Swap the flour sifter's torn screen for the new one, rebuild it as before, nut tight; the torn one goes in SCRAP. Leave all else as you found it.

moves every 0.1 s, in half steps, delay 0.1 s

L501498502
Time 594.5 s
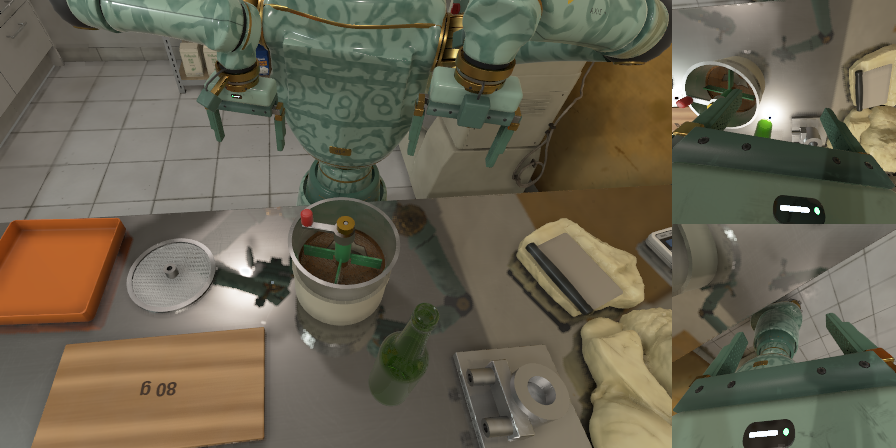C551 R464620392500600500402500518110e397569420 L548598360501600501598500482110e613559388

R501494502 L501492502e501488506
R502478504e502482505 L500478504e498466516
R500460504498500501500e503468512 L500462504498500501500e497446523
R500448504e504456514 L500448504e494436527
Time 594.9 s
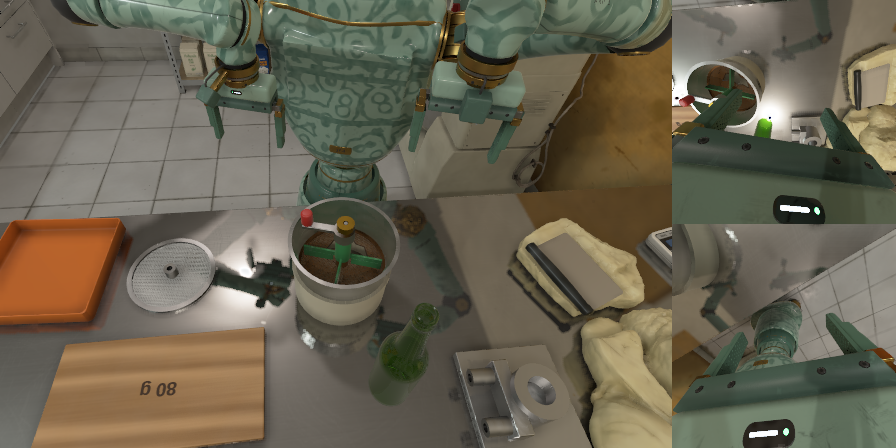C551 R464617392500600500402500518110e397567420 L548595360501600501598500482110e612556390

R501454502e506456513 L502450504e494442520
R500462500e505460511 L501460502e496450515
R500460500e505458511 L499460498e495450513
R500456500e506454513 L500458500e493448514
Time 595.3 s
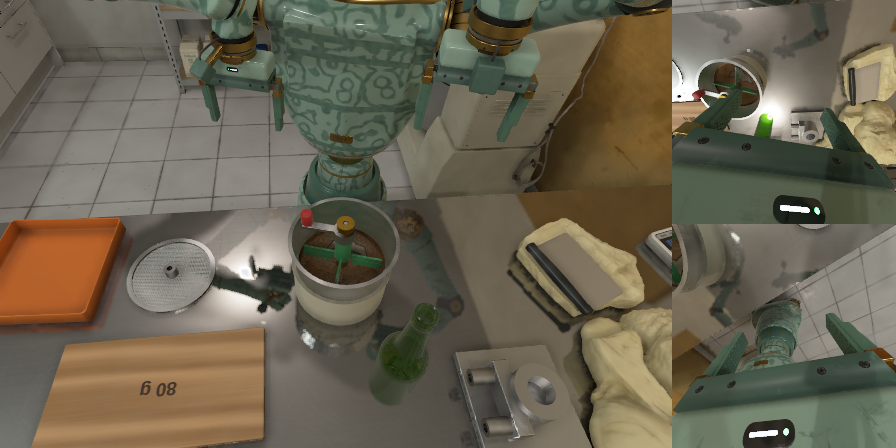C551 R464607392500600500402500518110e398558423 L548585360500600500598500482110e611543394

R501458502e505458511 L501460502e492452512
R500466500e504462509 L500466500e493456510
R499476498e503468507 L498476496e494460507
R499490498502500499500e502482504 L498490496500500500500e497476503
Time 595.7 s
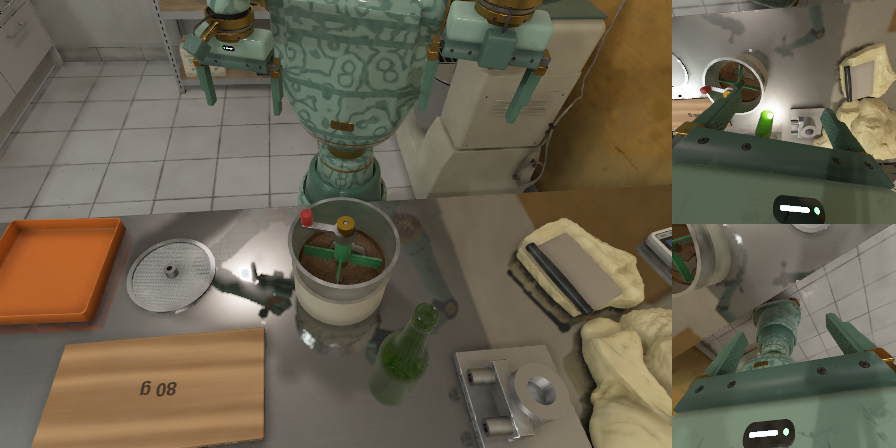C551 R464599392500600499402500518110e399549425 L548578360500600500598500482110e610533397

hold
hold
R500498500
hold
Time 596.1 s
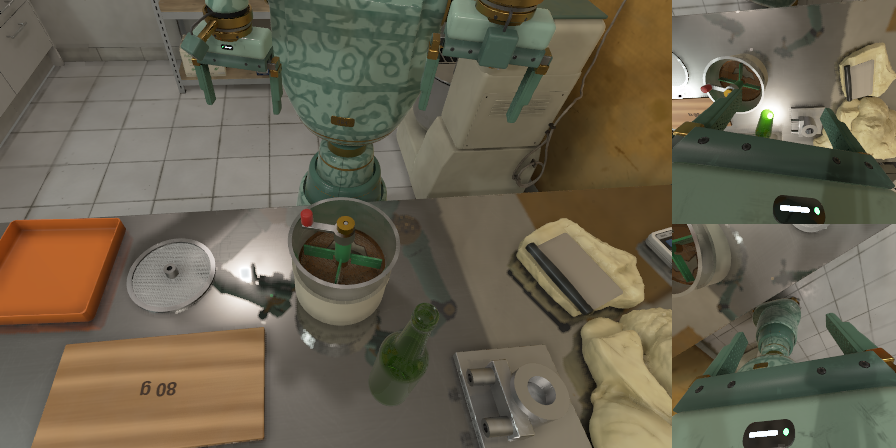C551 R464599392500600500402500518110e399547426 L548578359501600501598500482110e609530397

B501499501
L501498502 B504492508
B509481520
B515470532
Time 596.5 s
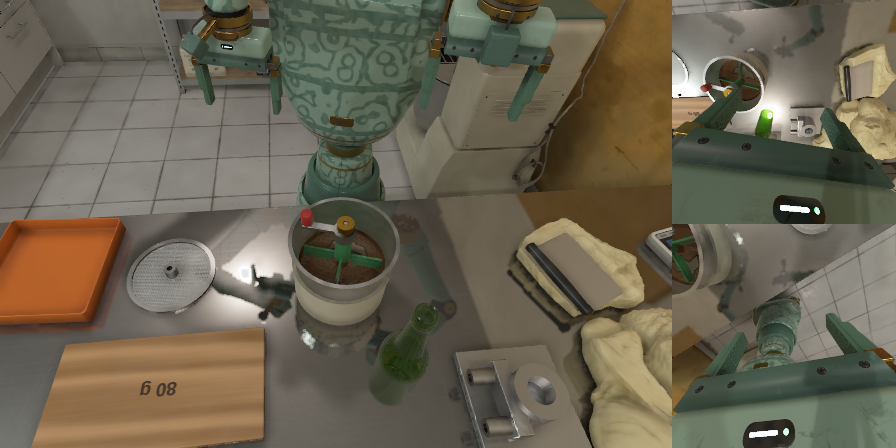C551 R464599390500600500401500517110e398547424 L549577360500600501599500484110e609530398

B520461542
B523455549
R500500500 B525452553
B526451553
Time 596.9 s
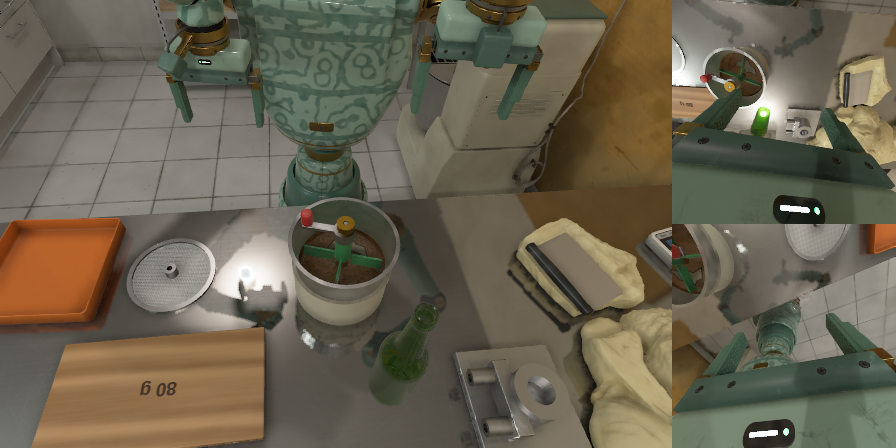C551 R457599378500600500400500504110e389547406 L545577358500600501600500496110e601530404

B524454550
B520460543
B516469533
B510480522
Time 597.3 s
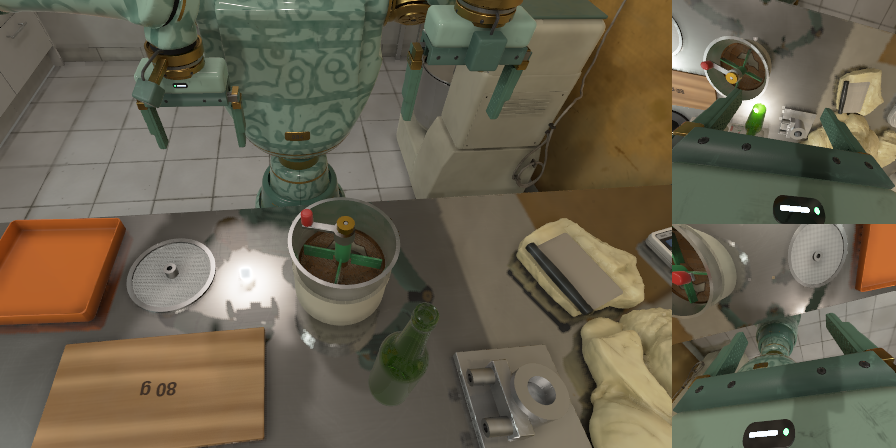C551 R452599365500600501400500491110e381547382 L542577357500600501599499510110e591530410

hold
hold
hold
hold
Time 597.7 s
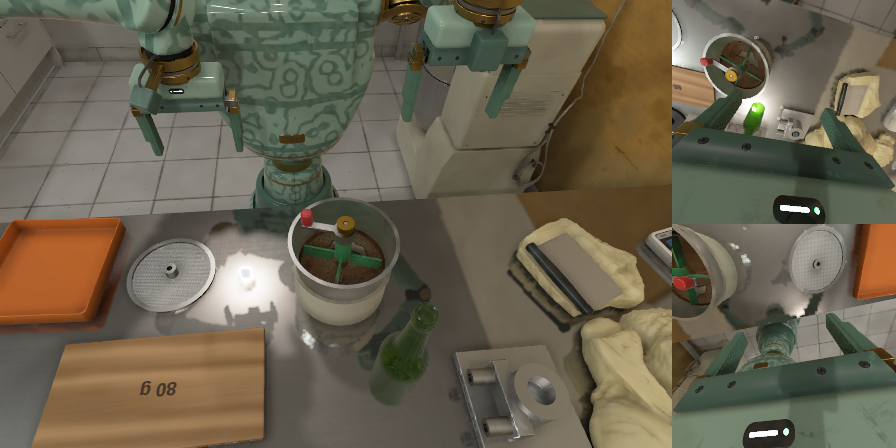C551 R452599362500600500401500488110e380547375 L542577357500600501599500513110e589530411

hold
hold
hold
hold
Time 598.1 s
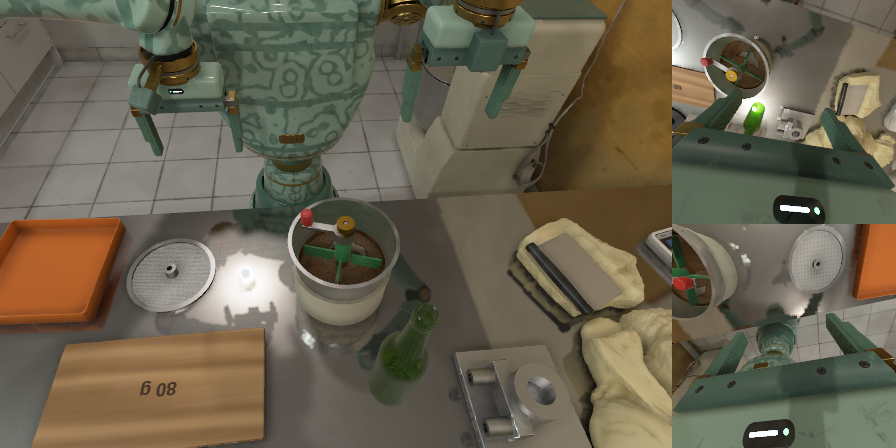C551 R452599362500600500401500488110e380547375 L542577357500600501599500513110e589530411

hold
R502500499500504500460 L503502501500500500460
R515502495500520500460 L520512504500500500460
R533502490500540500460 L541526508500500500460
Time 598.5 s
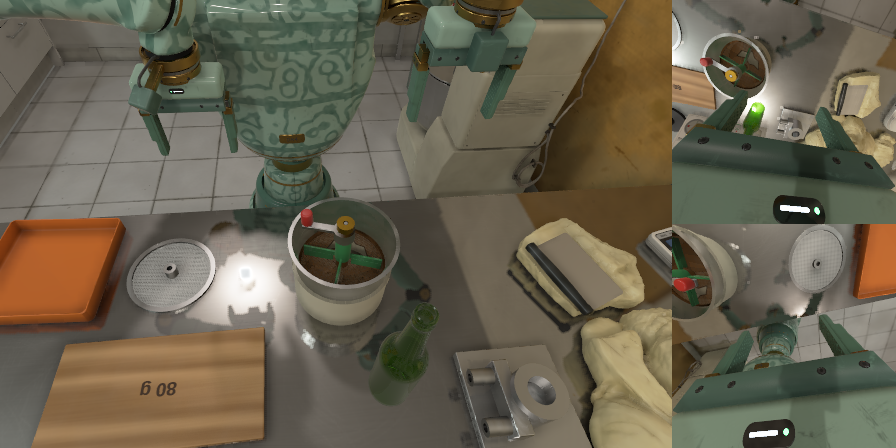C551 R452599362500600500400500491077e380547375 L542578357500600501599500513080e589530411

R545504484500566500474 L566542510500500500482
R549504482500586500500 L583554513
R547506483498596501500 L588560516498500501500
R548506485498598501500 L585558514
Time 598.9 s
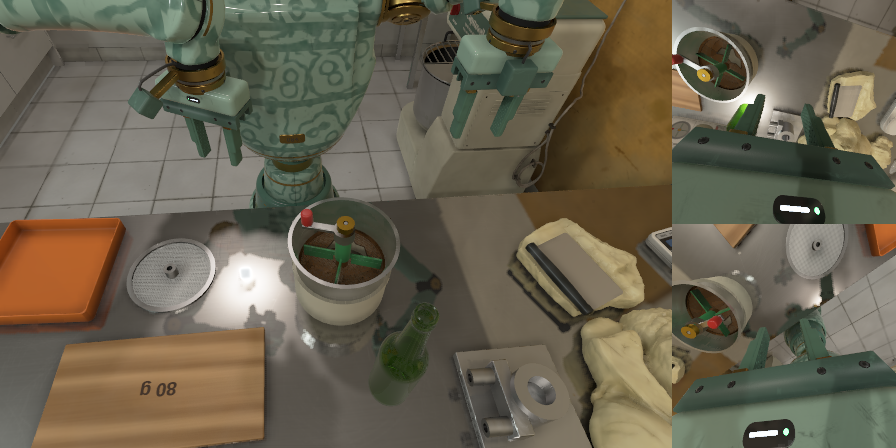C551 R462600359500600501409499541044e388548370 L556587359500600501599500513052e598538416

R548506485497598499500 L564550511
R547506483499598498500 L540542506
R546506481499598498500 L517524503
R547504483499598498500
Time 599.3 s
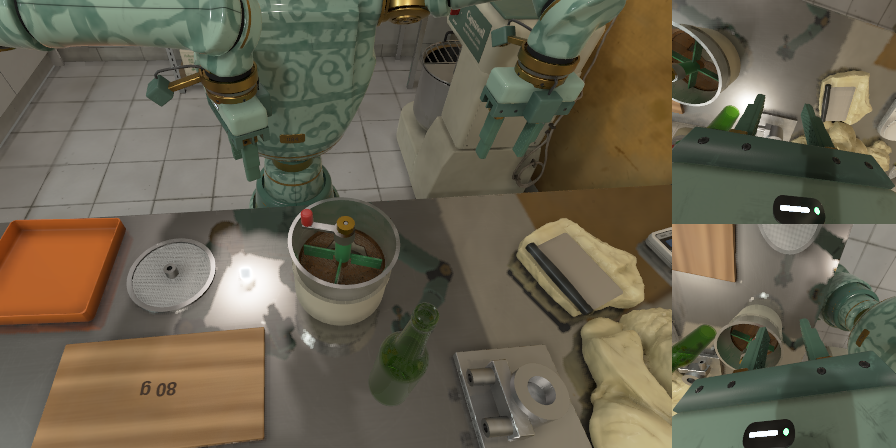C551 R472602355500600501458499591044e398551366 L568598361500600500599500513052e606547423

R549504482498598501500
R549506482498598501500
R549506482497598499500e552524488
R547506483499598498500
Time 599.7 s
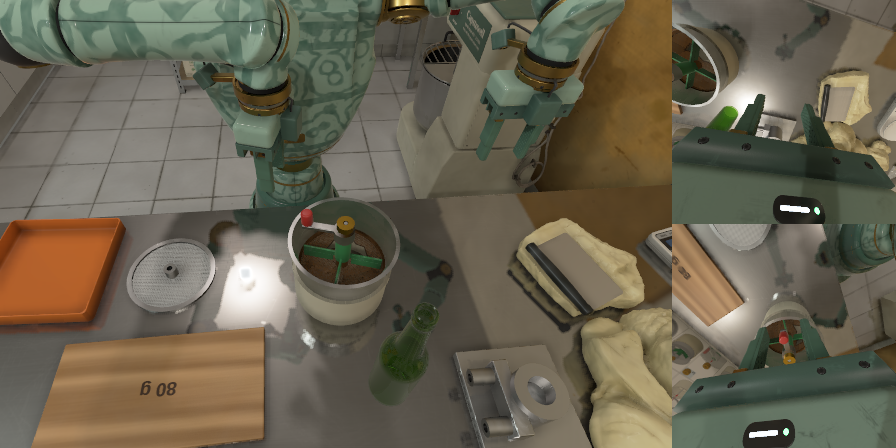C551 R482603352499600500528500596044e409554363 L569598361500600500599500513052e606548423

R547506483499598498500
R547506483498598501500
R548506485498598501500
R550504484499598498500
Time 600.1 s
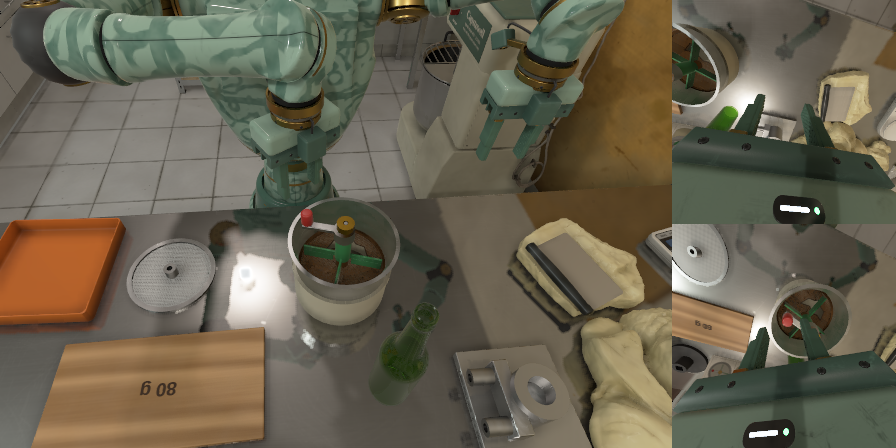C551 R492604348499600500584500554044e420558361 L568598361500600500599500513052e606548423

R549506482499598498500
R547510483498598501500e554526504
R545514484498596501500
R544520485497590499500
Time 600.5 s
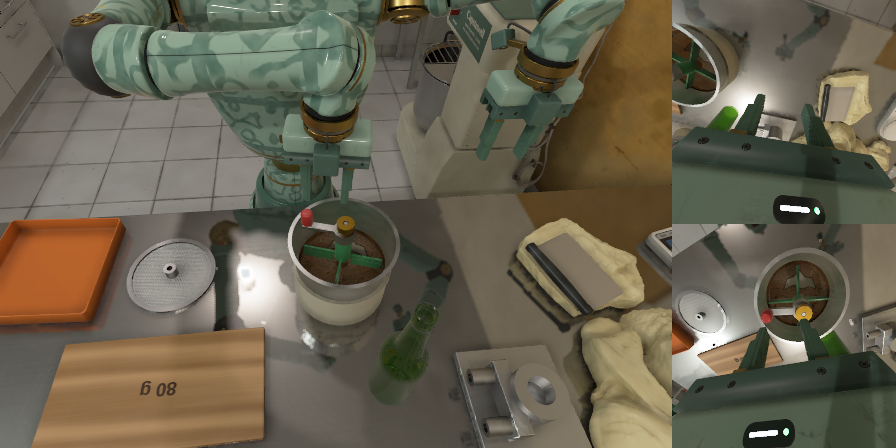C551 R503606345499600501599501486044e431562362 L568598361500600500599500513052e606548423

R533528490499570498500
R519534494499544498500
R507526497500520500500
R504512498
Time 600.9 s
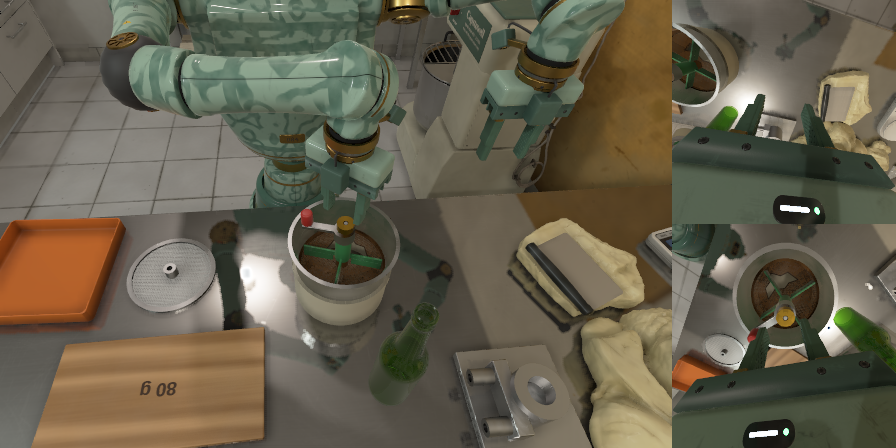C551 R509612343500600501583500445044e439568363 L568598361500600500599500513052e606548423

R501504502
hold
hold
hold
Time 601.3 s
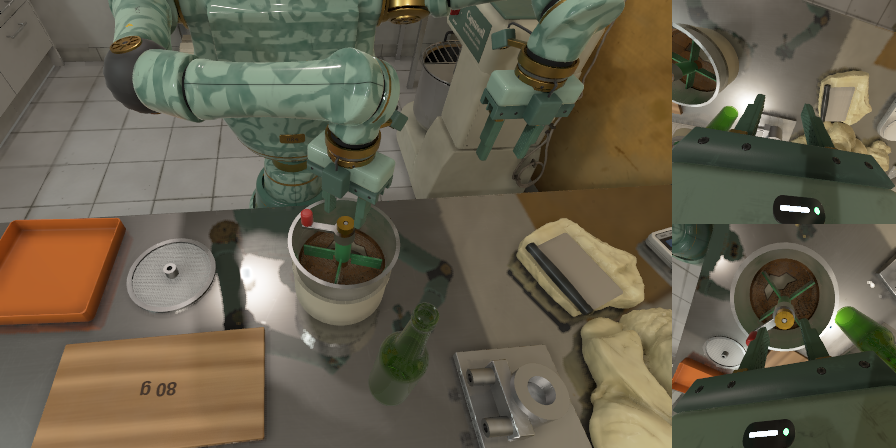C551 R509613343500600501583500444044e439569363 L568598361500600500599500513052e606548423

hold
hold
hold
R499498503
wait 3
R503512503497502499500
R506524504
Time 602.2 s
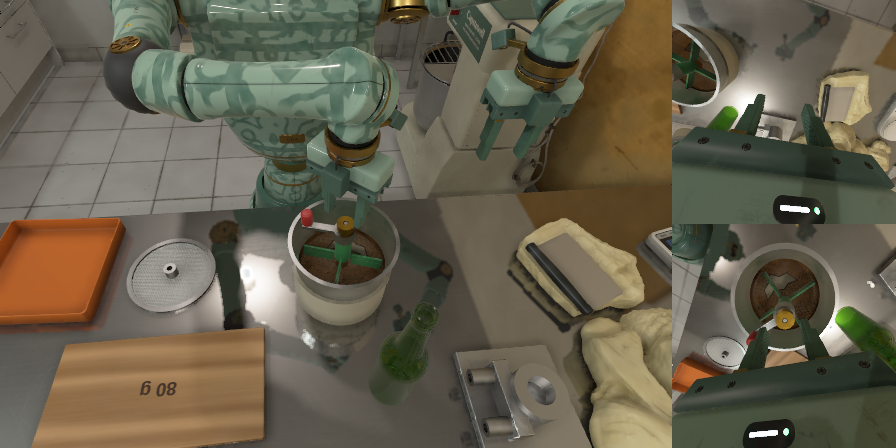C551 R509613343500600500583500444044e439569363 L568598361500600500599500513052e606548423

R504530505
R501528502
R498522501
R498514501
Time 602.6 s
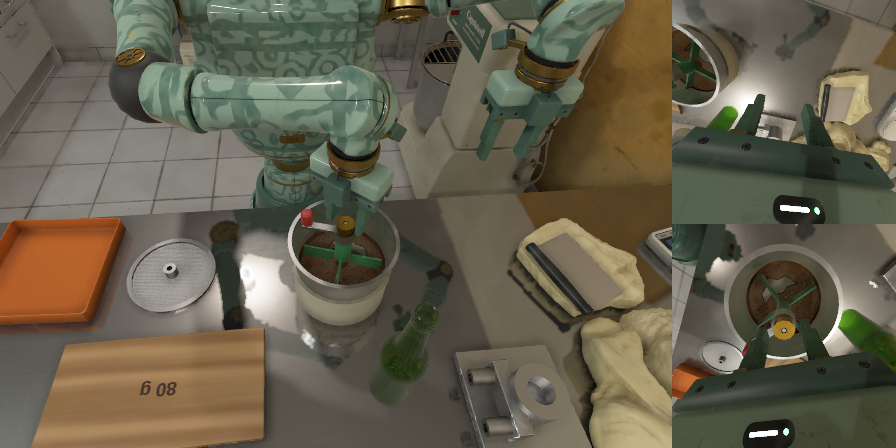C551 R510620343500600499583499444044e439573363 L568598361500600500599500513052e606548423

hold
hold
hold
R501500502500498500460
R500500500500490500460
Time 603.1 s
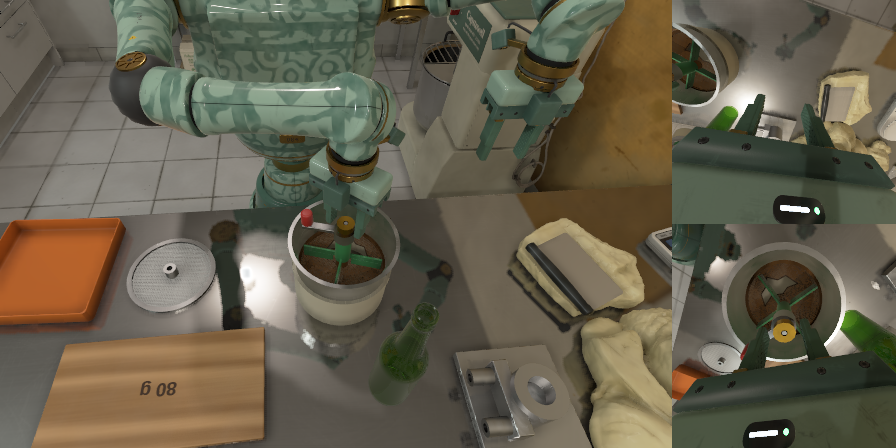C551 R510621344500600499583499444044e439574363 L568598361500600500599500513052e606548423

R500500500500454500460
R498498501500414500490
R498498501500390500490
R498498501500386500490e497486499
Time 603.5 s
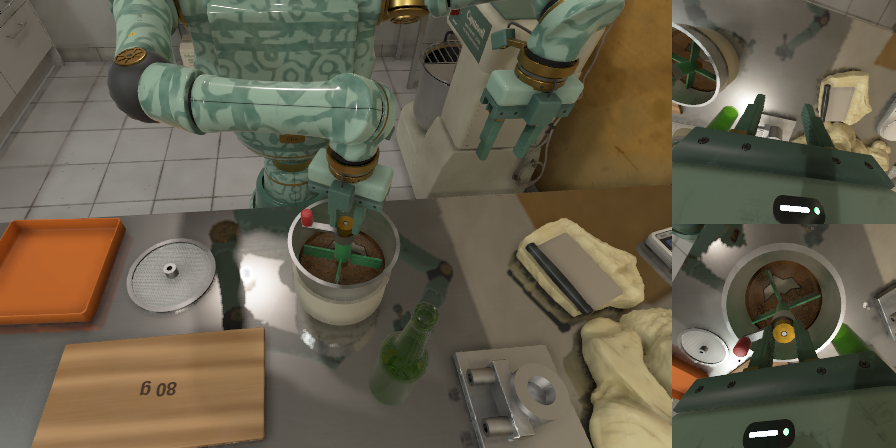C551 R510621344500600500596499472027e439573363 L568598361500600500599500513052e606548423

R498498501500386500500
R498498501500386500500
R499498503500386500500
R499498503500386500500
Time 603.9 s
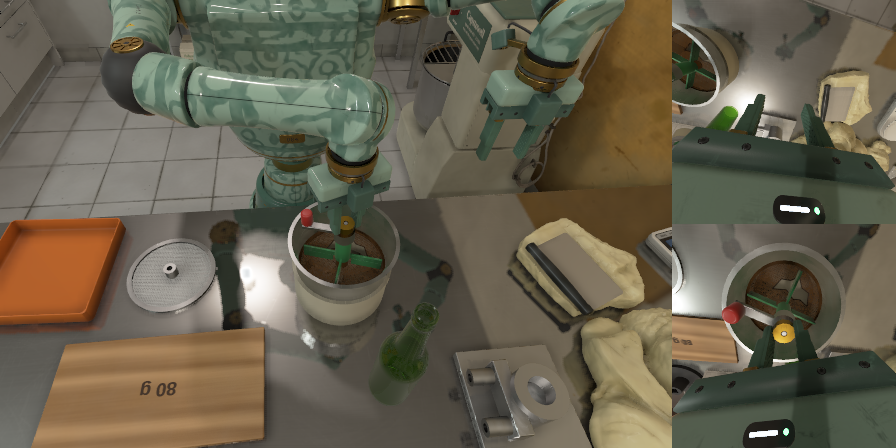C551 R510621343501600500585499552027e439569363 L568598361500600500599500513052e606548423

R499498503500386500500
R499500503500386500500
R499500503500386500500e503490501
R499500503500386500500
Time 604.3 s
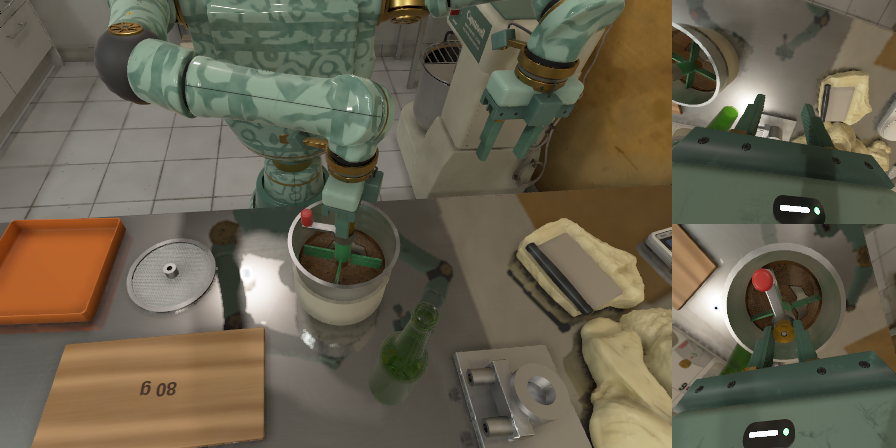C551 R510621343501600500520500598027e439565363 L568598361500600500599500513052e606548423

R499500503500386500500
R499500503501386502500
R499500503500386500500
R499500503500386500500
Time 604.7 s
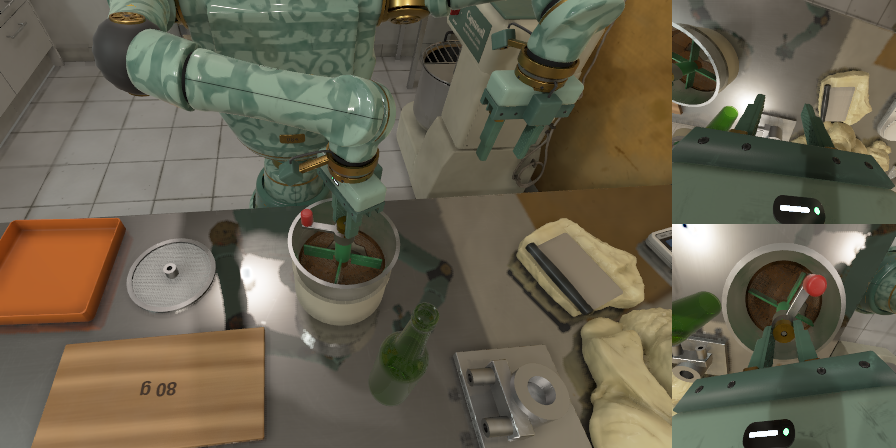C551 R510621343500600500441500581027e439562364 L568598361500600500599500513052e606548423

R499500503501386502500e503494503
R499500503500386500500
R499500503500388500500
R499500503501394502500
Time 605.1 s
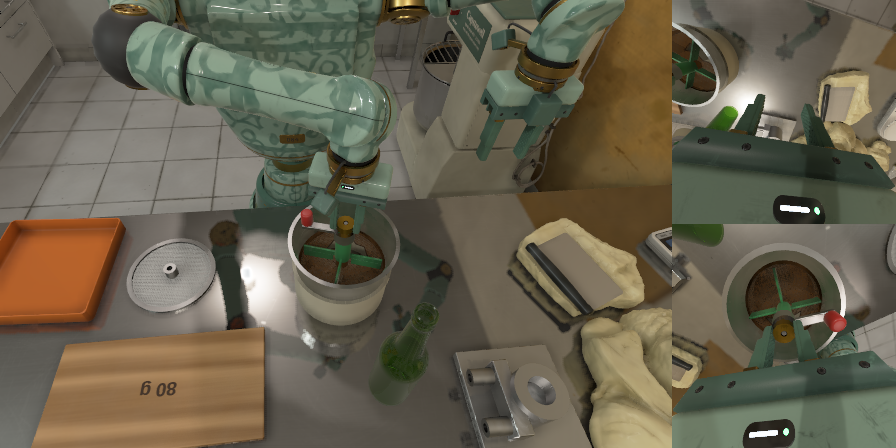C551 R510621343500600500401500511027e440560364 L568598361500600500599500513052e606548423

R499500503500432500500
R497500503500474500500
hold
L499498503
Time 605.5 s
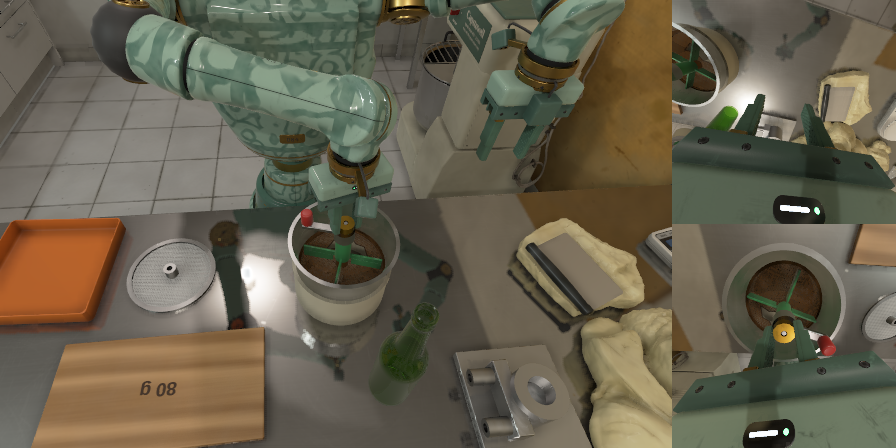C551 R510621343500600500408500461027e440558365 L569598361500600500599500513052e606548423

R499500503501500502515
R499500503501502502500
R500500500
R500500500
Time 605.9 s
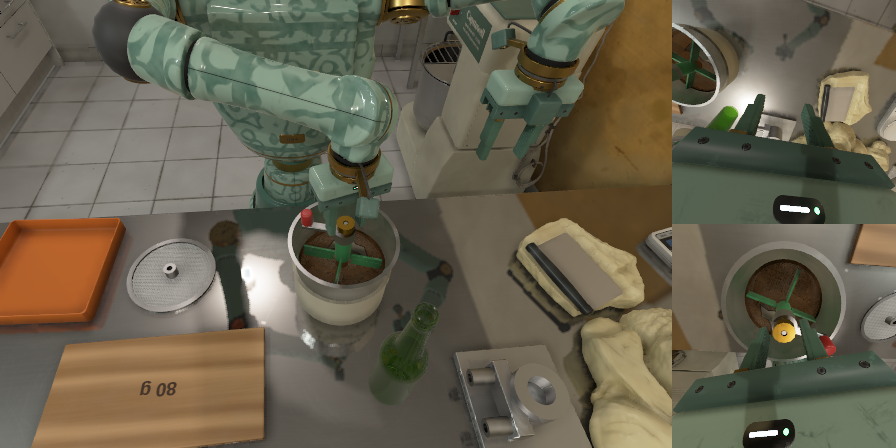C551 R510621343499600500408499461042e441558365 L568598362500600500599500513052e606548423

R500500500500510500500
R500498500499548498500
R499498503499588498500
R499500503500610500500
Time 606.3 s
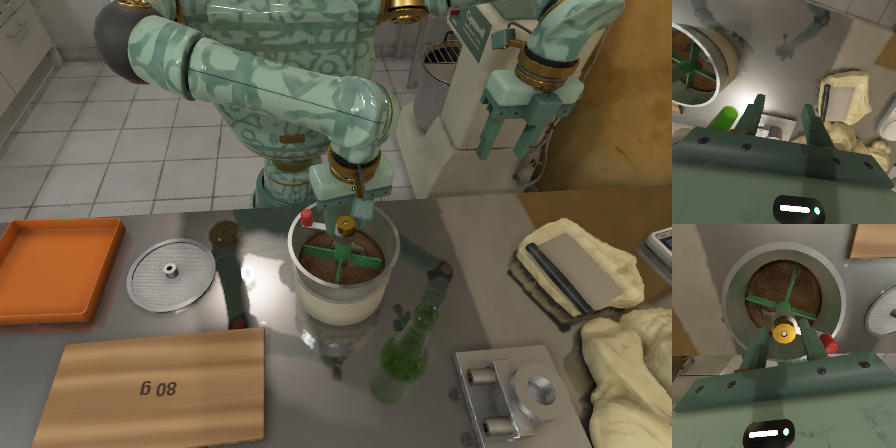C551 R510621343499600500403500475042e440559365 L568598361500600500599500513052e606548423

R498500501501614502500e501516497
R500498500500616500500
R500498500498616501500
R499500503498616501500
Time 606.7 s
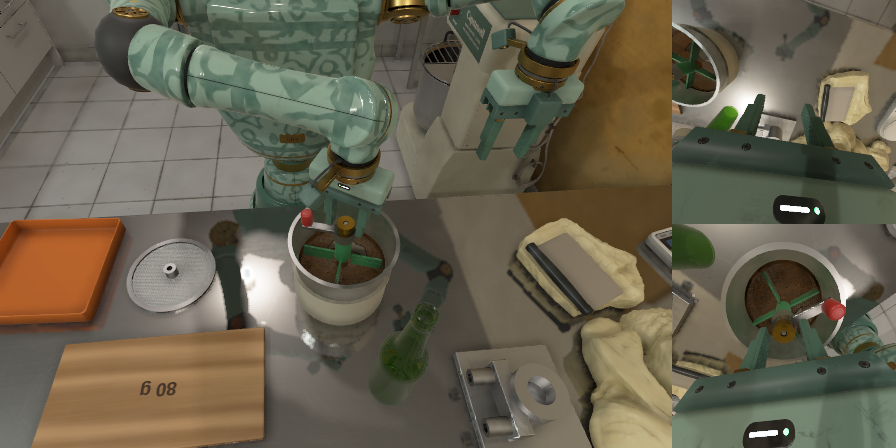C551 R510621343500600501415499553042e440561364 L569598361500600500599500513052e606548423

R501500502500616500500
R500500500500616500500
R500498500500616500500e497518497
R498498501498616501500
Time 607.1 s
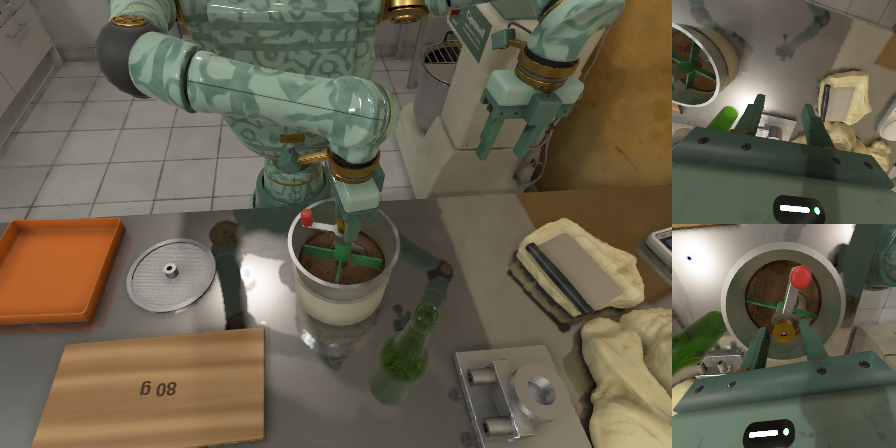C551 R510621343500600501484499599042e440564364 L568598361500600500599500513052e606548423

R499500503498616501500
R501500502498616501500
R500500500500616500500
R500498500499616498500e499522498
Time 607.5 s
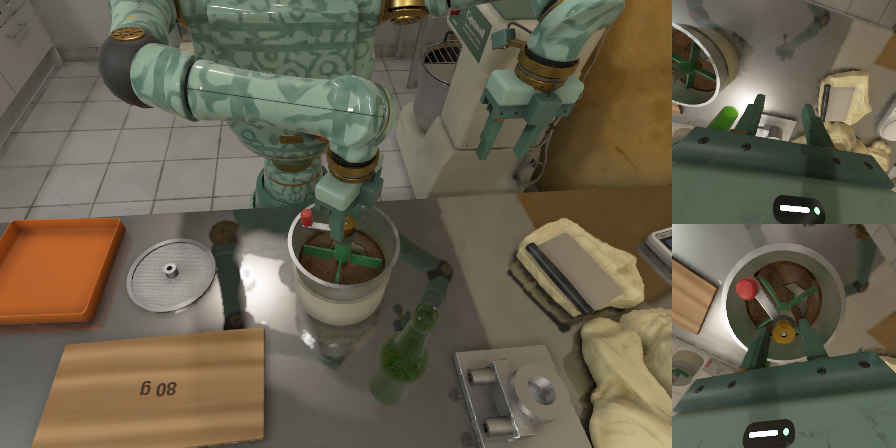C551 R510621343500600500563500578042e439567363 L568598361500600500599500513052e606548423

R498500501500616500500
R498498501500618500500
R500500500498616501500
R500498500498616501500
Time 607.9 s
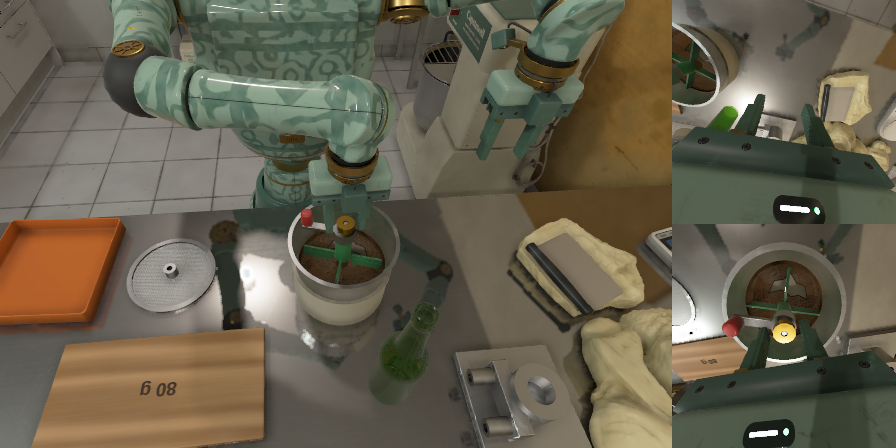C551 R510621343501600500599499515042e439571363 L568598361500600500599500513052e606548423

R499500503500616500500
R499498503500616500500e505526502
R499500503500616500500
R500500500500616500500e503508501
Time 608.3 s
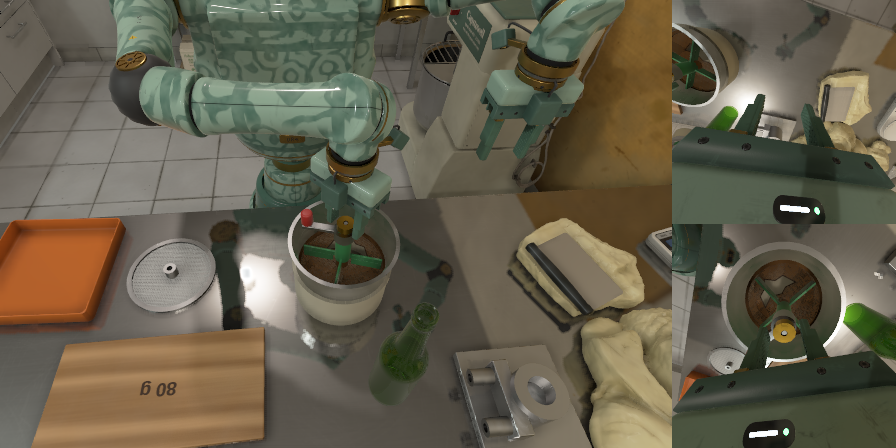C551 R510621343500600500569500428042e439575363 L568598361500600500599500513052e606548423

R500500500500616500500e500494500
R498498501500616500500
R499498503500608500500
R500500500500570500500
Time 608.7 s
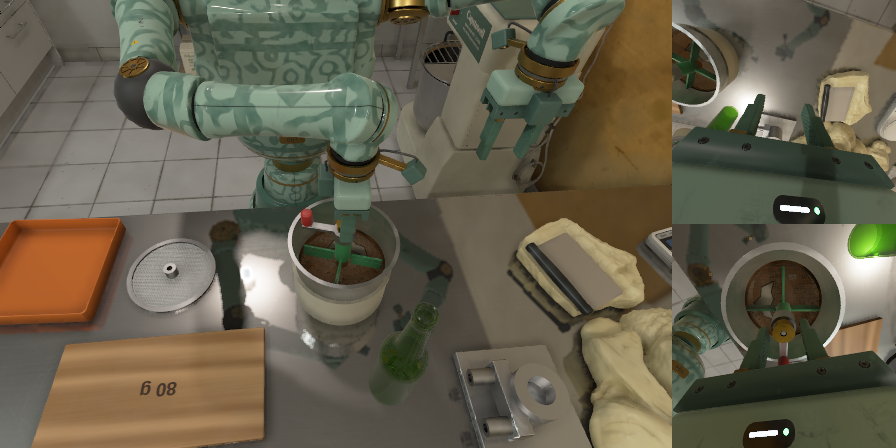C551 R510621343500600500492500400042e440577364 L568598361500600500599500513052e606548423

R500500500
hold
hold
R498498501500498500460
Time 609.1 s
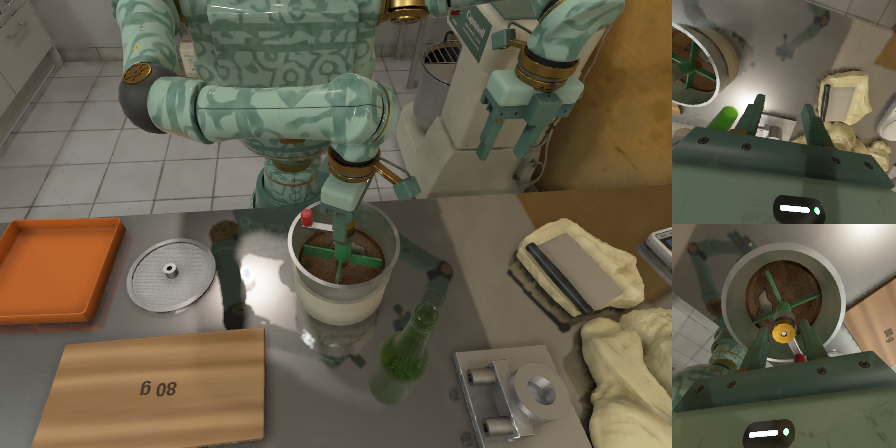C551 R510621344499600500462500408042e440578364 L568598361500600500599500513052e606548423

R498498501500490500460
R501498502500452500460
R500500500500412500500
R501500502500390500500
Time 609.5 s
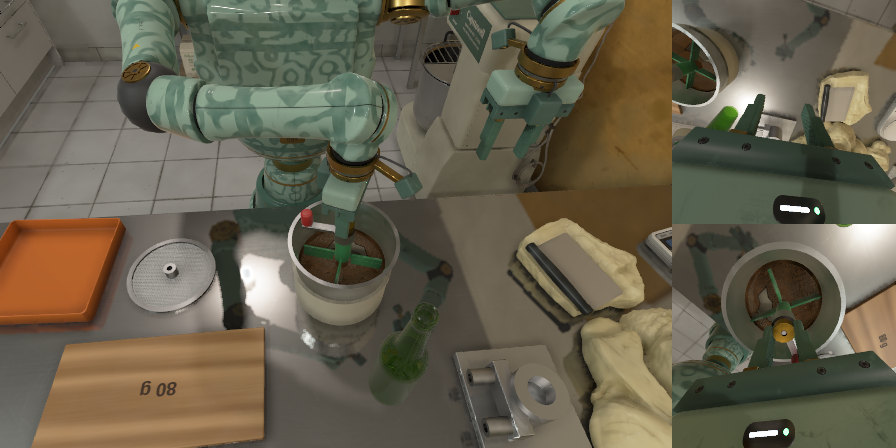C551 R510621344500600500475500403027e440577364 L568598361500600500599500513052e606548423

R501500502500384500500
R499500503500384500500
R499500503500384500500
R499500503500384500500e497486499
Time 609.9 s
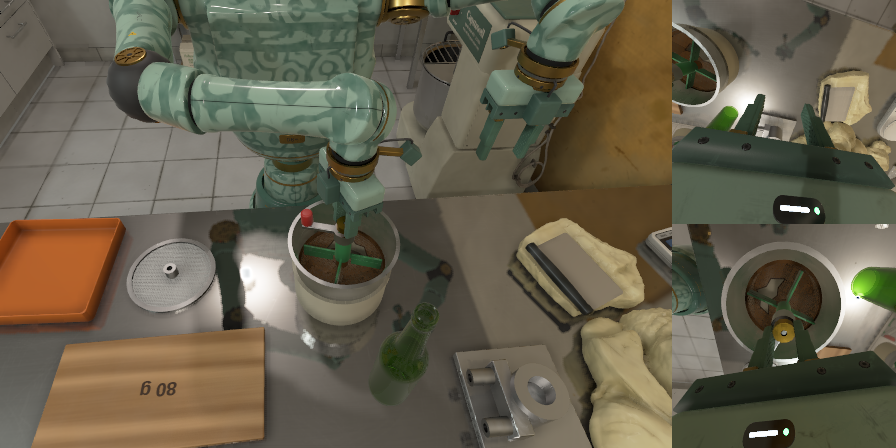C551 R510621343500600499554499416027e439572363 L568598361500600500599500513052e606548423

R499500503500384500500
R500500504500384500500
R500500504500384500500
R498500505500382500500
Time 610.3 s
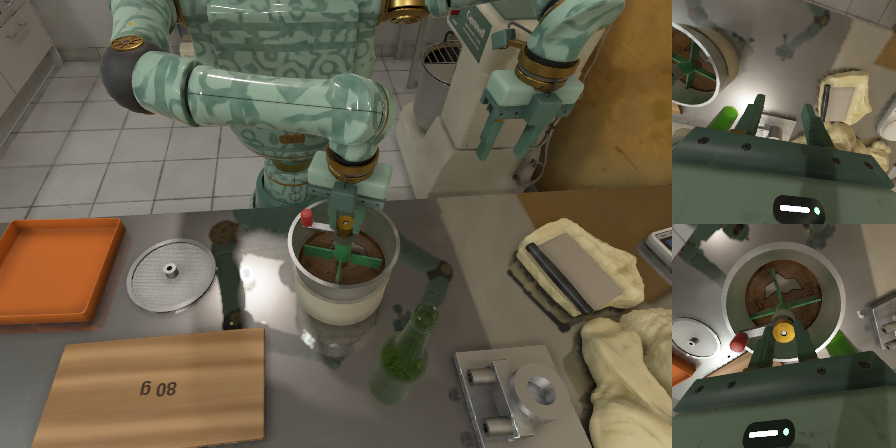C551 R510621343501600499599499484027e439569363 L569598361500600500599500513052e606548423

R497500503500382500500
R497500503501384502500
R497500503501384502500e501492502
R497500503500384500500
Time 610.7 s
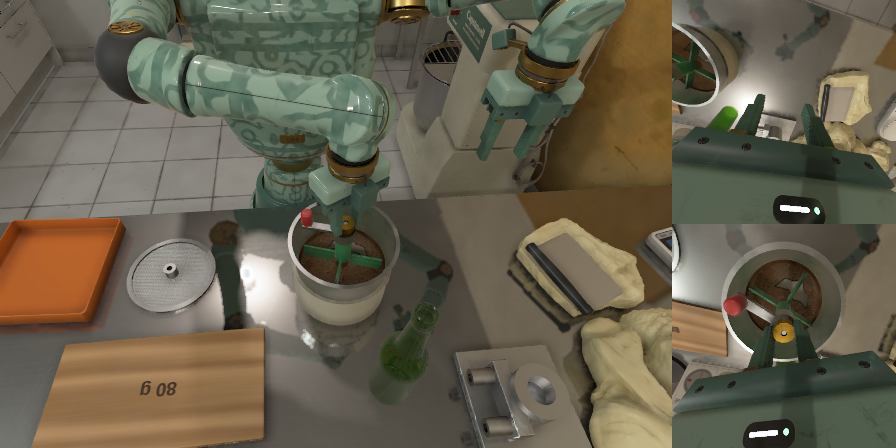C551 R510621343501600500577500564027e439564363 L569598361500600500599500513052e606548423

R497500503500384500500
R497500503501384502500
R497500503501384502500
R496500502500384500500
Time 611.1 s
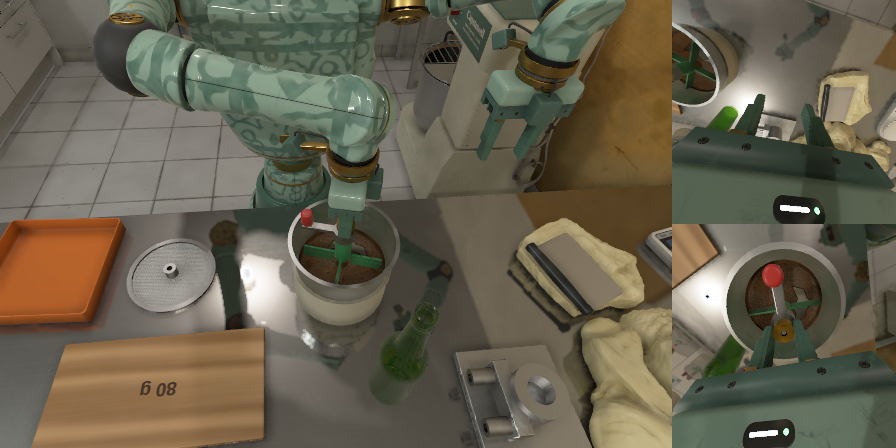C551 R510621343501600500503500600027e439562364 L569598361500600500599500513052e606548423

R496500502500384500500
R496500502501384502500
R496500502500384500500
R496500502500384500500
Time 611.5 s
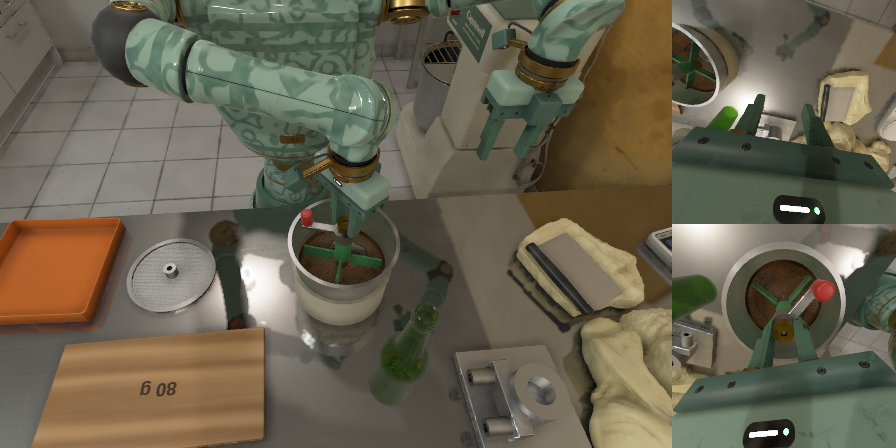C551 R510621343500600501428500569027e440559365 L569598362500600500599500513052e606548423

R496500502500384500500
R498500501500384500500e503498501
R498500501500390500500
R498500501500430500500
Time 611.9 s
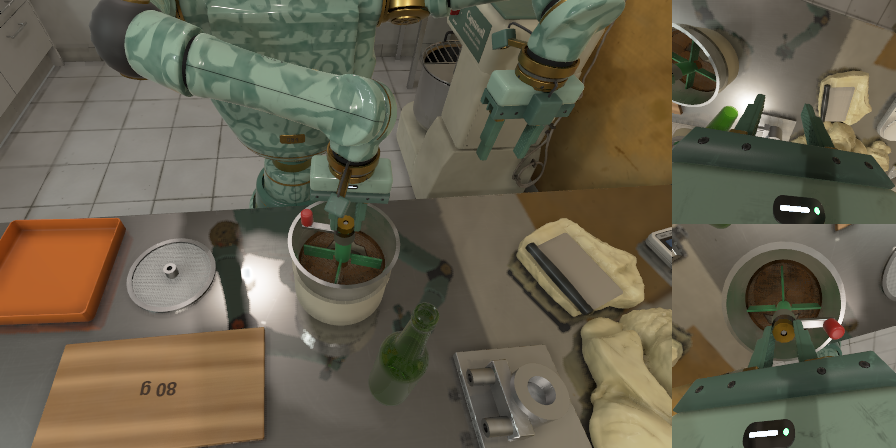C551 R510621343500600500400500492027e440557365 L569598361500600500599500513052e606548423

R498500501500474500500
hold
hold
R498500501500500500515
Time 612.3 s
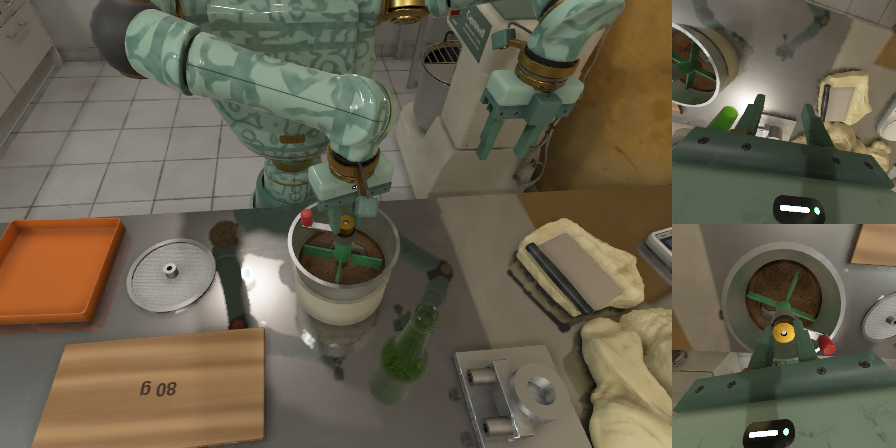C551 R510621343500600500408500461027e440557365 L569598361500600500599500513052e606548423

R498500501500502500500
hold
R501498502500510500500
R501498502500546500500
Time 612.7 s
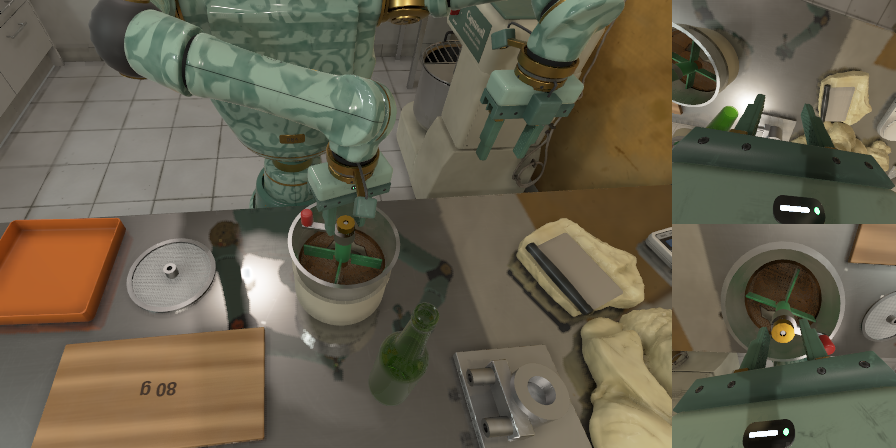C551 R510621343500600500407500462042e440557365 L568598361500600500599500513052e606548423

R499498503500588500500
R498498501500610500500
R498498501500614500500
R500500500500616500500
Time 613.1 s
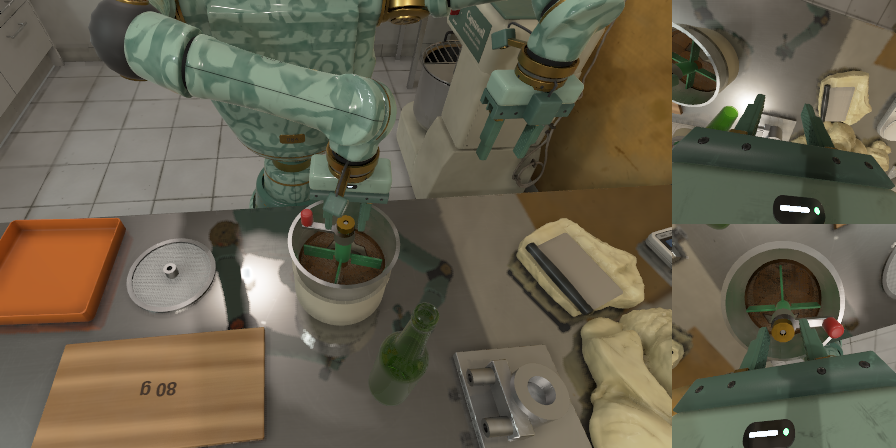C551 R510620344500600501401500514042e440558365 L568598361500600500599500513052e606548423

R500500500498616501500e498516496
R500498500498616501500
R501498502500616500500
R501500502500616500500
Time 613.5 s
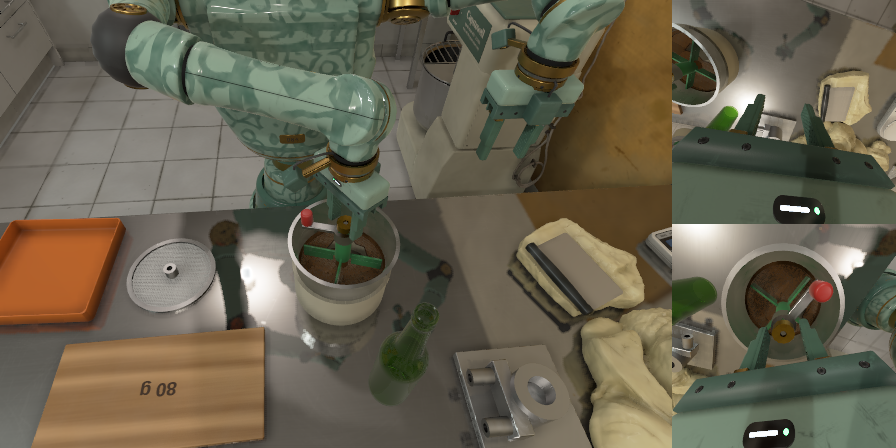C551 R510620343500600500445500583042e439560364 L568598361500600500599500513052e606548423

R499500503500616500500
R498500501500616500500
R500498500500618500500
R500498500498618501500
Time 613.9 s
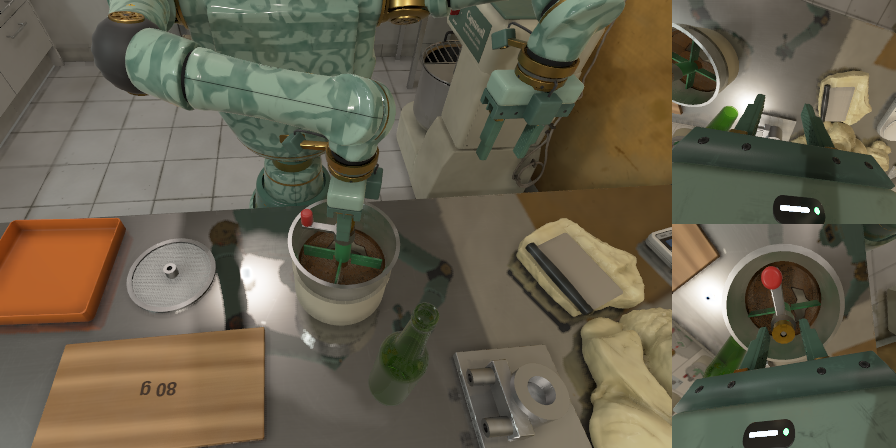C551 R510621344501600501525499597042e439563364 L568598361500600500599500513052e606548423

R501500502498616501500e499518498
R499500503500616500500
R498500501500616500500
R500500500500616500500
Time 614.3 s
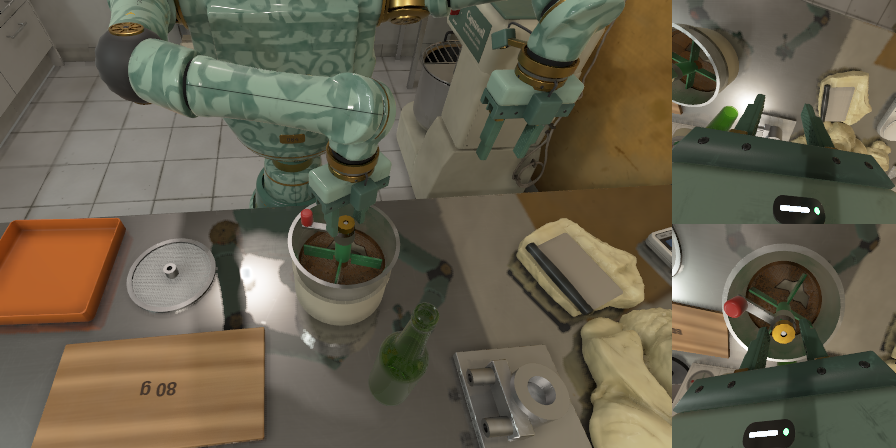C551 R510620344501600500590499545042e439566363 L569598361500600500599500513052e606548423

R500498500500616500500
R500498500498616501500
R498498501498616501500e500522500
R499500503500616500500
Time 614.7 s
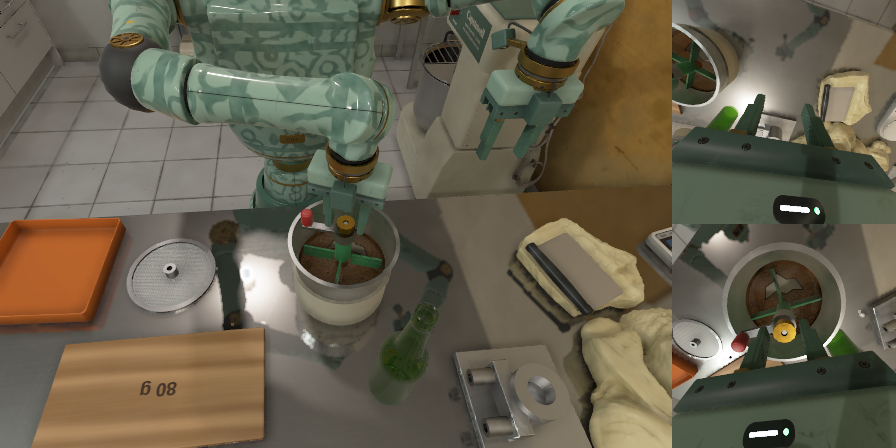C551 R510620343500600500593500462042e439569363 L568598361500600500599500513052e606548423

R498500501500616500500
R500500500500616500500
R501498502500616500500
R501500502500616500500
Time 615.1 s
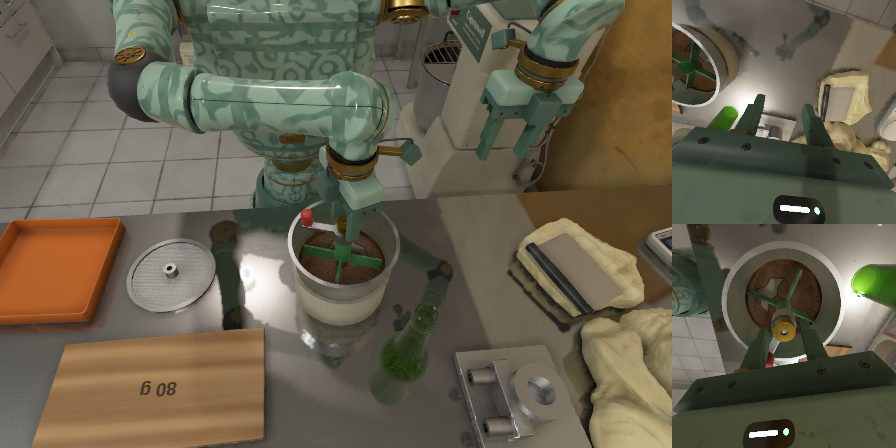C551 R509620343500600500533500406042e439573363 L568598361500600500599500513052e606548423

R498500501500608500500
R498500501500568500500
R498498501500526500500
R501498502
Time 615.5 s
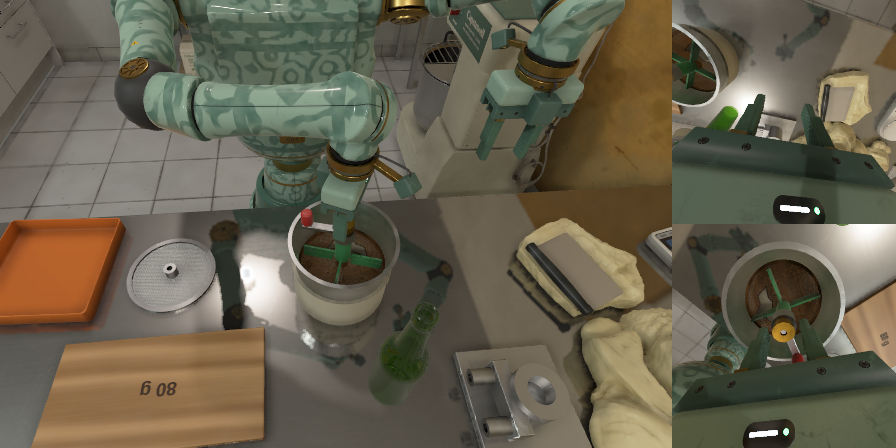C551 R509621344500600500464500407042e440577364 L568598361500600500599500513052e606548423

hold
hold
hold
R498498501500498500460
R498498501500490500460
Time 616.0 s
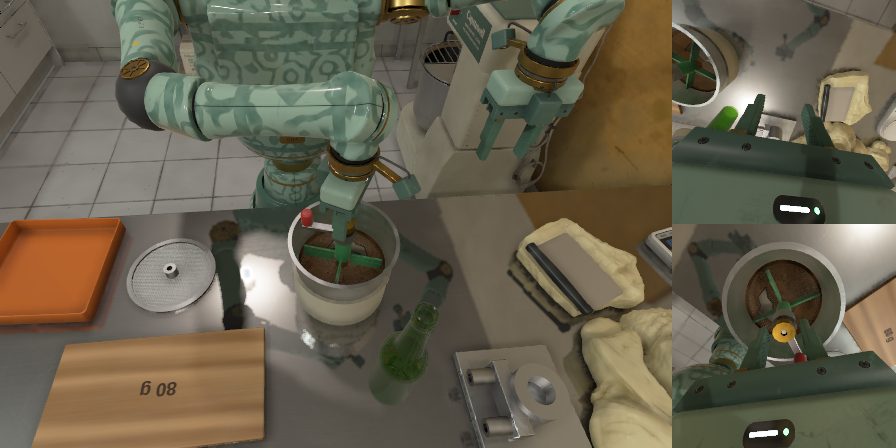C551 R510621344500600500462500408042e440577364 L568598361500600500599500513052e606548423

R500500500500452500460
R500500500500412500490e497490499
R500500500500390500490
R500500500500384500490
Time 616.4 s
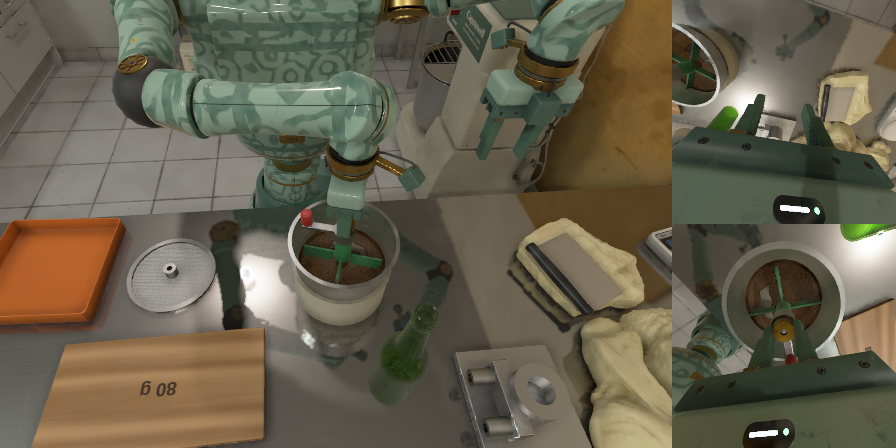C551 R509620343500600500494500400027e440575363 L568598362500600500599500513052e606548423

R501500502500384500500
R501500502500384500500
R501500502500384500500
R501500502500384500500
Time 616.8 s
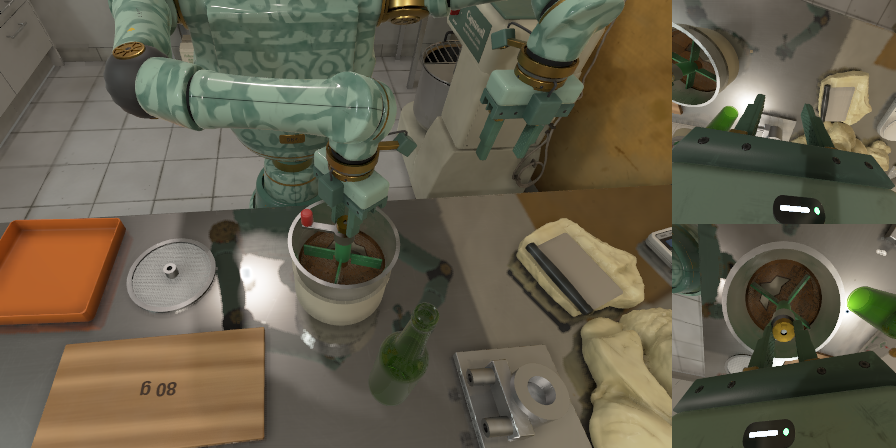C551 R510620343500600500570500429027e439571363 L568598361500600500599500513052e606548423

R501500502500384500500
R499500503500384500500e500490500
R499500503500382500500
R499500503500382500500
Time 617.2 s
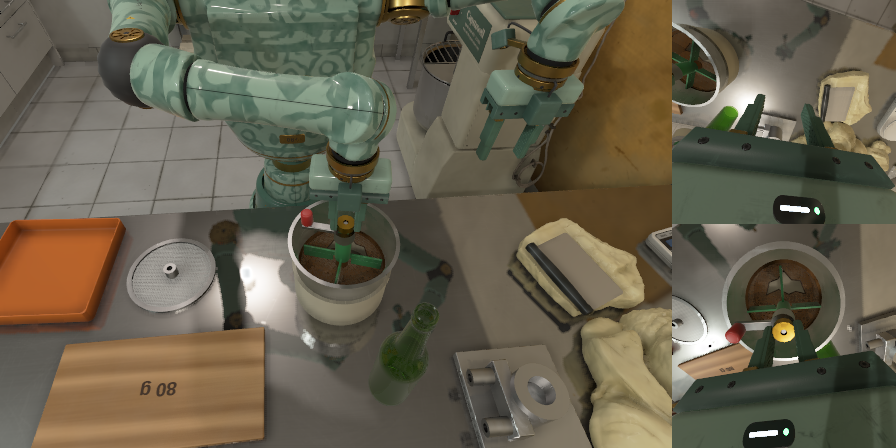C551 R510620343501600500600499505027e439567363 L568598361500600500599500513052e606548423

R499500503500384500500
R499500503500384500500
R499500503500384500500
R499500503500384500500
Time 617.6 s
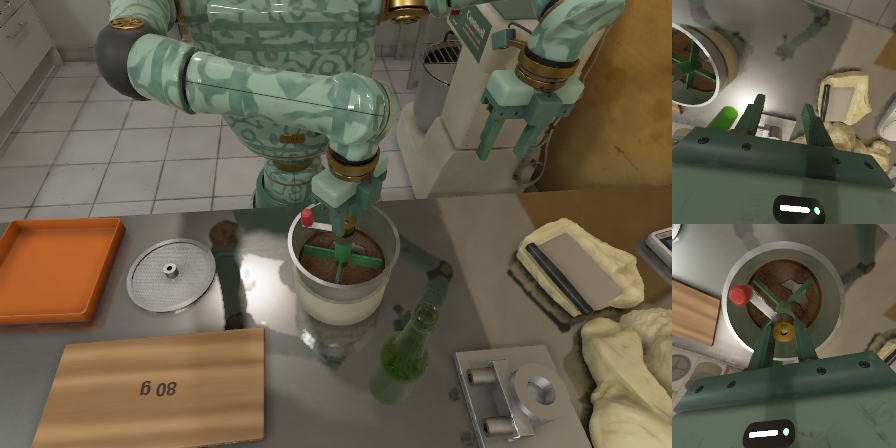C551 R510620343501600500562500579027e439563364 L569598361500600500599500513052e606548423

R497500503500384500500
R497500503500384500500e504492500
R497500503501384502500
R497500503501384502500
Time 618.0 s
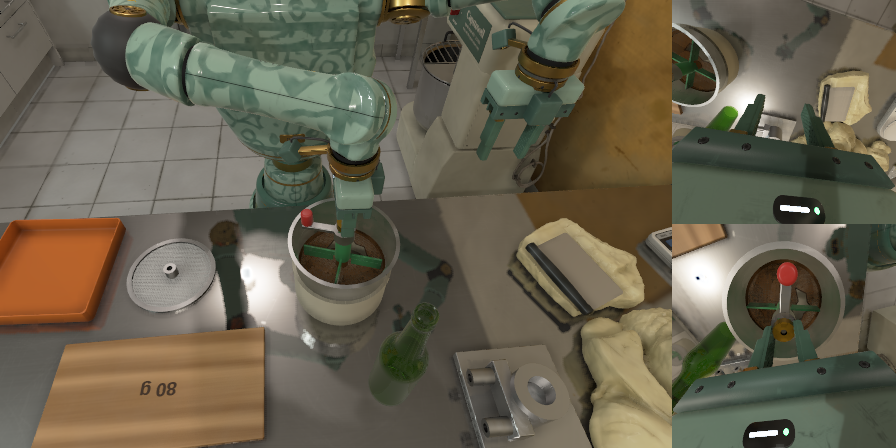C551 R510620343501600500482500598027e439561364 L569598361500600500599500513052e606548423

R496500502500384500500
R496500502500384500500
R496500502501384502500
R496500502501384502500
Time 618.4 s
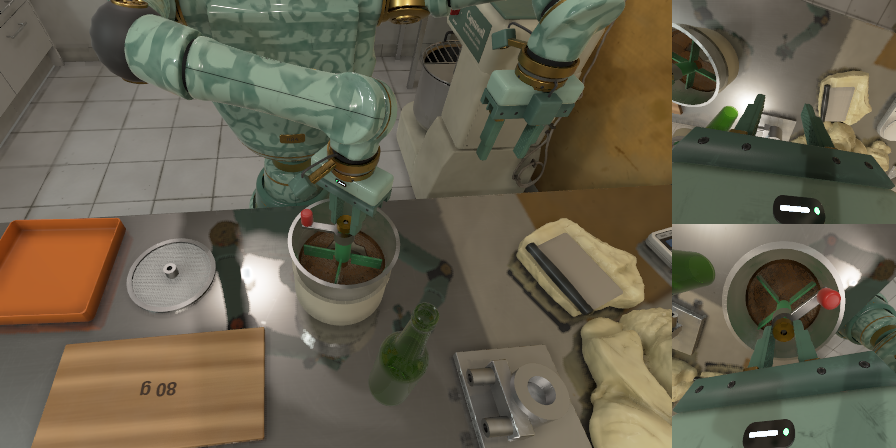C551 R510620343500600500415500552027e440558365 L569598361500600500599500513052e606548423

R498500501500384500500e503496501
R498500501500390500500
R498500501500430500500
R498500501501474502500
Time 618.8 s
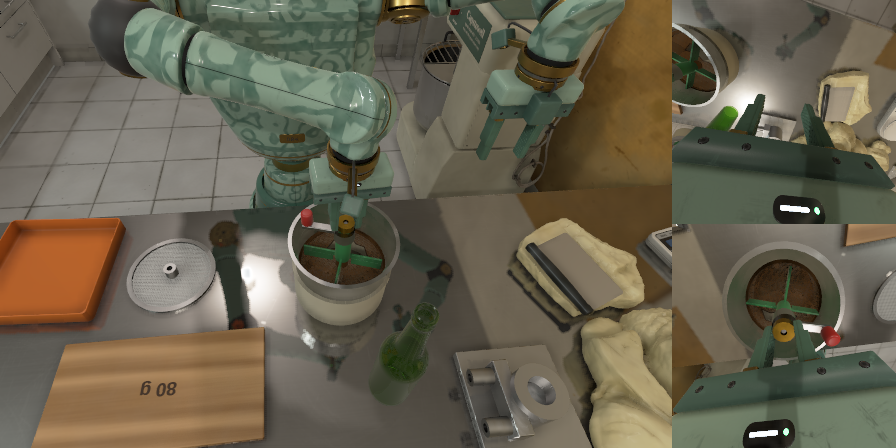C551 R510620343500600500404500472027e440557365 L568598361500600500599500513052e606548423

hold
R498500501500500500500
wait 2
R498502501500500500515
hold
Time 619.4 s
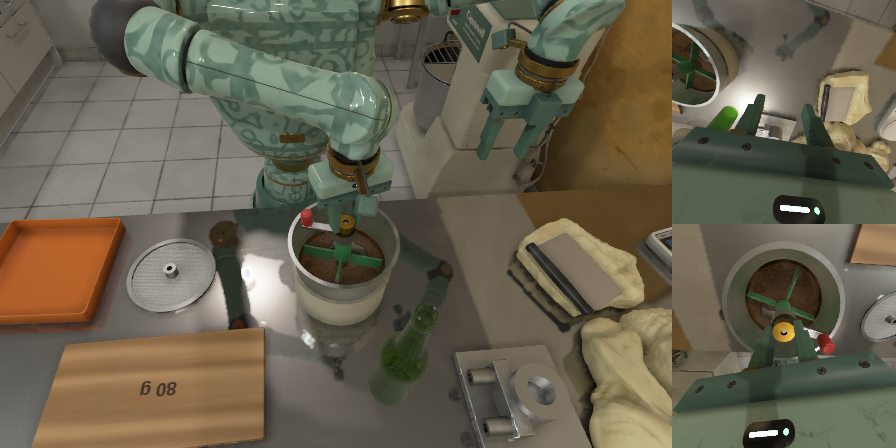C551 R510620343500600500408500461027e440556365 L569598361500600500599500513052e606548423

R500502500500502500500
R500498500500510500500
R500498500500546500500
R500498500500588500500
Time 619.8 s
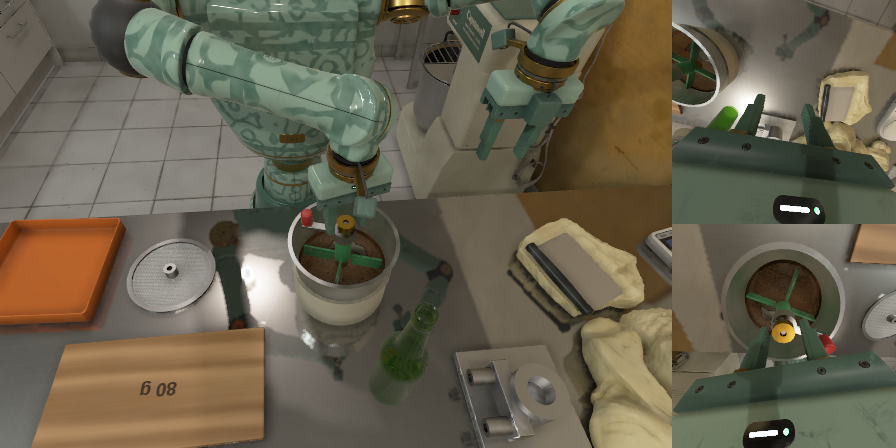C551 R510620343500600500407500464042e440557365 L568598361500600500599500513052e606548423

R501500502500610500500
R499500503500616500500
R498498501498616501500e494514496
R500498500500616500500
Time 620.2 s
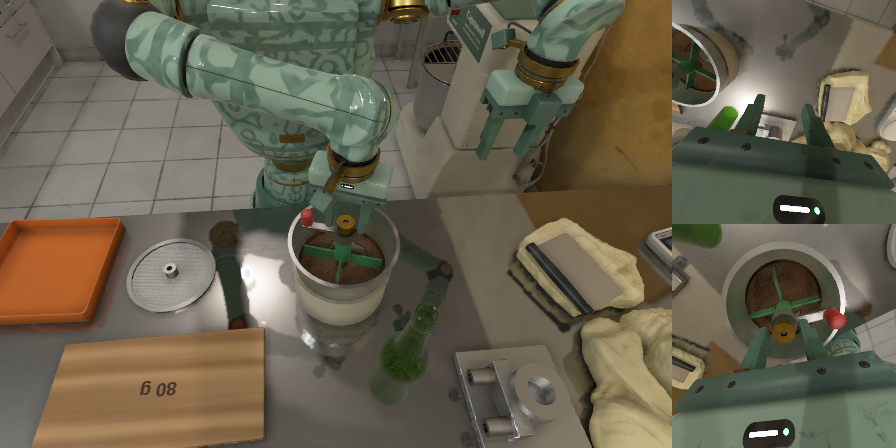C551 R510620343500600501406500535042e440558365 L568598361500600500599500513052e606548423

R500500500500616500500
R500500500500616500500
R499498503498616501500
R499498503500616500500
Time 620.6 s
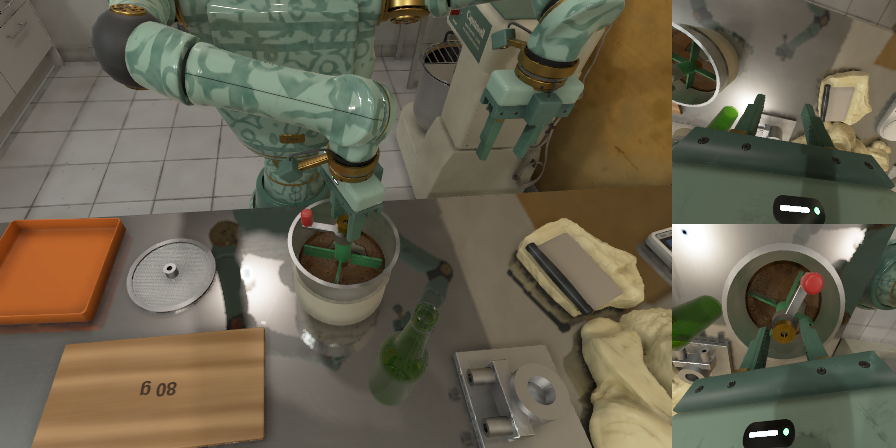C551 R510620343500600501463499593042e439561364 L568598361500600500599500513052e606548423

R501500502500616500500
R500500500500616500500
R501498502498616501500e499518498
R500498500498616501500
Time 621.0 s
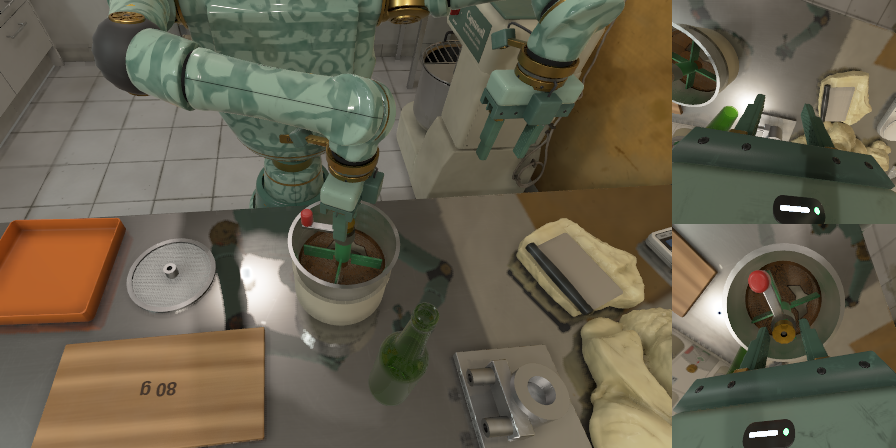C551 R510620343501600501545499589042e439563364 L568598361500600500599500513052e606548423

R500500500500616500500
R498500501500616500500
R499500503500616500500
R501498502500616500500
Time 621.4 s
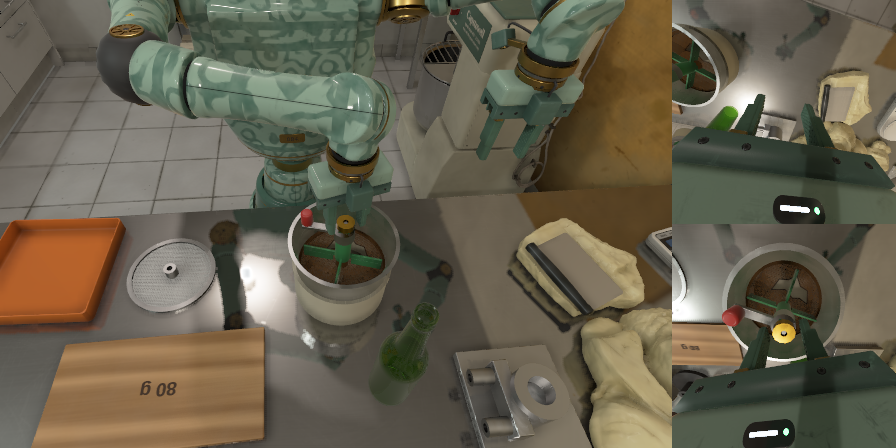C551 R510620343501600500597500525042e439566363 L568598361500600500599500513052e606548423

R500500500500616500500
R498500501498616501500
R498500501498616501500
R501498502500616500500e504524500
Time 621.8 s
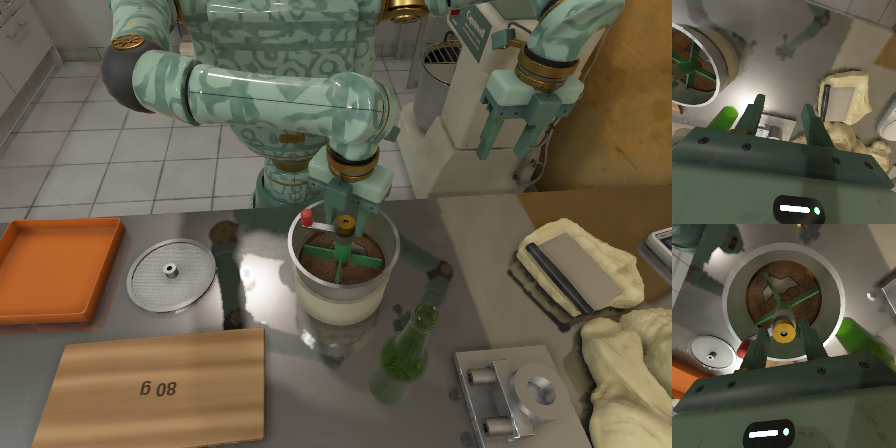C551 R510620343500600499583499444042e439569363 L568598361500600500599500513052e606548423

R501498502500616500500
R498500501500616500500
R498500501500616500500
R499500503500610500500
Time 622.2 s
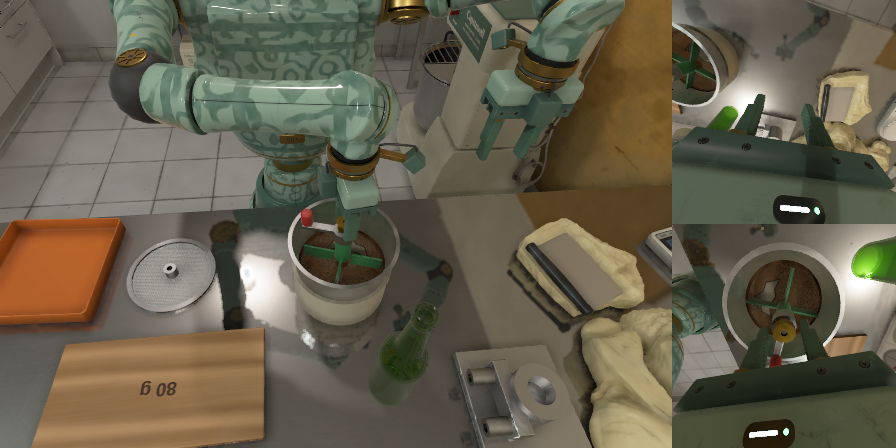C551 R510620343500600500513500401042e440574363 L569598361500600500599500513052e606548423

R501498502500570500500
R500500500500526500500
hold
hold
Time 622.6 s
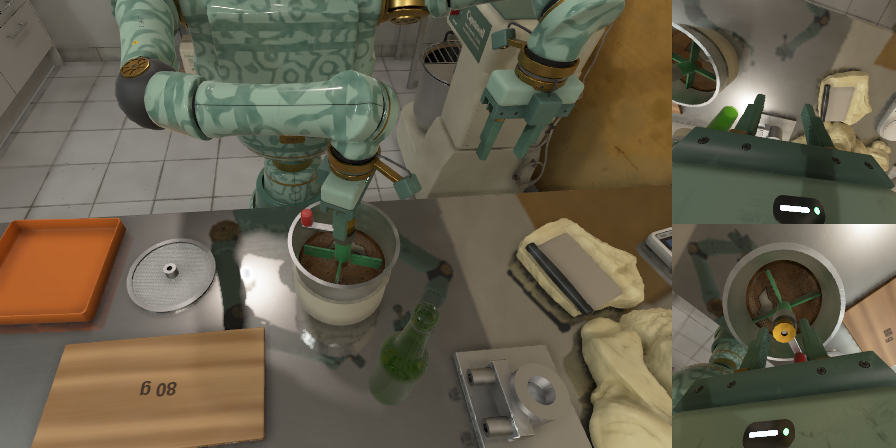C551 R510620344499600500462500408042e440576364 L569598361500600500599500513052e606548423

R498498501500498500460
R500498500500490500460
R500498500500452500473
R500498500500412500500
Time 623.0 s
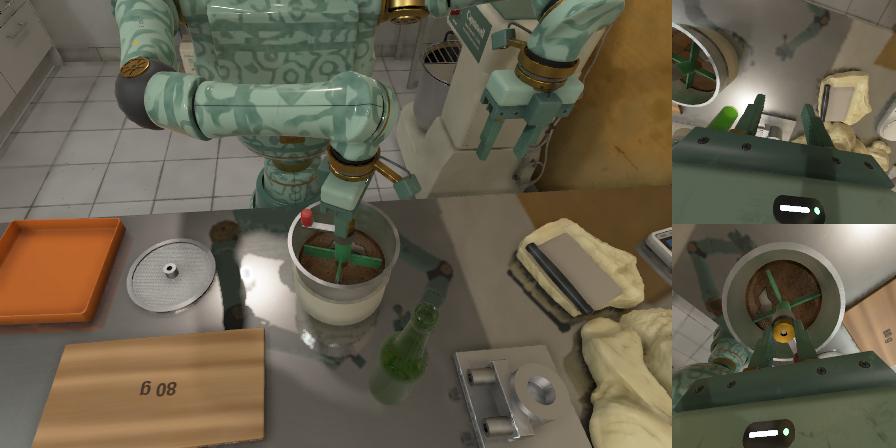C551 R510620344499600500464500407027e440576364 L568598361500600500599500513052e606548423

R501498502500390500500
R501498502500384500500e496484500
R501498502500384500500
R499498503500384500500
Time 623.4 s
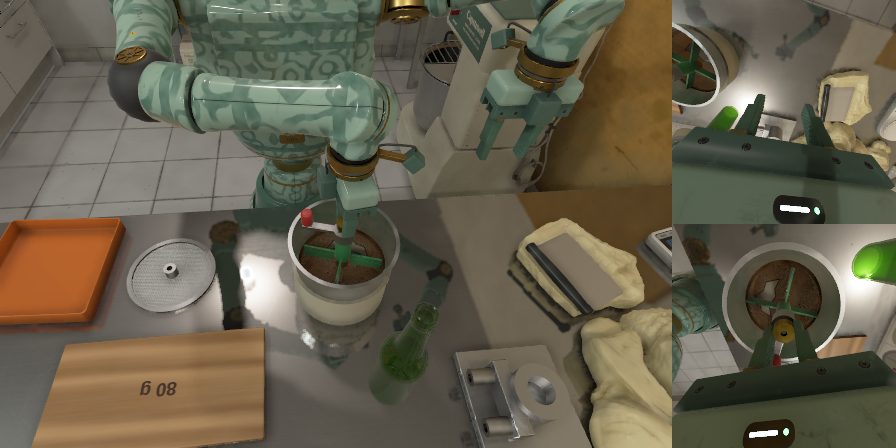C551 R510620343500600500535500406027e439572363 L568598361500600500599500513052e606548423

R499498503500382500500
R499498503500382500500
R499498503500384500500
R499498503500384500500
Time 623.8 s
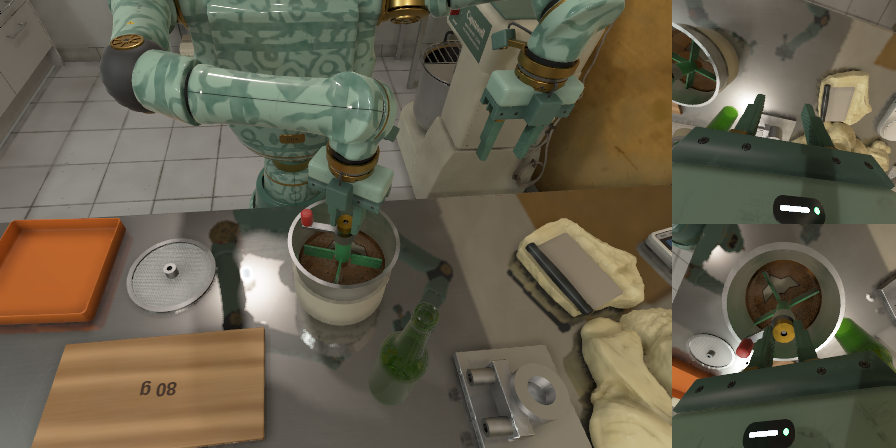C551 R510620343501600499593499465027e439568363 L568598361500600500599500513052e606548423

R499498503500384500500e500490500
R499498503500384500500
R499498503500384500500
R499498503500384500500
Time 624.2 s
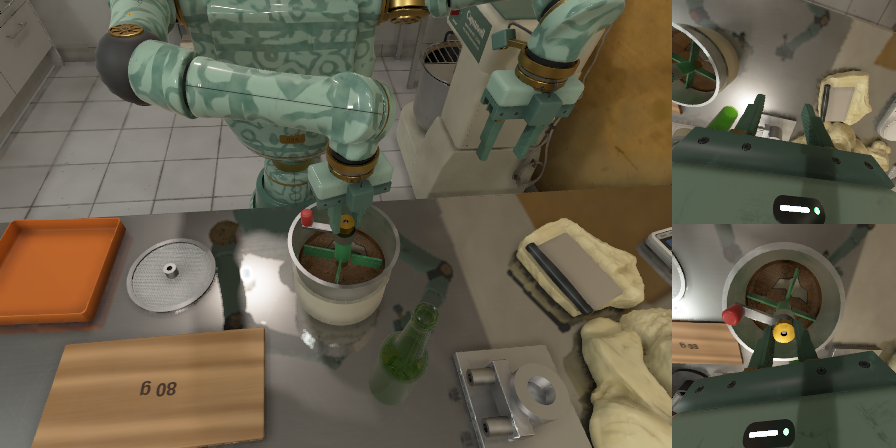C551 R510620343501600500589499546027e439565363 L569598361500600500599500513052e606548423

R499498503500384500500
R499498503501384502500
R499498503501384502500
R499498503500384500500
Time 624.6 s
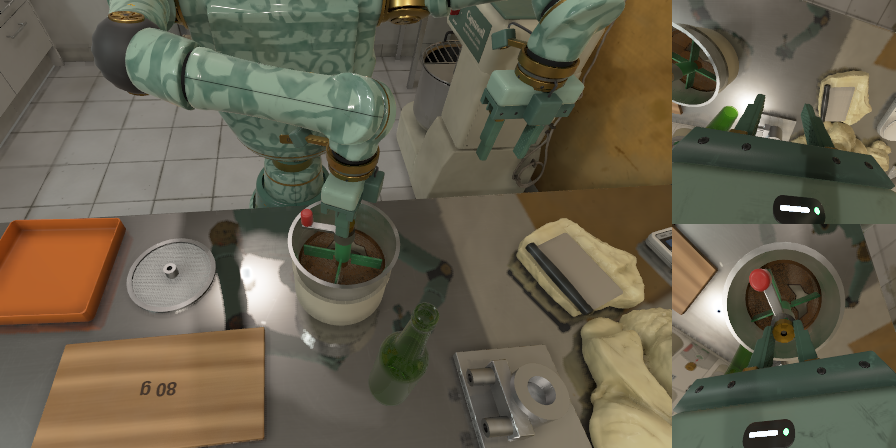C551 R510620343501600500524500597027e439562364 L568598361500600500599500513052e606548423

R497498503500384500500
R497498503500384500500
R497500503500384500500e504496500
R498500501500384500500
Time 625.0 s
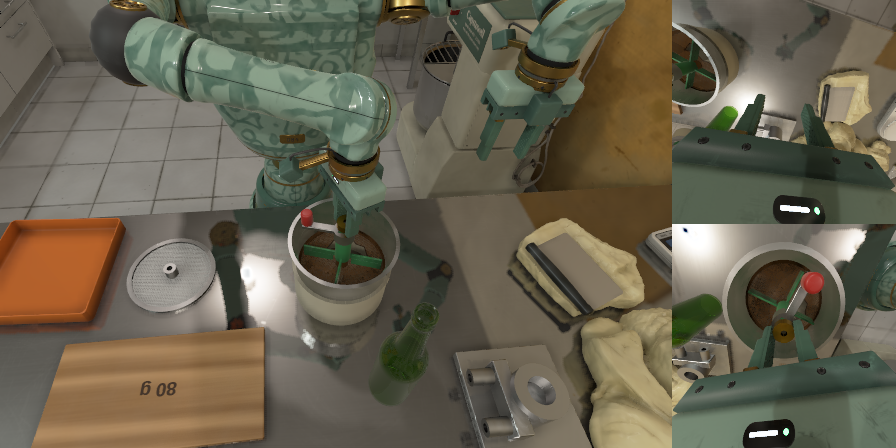C551 R510620343500600500444500583027e440559364 L569598361500600500599500513052e606548423

R498500501500384500500
R498500501500384500500
R498500501501384502500
R498500501500390500500
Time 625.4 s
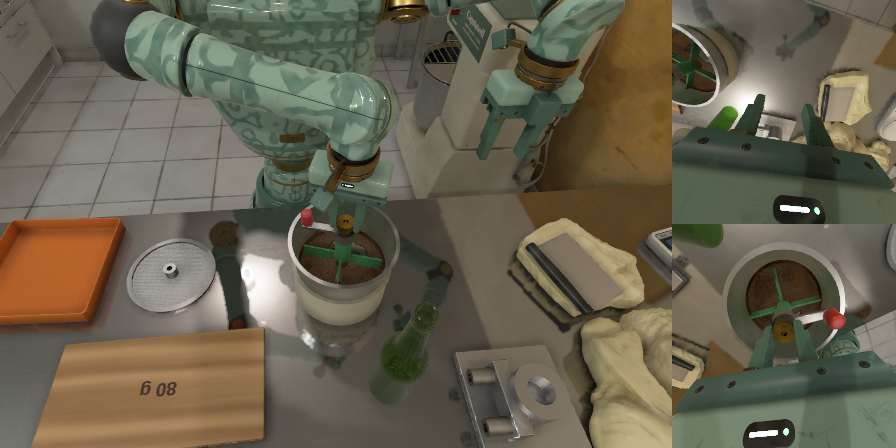C551 R510620343500600500401500513027e440557365 L569598362500600500599500513052e606548423

R498500501500430500500
hold
R498500501500496500500
hold
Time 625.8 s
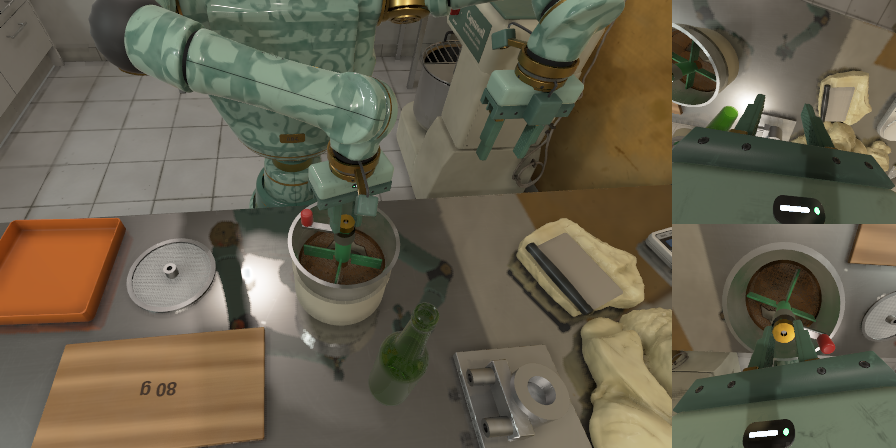C551 R510620343500600500408500462027e440556365 L569598361500600500599500513052e606548423

hold
R498498501500500500515
R498498501500502500500
hold
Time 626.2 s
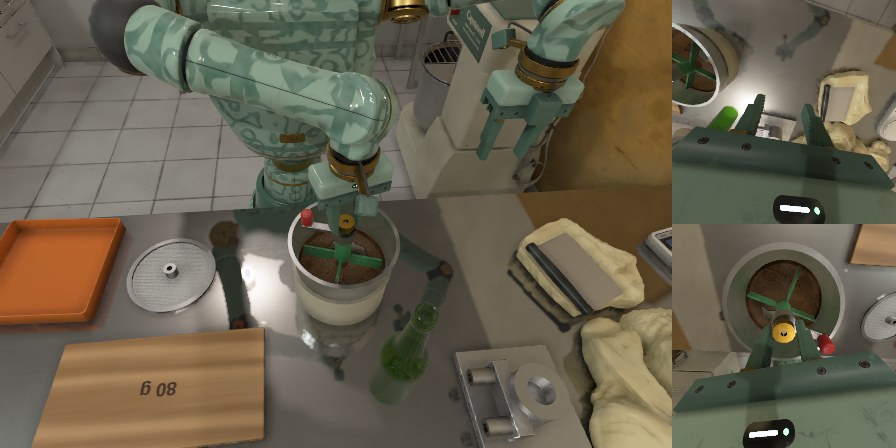C551 R510620343500600500408500461042e440556365 L569598361500600500599500513052e606548423

R501498502500510500500
R501498502500546500500
R501500502500588500500
R500500500500610500500e498514496
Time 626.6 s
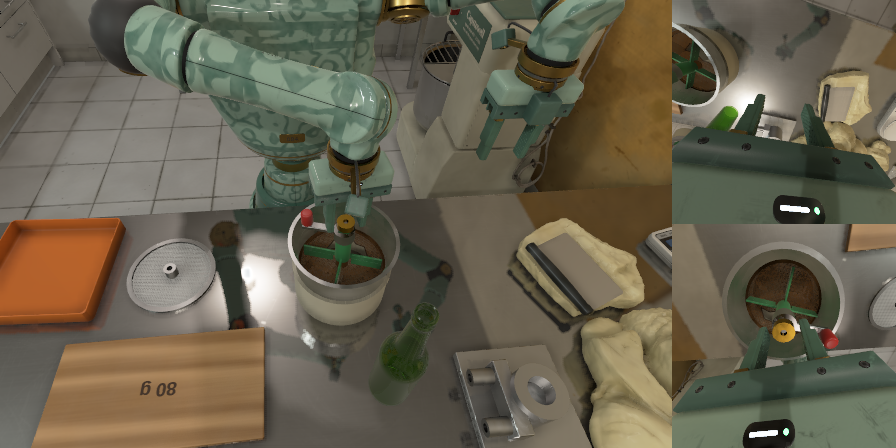C551 R510620343500600500401500483042e440556365 L568598361500600500599500513052e606548423

R498498501500614500500
R498500501500616500500
R501498502500616500500
R501500502500616500500
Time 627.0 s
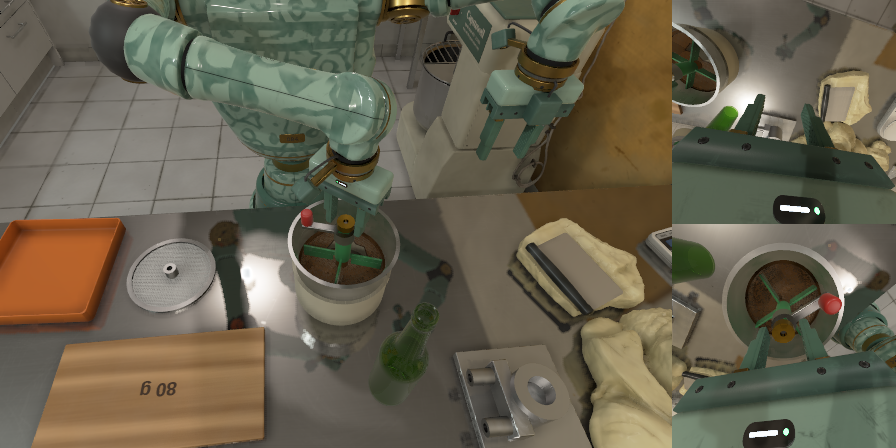C551 R510620343500600501422500562042e440558365 L568598361500600500599500513052e606548423

R499500503500616500500
R498500501500616500500
R500498500500616500500e498516496
R500498500498616501500
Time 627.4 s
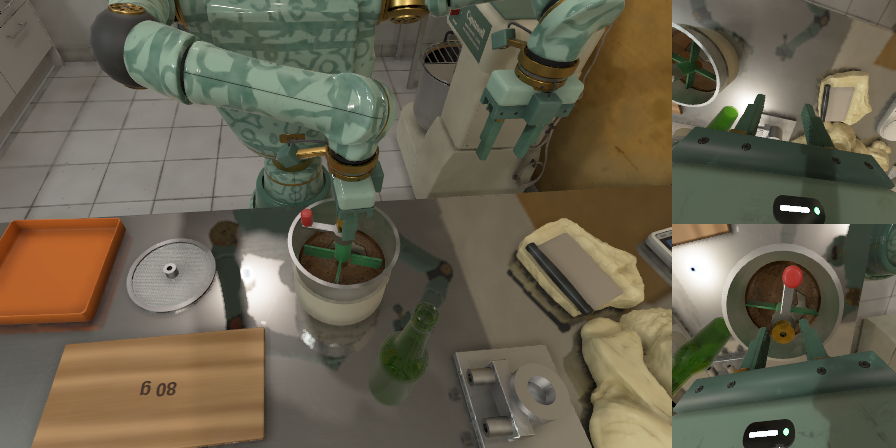C551 R510620343501600501494499600042e439560364 L568598361500600500599500513052e606548423

R501500502498616501500
R501498502500616500500
R500498500500616500500
R498500501500616500500
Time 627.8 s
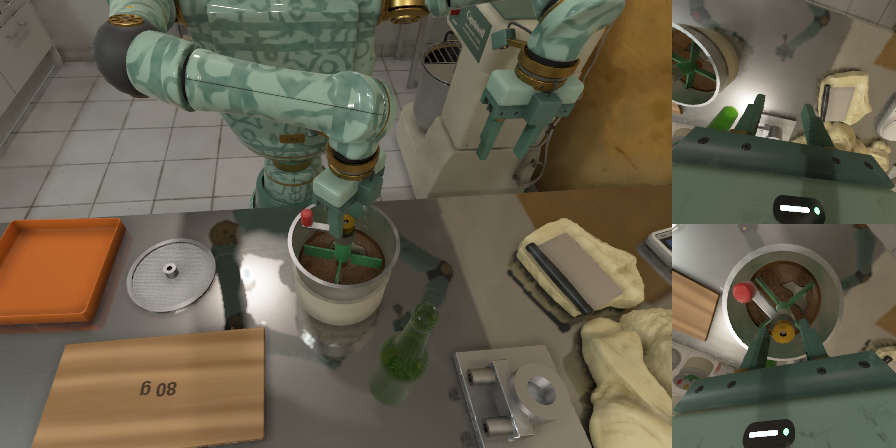C551 R510620343501600500571499571042e439563364 L568598361500600500599500513052e606548423

R498500501500616500500
R500498500500618500500e499524498
R500498500500618500500
R501500502500616500500
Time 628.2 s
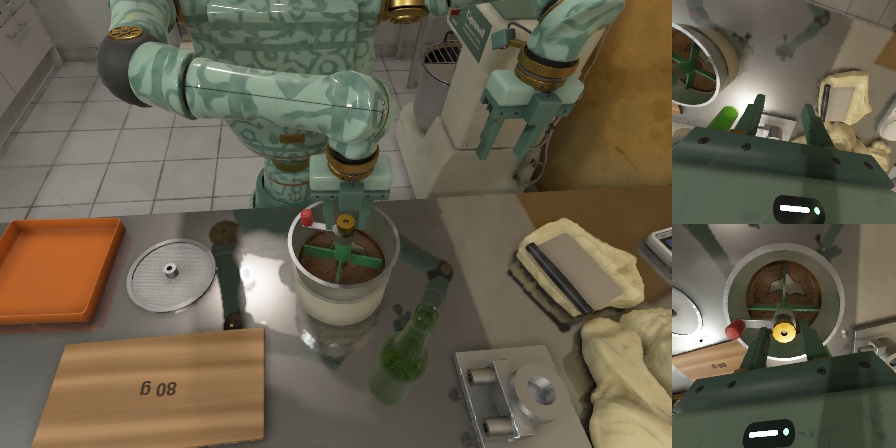C551 R510620343501600500600499493042e439566363 L568598361500600500599500513052e606548423

R498500501498616501500
R498500501498616501500
R499500503500616500500
R501498502500616500500
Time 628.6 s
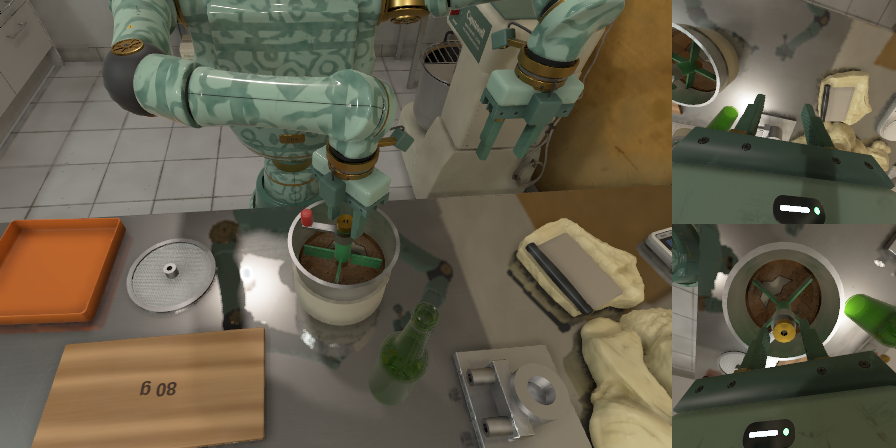C551 R510620343500600499561499421042e439570363 L568598361500600500599500513052e606548423

R500498500500616500500
R500500500500616500500
R498500501500608500500
R499500503500568500500
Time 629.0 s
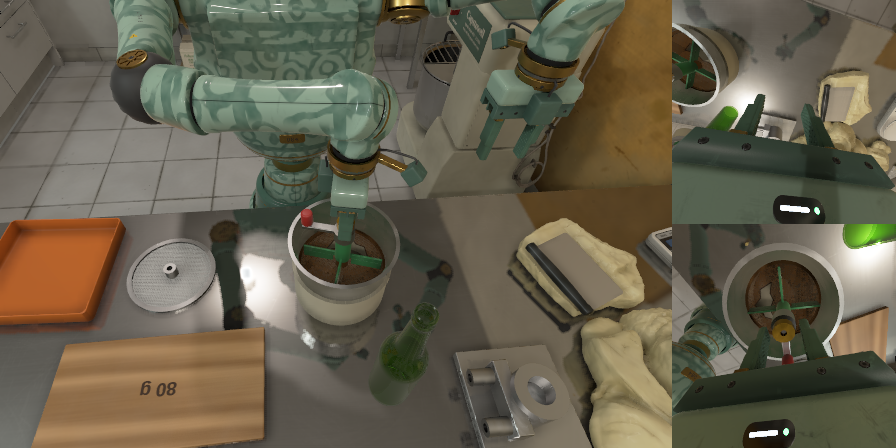C551 R510620343499600500482500402042e440574363 L568598361500600500599500513052e606548423

R501498502500526500500
hold
hold
R498500501500498500460
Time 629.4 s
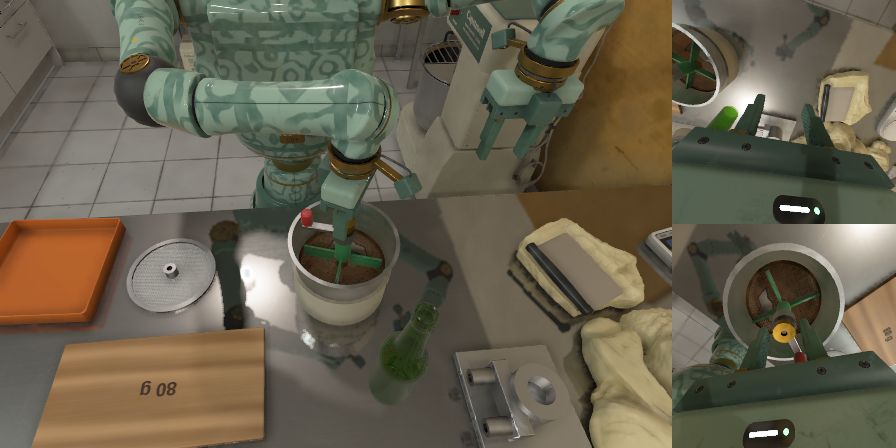C551 R510620344499600500462500408042e440575364 L568598361500600500599500513052e606548423

R498500501500490500460
R499500503500452500473
R499500503500410500500e497490499
R499500503500390500500
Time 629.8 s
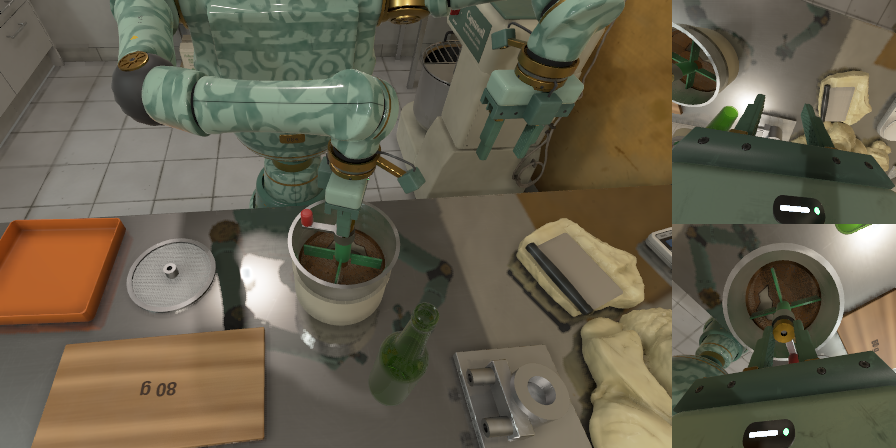C551 R510620343499600500484499401027e440574363 L568598361500600500599500513052e606548423

R499500503500384500500
R499500503500384500500
R499500503500384500500
R499500503501384502500
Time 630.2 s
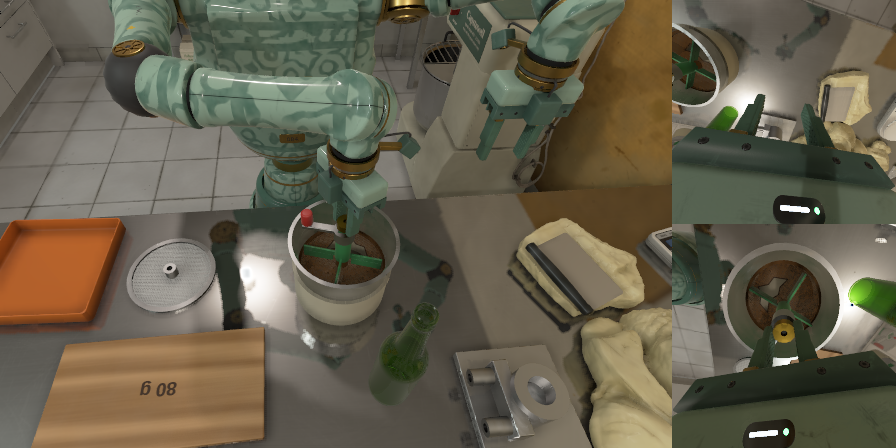C551 R510620343500600499562499422027e439571363 L568598361500600500599500513052e606548423

R499500503501382502500
R499500503500382500500e496488500
R499500503500384500500
R499500503501384502500
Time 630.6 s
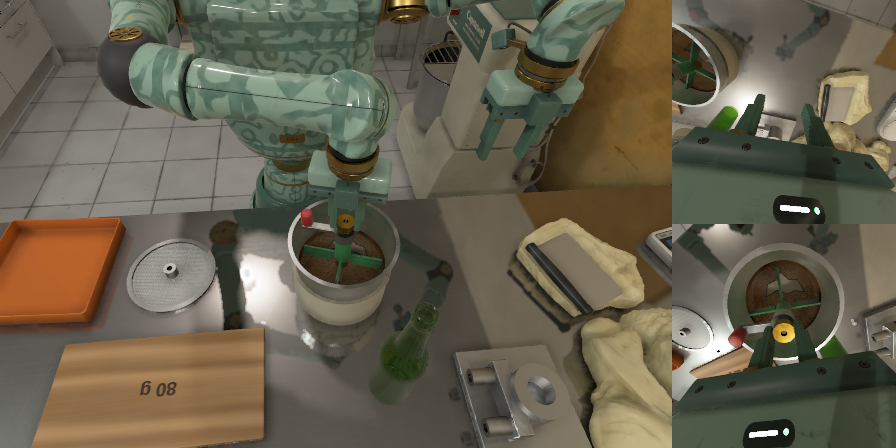C551 R510620343501600499600499496027e439567363 L568598361500600500599500513052e606548423

R499500503501384502500
R499500503500384500500
R499500503500384500500
R499500503501384502500
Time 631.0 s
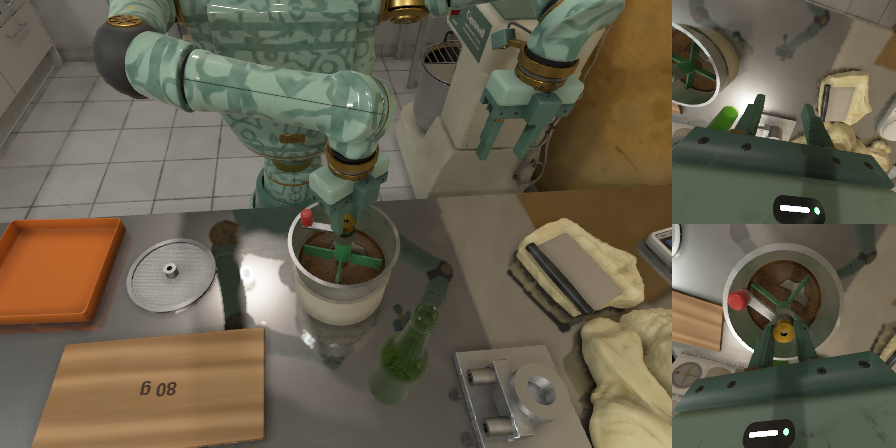C551 R510620343501600500570499572027e439563364 L568598361500600500599500513052e606548423

R499500503500384500500e503494501
R499500503500382500500
R499500503500382500500
R499498503500384500500
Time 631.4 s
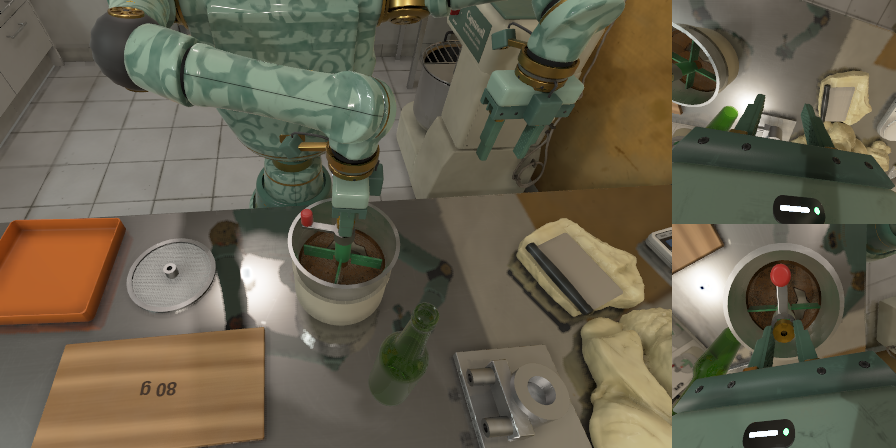C551 R510620343501600500492500600027e439561364 L569598361500600500599500513052e606548423

R499498503500384500500
R499498503500384500500
R499496503500384500500
R499496503500384500500
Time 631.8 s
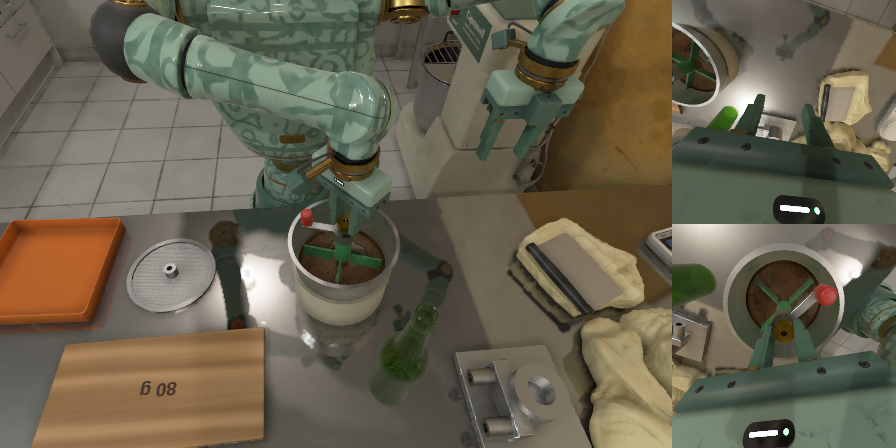C551 R510620343500600500420500561027e440558365 L569598361500600500599500513052e606548423

R498494501500384500500
R498494501500384500500
R498496501500392500500
R498496501500430500500
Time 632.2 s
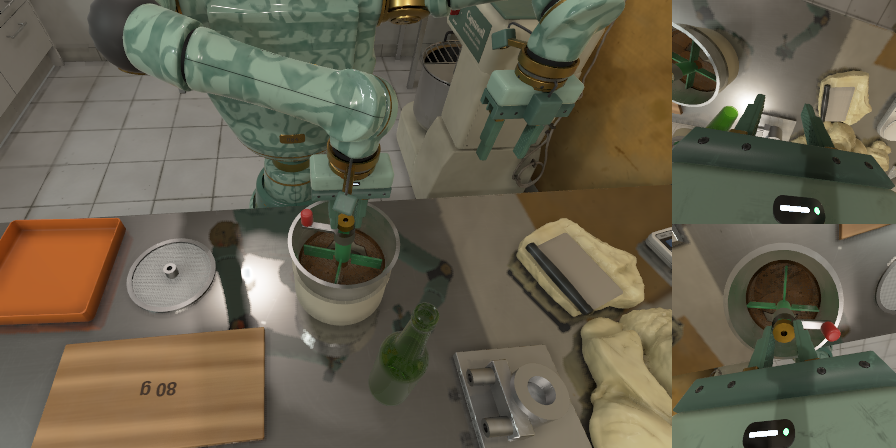C551 R510619343500600500402500481027e440556365 L569598361500600500599500513052e606548423

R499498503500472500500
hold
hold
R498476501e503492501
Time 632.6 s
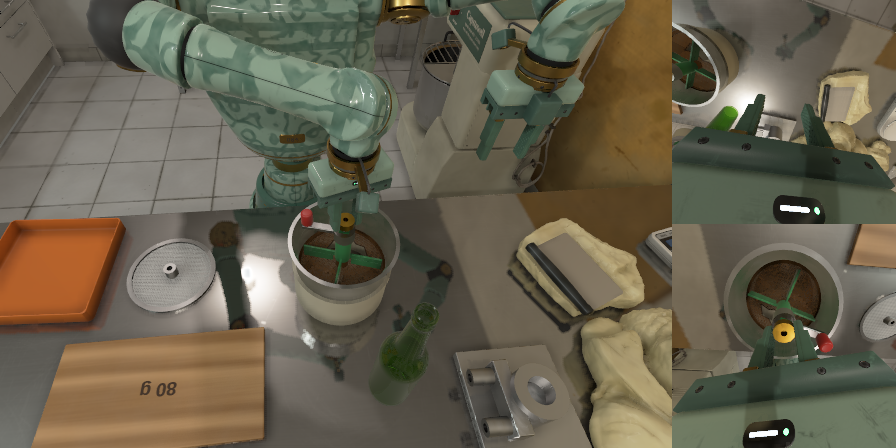C551 R510619343500600500408500460027e440555366 L569598361500600500599500513052e606548423

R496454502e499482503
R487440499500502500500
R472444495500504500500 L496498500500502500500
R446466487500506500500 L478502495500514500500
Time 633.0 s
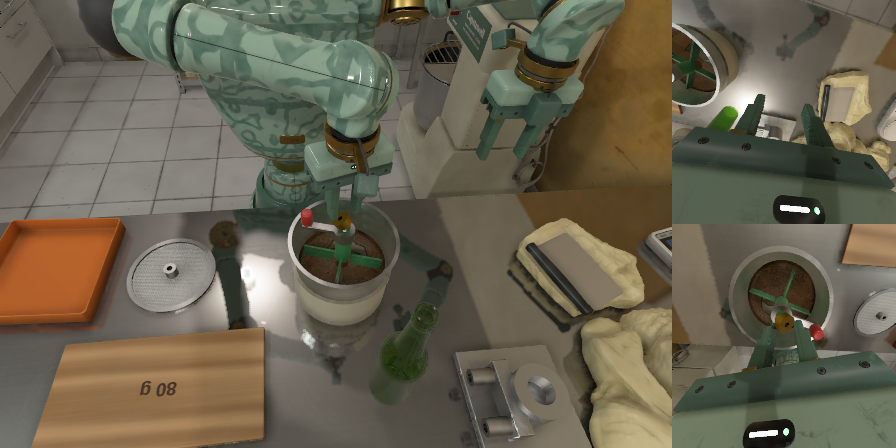C551 R508610343500600500408500461028e439552366 L568598361500600500599500513052e606549423

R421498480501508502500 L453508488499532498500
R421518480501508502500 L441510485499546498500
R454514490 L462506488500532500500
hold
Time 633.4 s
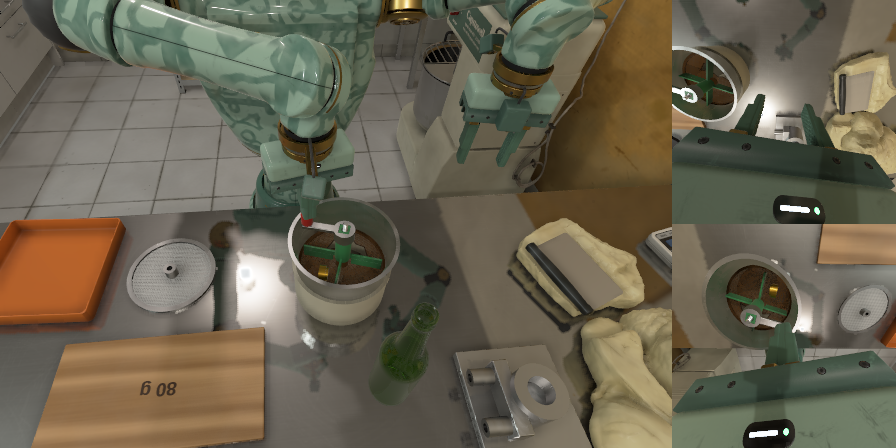C551 R494609339500600500406500466000e427549364 L559599359500600500599500489052e603548418

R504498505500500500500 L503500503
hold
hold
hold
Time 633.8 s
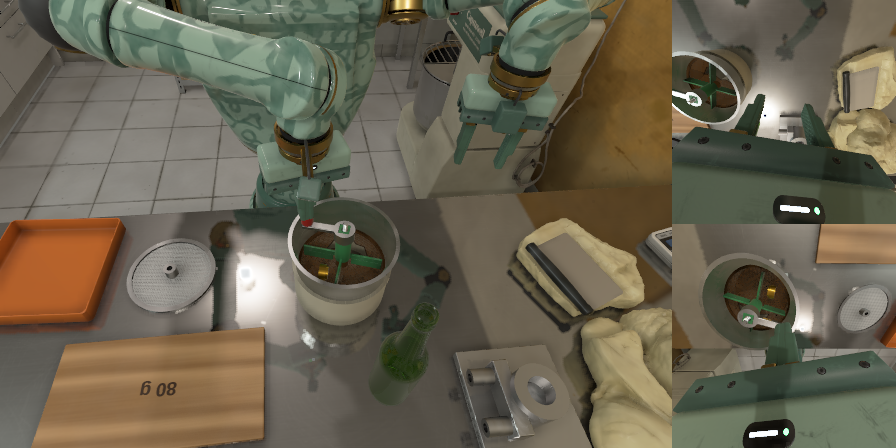C551 R494609339500600500406500466000e425549364 L559600359500600500599500488052e603548417

hold
R497498503500500500540 L496500502500502500500
R483498510500500500540 L476504495500518500500
R462496519500500500540 L452508486500538500500
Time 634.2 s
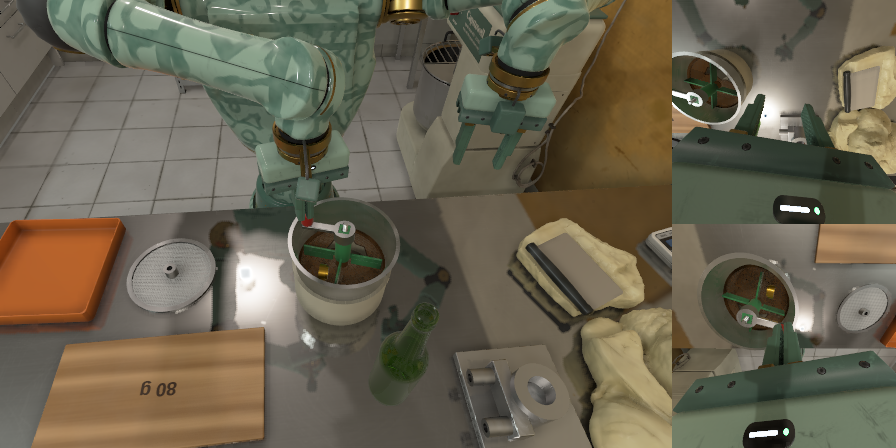C551 R493609340500600500406500466018e425549364 L559600359500600500599500486052e603548417

R440494531500500500510 L427512480499564498500
R423492539 L410514475499584498500
R413492545 L401516474500596500500
R411492546 L400518472500598500500
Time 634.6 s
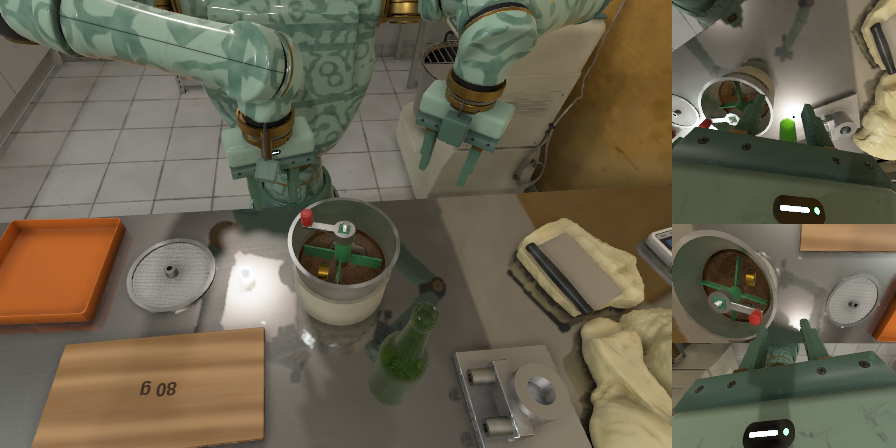C551 R480608346500600500406500466044e412547365 L543603354500600500580500440052e596549406

R411492546 L401520474498600501500
R411492546500500500500 L401518474498600501500
R413494545 L403518473498596501500
R418496543 L410520475497590499500
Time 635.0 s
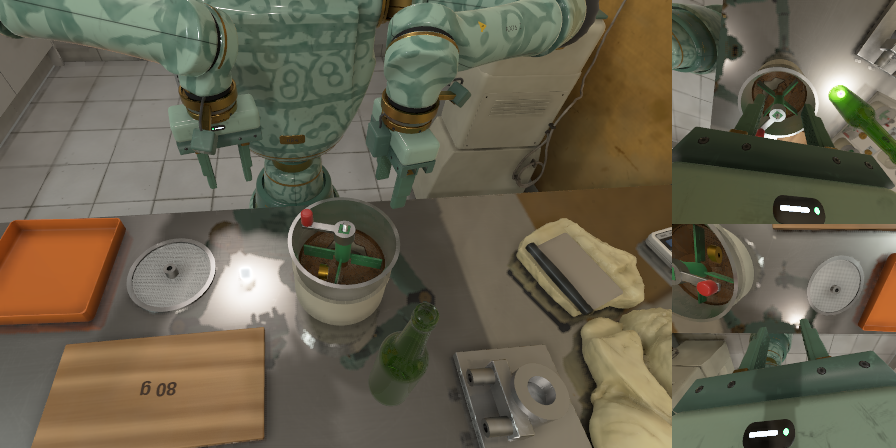C551 R461607355500600499406500466044e392546370 L522607348500600501520501402052e583555392

R438504532 L435528481497564499500
R461512522 L463532490498534501500
R483510512 L487524495498514501500
L497512499
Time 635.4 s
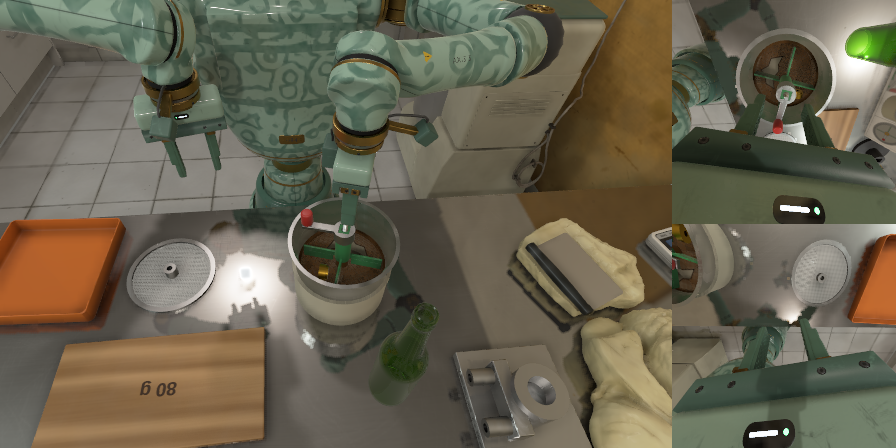C551 R450608360500600499406500466044e379547376 L510612344500600500481500402052e571562383

hold
L500500500
hold
hold
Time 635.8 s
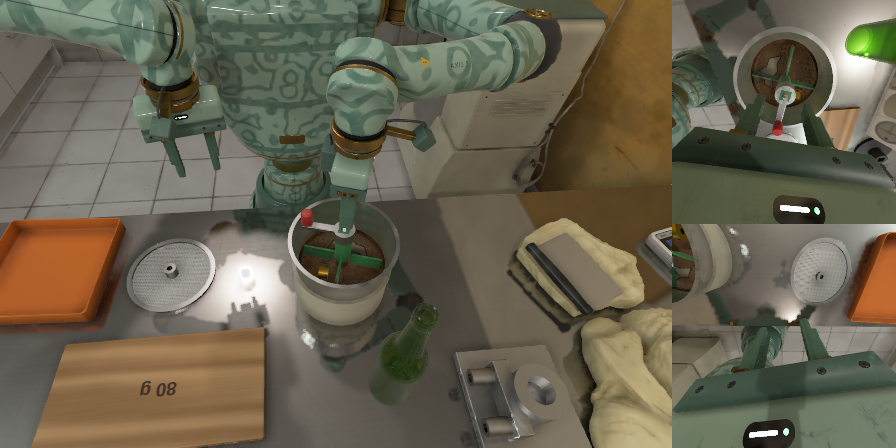C551 R450608361500600500406500466044e378547376 L510613344500600500480500402052e571564383

L496520500
L490542498
L490558498
L497560497
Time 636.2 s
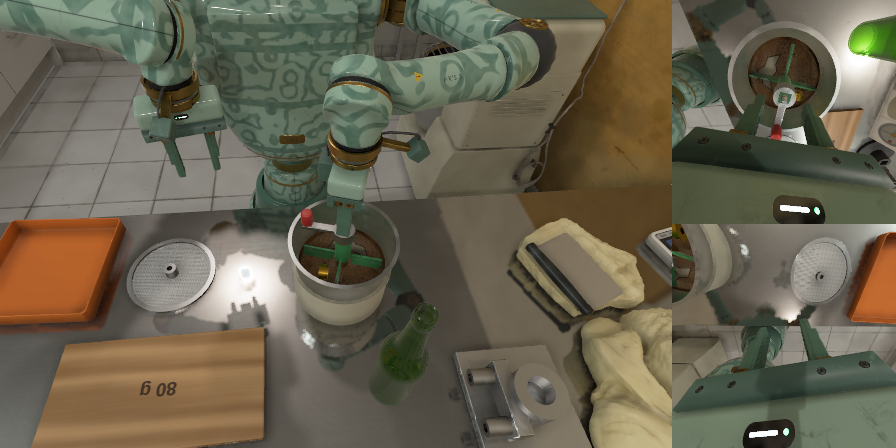C551 R450608361500600500406500466044e378547376 L509619344500600500480500402052e570567382

L500548500
L501530502500500500500
L501514502
hold
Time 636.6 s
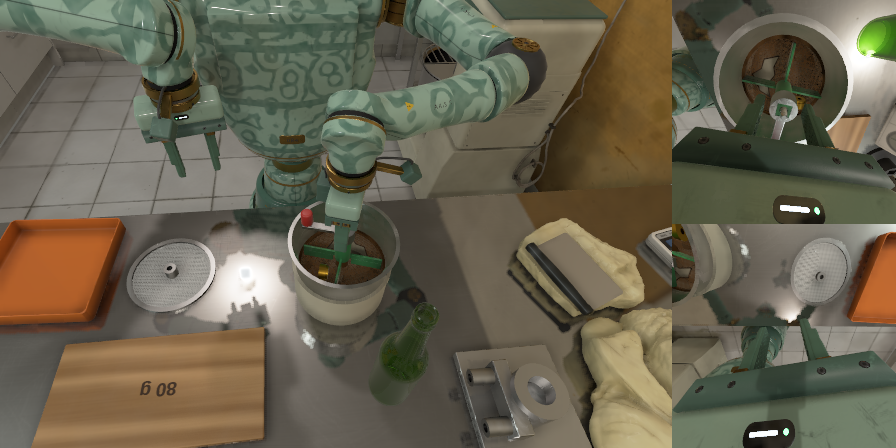C551 R450608361500600500406500466044e378547376 L508628344500600500480500402052e570573382

hold
hold
R501500502500500500497 L500498500500500500460
L498498501500500500460
L498498501500500500460
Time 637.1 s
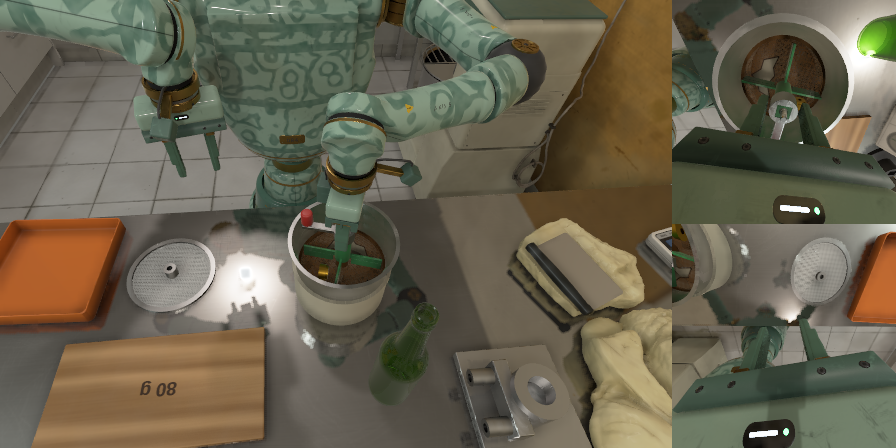C551 R450608361500600500406500466041e378547376 L509628343500600500480500402035e570574382

L499498503500500500490
L499498503500500500490
L498498501500500500490
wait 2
L499486503
L499464503
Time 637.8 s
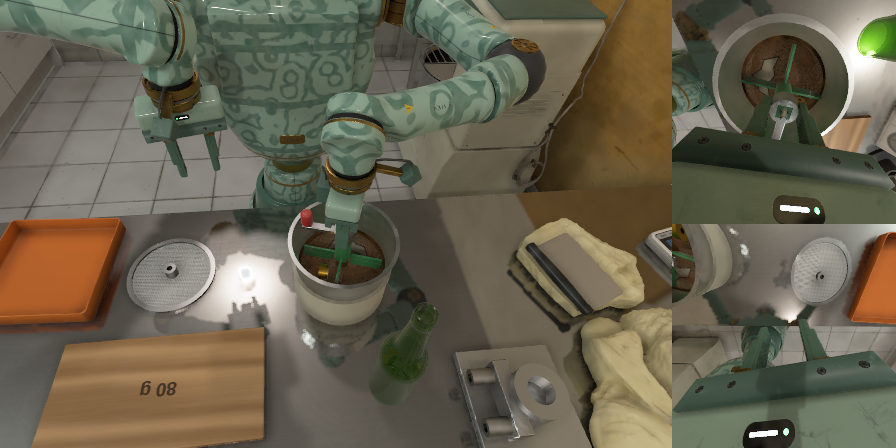C551 R450609361500600500406500466041e378547376 L509628343500600500480500402035e570573382

L499442503
L501428502
L514434502500504500500
L536458502499512498500
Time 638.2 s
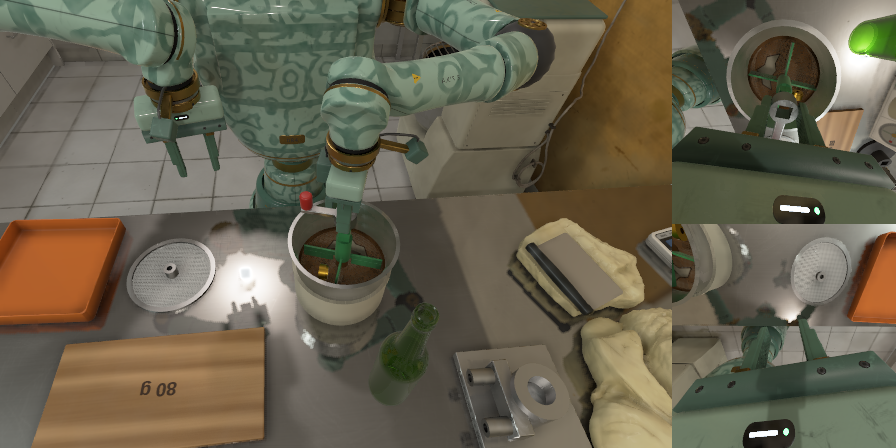C551 R450608361500600500406500466041e378547376 L509616344500600500480500402035e570566382

R512500497500502500500 L563490503500522496500
R531500491500506500500 L586516501499534494500
R558502483500512500500 L601532501498540495500
R582504477500520500500 L606540501497542493500e567554542
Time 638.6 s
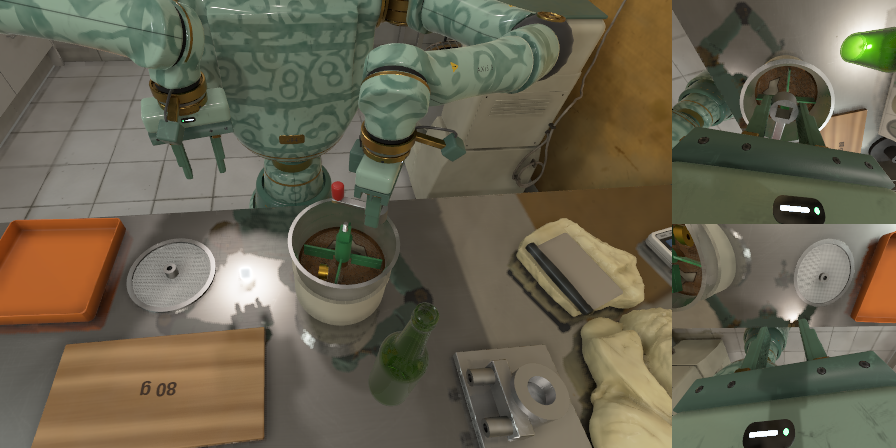C551 R454609359500600500405500469041e381547374 L523616344503600499461500408035e578566386

R597504472500526500500 L603542500495544494500
R601504470500528500500 L600548499494544492500
R603504470499528498500 L594556500494544492500
R603504471499528498500 L586566501495544494500
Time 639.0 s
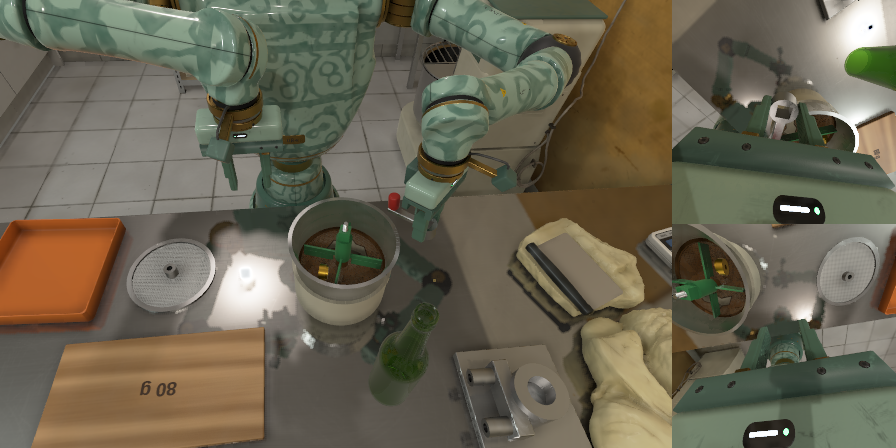C551 R474610354499600501401499487041e400547367 L545625344507600494434500425035e591577396

R603504470499528498500 L574576500493542494500
R603504470497528499500 L563586498493542494500
R600506469497528499500 L546594499493544494500
R596508470497526499500 L530600500492542497500
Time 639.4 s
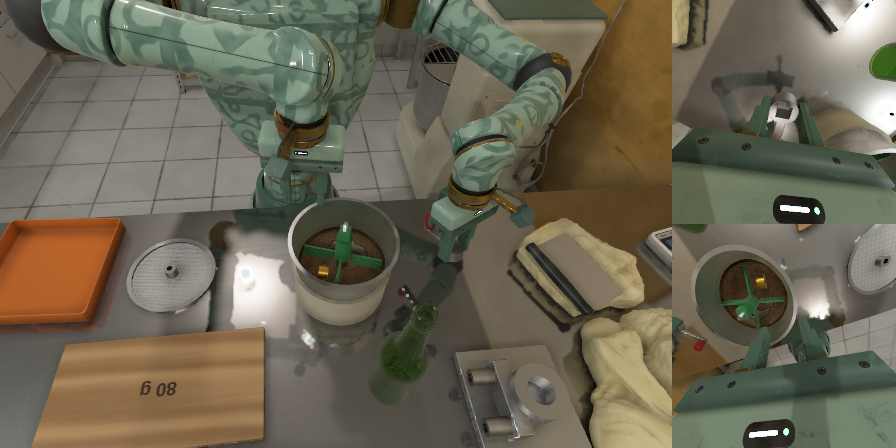C551 R496611348500600500400500507041e422549364 L560642344508599488414501449035e598590407

R575514477499520498500 L517592499493534499500
R546522486499512498500 L506572499496520500500
R519522494 L497544499497508499500
R505516498497502499500 L496518500
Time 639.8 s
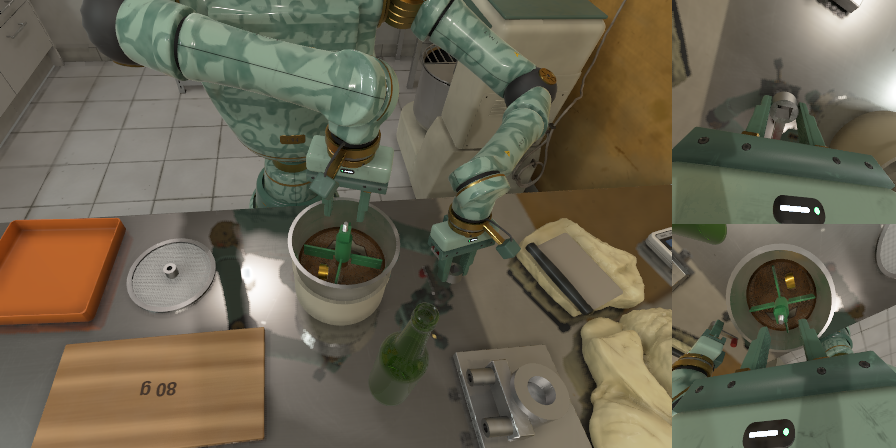C551 R509615344500600501402500520041e439553365 L563660344506598483405500468035e599600413

hold
hold
hold
R498500501
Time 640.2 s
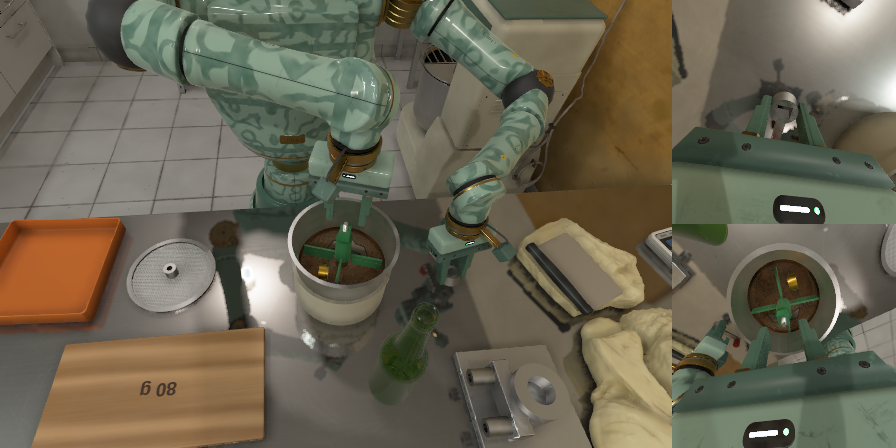C551 R510616344500600500402500520041e440555365 L563661344506598483405500468035e599601414

hold
hold
R500516500 L498514501
R500536500 L498528501
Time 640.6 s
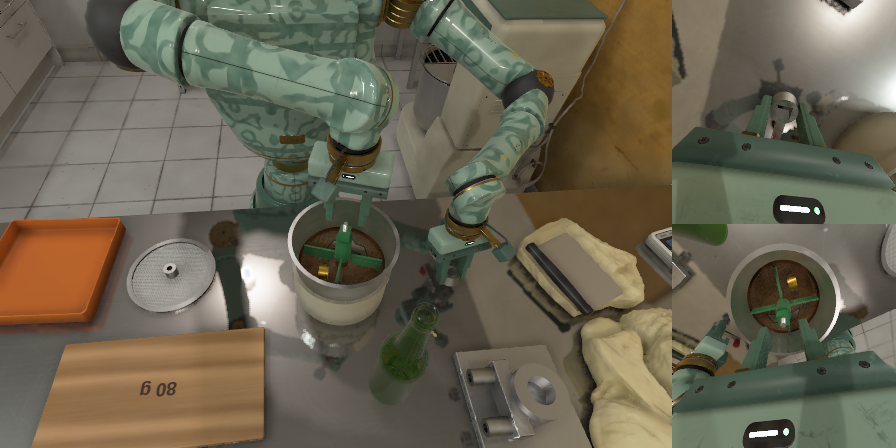C551 R510616344500600500402500520041e440555365 L563662344506598483405500468035e599601414

R500544500 L498530501
R500540500 L500520500
R500528500 L501510502
R498516501500502500500 L501502502498502501500
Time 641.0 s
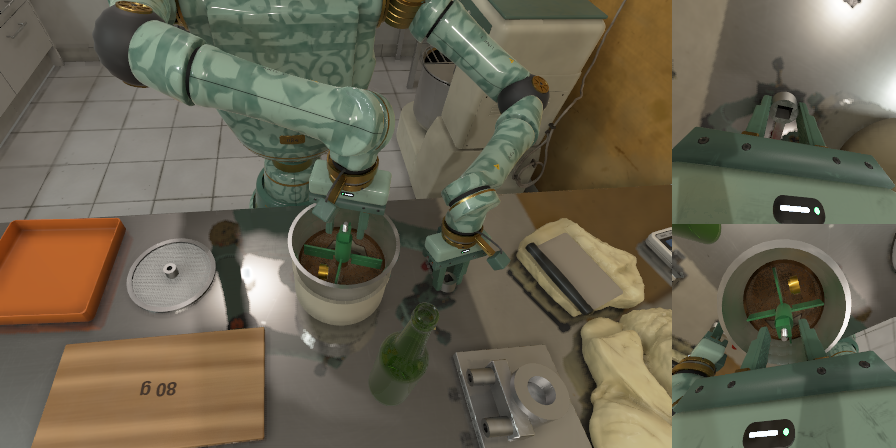C551 R510625343500600500402500520041e440560365 L563667344506598483405500468035e598604414

R498508501
L501502502500500500500
hold
hold
R500498500500500500460 L501502502500500500516
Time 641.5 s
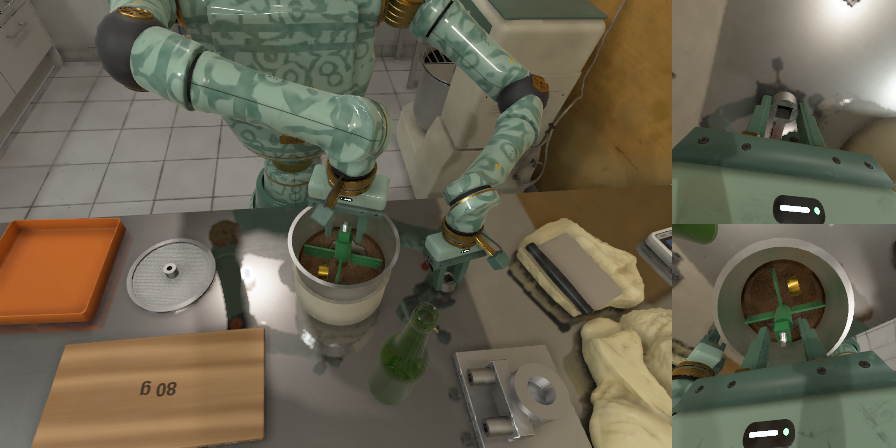C551 R510627343500600500402500521041e440561364 L563667344506598482405500468035e598604414

hold
L501500502
L500494500
hold
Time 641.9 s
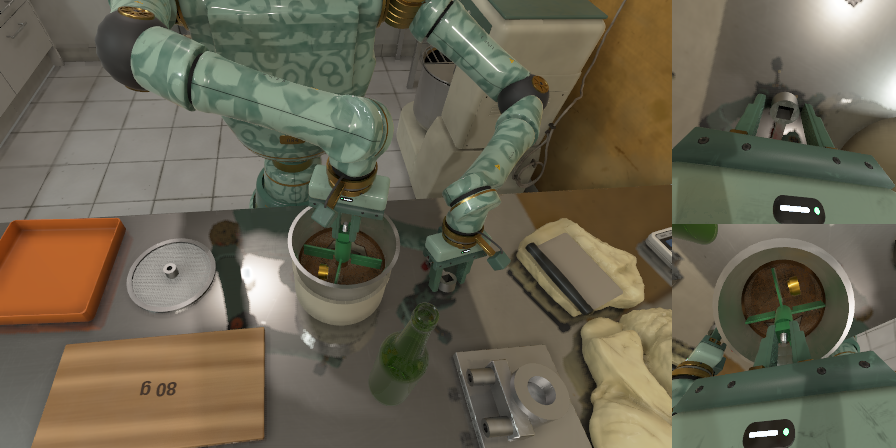C551 R510627343500600500402500521018e440561364 L563667344505598483405500468051e598604414

R501496502
R503476501
R503452501
R501430502
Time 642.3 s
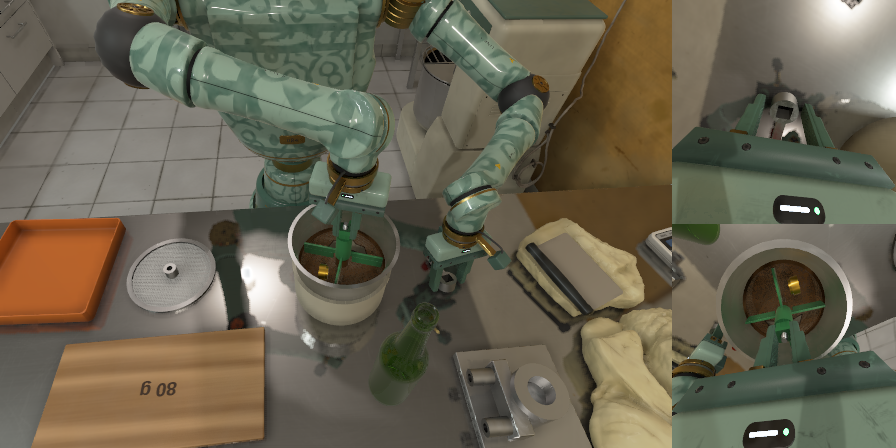C551 R510624343500600500402500521017e441560365 L563667344506598483405500468051e598604414

R501418502
R500412500
R500412500 L499496503
R501414502 L499478503
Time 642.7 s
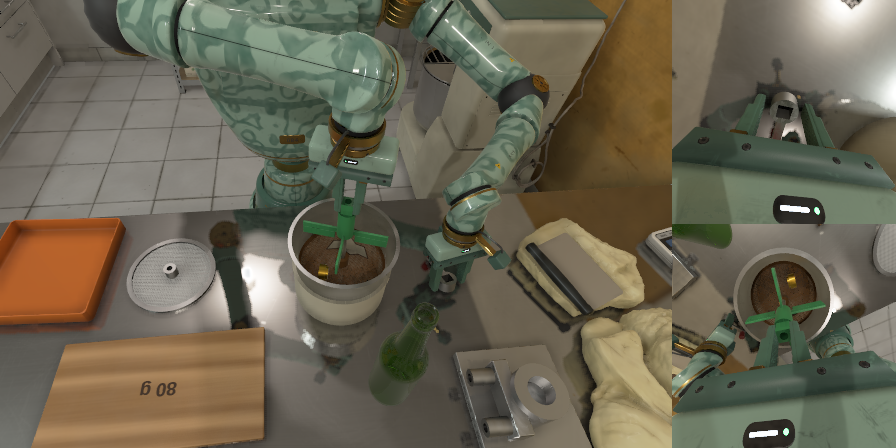C551 R510607343500600500402500521017e441551367 L563667344505598483405500468051e598604414

R495422504 L498454501500502500500
R471446518500502500500 L489424500501508508500
R443472530500506500500e431478492 L477402502504516518500
R419496540500508500500e403492484 L457394502506524524500
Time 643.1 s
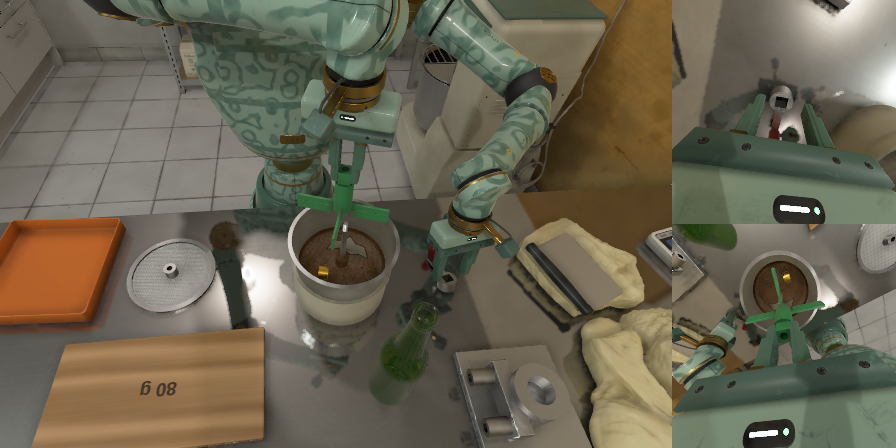C551 R506593345500600500402500522017e439542370 L562655344501598483404496472051e600600414

R406512549500510500500e391502485 L440396503508526527500
R401522553501510502500 L426404502510528528500
R401528553503510501500 L419410501512528527500
R409540552503512501500 L415424501511526526500
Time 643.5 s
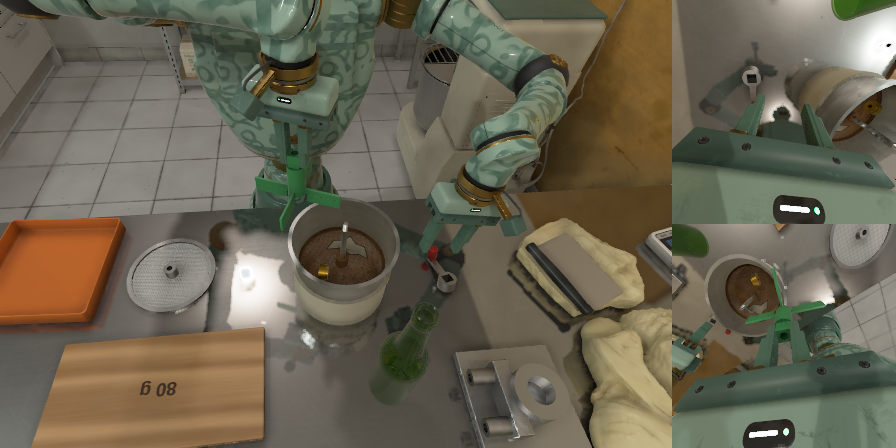C551 R487596355500600499404501528017e417541367 L549635344480597490403479489051e600592410

R416556546503512501500 L418440502510522522500
R428574541501510502500 L438474504507514515500
R440588533501510502500 L461506502505508506500
R457598526503512501500 L483516501
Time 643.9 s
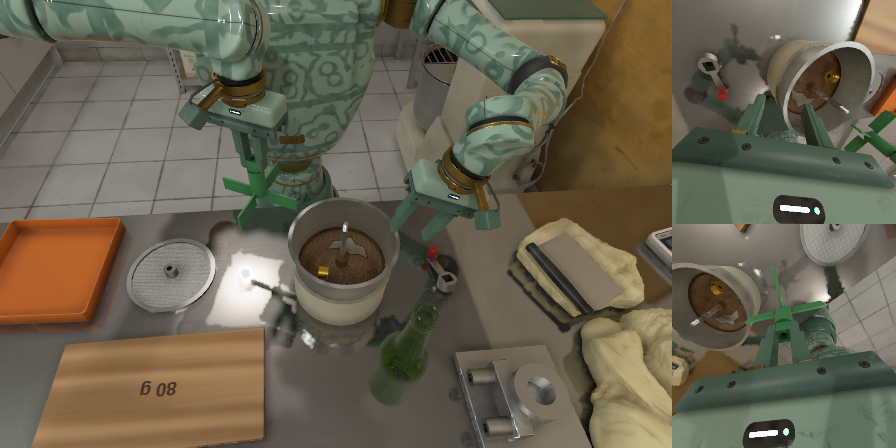C551 R471609363500600499407500536017e399547367 L534626344467594499406467500051e594589402

R470604520502512499500 L494510501501500502500
R480606513500510500500 L498504501
R487602510500508500500
R494584507500506500500
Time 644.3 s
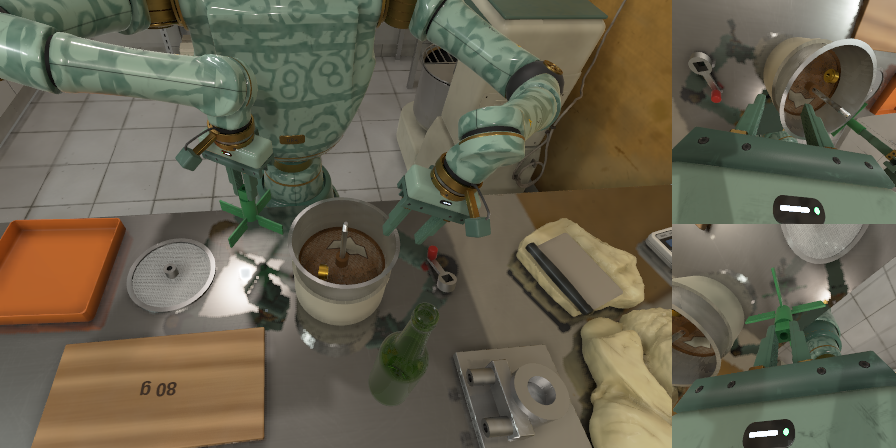C551 R465631366500600500410500543017e393560365 L533628344466594500406466500051e593591401

R497560503
R499530503
hold
R500500500
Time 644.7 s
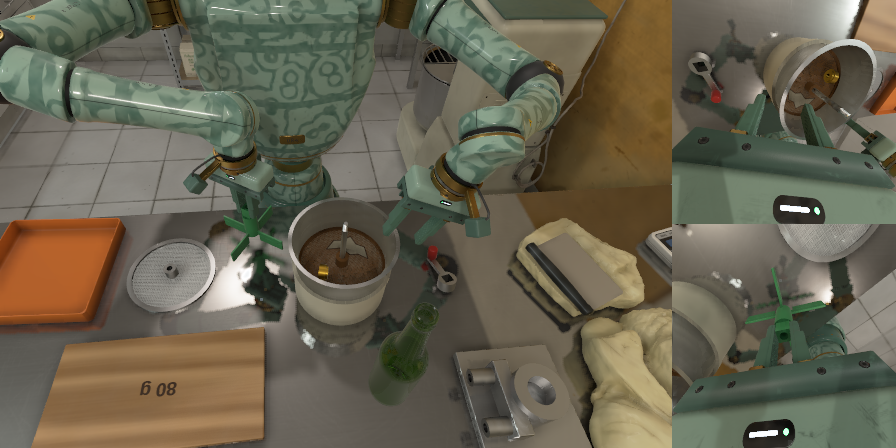C551 R464642367500600500411500545017e393568364 L533628343466594500406466500051e593591401

hold
R500502500 L498502501500500500489
R501514502 L495516502
R501528502 L490532502
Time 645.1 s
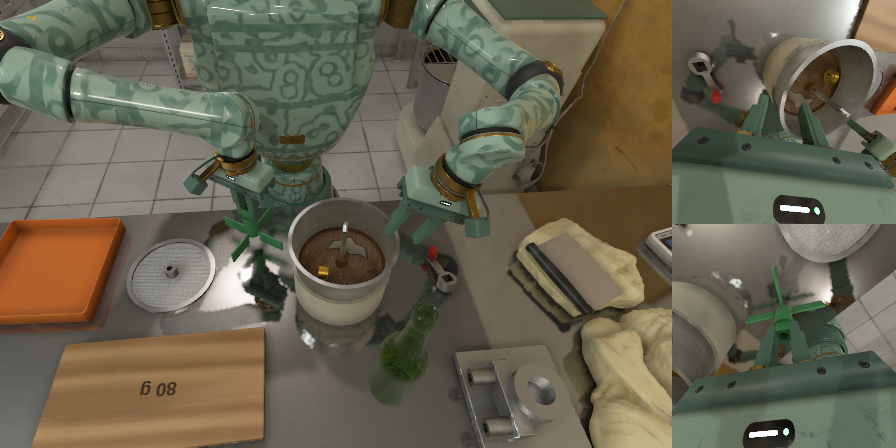C551 R464643366500600500411500545017e393568364 L532628343466594500406466500040e593591401

R498530501 L487538501
R498520501 L487536501
R499510503 L490526502
L493516503
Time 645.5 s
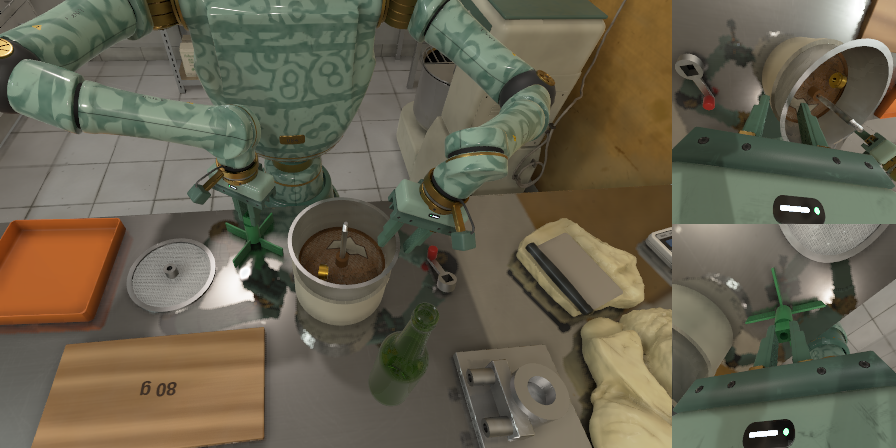C551 R464648366500600500411500545017e394571364 L530636344466594500406466500040e592595401

L496506500
hold
L500500500
hold
R501502502500502500527 L501500502500500500460
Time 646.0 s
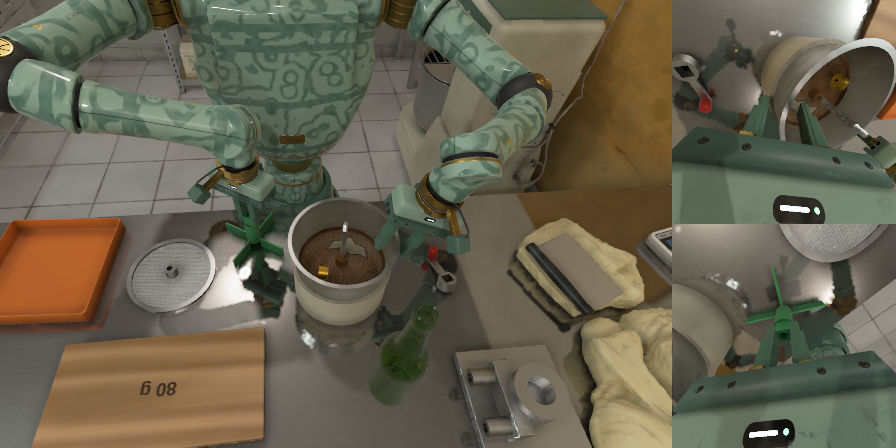C551 R464648366500600500411500545017e394571364 L529637344466594500406466500040e591596401

hold
R500500500500500500500
R500496500
R498494501
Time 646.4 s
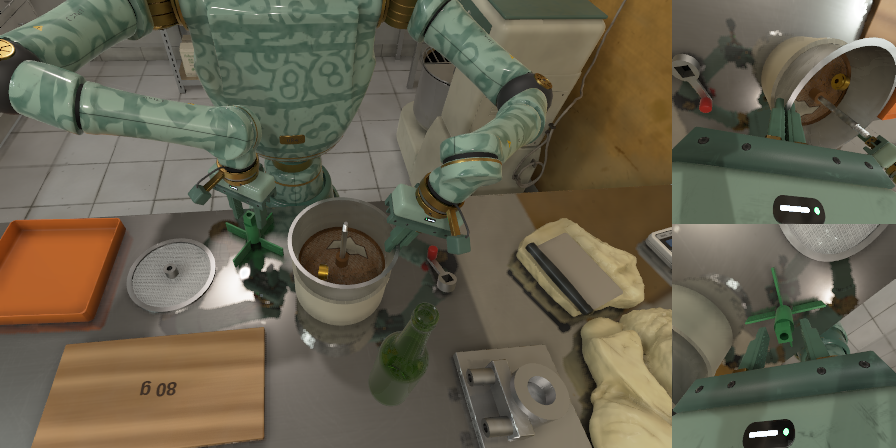C551 R464648366500600500411499545044e394572364 L529638344466594500406466500002e591596401

hold
L500494500
L498474501
L498448501
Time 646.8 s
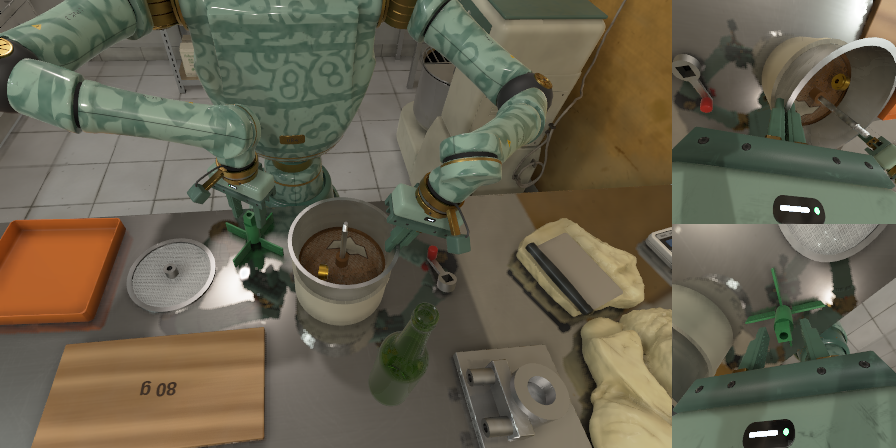C551 R464648366500600500411500545044e394571364 L530637344466594500406466500002e591596401

L499426503
L499414503
L499410503
R501496502 L503410503
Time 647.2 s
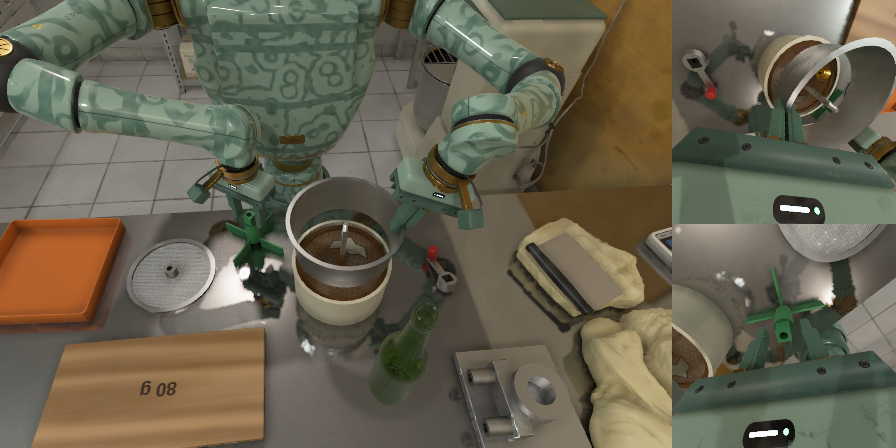C551 R464648366500600500411500545044e394571364 L529622344466594500406466501002e592589399

R501478502 L524420509
R500458500498506501500 L549434516
R503454492495536504500 L577456525
R507464486491570509500 L597474531
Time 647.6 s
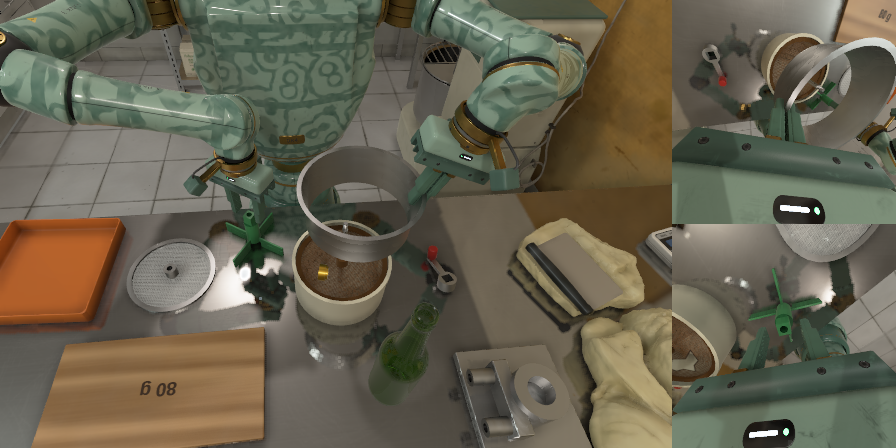C551 R464642366499600499413500549044e394569364 L536607346466594500406466501002e595579400

R511476480490588511500 L609488533
R510482478489594514500 L611496532
R510488478492596517500 L609498533
R511490480495598518500 L609498533
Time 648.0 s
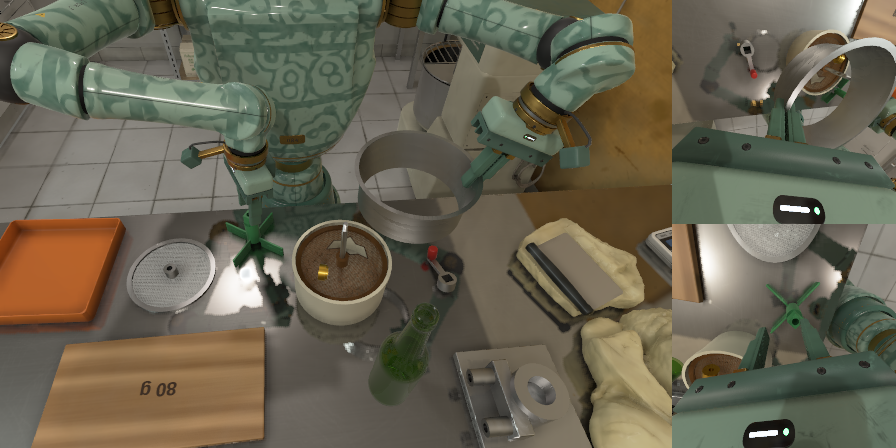C551 R466637362489599496460499591044e399567363 L558605352466594500406466501002e605577413

R512492482497596517500 L611500534
R512494482499596518500 L611500534498500501500
R512496484503596516500e532526494 L609500533
R514496483507596515500 L602502531
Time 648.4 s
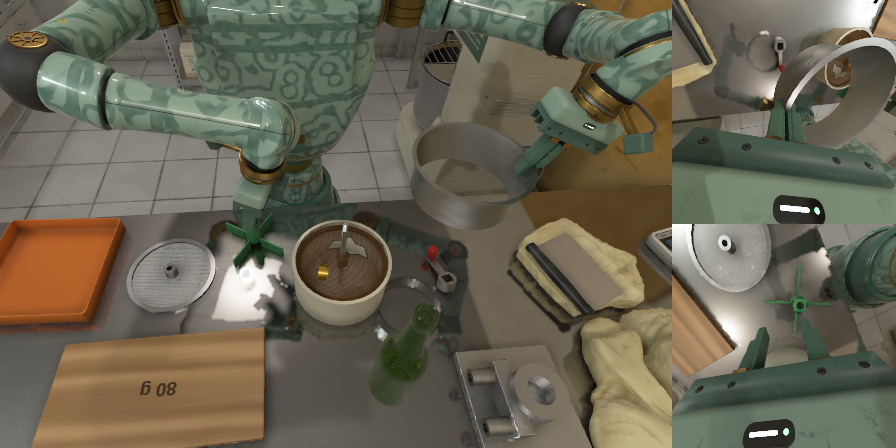C551 R469636358477597508529499596044e408568361 L581604359466594500406466501002e611576426

R517496484508596514500 L579508526
R519494483510596513500 L554514518
R519496485513596510500 L526512508
R521496484514596507500 L508504503
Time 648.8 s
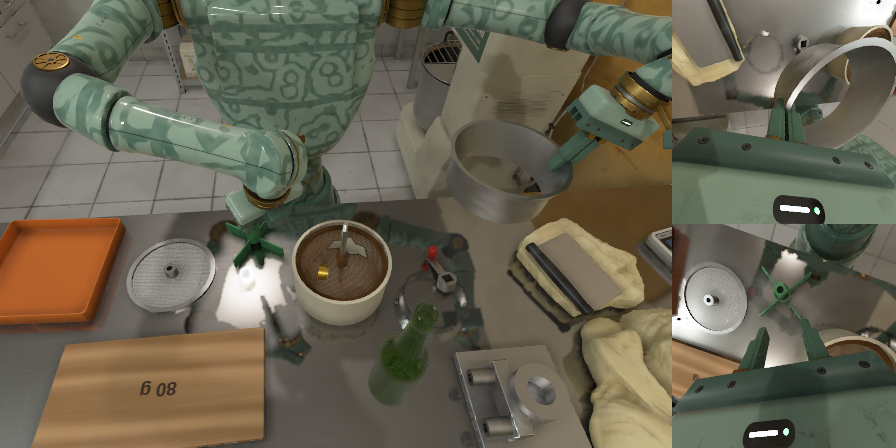C551 R473635355481593530585500553044e413574360 L596607364466594500406466501002e613576433

R523496483515596504500
R527496481516594502500
R528496479514596498500
R527494477515596495500e462566517
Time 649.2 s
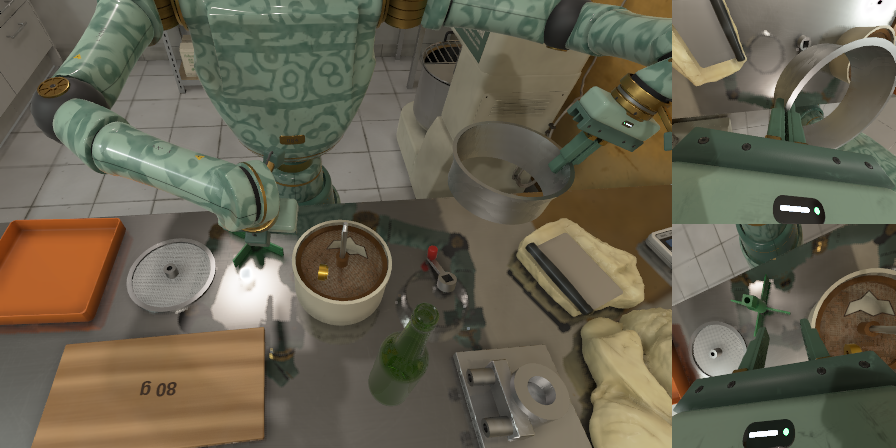C551 R478634351507588546599500487044e411583361 L596607364466594500406466501002e614576434

R528494474514596492500
R529494472513596490500
R528494470510598489500
R527494468509598485500
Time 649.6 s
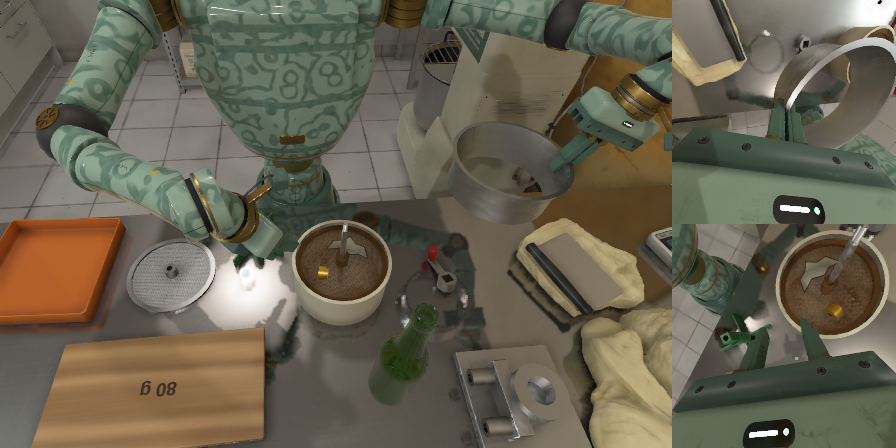C551 R484633345542582538567500426044e403596365 L596607364466594500406466501002e614576434

R527496466505596482500
R527498466502592484500
R527504473501572487500e495560537
R528510479498548490500
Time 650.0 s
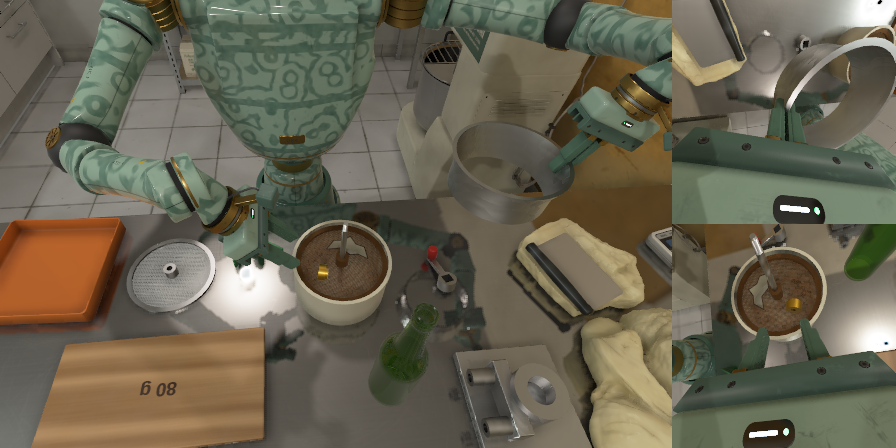C551 R490633338565576504505501400044e395610374 L596607364466594500406466501002e614576434

R519510489498524495500
R510506498
hold
hold
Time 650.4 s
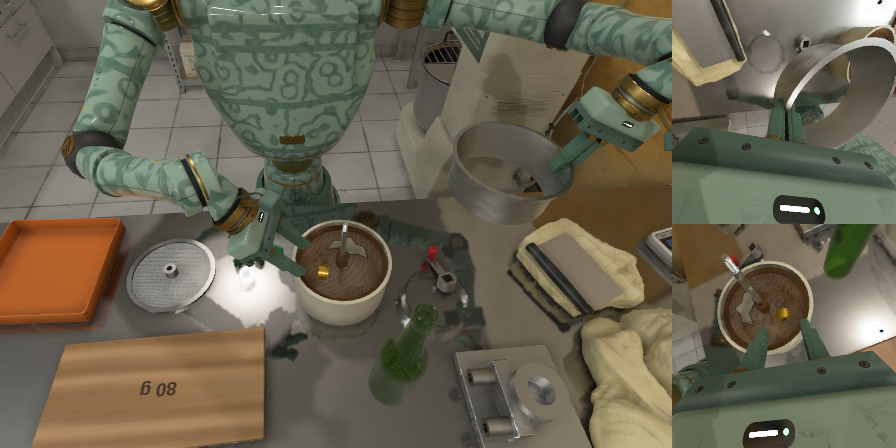C551 R493635336568573493490500401044e397617377 L596607364466594500406466501002e614576434

hold
R514514502
R529530500
R537538499
R534536498
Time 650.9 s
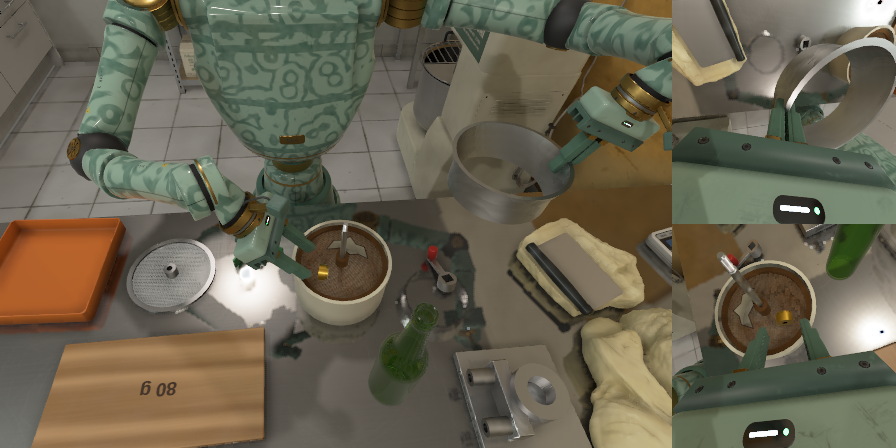C551 R496638336568573494490500400044e400618377 L596607364466594500406466501002e614576434

R524528500
R513516501
R506506499499500498500
hold
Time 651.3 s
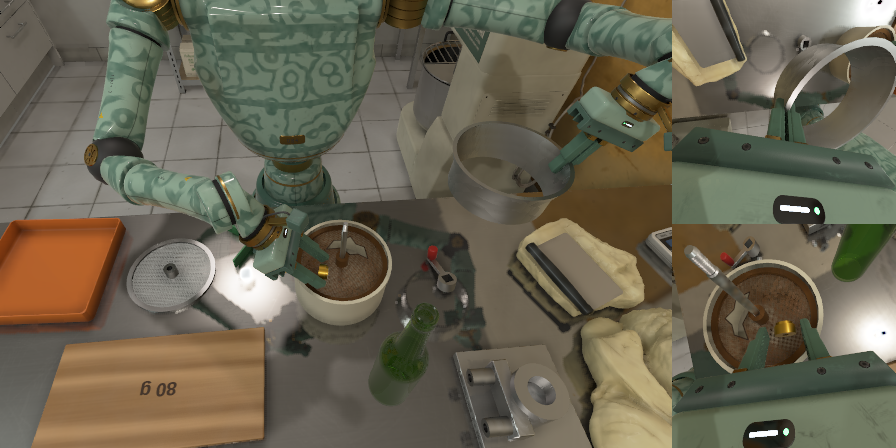C551 R502644335568573494490500400044e404621378 L596607364466594500406466501002e614576434

hold
hold
R498498501500500500460
R498498501500500500460
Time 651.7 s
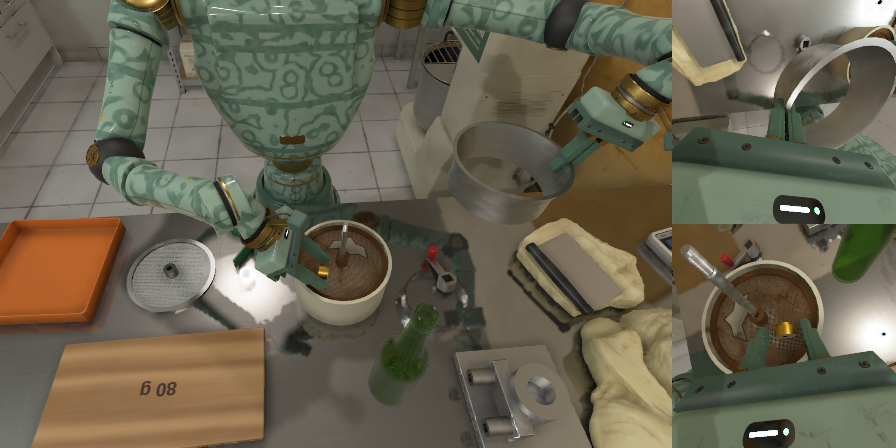C551 R502644335568573493490500400042e405621378 L596607364466594500406466501002e614576434

R499498503500500500473
hold
R500486500
R500462500
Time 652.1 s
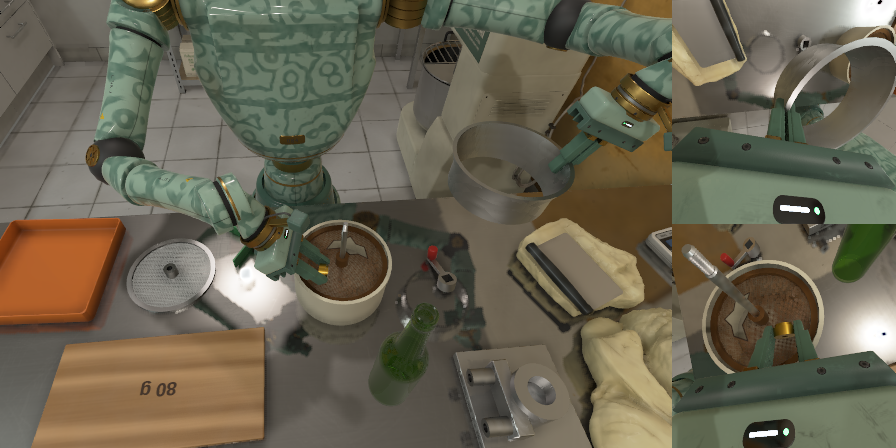C551 R502644335568573494490500400027e405621378 L596607364466594500406466501002e614576434

R496442500500492504500
R488436503500478511500
R478450505499460518500
R466478507498446525500
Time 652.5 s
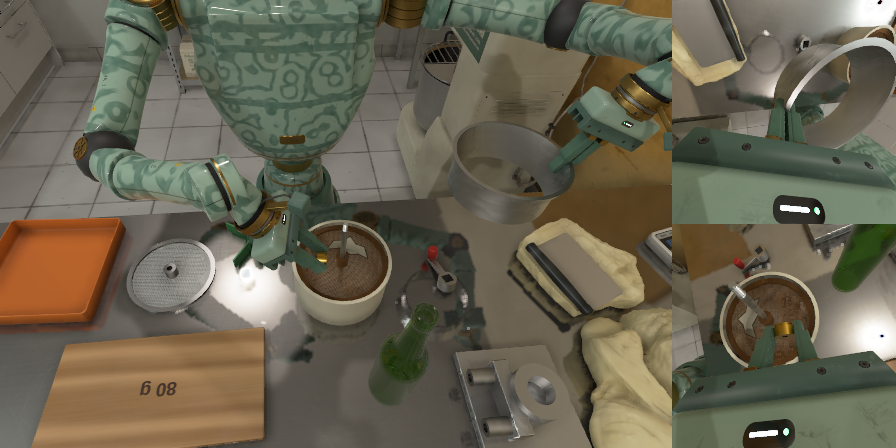C551 R501633335565576500501500400027e405614373 L596607364466594500406466501002e614576434

R458500504496438530500
R455510503492436532500
R455514503489436529500
R456518500486436528500
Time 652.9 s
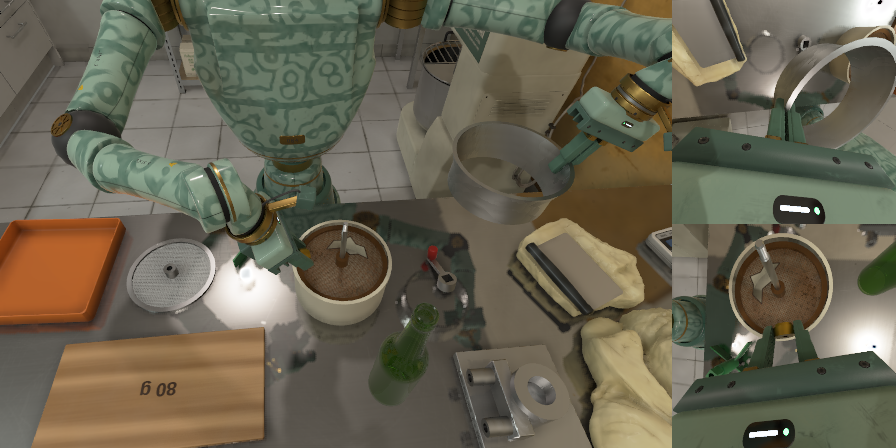C551 R492633336543588520544499410027e407599365 L596607364466594500406466501002e614576434

R457518497481436526500
R459518496477436523500
R460520494476436520500
R462520493475436518500
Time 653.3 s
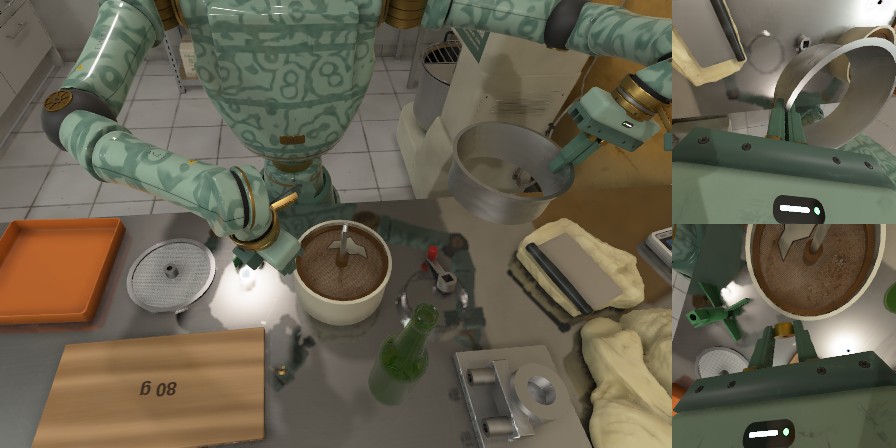C551 R483638335516597521580499440027e411588362 L596607364466594500406466501002e614576434

R464520492473436514500
R464520492470436511500
R465520491470436507500
R470518492470436502500
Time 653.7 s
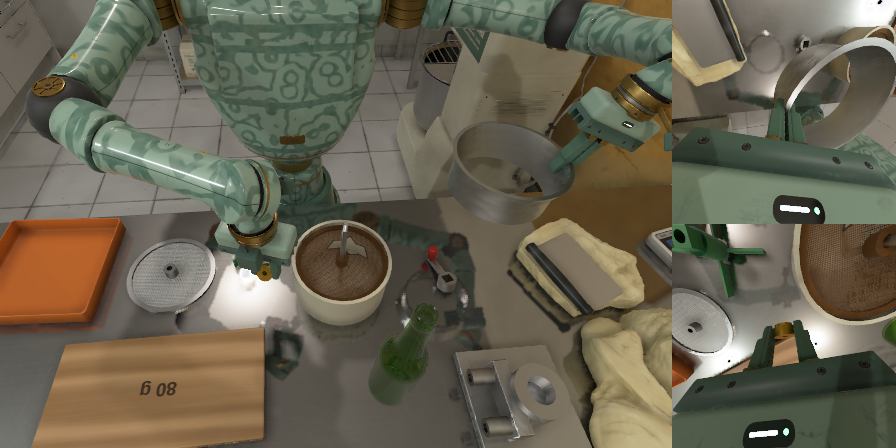C551 R476642333501600503599500483027e409583361 L596607364466594500406466501002e614576434

R472518491469436499500
R472518491470436496500
R473518493471438493500
R475516494471438489500
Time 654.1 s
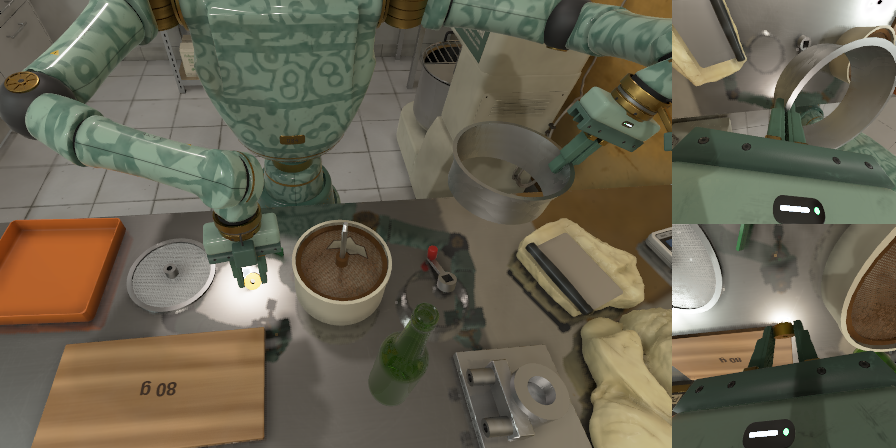C551 R470647330505598482596500530027e399582363 L596607364466594500406466501002e614576434

R478516495473436484500
R479516496476436480500
R479516498478436479500
R479516498479436477500
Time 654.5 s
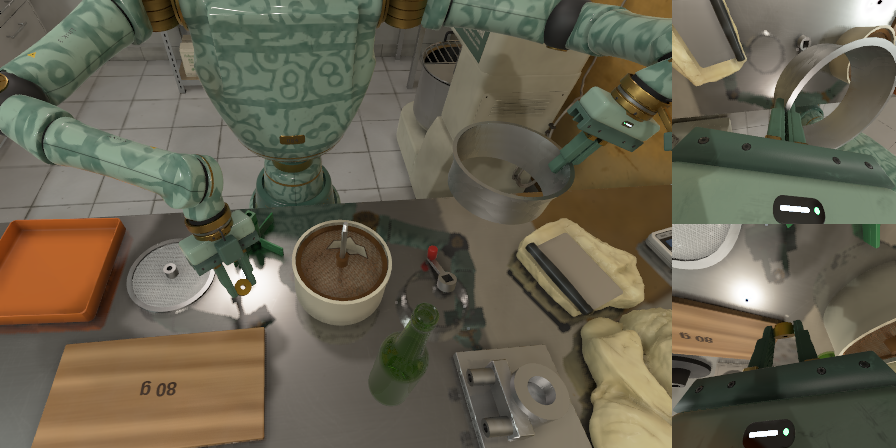C551 R465650329528592471572500569027e384586369 L596607364466594500406466501002e614576434

R480516500483436472500
R479516503487436471500
R477514503489438470500
R477516503491440471500
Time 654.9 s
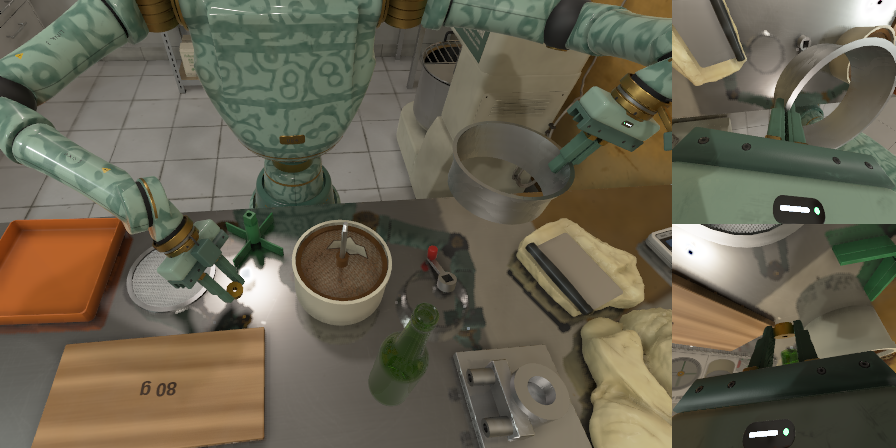C551 R461654329556581481532500595027e372591378 L596607364466594500406466501002e614576434

R481520502495448474500
R486526502497460479500
R491526504498474486500
hold
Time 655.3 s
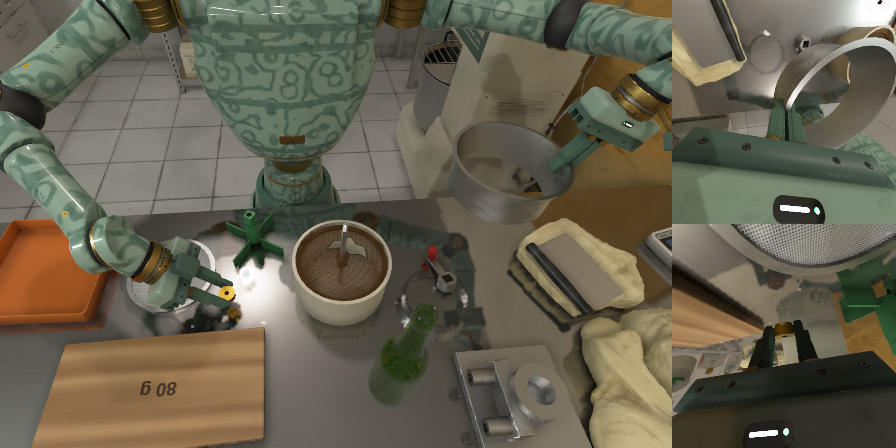C551 R457659330572570501499500600027e370597381 L596607364466594500406466501002e614576434

hold
hold
hold
R498514501
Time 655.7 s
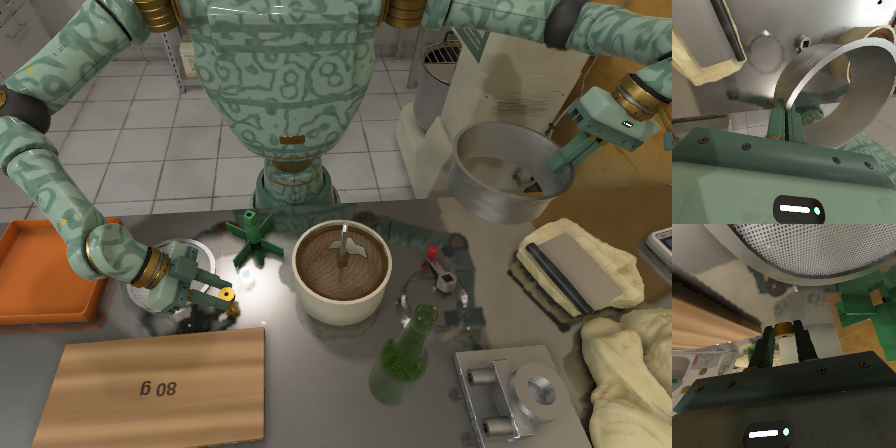C551 R457660330573568502497501600027e371599381 L596607364466594500406466501002e614576434

R498528501
R500530500
R500520500
hold
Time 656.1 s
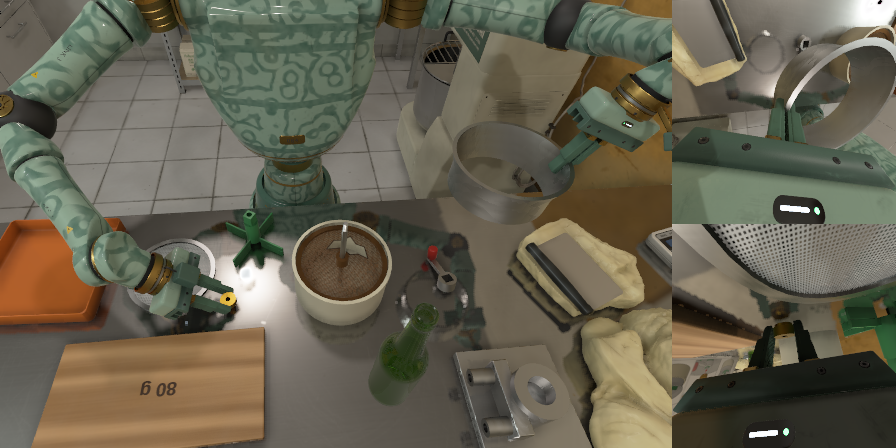C551 R457665330573568502497500600027e373602381 L596607364466594500406466501002e614576434

R499502503
hold
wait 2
R500502500
R500506500
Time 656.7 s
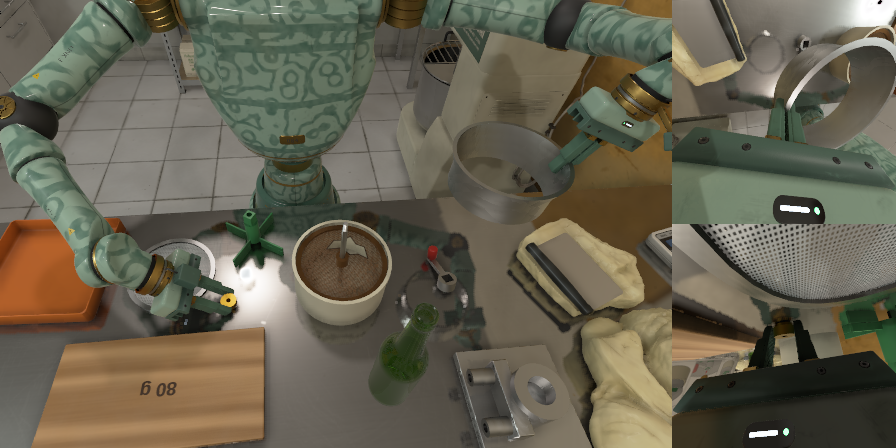C551 R457666330573568502497501600027e373602381 L596607364466594500406466501002e614576434

R500498500
hold
hold
R499498503
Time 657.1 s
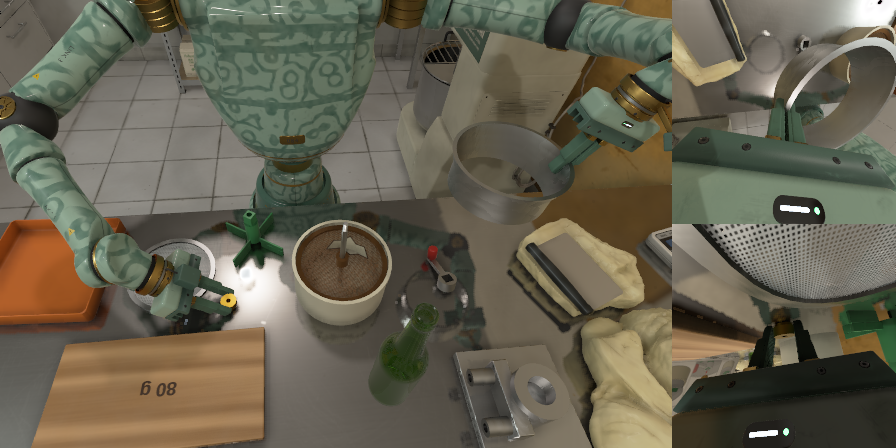C551 R457666330573568502497500600027e373602381 L596607364466594500406466501002e614576434

hold
hold
R500498500502500499518
hold
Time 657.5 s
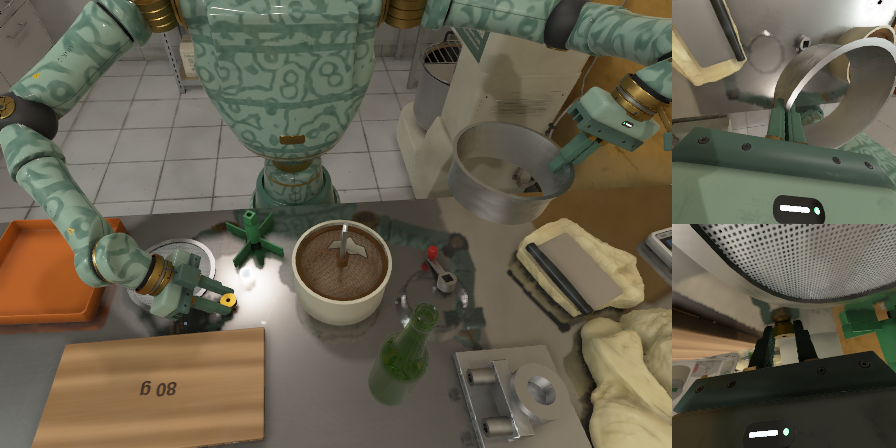C551 R457666330573568502497500600027e373602382 L596607364466594500406466501002e614576434

R501496502
R501492502
R498476501
R501458502
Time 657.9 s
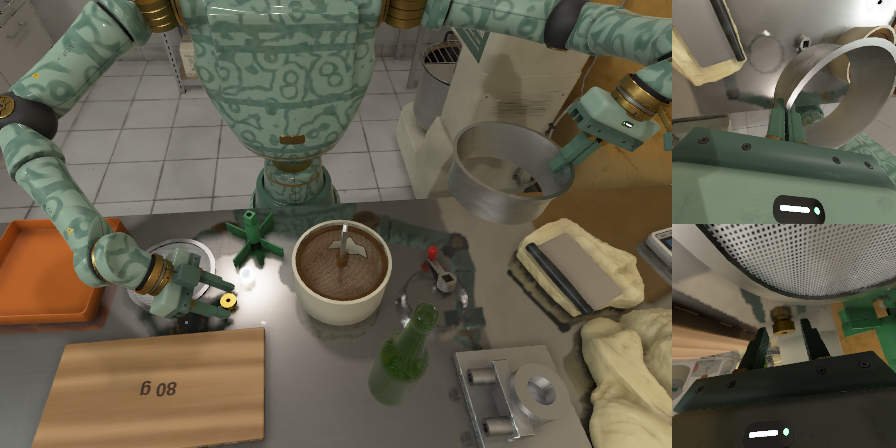C551 R457665330573568503497500600045e373602381 L596607364466594500406466501002e614576434

R518440505500498504500
R535428511500498509500
R557424514499500512500
R569430517499500513500
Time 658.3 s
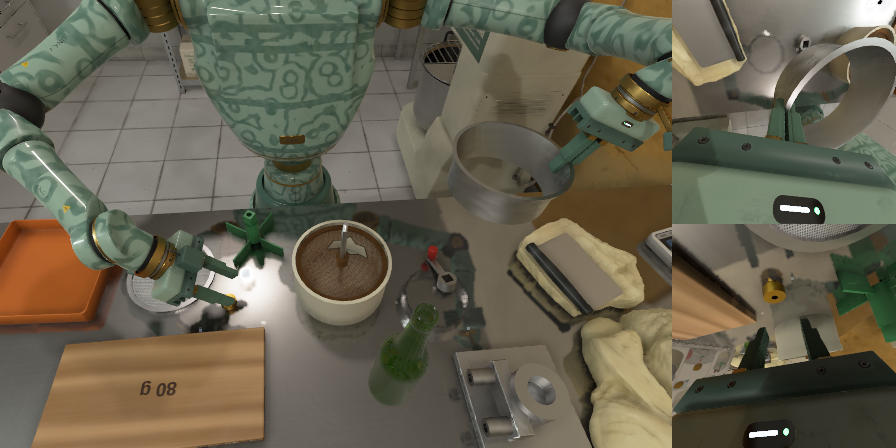C551 R462652331570571503496500600045e372596379 L596607364466594500406466501002e614576434

R576434519500498515500
R578434518500498515500
R579434520500498515500
R579434520499498513500
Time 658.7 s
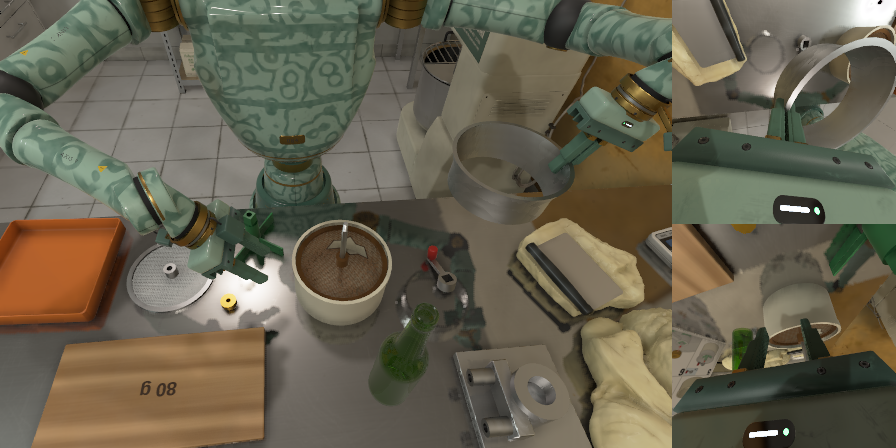C551 R478638335562578503495500600045e380587371 L596607364466594500406466501002e614576434

R578434518499500513500
R578434518499500513500
R578434518500498515500
R576436519500498515500
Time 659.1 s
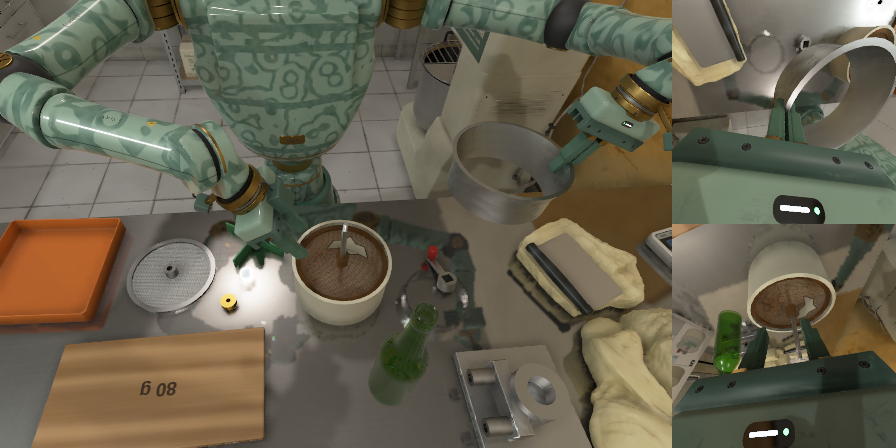C551 R495624339553584503495499600045e394577364 L596607364466594500406466501002e614576434

R572440518499498512500
R562450516498500510500
R542476512
R525502506499500503500
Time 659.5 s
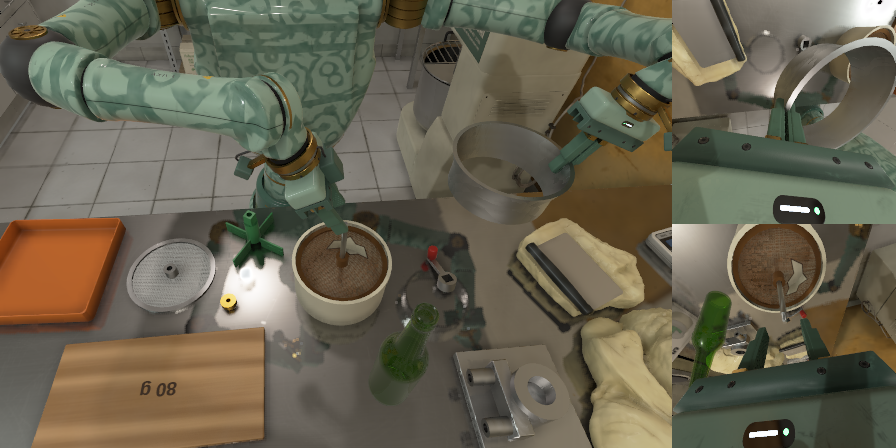C551 R509613343546589503494499600045e411566361 L596607364466594500406466501002e614576434

R510512502
R503508501
R498504501
hold
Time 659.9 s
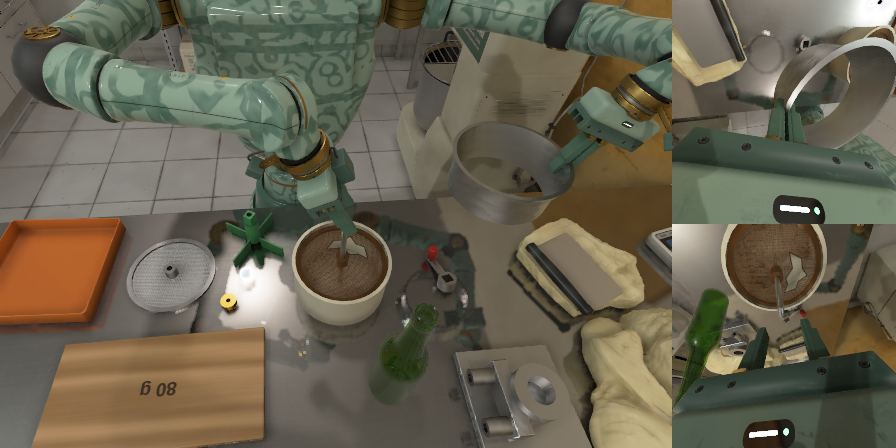C551 R511615343545589503494499600045e415566360 L596607364466594500406466501002e614576434

hold
hold
R499518503
R497540503
R496566502
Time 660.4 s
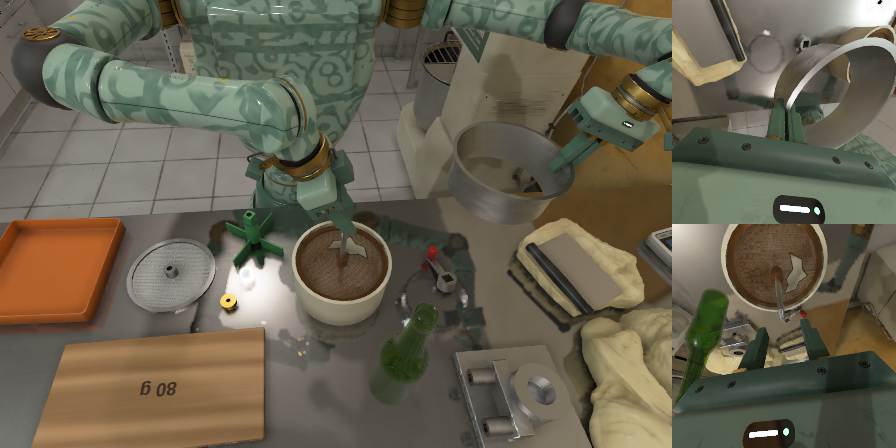C551 R511616343545589503494500600045e415567360 L596607364466594500406466501002e614576434

R498582501499500498500
R498590501
R498588501
R498570501
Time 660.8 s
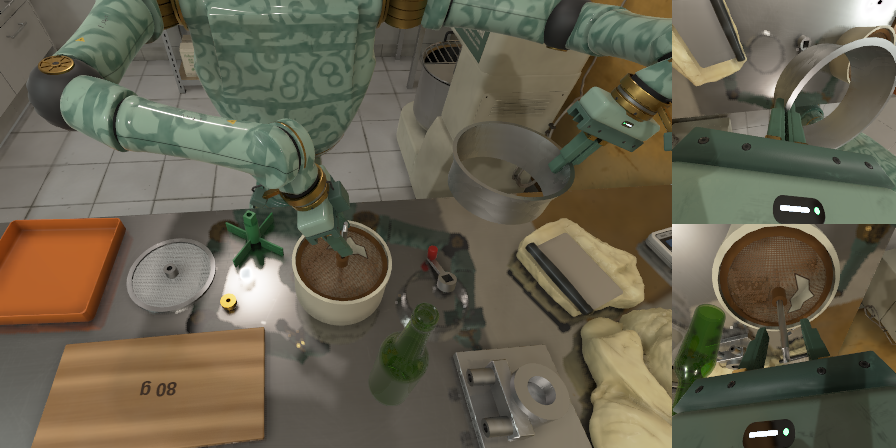C551 R511633343546589503494500600045e415576360 L596607364466594500406466501002e614576434

R499550503
R501528502
R499518503
R498508501
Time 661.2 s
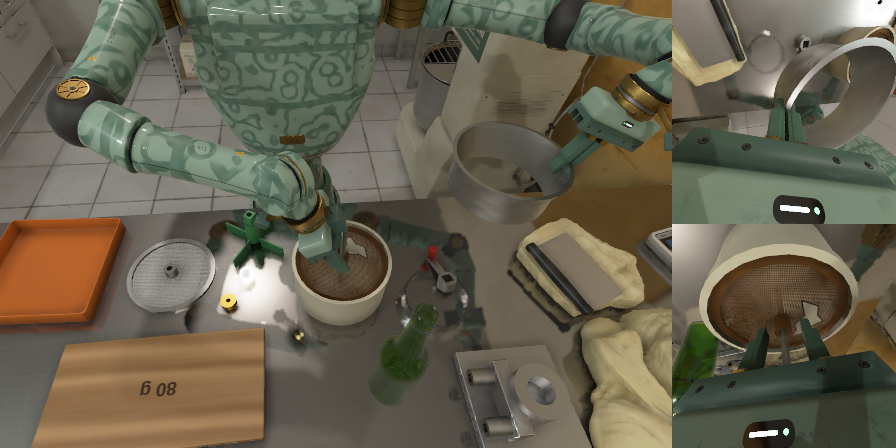C551 R511644343546589503494500600045e416583361 L596607364466594500406466501002e614576434

hold
hold
hold
R500498500500500500460
R500498500500500500460
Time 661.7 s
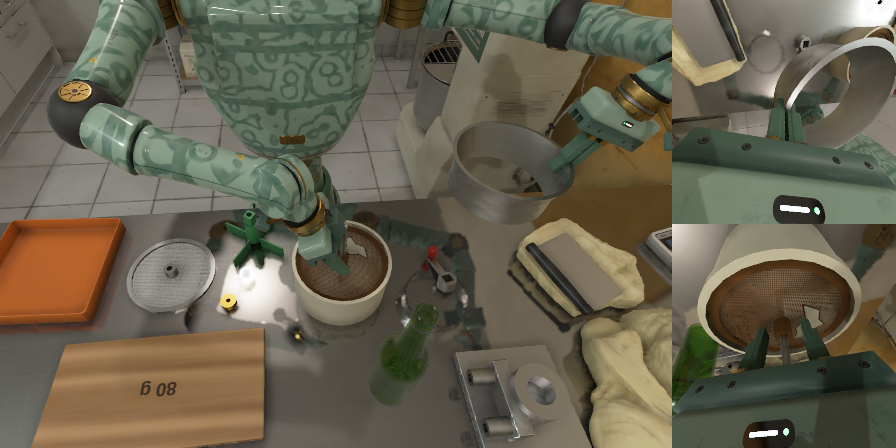C551 R511646343546589503494500600045e416584361 L596607364466594500406466501002e614576434

R499498503500500500460
R499498503500500500490
R498486501500500500490
R499464498500500500490e498472496
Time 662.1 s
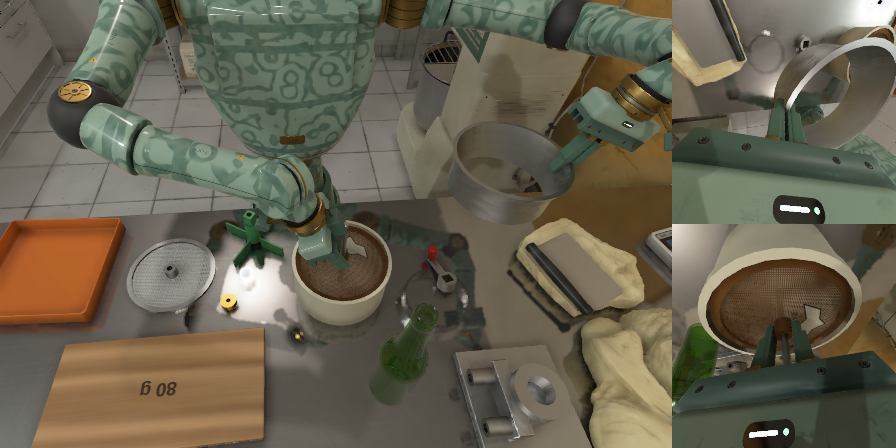C551 R511646343546589503494500600022e416584361 L596607364466594500406466501002e614576434

R499440498
R500422500
R500414500
R500410500
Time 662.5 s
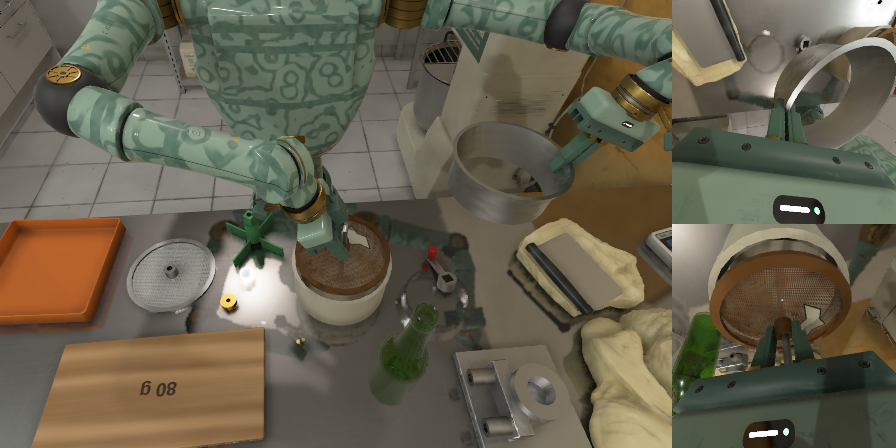C551 R511635343546589503494500600022e415577360 L596607364466594500406466501002e614576434

R500410500
R500412500
R493422499
R481438502500498500500
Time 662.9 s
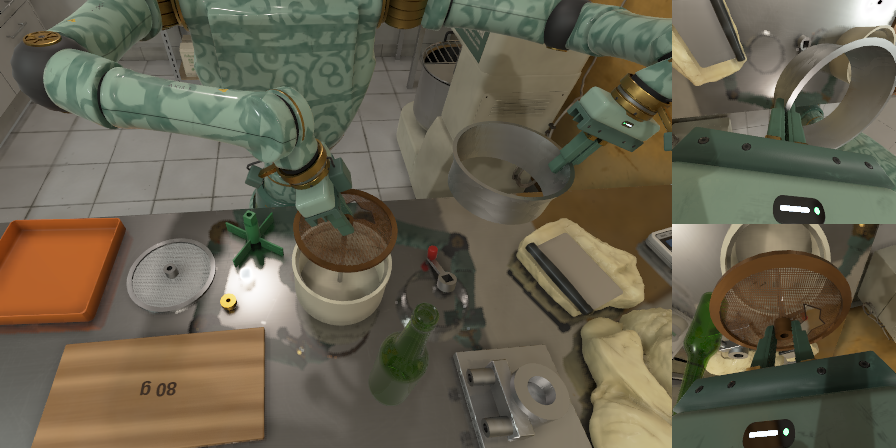C551 R511617343546589503494500600022e414566360 L596607364466594500406466501002e614576434

R456464504500496500500
R425494505500494500500
R404514506500490500500
R394526508500488500500
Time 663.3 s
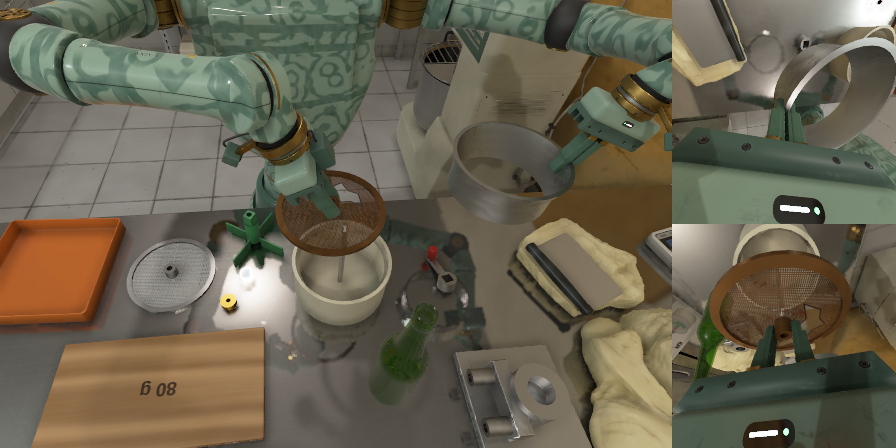C551 R502609343546589504492500600022e406562362 L596607364466594500406466501002e614576434

R392530509501488502500
R391534507503488501500
R391534507503488501500
R391532507500488500500
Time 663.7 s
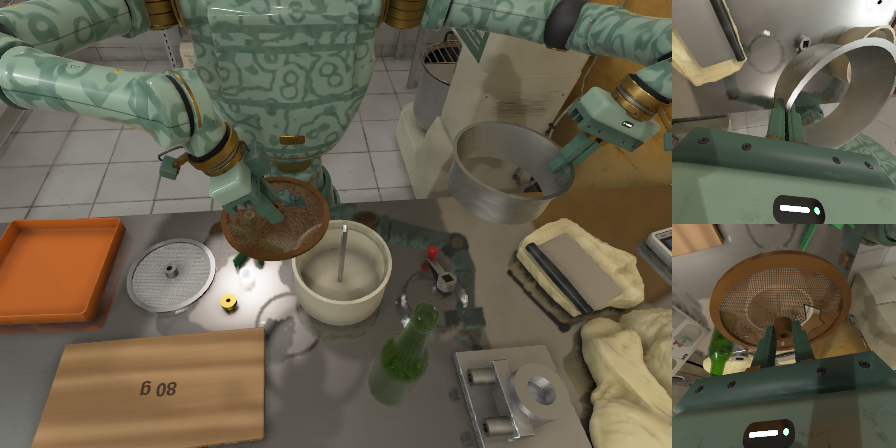C551 R480615344545589507483500599022e387566367 L596607364466594500406466501002e614576434

R392532509500488500500
R392534509501486502500
R391534507501486502500
R391532507501488502500
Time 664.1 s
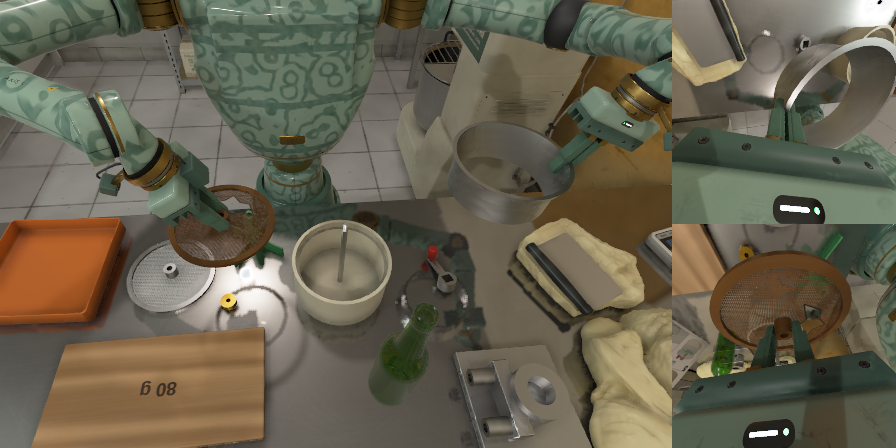C551 R457621344545589511475501597022e370570376 L596607364466594500406466501002e614576434

R391532507503488501500
R391532507503488501500
R391532507500488500500
R391534507500488500500
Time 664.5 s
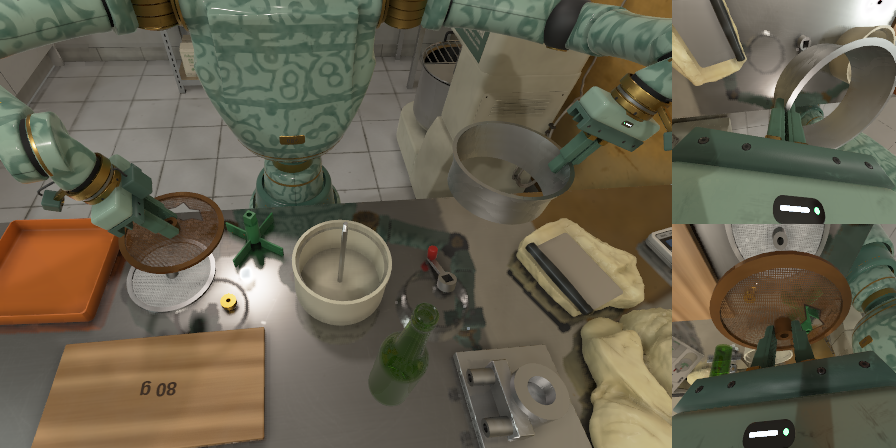C551 R435628345543589516466500594022e358572387 L596607364466594500406466501002e614576434

R391534507501488502500e469500544
R391532507501488502500
R393532506501488502500
R391534507501488502500
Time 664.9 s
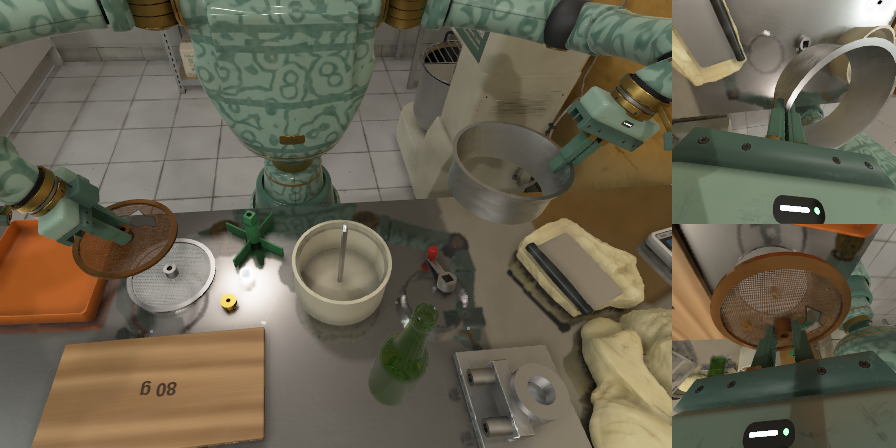C551 R412635346542589519458500591022e351573397 L596607364466594500406466501002e614576434

R391532505500488500500
R391532505500488500500
R391534505501488502500
R393534506501488502500
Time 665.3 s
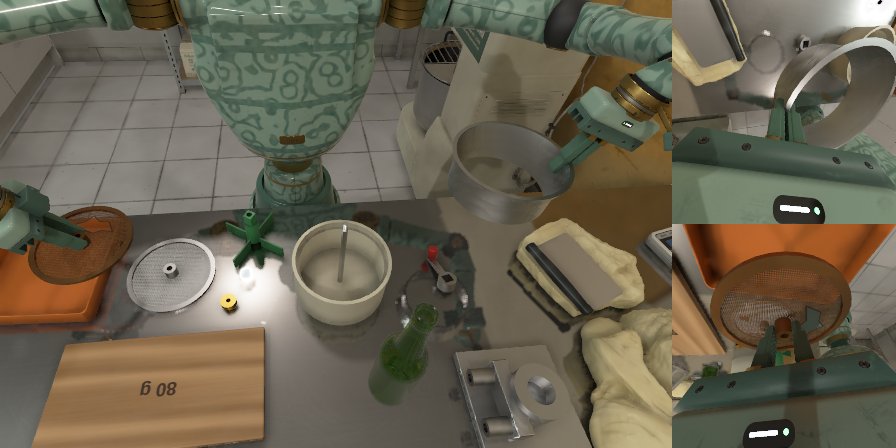C551 R390642347541589523450501587022e348575403 L596607364466594500406466501002e614576434

R410534505501490502500
R436536504
R464530503499498503500
R485518500
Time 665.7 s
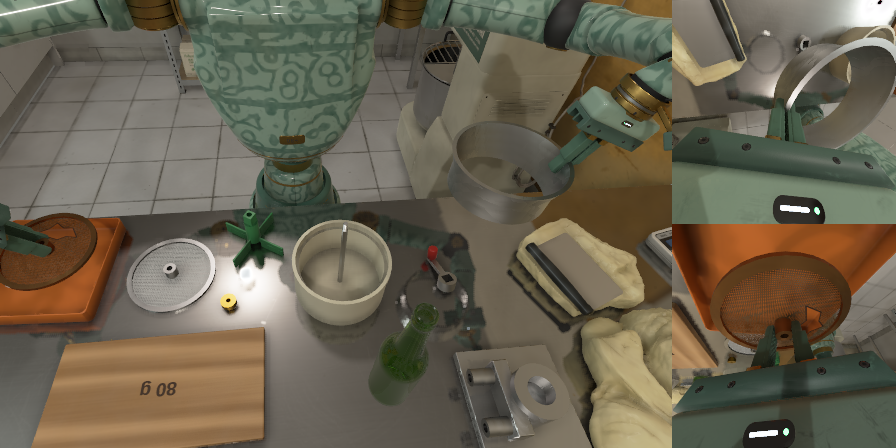C551 R371649347539589526445500584022e348577403 L596607364466594500406466501002e614576434

R496508500
hold
hold
hold
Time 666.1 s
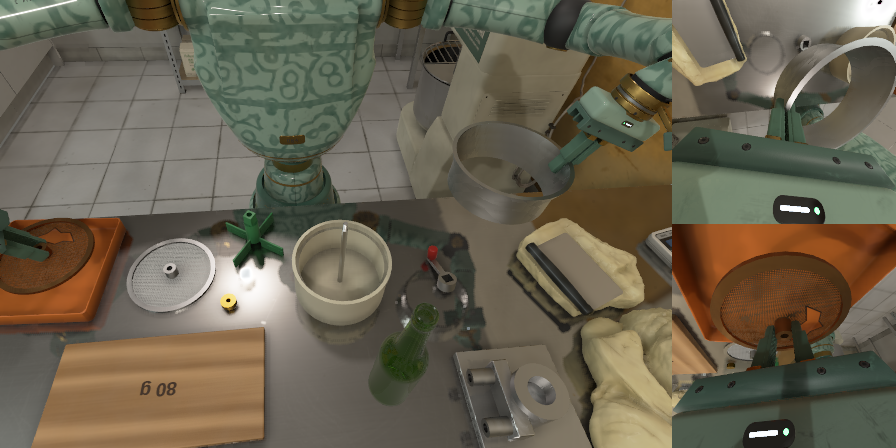C551 R369652347538589525445500583022e348577402 L596607364466594500406466501002e614576434

R491508495499500498500
R484520489501500497500
R488538492
R495548498
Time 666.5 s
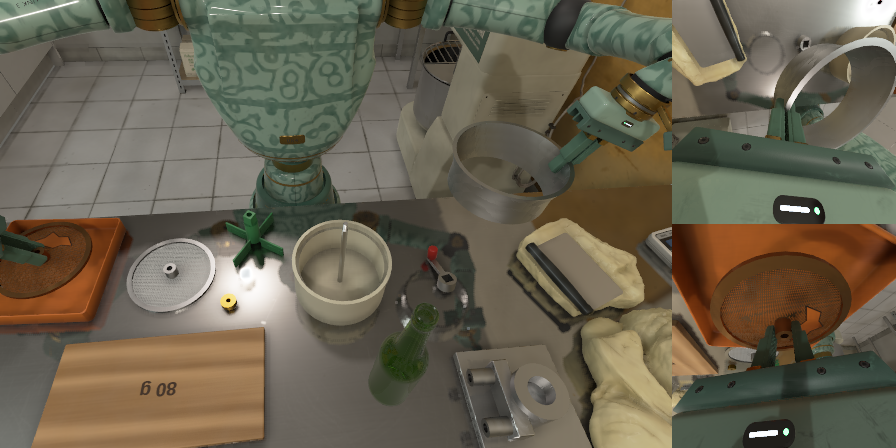C551 R368655346539588526445500583022e349578400 L596607364466594500406466501002e614576434

R498542501
R498530501
R498520501
R500514500e505500496
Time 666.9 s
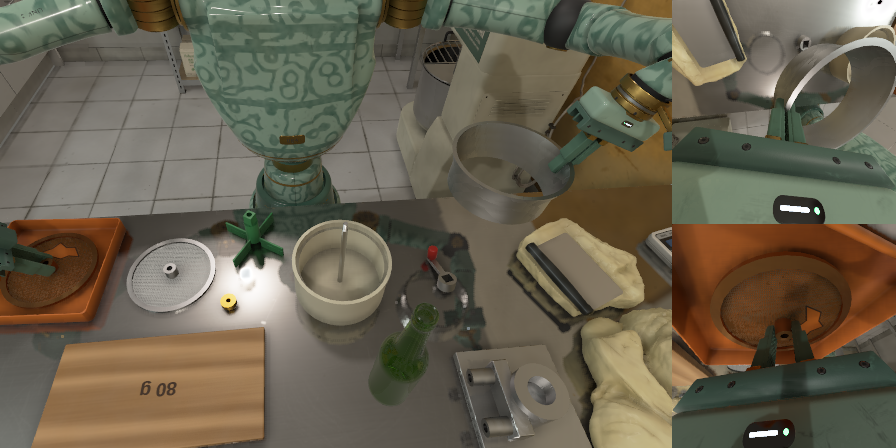C551 R367663346539588526445500583022e352582397 L596607364466594500406466501002e614576434

Re503496497
hold
hold
R501500502500500500523
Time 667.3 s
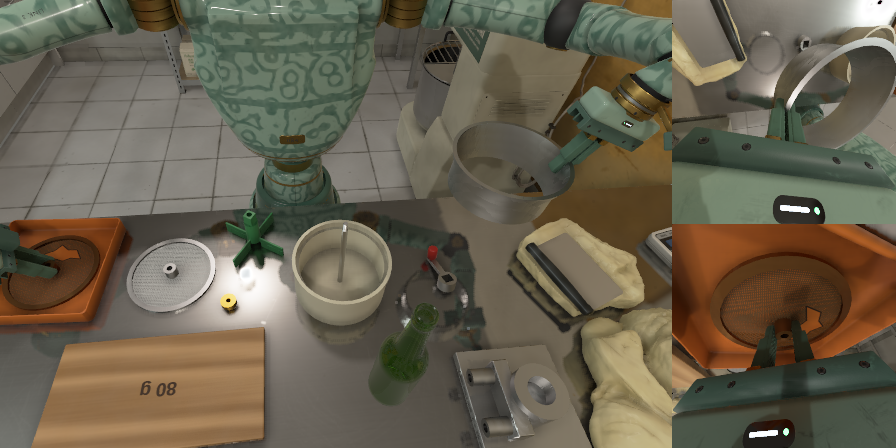C551 R367664346539589525445501583022e352582397 L596607364466594500406466501002e614576434

hold
R498498501
R498492501
R500478500
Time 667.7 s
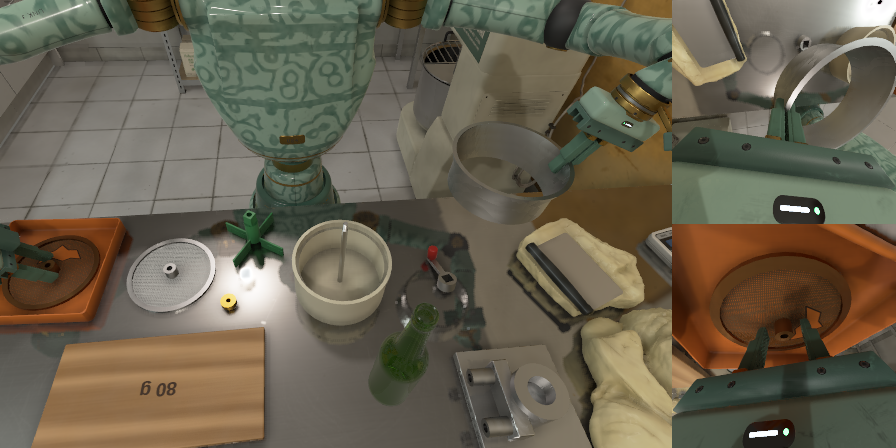C551 R367664346539589525445501583045e352582397 L596607364466594500406466501002e614576434

R503462501
R512450501
R529448500
R557462501
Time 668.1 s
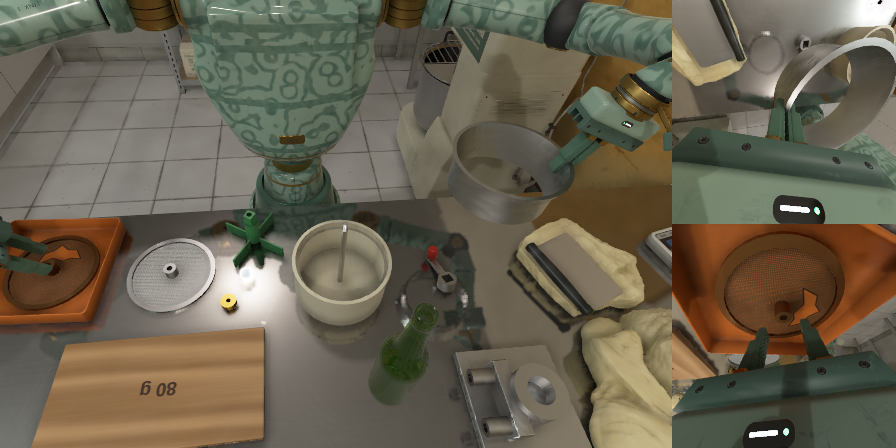C551 R369656346539589525445501583045e350579399 L596607364466594500406466501002e614576434

R586478501
R601490501500498500500
R605494499
R606496501
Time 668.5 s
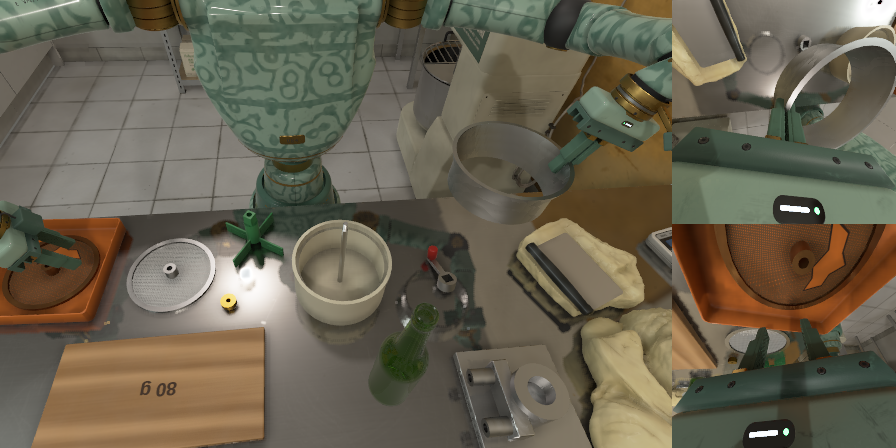C551 R387652346538589525444500583045e350577400 L596607364466594500406466501002e614576434

R606496501e520498467
R606498501
R605498499500498500500
R599500502
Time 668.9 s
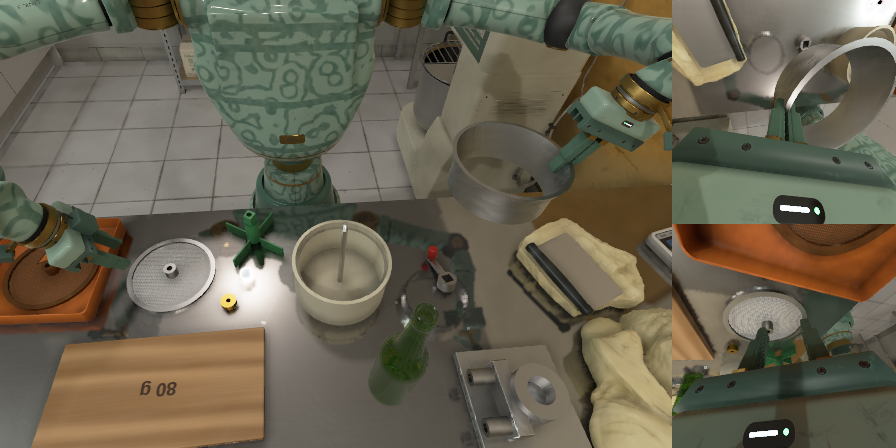C551 R409651346538589526444500583045e354577393 L596607364466594500406466501002e614576434

R590502499
R562514501
R533522501
R511518500
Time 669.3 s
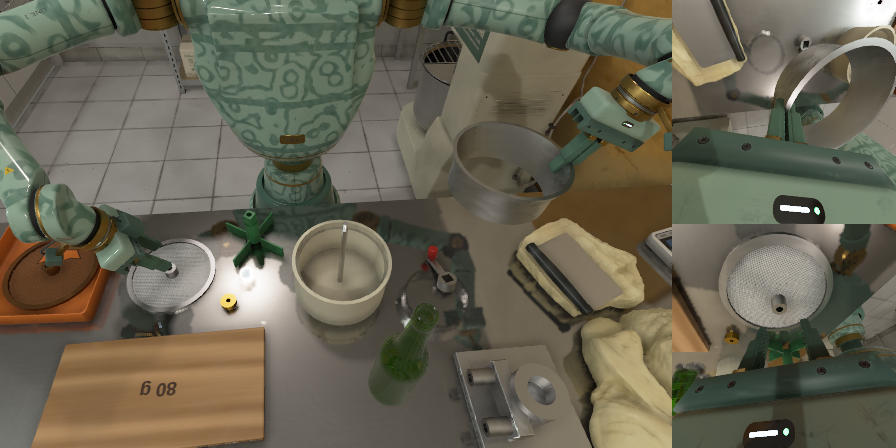C551 R425653346537589526443499582045e360580386 L596607364466594500406466501002e614576434

R503510501
hold
hold
R498500501
hold
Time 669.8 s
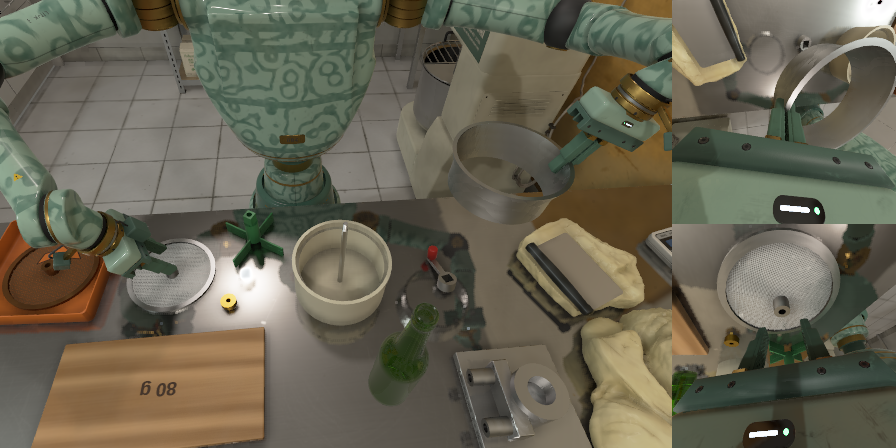C551 R426656346538589526443500582045e361581385 L596607364466594500406466501002e614576434

hold
hold
R498516501
R496532502
R496540502
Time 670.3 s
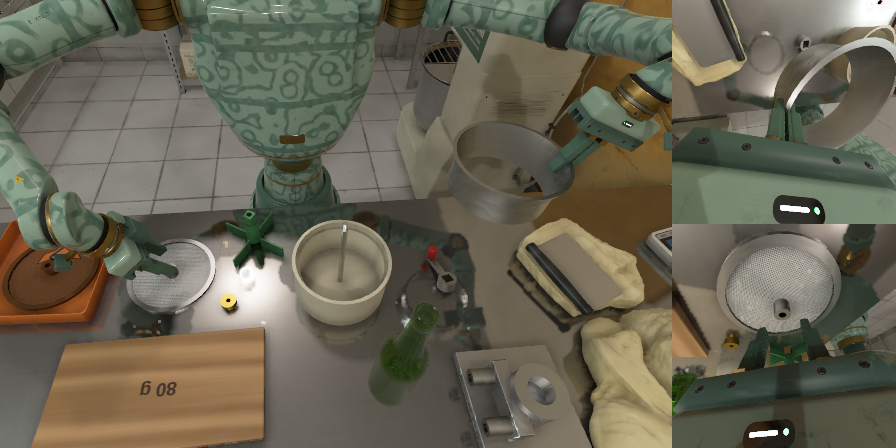C551 R426658346538589526443500582045e361582385 L596607364466594500406466501002e614576434

R498534501498500501500
R501526502
R500516500
R498508501
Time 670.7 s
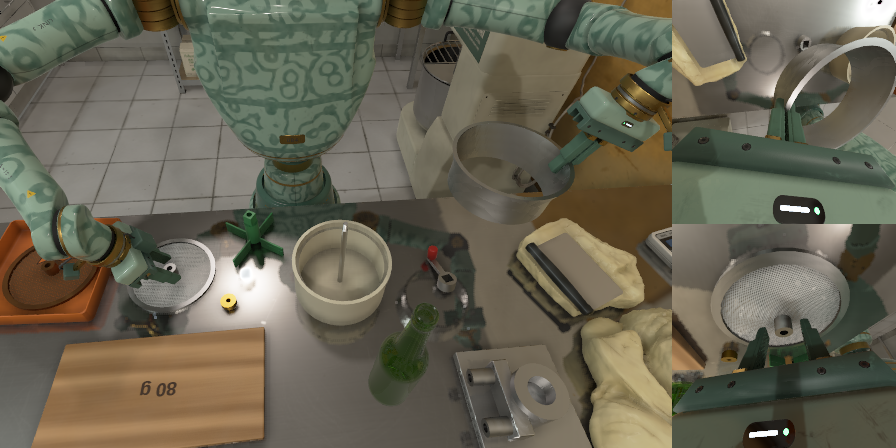C551 R426665346537589526443500582045e363585384 L596607364466594500406466501002e614576434

hold
hold
hold
R501498502500500500460
R501498502500500500460
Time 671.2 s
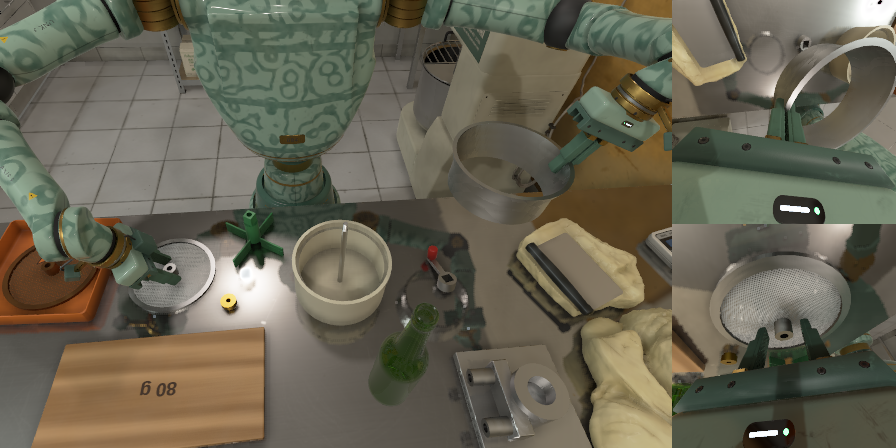C551 R425665346537589525443500582045e363585384 L596607364466594500406466501002e614576434

R500498500500500500473
hold
R501488502
R505466502
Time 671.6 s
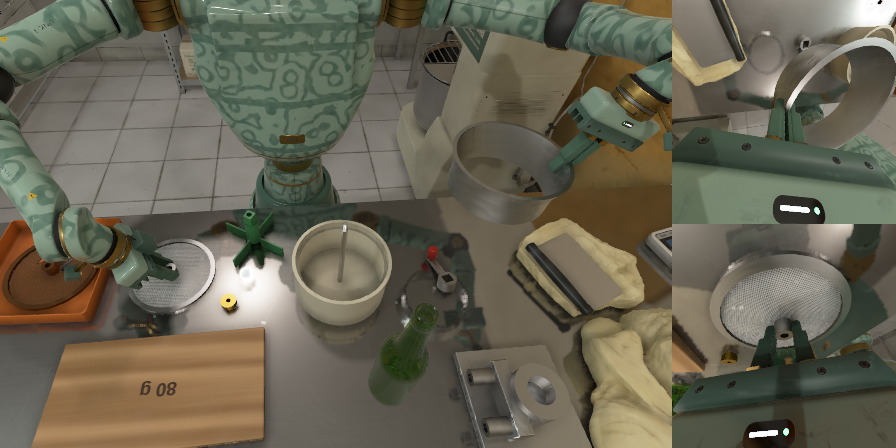C551 R426665346537589526443500582023e363585384 L596607364466594500406466501002e614576434

R520442500500504500500
R542424496500506500500
R564420496500506500500
R579426495500506500500
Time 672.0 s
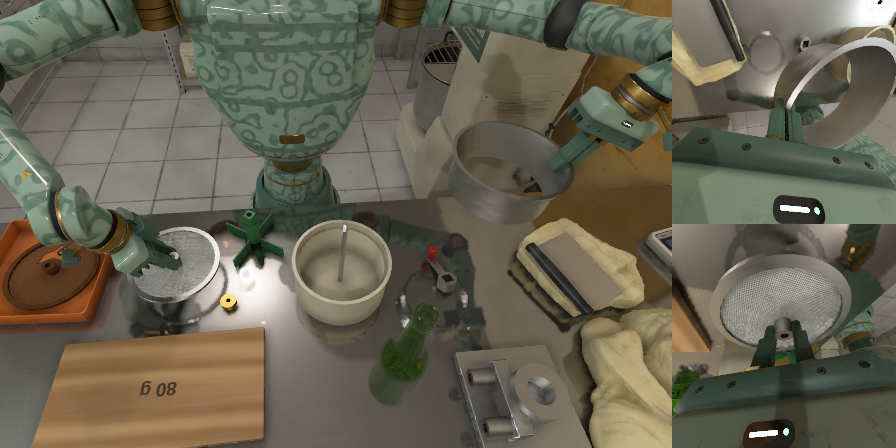C551 R432653346538589524446500584023e362581384 L596607364466594500406466501002e614576434

R586432497500508500500e535474465
R588436496500508500500e540474462
R590438495499508498500e545478463
R592438496499508498500e551480462
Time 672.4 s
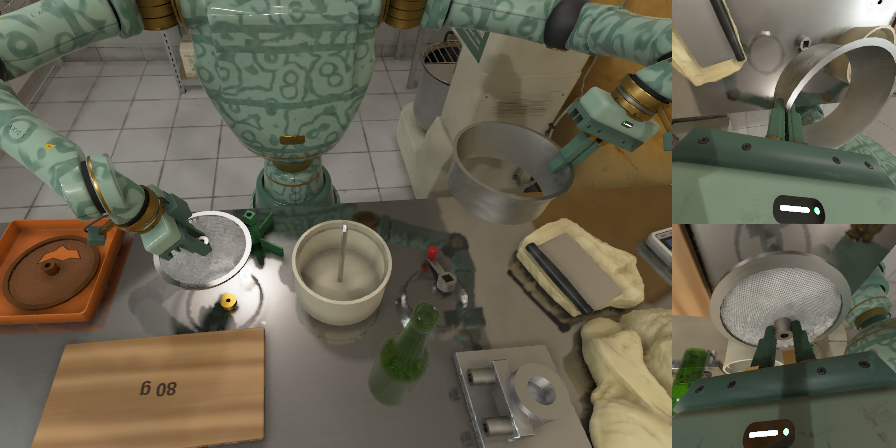C551 R450639345539590522451500587023e369576377 L596607364466594500406466501002e614576434

R592438494499508498500e554478465
R590440495500508500500e561476464
R590438495500508500500e562474468
R591440497499508498500e566472471
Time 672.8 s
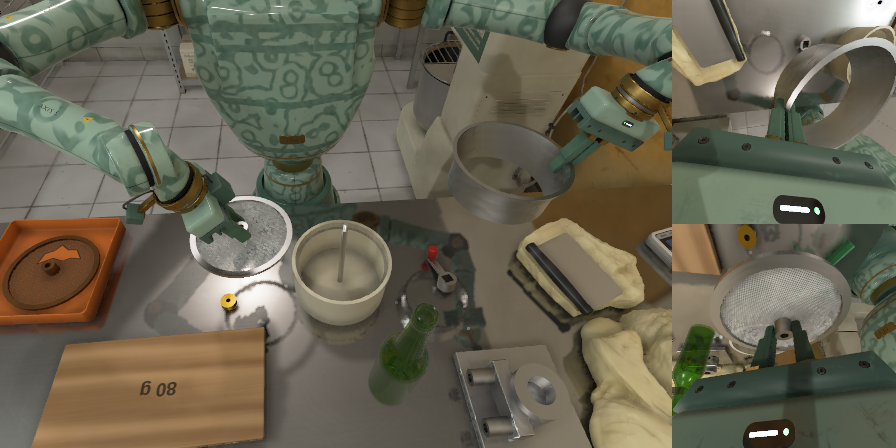C551 R469626344540590520456500590023e381571369 L596607364466594500406466501002e614576434

R592438494499508498500e569472474
R591440497499508498500e573474476
R594444495499508498500e579472480
R596448494499508498500e583474485
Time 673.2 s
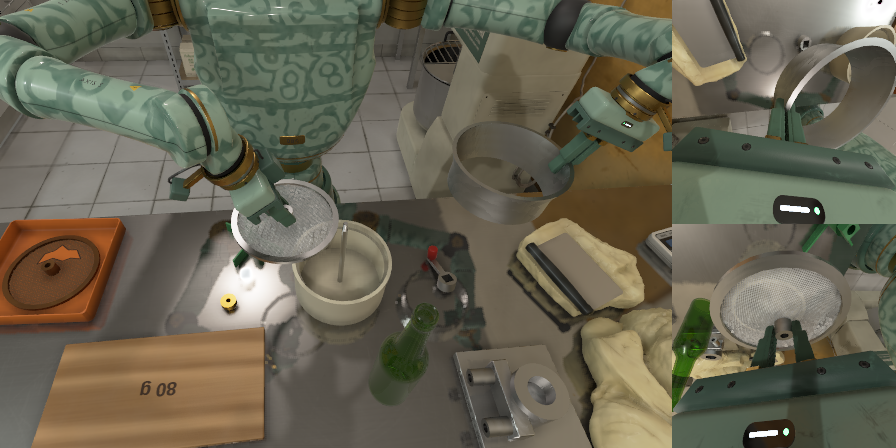C551 R489613344541589518461500592023e396566363 L596607364466594500406466501002e614576434

R592462496500508500500
R585482495498508501500
R564508496497506499500
R536530497
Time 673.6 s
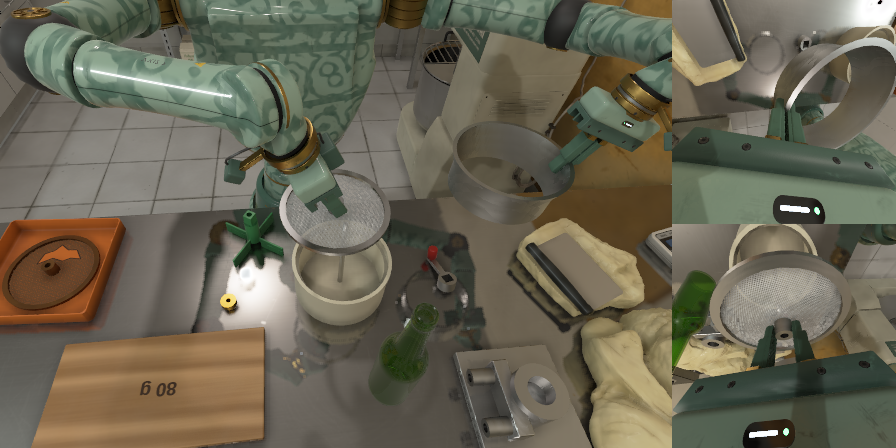C551 R508607343542590516466499594023e415561361 L596607364466594500406466501002e614576434

R513534499
R503522501
R499510503
R498504501
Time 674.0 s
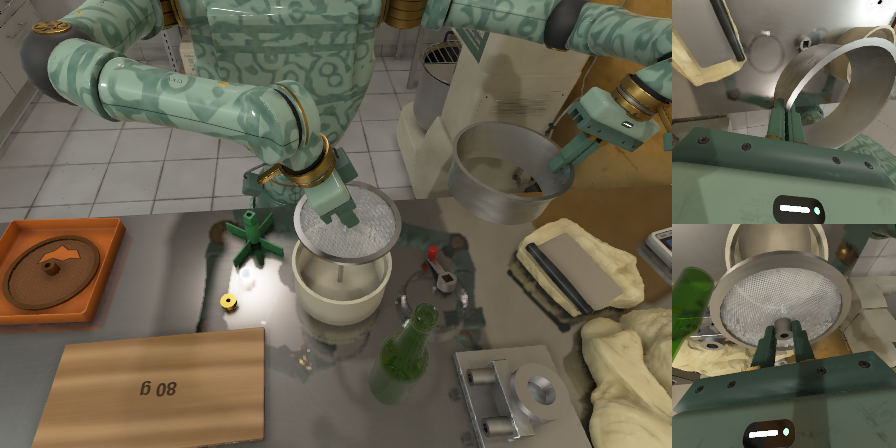C551 R511613343543589515467500594023e419564360 L596607364466594500406466501002e614576434

hold
R498500501
hold
hold
hold
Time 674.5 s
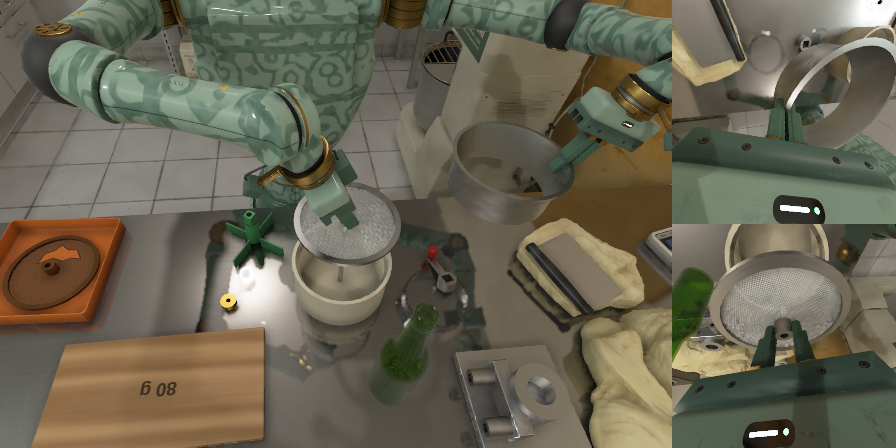C551 R511614343542589515467500594023e419565360 L596607364466594500406466501002e614576434

R498500501
R497502503502500499500
R496506506
R496508506
R497510503
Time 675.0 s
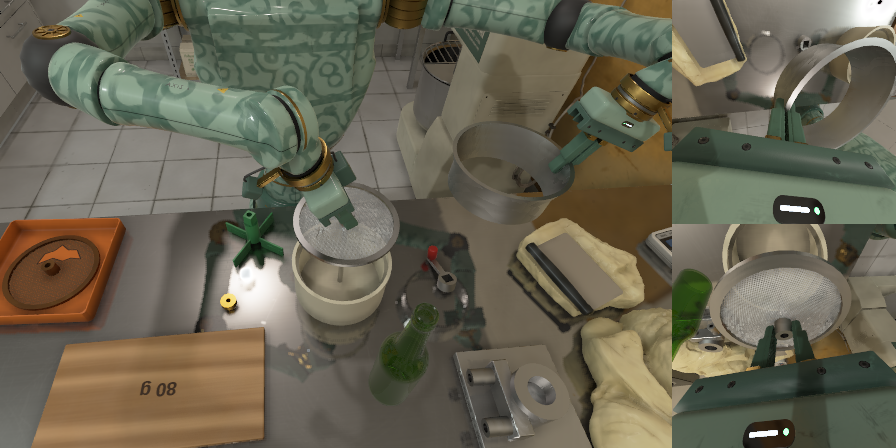C551 R511615343543589515467500594023e418566360 L596607364466594500406466501002e614576434

R499510503
R499510503
R499510503
R498510501
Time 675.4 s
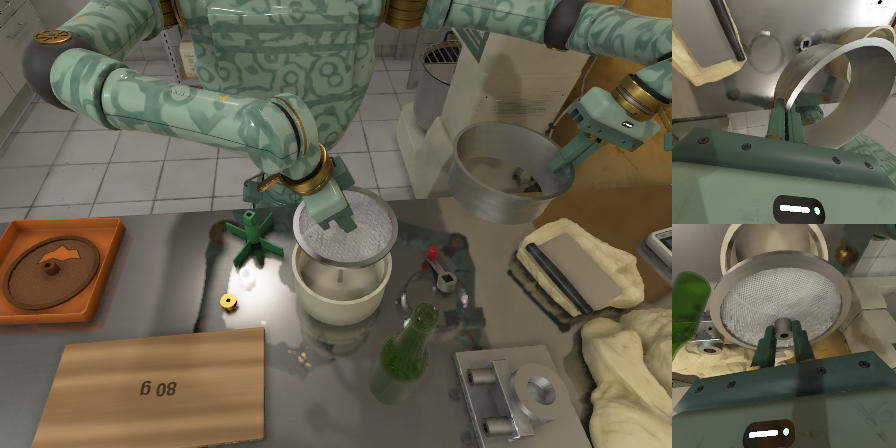C551 R510617343543589515467500594023e418567360 L596607364466594500406466501002e614576434

R500510500
R500508500
R499508503499500498500
R499510503
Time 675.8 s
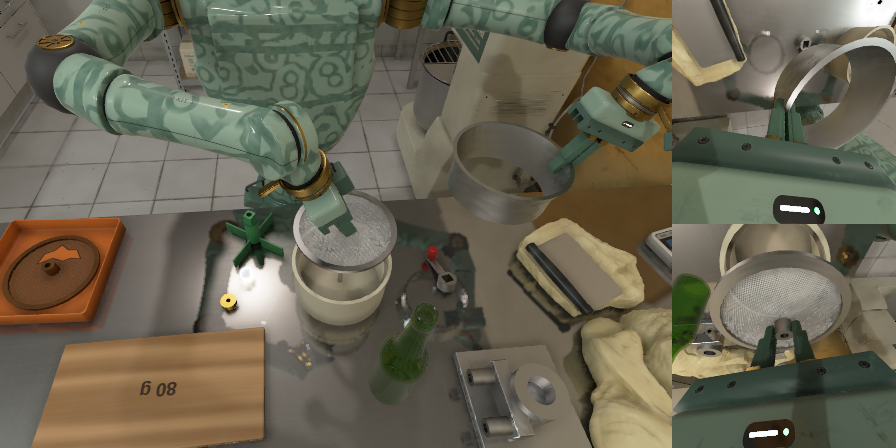C551 R511620343543589515467500594023e418568360 L596607364466594500406466501002e614576434

R499510503
R499508503
hold
hold
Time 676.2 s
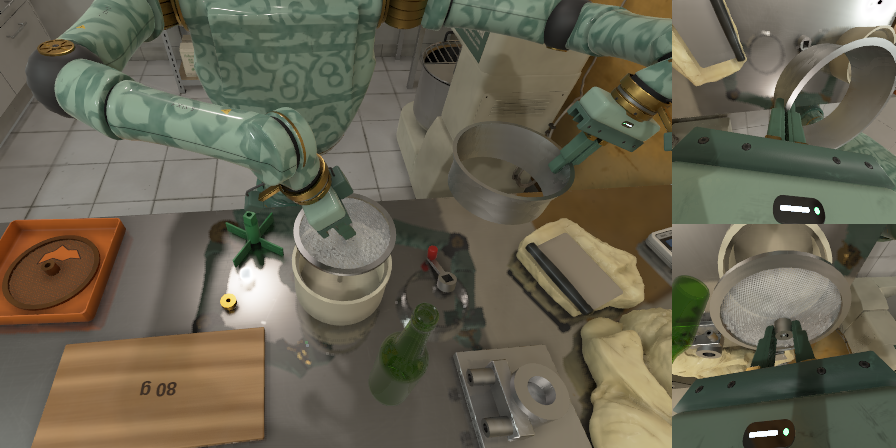C551 R510622343543589515467500594023e417570360 L596607364466594500406466501002e614576434

hold
R500516500
R501538502
R499556503
R498564501
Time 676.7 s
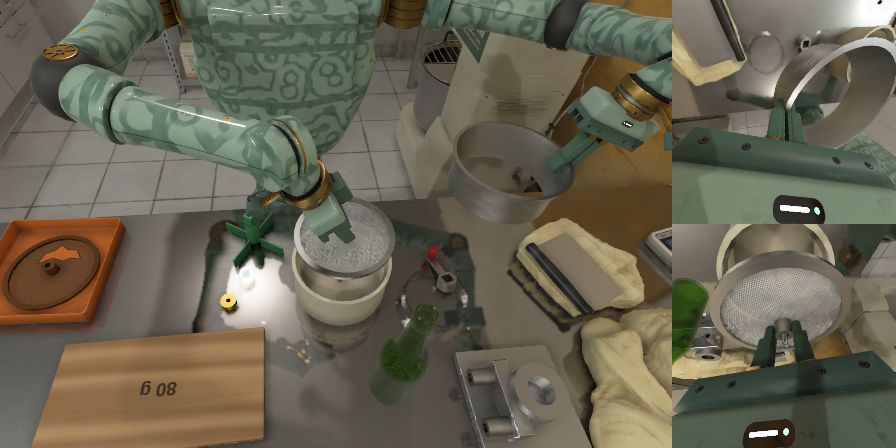C551 R511626343543589515467500594023e418572360 L596607364466594500406466501002e614576434

R499568503
R499566503
R499550503
R499534503
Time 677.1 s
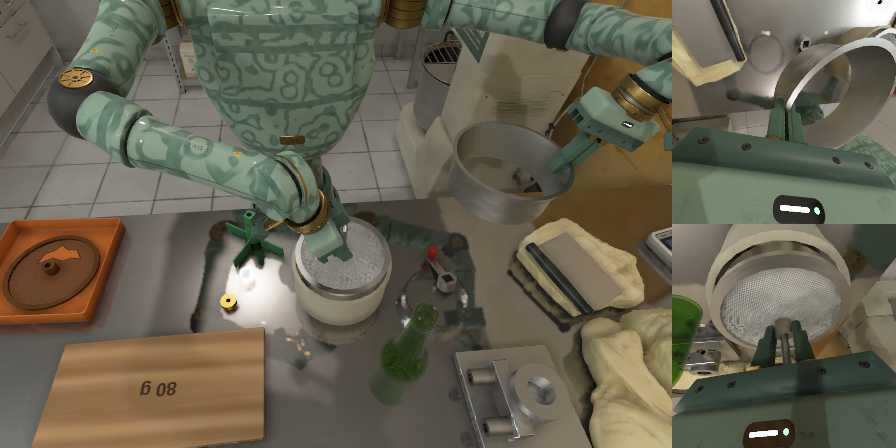C551 R511640343543589515467500594023e419580360 L596607364466594500406466501002e614576434

R499522503
R499516503
hold
hold
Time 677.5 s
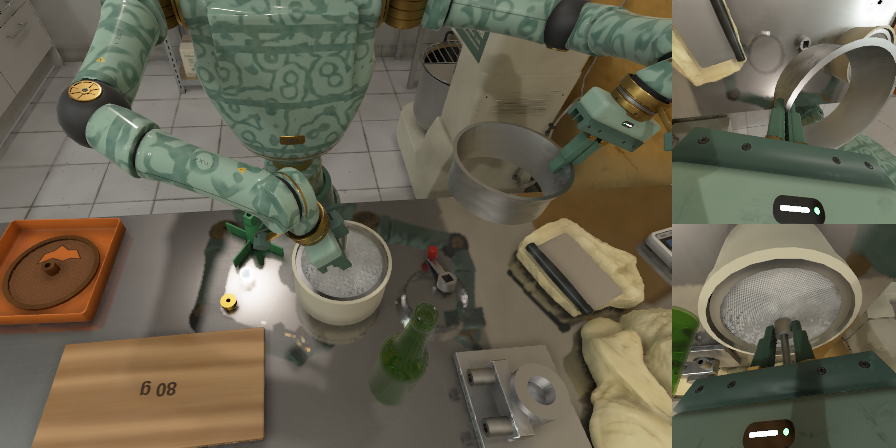C551 R511645343543589515467500594023e419583361 L596607364466594500406466501002e614576434

hold
R499504503500500500517
R499502503
hold
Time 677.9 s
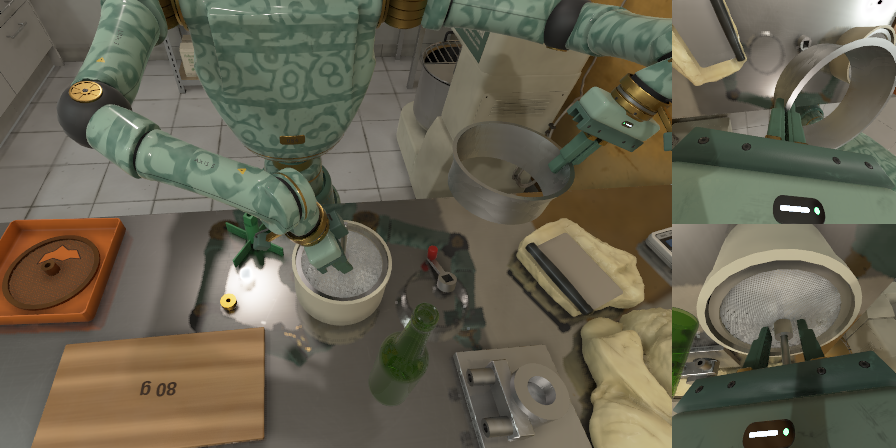C551 R511646343543589515467500594040e419584361 L596607364466594500406466501002e614576434

R498492501
R498476501
R500458500
R500436500
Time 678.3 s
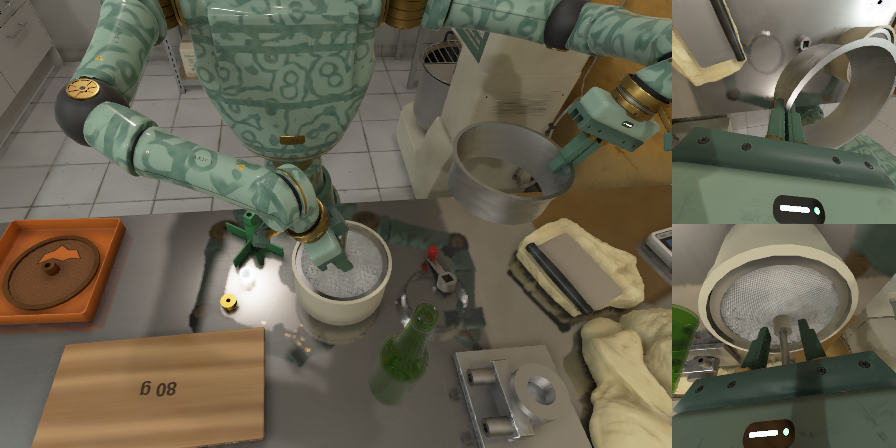C551 R510643344544589515467500594040e419583361 L596607364466594500406466501002e614576434

R500422500
R498414501
R498416501
R499420503
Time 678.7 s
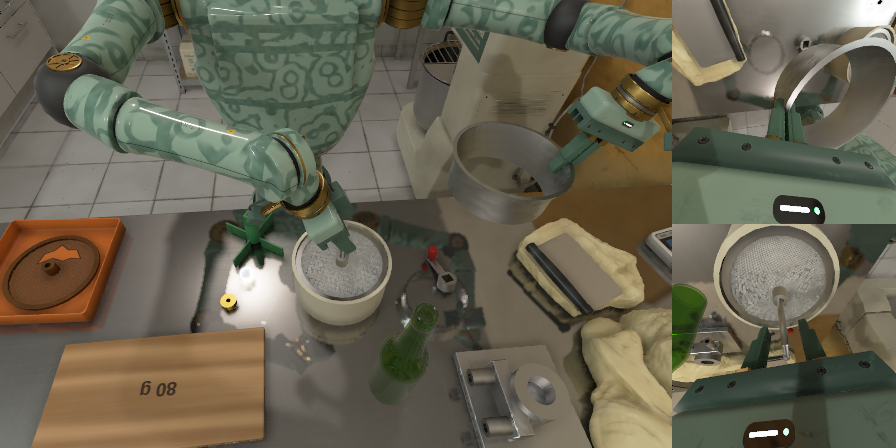C551 R510627343544589515467500594040e418574360 L596607364466594500406466501002e614576434

R494430505499496503500 L496498500
R474458516497488508500 L478496495
R451488528497478512500 L454494490
R426518540493468518500 L426492481
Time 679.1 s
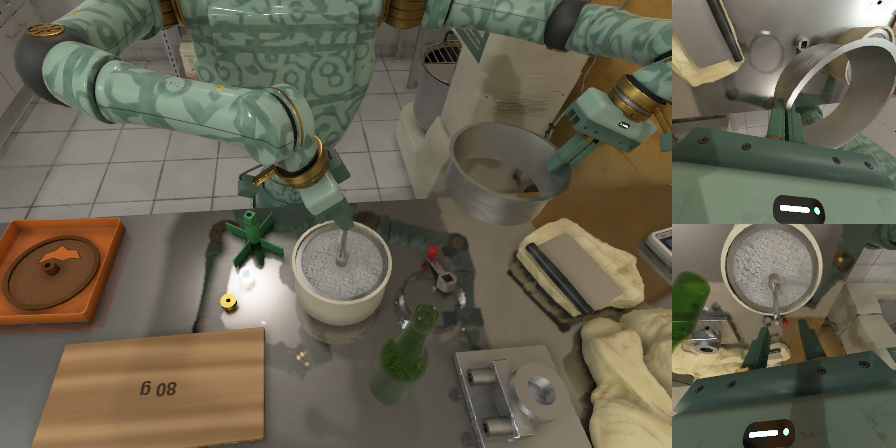C551 R507616346539591516462500592040e416565360 L594607363466594500406466501002e613576433

R412538548488460523500 L405492473
R406548550486456524500 L397492469
R406548549484454523500 L395492470
R406548549481454522500 L396492472
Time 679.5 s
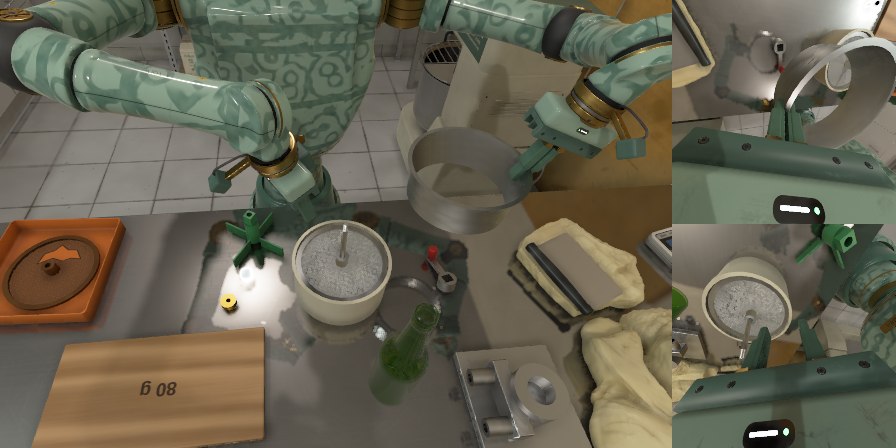C551 R489623354521597516437501578040e408562361 L574606357467594500406467501002e611577425

R407548548481456522500 L394492473
R411548546480456520500 L395494470
R418548543481458515500 L395498470
R441546531487470510500 L395508470
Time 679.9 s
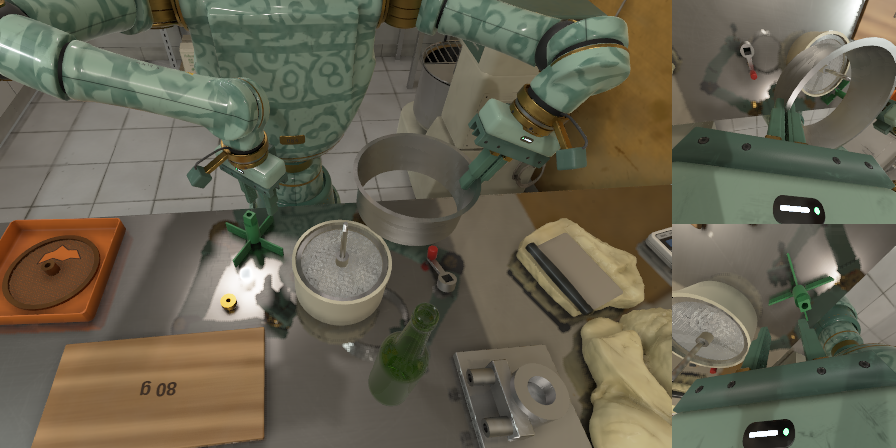C551 R470633364504600505416500554040e399559364 L552605351467594500406467501002e604578412

R469540518492484506500 L398518473497500503500
R486526508 L412538476
R497512503 L432556480
L461578487
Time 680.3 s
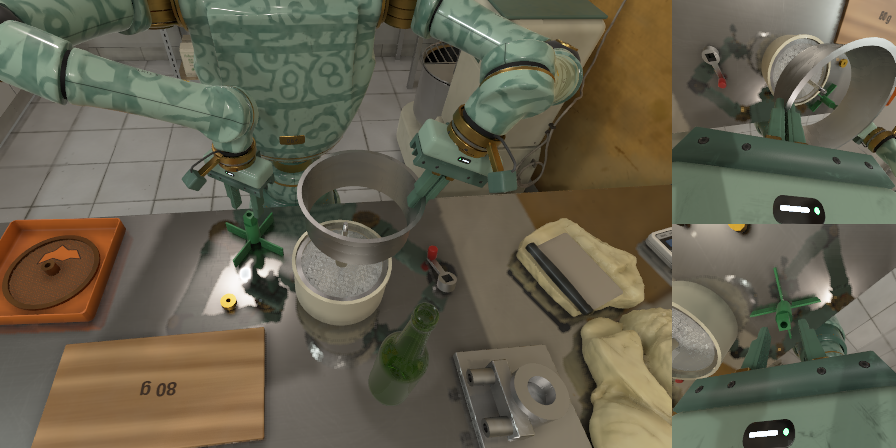C551 R464641366500600499411500545040e395560364 L533612345466594499406466501002e595581400

R501502502 L485590496
L498580501
L503560501
L503534501
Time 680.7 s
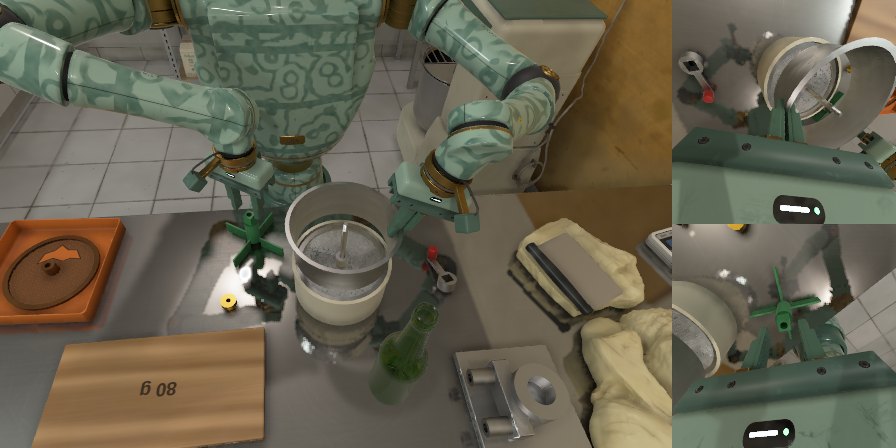C551 R464641366500600500411500545040e396560364 L529628344466594499406466501002e591592399

L501516502501500502500
L501506502
hold
hold
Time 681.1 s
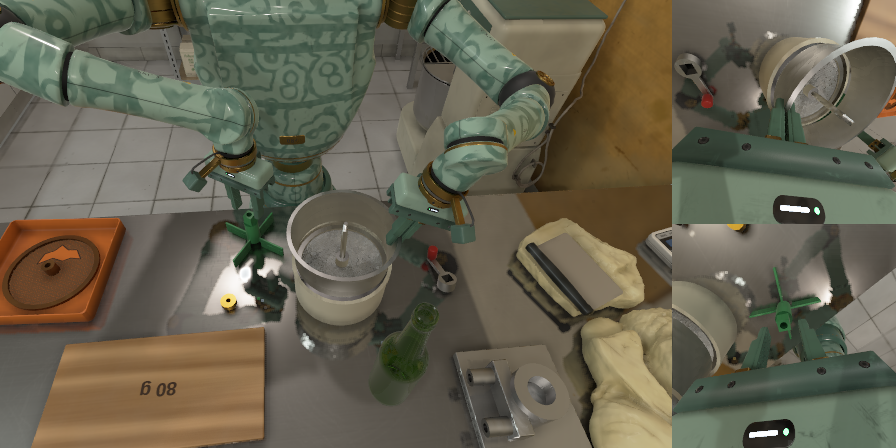C551 R464641367500600500411500545040e396560364 L529632344466594499406466501002e591595400

L498498501
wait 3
L501500502
L502504504
L502508504
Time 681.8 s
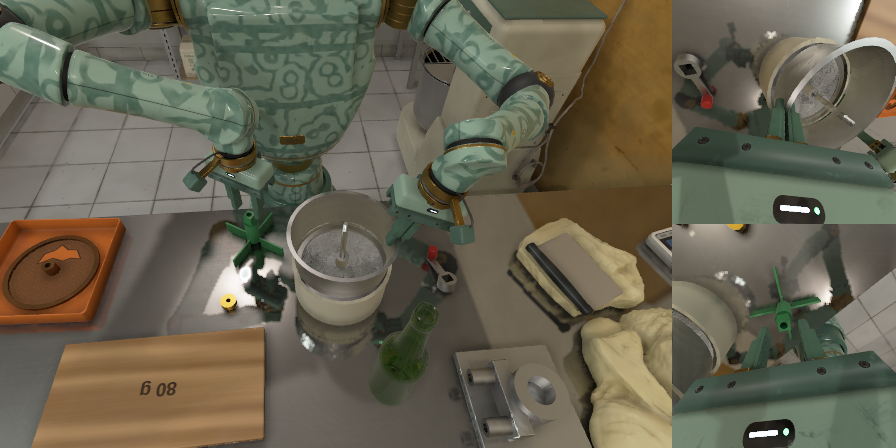C551 R464641367500600500411500545040e396560364 L529633344466594499406466501002e591595400

L501508502
L500508500
L498506501
L499506503
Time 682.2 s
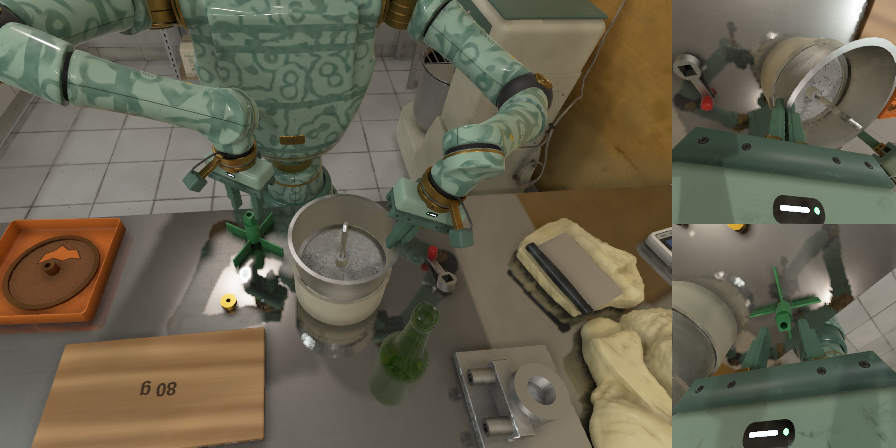C551 R464641367500600500411500545040e396560364 L530635344466594499406466501002e591597401

L499506503
L501504502
hold
hold
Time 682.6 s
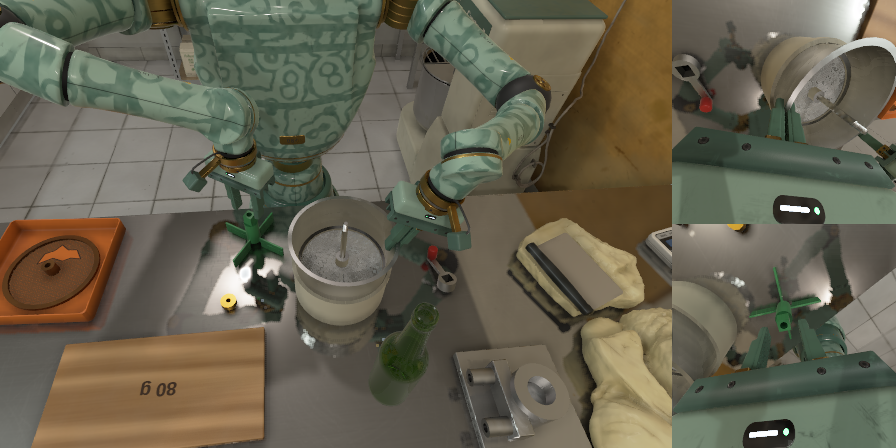C551 R464641367500600500411500545040e396560364 L529637344465594499406465501002e591598401

hold
R501516502 L498502501
R501534502 L498506501
R500536500 L500506500
R498524501
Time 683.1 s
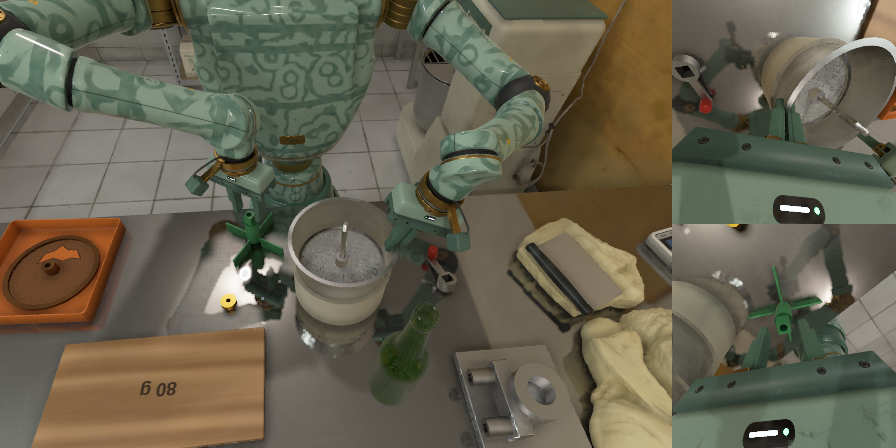C551 R464645367500600500411500545040e396562364 L529637344465594499406465501002e591598401

R499512503
hold
hold
R500498500
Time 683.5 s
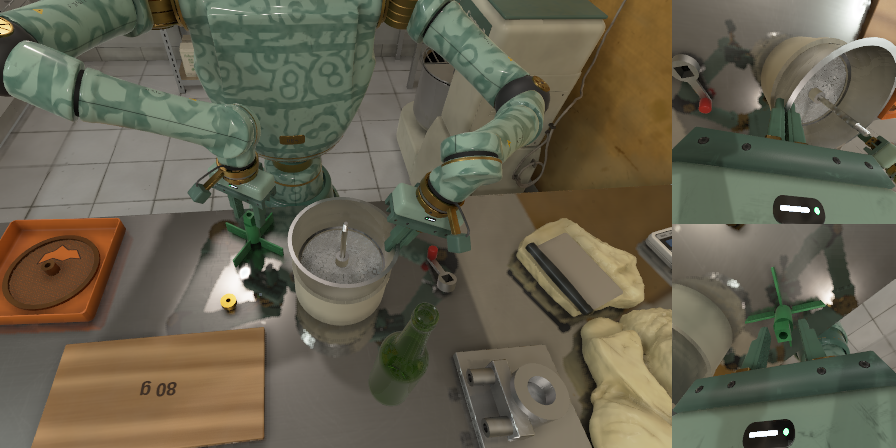C551 R464648367500600500411500545040e397565363 L529637344465594499406465501002e591598401

R500498500502500499460 L500502500497500499540
L498502501497500499540
R500500500500500500500 L499498503499500498533
L499496503500500500500
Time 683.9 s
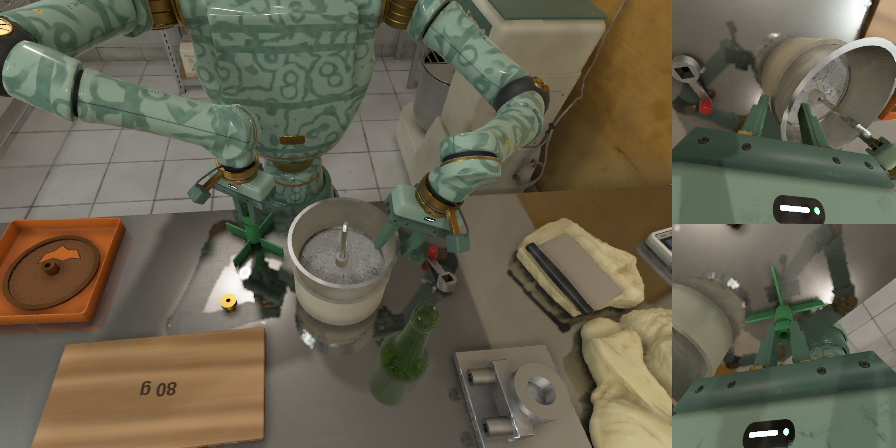C551 R464648367500600500411500545017e396565363 L529638344466594499406466501042e591598401

L500492500
L500478500
R501496502 L501462502
R500478500 L506452504499498498500
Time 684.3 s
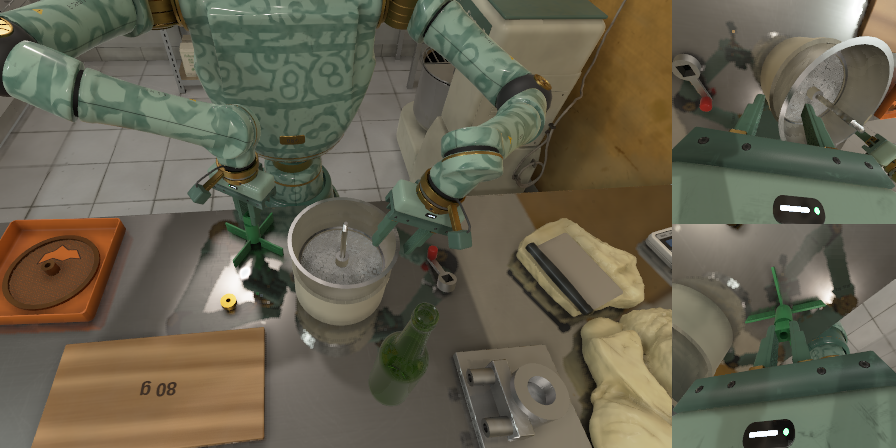C551 R464648367500600500411500545017e397565363 L529635344466594499406466501052e591597401

R502452499 L515452504498496496500
R504424498500496500500 L542472510493490490500
R505404498500492500500 L569498517491484484500
R509394496500490500500 L589522522488478479500
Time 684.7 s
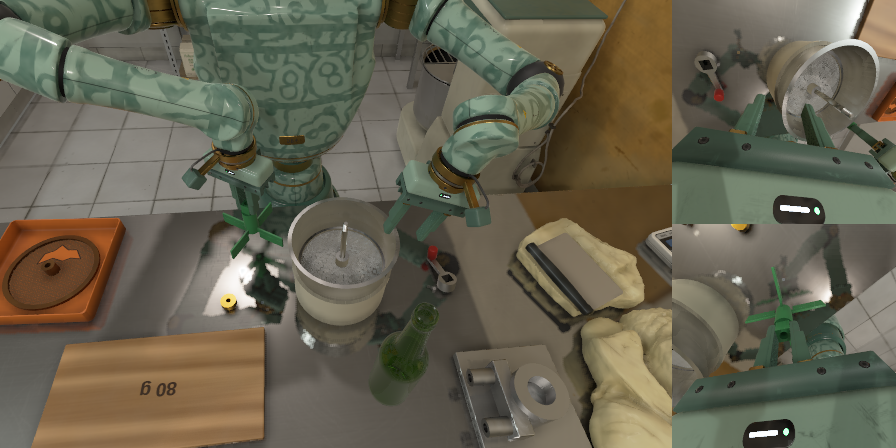C551 R464636366500600500410500543017e395559365 L535628345471595494404471497052e594592402

R513394494501490502500 L594538519488476477500
R517396490501490502500 L587558514489476474500
R525396487500492500500 L575572506490476474500
R535400480500492500500 L557584496490476474500
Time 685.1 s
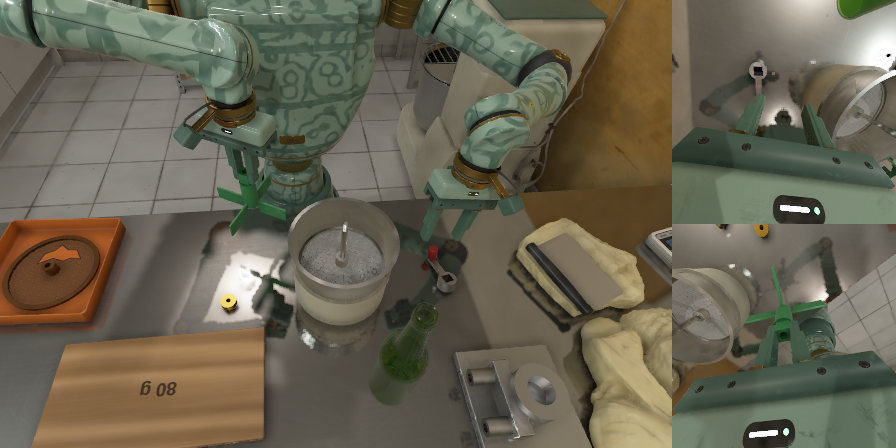C551 R468614365500600500407500537017e395546368 L554637349489598483403486482052e603592414

R546408475500490500500 L541586488491476475500
R561426466498490501500 L524574485494484483500
R576442459498490501500 L512554488496492491500
R587464455500492500500 L503532492
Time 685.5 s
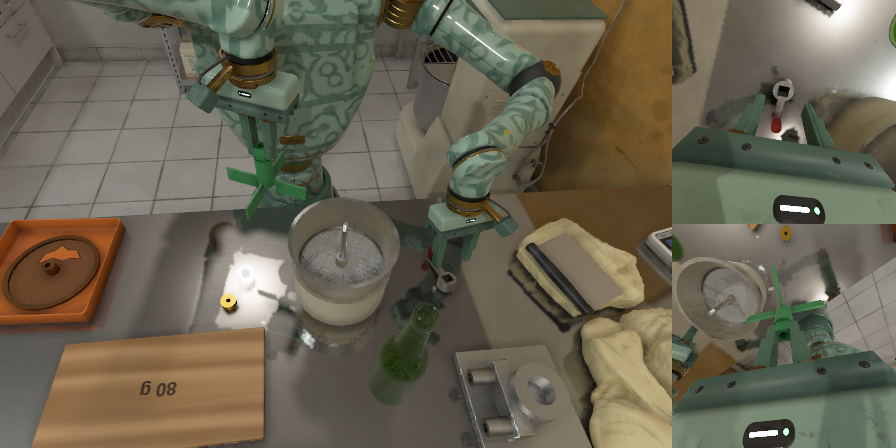C551 R479597359499600500405499530017e404537370 L562653347506597478405499469052e602598417

R593484452500492500500 L499514498499498498500
R595498449497490499500
R593502448497490499500 L500500500
R581506455497494499500
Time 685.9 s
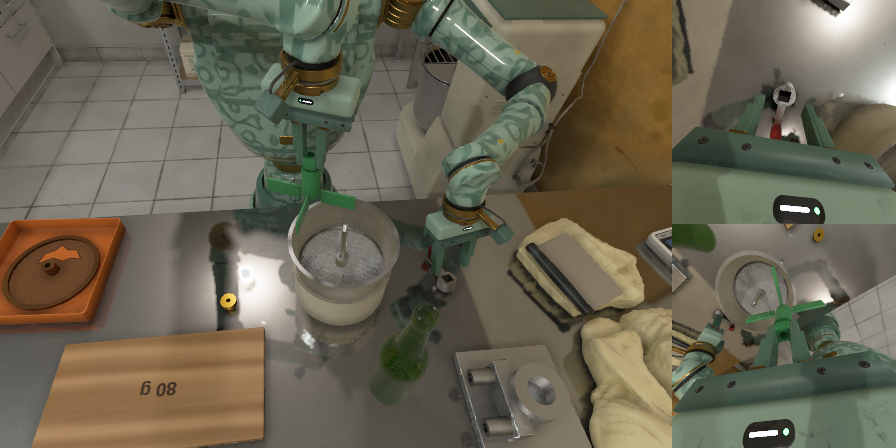C551 R498593349499600501403499523017e426536370 L562656346508597477405500468052e601601416

R565514464497496499500
R539528478 L498498501
R514536492
R499530498
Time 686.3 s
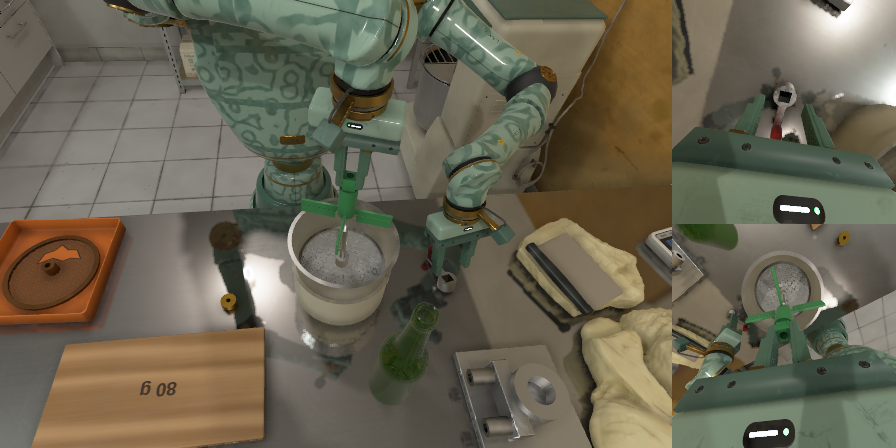C551 R510597343499600500402499521017e442541371 L562657346508597477405500468052e601601416

R497516499
R500508500
R500504500
hold
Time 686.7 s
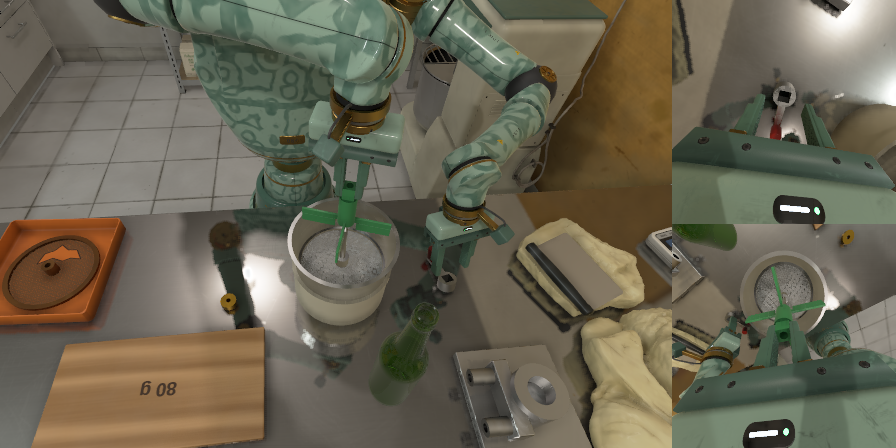C551 R510600343499600500402499521017e442543370 L562657346508597477405500468052e601601416

R498500501
hold
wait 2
R499502503502498499500
R498506505504496498500
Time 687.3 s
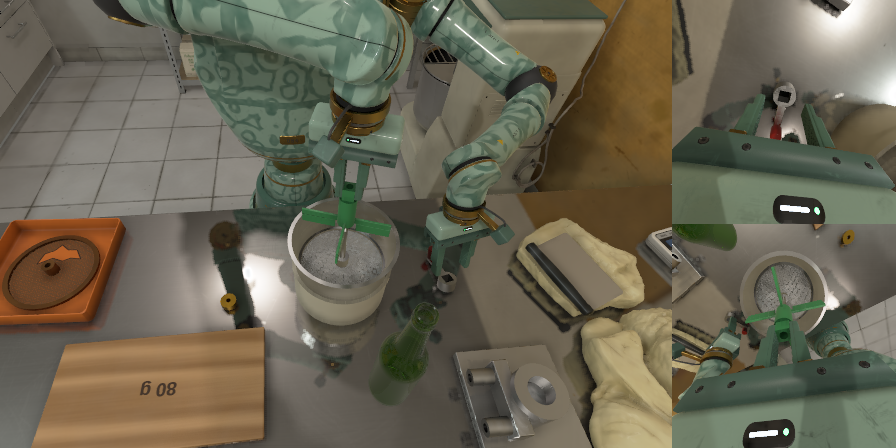C551 R510601343499600500402499521017e442543370 L562657346508597477405500468052e601601416

R500510504
R499510503
R499512503
R499512503
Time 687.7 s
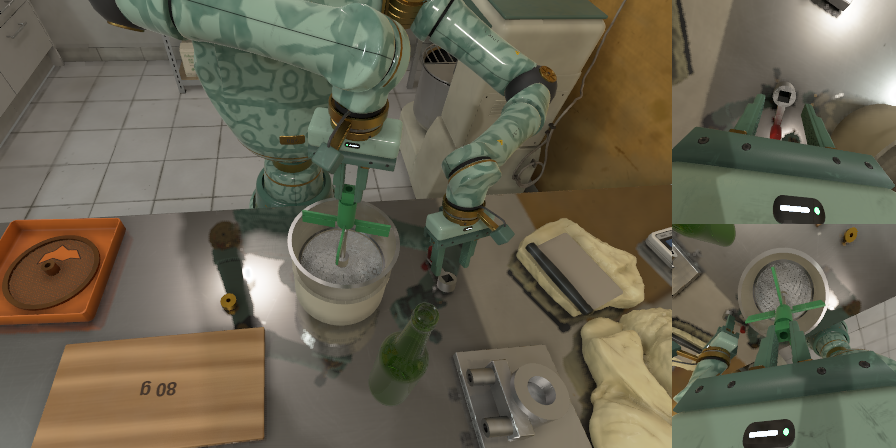C551 R510603344500600502402500519017e442545369 L562657346508597477405500468052e601601416

R501510502
R500510500
R500510500
R498510501
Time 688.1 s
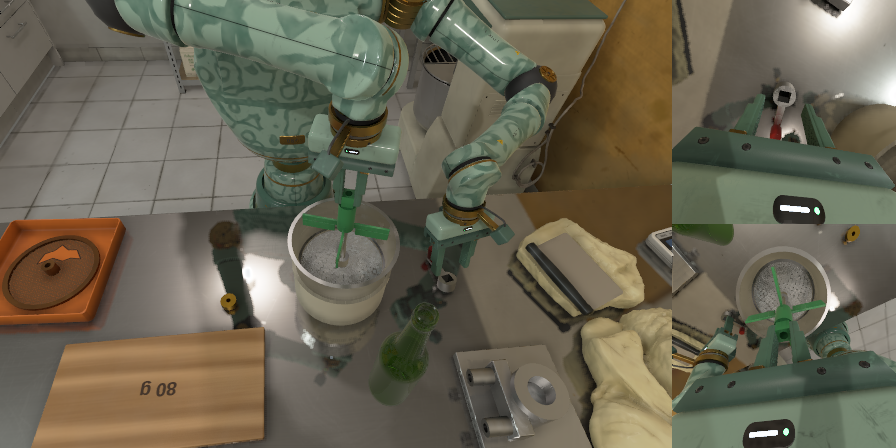C551 R510605344500600502402500519017e442546369 L562657346508597477405500468052e601601416

R498510501
R499510503
R501508502
hold
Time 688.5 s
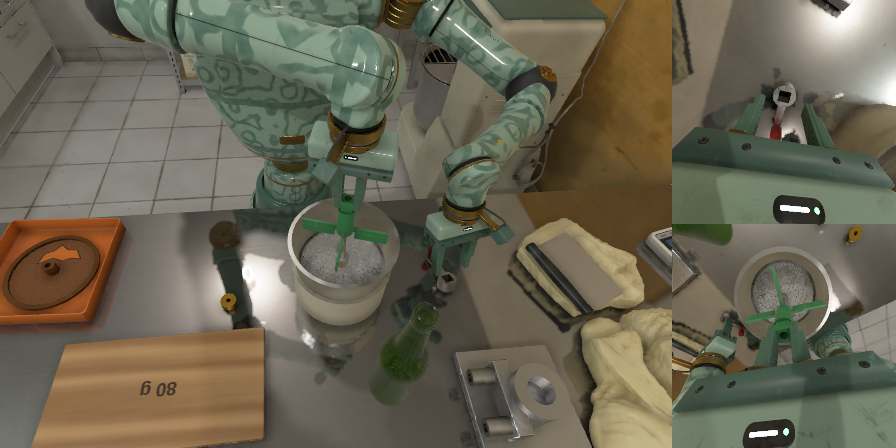C551 R510608343500600501402500519017e441547368 L562657346508597477405500468052e601601416

R499500503
hold
hold
R499520503 L500516496500502500500
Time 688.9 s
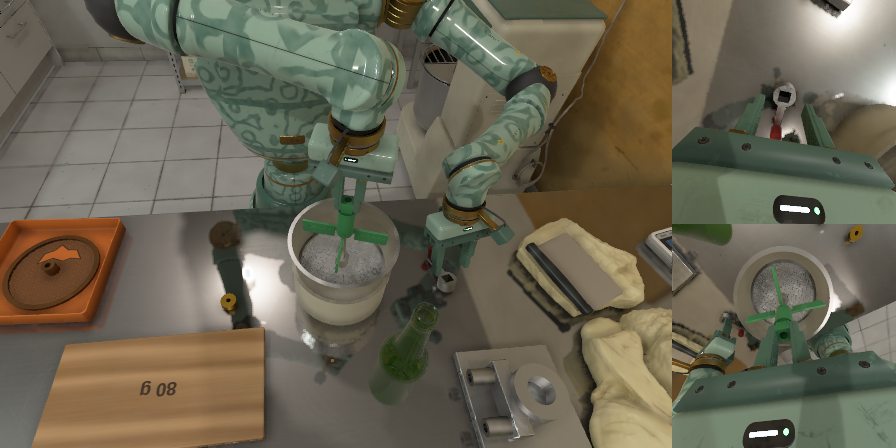C551 R510608344500600501402500519017e441547368 L562657346508597477405500468052e601601416

R499542503 L502534490
R499562503 L502544490501500502500
R499568503 L500540491
R499558503 L502528495
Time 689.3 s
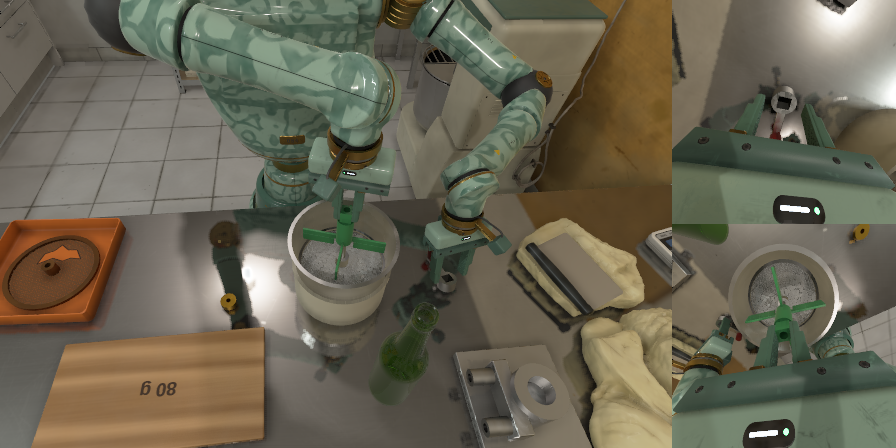C551 R510616343500600501402500519017e441552367 L562663344507597478405500469052e600603416

R499542503 L501516497
R499528503 L500506500
R499518503
R499508503
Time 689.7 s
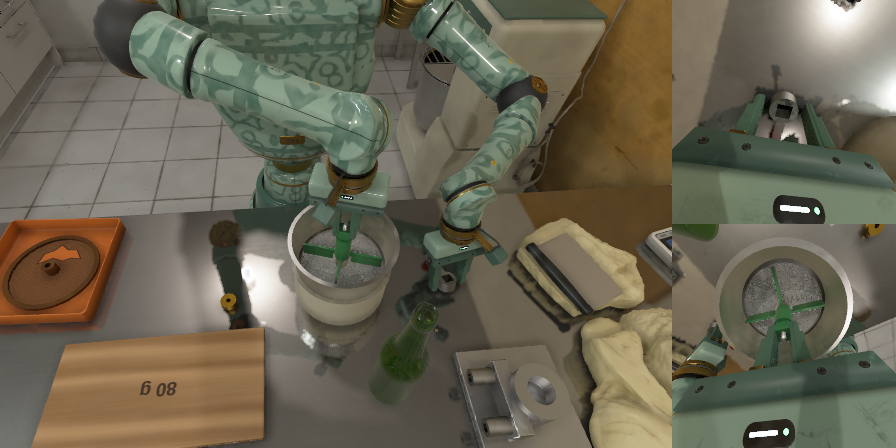C551 R510626343500600501402500519017e441557365 L563667344507597478405499469052e598605416

hold
hold
R499504503502500499527 L500500500500500500460
R499502503 L500500500500500500460
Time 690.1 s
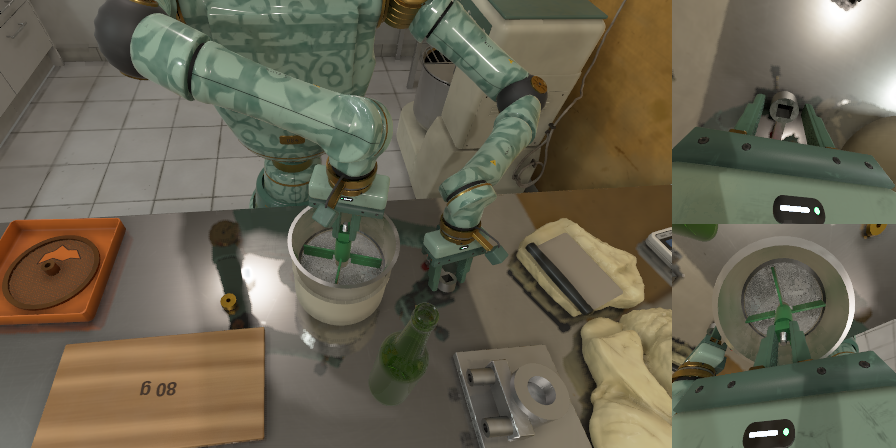C551 R510627343500600501402500519017e441558365 L563667344507597478405499469052e599605416

R501500502 L500498500500500500464
R500492500
R500476500
R497458499 L498496501
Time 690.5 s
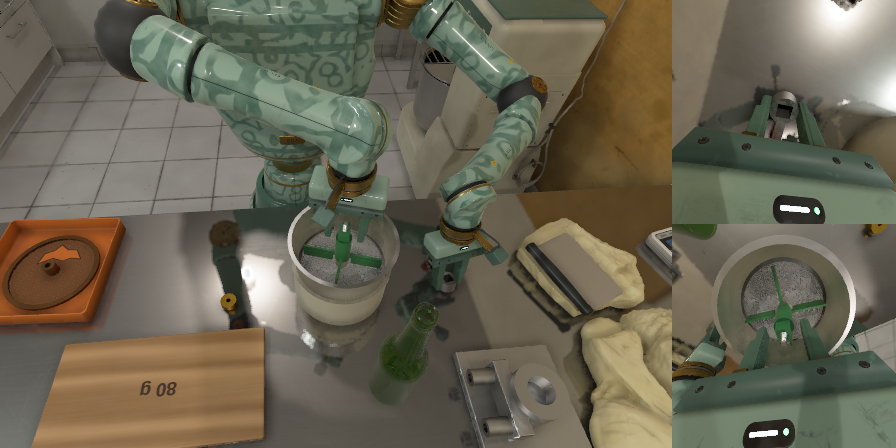C551 R510627344501600501402500519044e441558365 L563667344507597478405499469035e599605416

R488448499500498500500 L498476501500498500500
R472454497 L499450503502494499500
R442476489500494500500 L495422504505482502500
R418504482500492500500 L489402505508468503500
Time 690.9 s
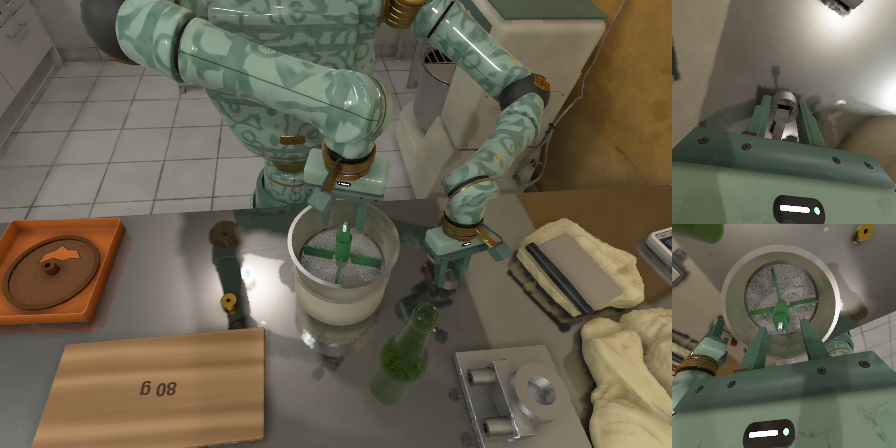C551 R507618343500600501402500518044e438552366 L563662344507597478406500467035e599603415

R405526479500490500500 L482392504509460505500
R403540480501490502500 L473392503509460505500
R403546480501490502500 L460398505509460505500
R405548479500490500500 L447402504509458505500
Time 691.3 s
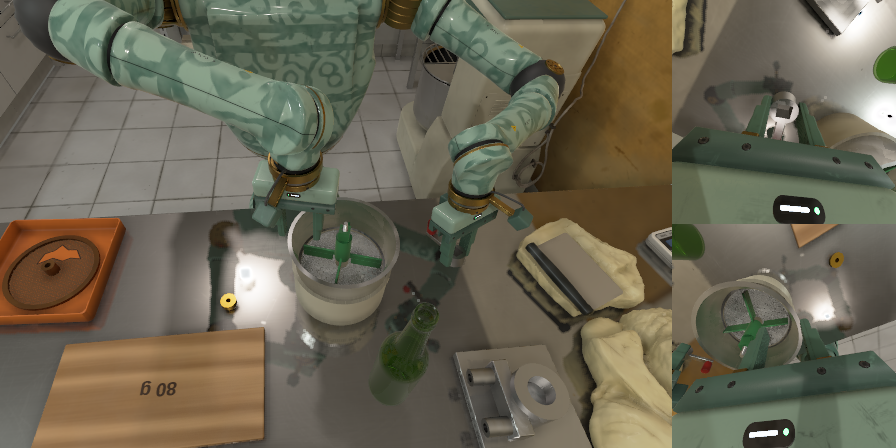C551 R489622338500600501401500512044e422552363 L559642344509598485417499444035e599593409

R408552480500490500500 L431414502510458507500
R413560482500490500500 L416426503510460507500
R420568483500492500500 L405444503508460508500
R428578486500492500500 L398456502506458508500
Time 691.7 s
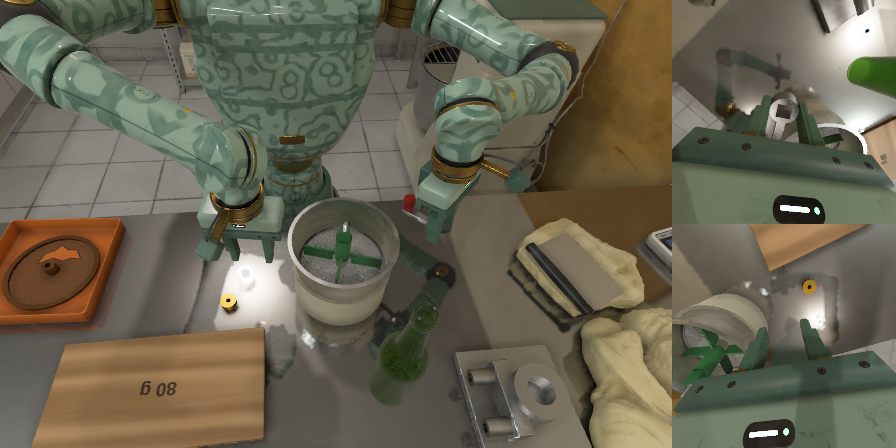C551 R470633333500600501400500504044e406557362 L546624344508599493437500422035e593580398

R445586490498490501500 L393468502504458509500
R459590492498490501500 L392472502504460509500
R479576496 L396476503504464509500
R490556498500498500500 L404482501502468510500
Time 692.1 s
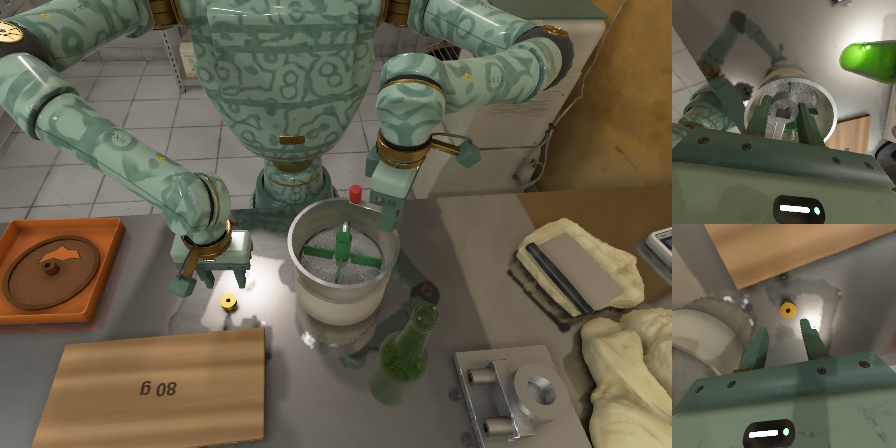C551 R458651330500600501400500497044e399567363 L524617344504600498463500407035e580570387

R498532501 L430498501501478506500
R501514502 L461516500500490504500
L485526500501496502500
R501500502 L498528501
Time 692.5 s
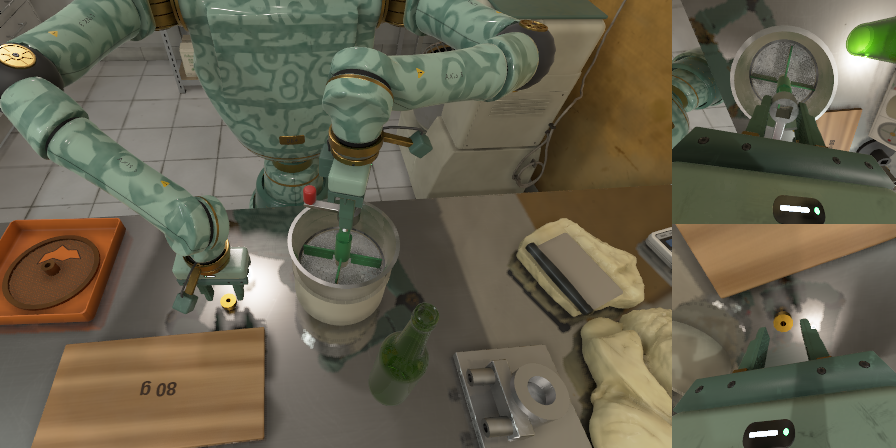C551 R456660330500600501400500497044e399572362 L509616344501600500479500402035e570568382

L501522502
L499512503
L501504502
L501502502
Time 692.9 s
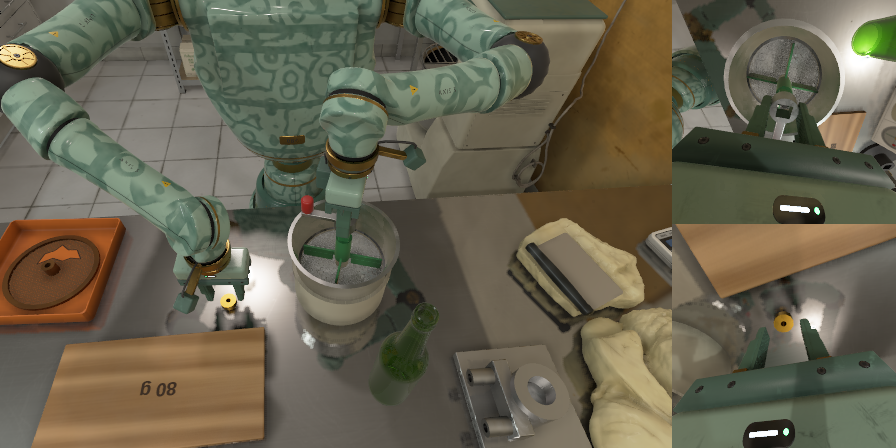C551 R456660330500600501400500497044e399572362 L508621344501600500480500402035e570571382

hold
hold
hold
L500500500
L502504499498502501500
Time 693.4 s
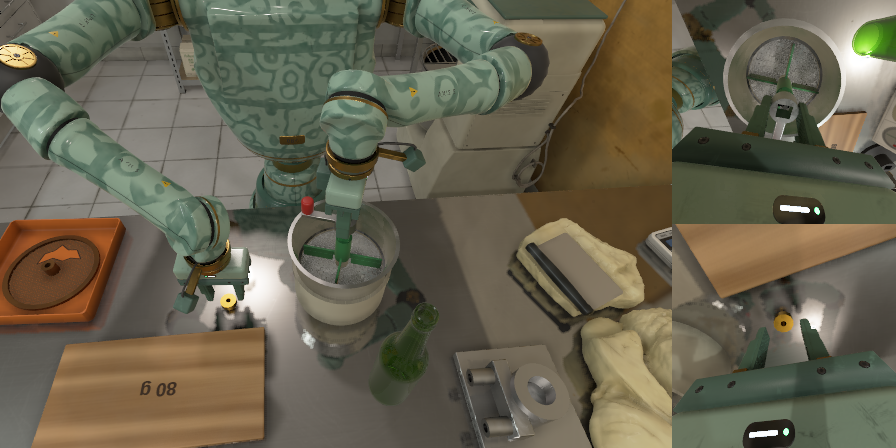C551 R456660330500600501400500497044e399572362 L509622344501600500480500402035e570571382

L502506499
L502506499
L500508500
L499510503
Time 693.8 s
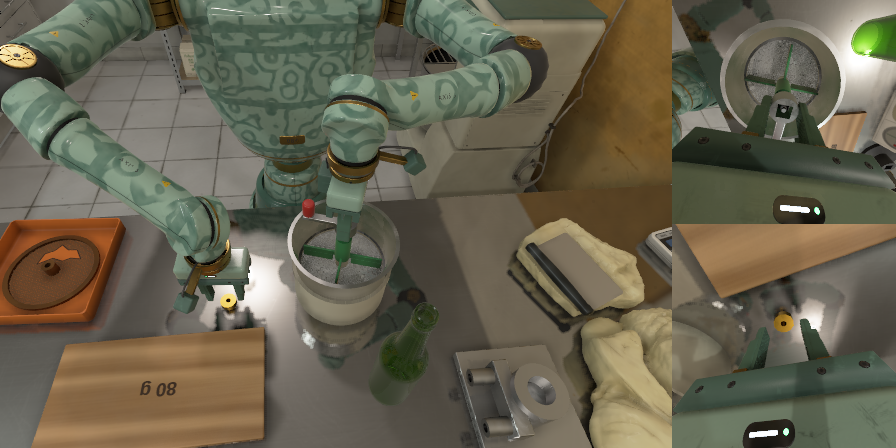C551 R456660330500600501400500497044e399572362 L509623343500600500479500402035e570572382

L500498500
hold
hold
L500498504
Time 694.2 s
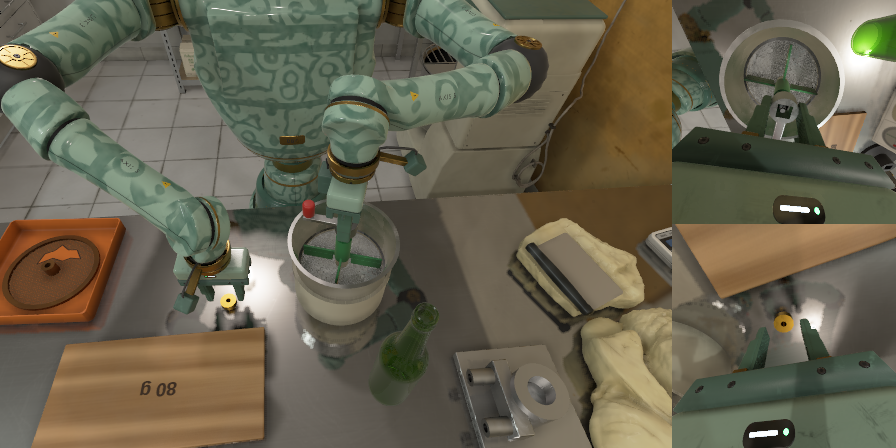C551 R456660330500600501400500497044e399572362 L509623343500600500479500402035e570572382

hold
hold
hold
L498494501
L498492501
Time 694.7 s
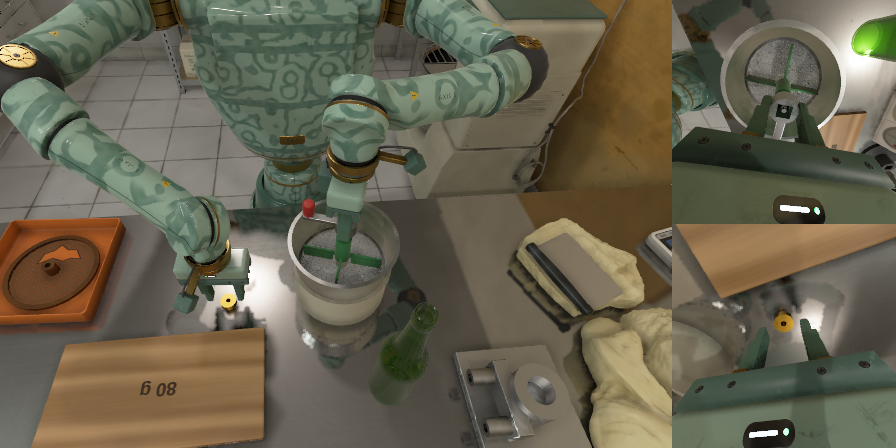C551 R456660330500600501400500497044e399572362 L509623343500600500479500402035e570572382

L499494503
L500496504501498502500
L502500504
L501504502
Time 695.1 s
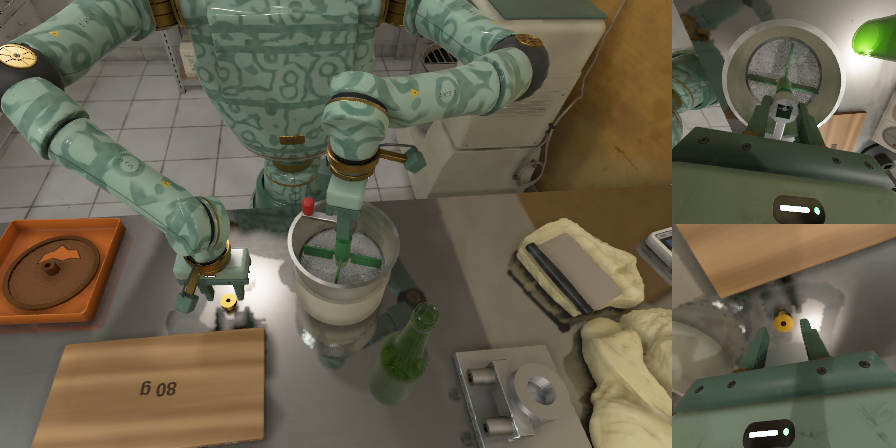C551 R456660330500600501400500497044e399572362 L509622344500600500480500402035e570572382

L498508501
L498508501
L499506503
L501506502
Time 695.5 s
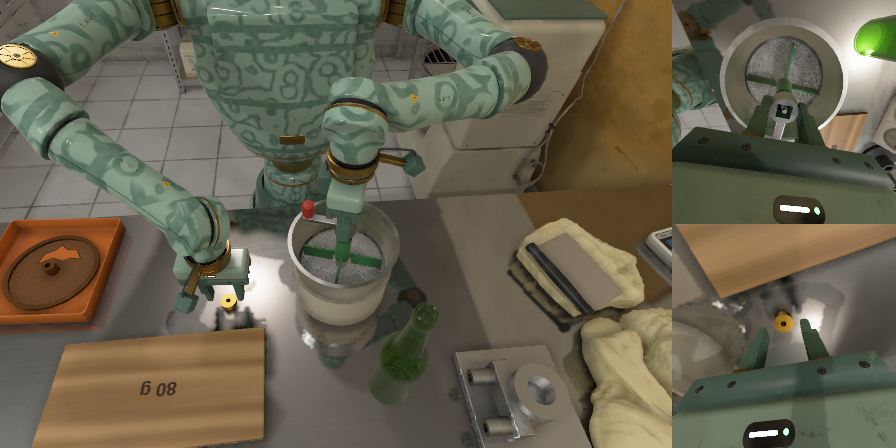C551 R456660330500600501400500497044e399572362 L509624344500600500480500402035e570573382

hold
hold
hold
R501516502 L501506502
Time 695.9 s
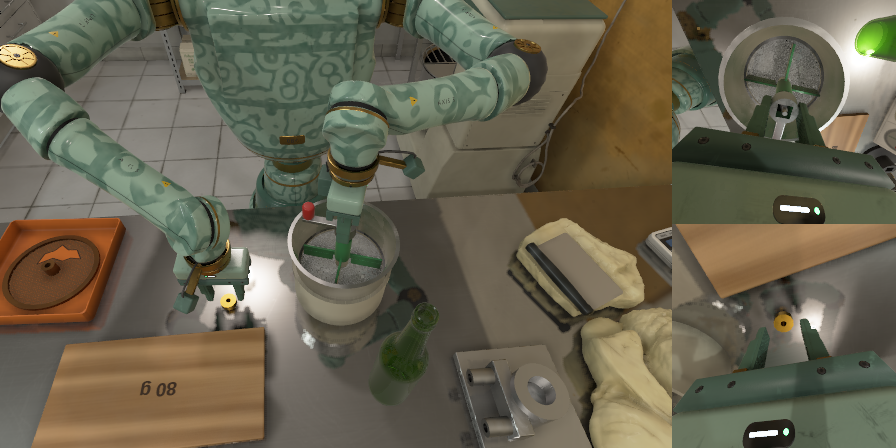C551 R456660330500600501400500497044e399572362 L509625344499600500480500402035e570574382

R500532500498500501500 L501516502
R500534500 L501520502
R500522500 L498516501
R501510502
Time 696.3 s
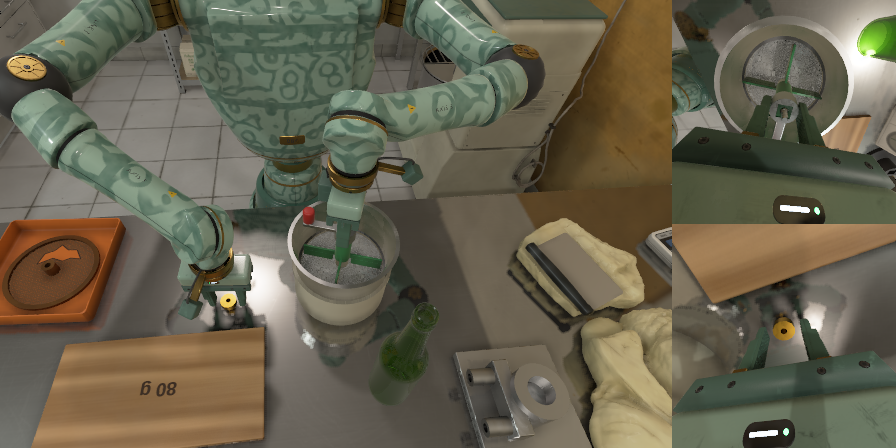C551 R457665330500600500400500496044e401576362 L509628344500600500480500402035e571576382

hold
L501502502
R500500500
R500500500500500500460 L501504502500500500517
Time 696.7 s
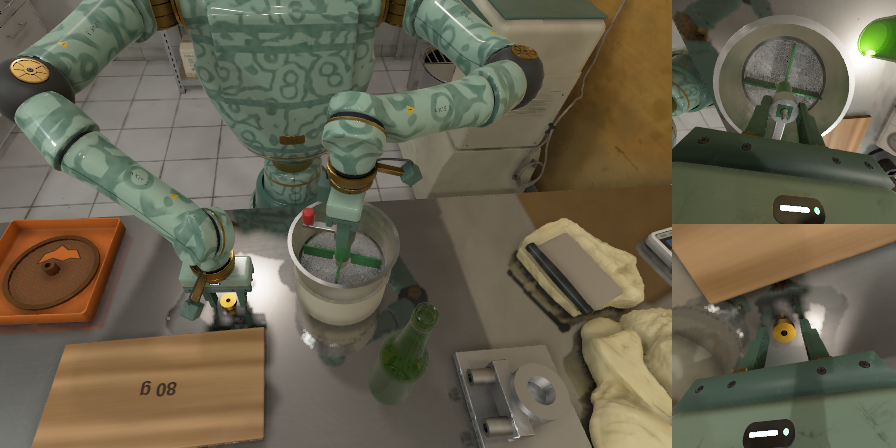C551 R457666330500600500400500497044e401576362 L509629344500600500480500402035e570576382

R500498500500500500460 L501502502
R501498502500500500467
L498496501
L498492501
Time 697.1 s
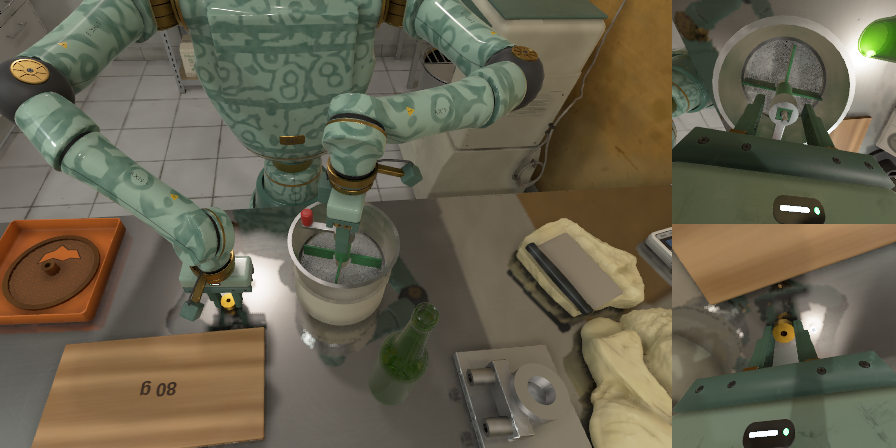C551 R457666330500600500400500497027e401577362 L509629344500600500480500402052e570576382

L499476503
R500496500 L503460503
R500476500 L515450509
R503450501500502500500 L530448517
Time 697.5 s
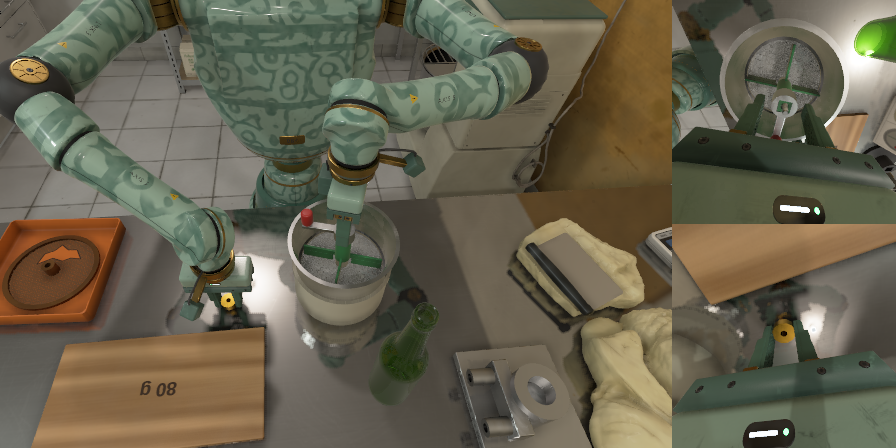C551 R457666330500600500400500497027e401576362 L509623344500600500480500402052e571573382

R515422504500506500500 L554456533
R527404507500508500500 L579468544
R543400509500508500500 L593478551
R555402510500510500500 L593484552
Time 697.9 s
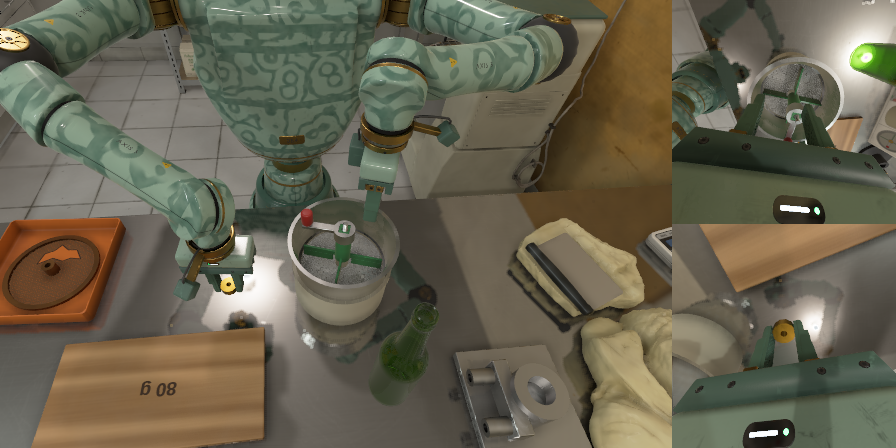C551 R460649331500600500400500501027e400568362 L522615351500600499480499402052e581567388

R562410512500510500500 L593484552
R567414514500510500500 L593484552
R575420515500510500500 L593486552
R579422515500510500500 L593486552
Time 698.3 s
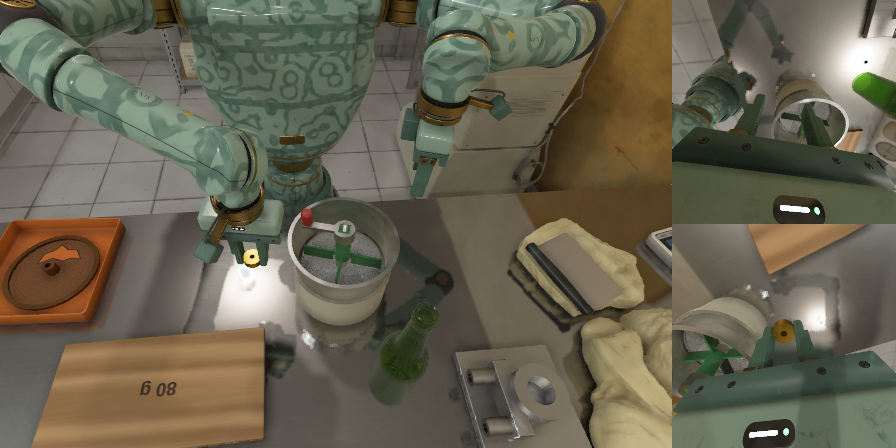C551 R474630333500600500400500508027e408557362 L541612362499600499480499402052e597566403

R582426516500510500500 L593486552
R583428515500510500500 L587488549
R584430517500512500500 L567498538
R584436517498510501500 L544508524
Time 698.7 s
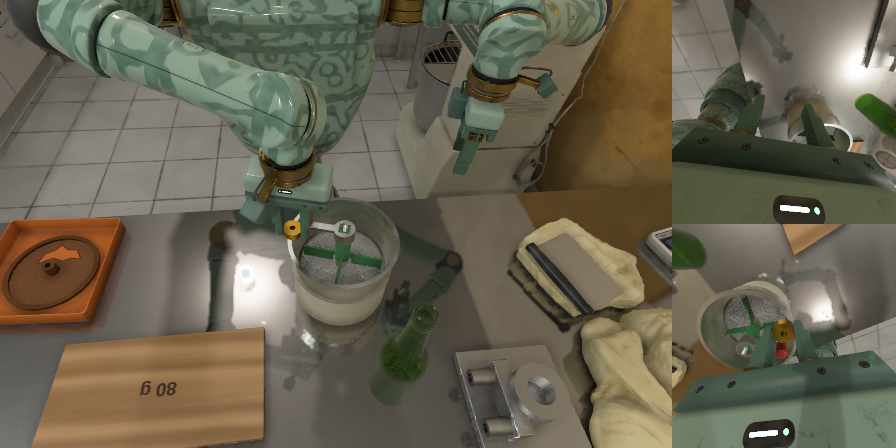C551 R491615337500600500401500516027e422550364 L559609372499600499480499402052e609566421

R579452515500508500500 L521510513
R569472513499506498500
R546502510499504498500
R522524505
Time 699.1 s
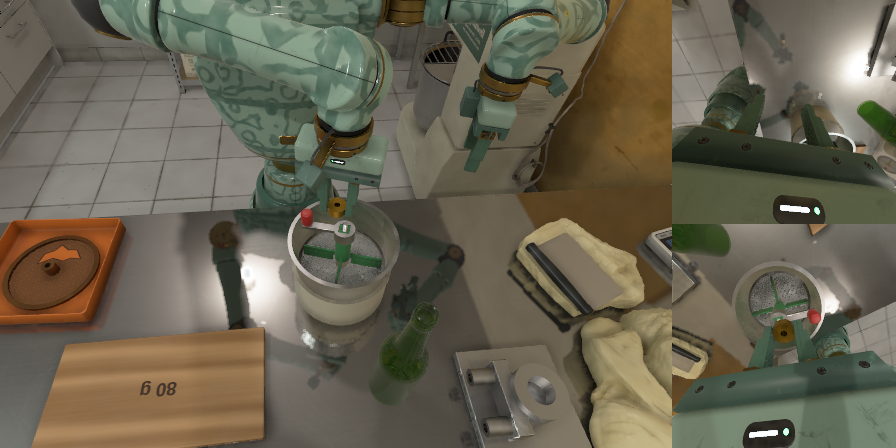C551 R507607341500600500402500522027e438546368 L564611374500600500480500402052e612568427

R507526501500502500500
R500514500
R500506500
R499504503
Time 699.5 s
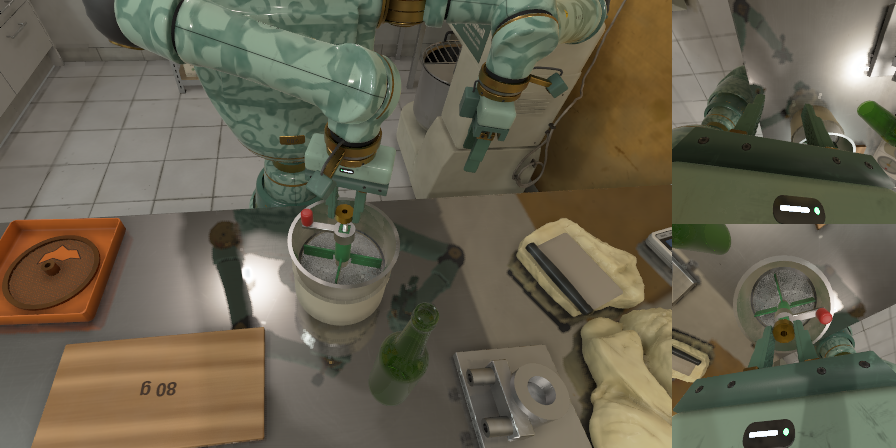C551 R509611341500600500403500523027e441549367 L563611374500600500480500402052e611568427

hold
hold
R500498500
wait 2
R502502504
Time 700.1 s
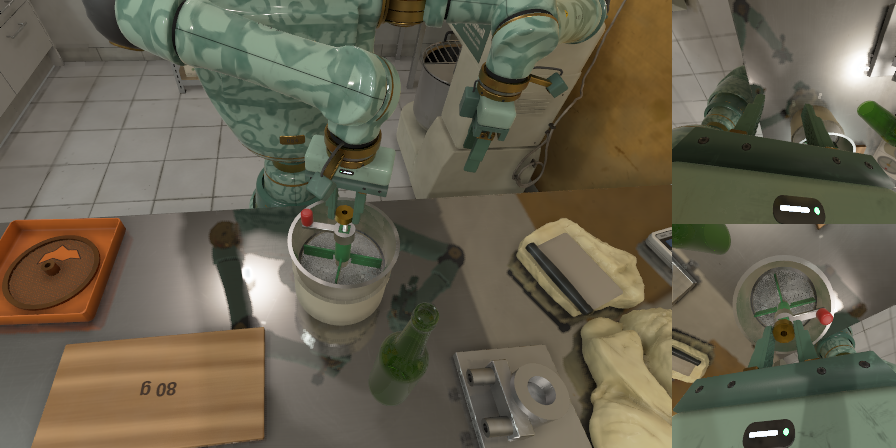C551 R509612341500600500403500523027e441549367 L563611374500600500480500402052e611568427

R503504507
R504506509
R503508507
R501508506
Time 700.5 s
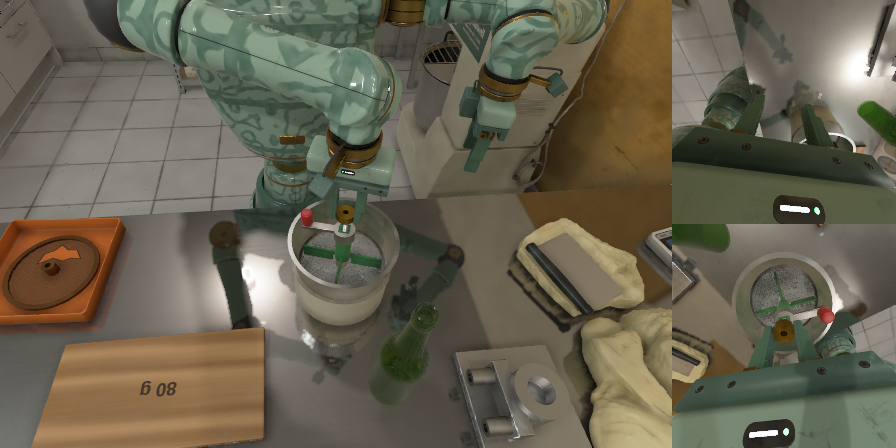C551 R509613342500600500403500523027e441550367 L563611374500600500480500402052e611568427

R501508506
R500508504
R501510502
R500510500
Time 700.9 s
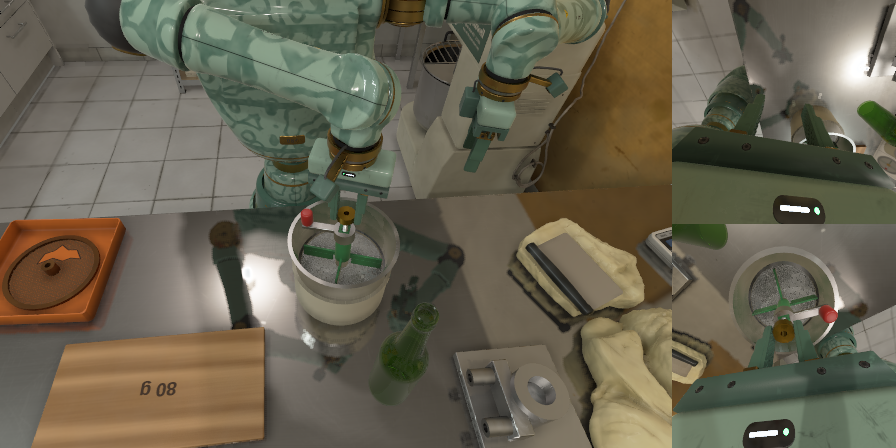C551 R510615343500600500403500523027e441551367 L563611374500600500480500402052e611568427

R500510500
R498510501
R499510503
R498510501
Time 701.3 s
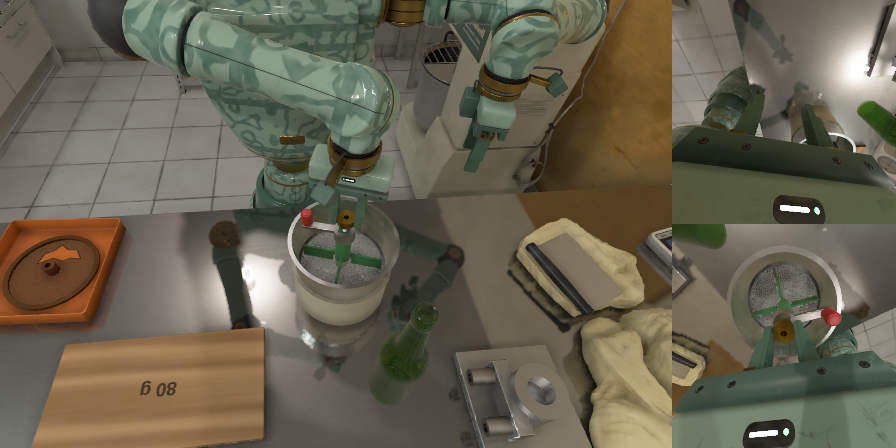C551 R510617343500600500403500523027e441552367 L563611374500600500480500402052e611568427

R498516501
R500498500
hold
hold
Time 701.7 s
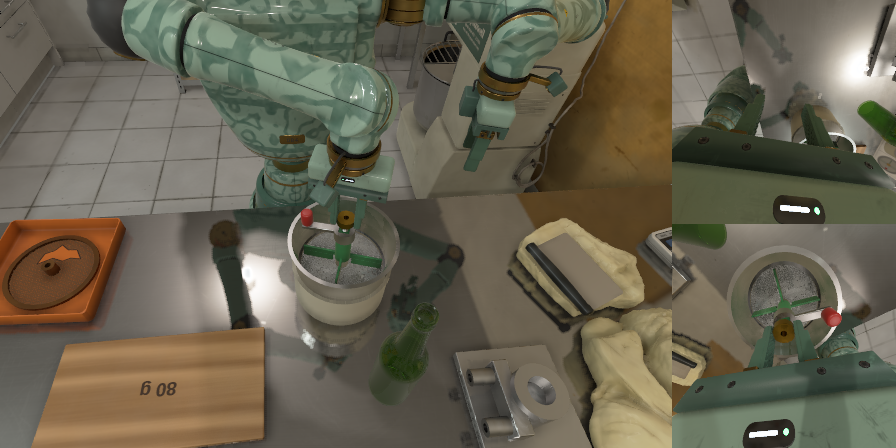C551 R510617343500600500403500523027e441552367 L563611375500600500480500402052e611568427

R499500503
hold
hold
R498498501
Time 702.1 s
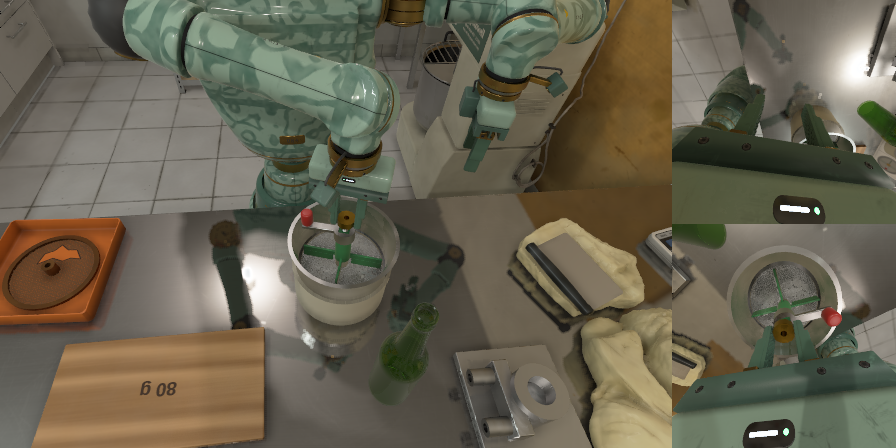C551 R510617343500600500403500523027e442552367 L563611374500600500480500402052e611568427

R498494501
hold
R497496503
R495500504
R496502502
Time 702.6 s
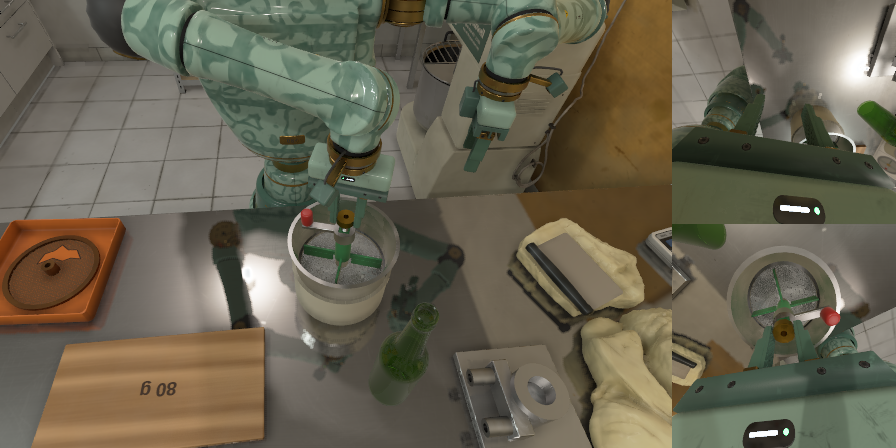C551 R510617343500600500403500523027e441552367 L563611374500600500480500402052e611568427

R498506501
R501506502
R501508502
R501510502
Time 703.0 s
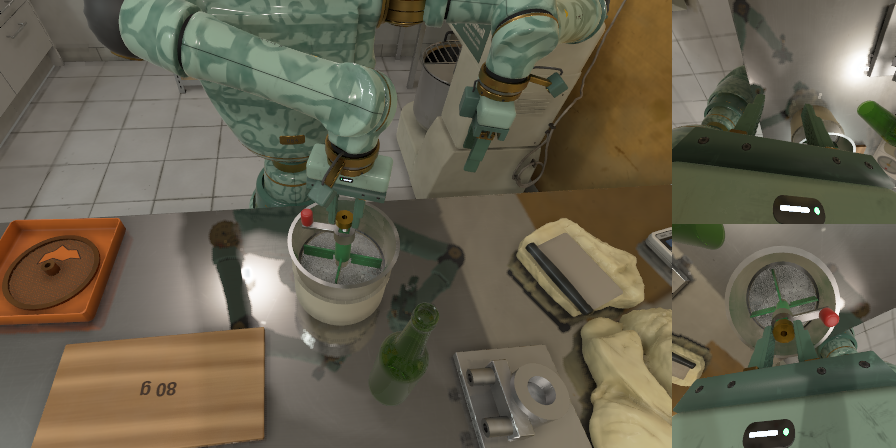C551 R509617343500600500403500523027e441552366 L563611374500600500480500402052e611568427

R500500500
hold
hold
R499500503
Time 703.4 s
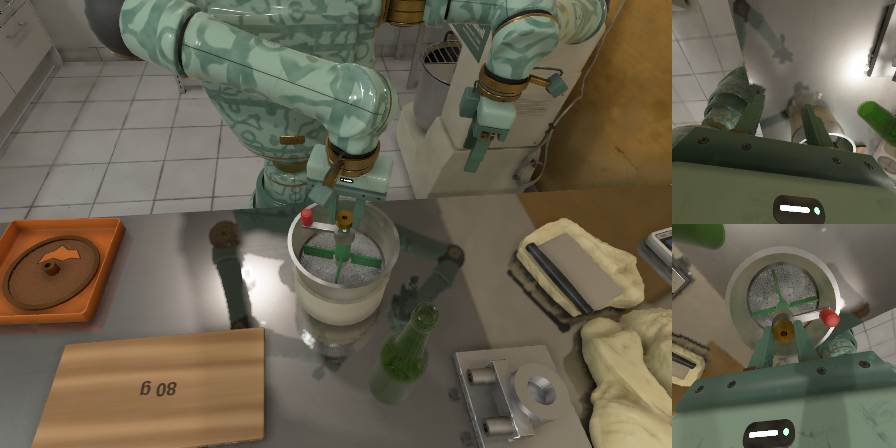C551 R509617343500600500403500523027e441552366 L564611374500600500480500402052e611568427

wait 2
R501498502
R501496502
R501494502
R501494502
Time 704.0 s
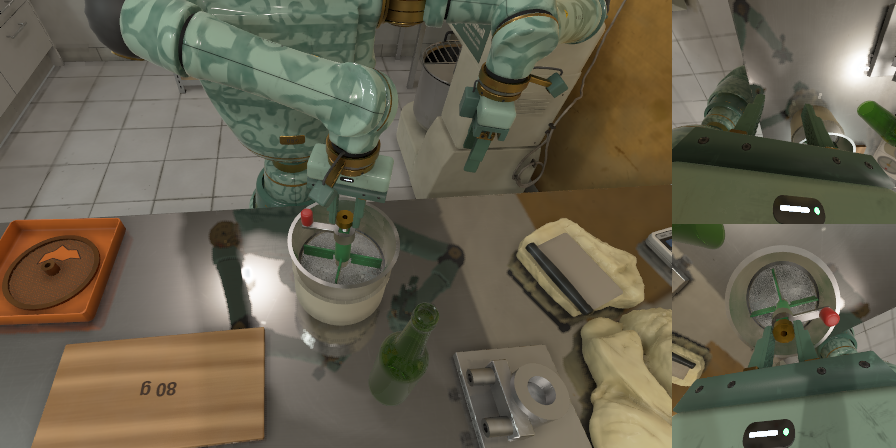C551 R509617343500600500403500523027e441552367 L563611374500600500480500402052e611568427

R503496503
R503502503
R501506502
R498508501
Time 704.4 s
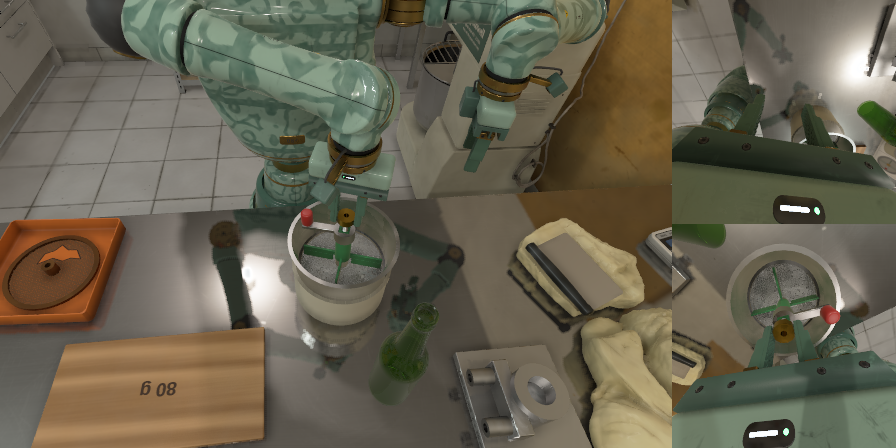C551 R510617343500600500403500523027e441552367 L563611374500600500480500402052e611568427

R498506501
R501506502502500499500
R501506502
R499506503
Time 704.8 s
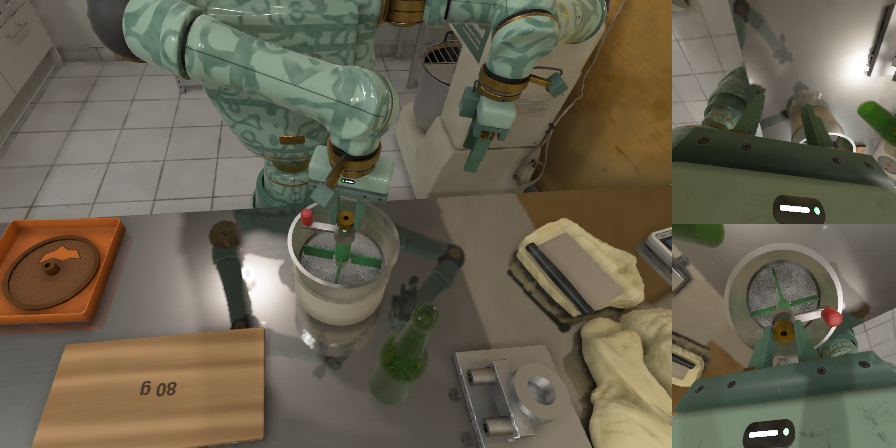C551 R510618343500600500403500523027e441553366 L563611374500600500480500402052e611568427

R498506501
R499506503
R501506502
R499504503
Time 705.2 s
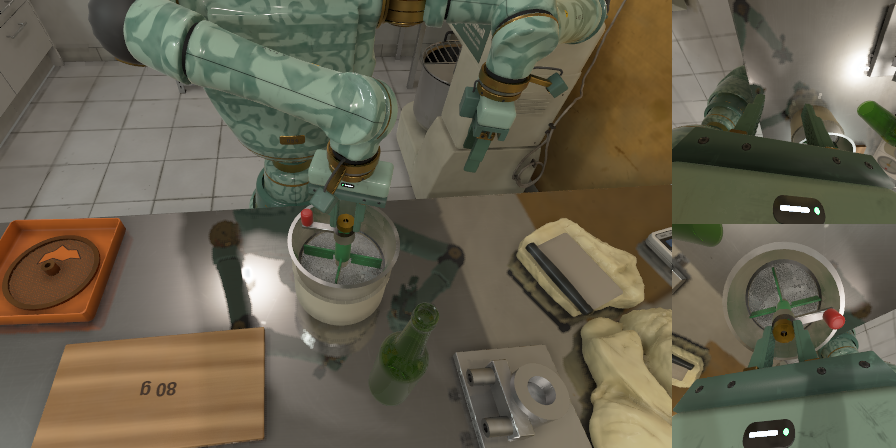C551 R510620343500600501403500523027e441553366 L563611374500600500480500402052e611568427

hold
hold
R501504502500544500500
R500502500500590500500
R500502500500612500500
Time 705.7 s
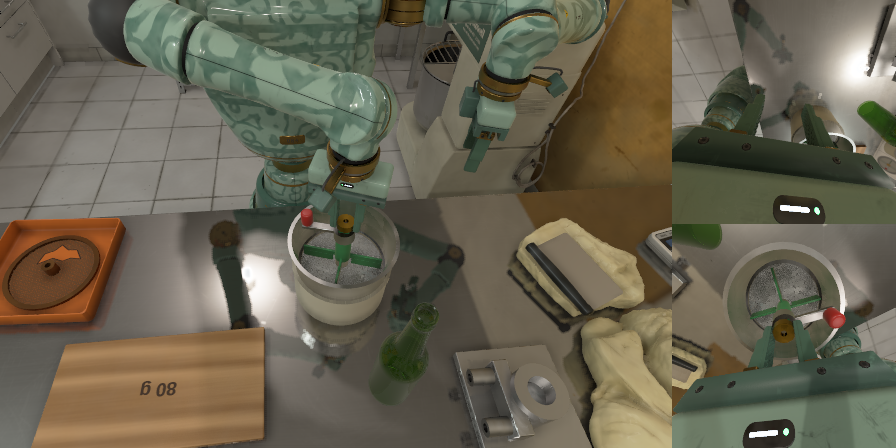C551 R510620343500600501406500533027e441554366 L563611374500600500480500402052e611568427

R500502500498614501500
R501502502498614501500
R501502502501614502500
R501502502501614502500
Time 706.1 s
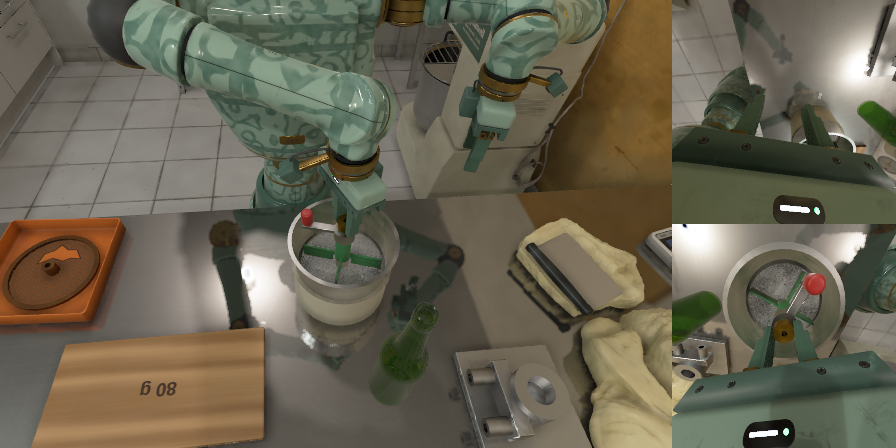C551 R510620343501600500459500591027e441554366 L563611374500600500480500402052e611568427

R501502502501614502500
R501502502501614502500
R501502502501614502500
R501502502501614502500
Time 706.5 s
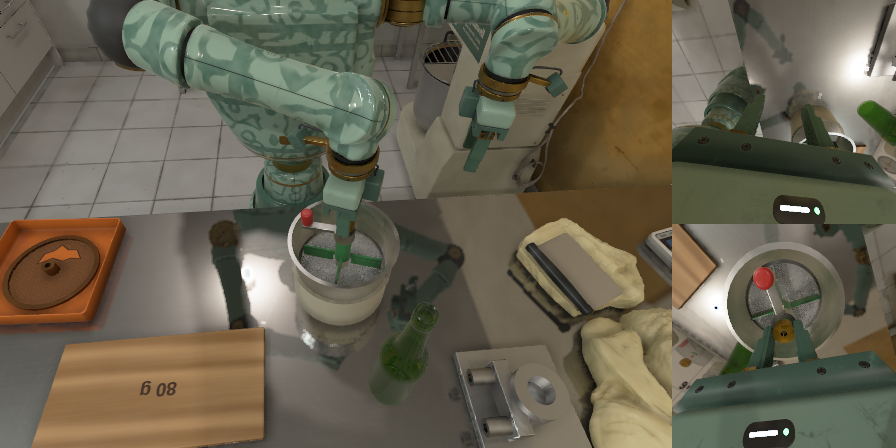C551 R510620343501600500539500592027e440555366 L563611374500600500480500402052e611568427

R501502502501614502500
R501502502501614502500
R502502504501616502500
R503502503501616502500
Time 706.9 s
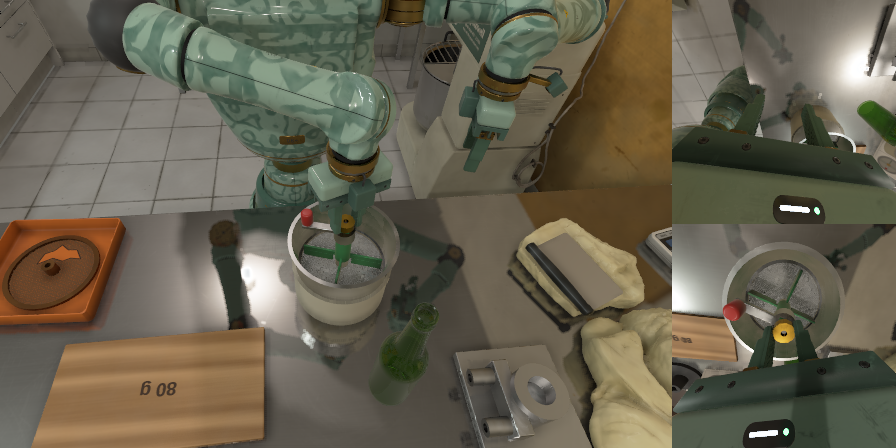C551 R510620343501600499594500534027e440556365 L563611374500600500480500402052e611568427

R503502503501614502500
R503502501500614500500
R503502501500614500500e503514497
R503502501500614500500
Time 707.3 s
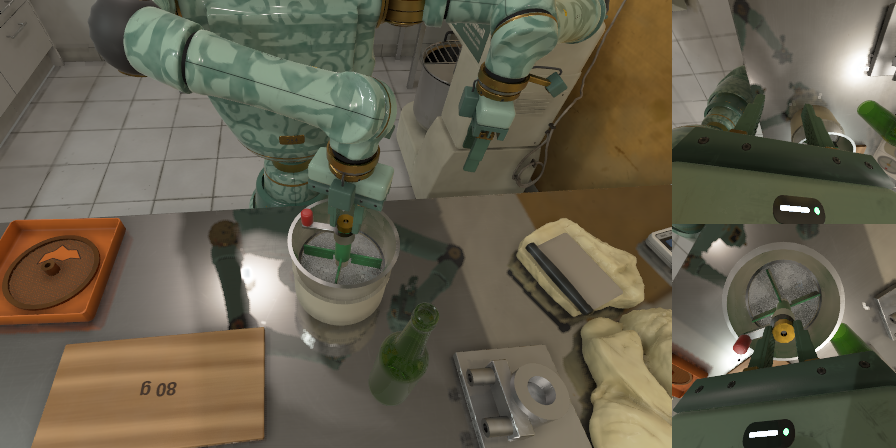C551 R510620343500600499589500454027e440557365 L563610374500600500480500402052e611568427

R503502501500614500500
R503502501500614500500
R503502501500614500500
R503502501500614500500
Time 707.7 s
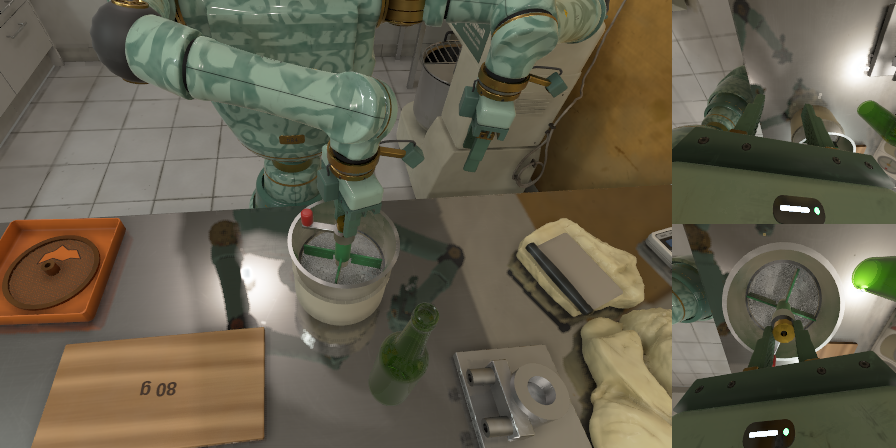C551 R510620343500600499527500404027e440559365 L563611374500600500480500402052e611568427

R504502500500606500500
R504502500500568500500
R504502498500528500500
hold
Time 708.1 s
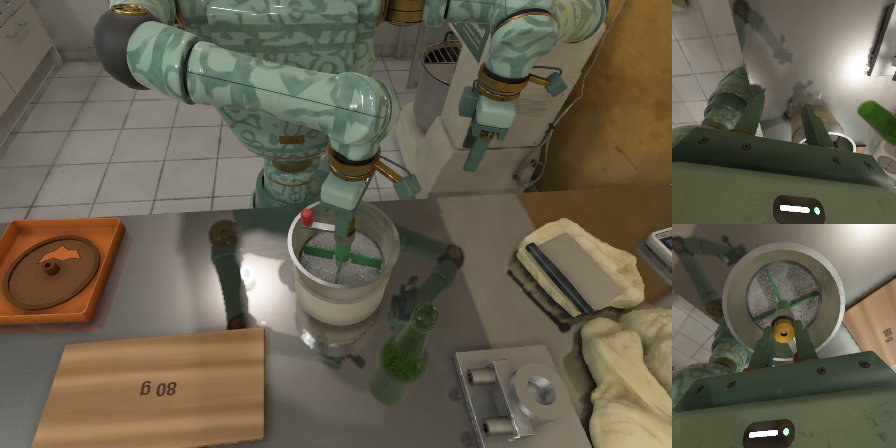C551 R510620343499600500460500408027e440561364 L563610374500600500480500402052e611568427

hold
R503500501500498500515
hold
R503498501
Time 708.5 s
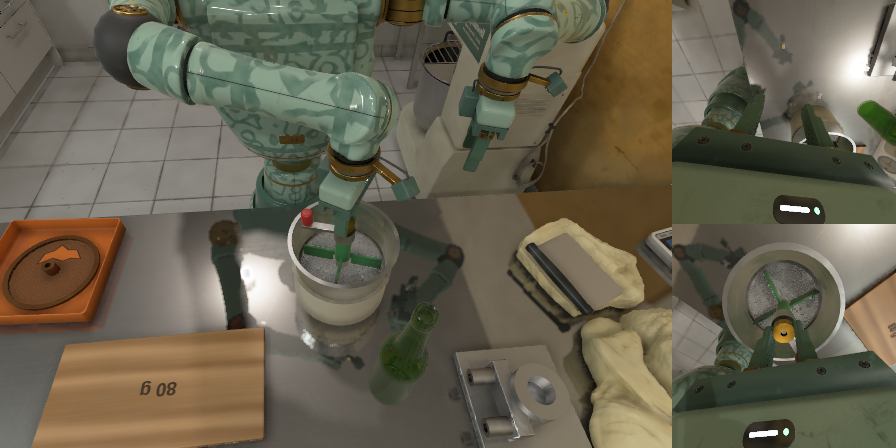C551 R510620343499600500458500409027e440561364 L563610374500600500480500402052e611568427

R500498500500492500500
R498498501500454500500
R498498501500412500500
R498498501500390500500
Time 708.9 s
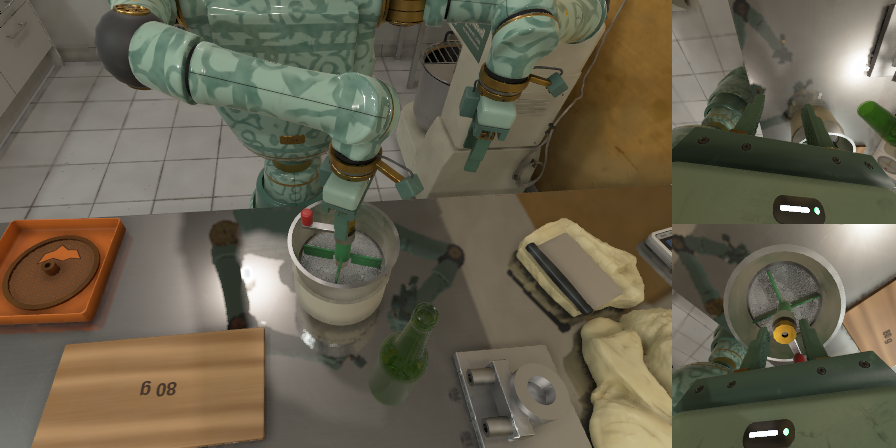C551 R510620343499600500470500404042e440560364 L563611374500600500480500402052e612568427

R501500502502384499500
R500500500500384500500
R498498501500384500500
R498498501500384500500
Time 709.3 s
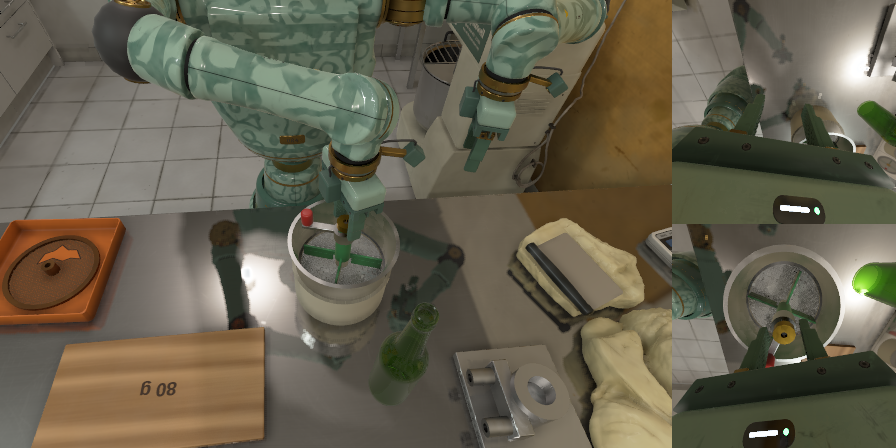C551 R510620343500600500550500413042e441558365 L563611374500600500480500402052e611568427

R501500502500384500500
R501500502500384500500
R500498500502384499500
R498498501500384500500
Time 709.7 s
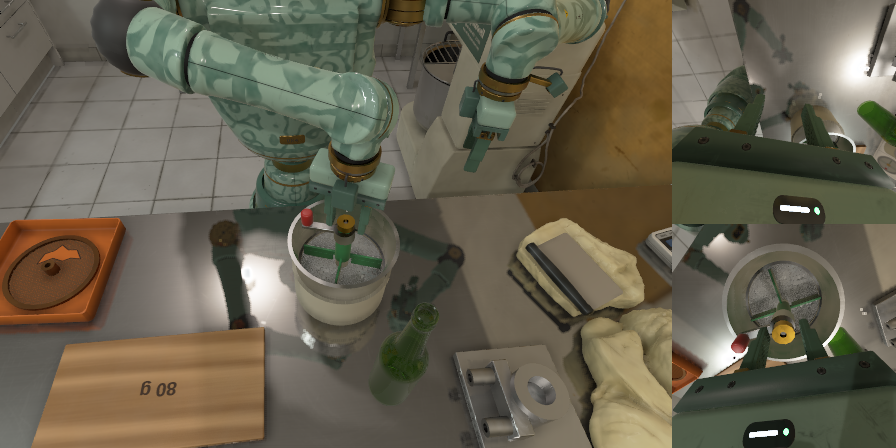C551 R510620343500600499598500479042e441556365 L563611374500600500480500402052e611568427

R499500503499384498500
R501500502500384500500
R500498500502384499500
R500498500502384499500
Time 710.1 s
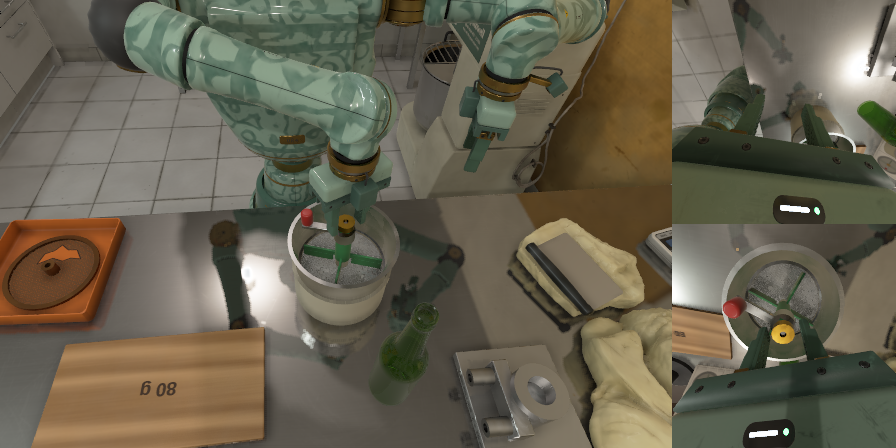C551 R510620343500600499580500560042e441555366 L563611374500600500480500402052e611568427

R498498501499384498500
R498500501500384500500
R500500500500384500500
R501498502500384500500
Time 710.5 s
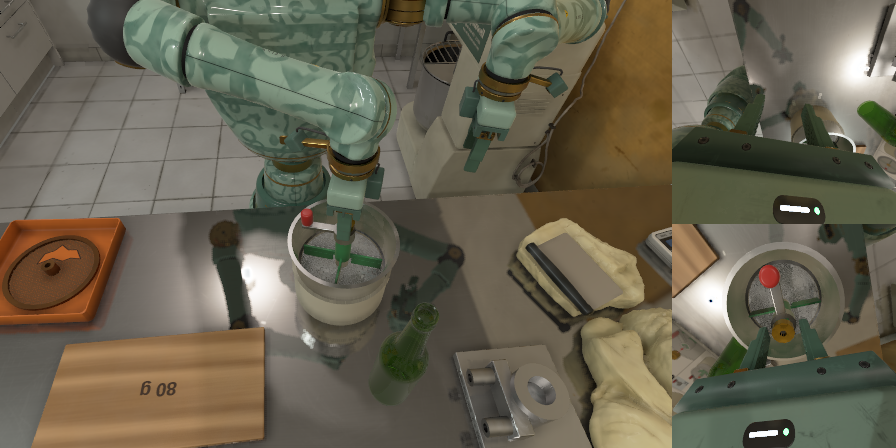C551 R510620343500600500509500600042e441554366 L563611374500600500480500402052e611568427

R501498502502384499500
R499500503502384499500
R498500501500384500500
R498498501500384500500
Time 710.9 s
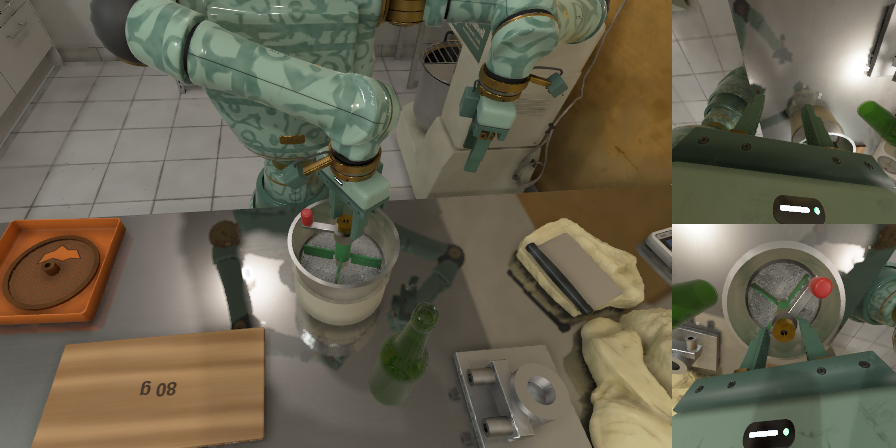C551 R510620343500600501431500573042e442553366 L563611374500600500480500402052e611568427

R500498500500382500500
R500498500502384499500
R500500500502392499500
R498500501500430500500
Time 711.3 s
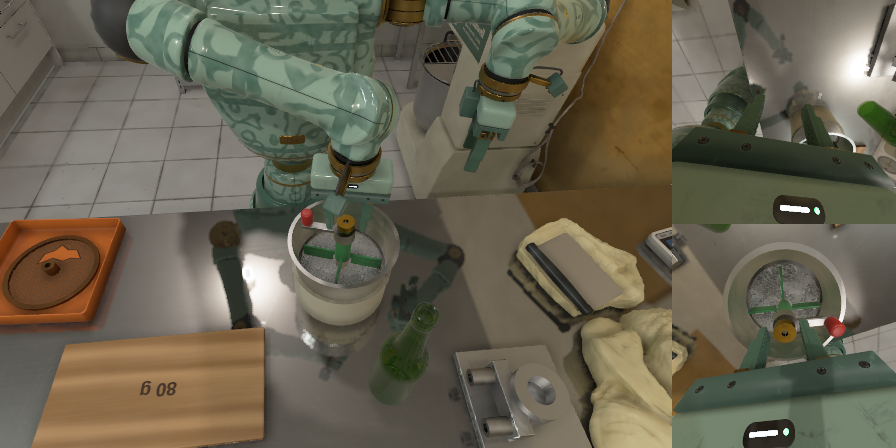C551 R510620343500600500400500496042e442553367 L563611374500600500480500402052e611568427

hold
R500498500500496500500
R501498502
hold
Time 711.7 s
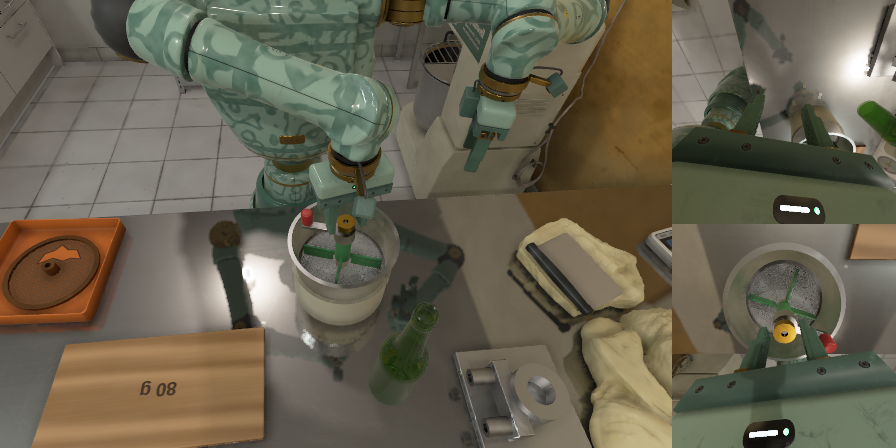C551 R510620343500600500406500466042e442553367 L563611374500600500480500402052e611568427

R498498501500502500460
R498498501500502500460
R498500501500510500460
R498500501500548500500
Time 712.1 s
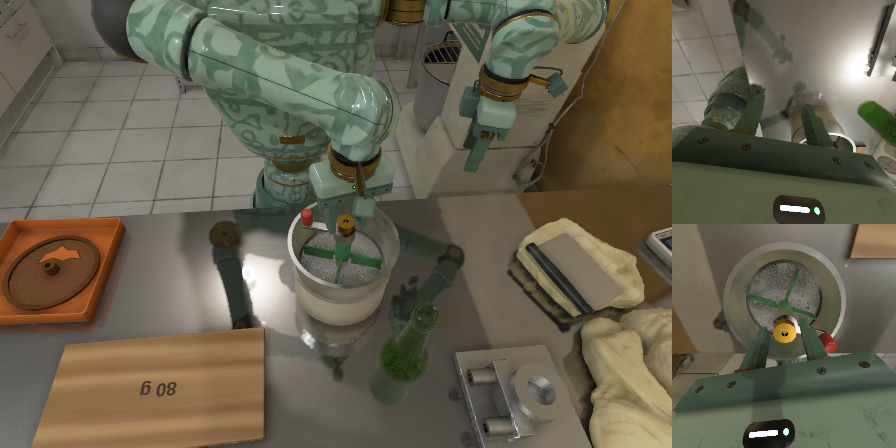C551 R510620343500600501406500467042e442553367 L563611374500600500480500402052e611568427

R498500501500588500460
R500498500498610501500
R498498501498614501500
R498500501498616501500e496510495
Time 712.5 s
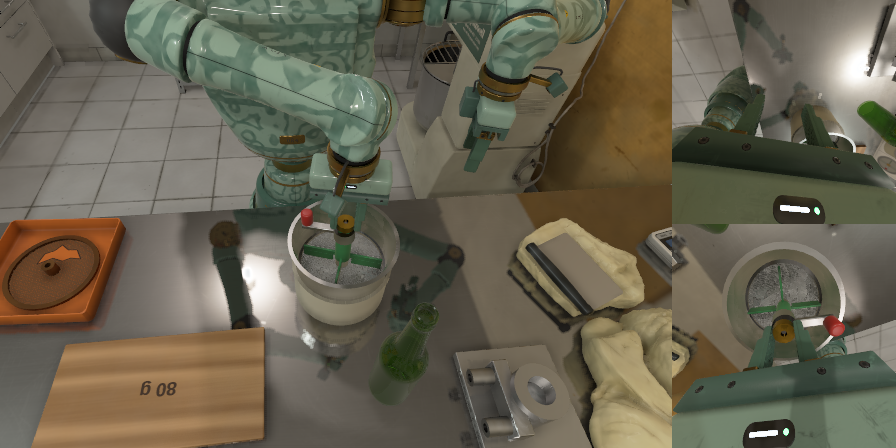C551 R510620343500600501402500519027e442553366 L563611374500600500480500402052e611568427

R498498501500616500500
R498498501500616500500
R499498503498616501500
R497498503498618501500
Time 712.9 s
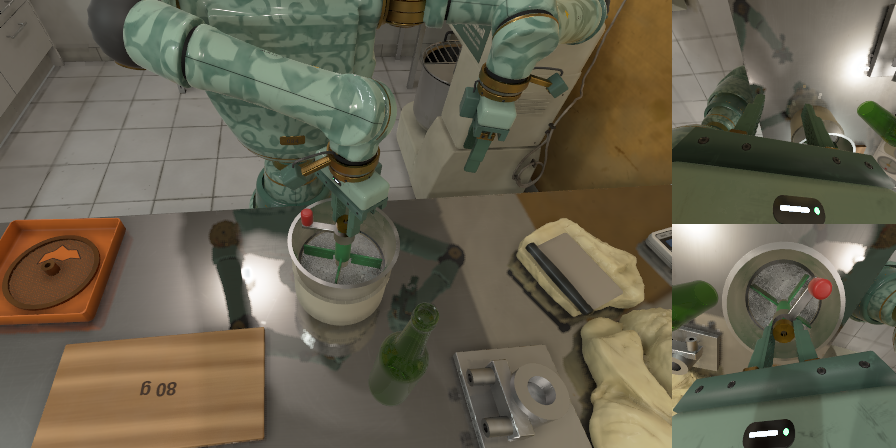C551 R510620343501600501449500586027e441554366 L564611374500600500480500402052e612568427

R497498503500618500500
R497498503500616500500
R497498503501616502500
R498498505501616502500
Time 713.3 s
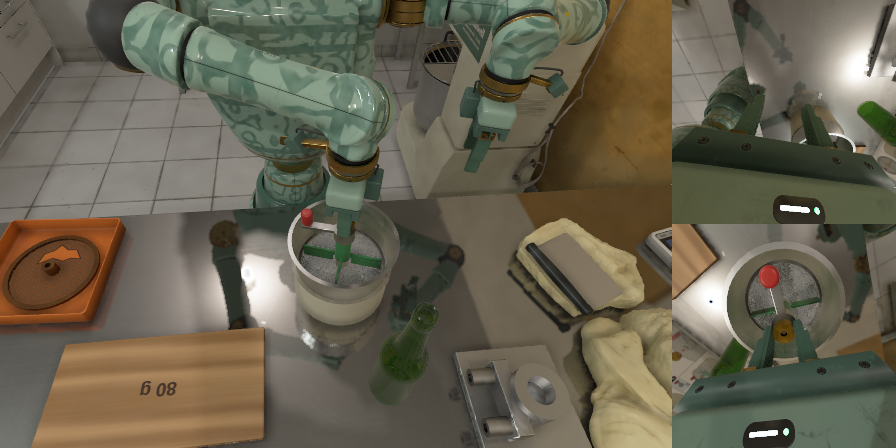C551 R510620343501600500531500595027e440555365 L564611374500600500480500402052e612568427

R498498505501616502500
R498498505501616502500
R498498505501616502500
R500498504501616502500
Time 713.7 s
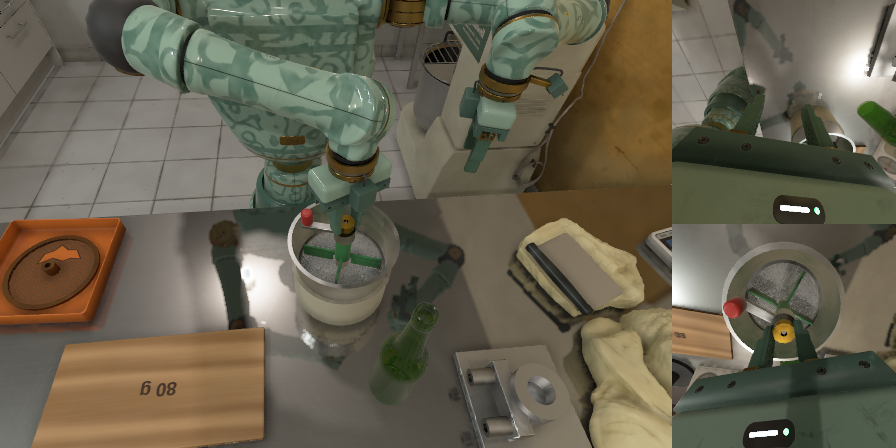C551 R510620343501600499592499540027e440556365 L564611374500600500480500402052e612568427

R500498504501616502500
R500498504501616502500
R500498504501618502500
R500498504501618502500
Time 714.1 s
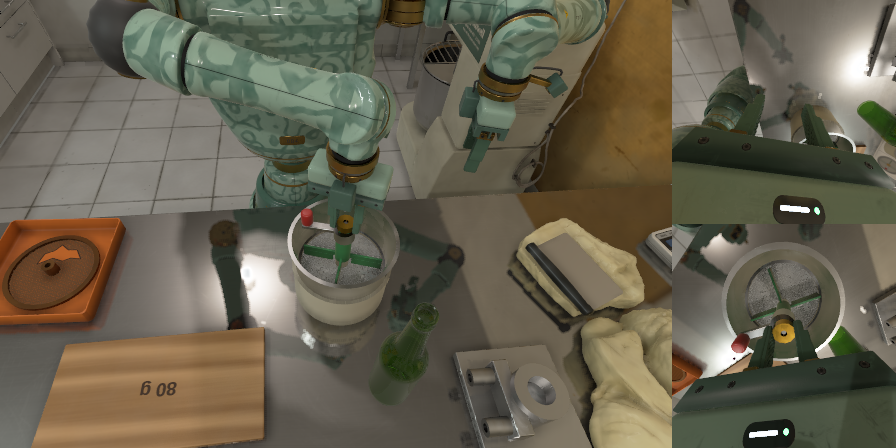C551 R510620343500600499591499458027e440557365 L563611374500600500480500402052e611568427

R502498504501616502500
R502498504501616502500
R502498504502616499500
R502498504502616499500
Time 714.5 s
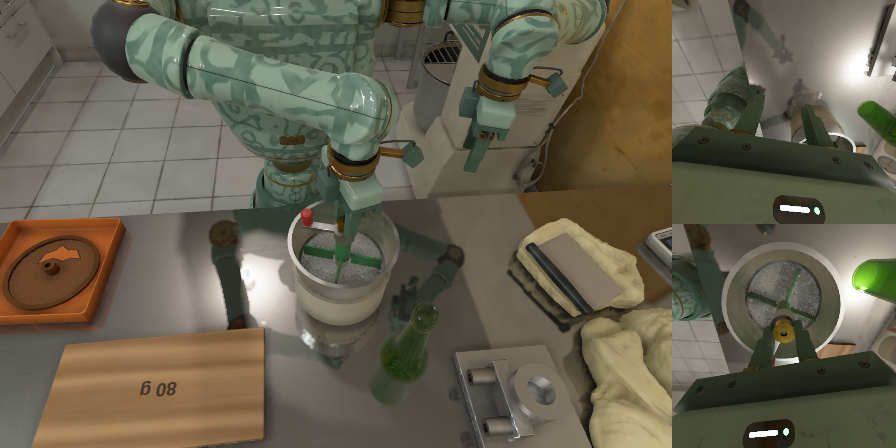C551 R510620343499600499529499404027e440558365 L563611374500600500480500402052e611568427

R502498504500608500500
R501498502500570500500
hold
hold
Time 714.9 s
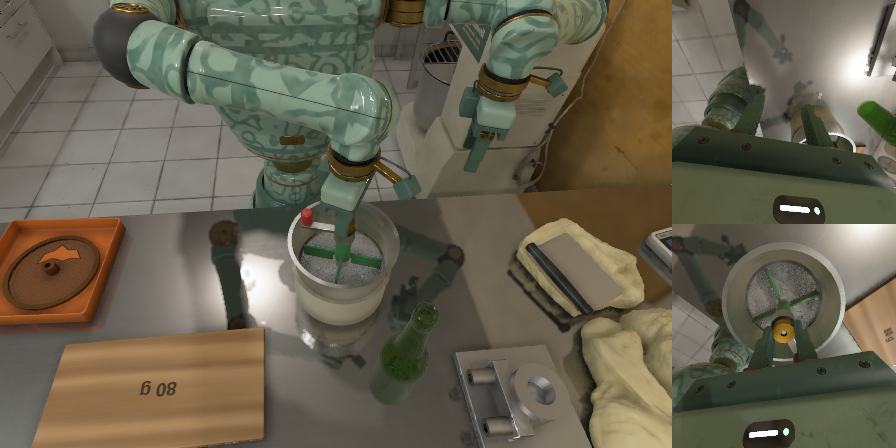C551 R510620343499600500459500409027e440560364 L563611374500600500480500402052e611568427

hold
R501498502500500500515
R499498503500498500500
R499498503
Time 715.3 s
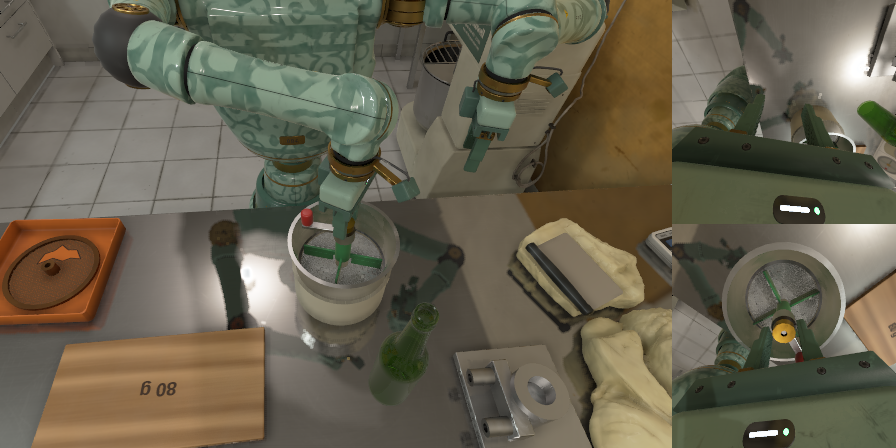C551 R510620343499600500457500410042e440560364 L563611374500600500480500402052e611568427

R498498501500490500500
R500498500500454500500
R501498502502412499500
R501500502502390499500
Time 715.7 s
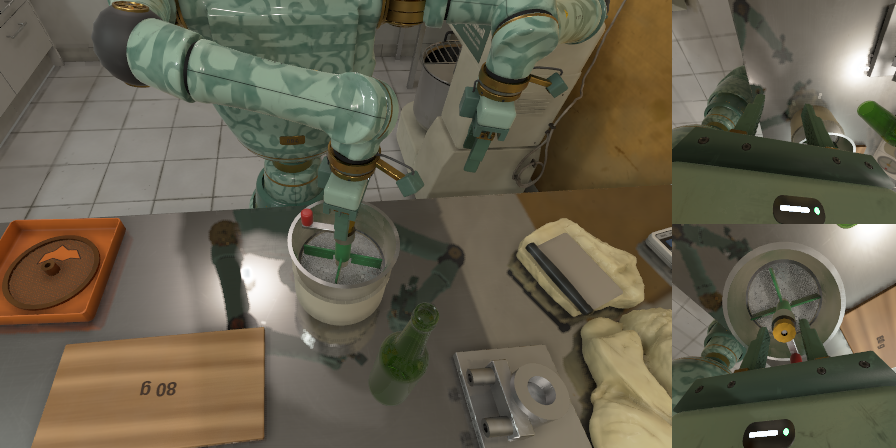C551 R510620344499600500479500402042e440560364 L563611374500600500480500402052e612568427

R498500501499384498500
R498498501499384498500
R500498500500384500500
R500498500500384500500
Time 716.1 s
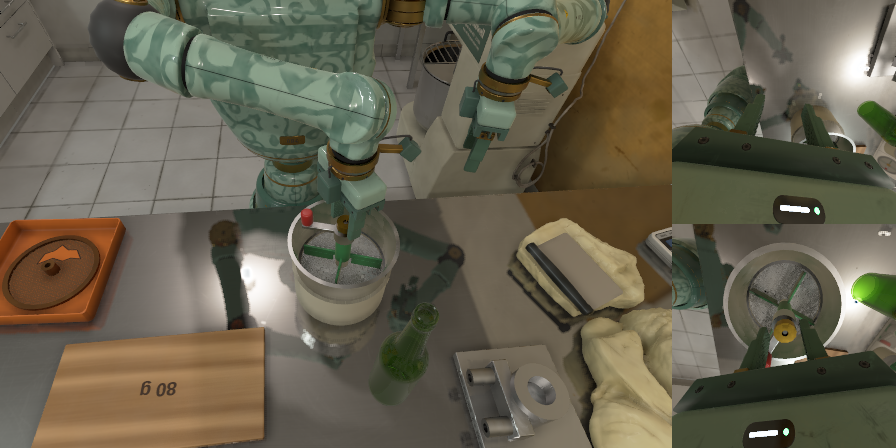C551 R510620344500600500559500419042e440558365 L563611374500600500480500402052e611568427

R500500500500384500500
R498498501500384500500
R498498501500384500500
R501500502500384500500
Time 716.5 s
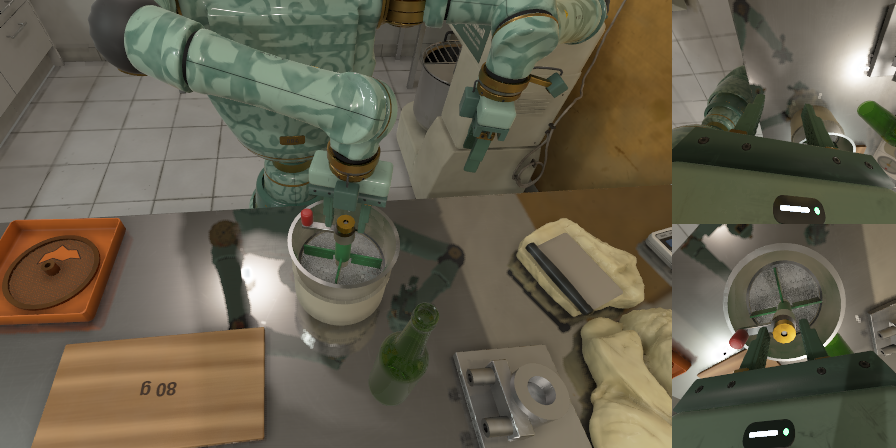C551 R510620343500600500599500490042e440556365 L563611374500600500480500402052e611568427

R501500502500384500500
R500498500501384497500
R500498500502384499500
R498498501500384500500
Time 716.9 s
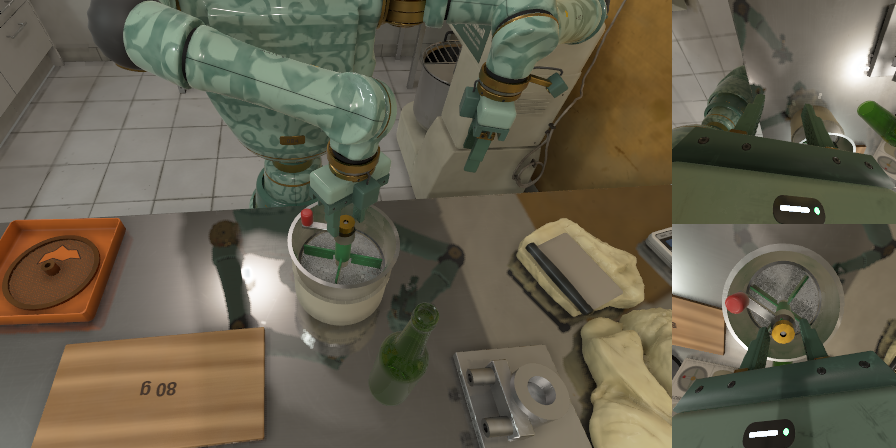C551 R510620343501600500574500568042e440555366 L563611374500600500480500402052e611568427

R501498502500384500500
R501500502499384498500
R500500500501384497500
R498500501502384499500
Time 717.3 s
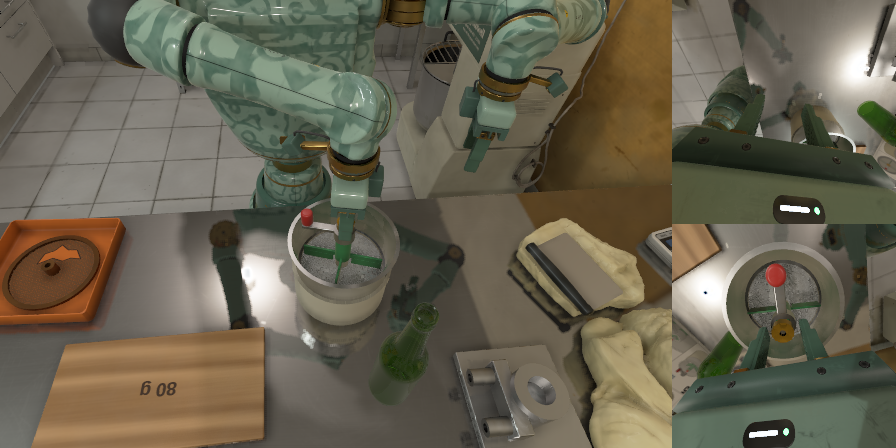C551 R510620343501600500498500600042e441554366 L564611374500600500480500402052e611568427

R498498501500384500500
R501498502500384500500
R501498502500384500500
R498500501500384500500
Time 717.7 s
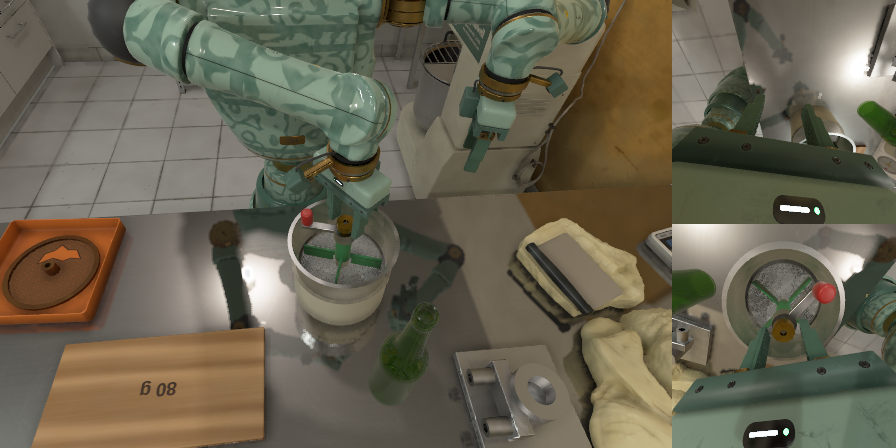C551 R510620343500600500424500565042e441553366 L563611374500600500480500402052e611568427

R498500501500384500500
R500498500500384500500
R501498502500390500500
R499498503500430500500
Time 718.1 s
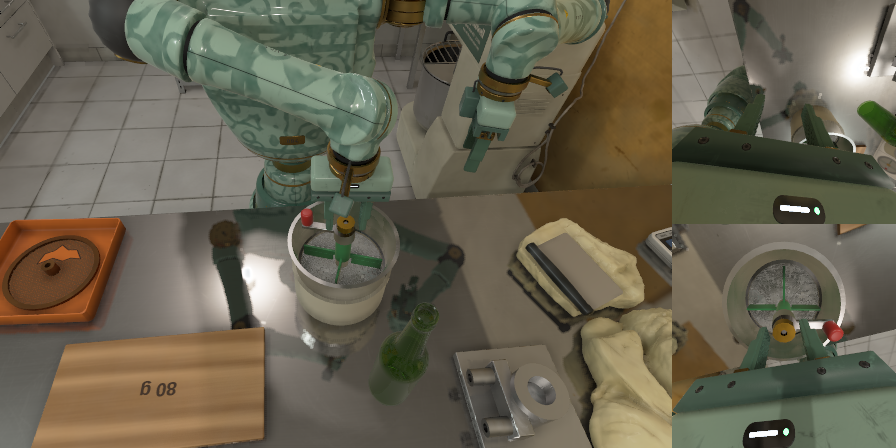C551 R510620343500600500401500487042e442553366 L563611374500600500480500402052e611568427

R498500501500474500500
hold
R500500500
R501498502500500500460
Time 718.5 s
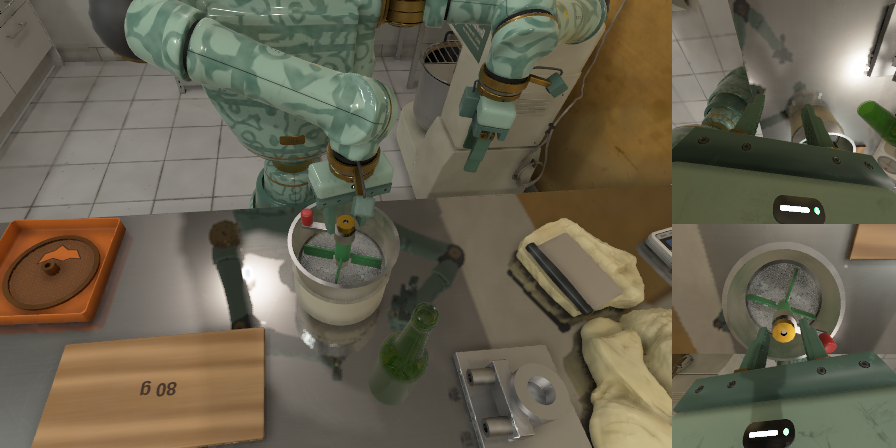C551 R510620343500600500406500466042e442553367 L563611374500600500480500402052e611568427

R501498502500502500460
R498498501500510500469
R501500502500548500500
R501500502500588500500
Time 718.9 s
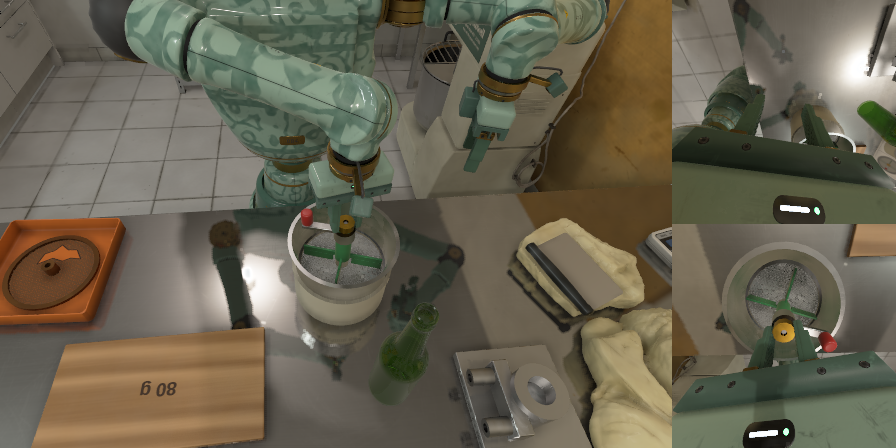C551 R510620343500600500404500472027e442553367 L563611374500600500480500402052e611568427

R501500502500610500500
R501500502500616500500
R501500502500616500500
R501500502500616500500
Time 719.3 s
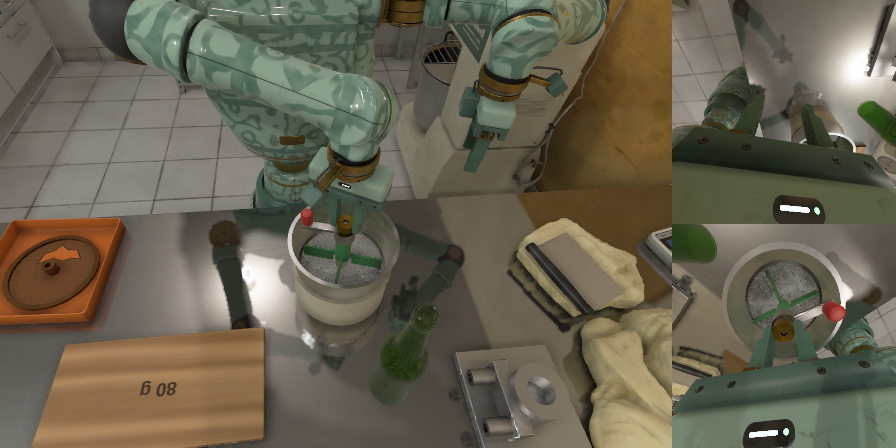C551 R510620343500600500413500549027e441553366 L563611374500600500480500402052e611568427

R501500502500616500500e497508497
R501500502500616500500
R501500502500616500500
R500500500501616502500
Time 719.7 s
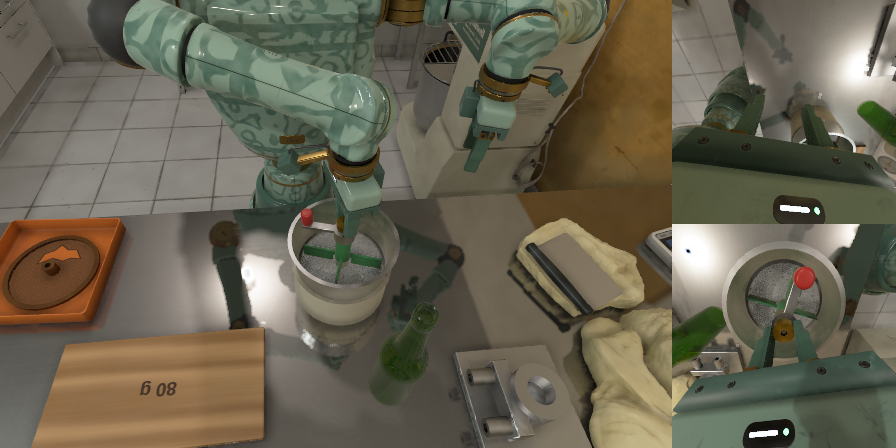C551 R510620343501600500478500598027e441554366 L563611374500600500480500402052e611567427

R500500500501616502500
R501500502498616501500
R501500502498616501500
R501500502501618502500
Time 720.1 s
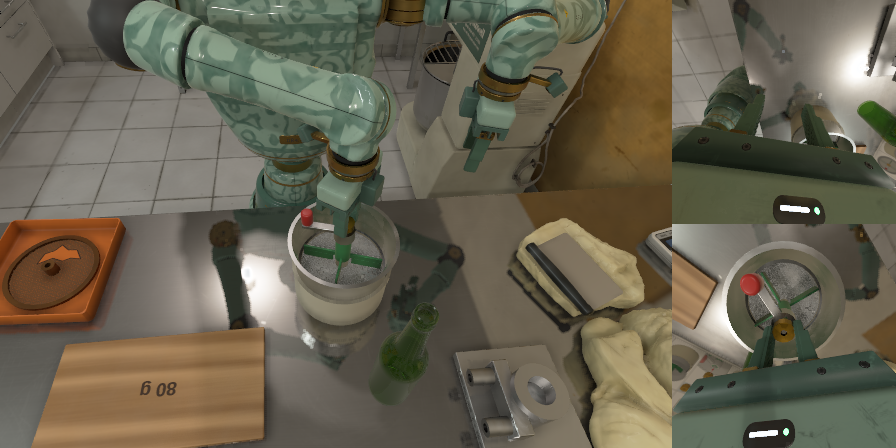C551 R510620343501600500558500581027e441555366 L563611374500600500480500402052e611568427

R499500503501618502500
R499500503501616502500
R499500503501616502500
R499500503501616502500e501512497
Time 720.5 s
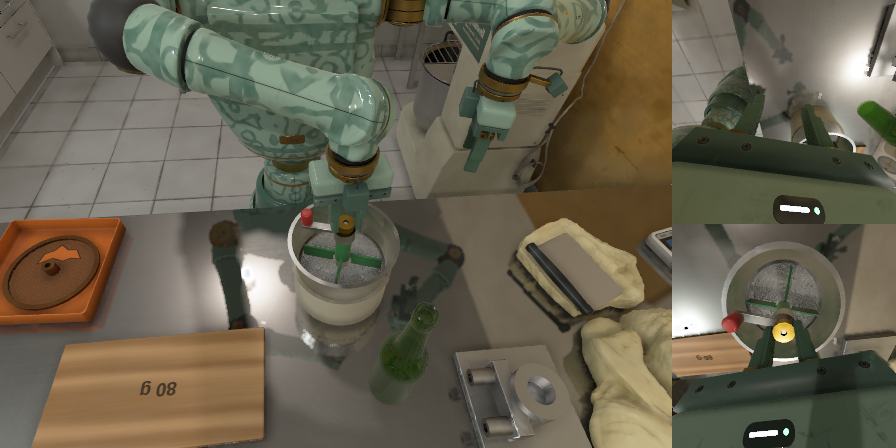C551 R510620343501600499600499510027e440556365 L563611374500600500480500402052e611568427

R499498503501616502500
R499498503501616502500
R499498503501616502500
R499498503501618502500
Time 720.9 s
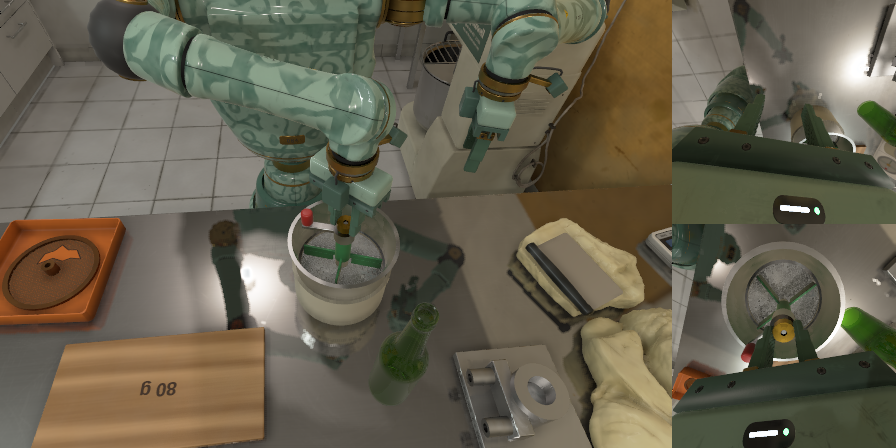C551 R510620343500600499574499432027e440558365 L563611374500600500480500402052e611568427

R499498503501618502500
R499498503501616502500
R502498504500616500500
R502498504500610500500
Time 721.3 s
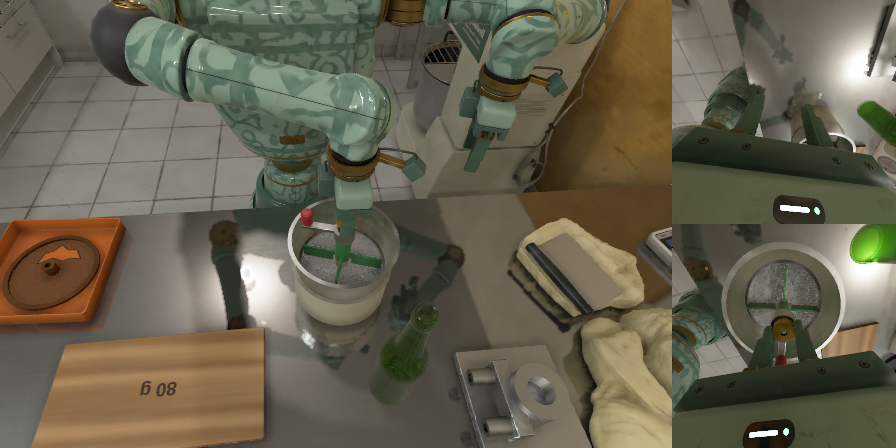C551 R510621343500600499498499400027e440559364 L563611374500600500480500402052e611568427

R501498502502570499500
hold
R501498502500504500500
hold
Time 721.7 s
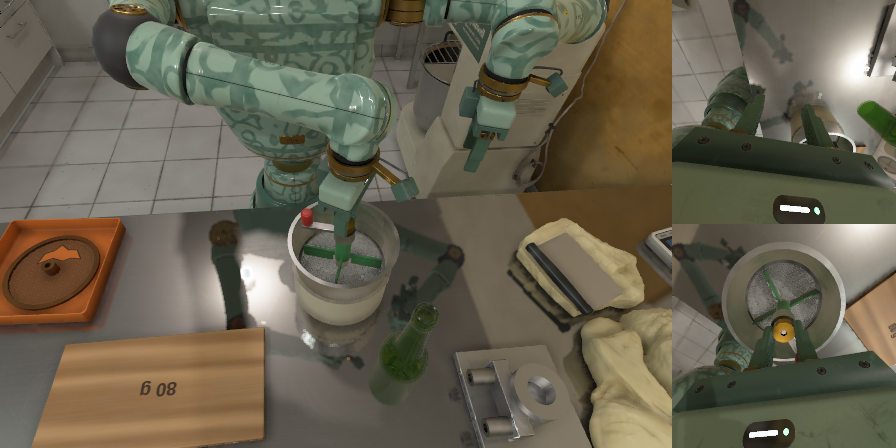C551 R510621343500600500457500410027e440560364 L563611374500600500480500402052e611568427

hold
R501498502500498500515
hold
hold
R500500500500490500500
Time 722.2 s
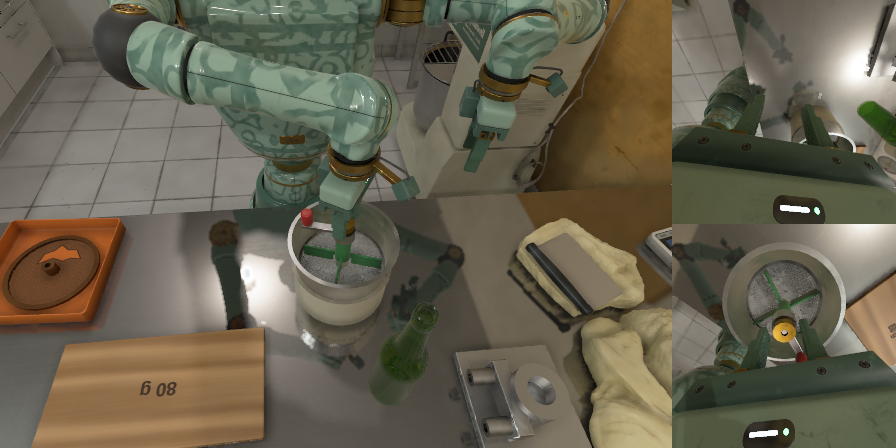C551 R510620344500600500458500409042e440560364 L563611374500600500480500402052e611568427

R500500500500452500500
R500500500500412500500
R499498503502390499500
R499498503502386499500
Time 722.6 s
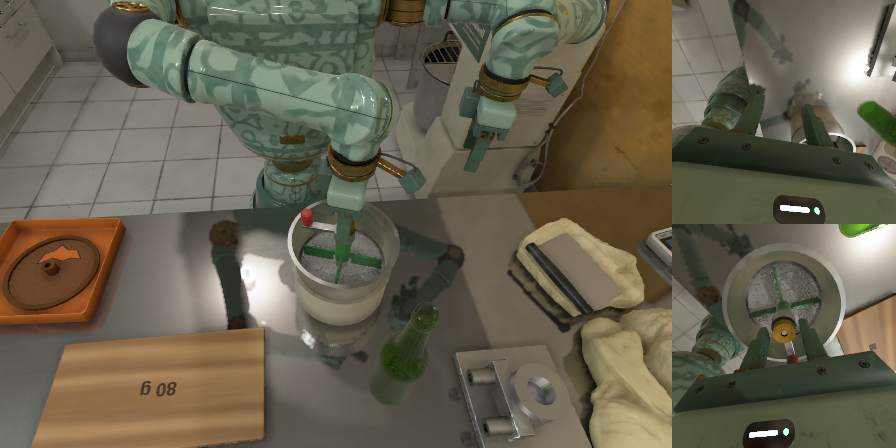C551 R510621343499600500489500401042e440559364 L563611374500600500480500402052e611568427

R498498501500384500500
R500498500500384500500
R500500500500384500500
R500500500500384500500
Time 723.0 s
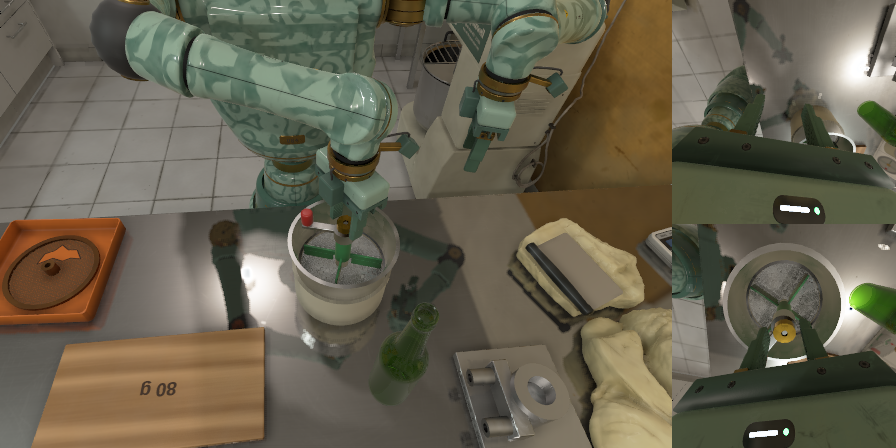C551 R510620343500600500567500425042e440557365 L563611374500600500480500402052e611568427

R501498502499384498500
R500498500499384498500
R498500501500384500500
R498500501500384500500
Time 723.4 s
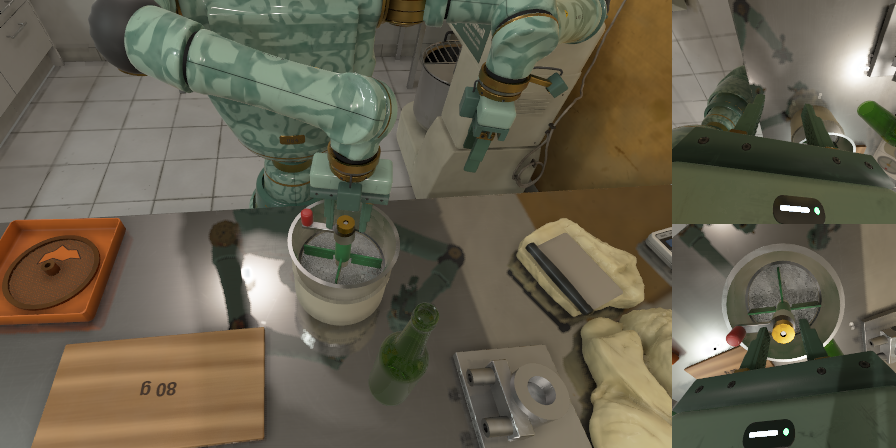C551 R510620343500600499600500500042e440556365 L563611374500600500480500402052e611568427

R500498500500384500500
R500498500500384500500
R501498502500384500500
R499498503502384499500
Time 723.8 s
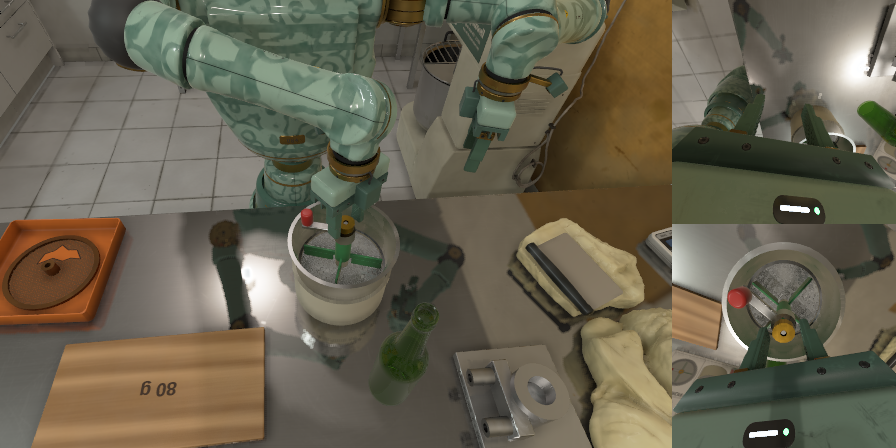C551 R510620343500600499566500575042e441555366 L563611374500600500480500402052e611568427

R499498503502382499500
R500500500500384500500
R500500500500384500500
R500500500502384499500
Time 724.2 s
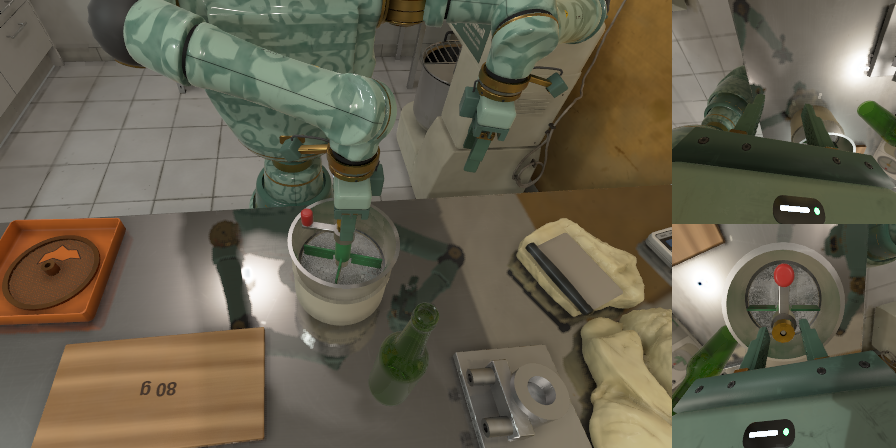C551 R510620343500600500488500599042e441554366 L563611374500600500480500402052e611568427

R498498501502384499500
R499498503499384498500
R499500503499384498500
R500500500500384500500
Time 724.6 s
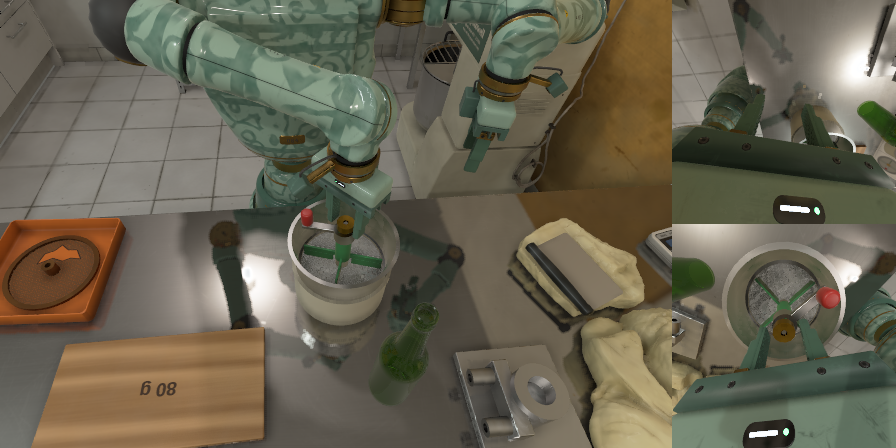C551 R510620343500600500417500556042e441553366 L563611374500600500480500402052e611568427

R500498500500384500500
R500498500500392500500
R498498501500430500500
hold
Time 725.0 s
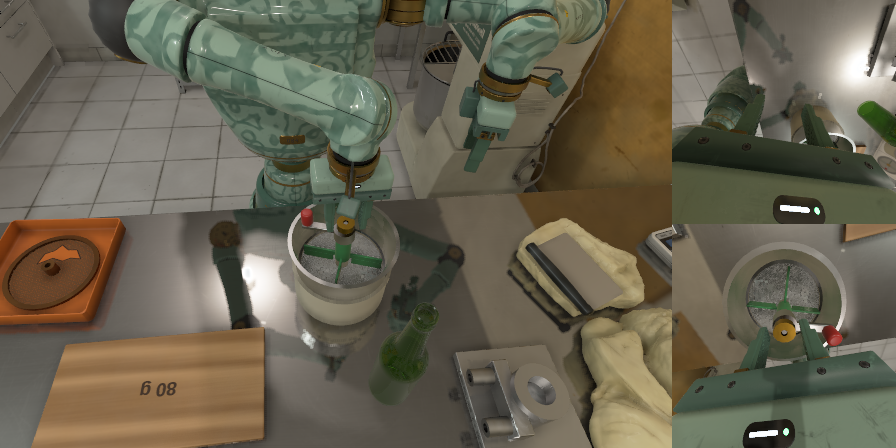C551 R510620343500600500403500478042e442553366 L564611374500600500480500402052e611568427

R501500502500496500500
hold
R500500500500500500460
R498498501500502500460
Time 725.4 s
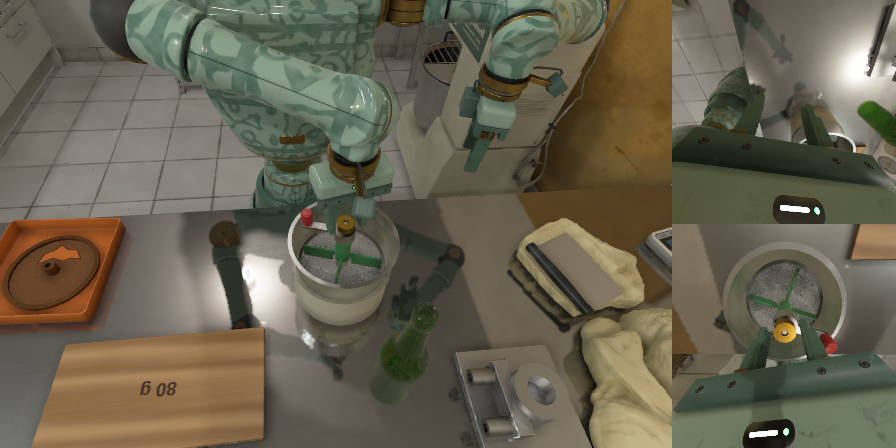C551 R510621343500600500406500466042e442553367 L563611374500600500480500402052e611568427

R501498502500510500473
R501498502500548500500
R501498502500588500500
R501498502500610500500
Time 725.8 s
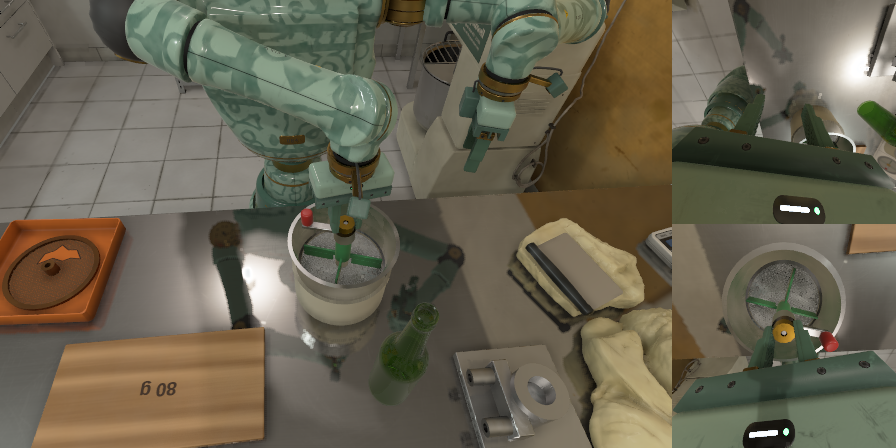C551 R510621343500600500402500480027e442553367 L563611374500600500480500402052e611568427

R501498502500616500500
R501498502500616500500
R501498502500616500500e498508496
R501498502500616500500
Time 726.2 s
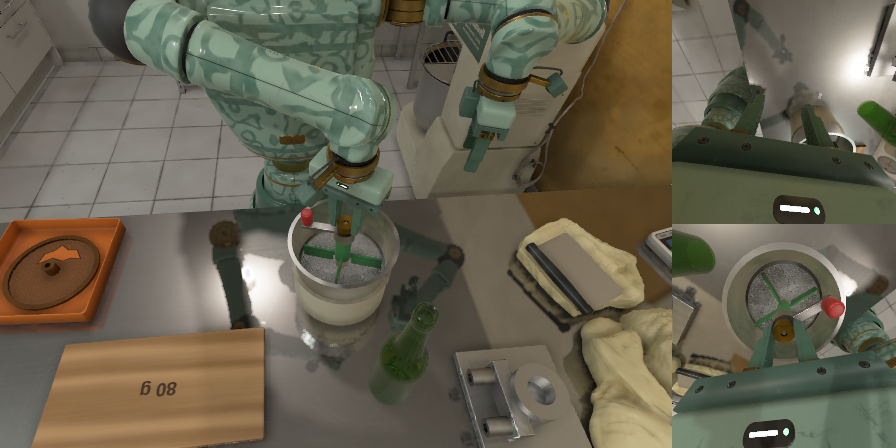C551 R510621343500600500418500558027e441553366 L563611374500600500480500402052e611568427

R501498502500616500500
R501498502501616502500
R501498502501616502500
R501498502500616500500
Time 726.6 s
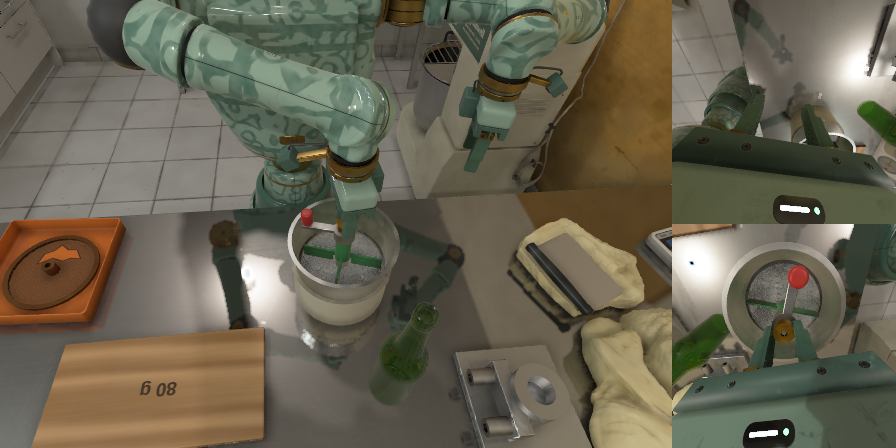C551 R510621343501600500478500598027e441554366 L563611374500600500480500402052e611568427

R501498502500616500500
R501498502501618502500
R501498502500616500500
R501498502500616500500
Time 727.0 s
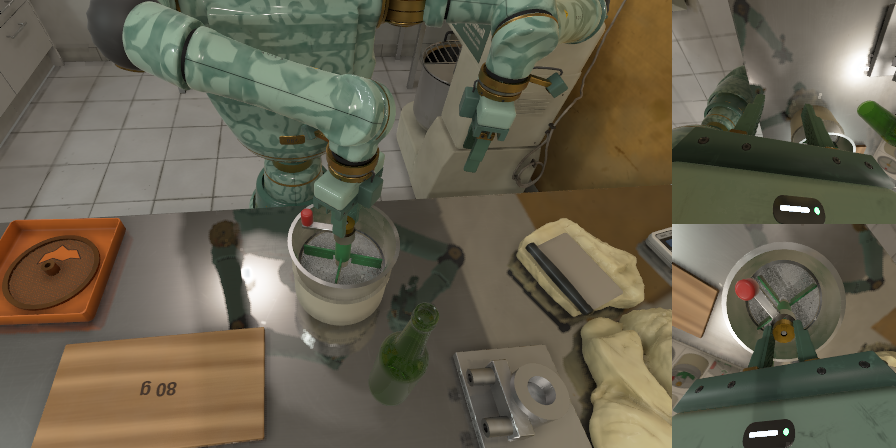C551 R510621343501600500567500574027e440555366 L563611374500600500480500402052e611568427

R501498502501616502500
R501498502501616502500
R501498502501616502500
R501498502501618502500
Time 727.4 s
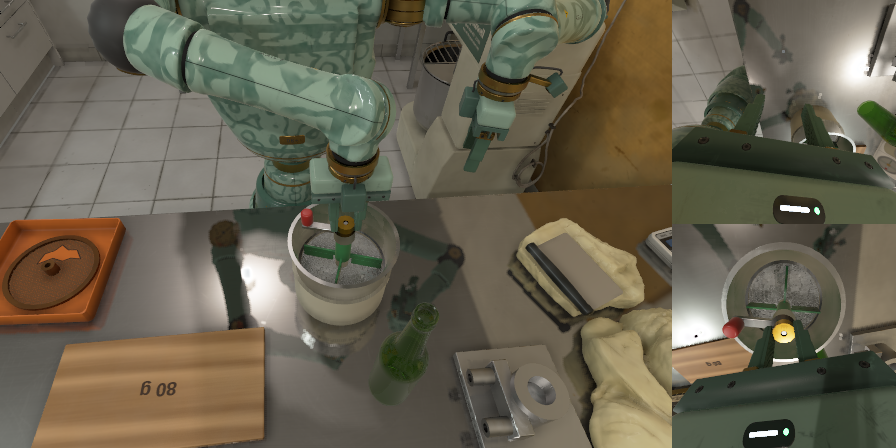C551 R510621343500600500600500499027e440556365 L563611374500600500480500402052e611568427

R501498502501618502500e501514497
R501498502501616502500
R501498502501616502500
R501498502500616500500
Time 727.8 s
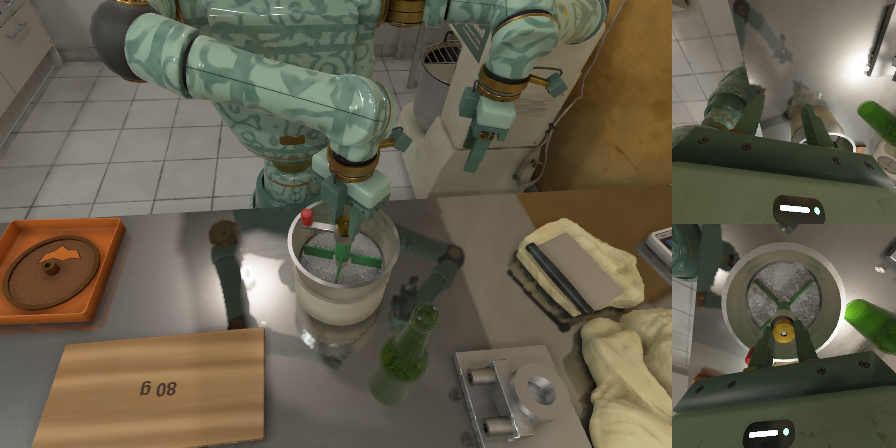C551 R510621343500600499565500424027e440558365 L563611374500600500480500402052e612568427

R501498502500616500500
R501498502500616500500
R501498502500608500500
R501498502500570500500
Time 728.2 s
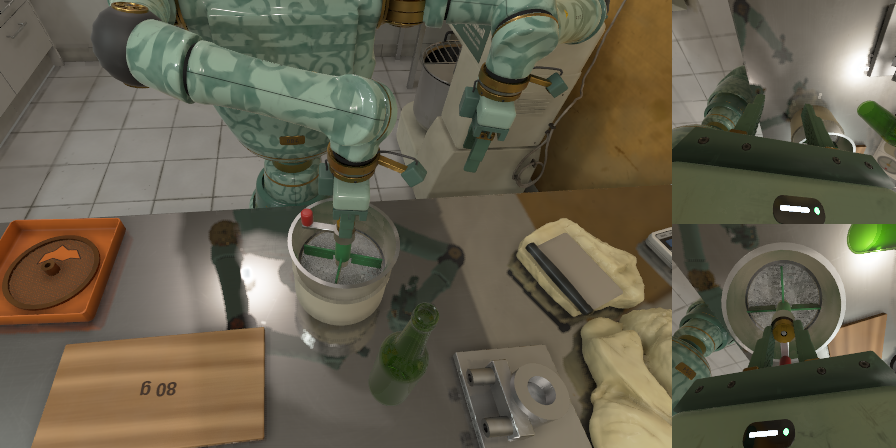C551 R510621343500600500487500401027e440560364 L563611374500600500480500402052e611568427

hold
R501498502500504500500
hold
R501498502500500500515
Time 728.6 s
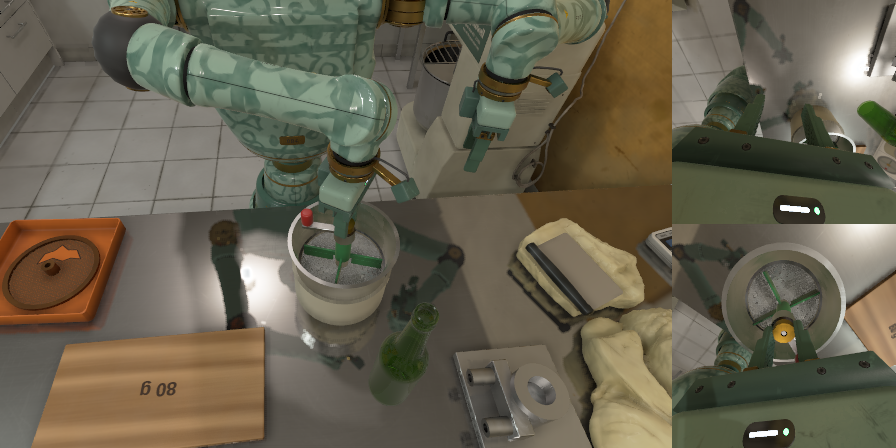C551 R510621343500600500457500410027e440561364 L563611374500600500480500402052e611568427

R501498502500498500500
hold
R498500501
R498500501500490500500
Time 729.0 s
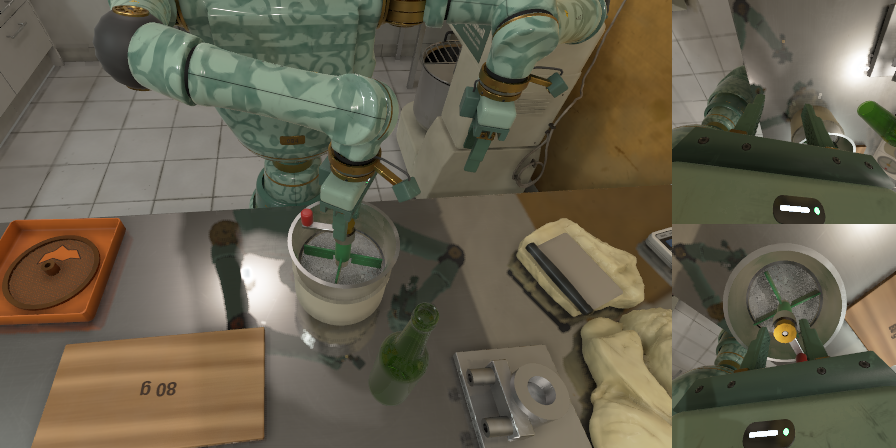C551 R510621343500600500458500409042e440561364 L564611374500600500480500402052e612568427

R498500501500452500500
R500500500500410500500
R500500500500388500500
R501498502500384500500
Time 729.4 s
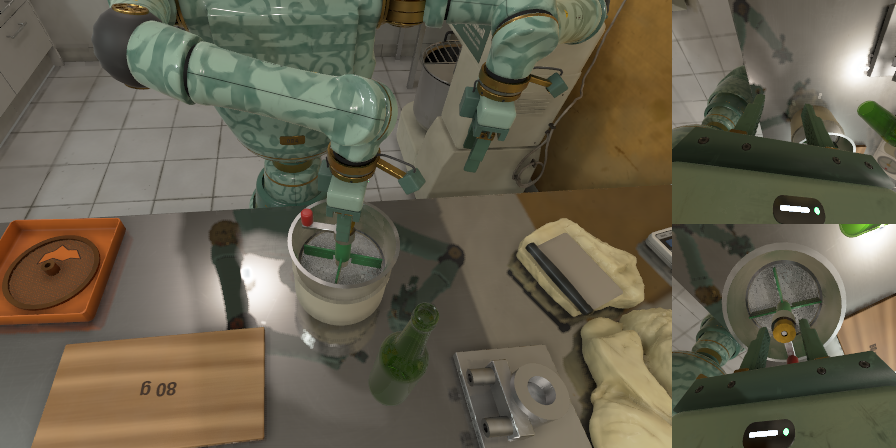C551 R510621343500600500490500401042e440560364 L563611374500600500480500402052e611568427

R499498503500384500500
R498498501500382500500
R498498501500382500500
R500500500500382500500
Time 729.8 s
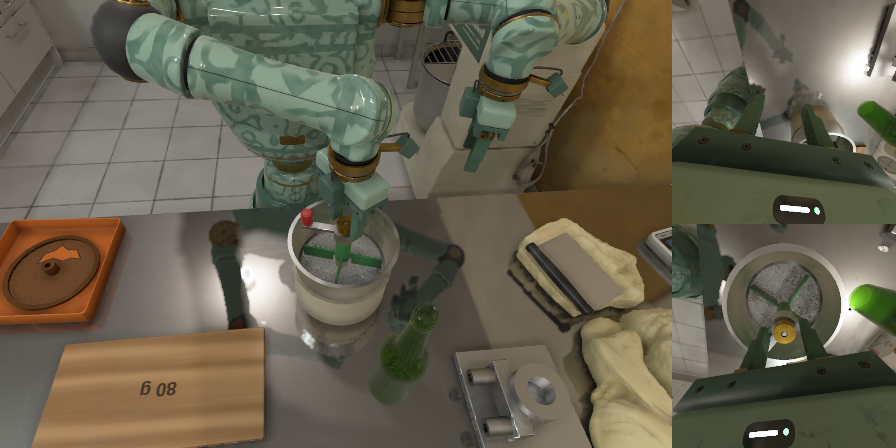C551 R510621343500600500568500426042e440558365 L563611374500600500480500402052e611568427

R500500500500382500500
R500498500500382500500
R499498503500382500500
R501498502502382499500
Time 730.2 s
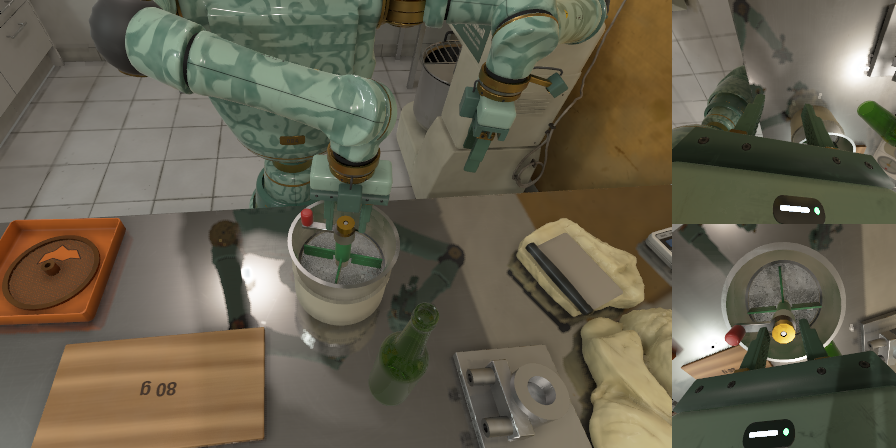C551 R510621343500600499600500503042e441556365 L563611374500600500480500402052e611568427

R500500500502382499500
R500500500500382500500
R498498501499382498500
R499498503499384498500
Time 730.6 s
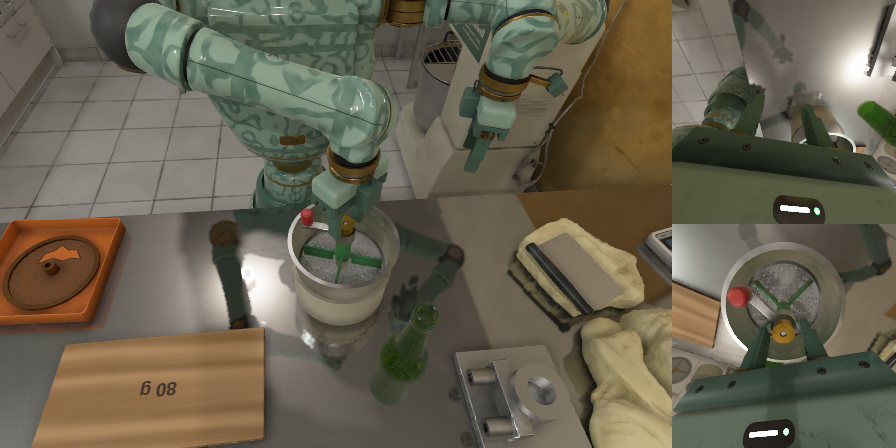C551 R510621343500600500563500578042e441555366 L563611374500600500480500402052e611568427

R500498500500384500500
R500500500500382500500
R501500502502382499500
R499500503502382499500
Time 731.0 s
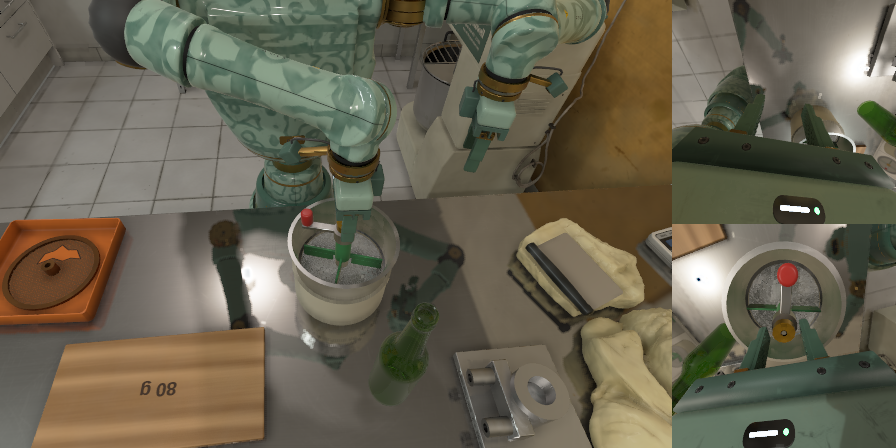C551 R510621343500600500483500599042e441554366 L563611374500600500480500402052e611568427

R498498501500382500500
R498498501500390500500
R501498502500430500500
R501498502500474500500
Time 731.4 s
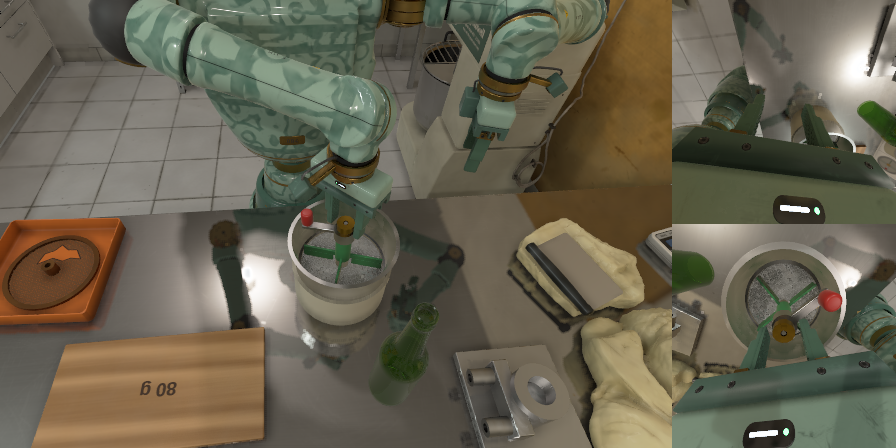C551 R510621343500600500415500553042e441554366 L563611374500600500480500402052e611568427

R500500500500496500500
hold
hold
R499498503500502500460
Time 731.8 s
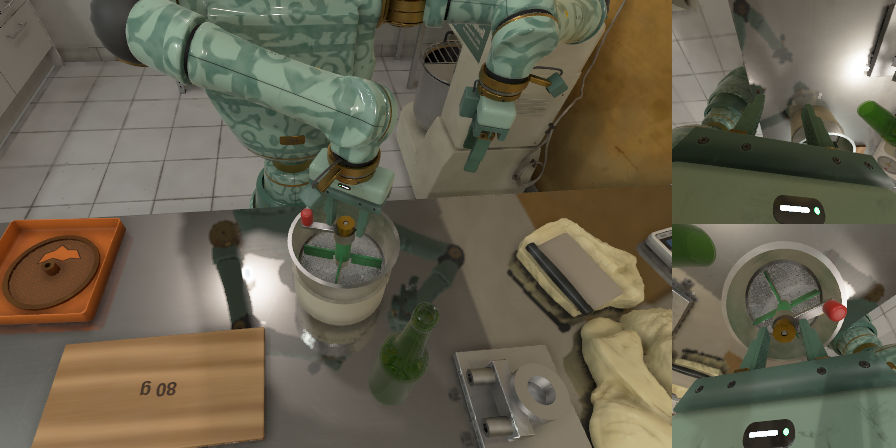C551 R510621343500600500409500542042e442554366 L563611374500600500480500402052e611568427

R499498503500510500460
R498498501500548500466
R498498501500588500500
R498498501500610500500
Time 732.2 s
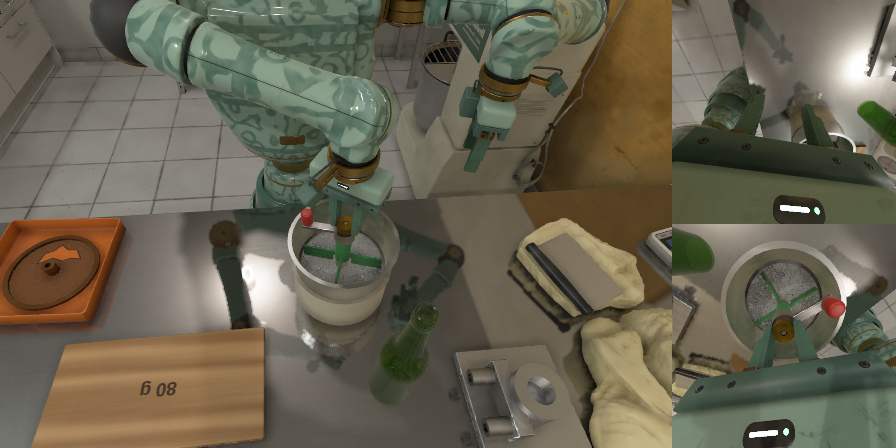C551 R510621343500600501416500555027e441554366 L563611374500600500480500402052e611568427

R498498501498616501500
R498498501498618501500
R498498501500618500500
R498498501501616502500
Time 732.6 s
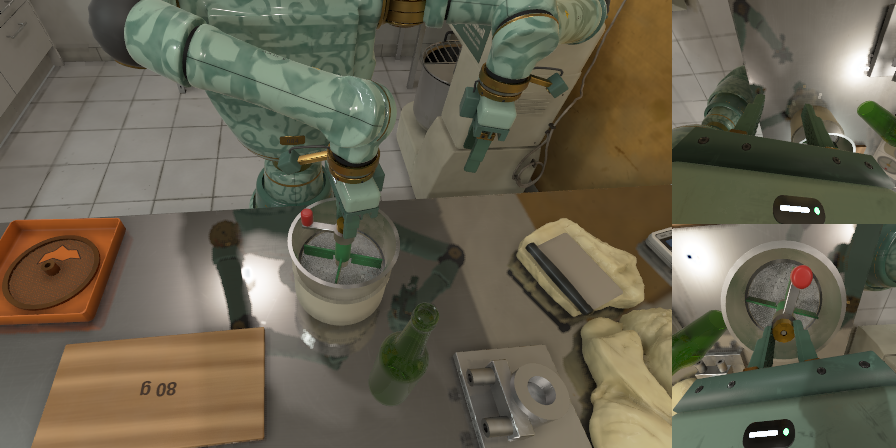C551 R510621343501600500483500599027e441554366 L564611374500600500480500402052e612568427

R497498503499616503500
R497498503499618503500e495510498
R497498503501618502500
R497498503501618502500
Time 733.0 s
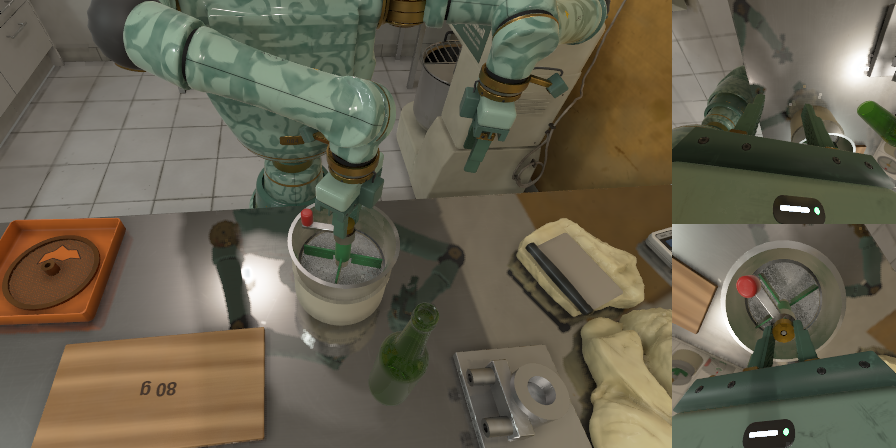C551 R510621343501600500563500578027e440555365 L564611374500600500480500402052e611568427

R497498503501616502500
R497498503501616502500
R498498505501618502500
R498498505501618502500
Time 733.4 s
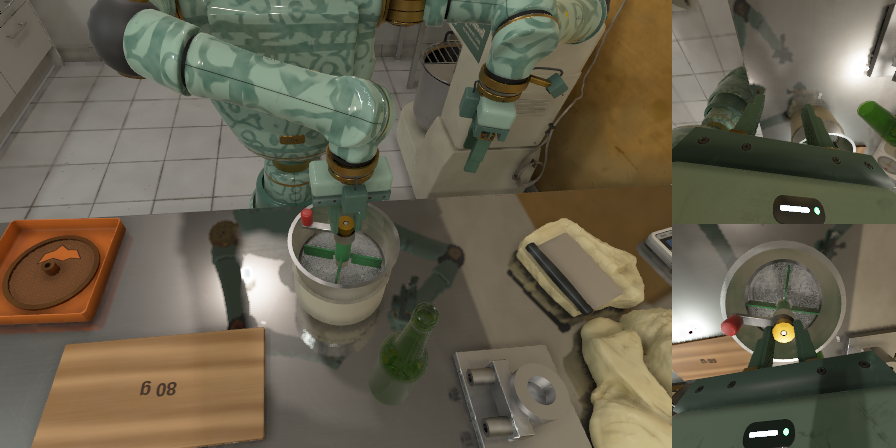C551 R510621343501600499600499504027e440557365 L563611374500600500480500402052e611568427

R500498504501612502500
R500498504501584502500
R500498504501552502500
R500498504501538502500
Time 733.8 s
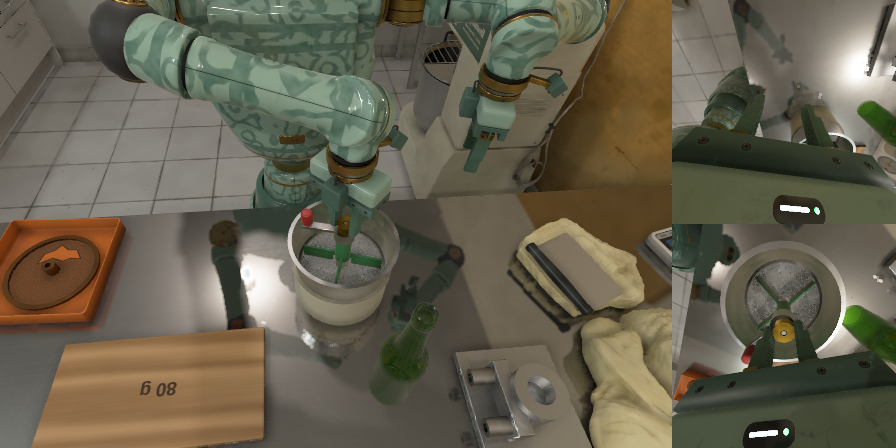C551 R510621343500600499575499434027e440558365 L563611374500600500480500402052e611567427

R500498504503536501500
R500498504503534501500
R500498504501534502500
R500498504503526501500
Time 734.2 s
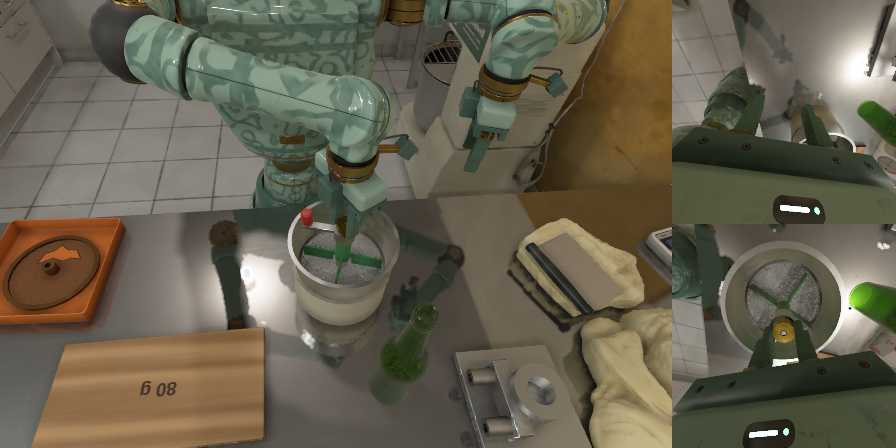C551 R510621343500600499556499417027e440559365 L563611374500600500480500402052e611567427

R502498504503518501500
R499498503500498500500
hold
hold
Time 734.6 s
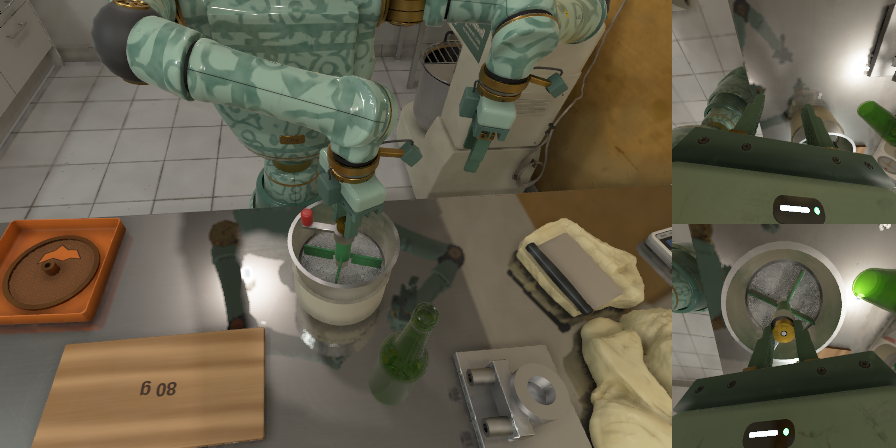C551 R510621343499600499548500412028e440559365 L563611374500600500480500402052e611568427

hold
hold
R499498503500500500517
R499496503
R500494500
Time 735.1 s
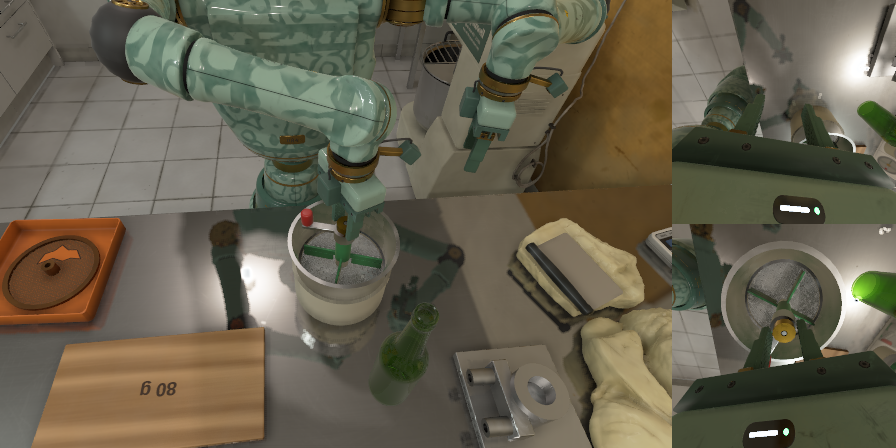C551 R510621343500600499549500413045e440559365 L563611374500600500480500402052e611568427

R500492500
R500478500
R494462501
R468454497
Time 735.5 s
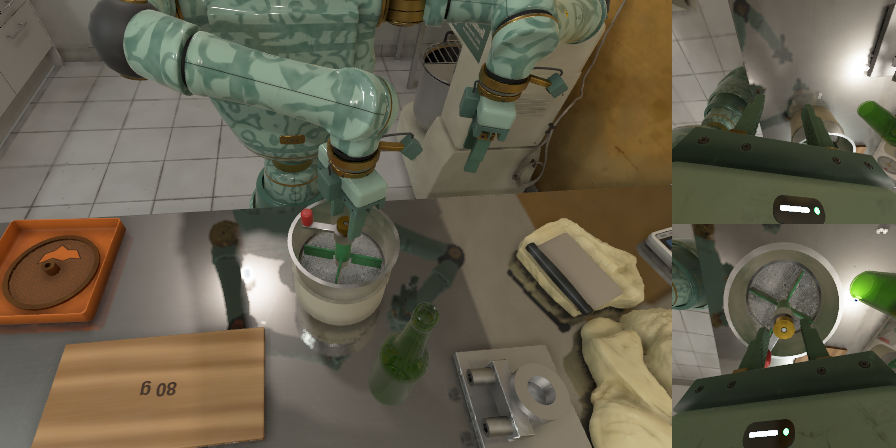C551 R510619343500600499549500413044e440557365 L563611374500600500480500402052e611568427

R437458491
R409472488
R393484486
R386490485
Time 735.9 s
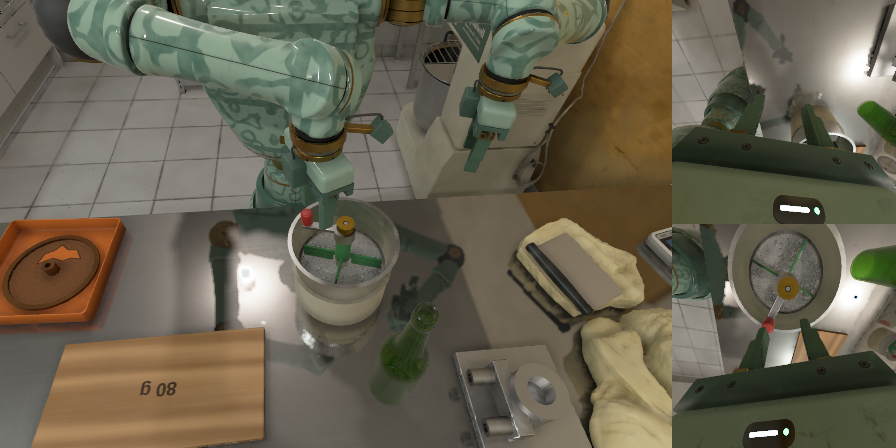C551 R495611341500600499549499413044e428552364 L563611374500600500480500402052e611568427

R385490483
R386492485
R386492485
R386492485
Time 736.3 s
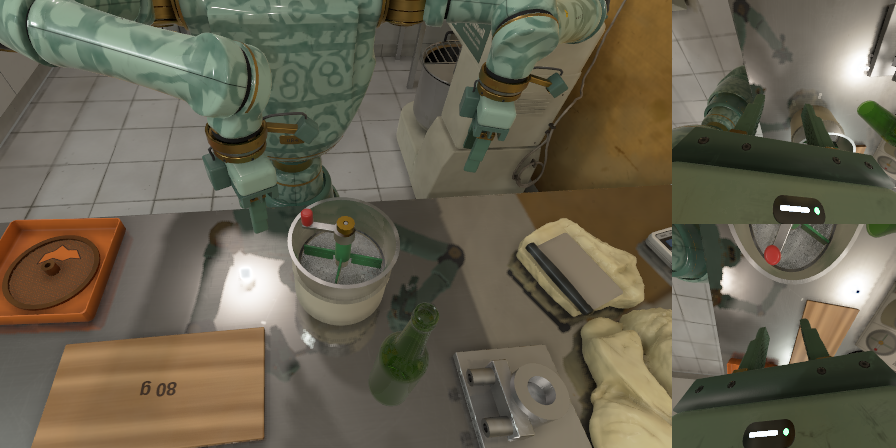C551 R472609337500600499549499413044e406550364 L563611374500600500480500402052e612568427

R386492485
R388492484502500499500
R392494485
R416504489
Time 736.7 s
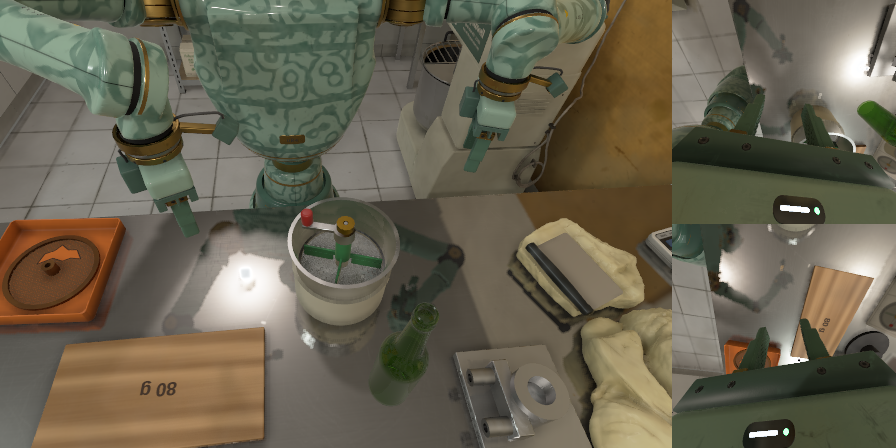C551 R448607333501600499549499413044e387549370 L563611374500600500480500402052e611568427

R444512492
R474512496
hold
R498500501
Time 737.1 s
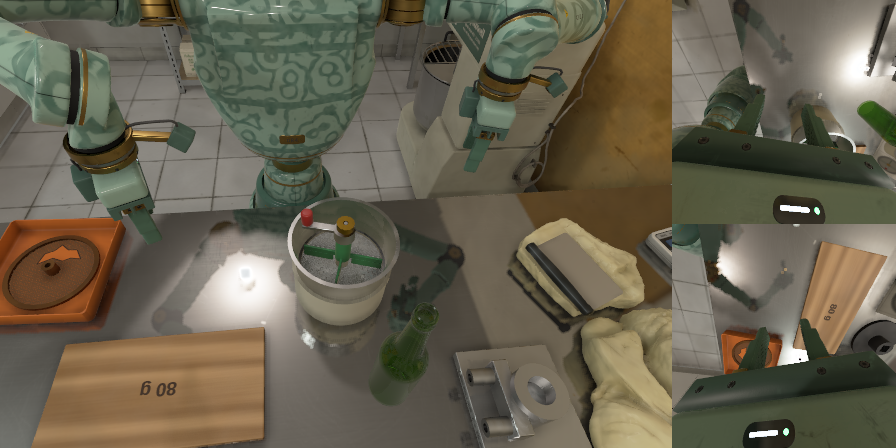C551 R438609331501600500549499413044e378551374 L563611374500600500480500402052e611568427

hold
hold
hold
hold
hold
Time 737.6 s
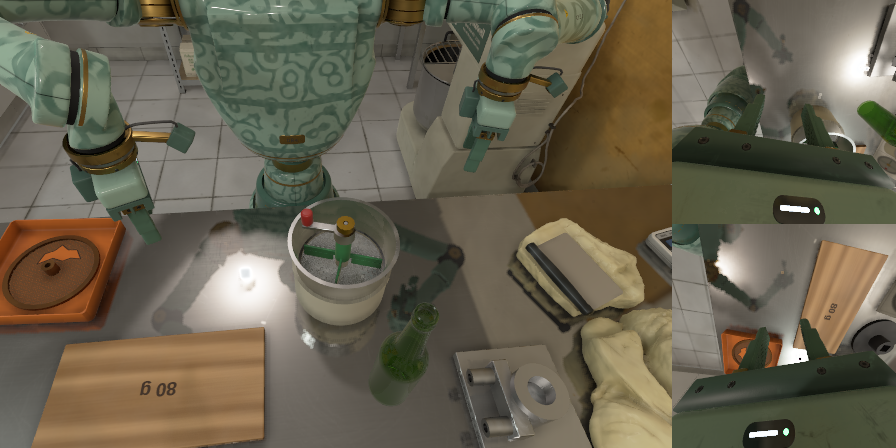C551 R438609331500600500549499413044e378551374 L563611374500600500480500402052e611567427

hold
hold
hold
hold
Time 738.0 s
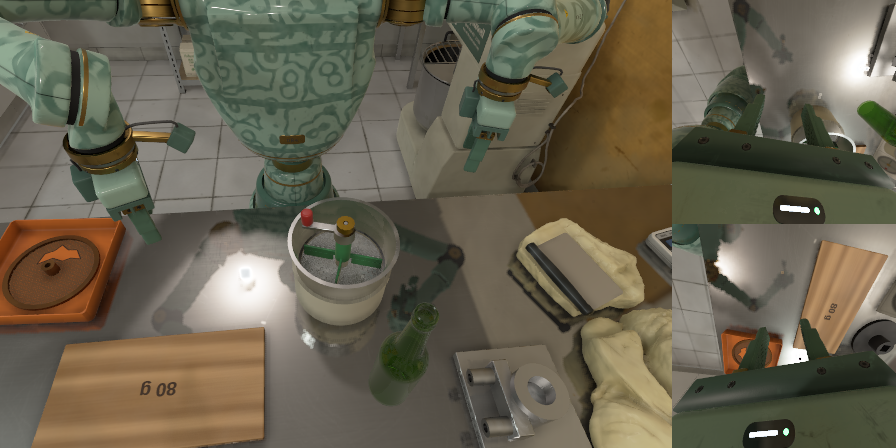C551 R438609331500600500549499413044e378551374 L563611374500600500480500402052e611567427

hold
hold
hold
hold
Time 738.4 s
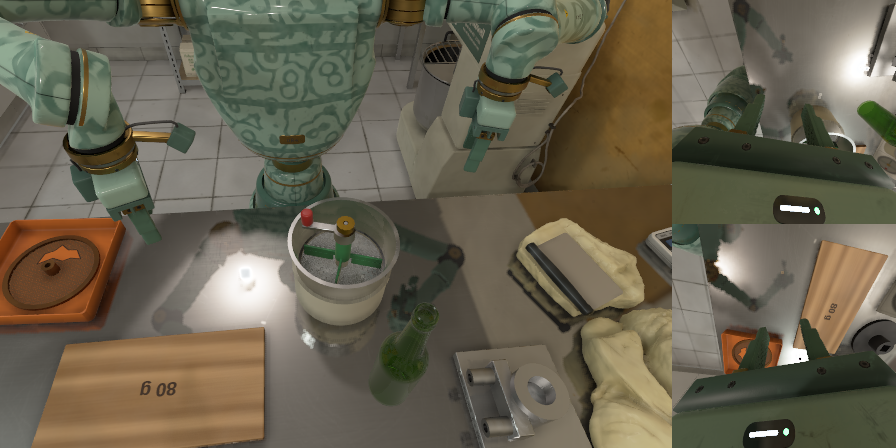C551 R438609331500600500549499413044e378551374 L563611374500600500480500402052e611567427

done
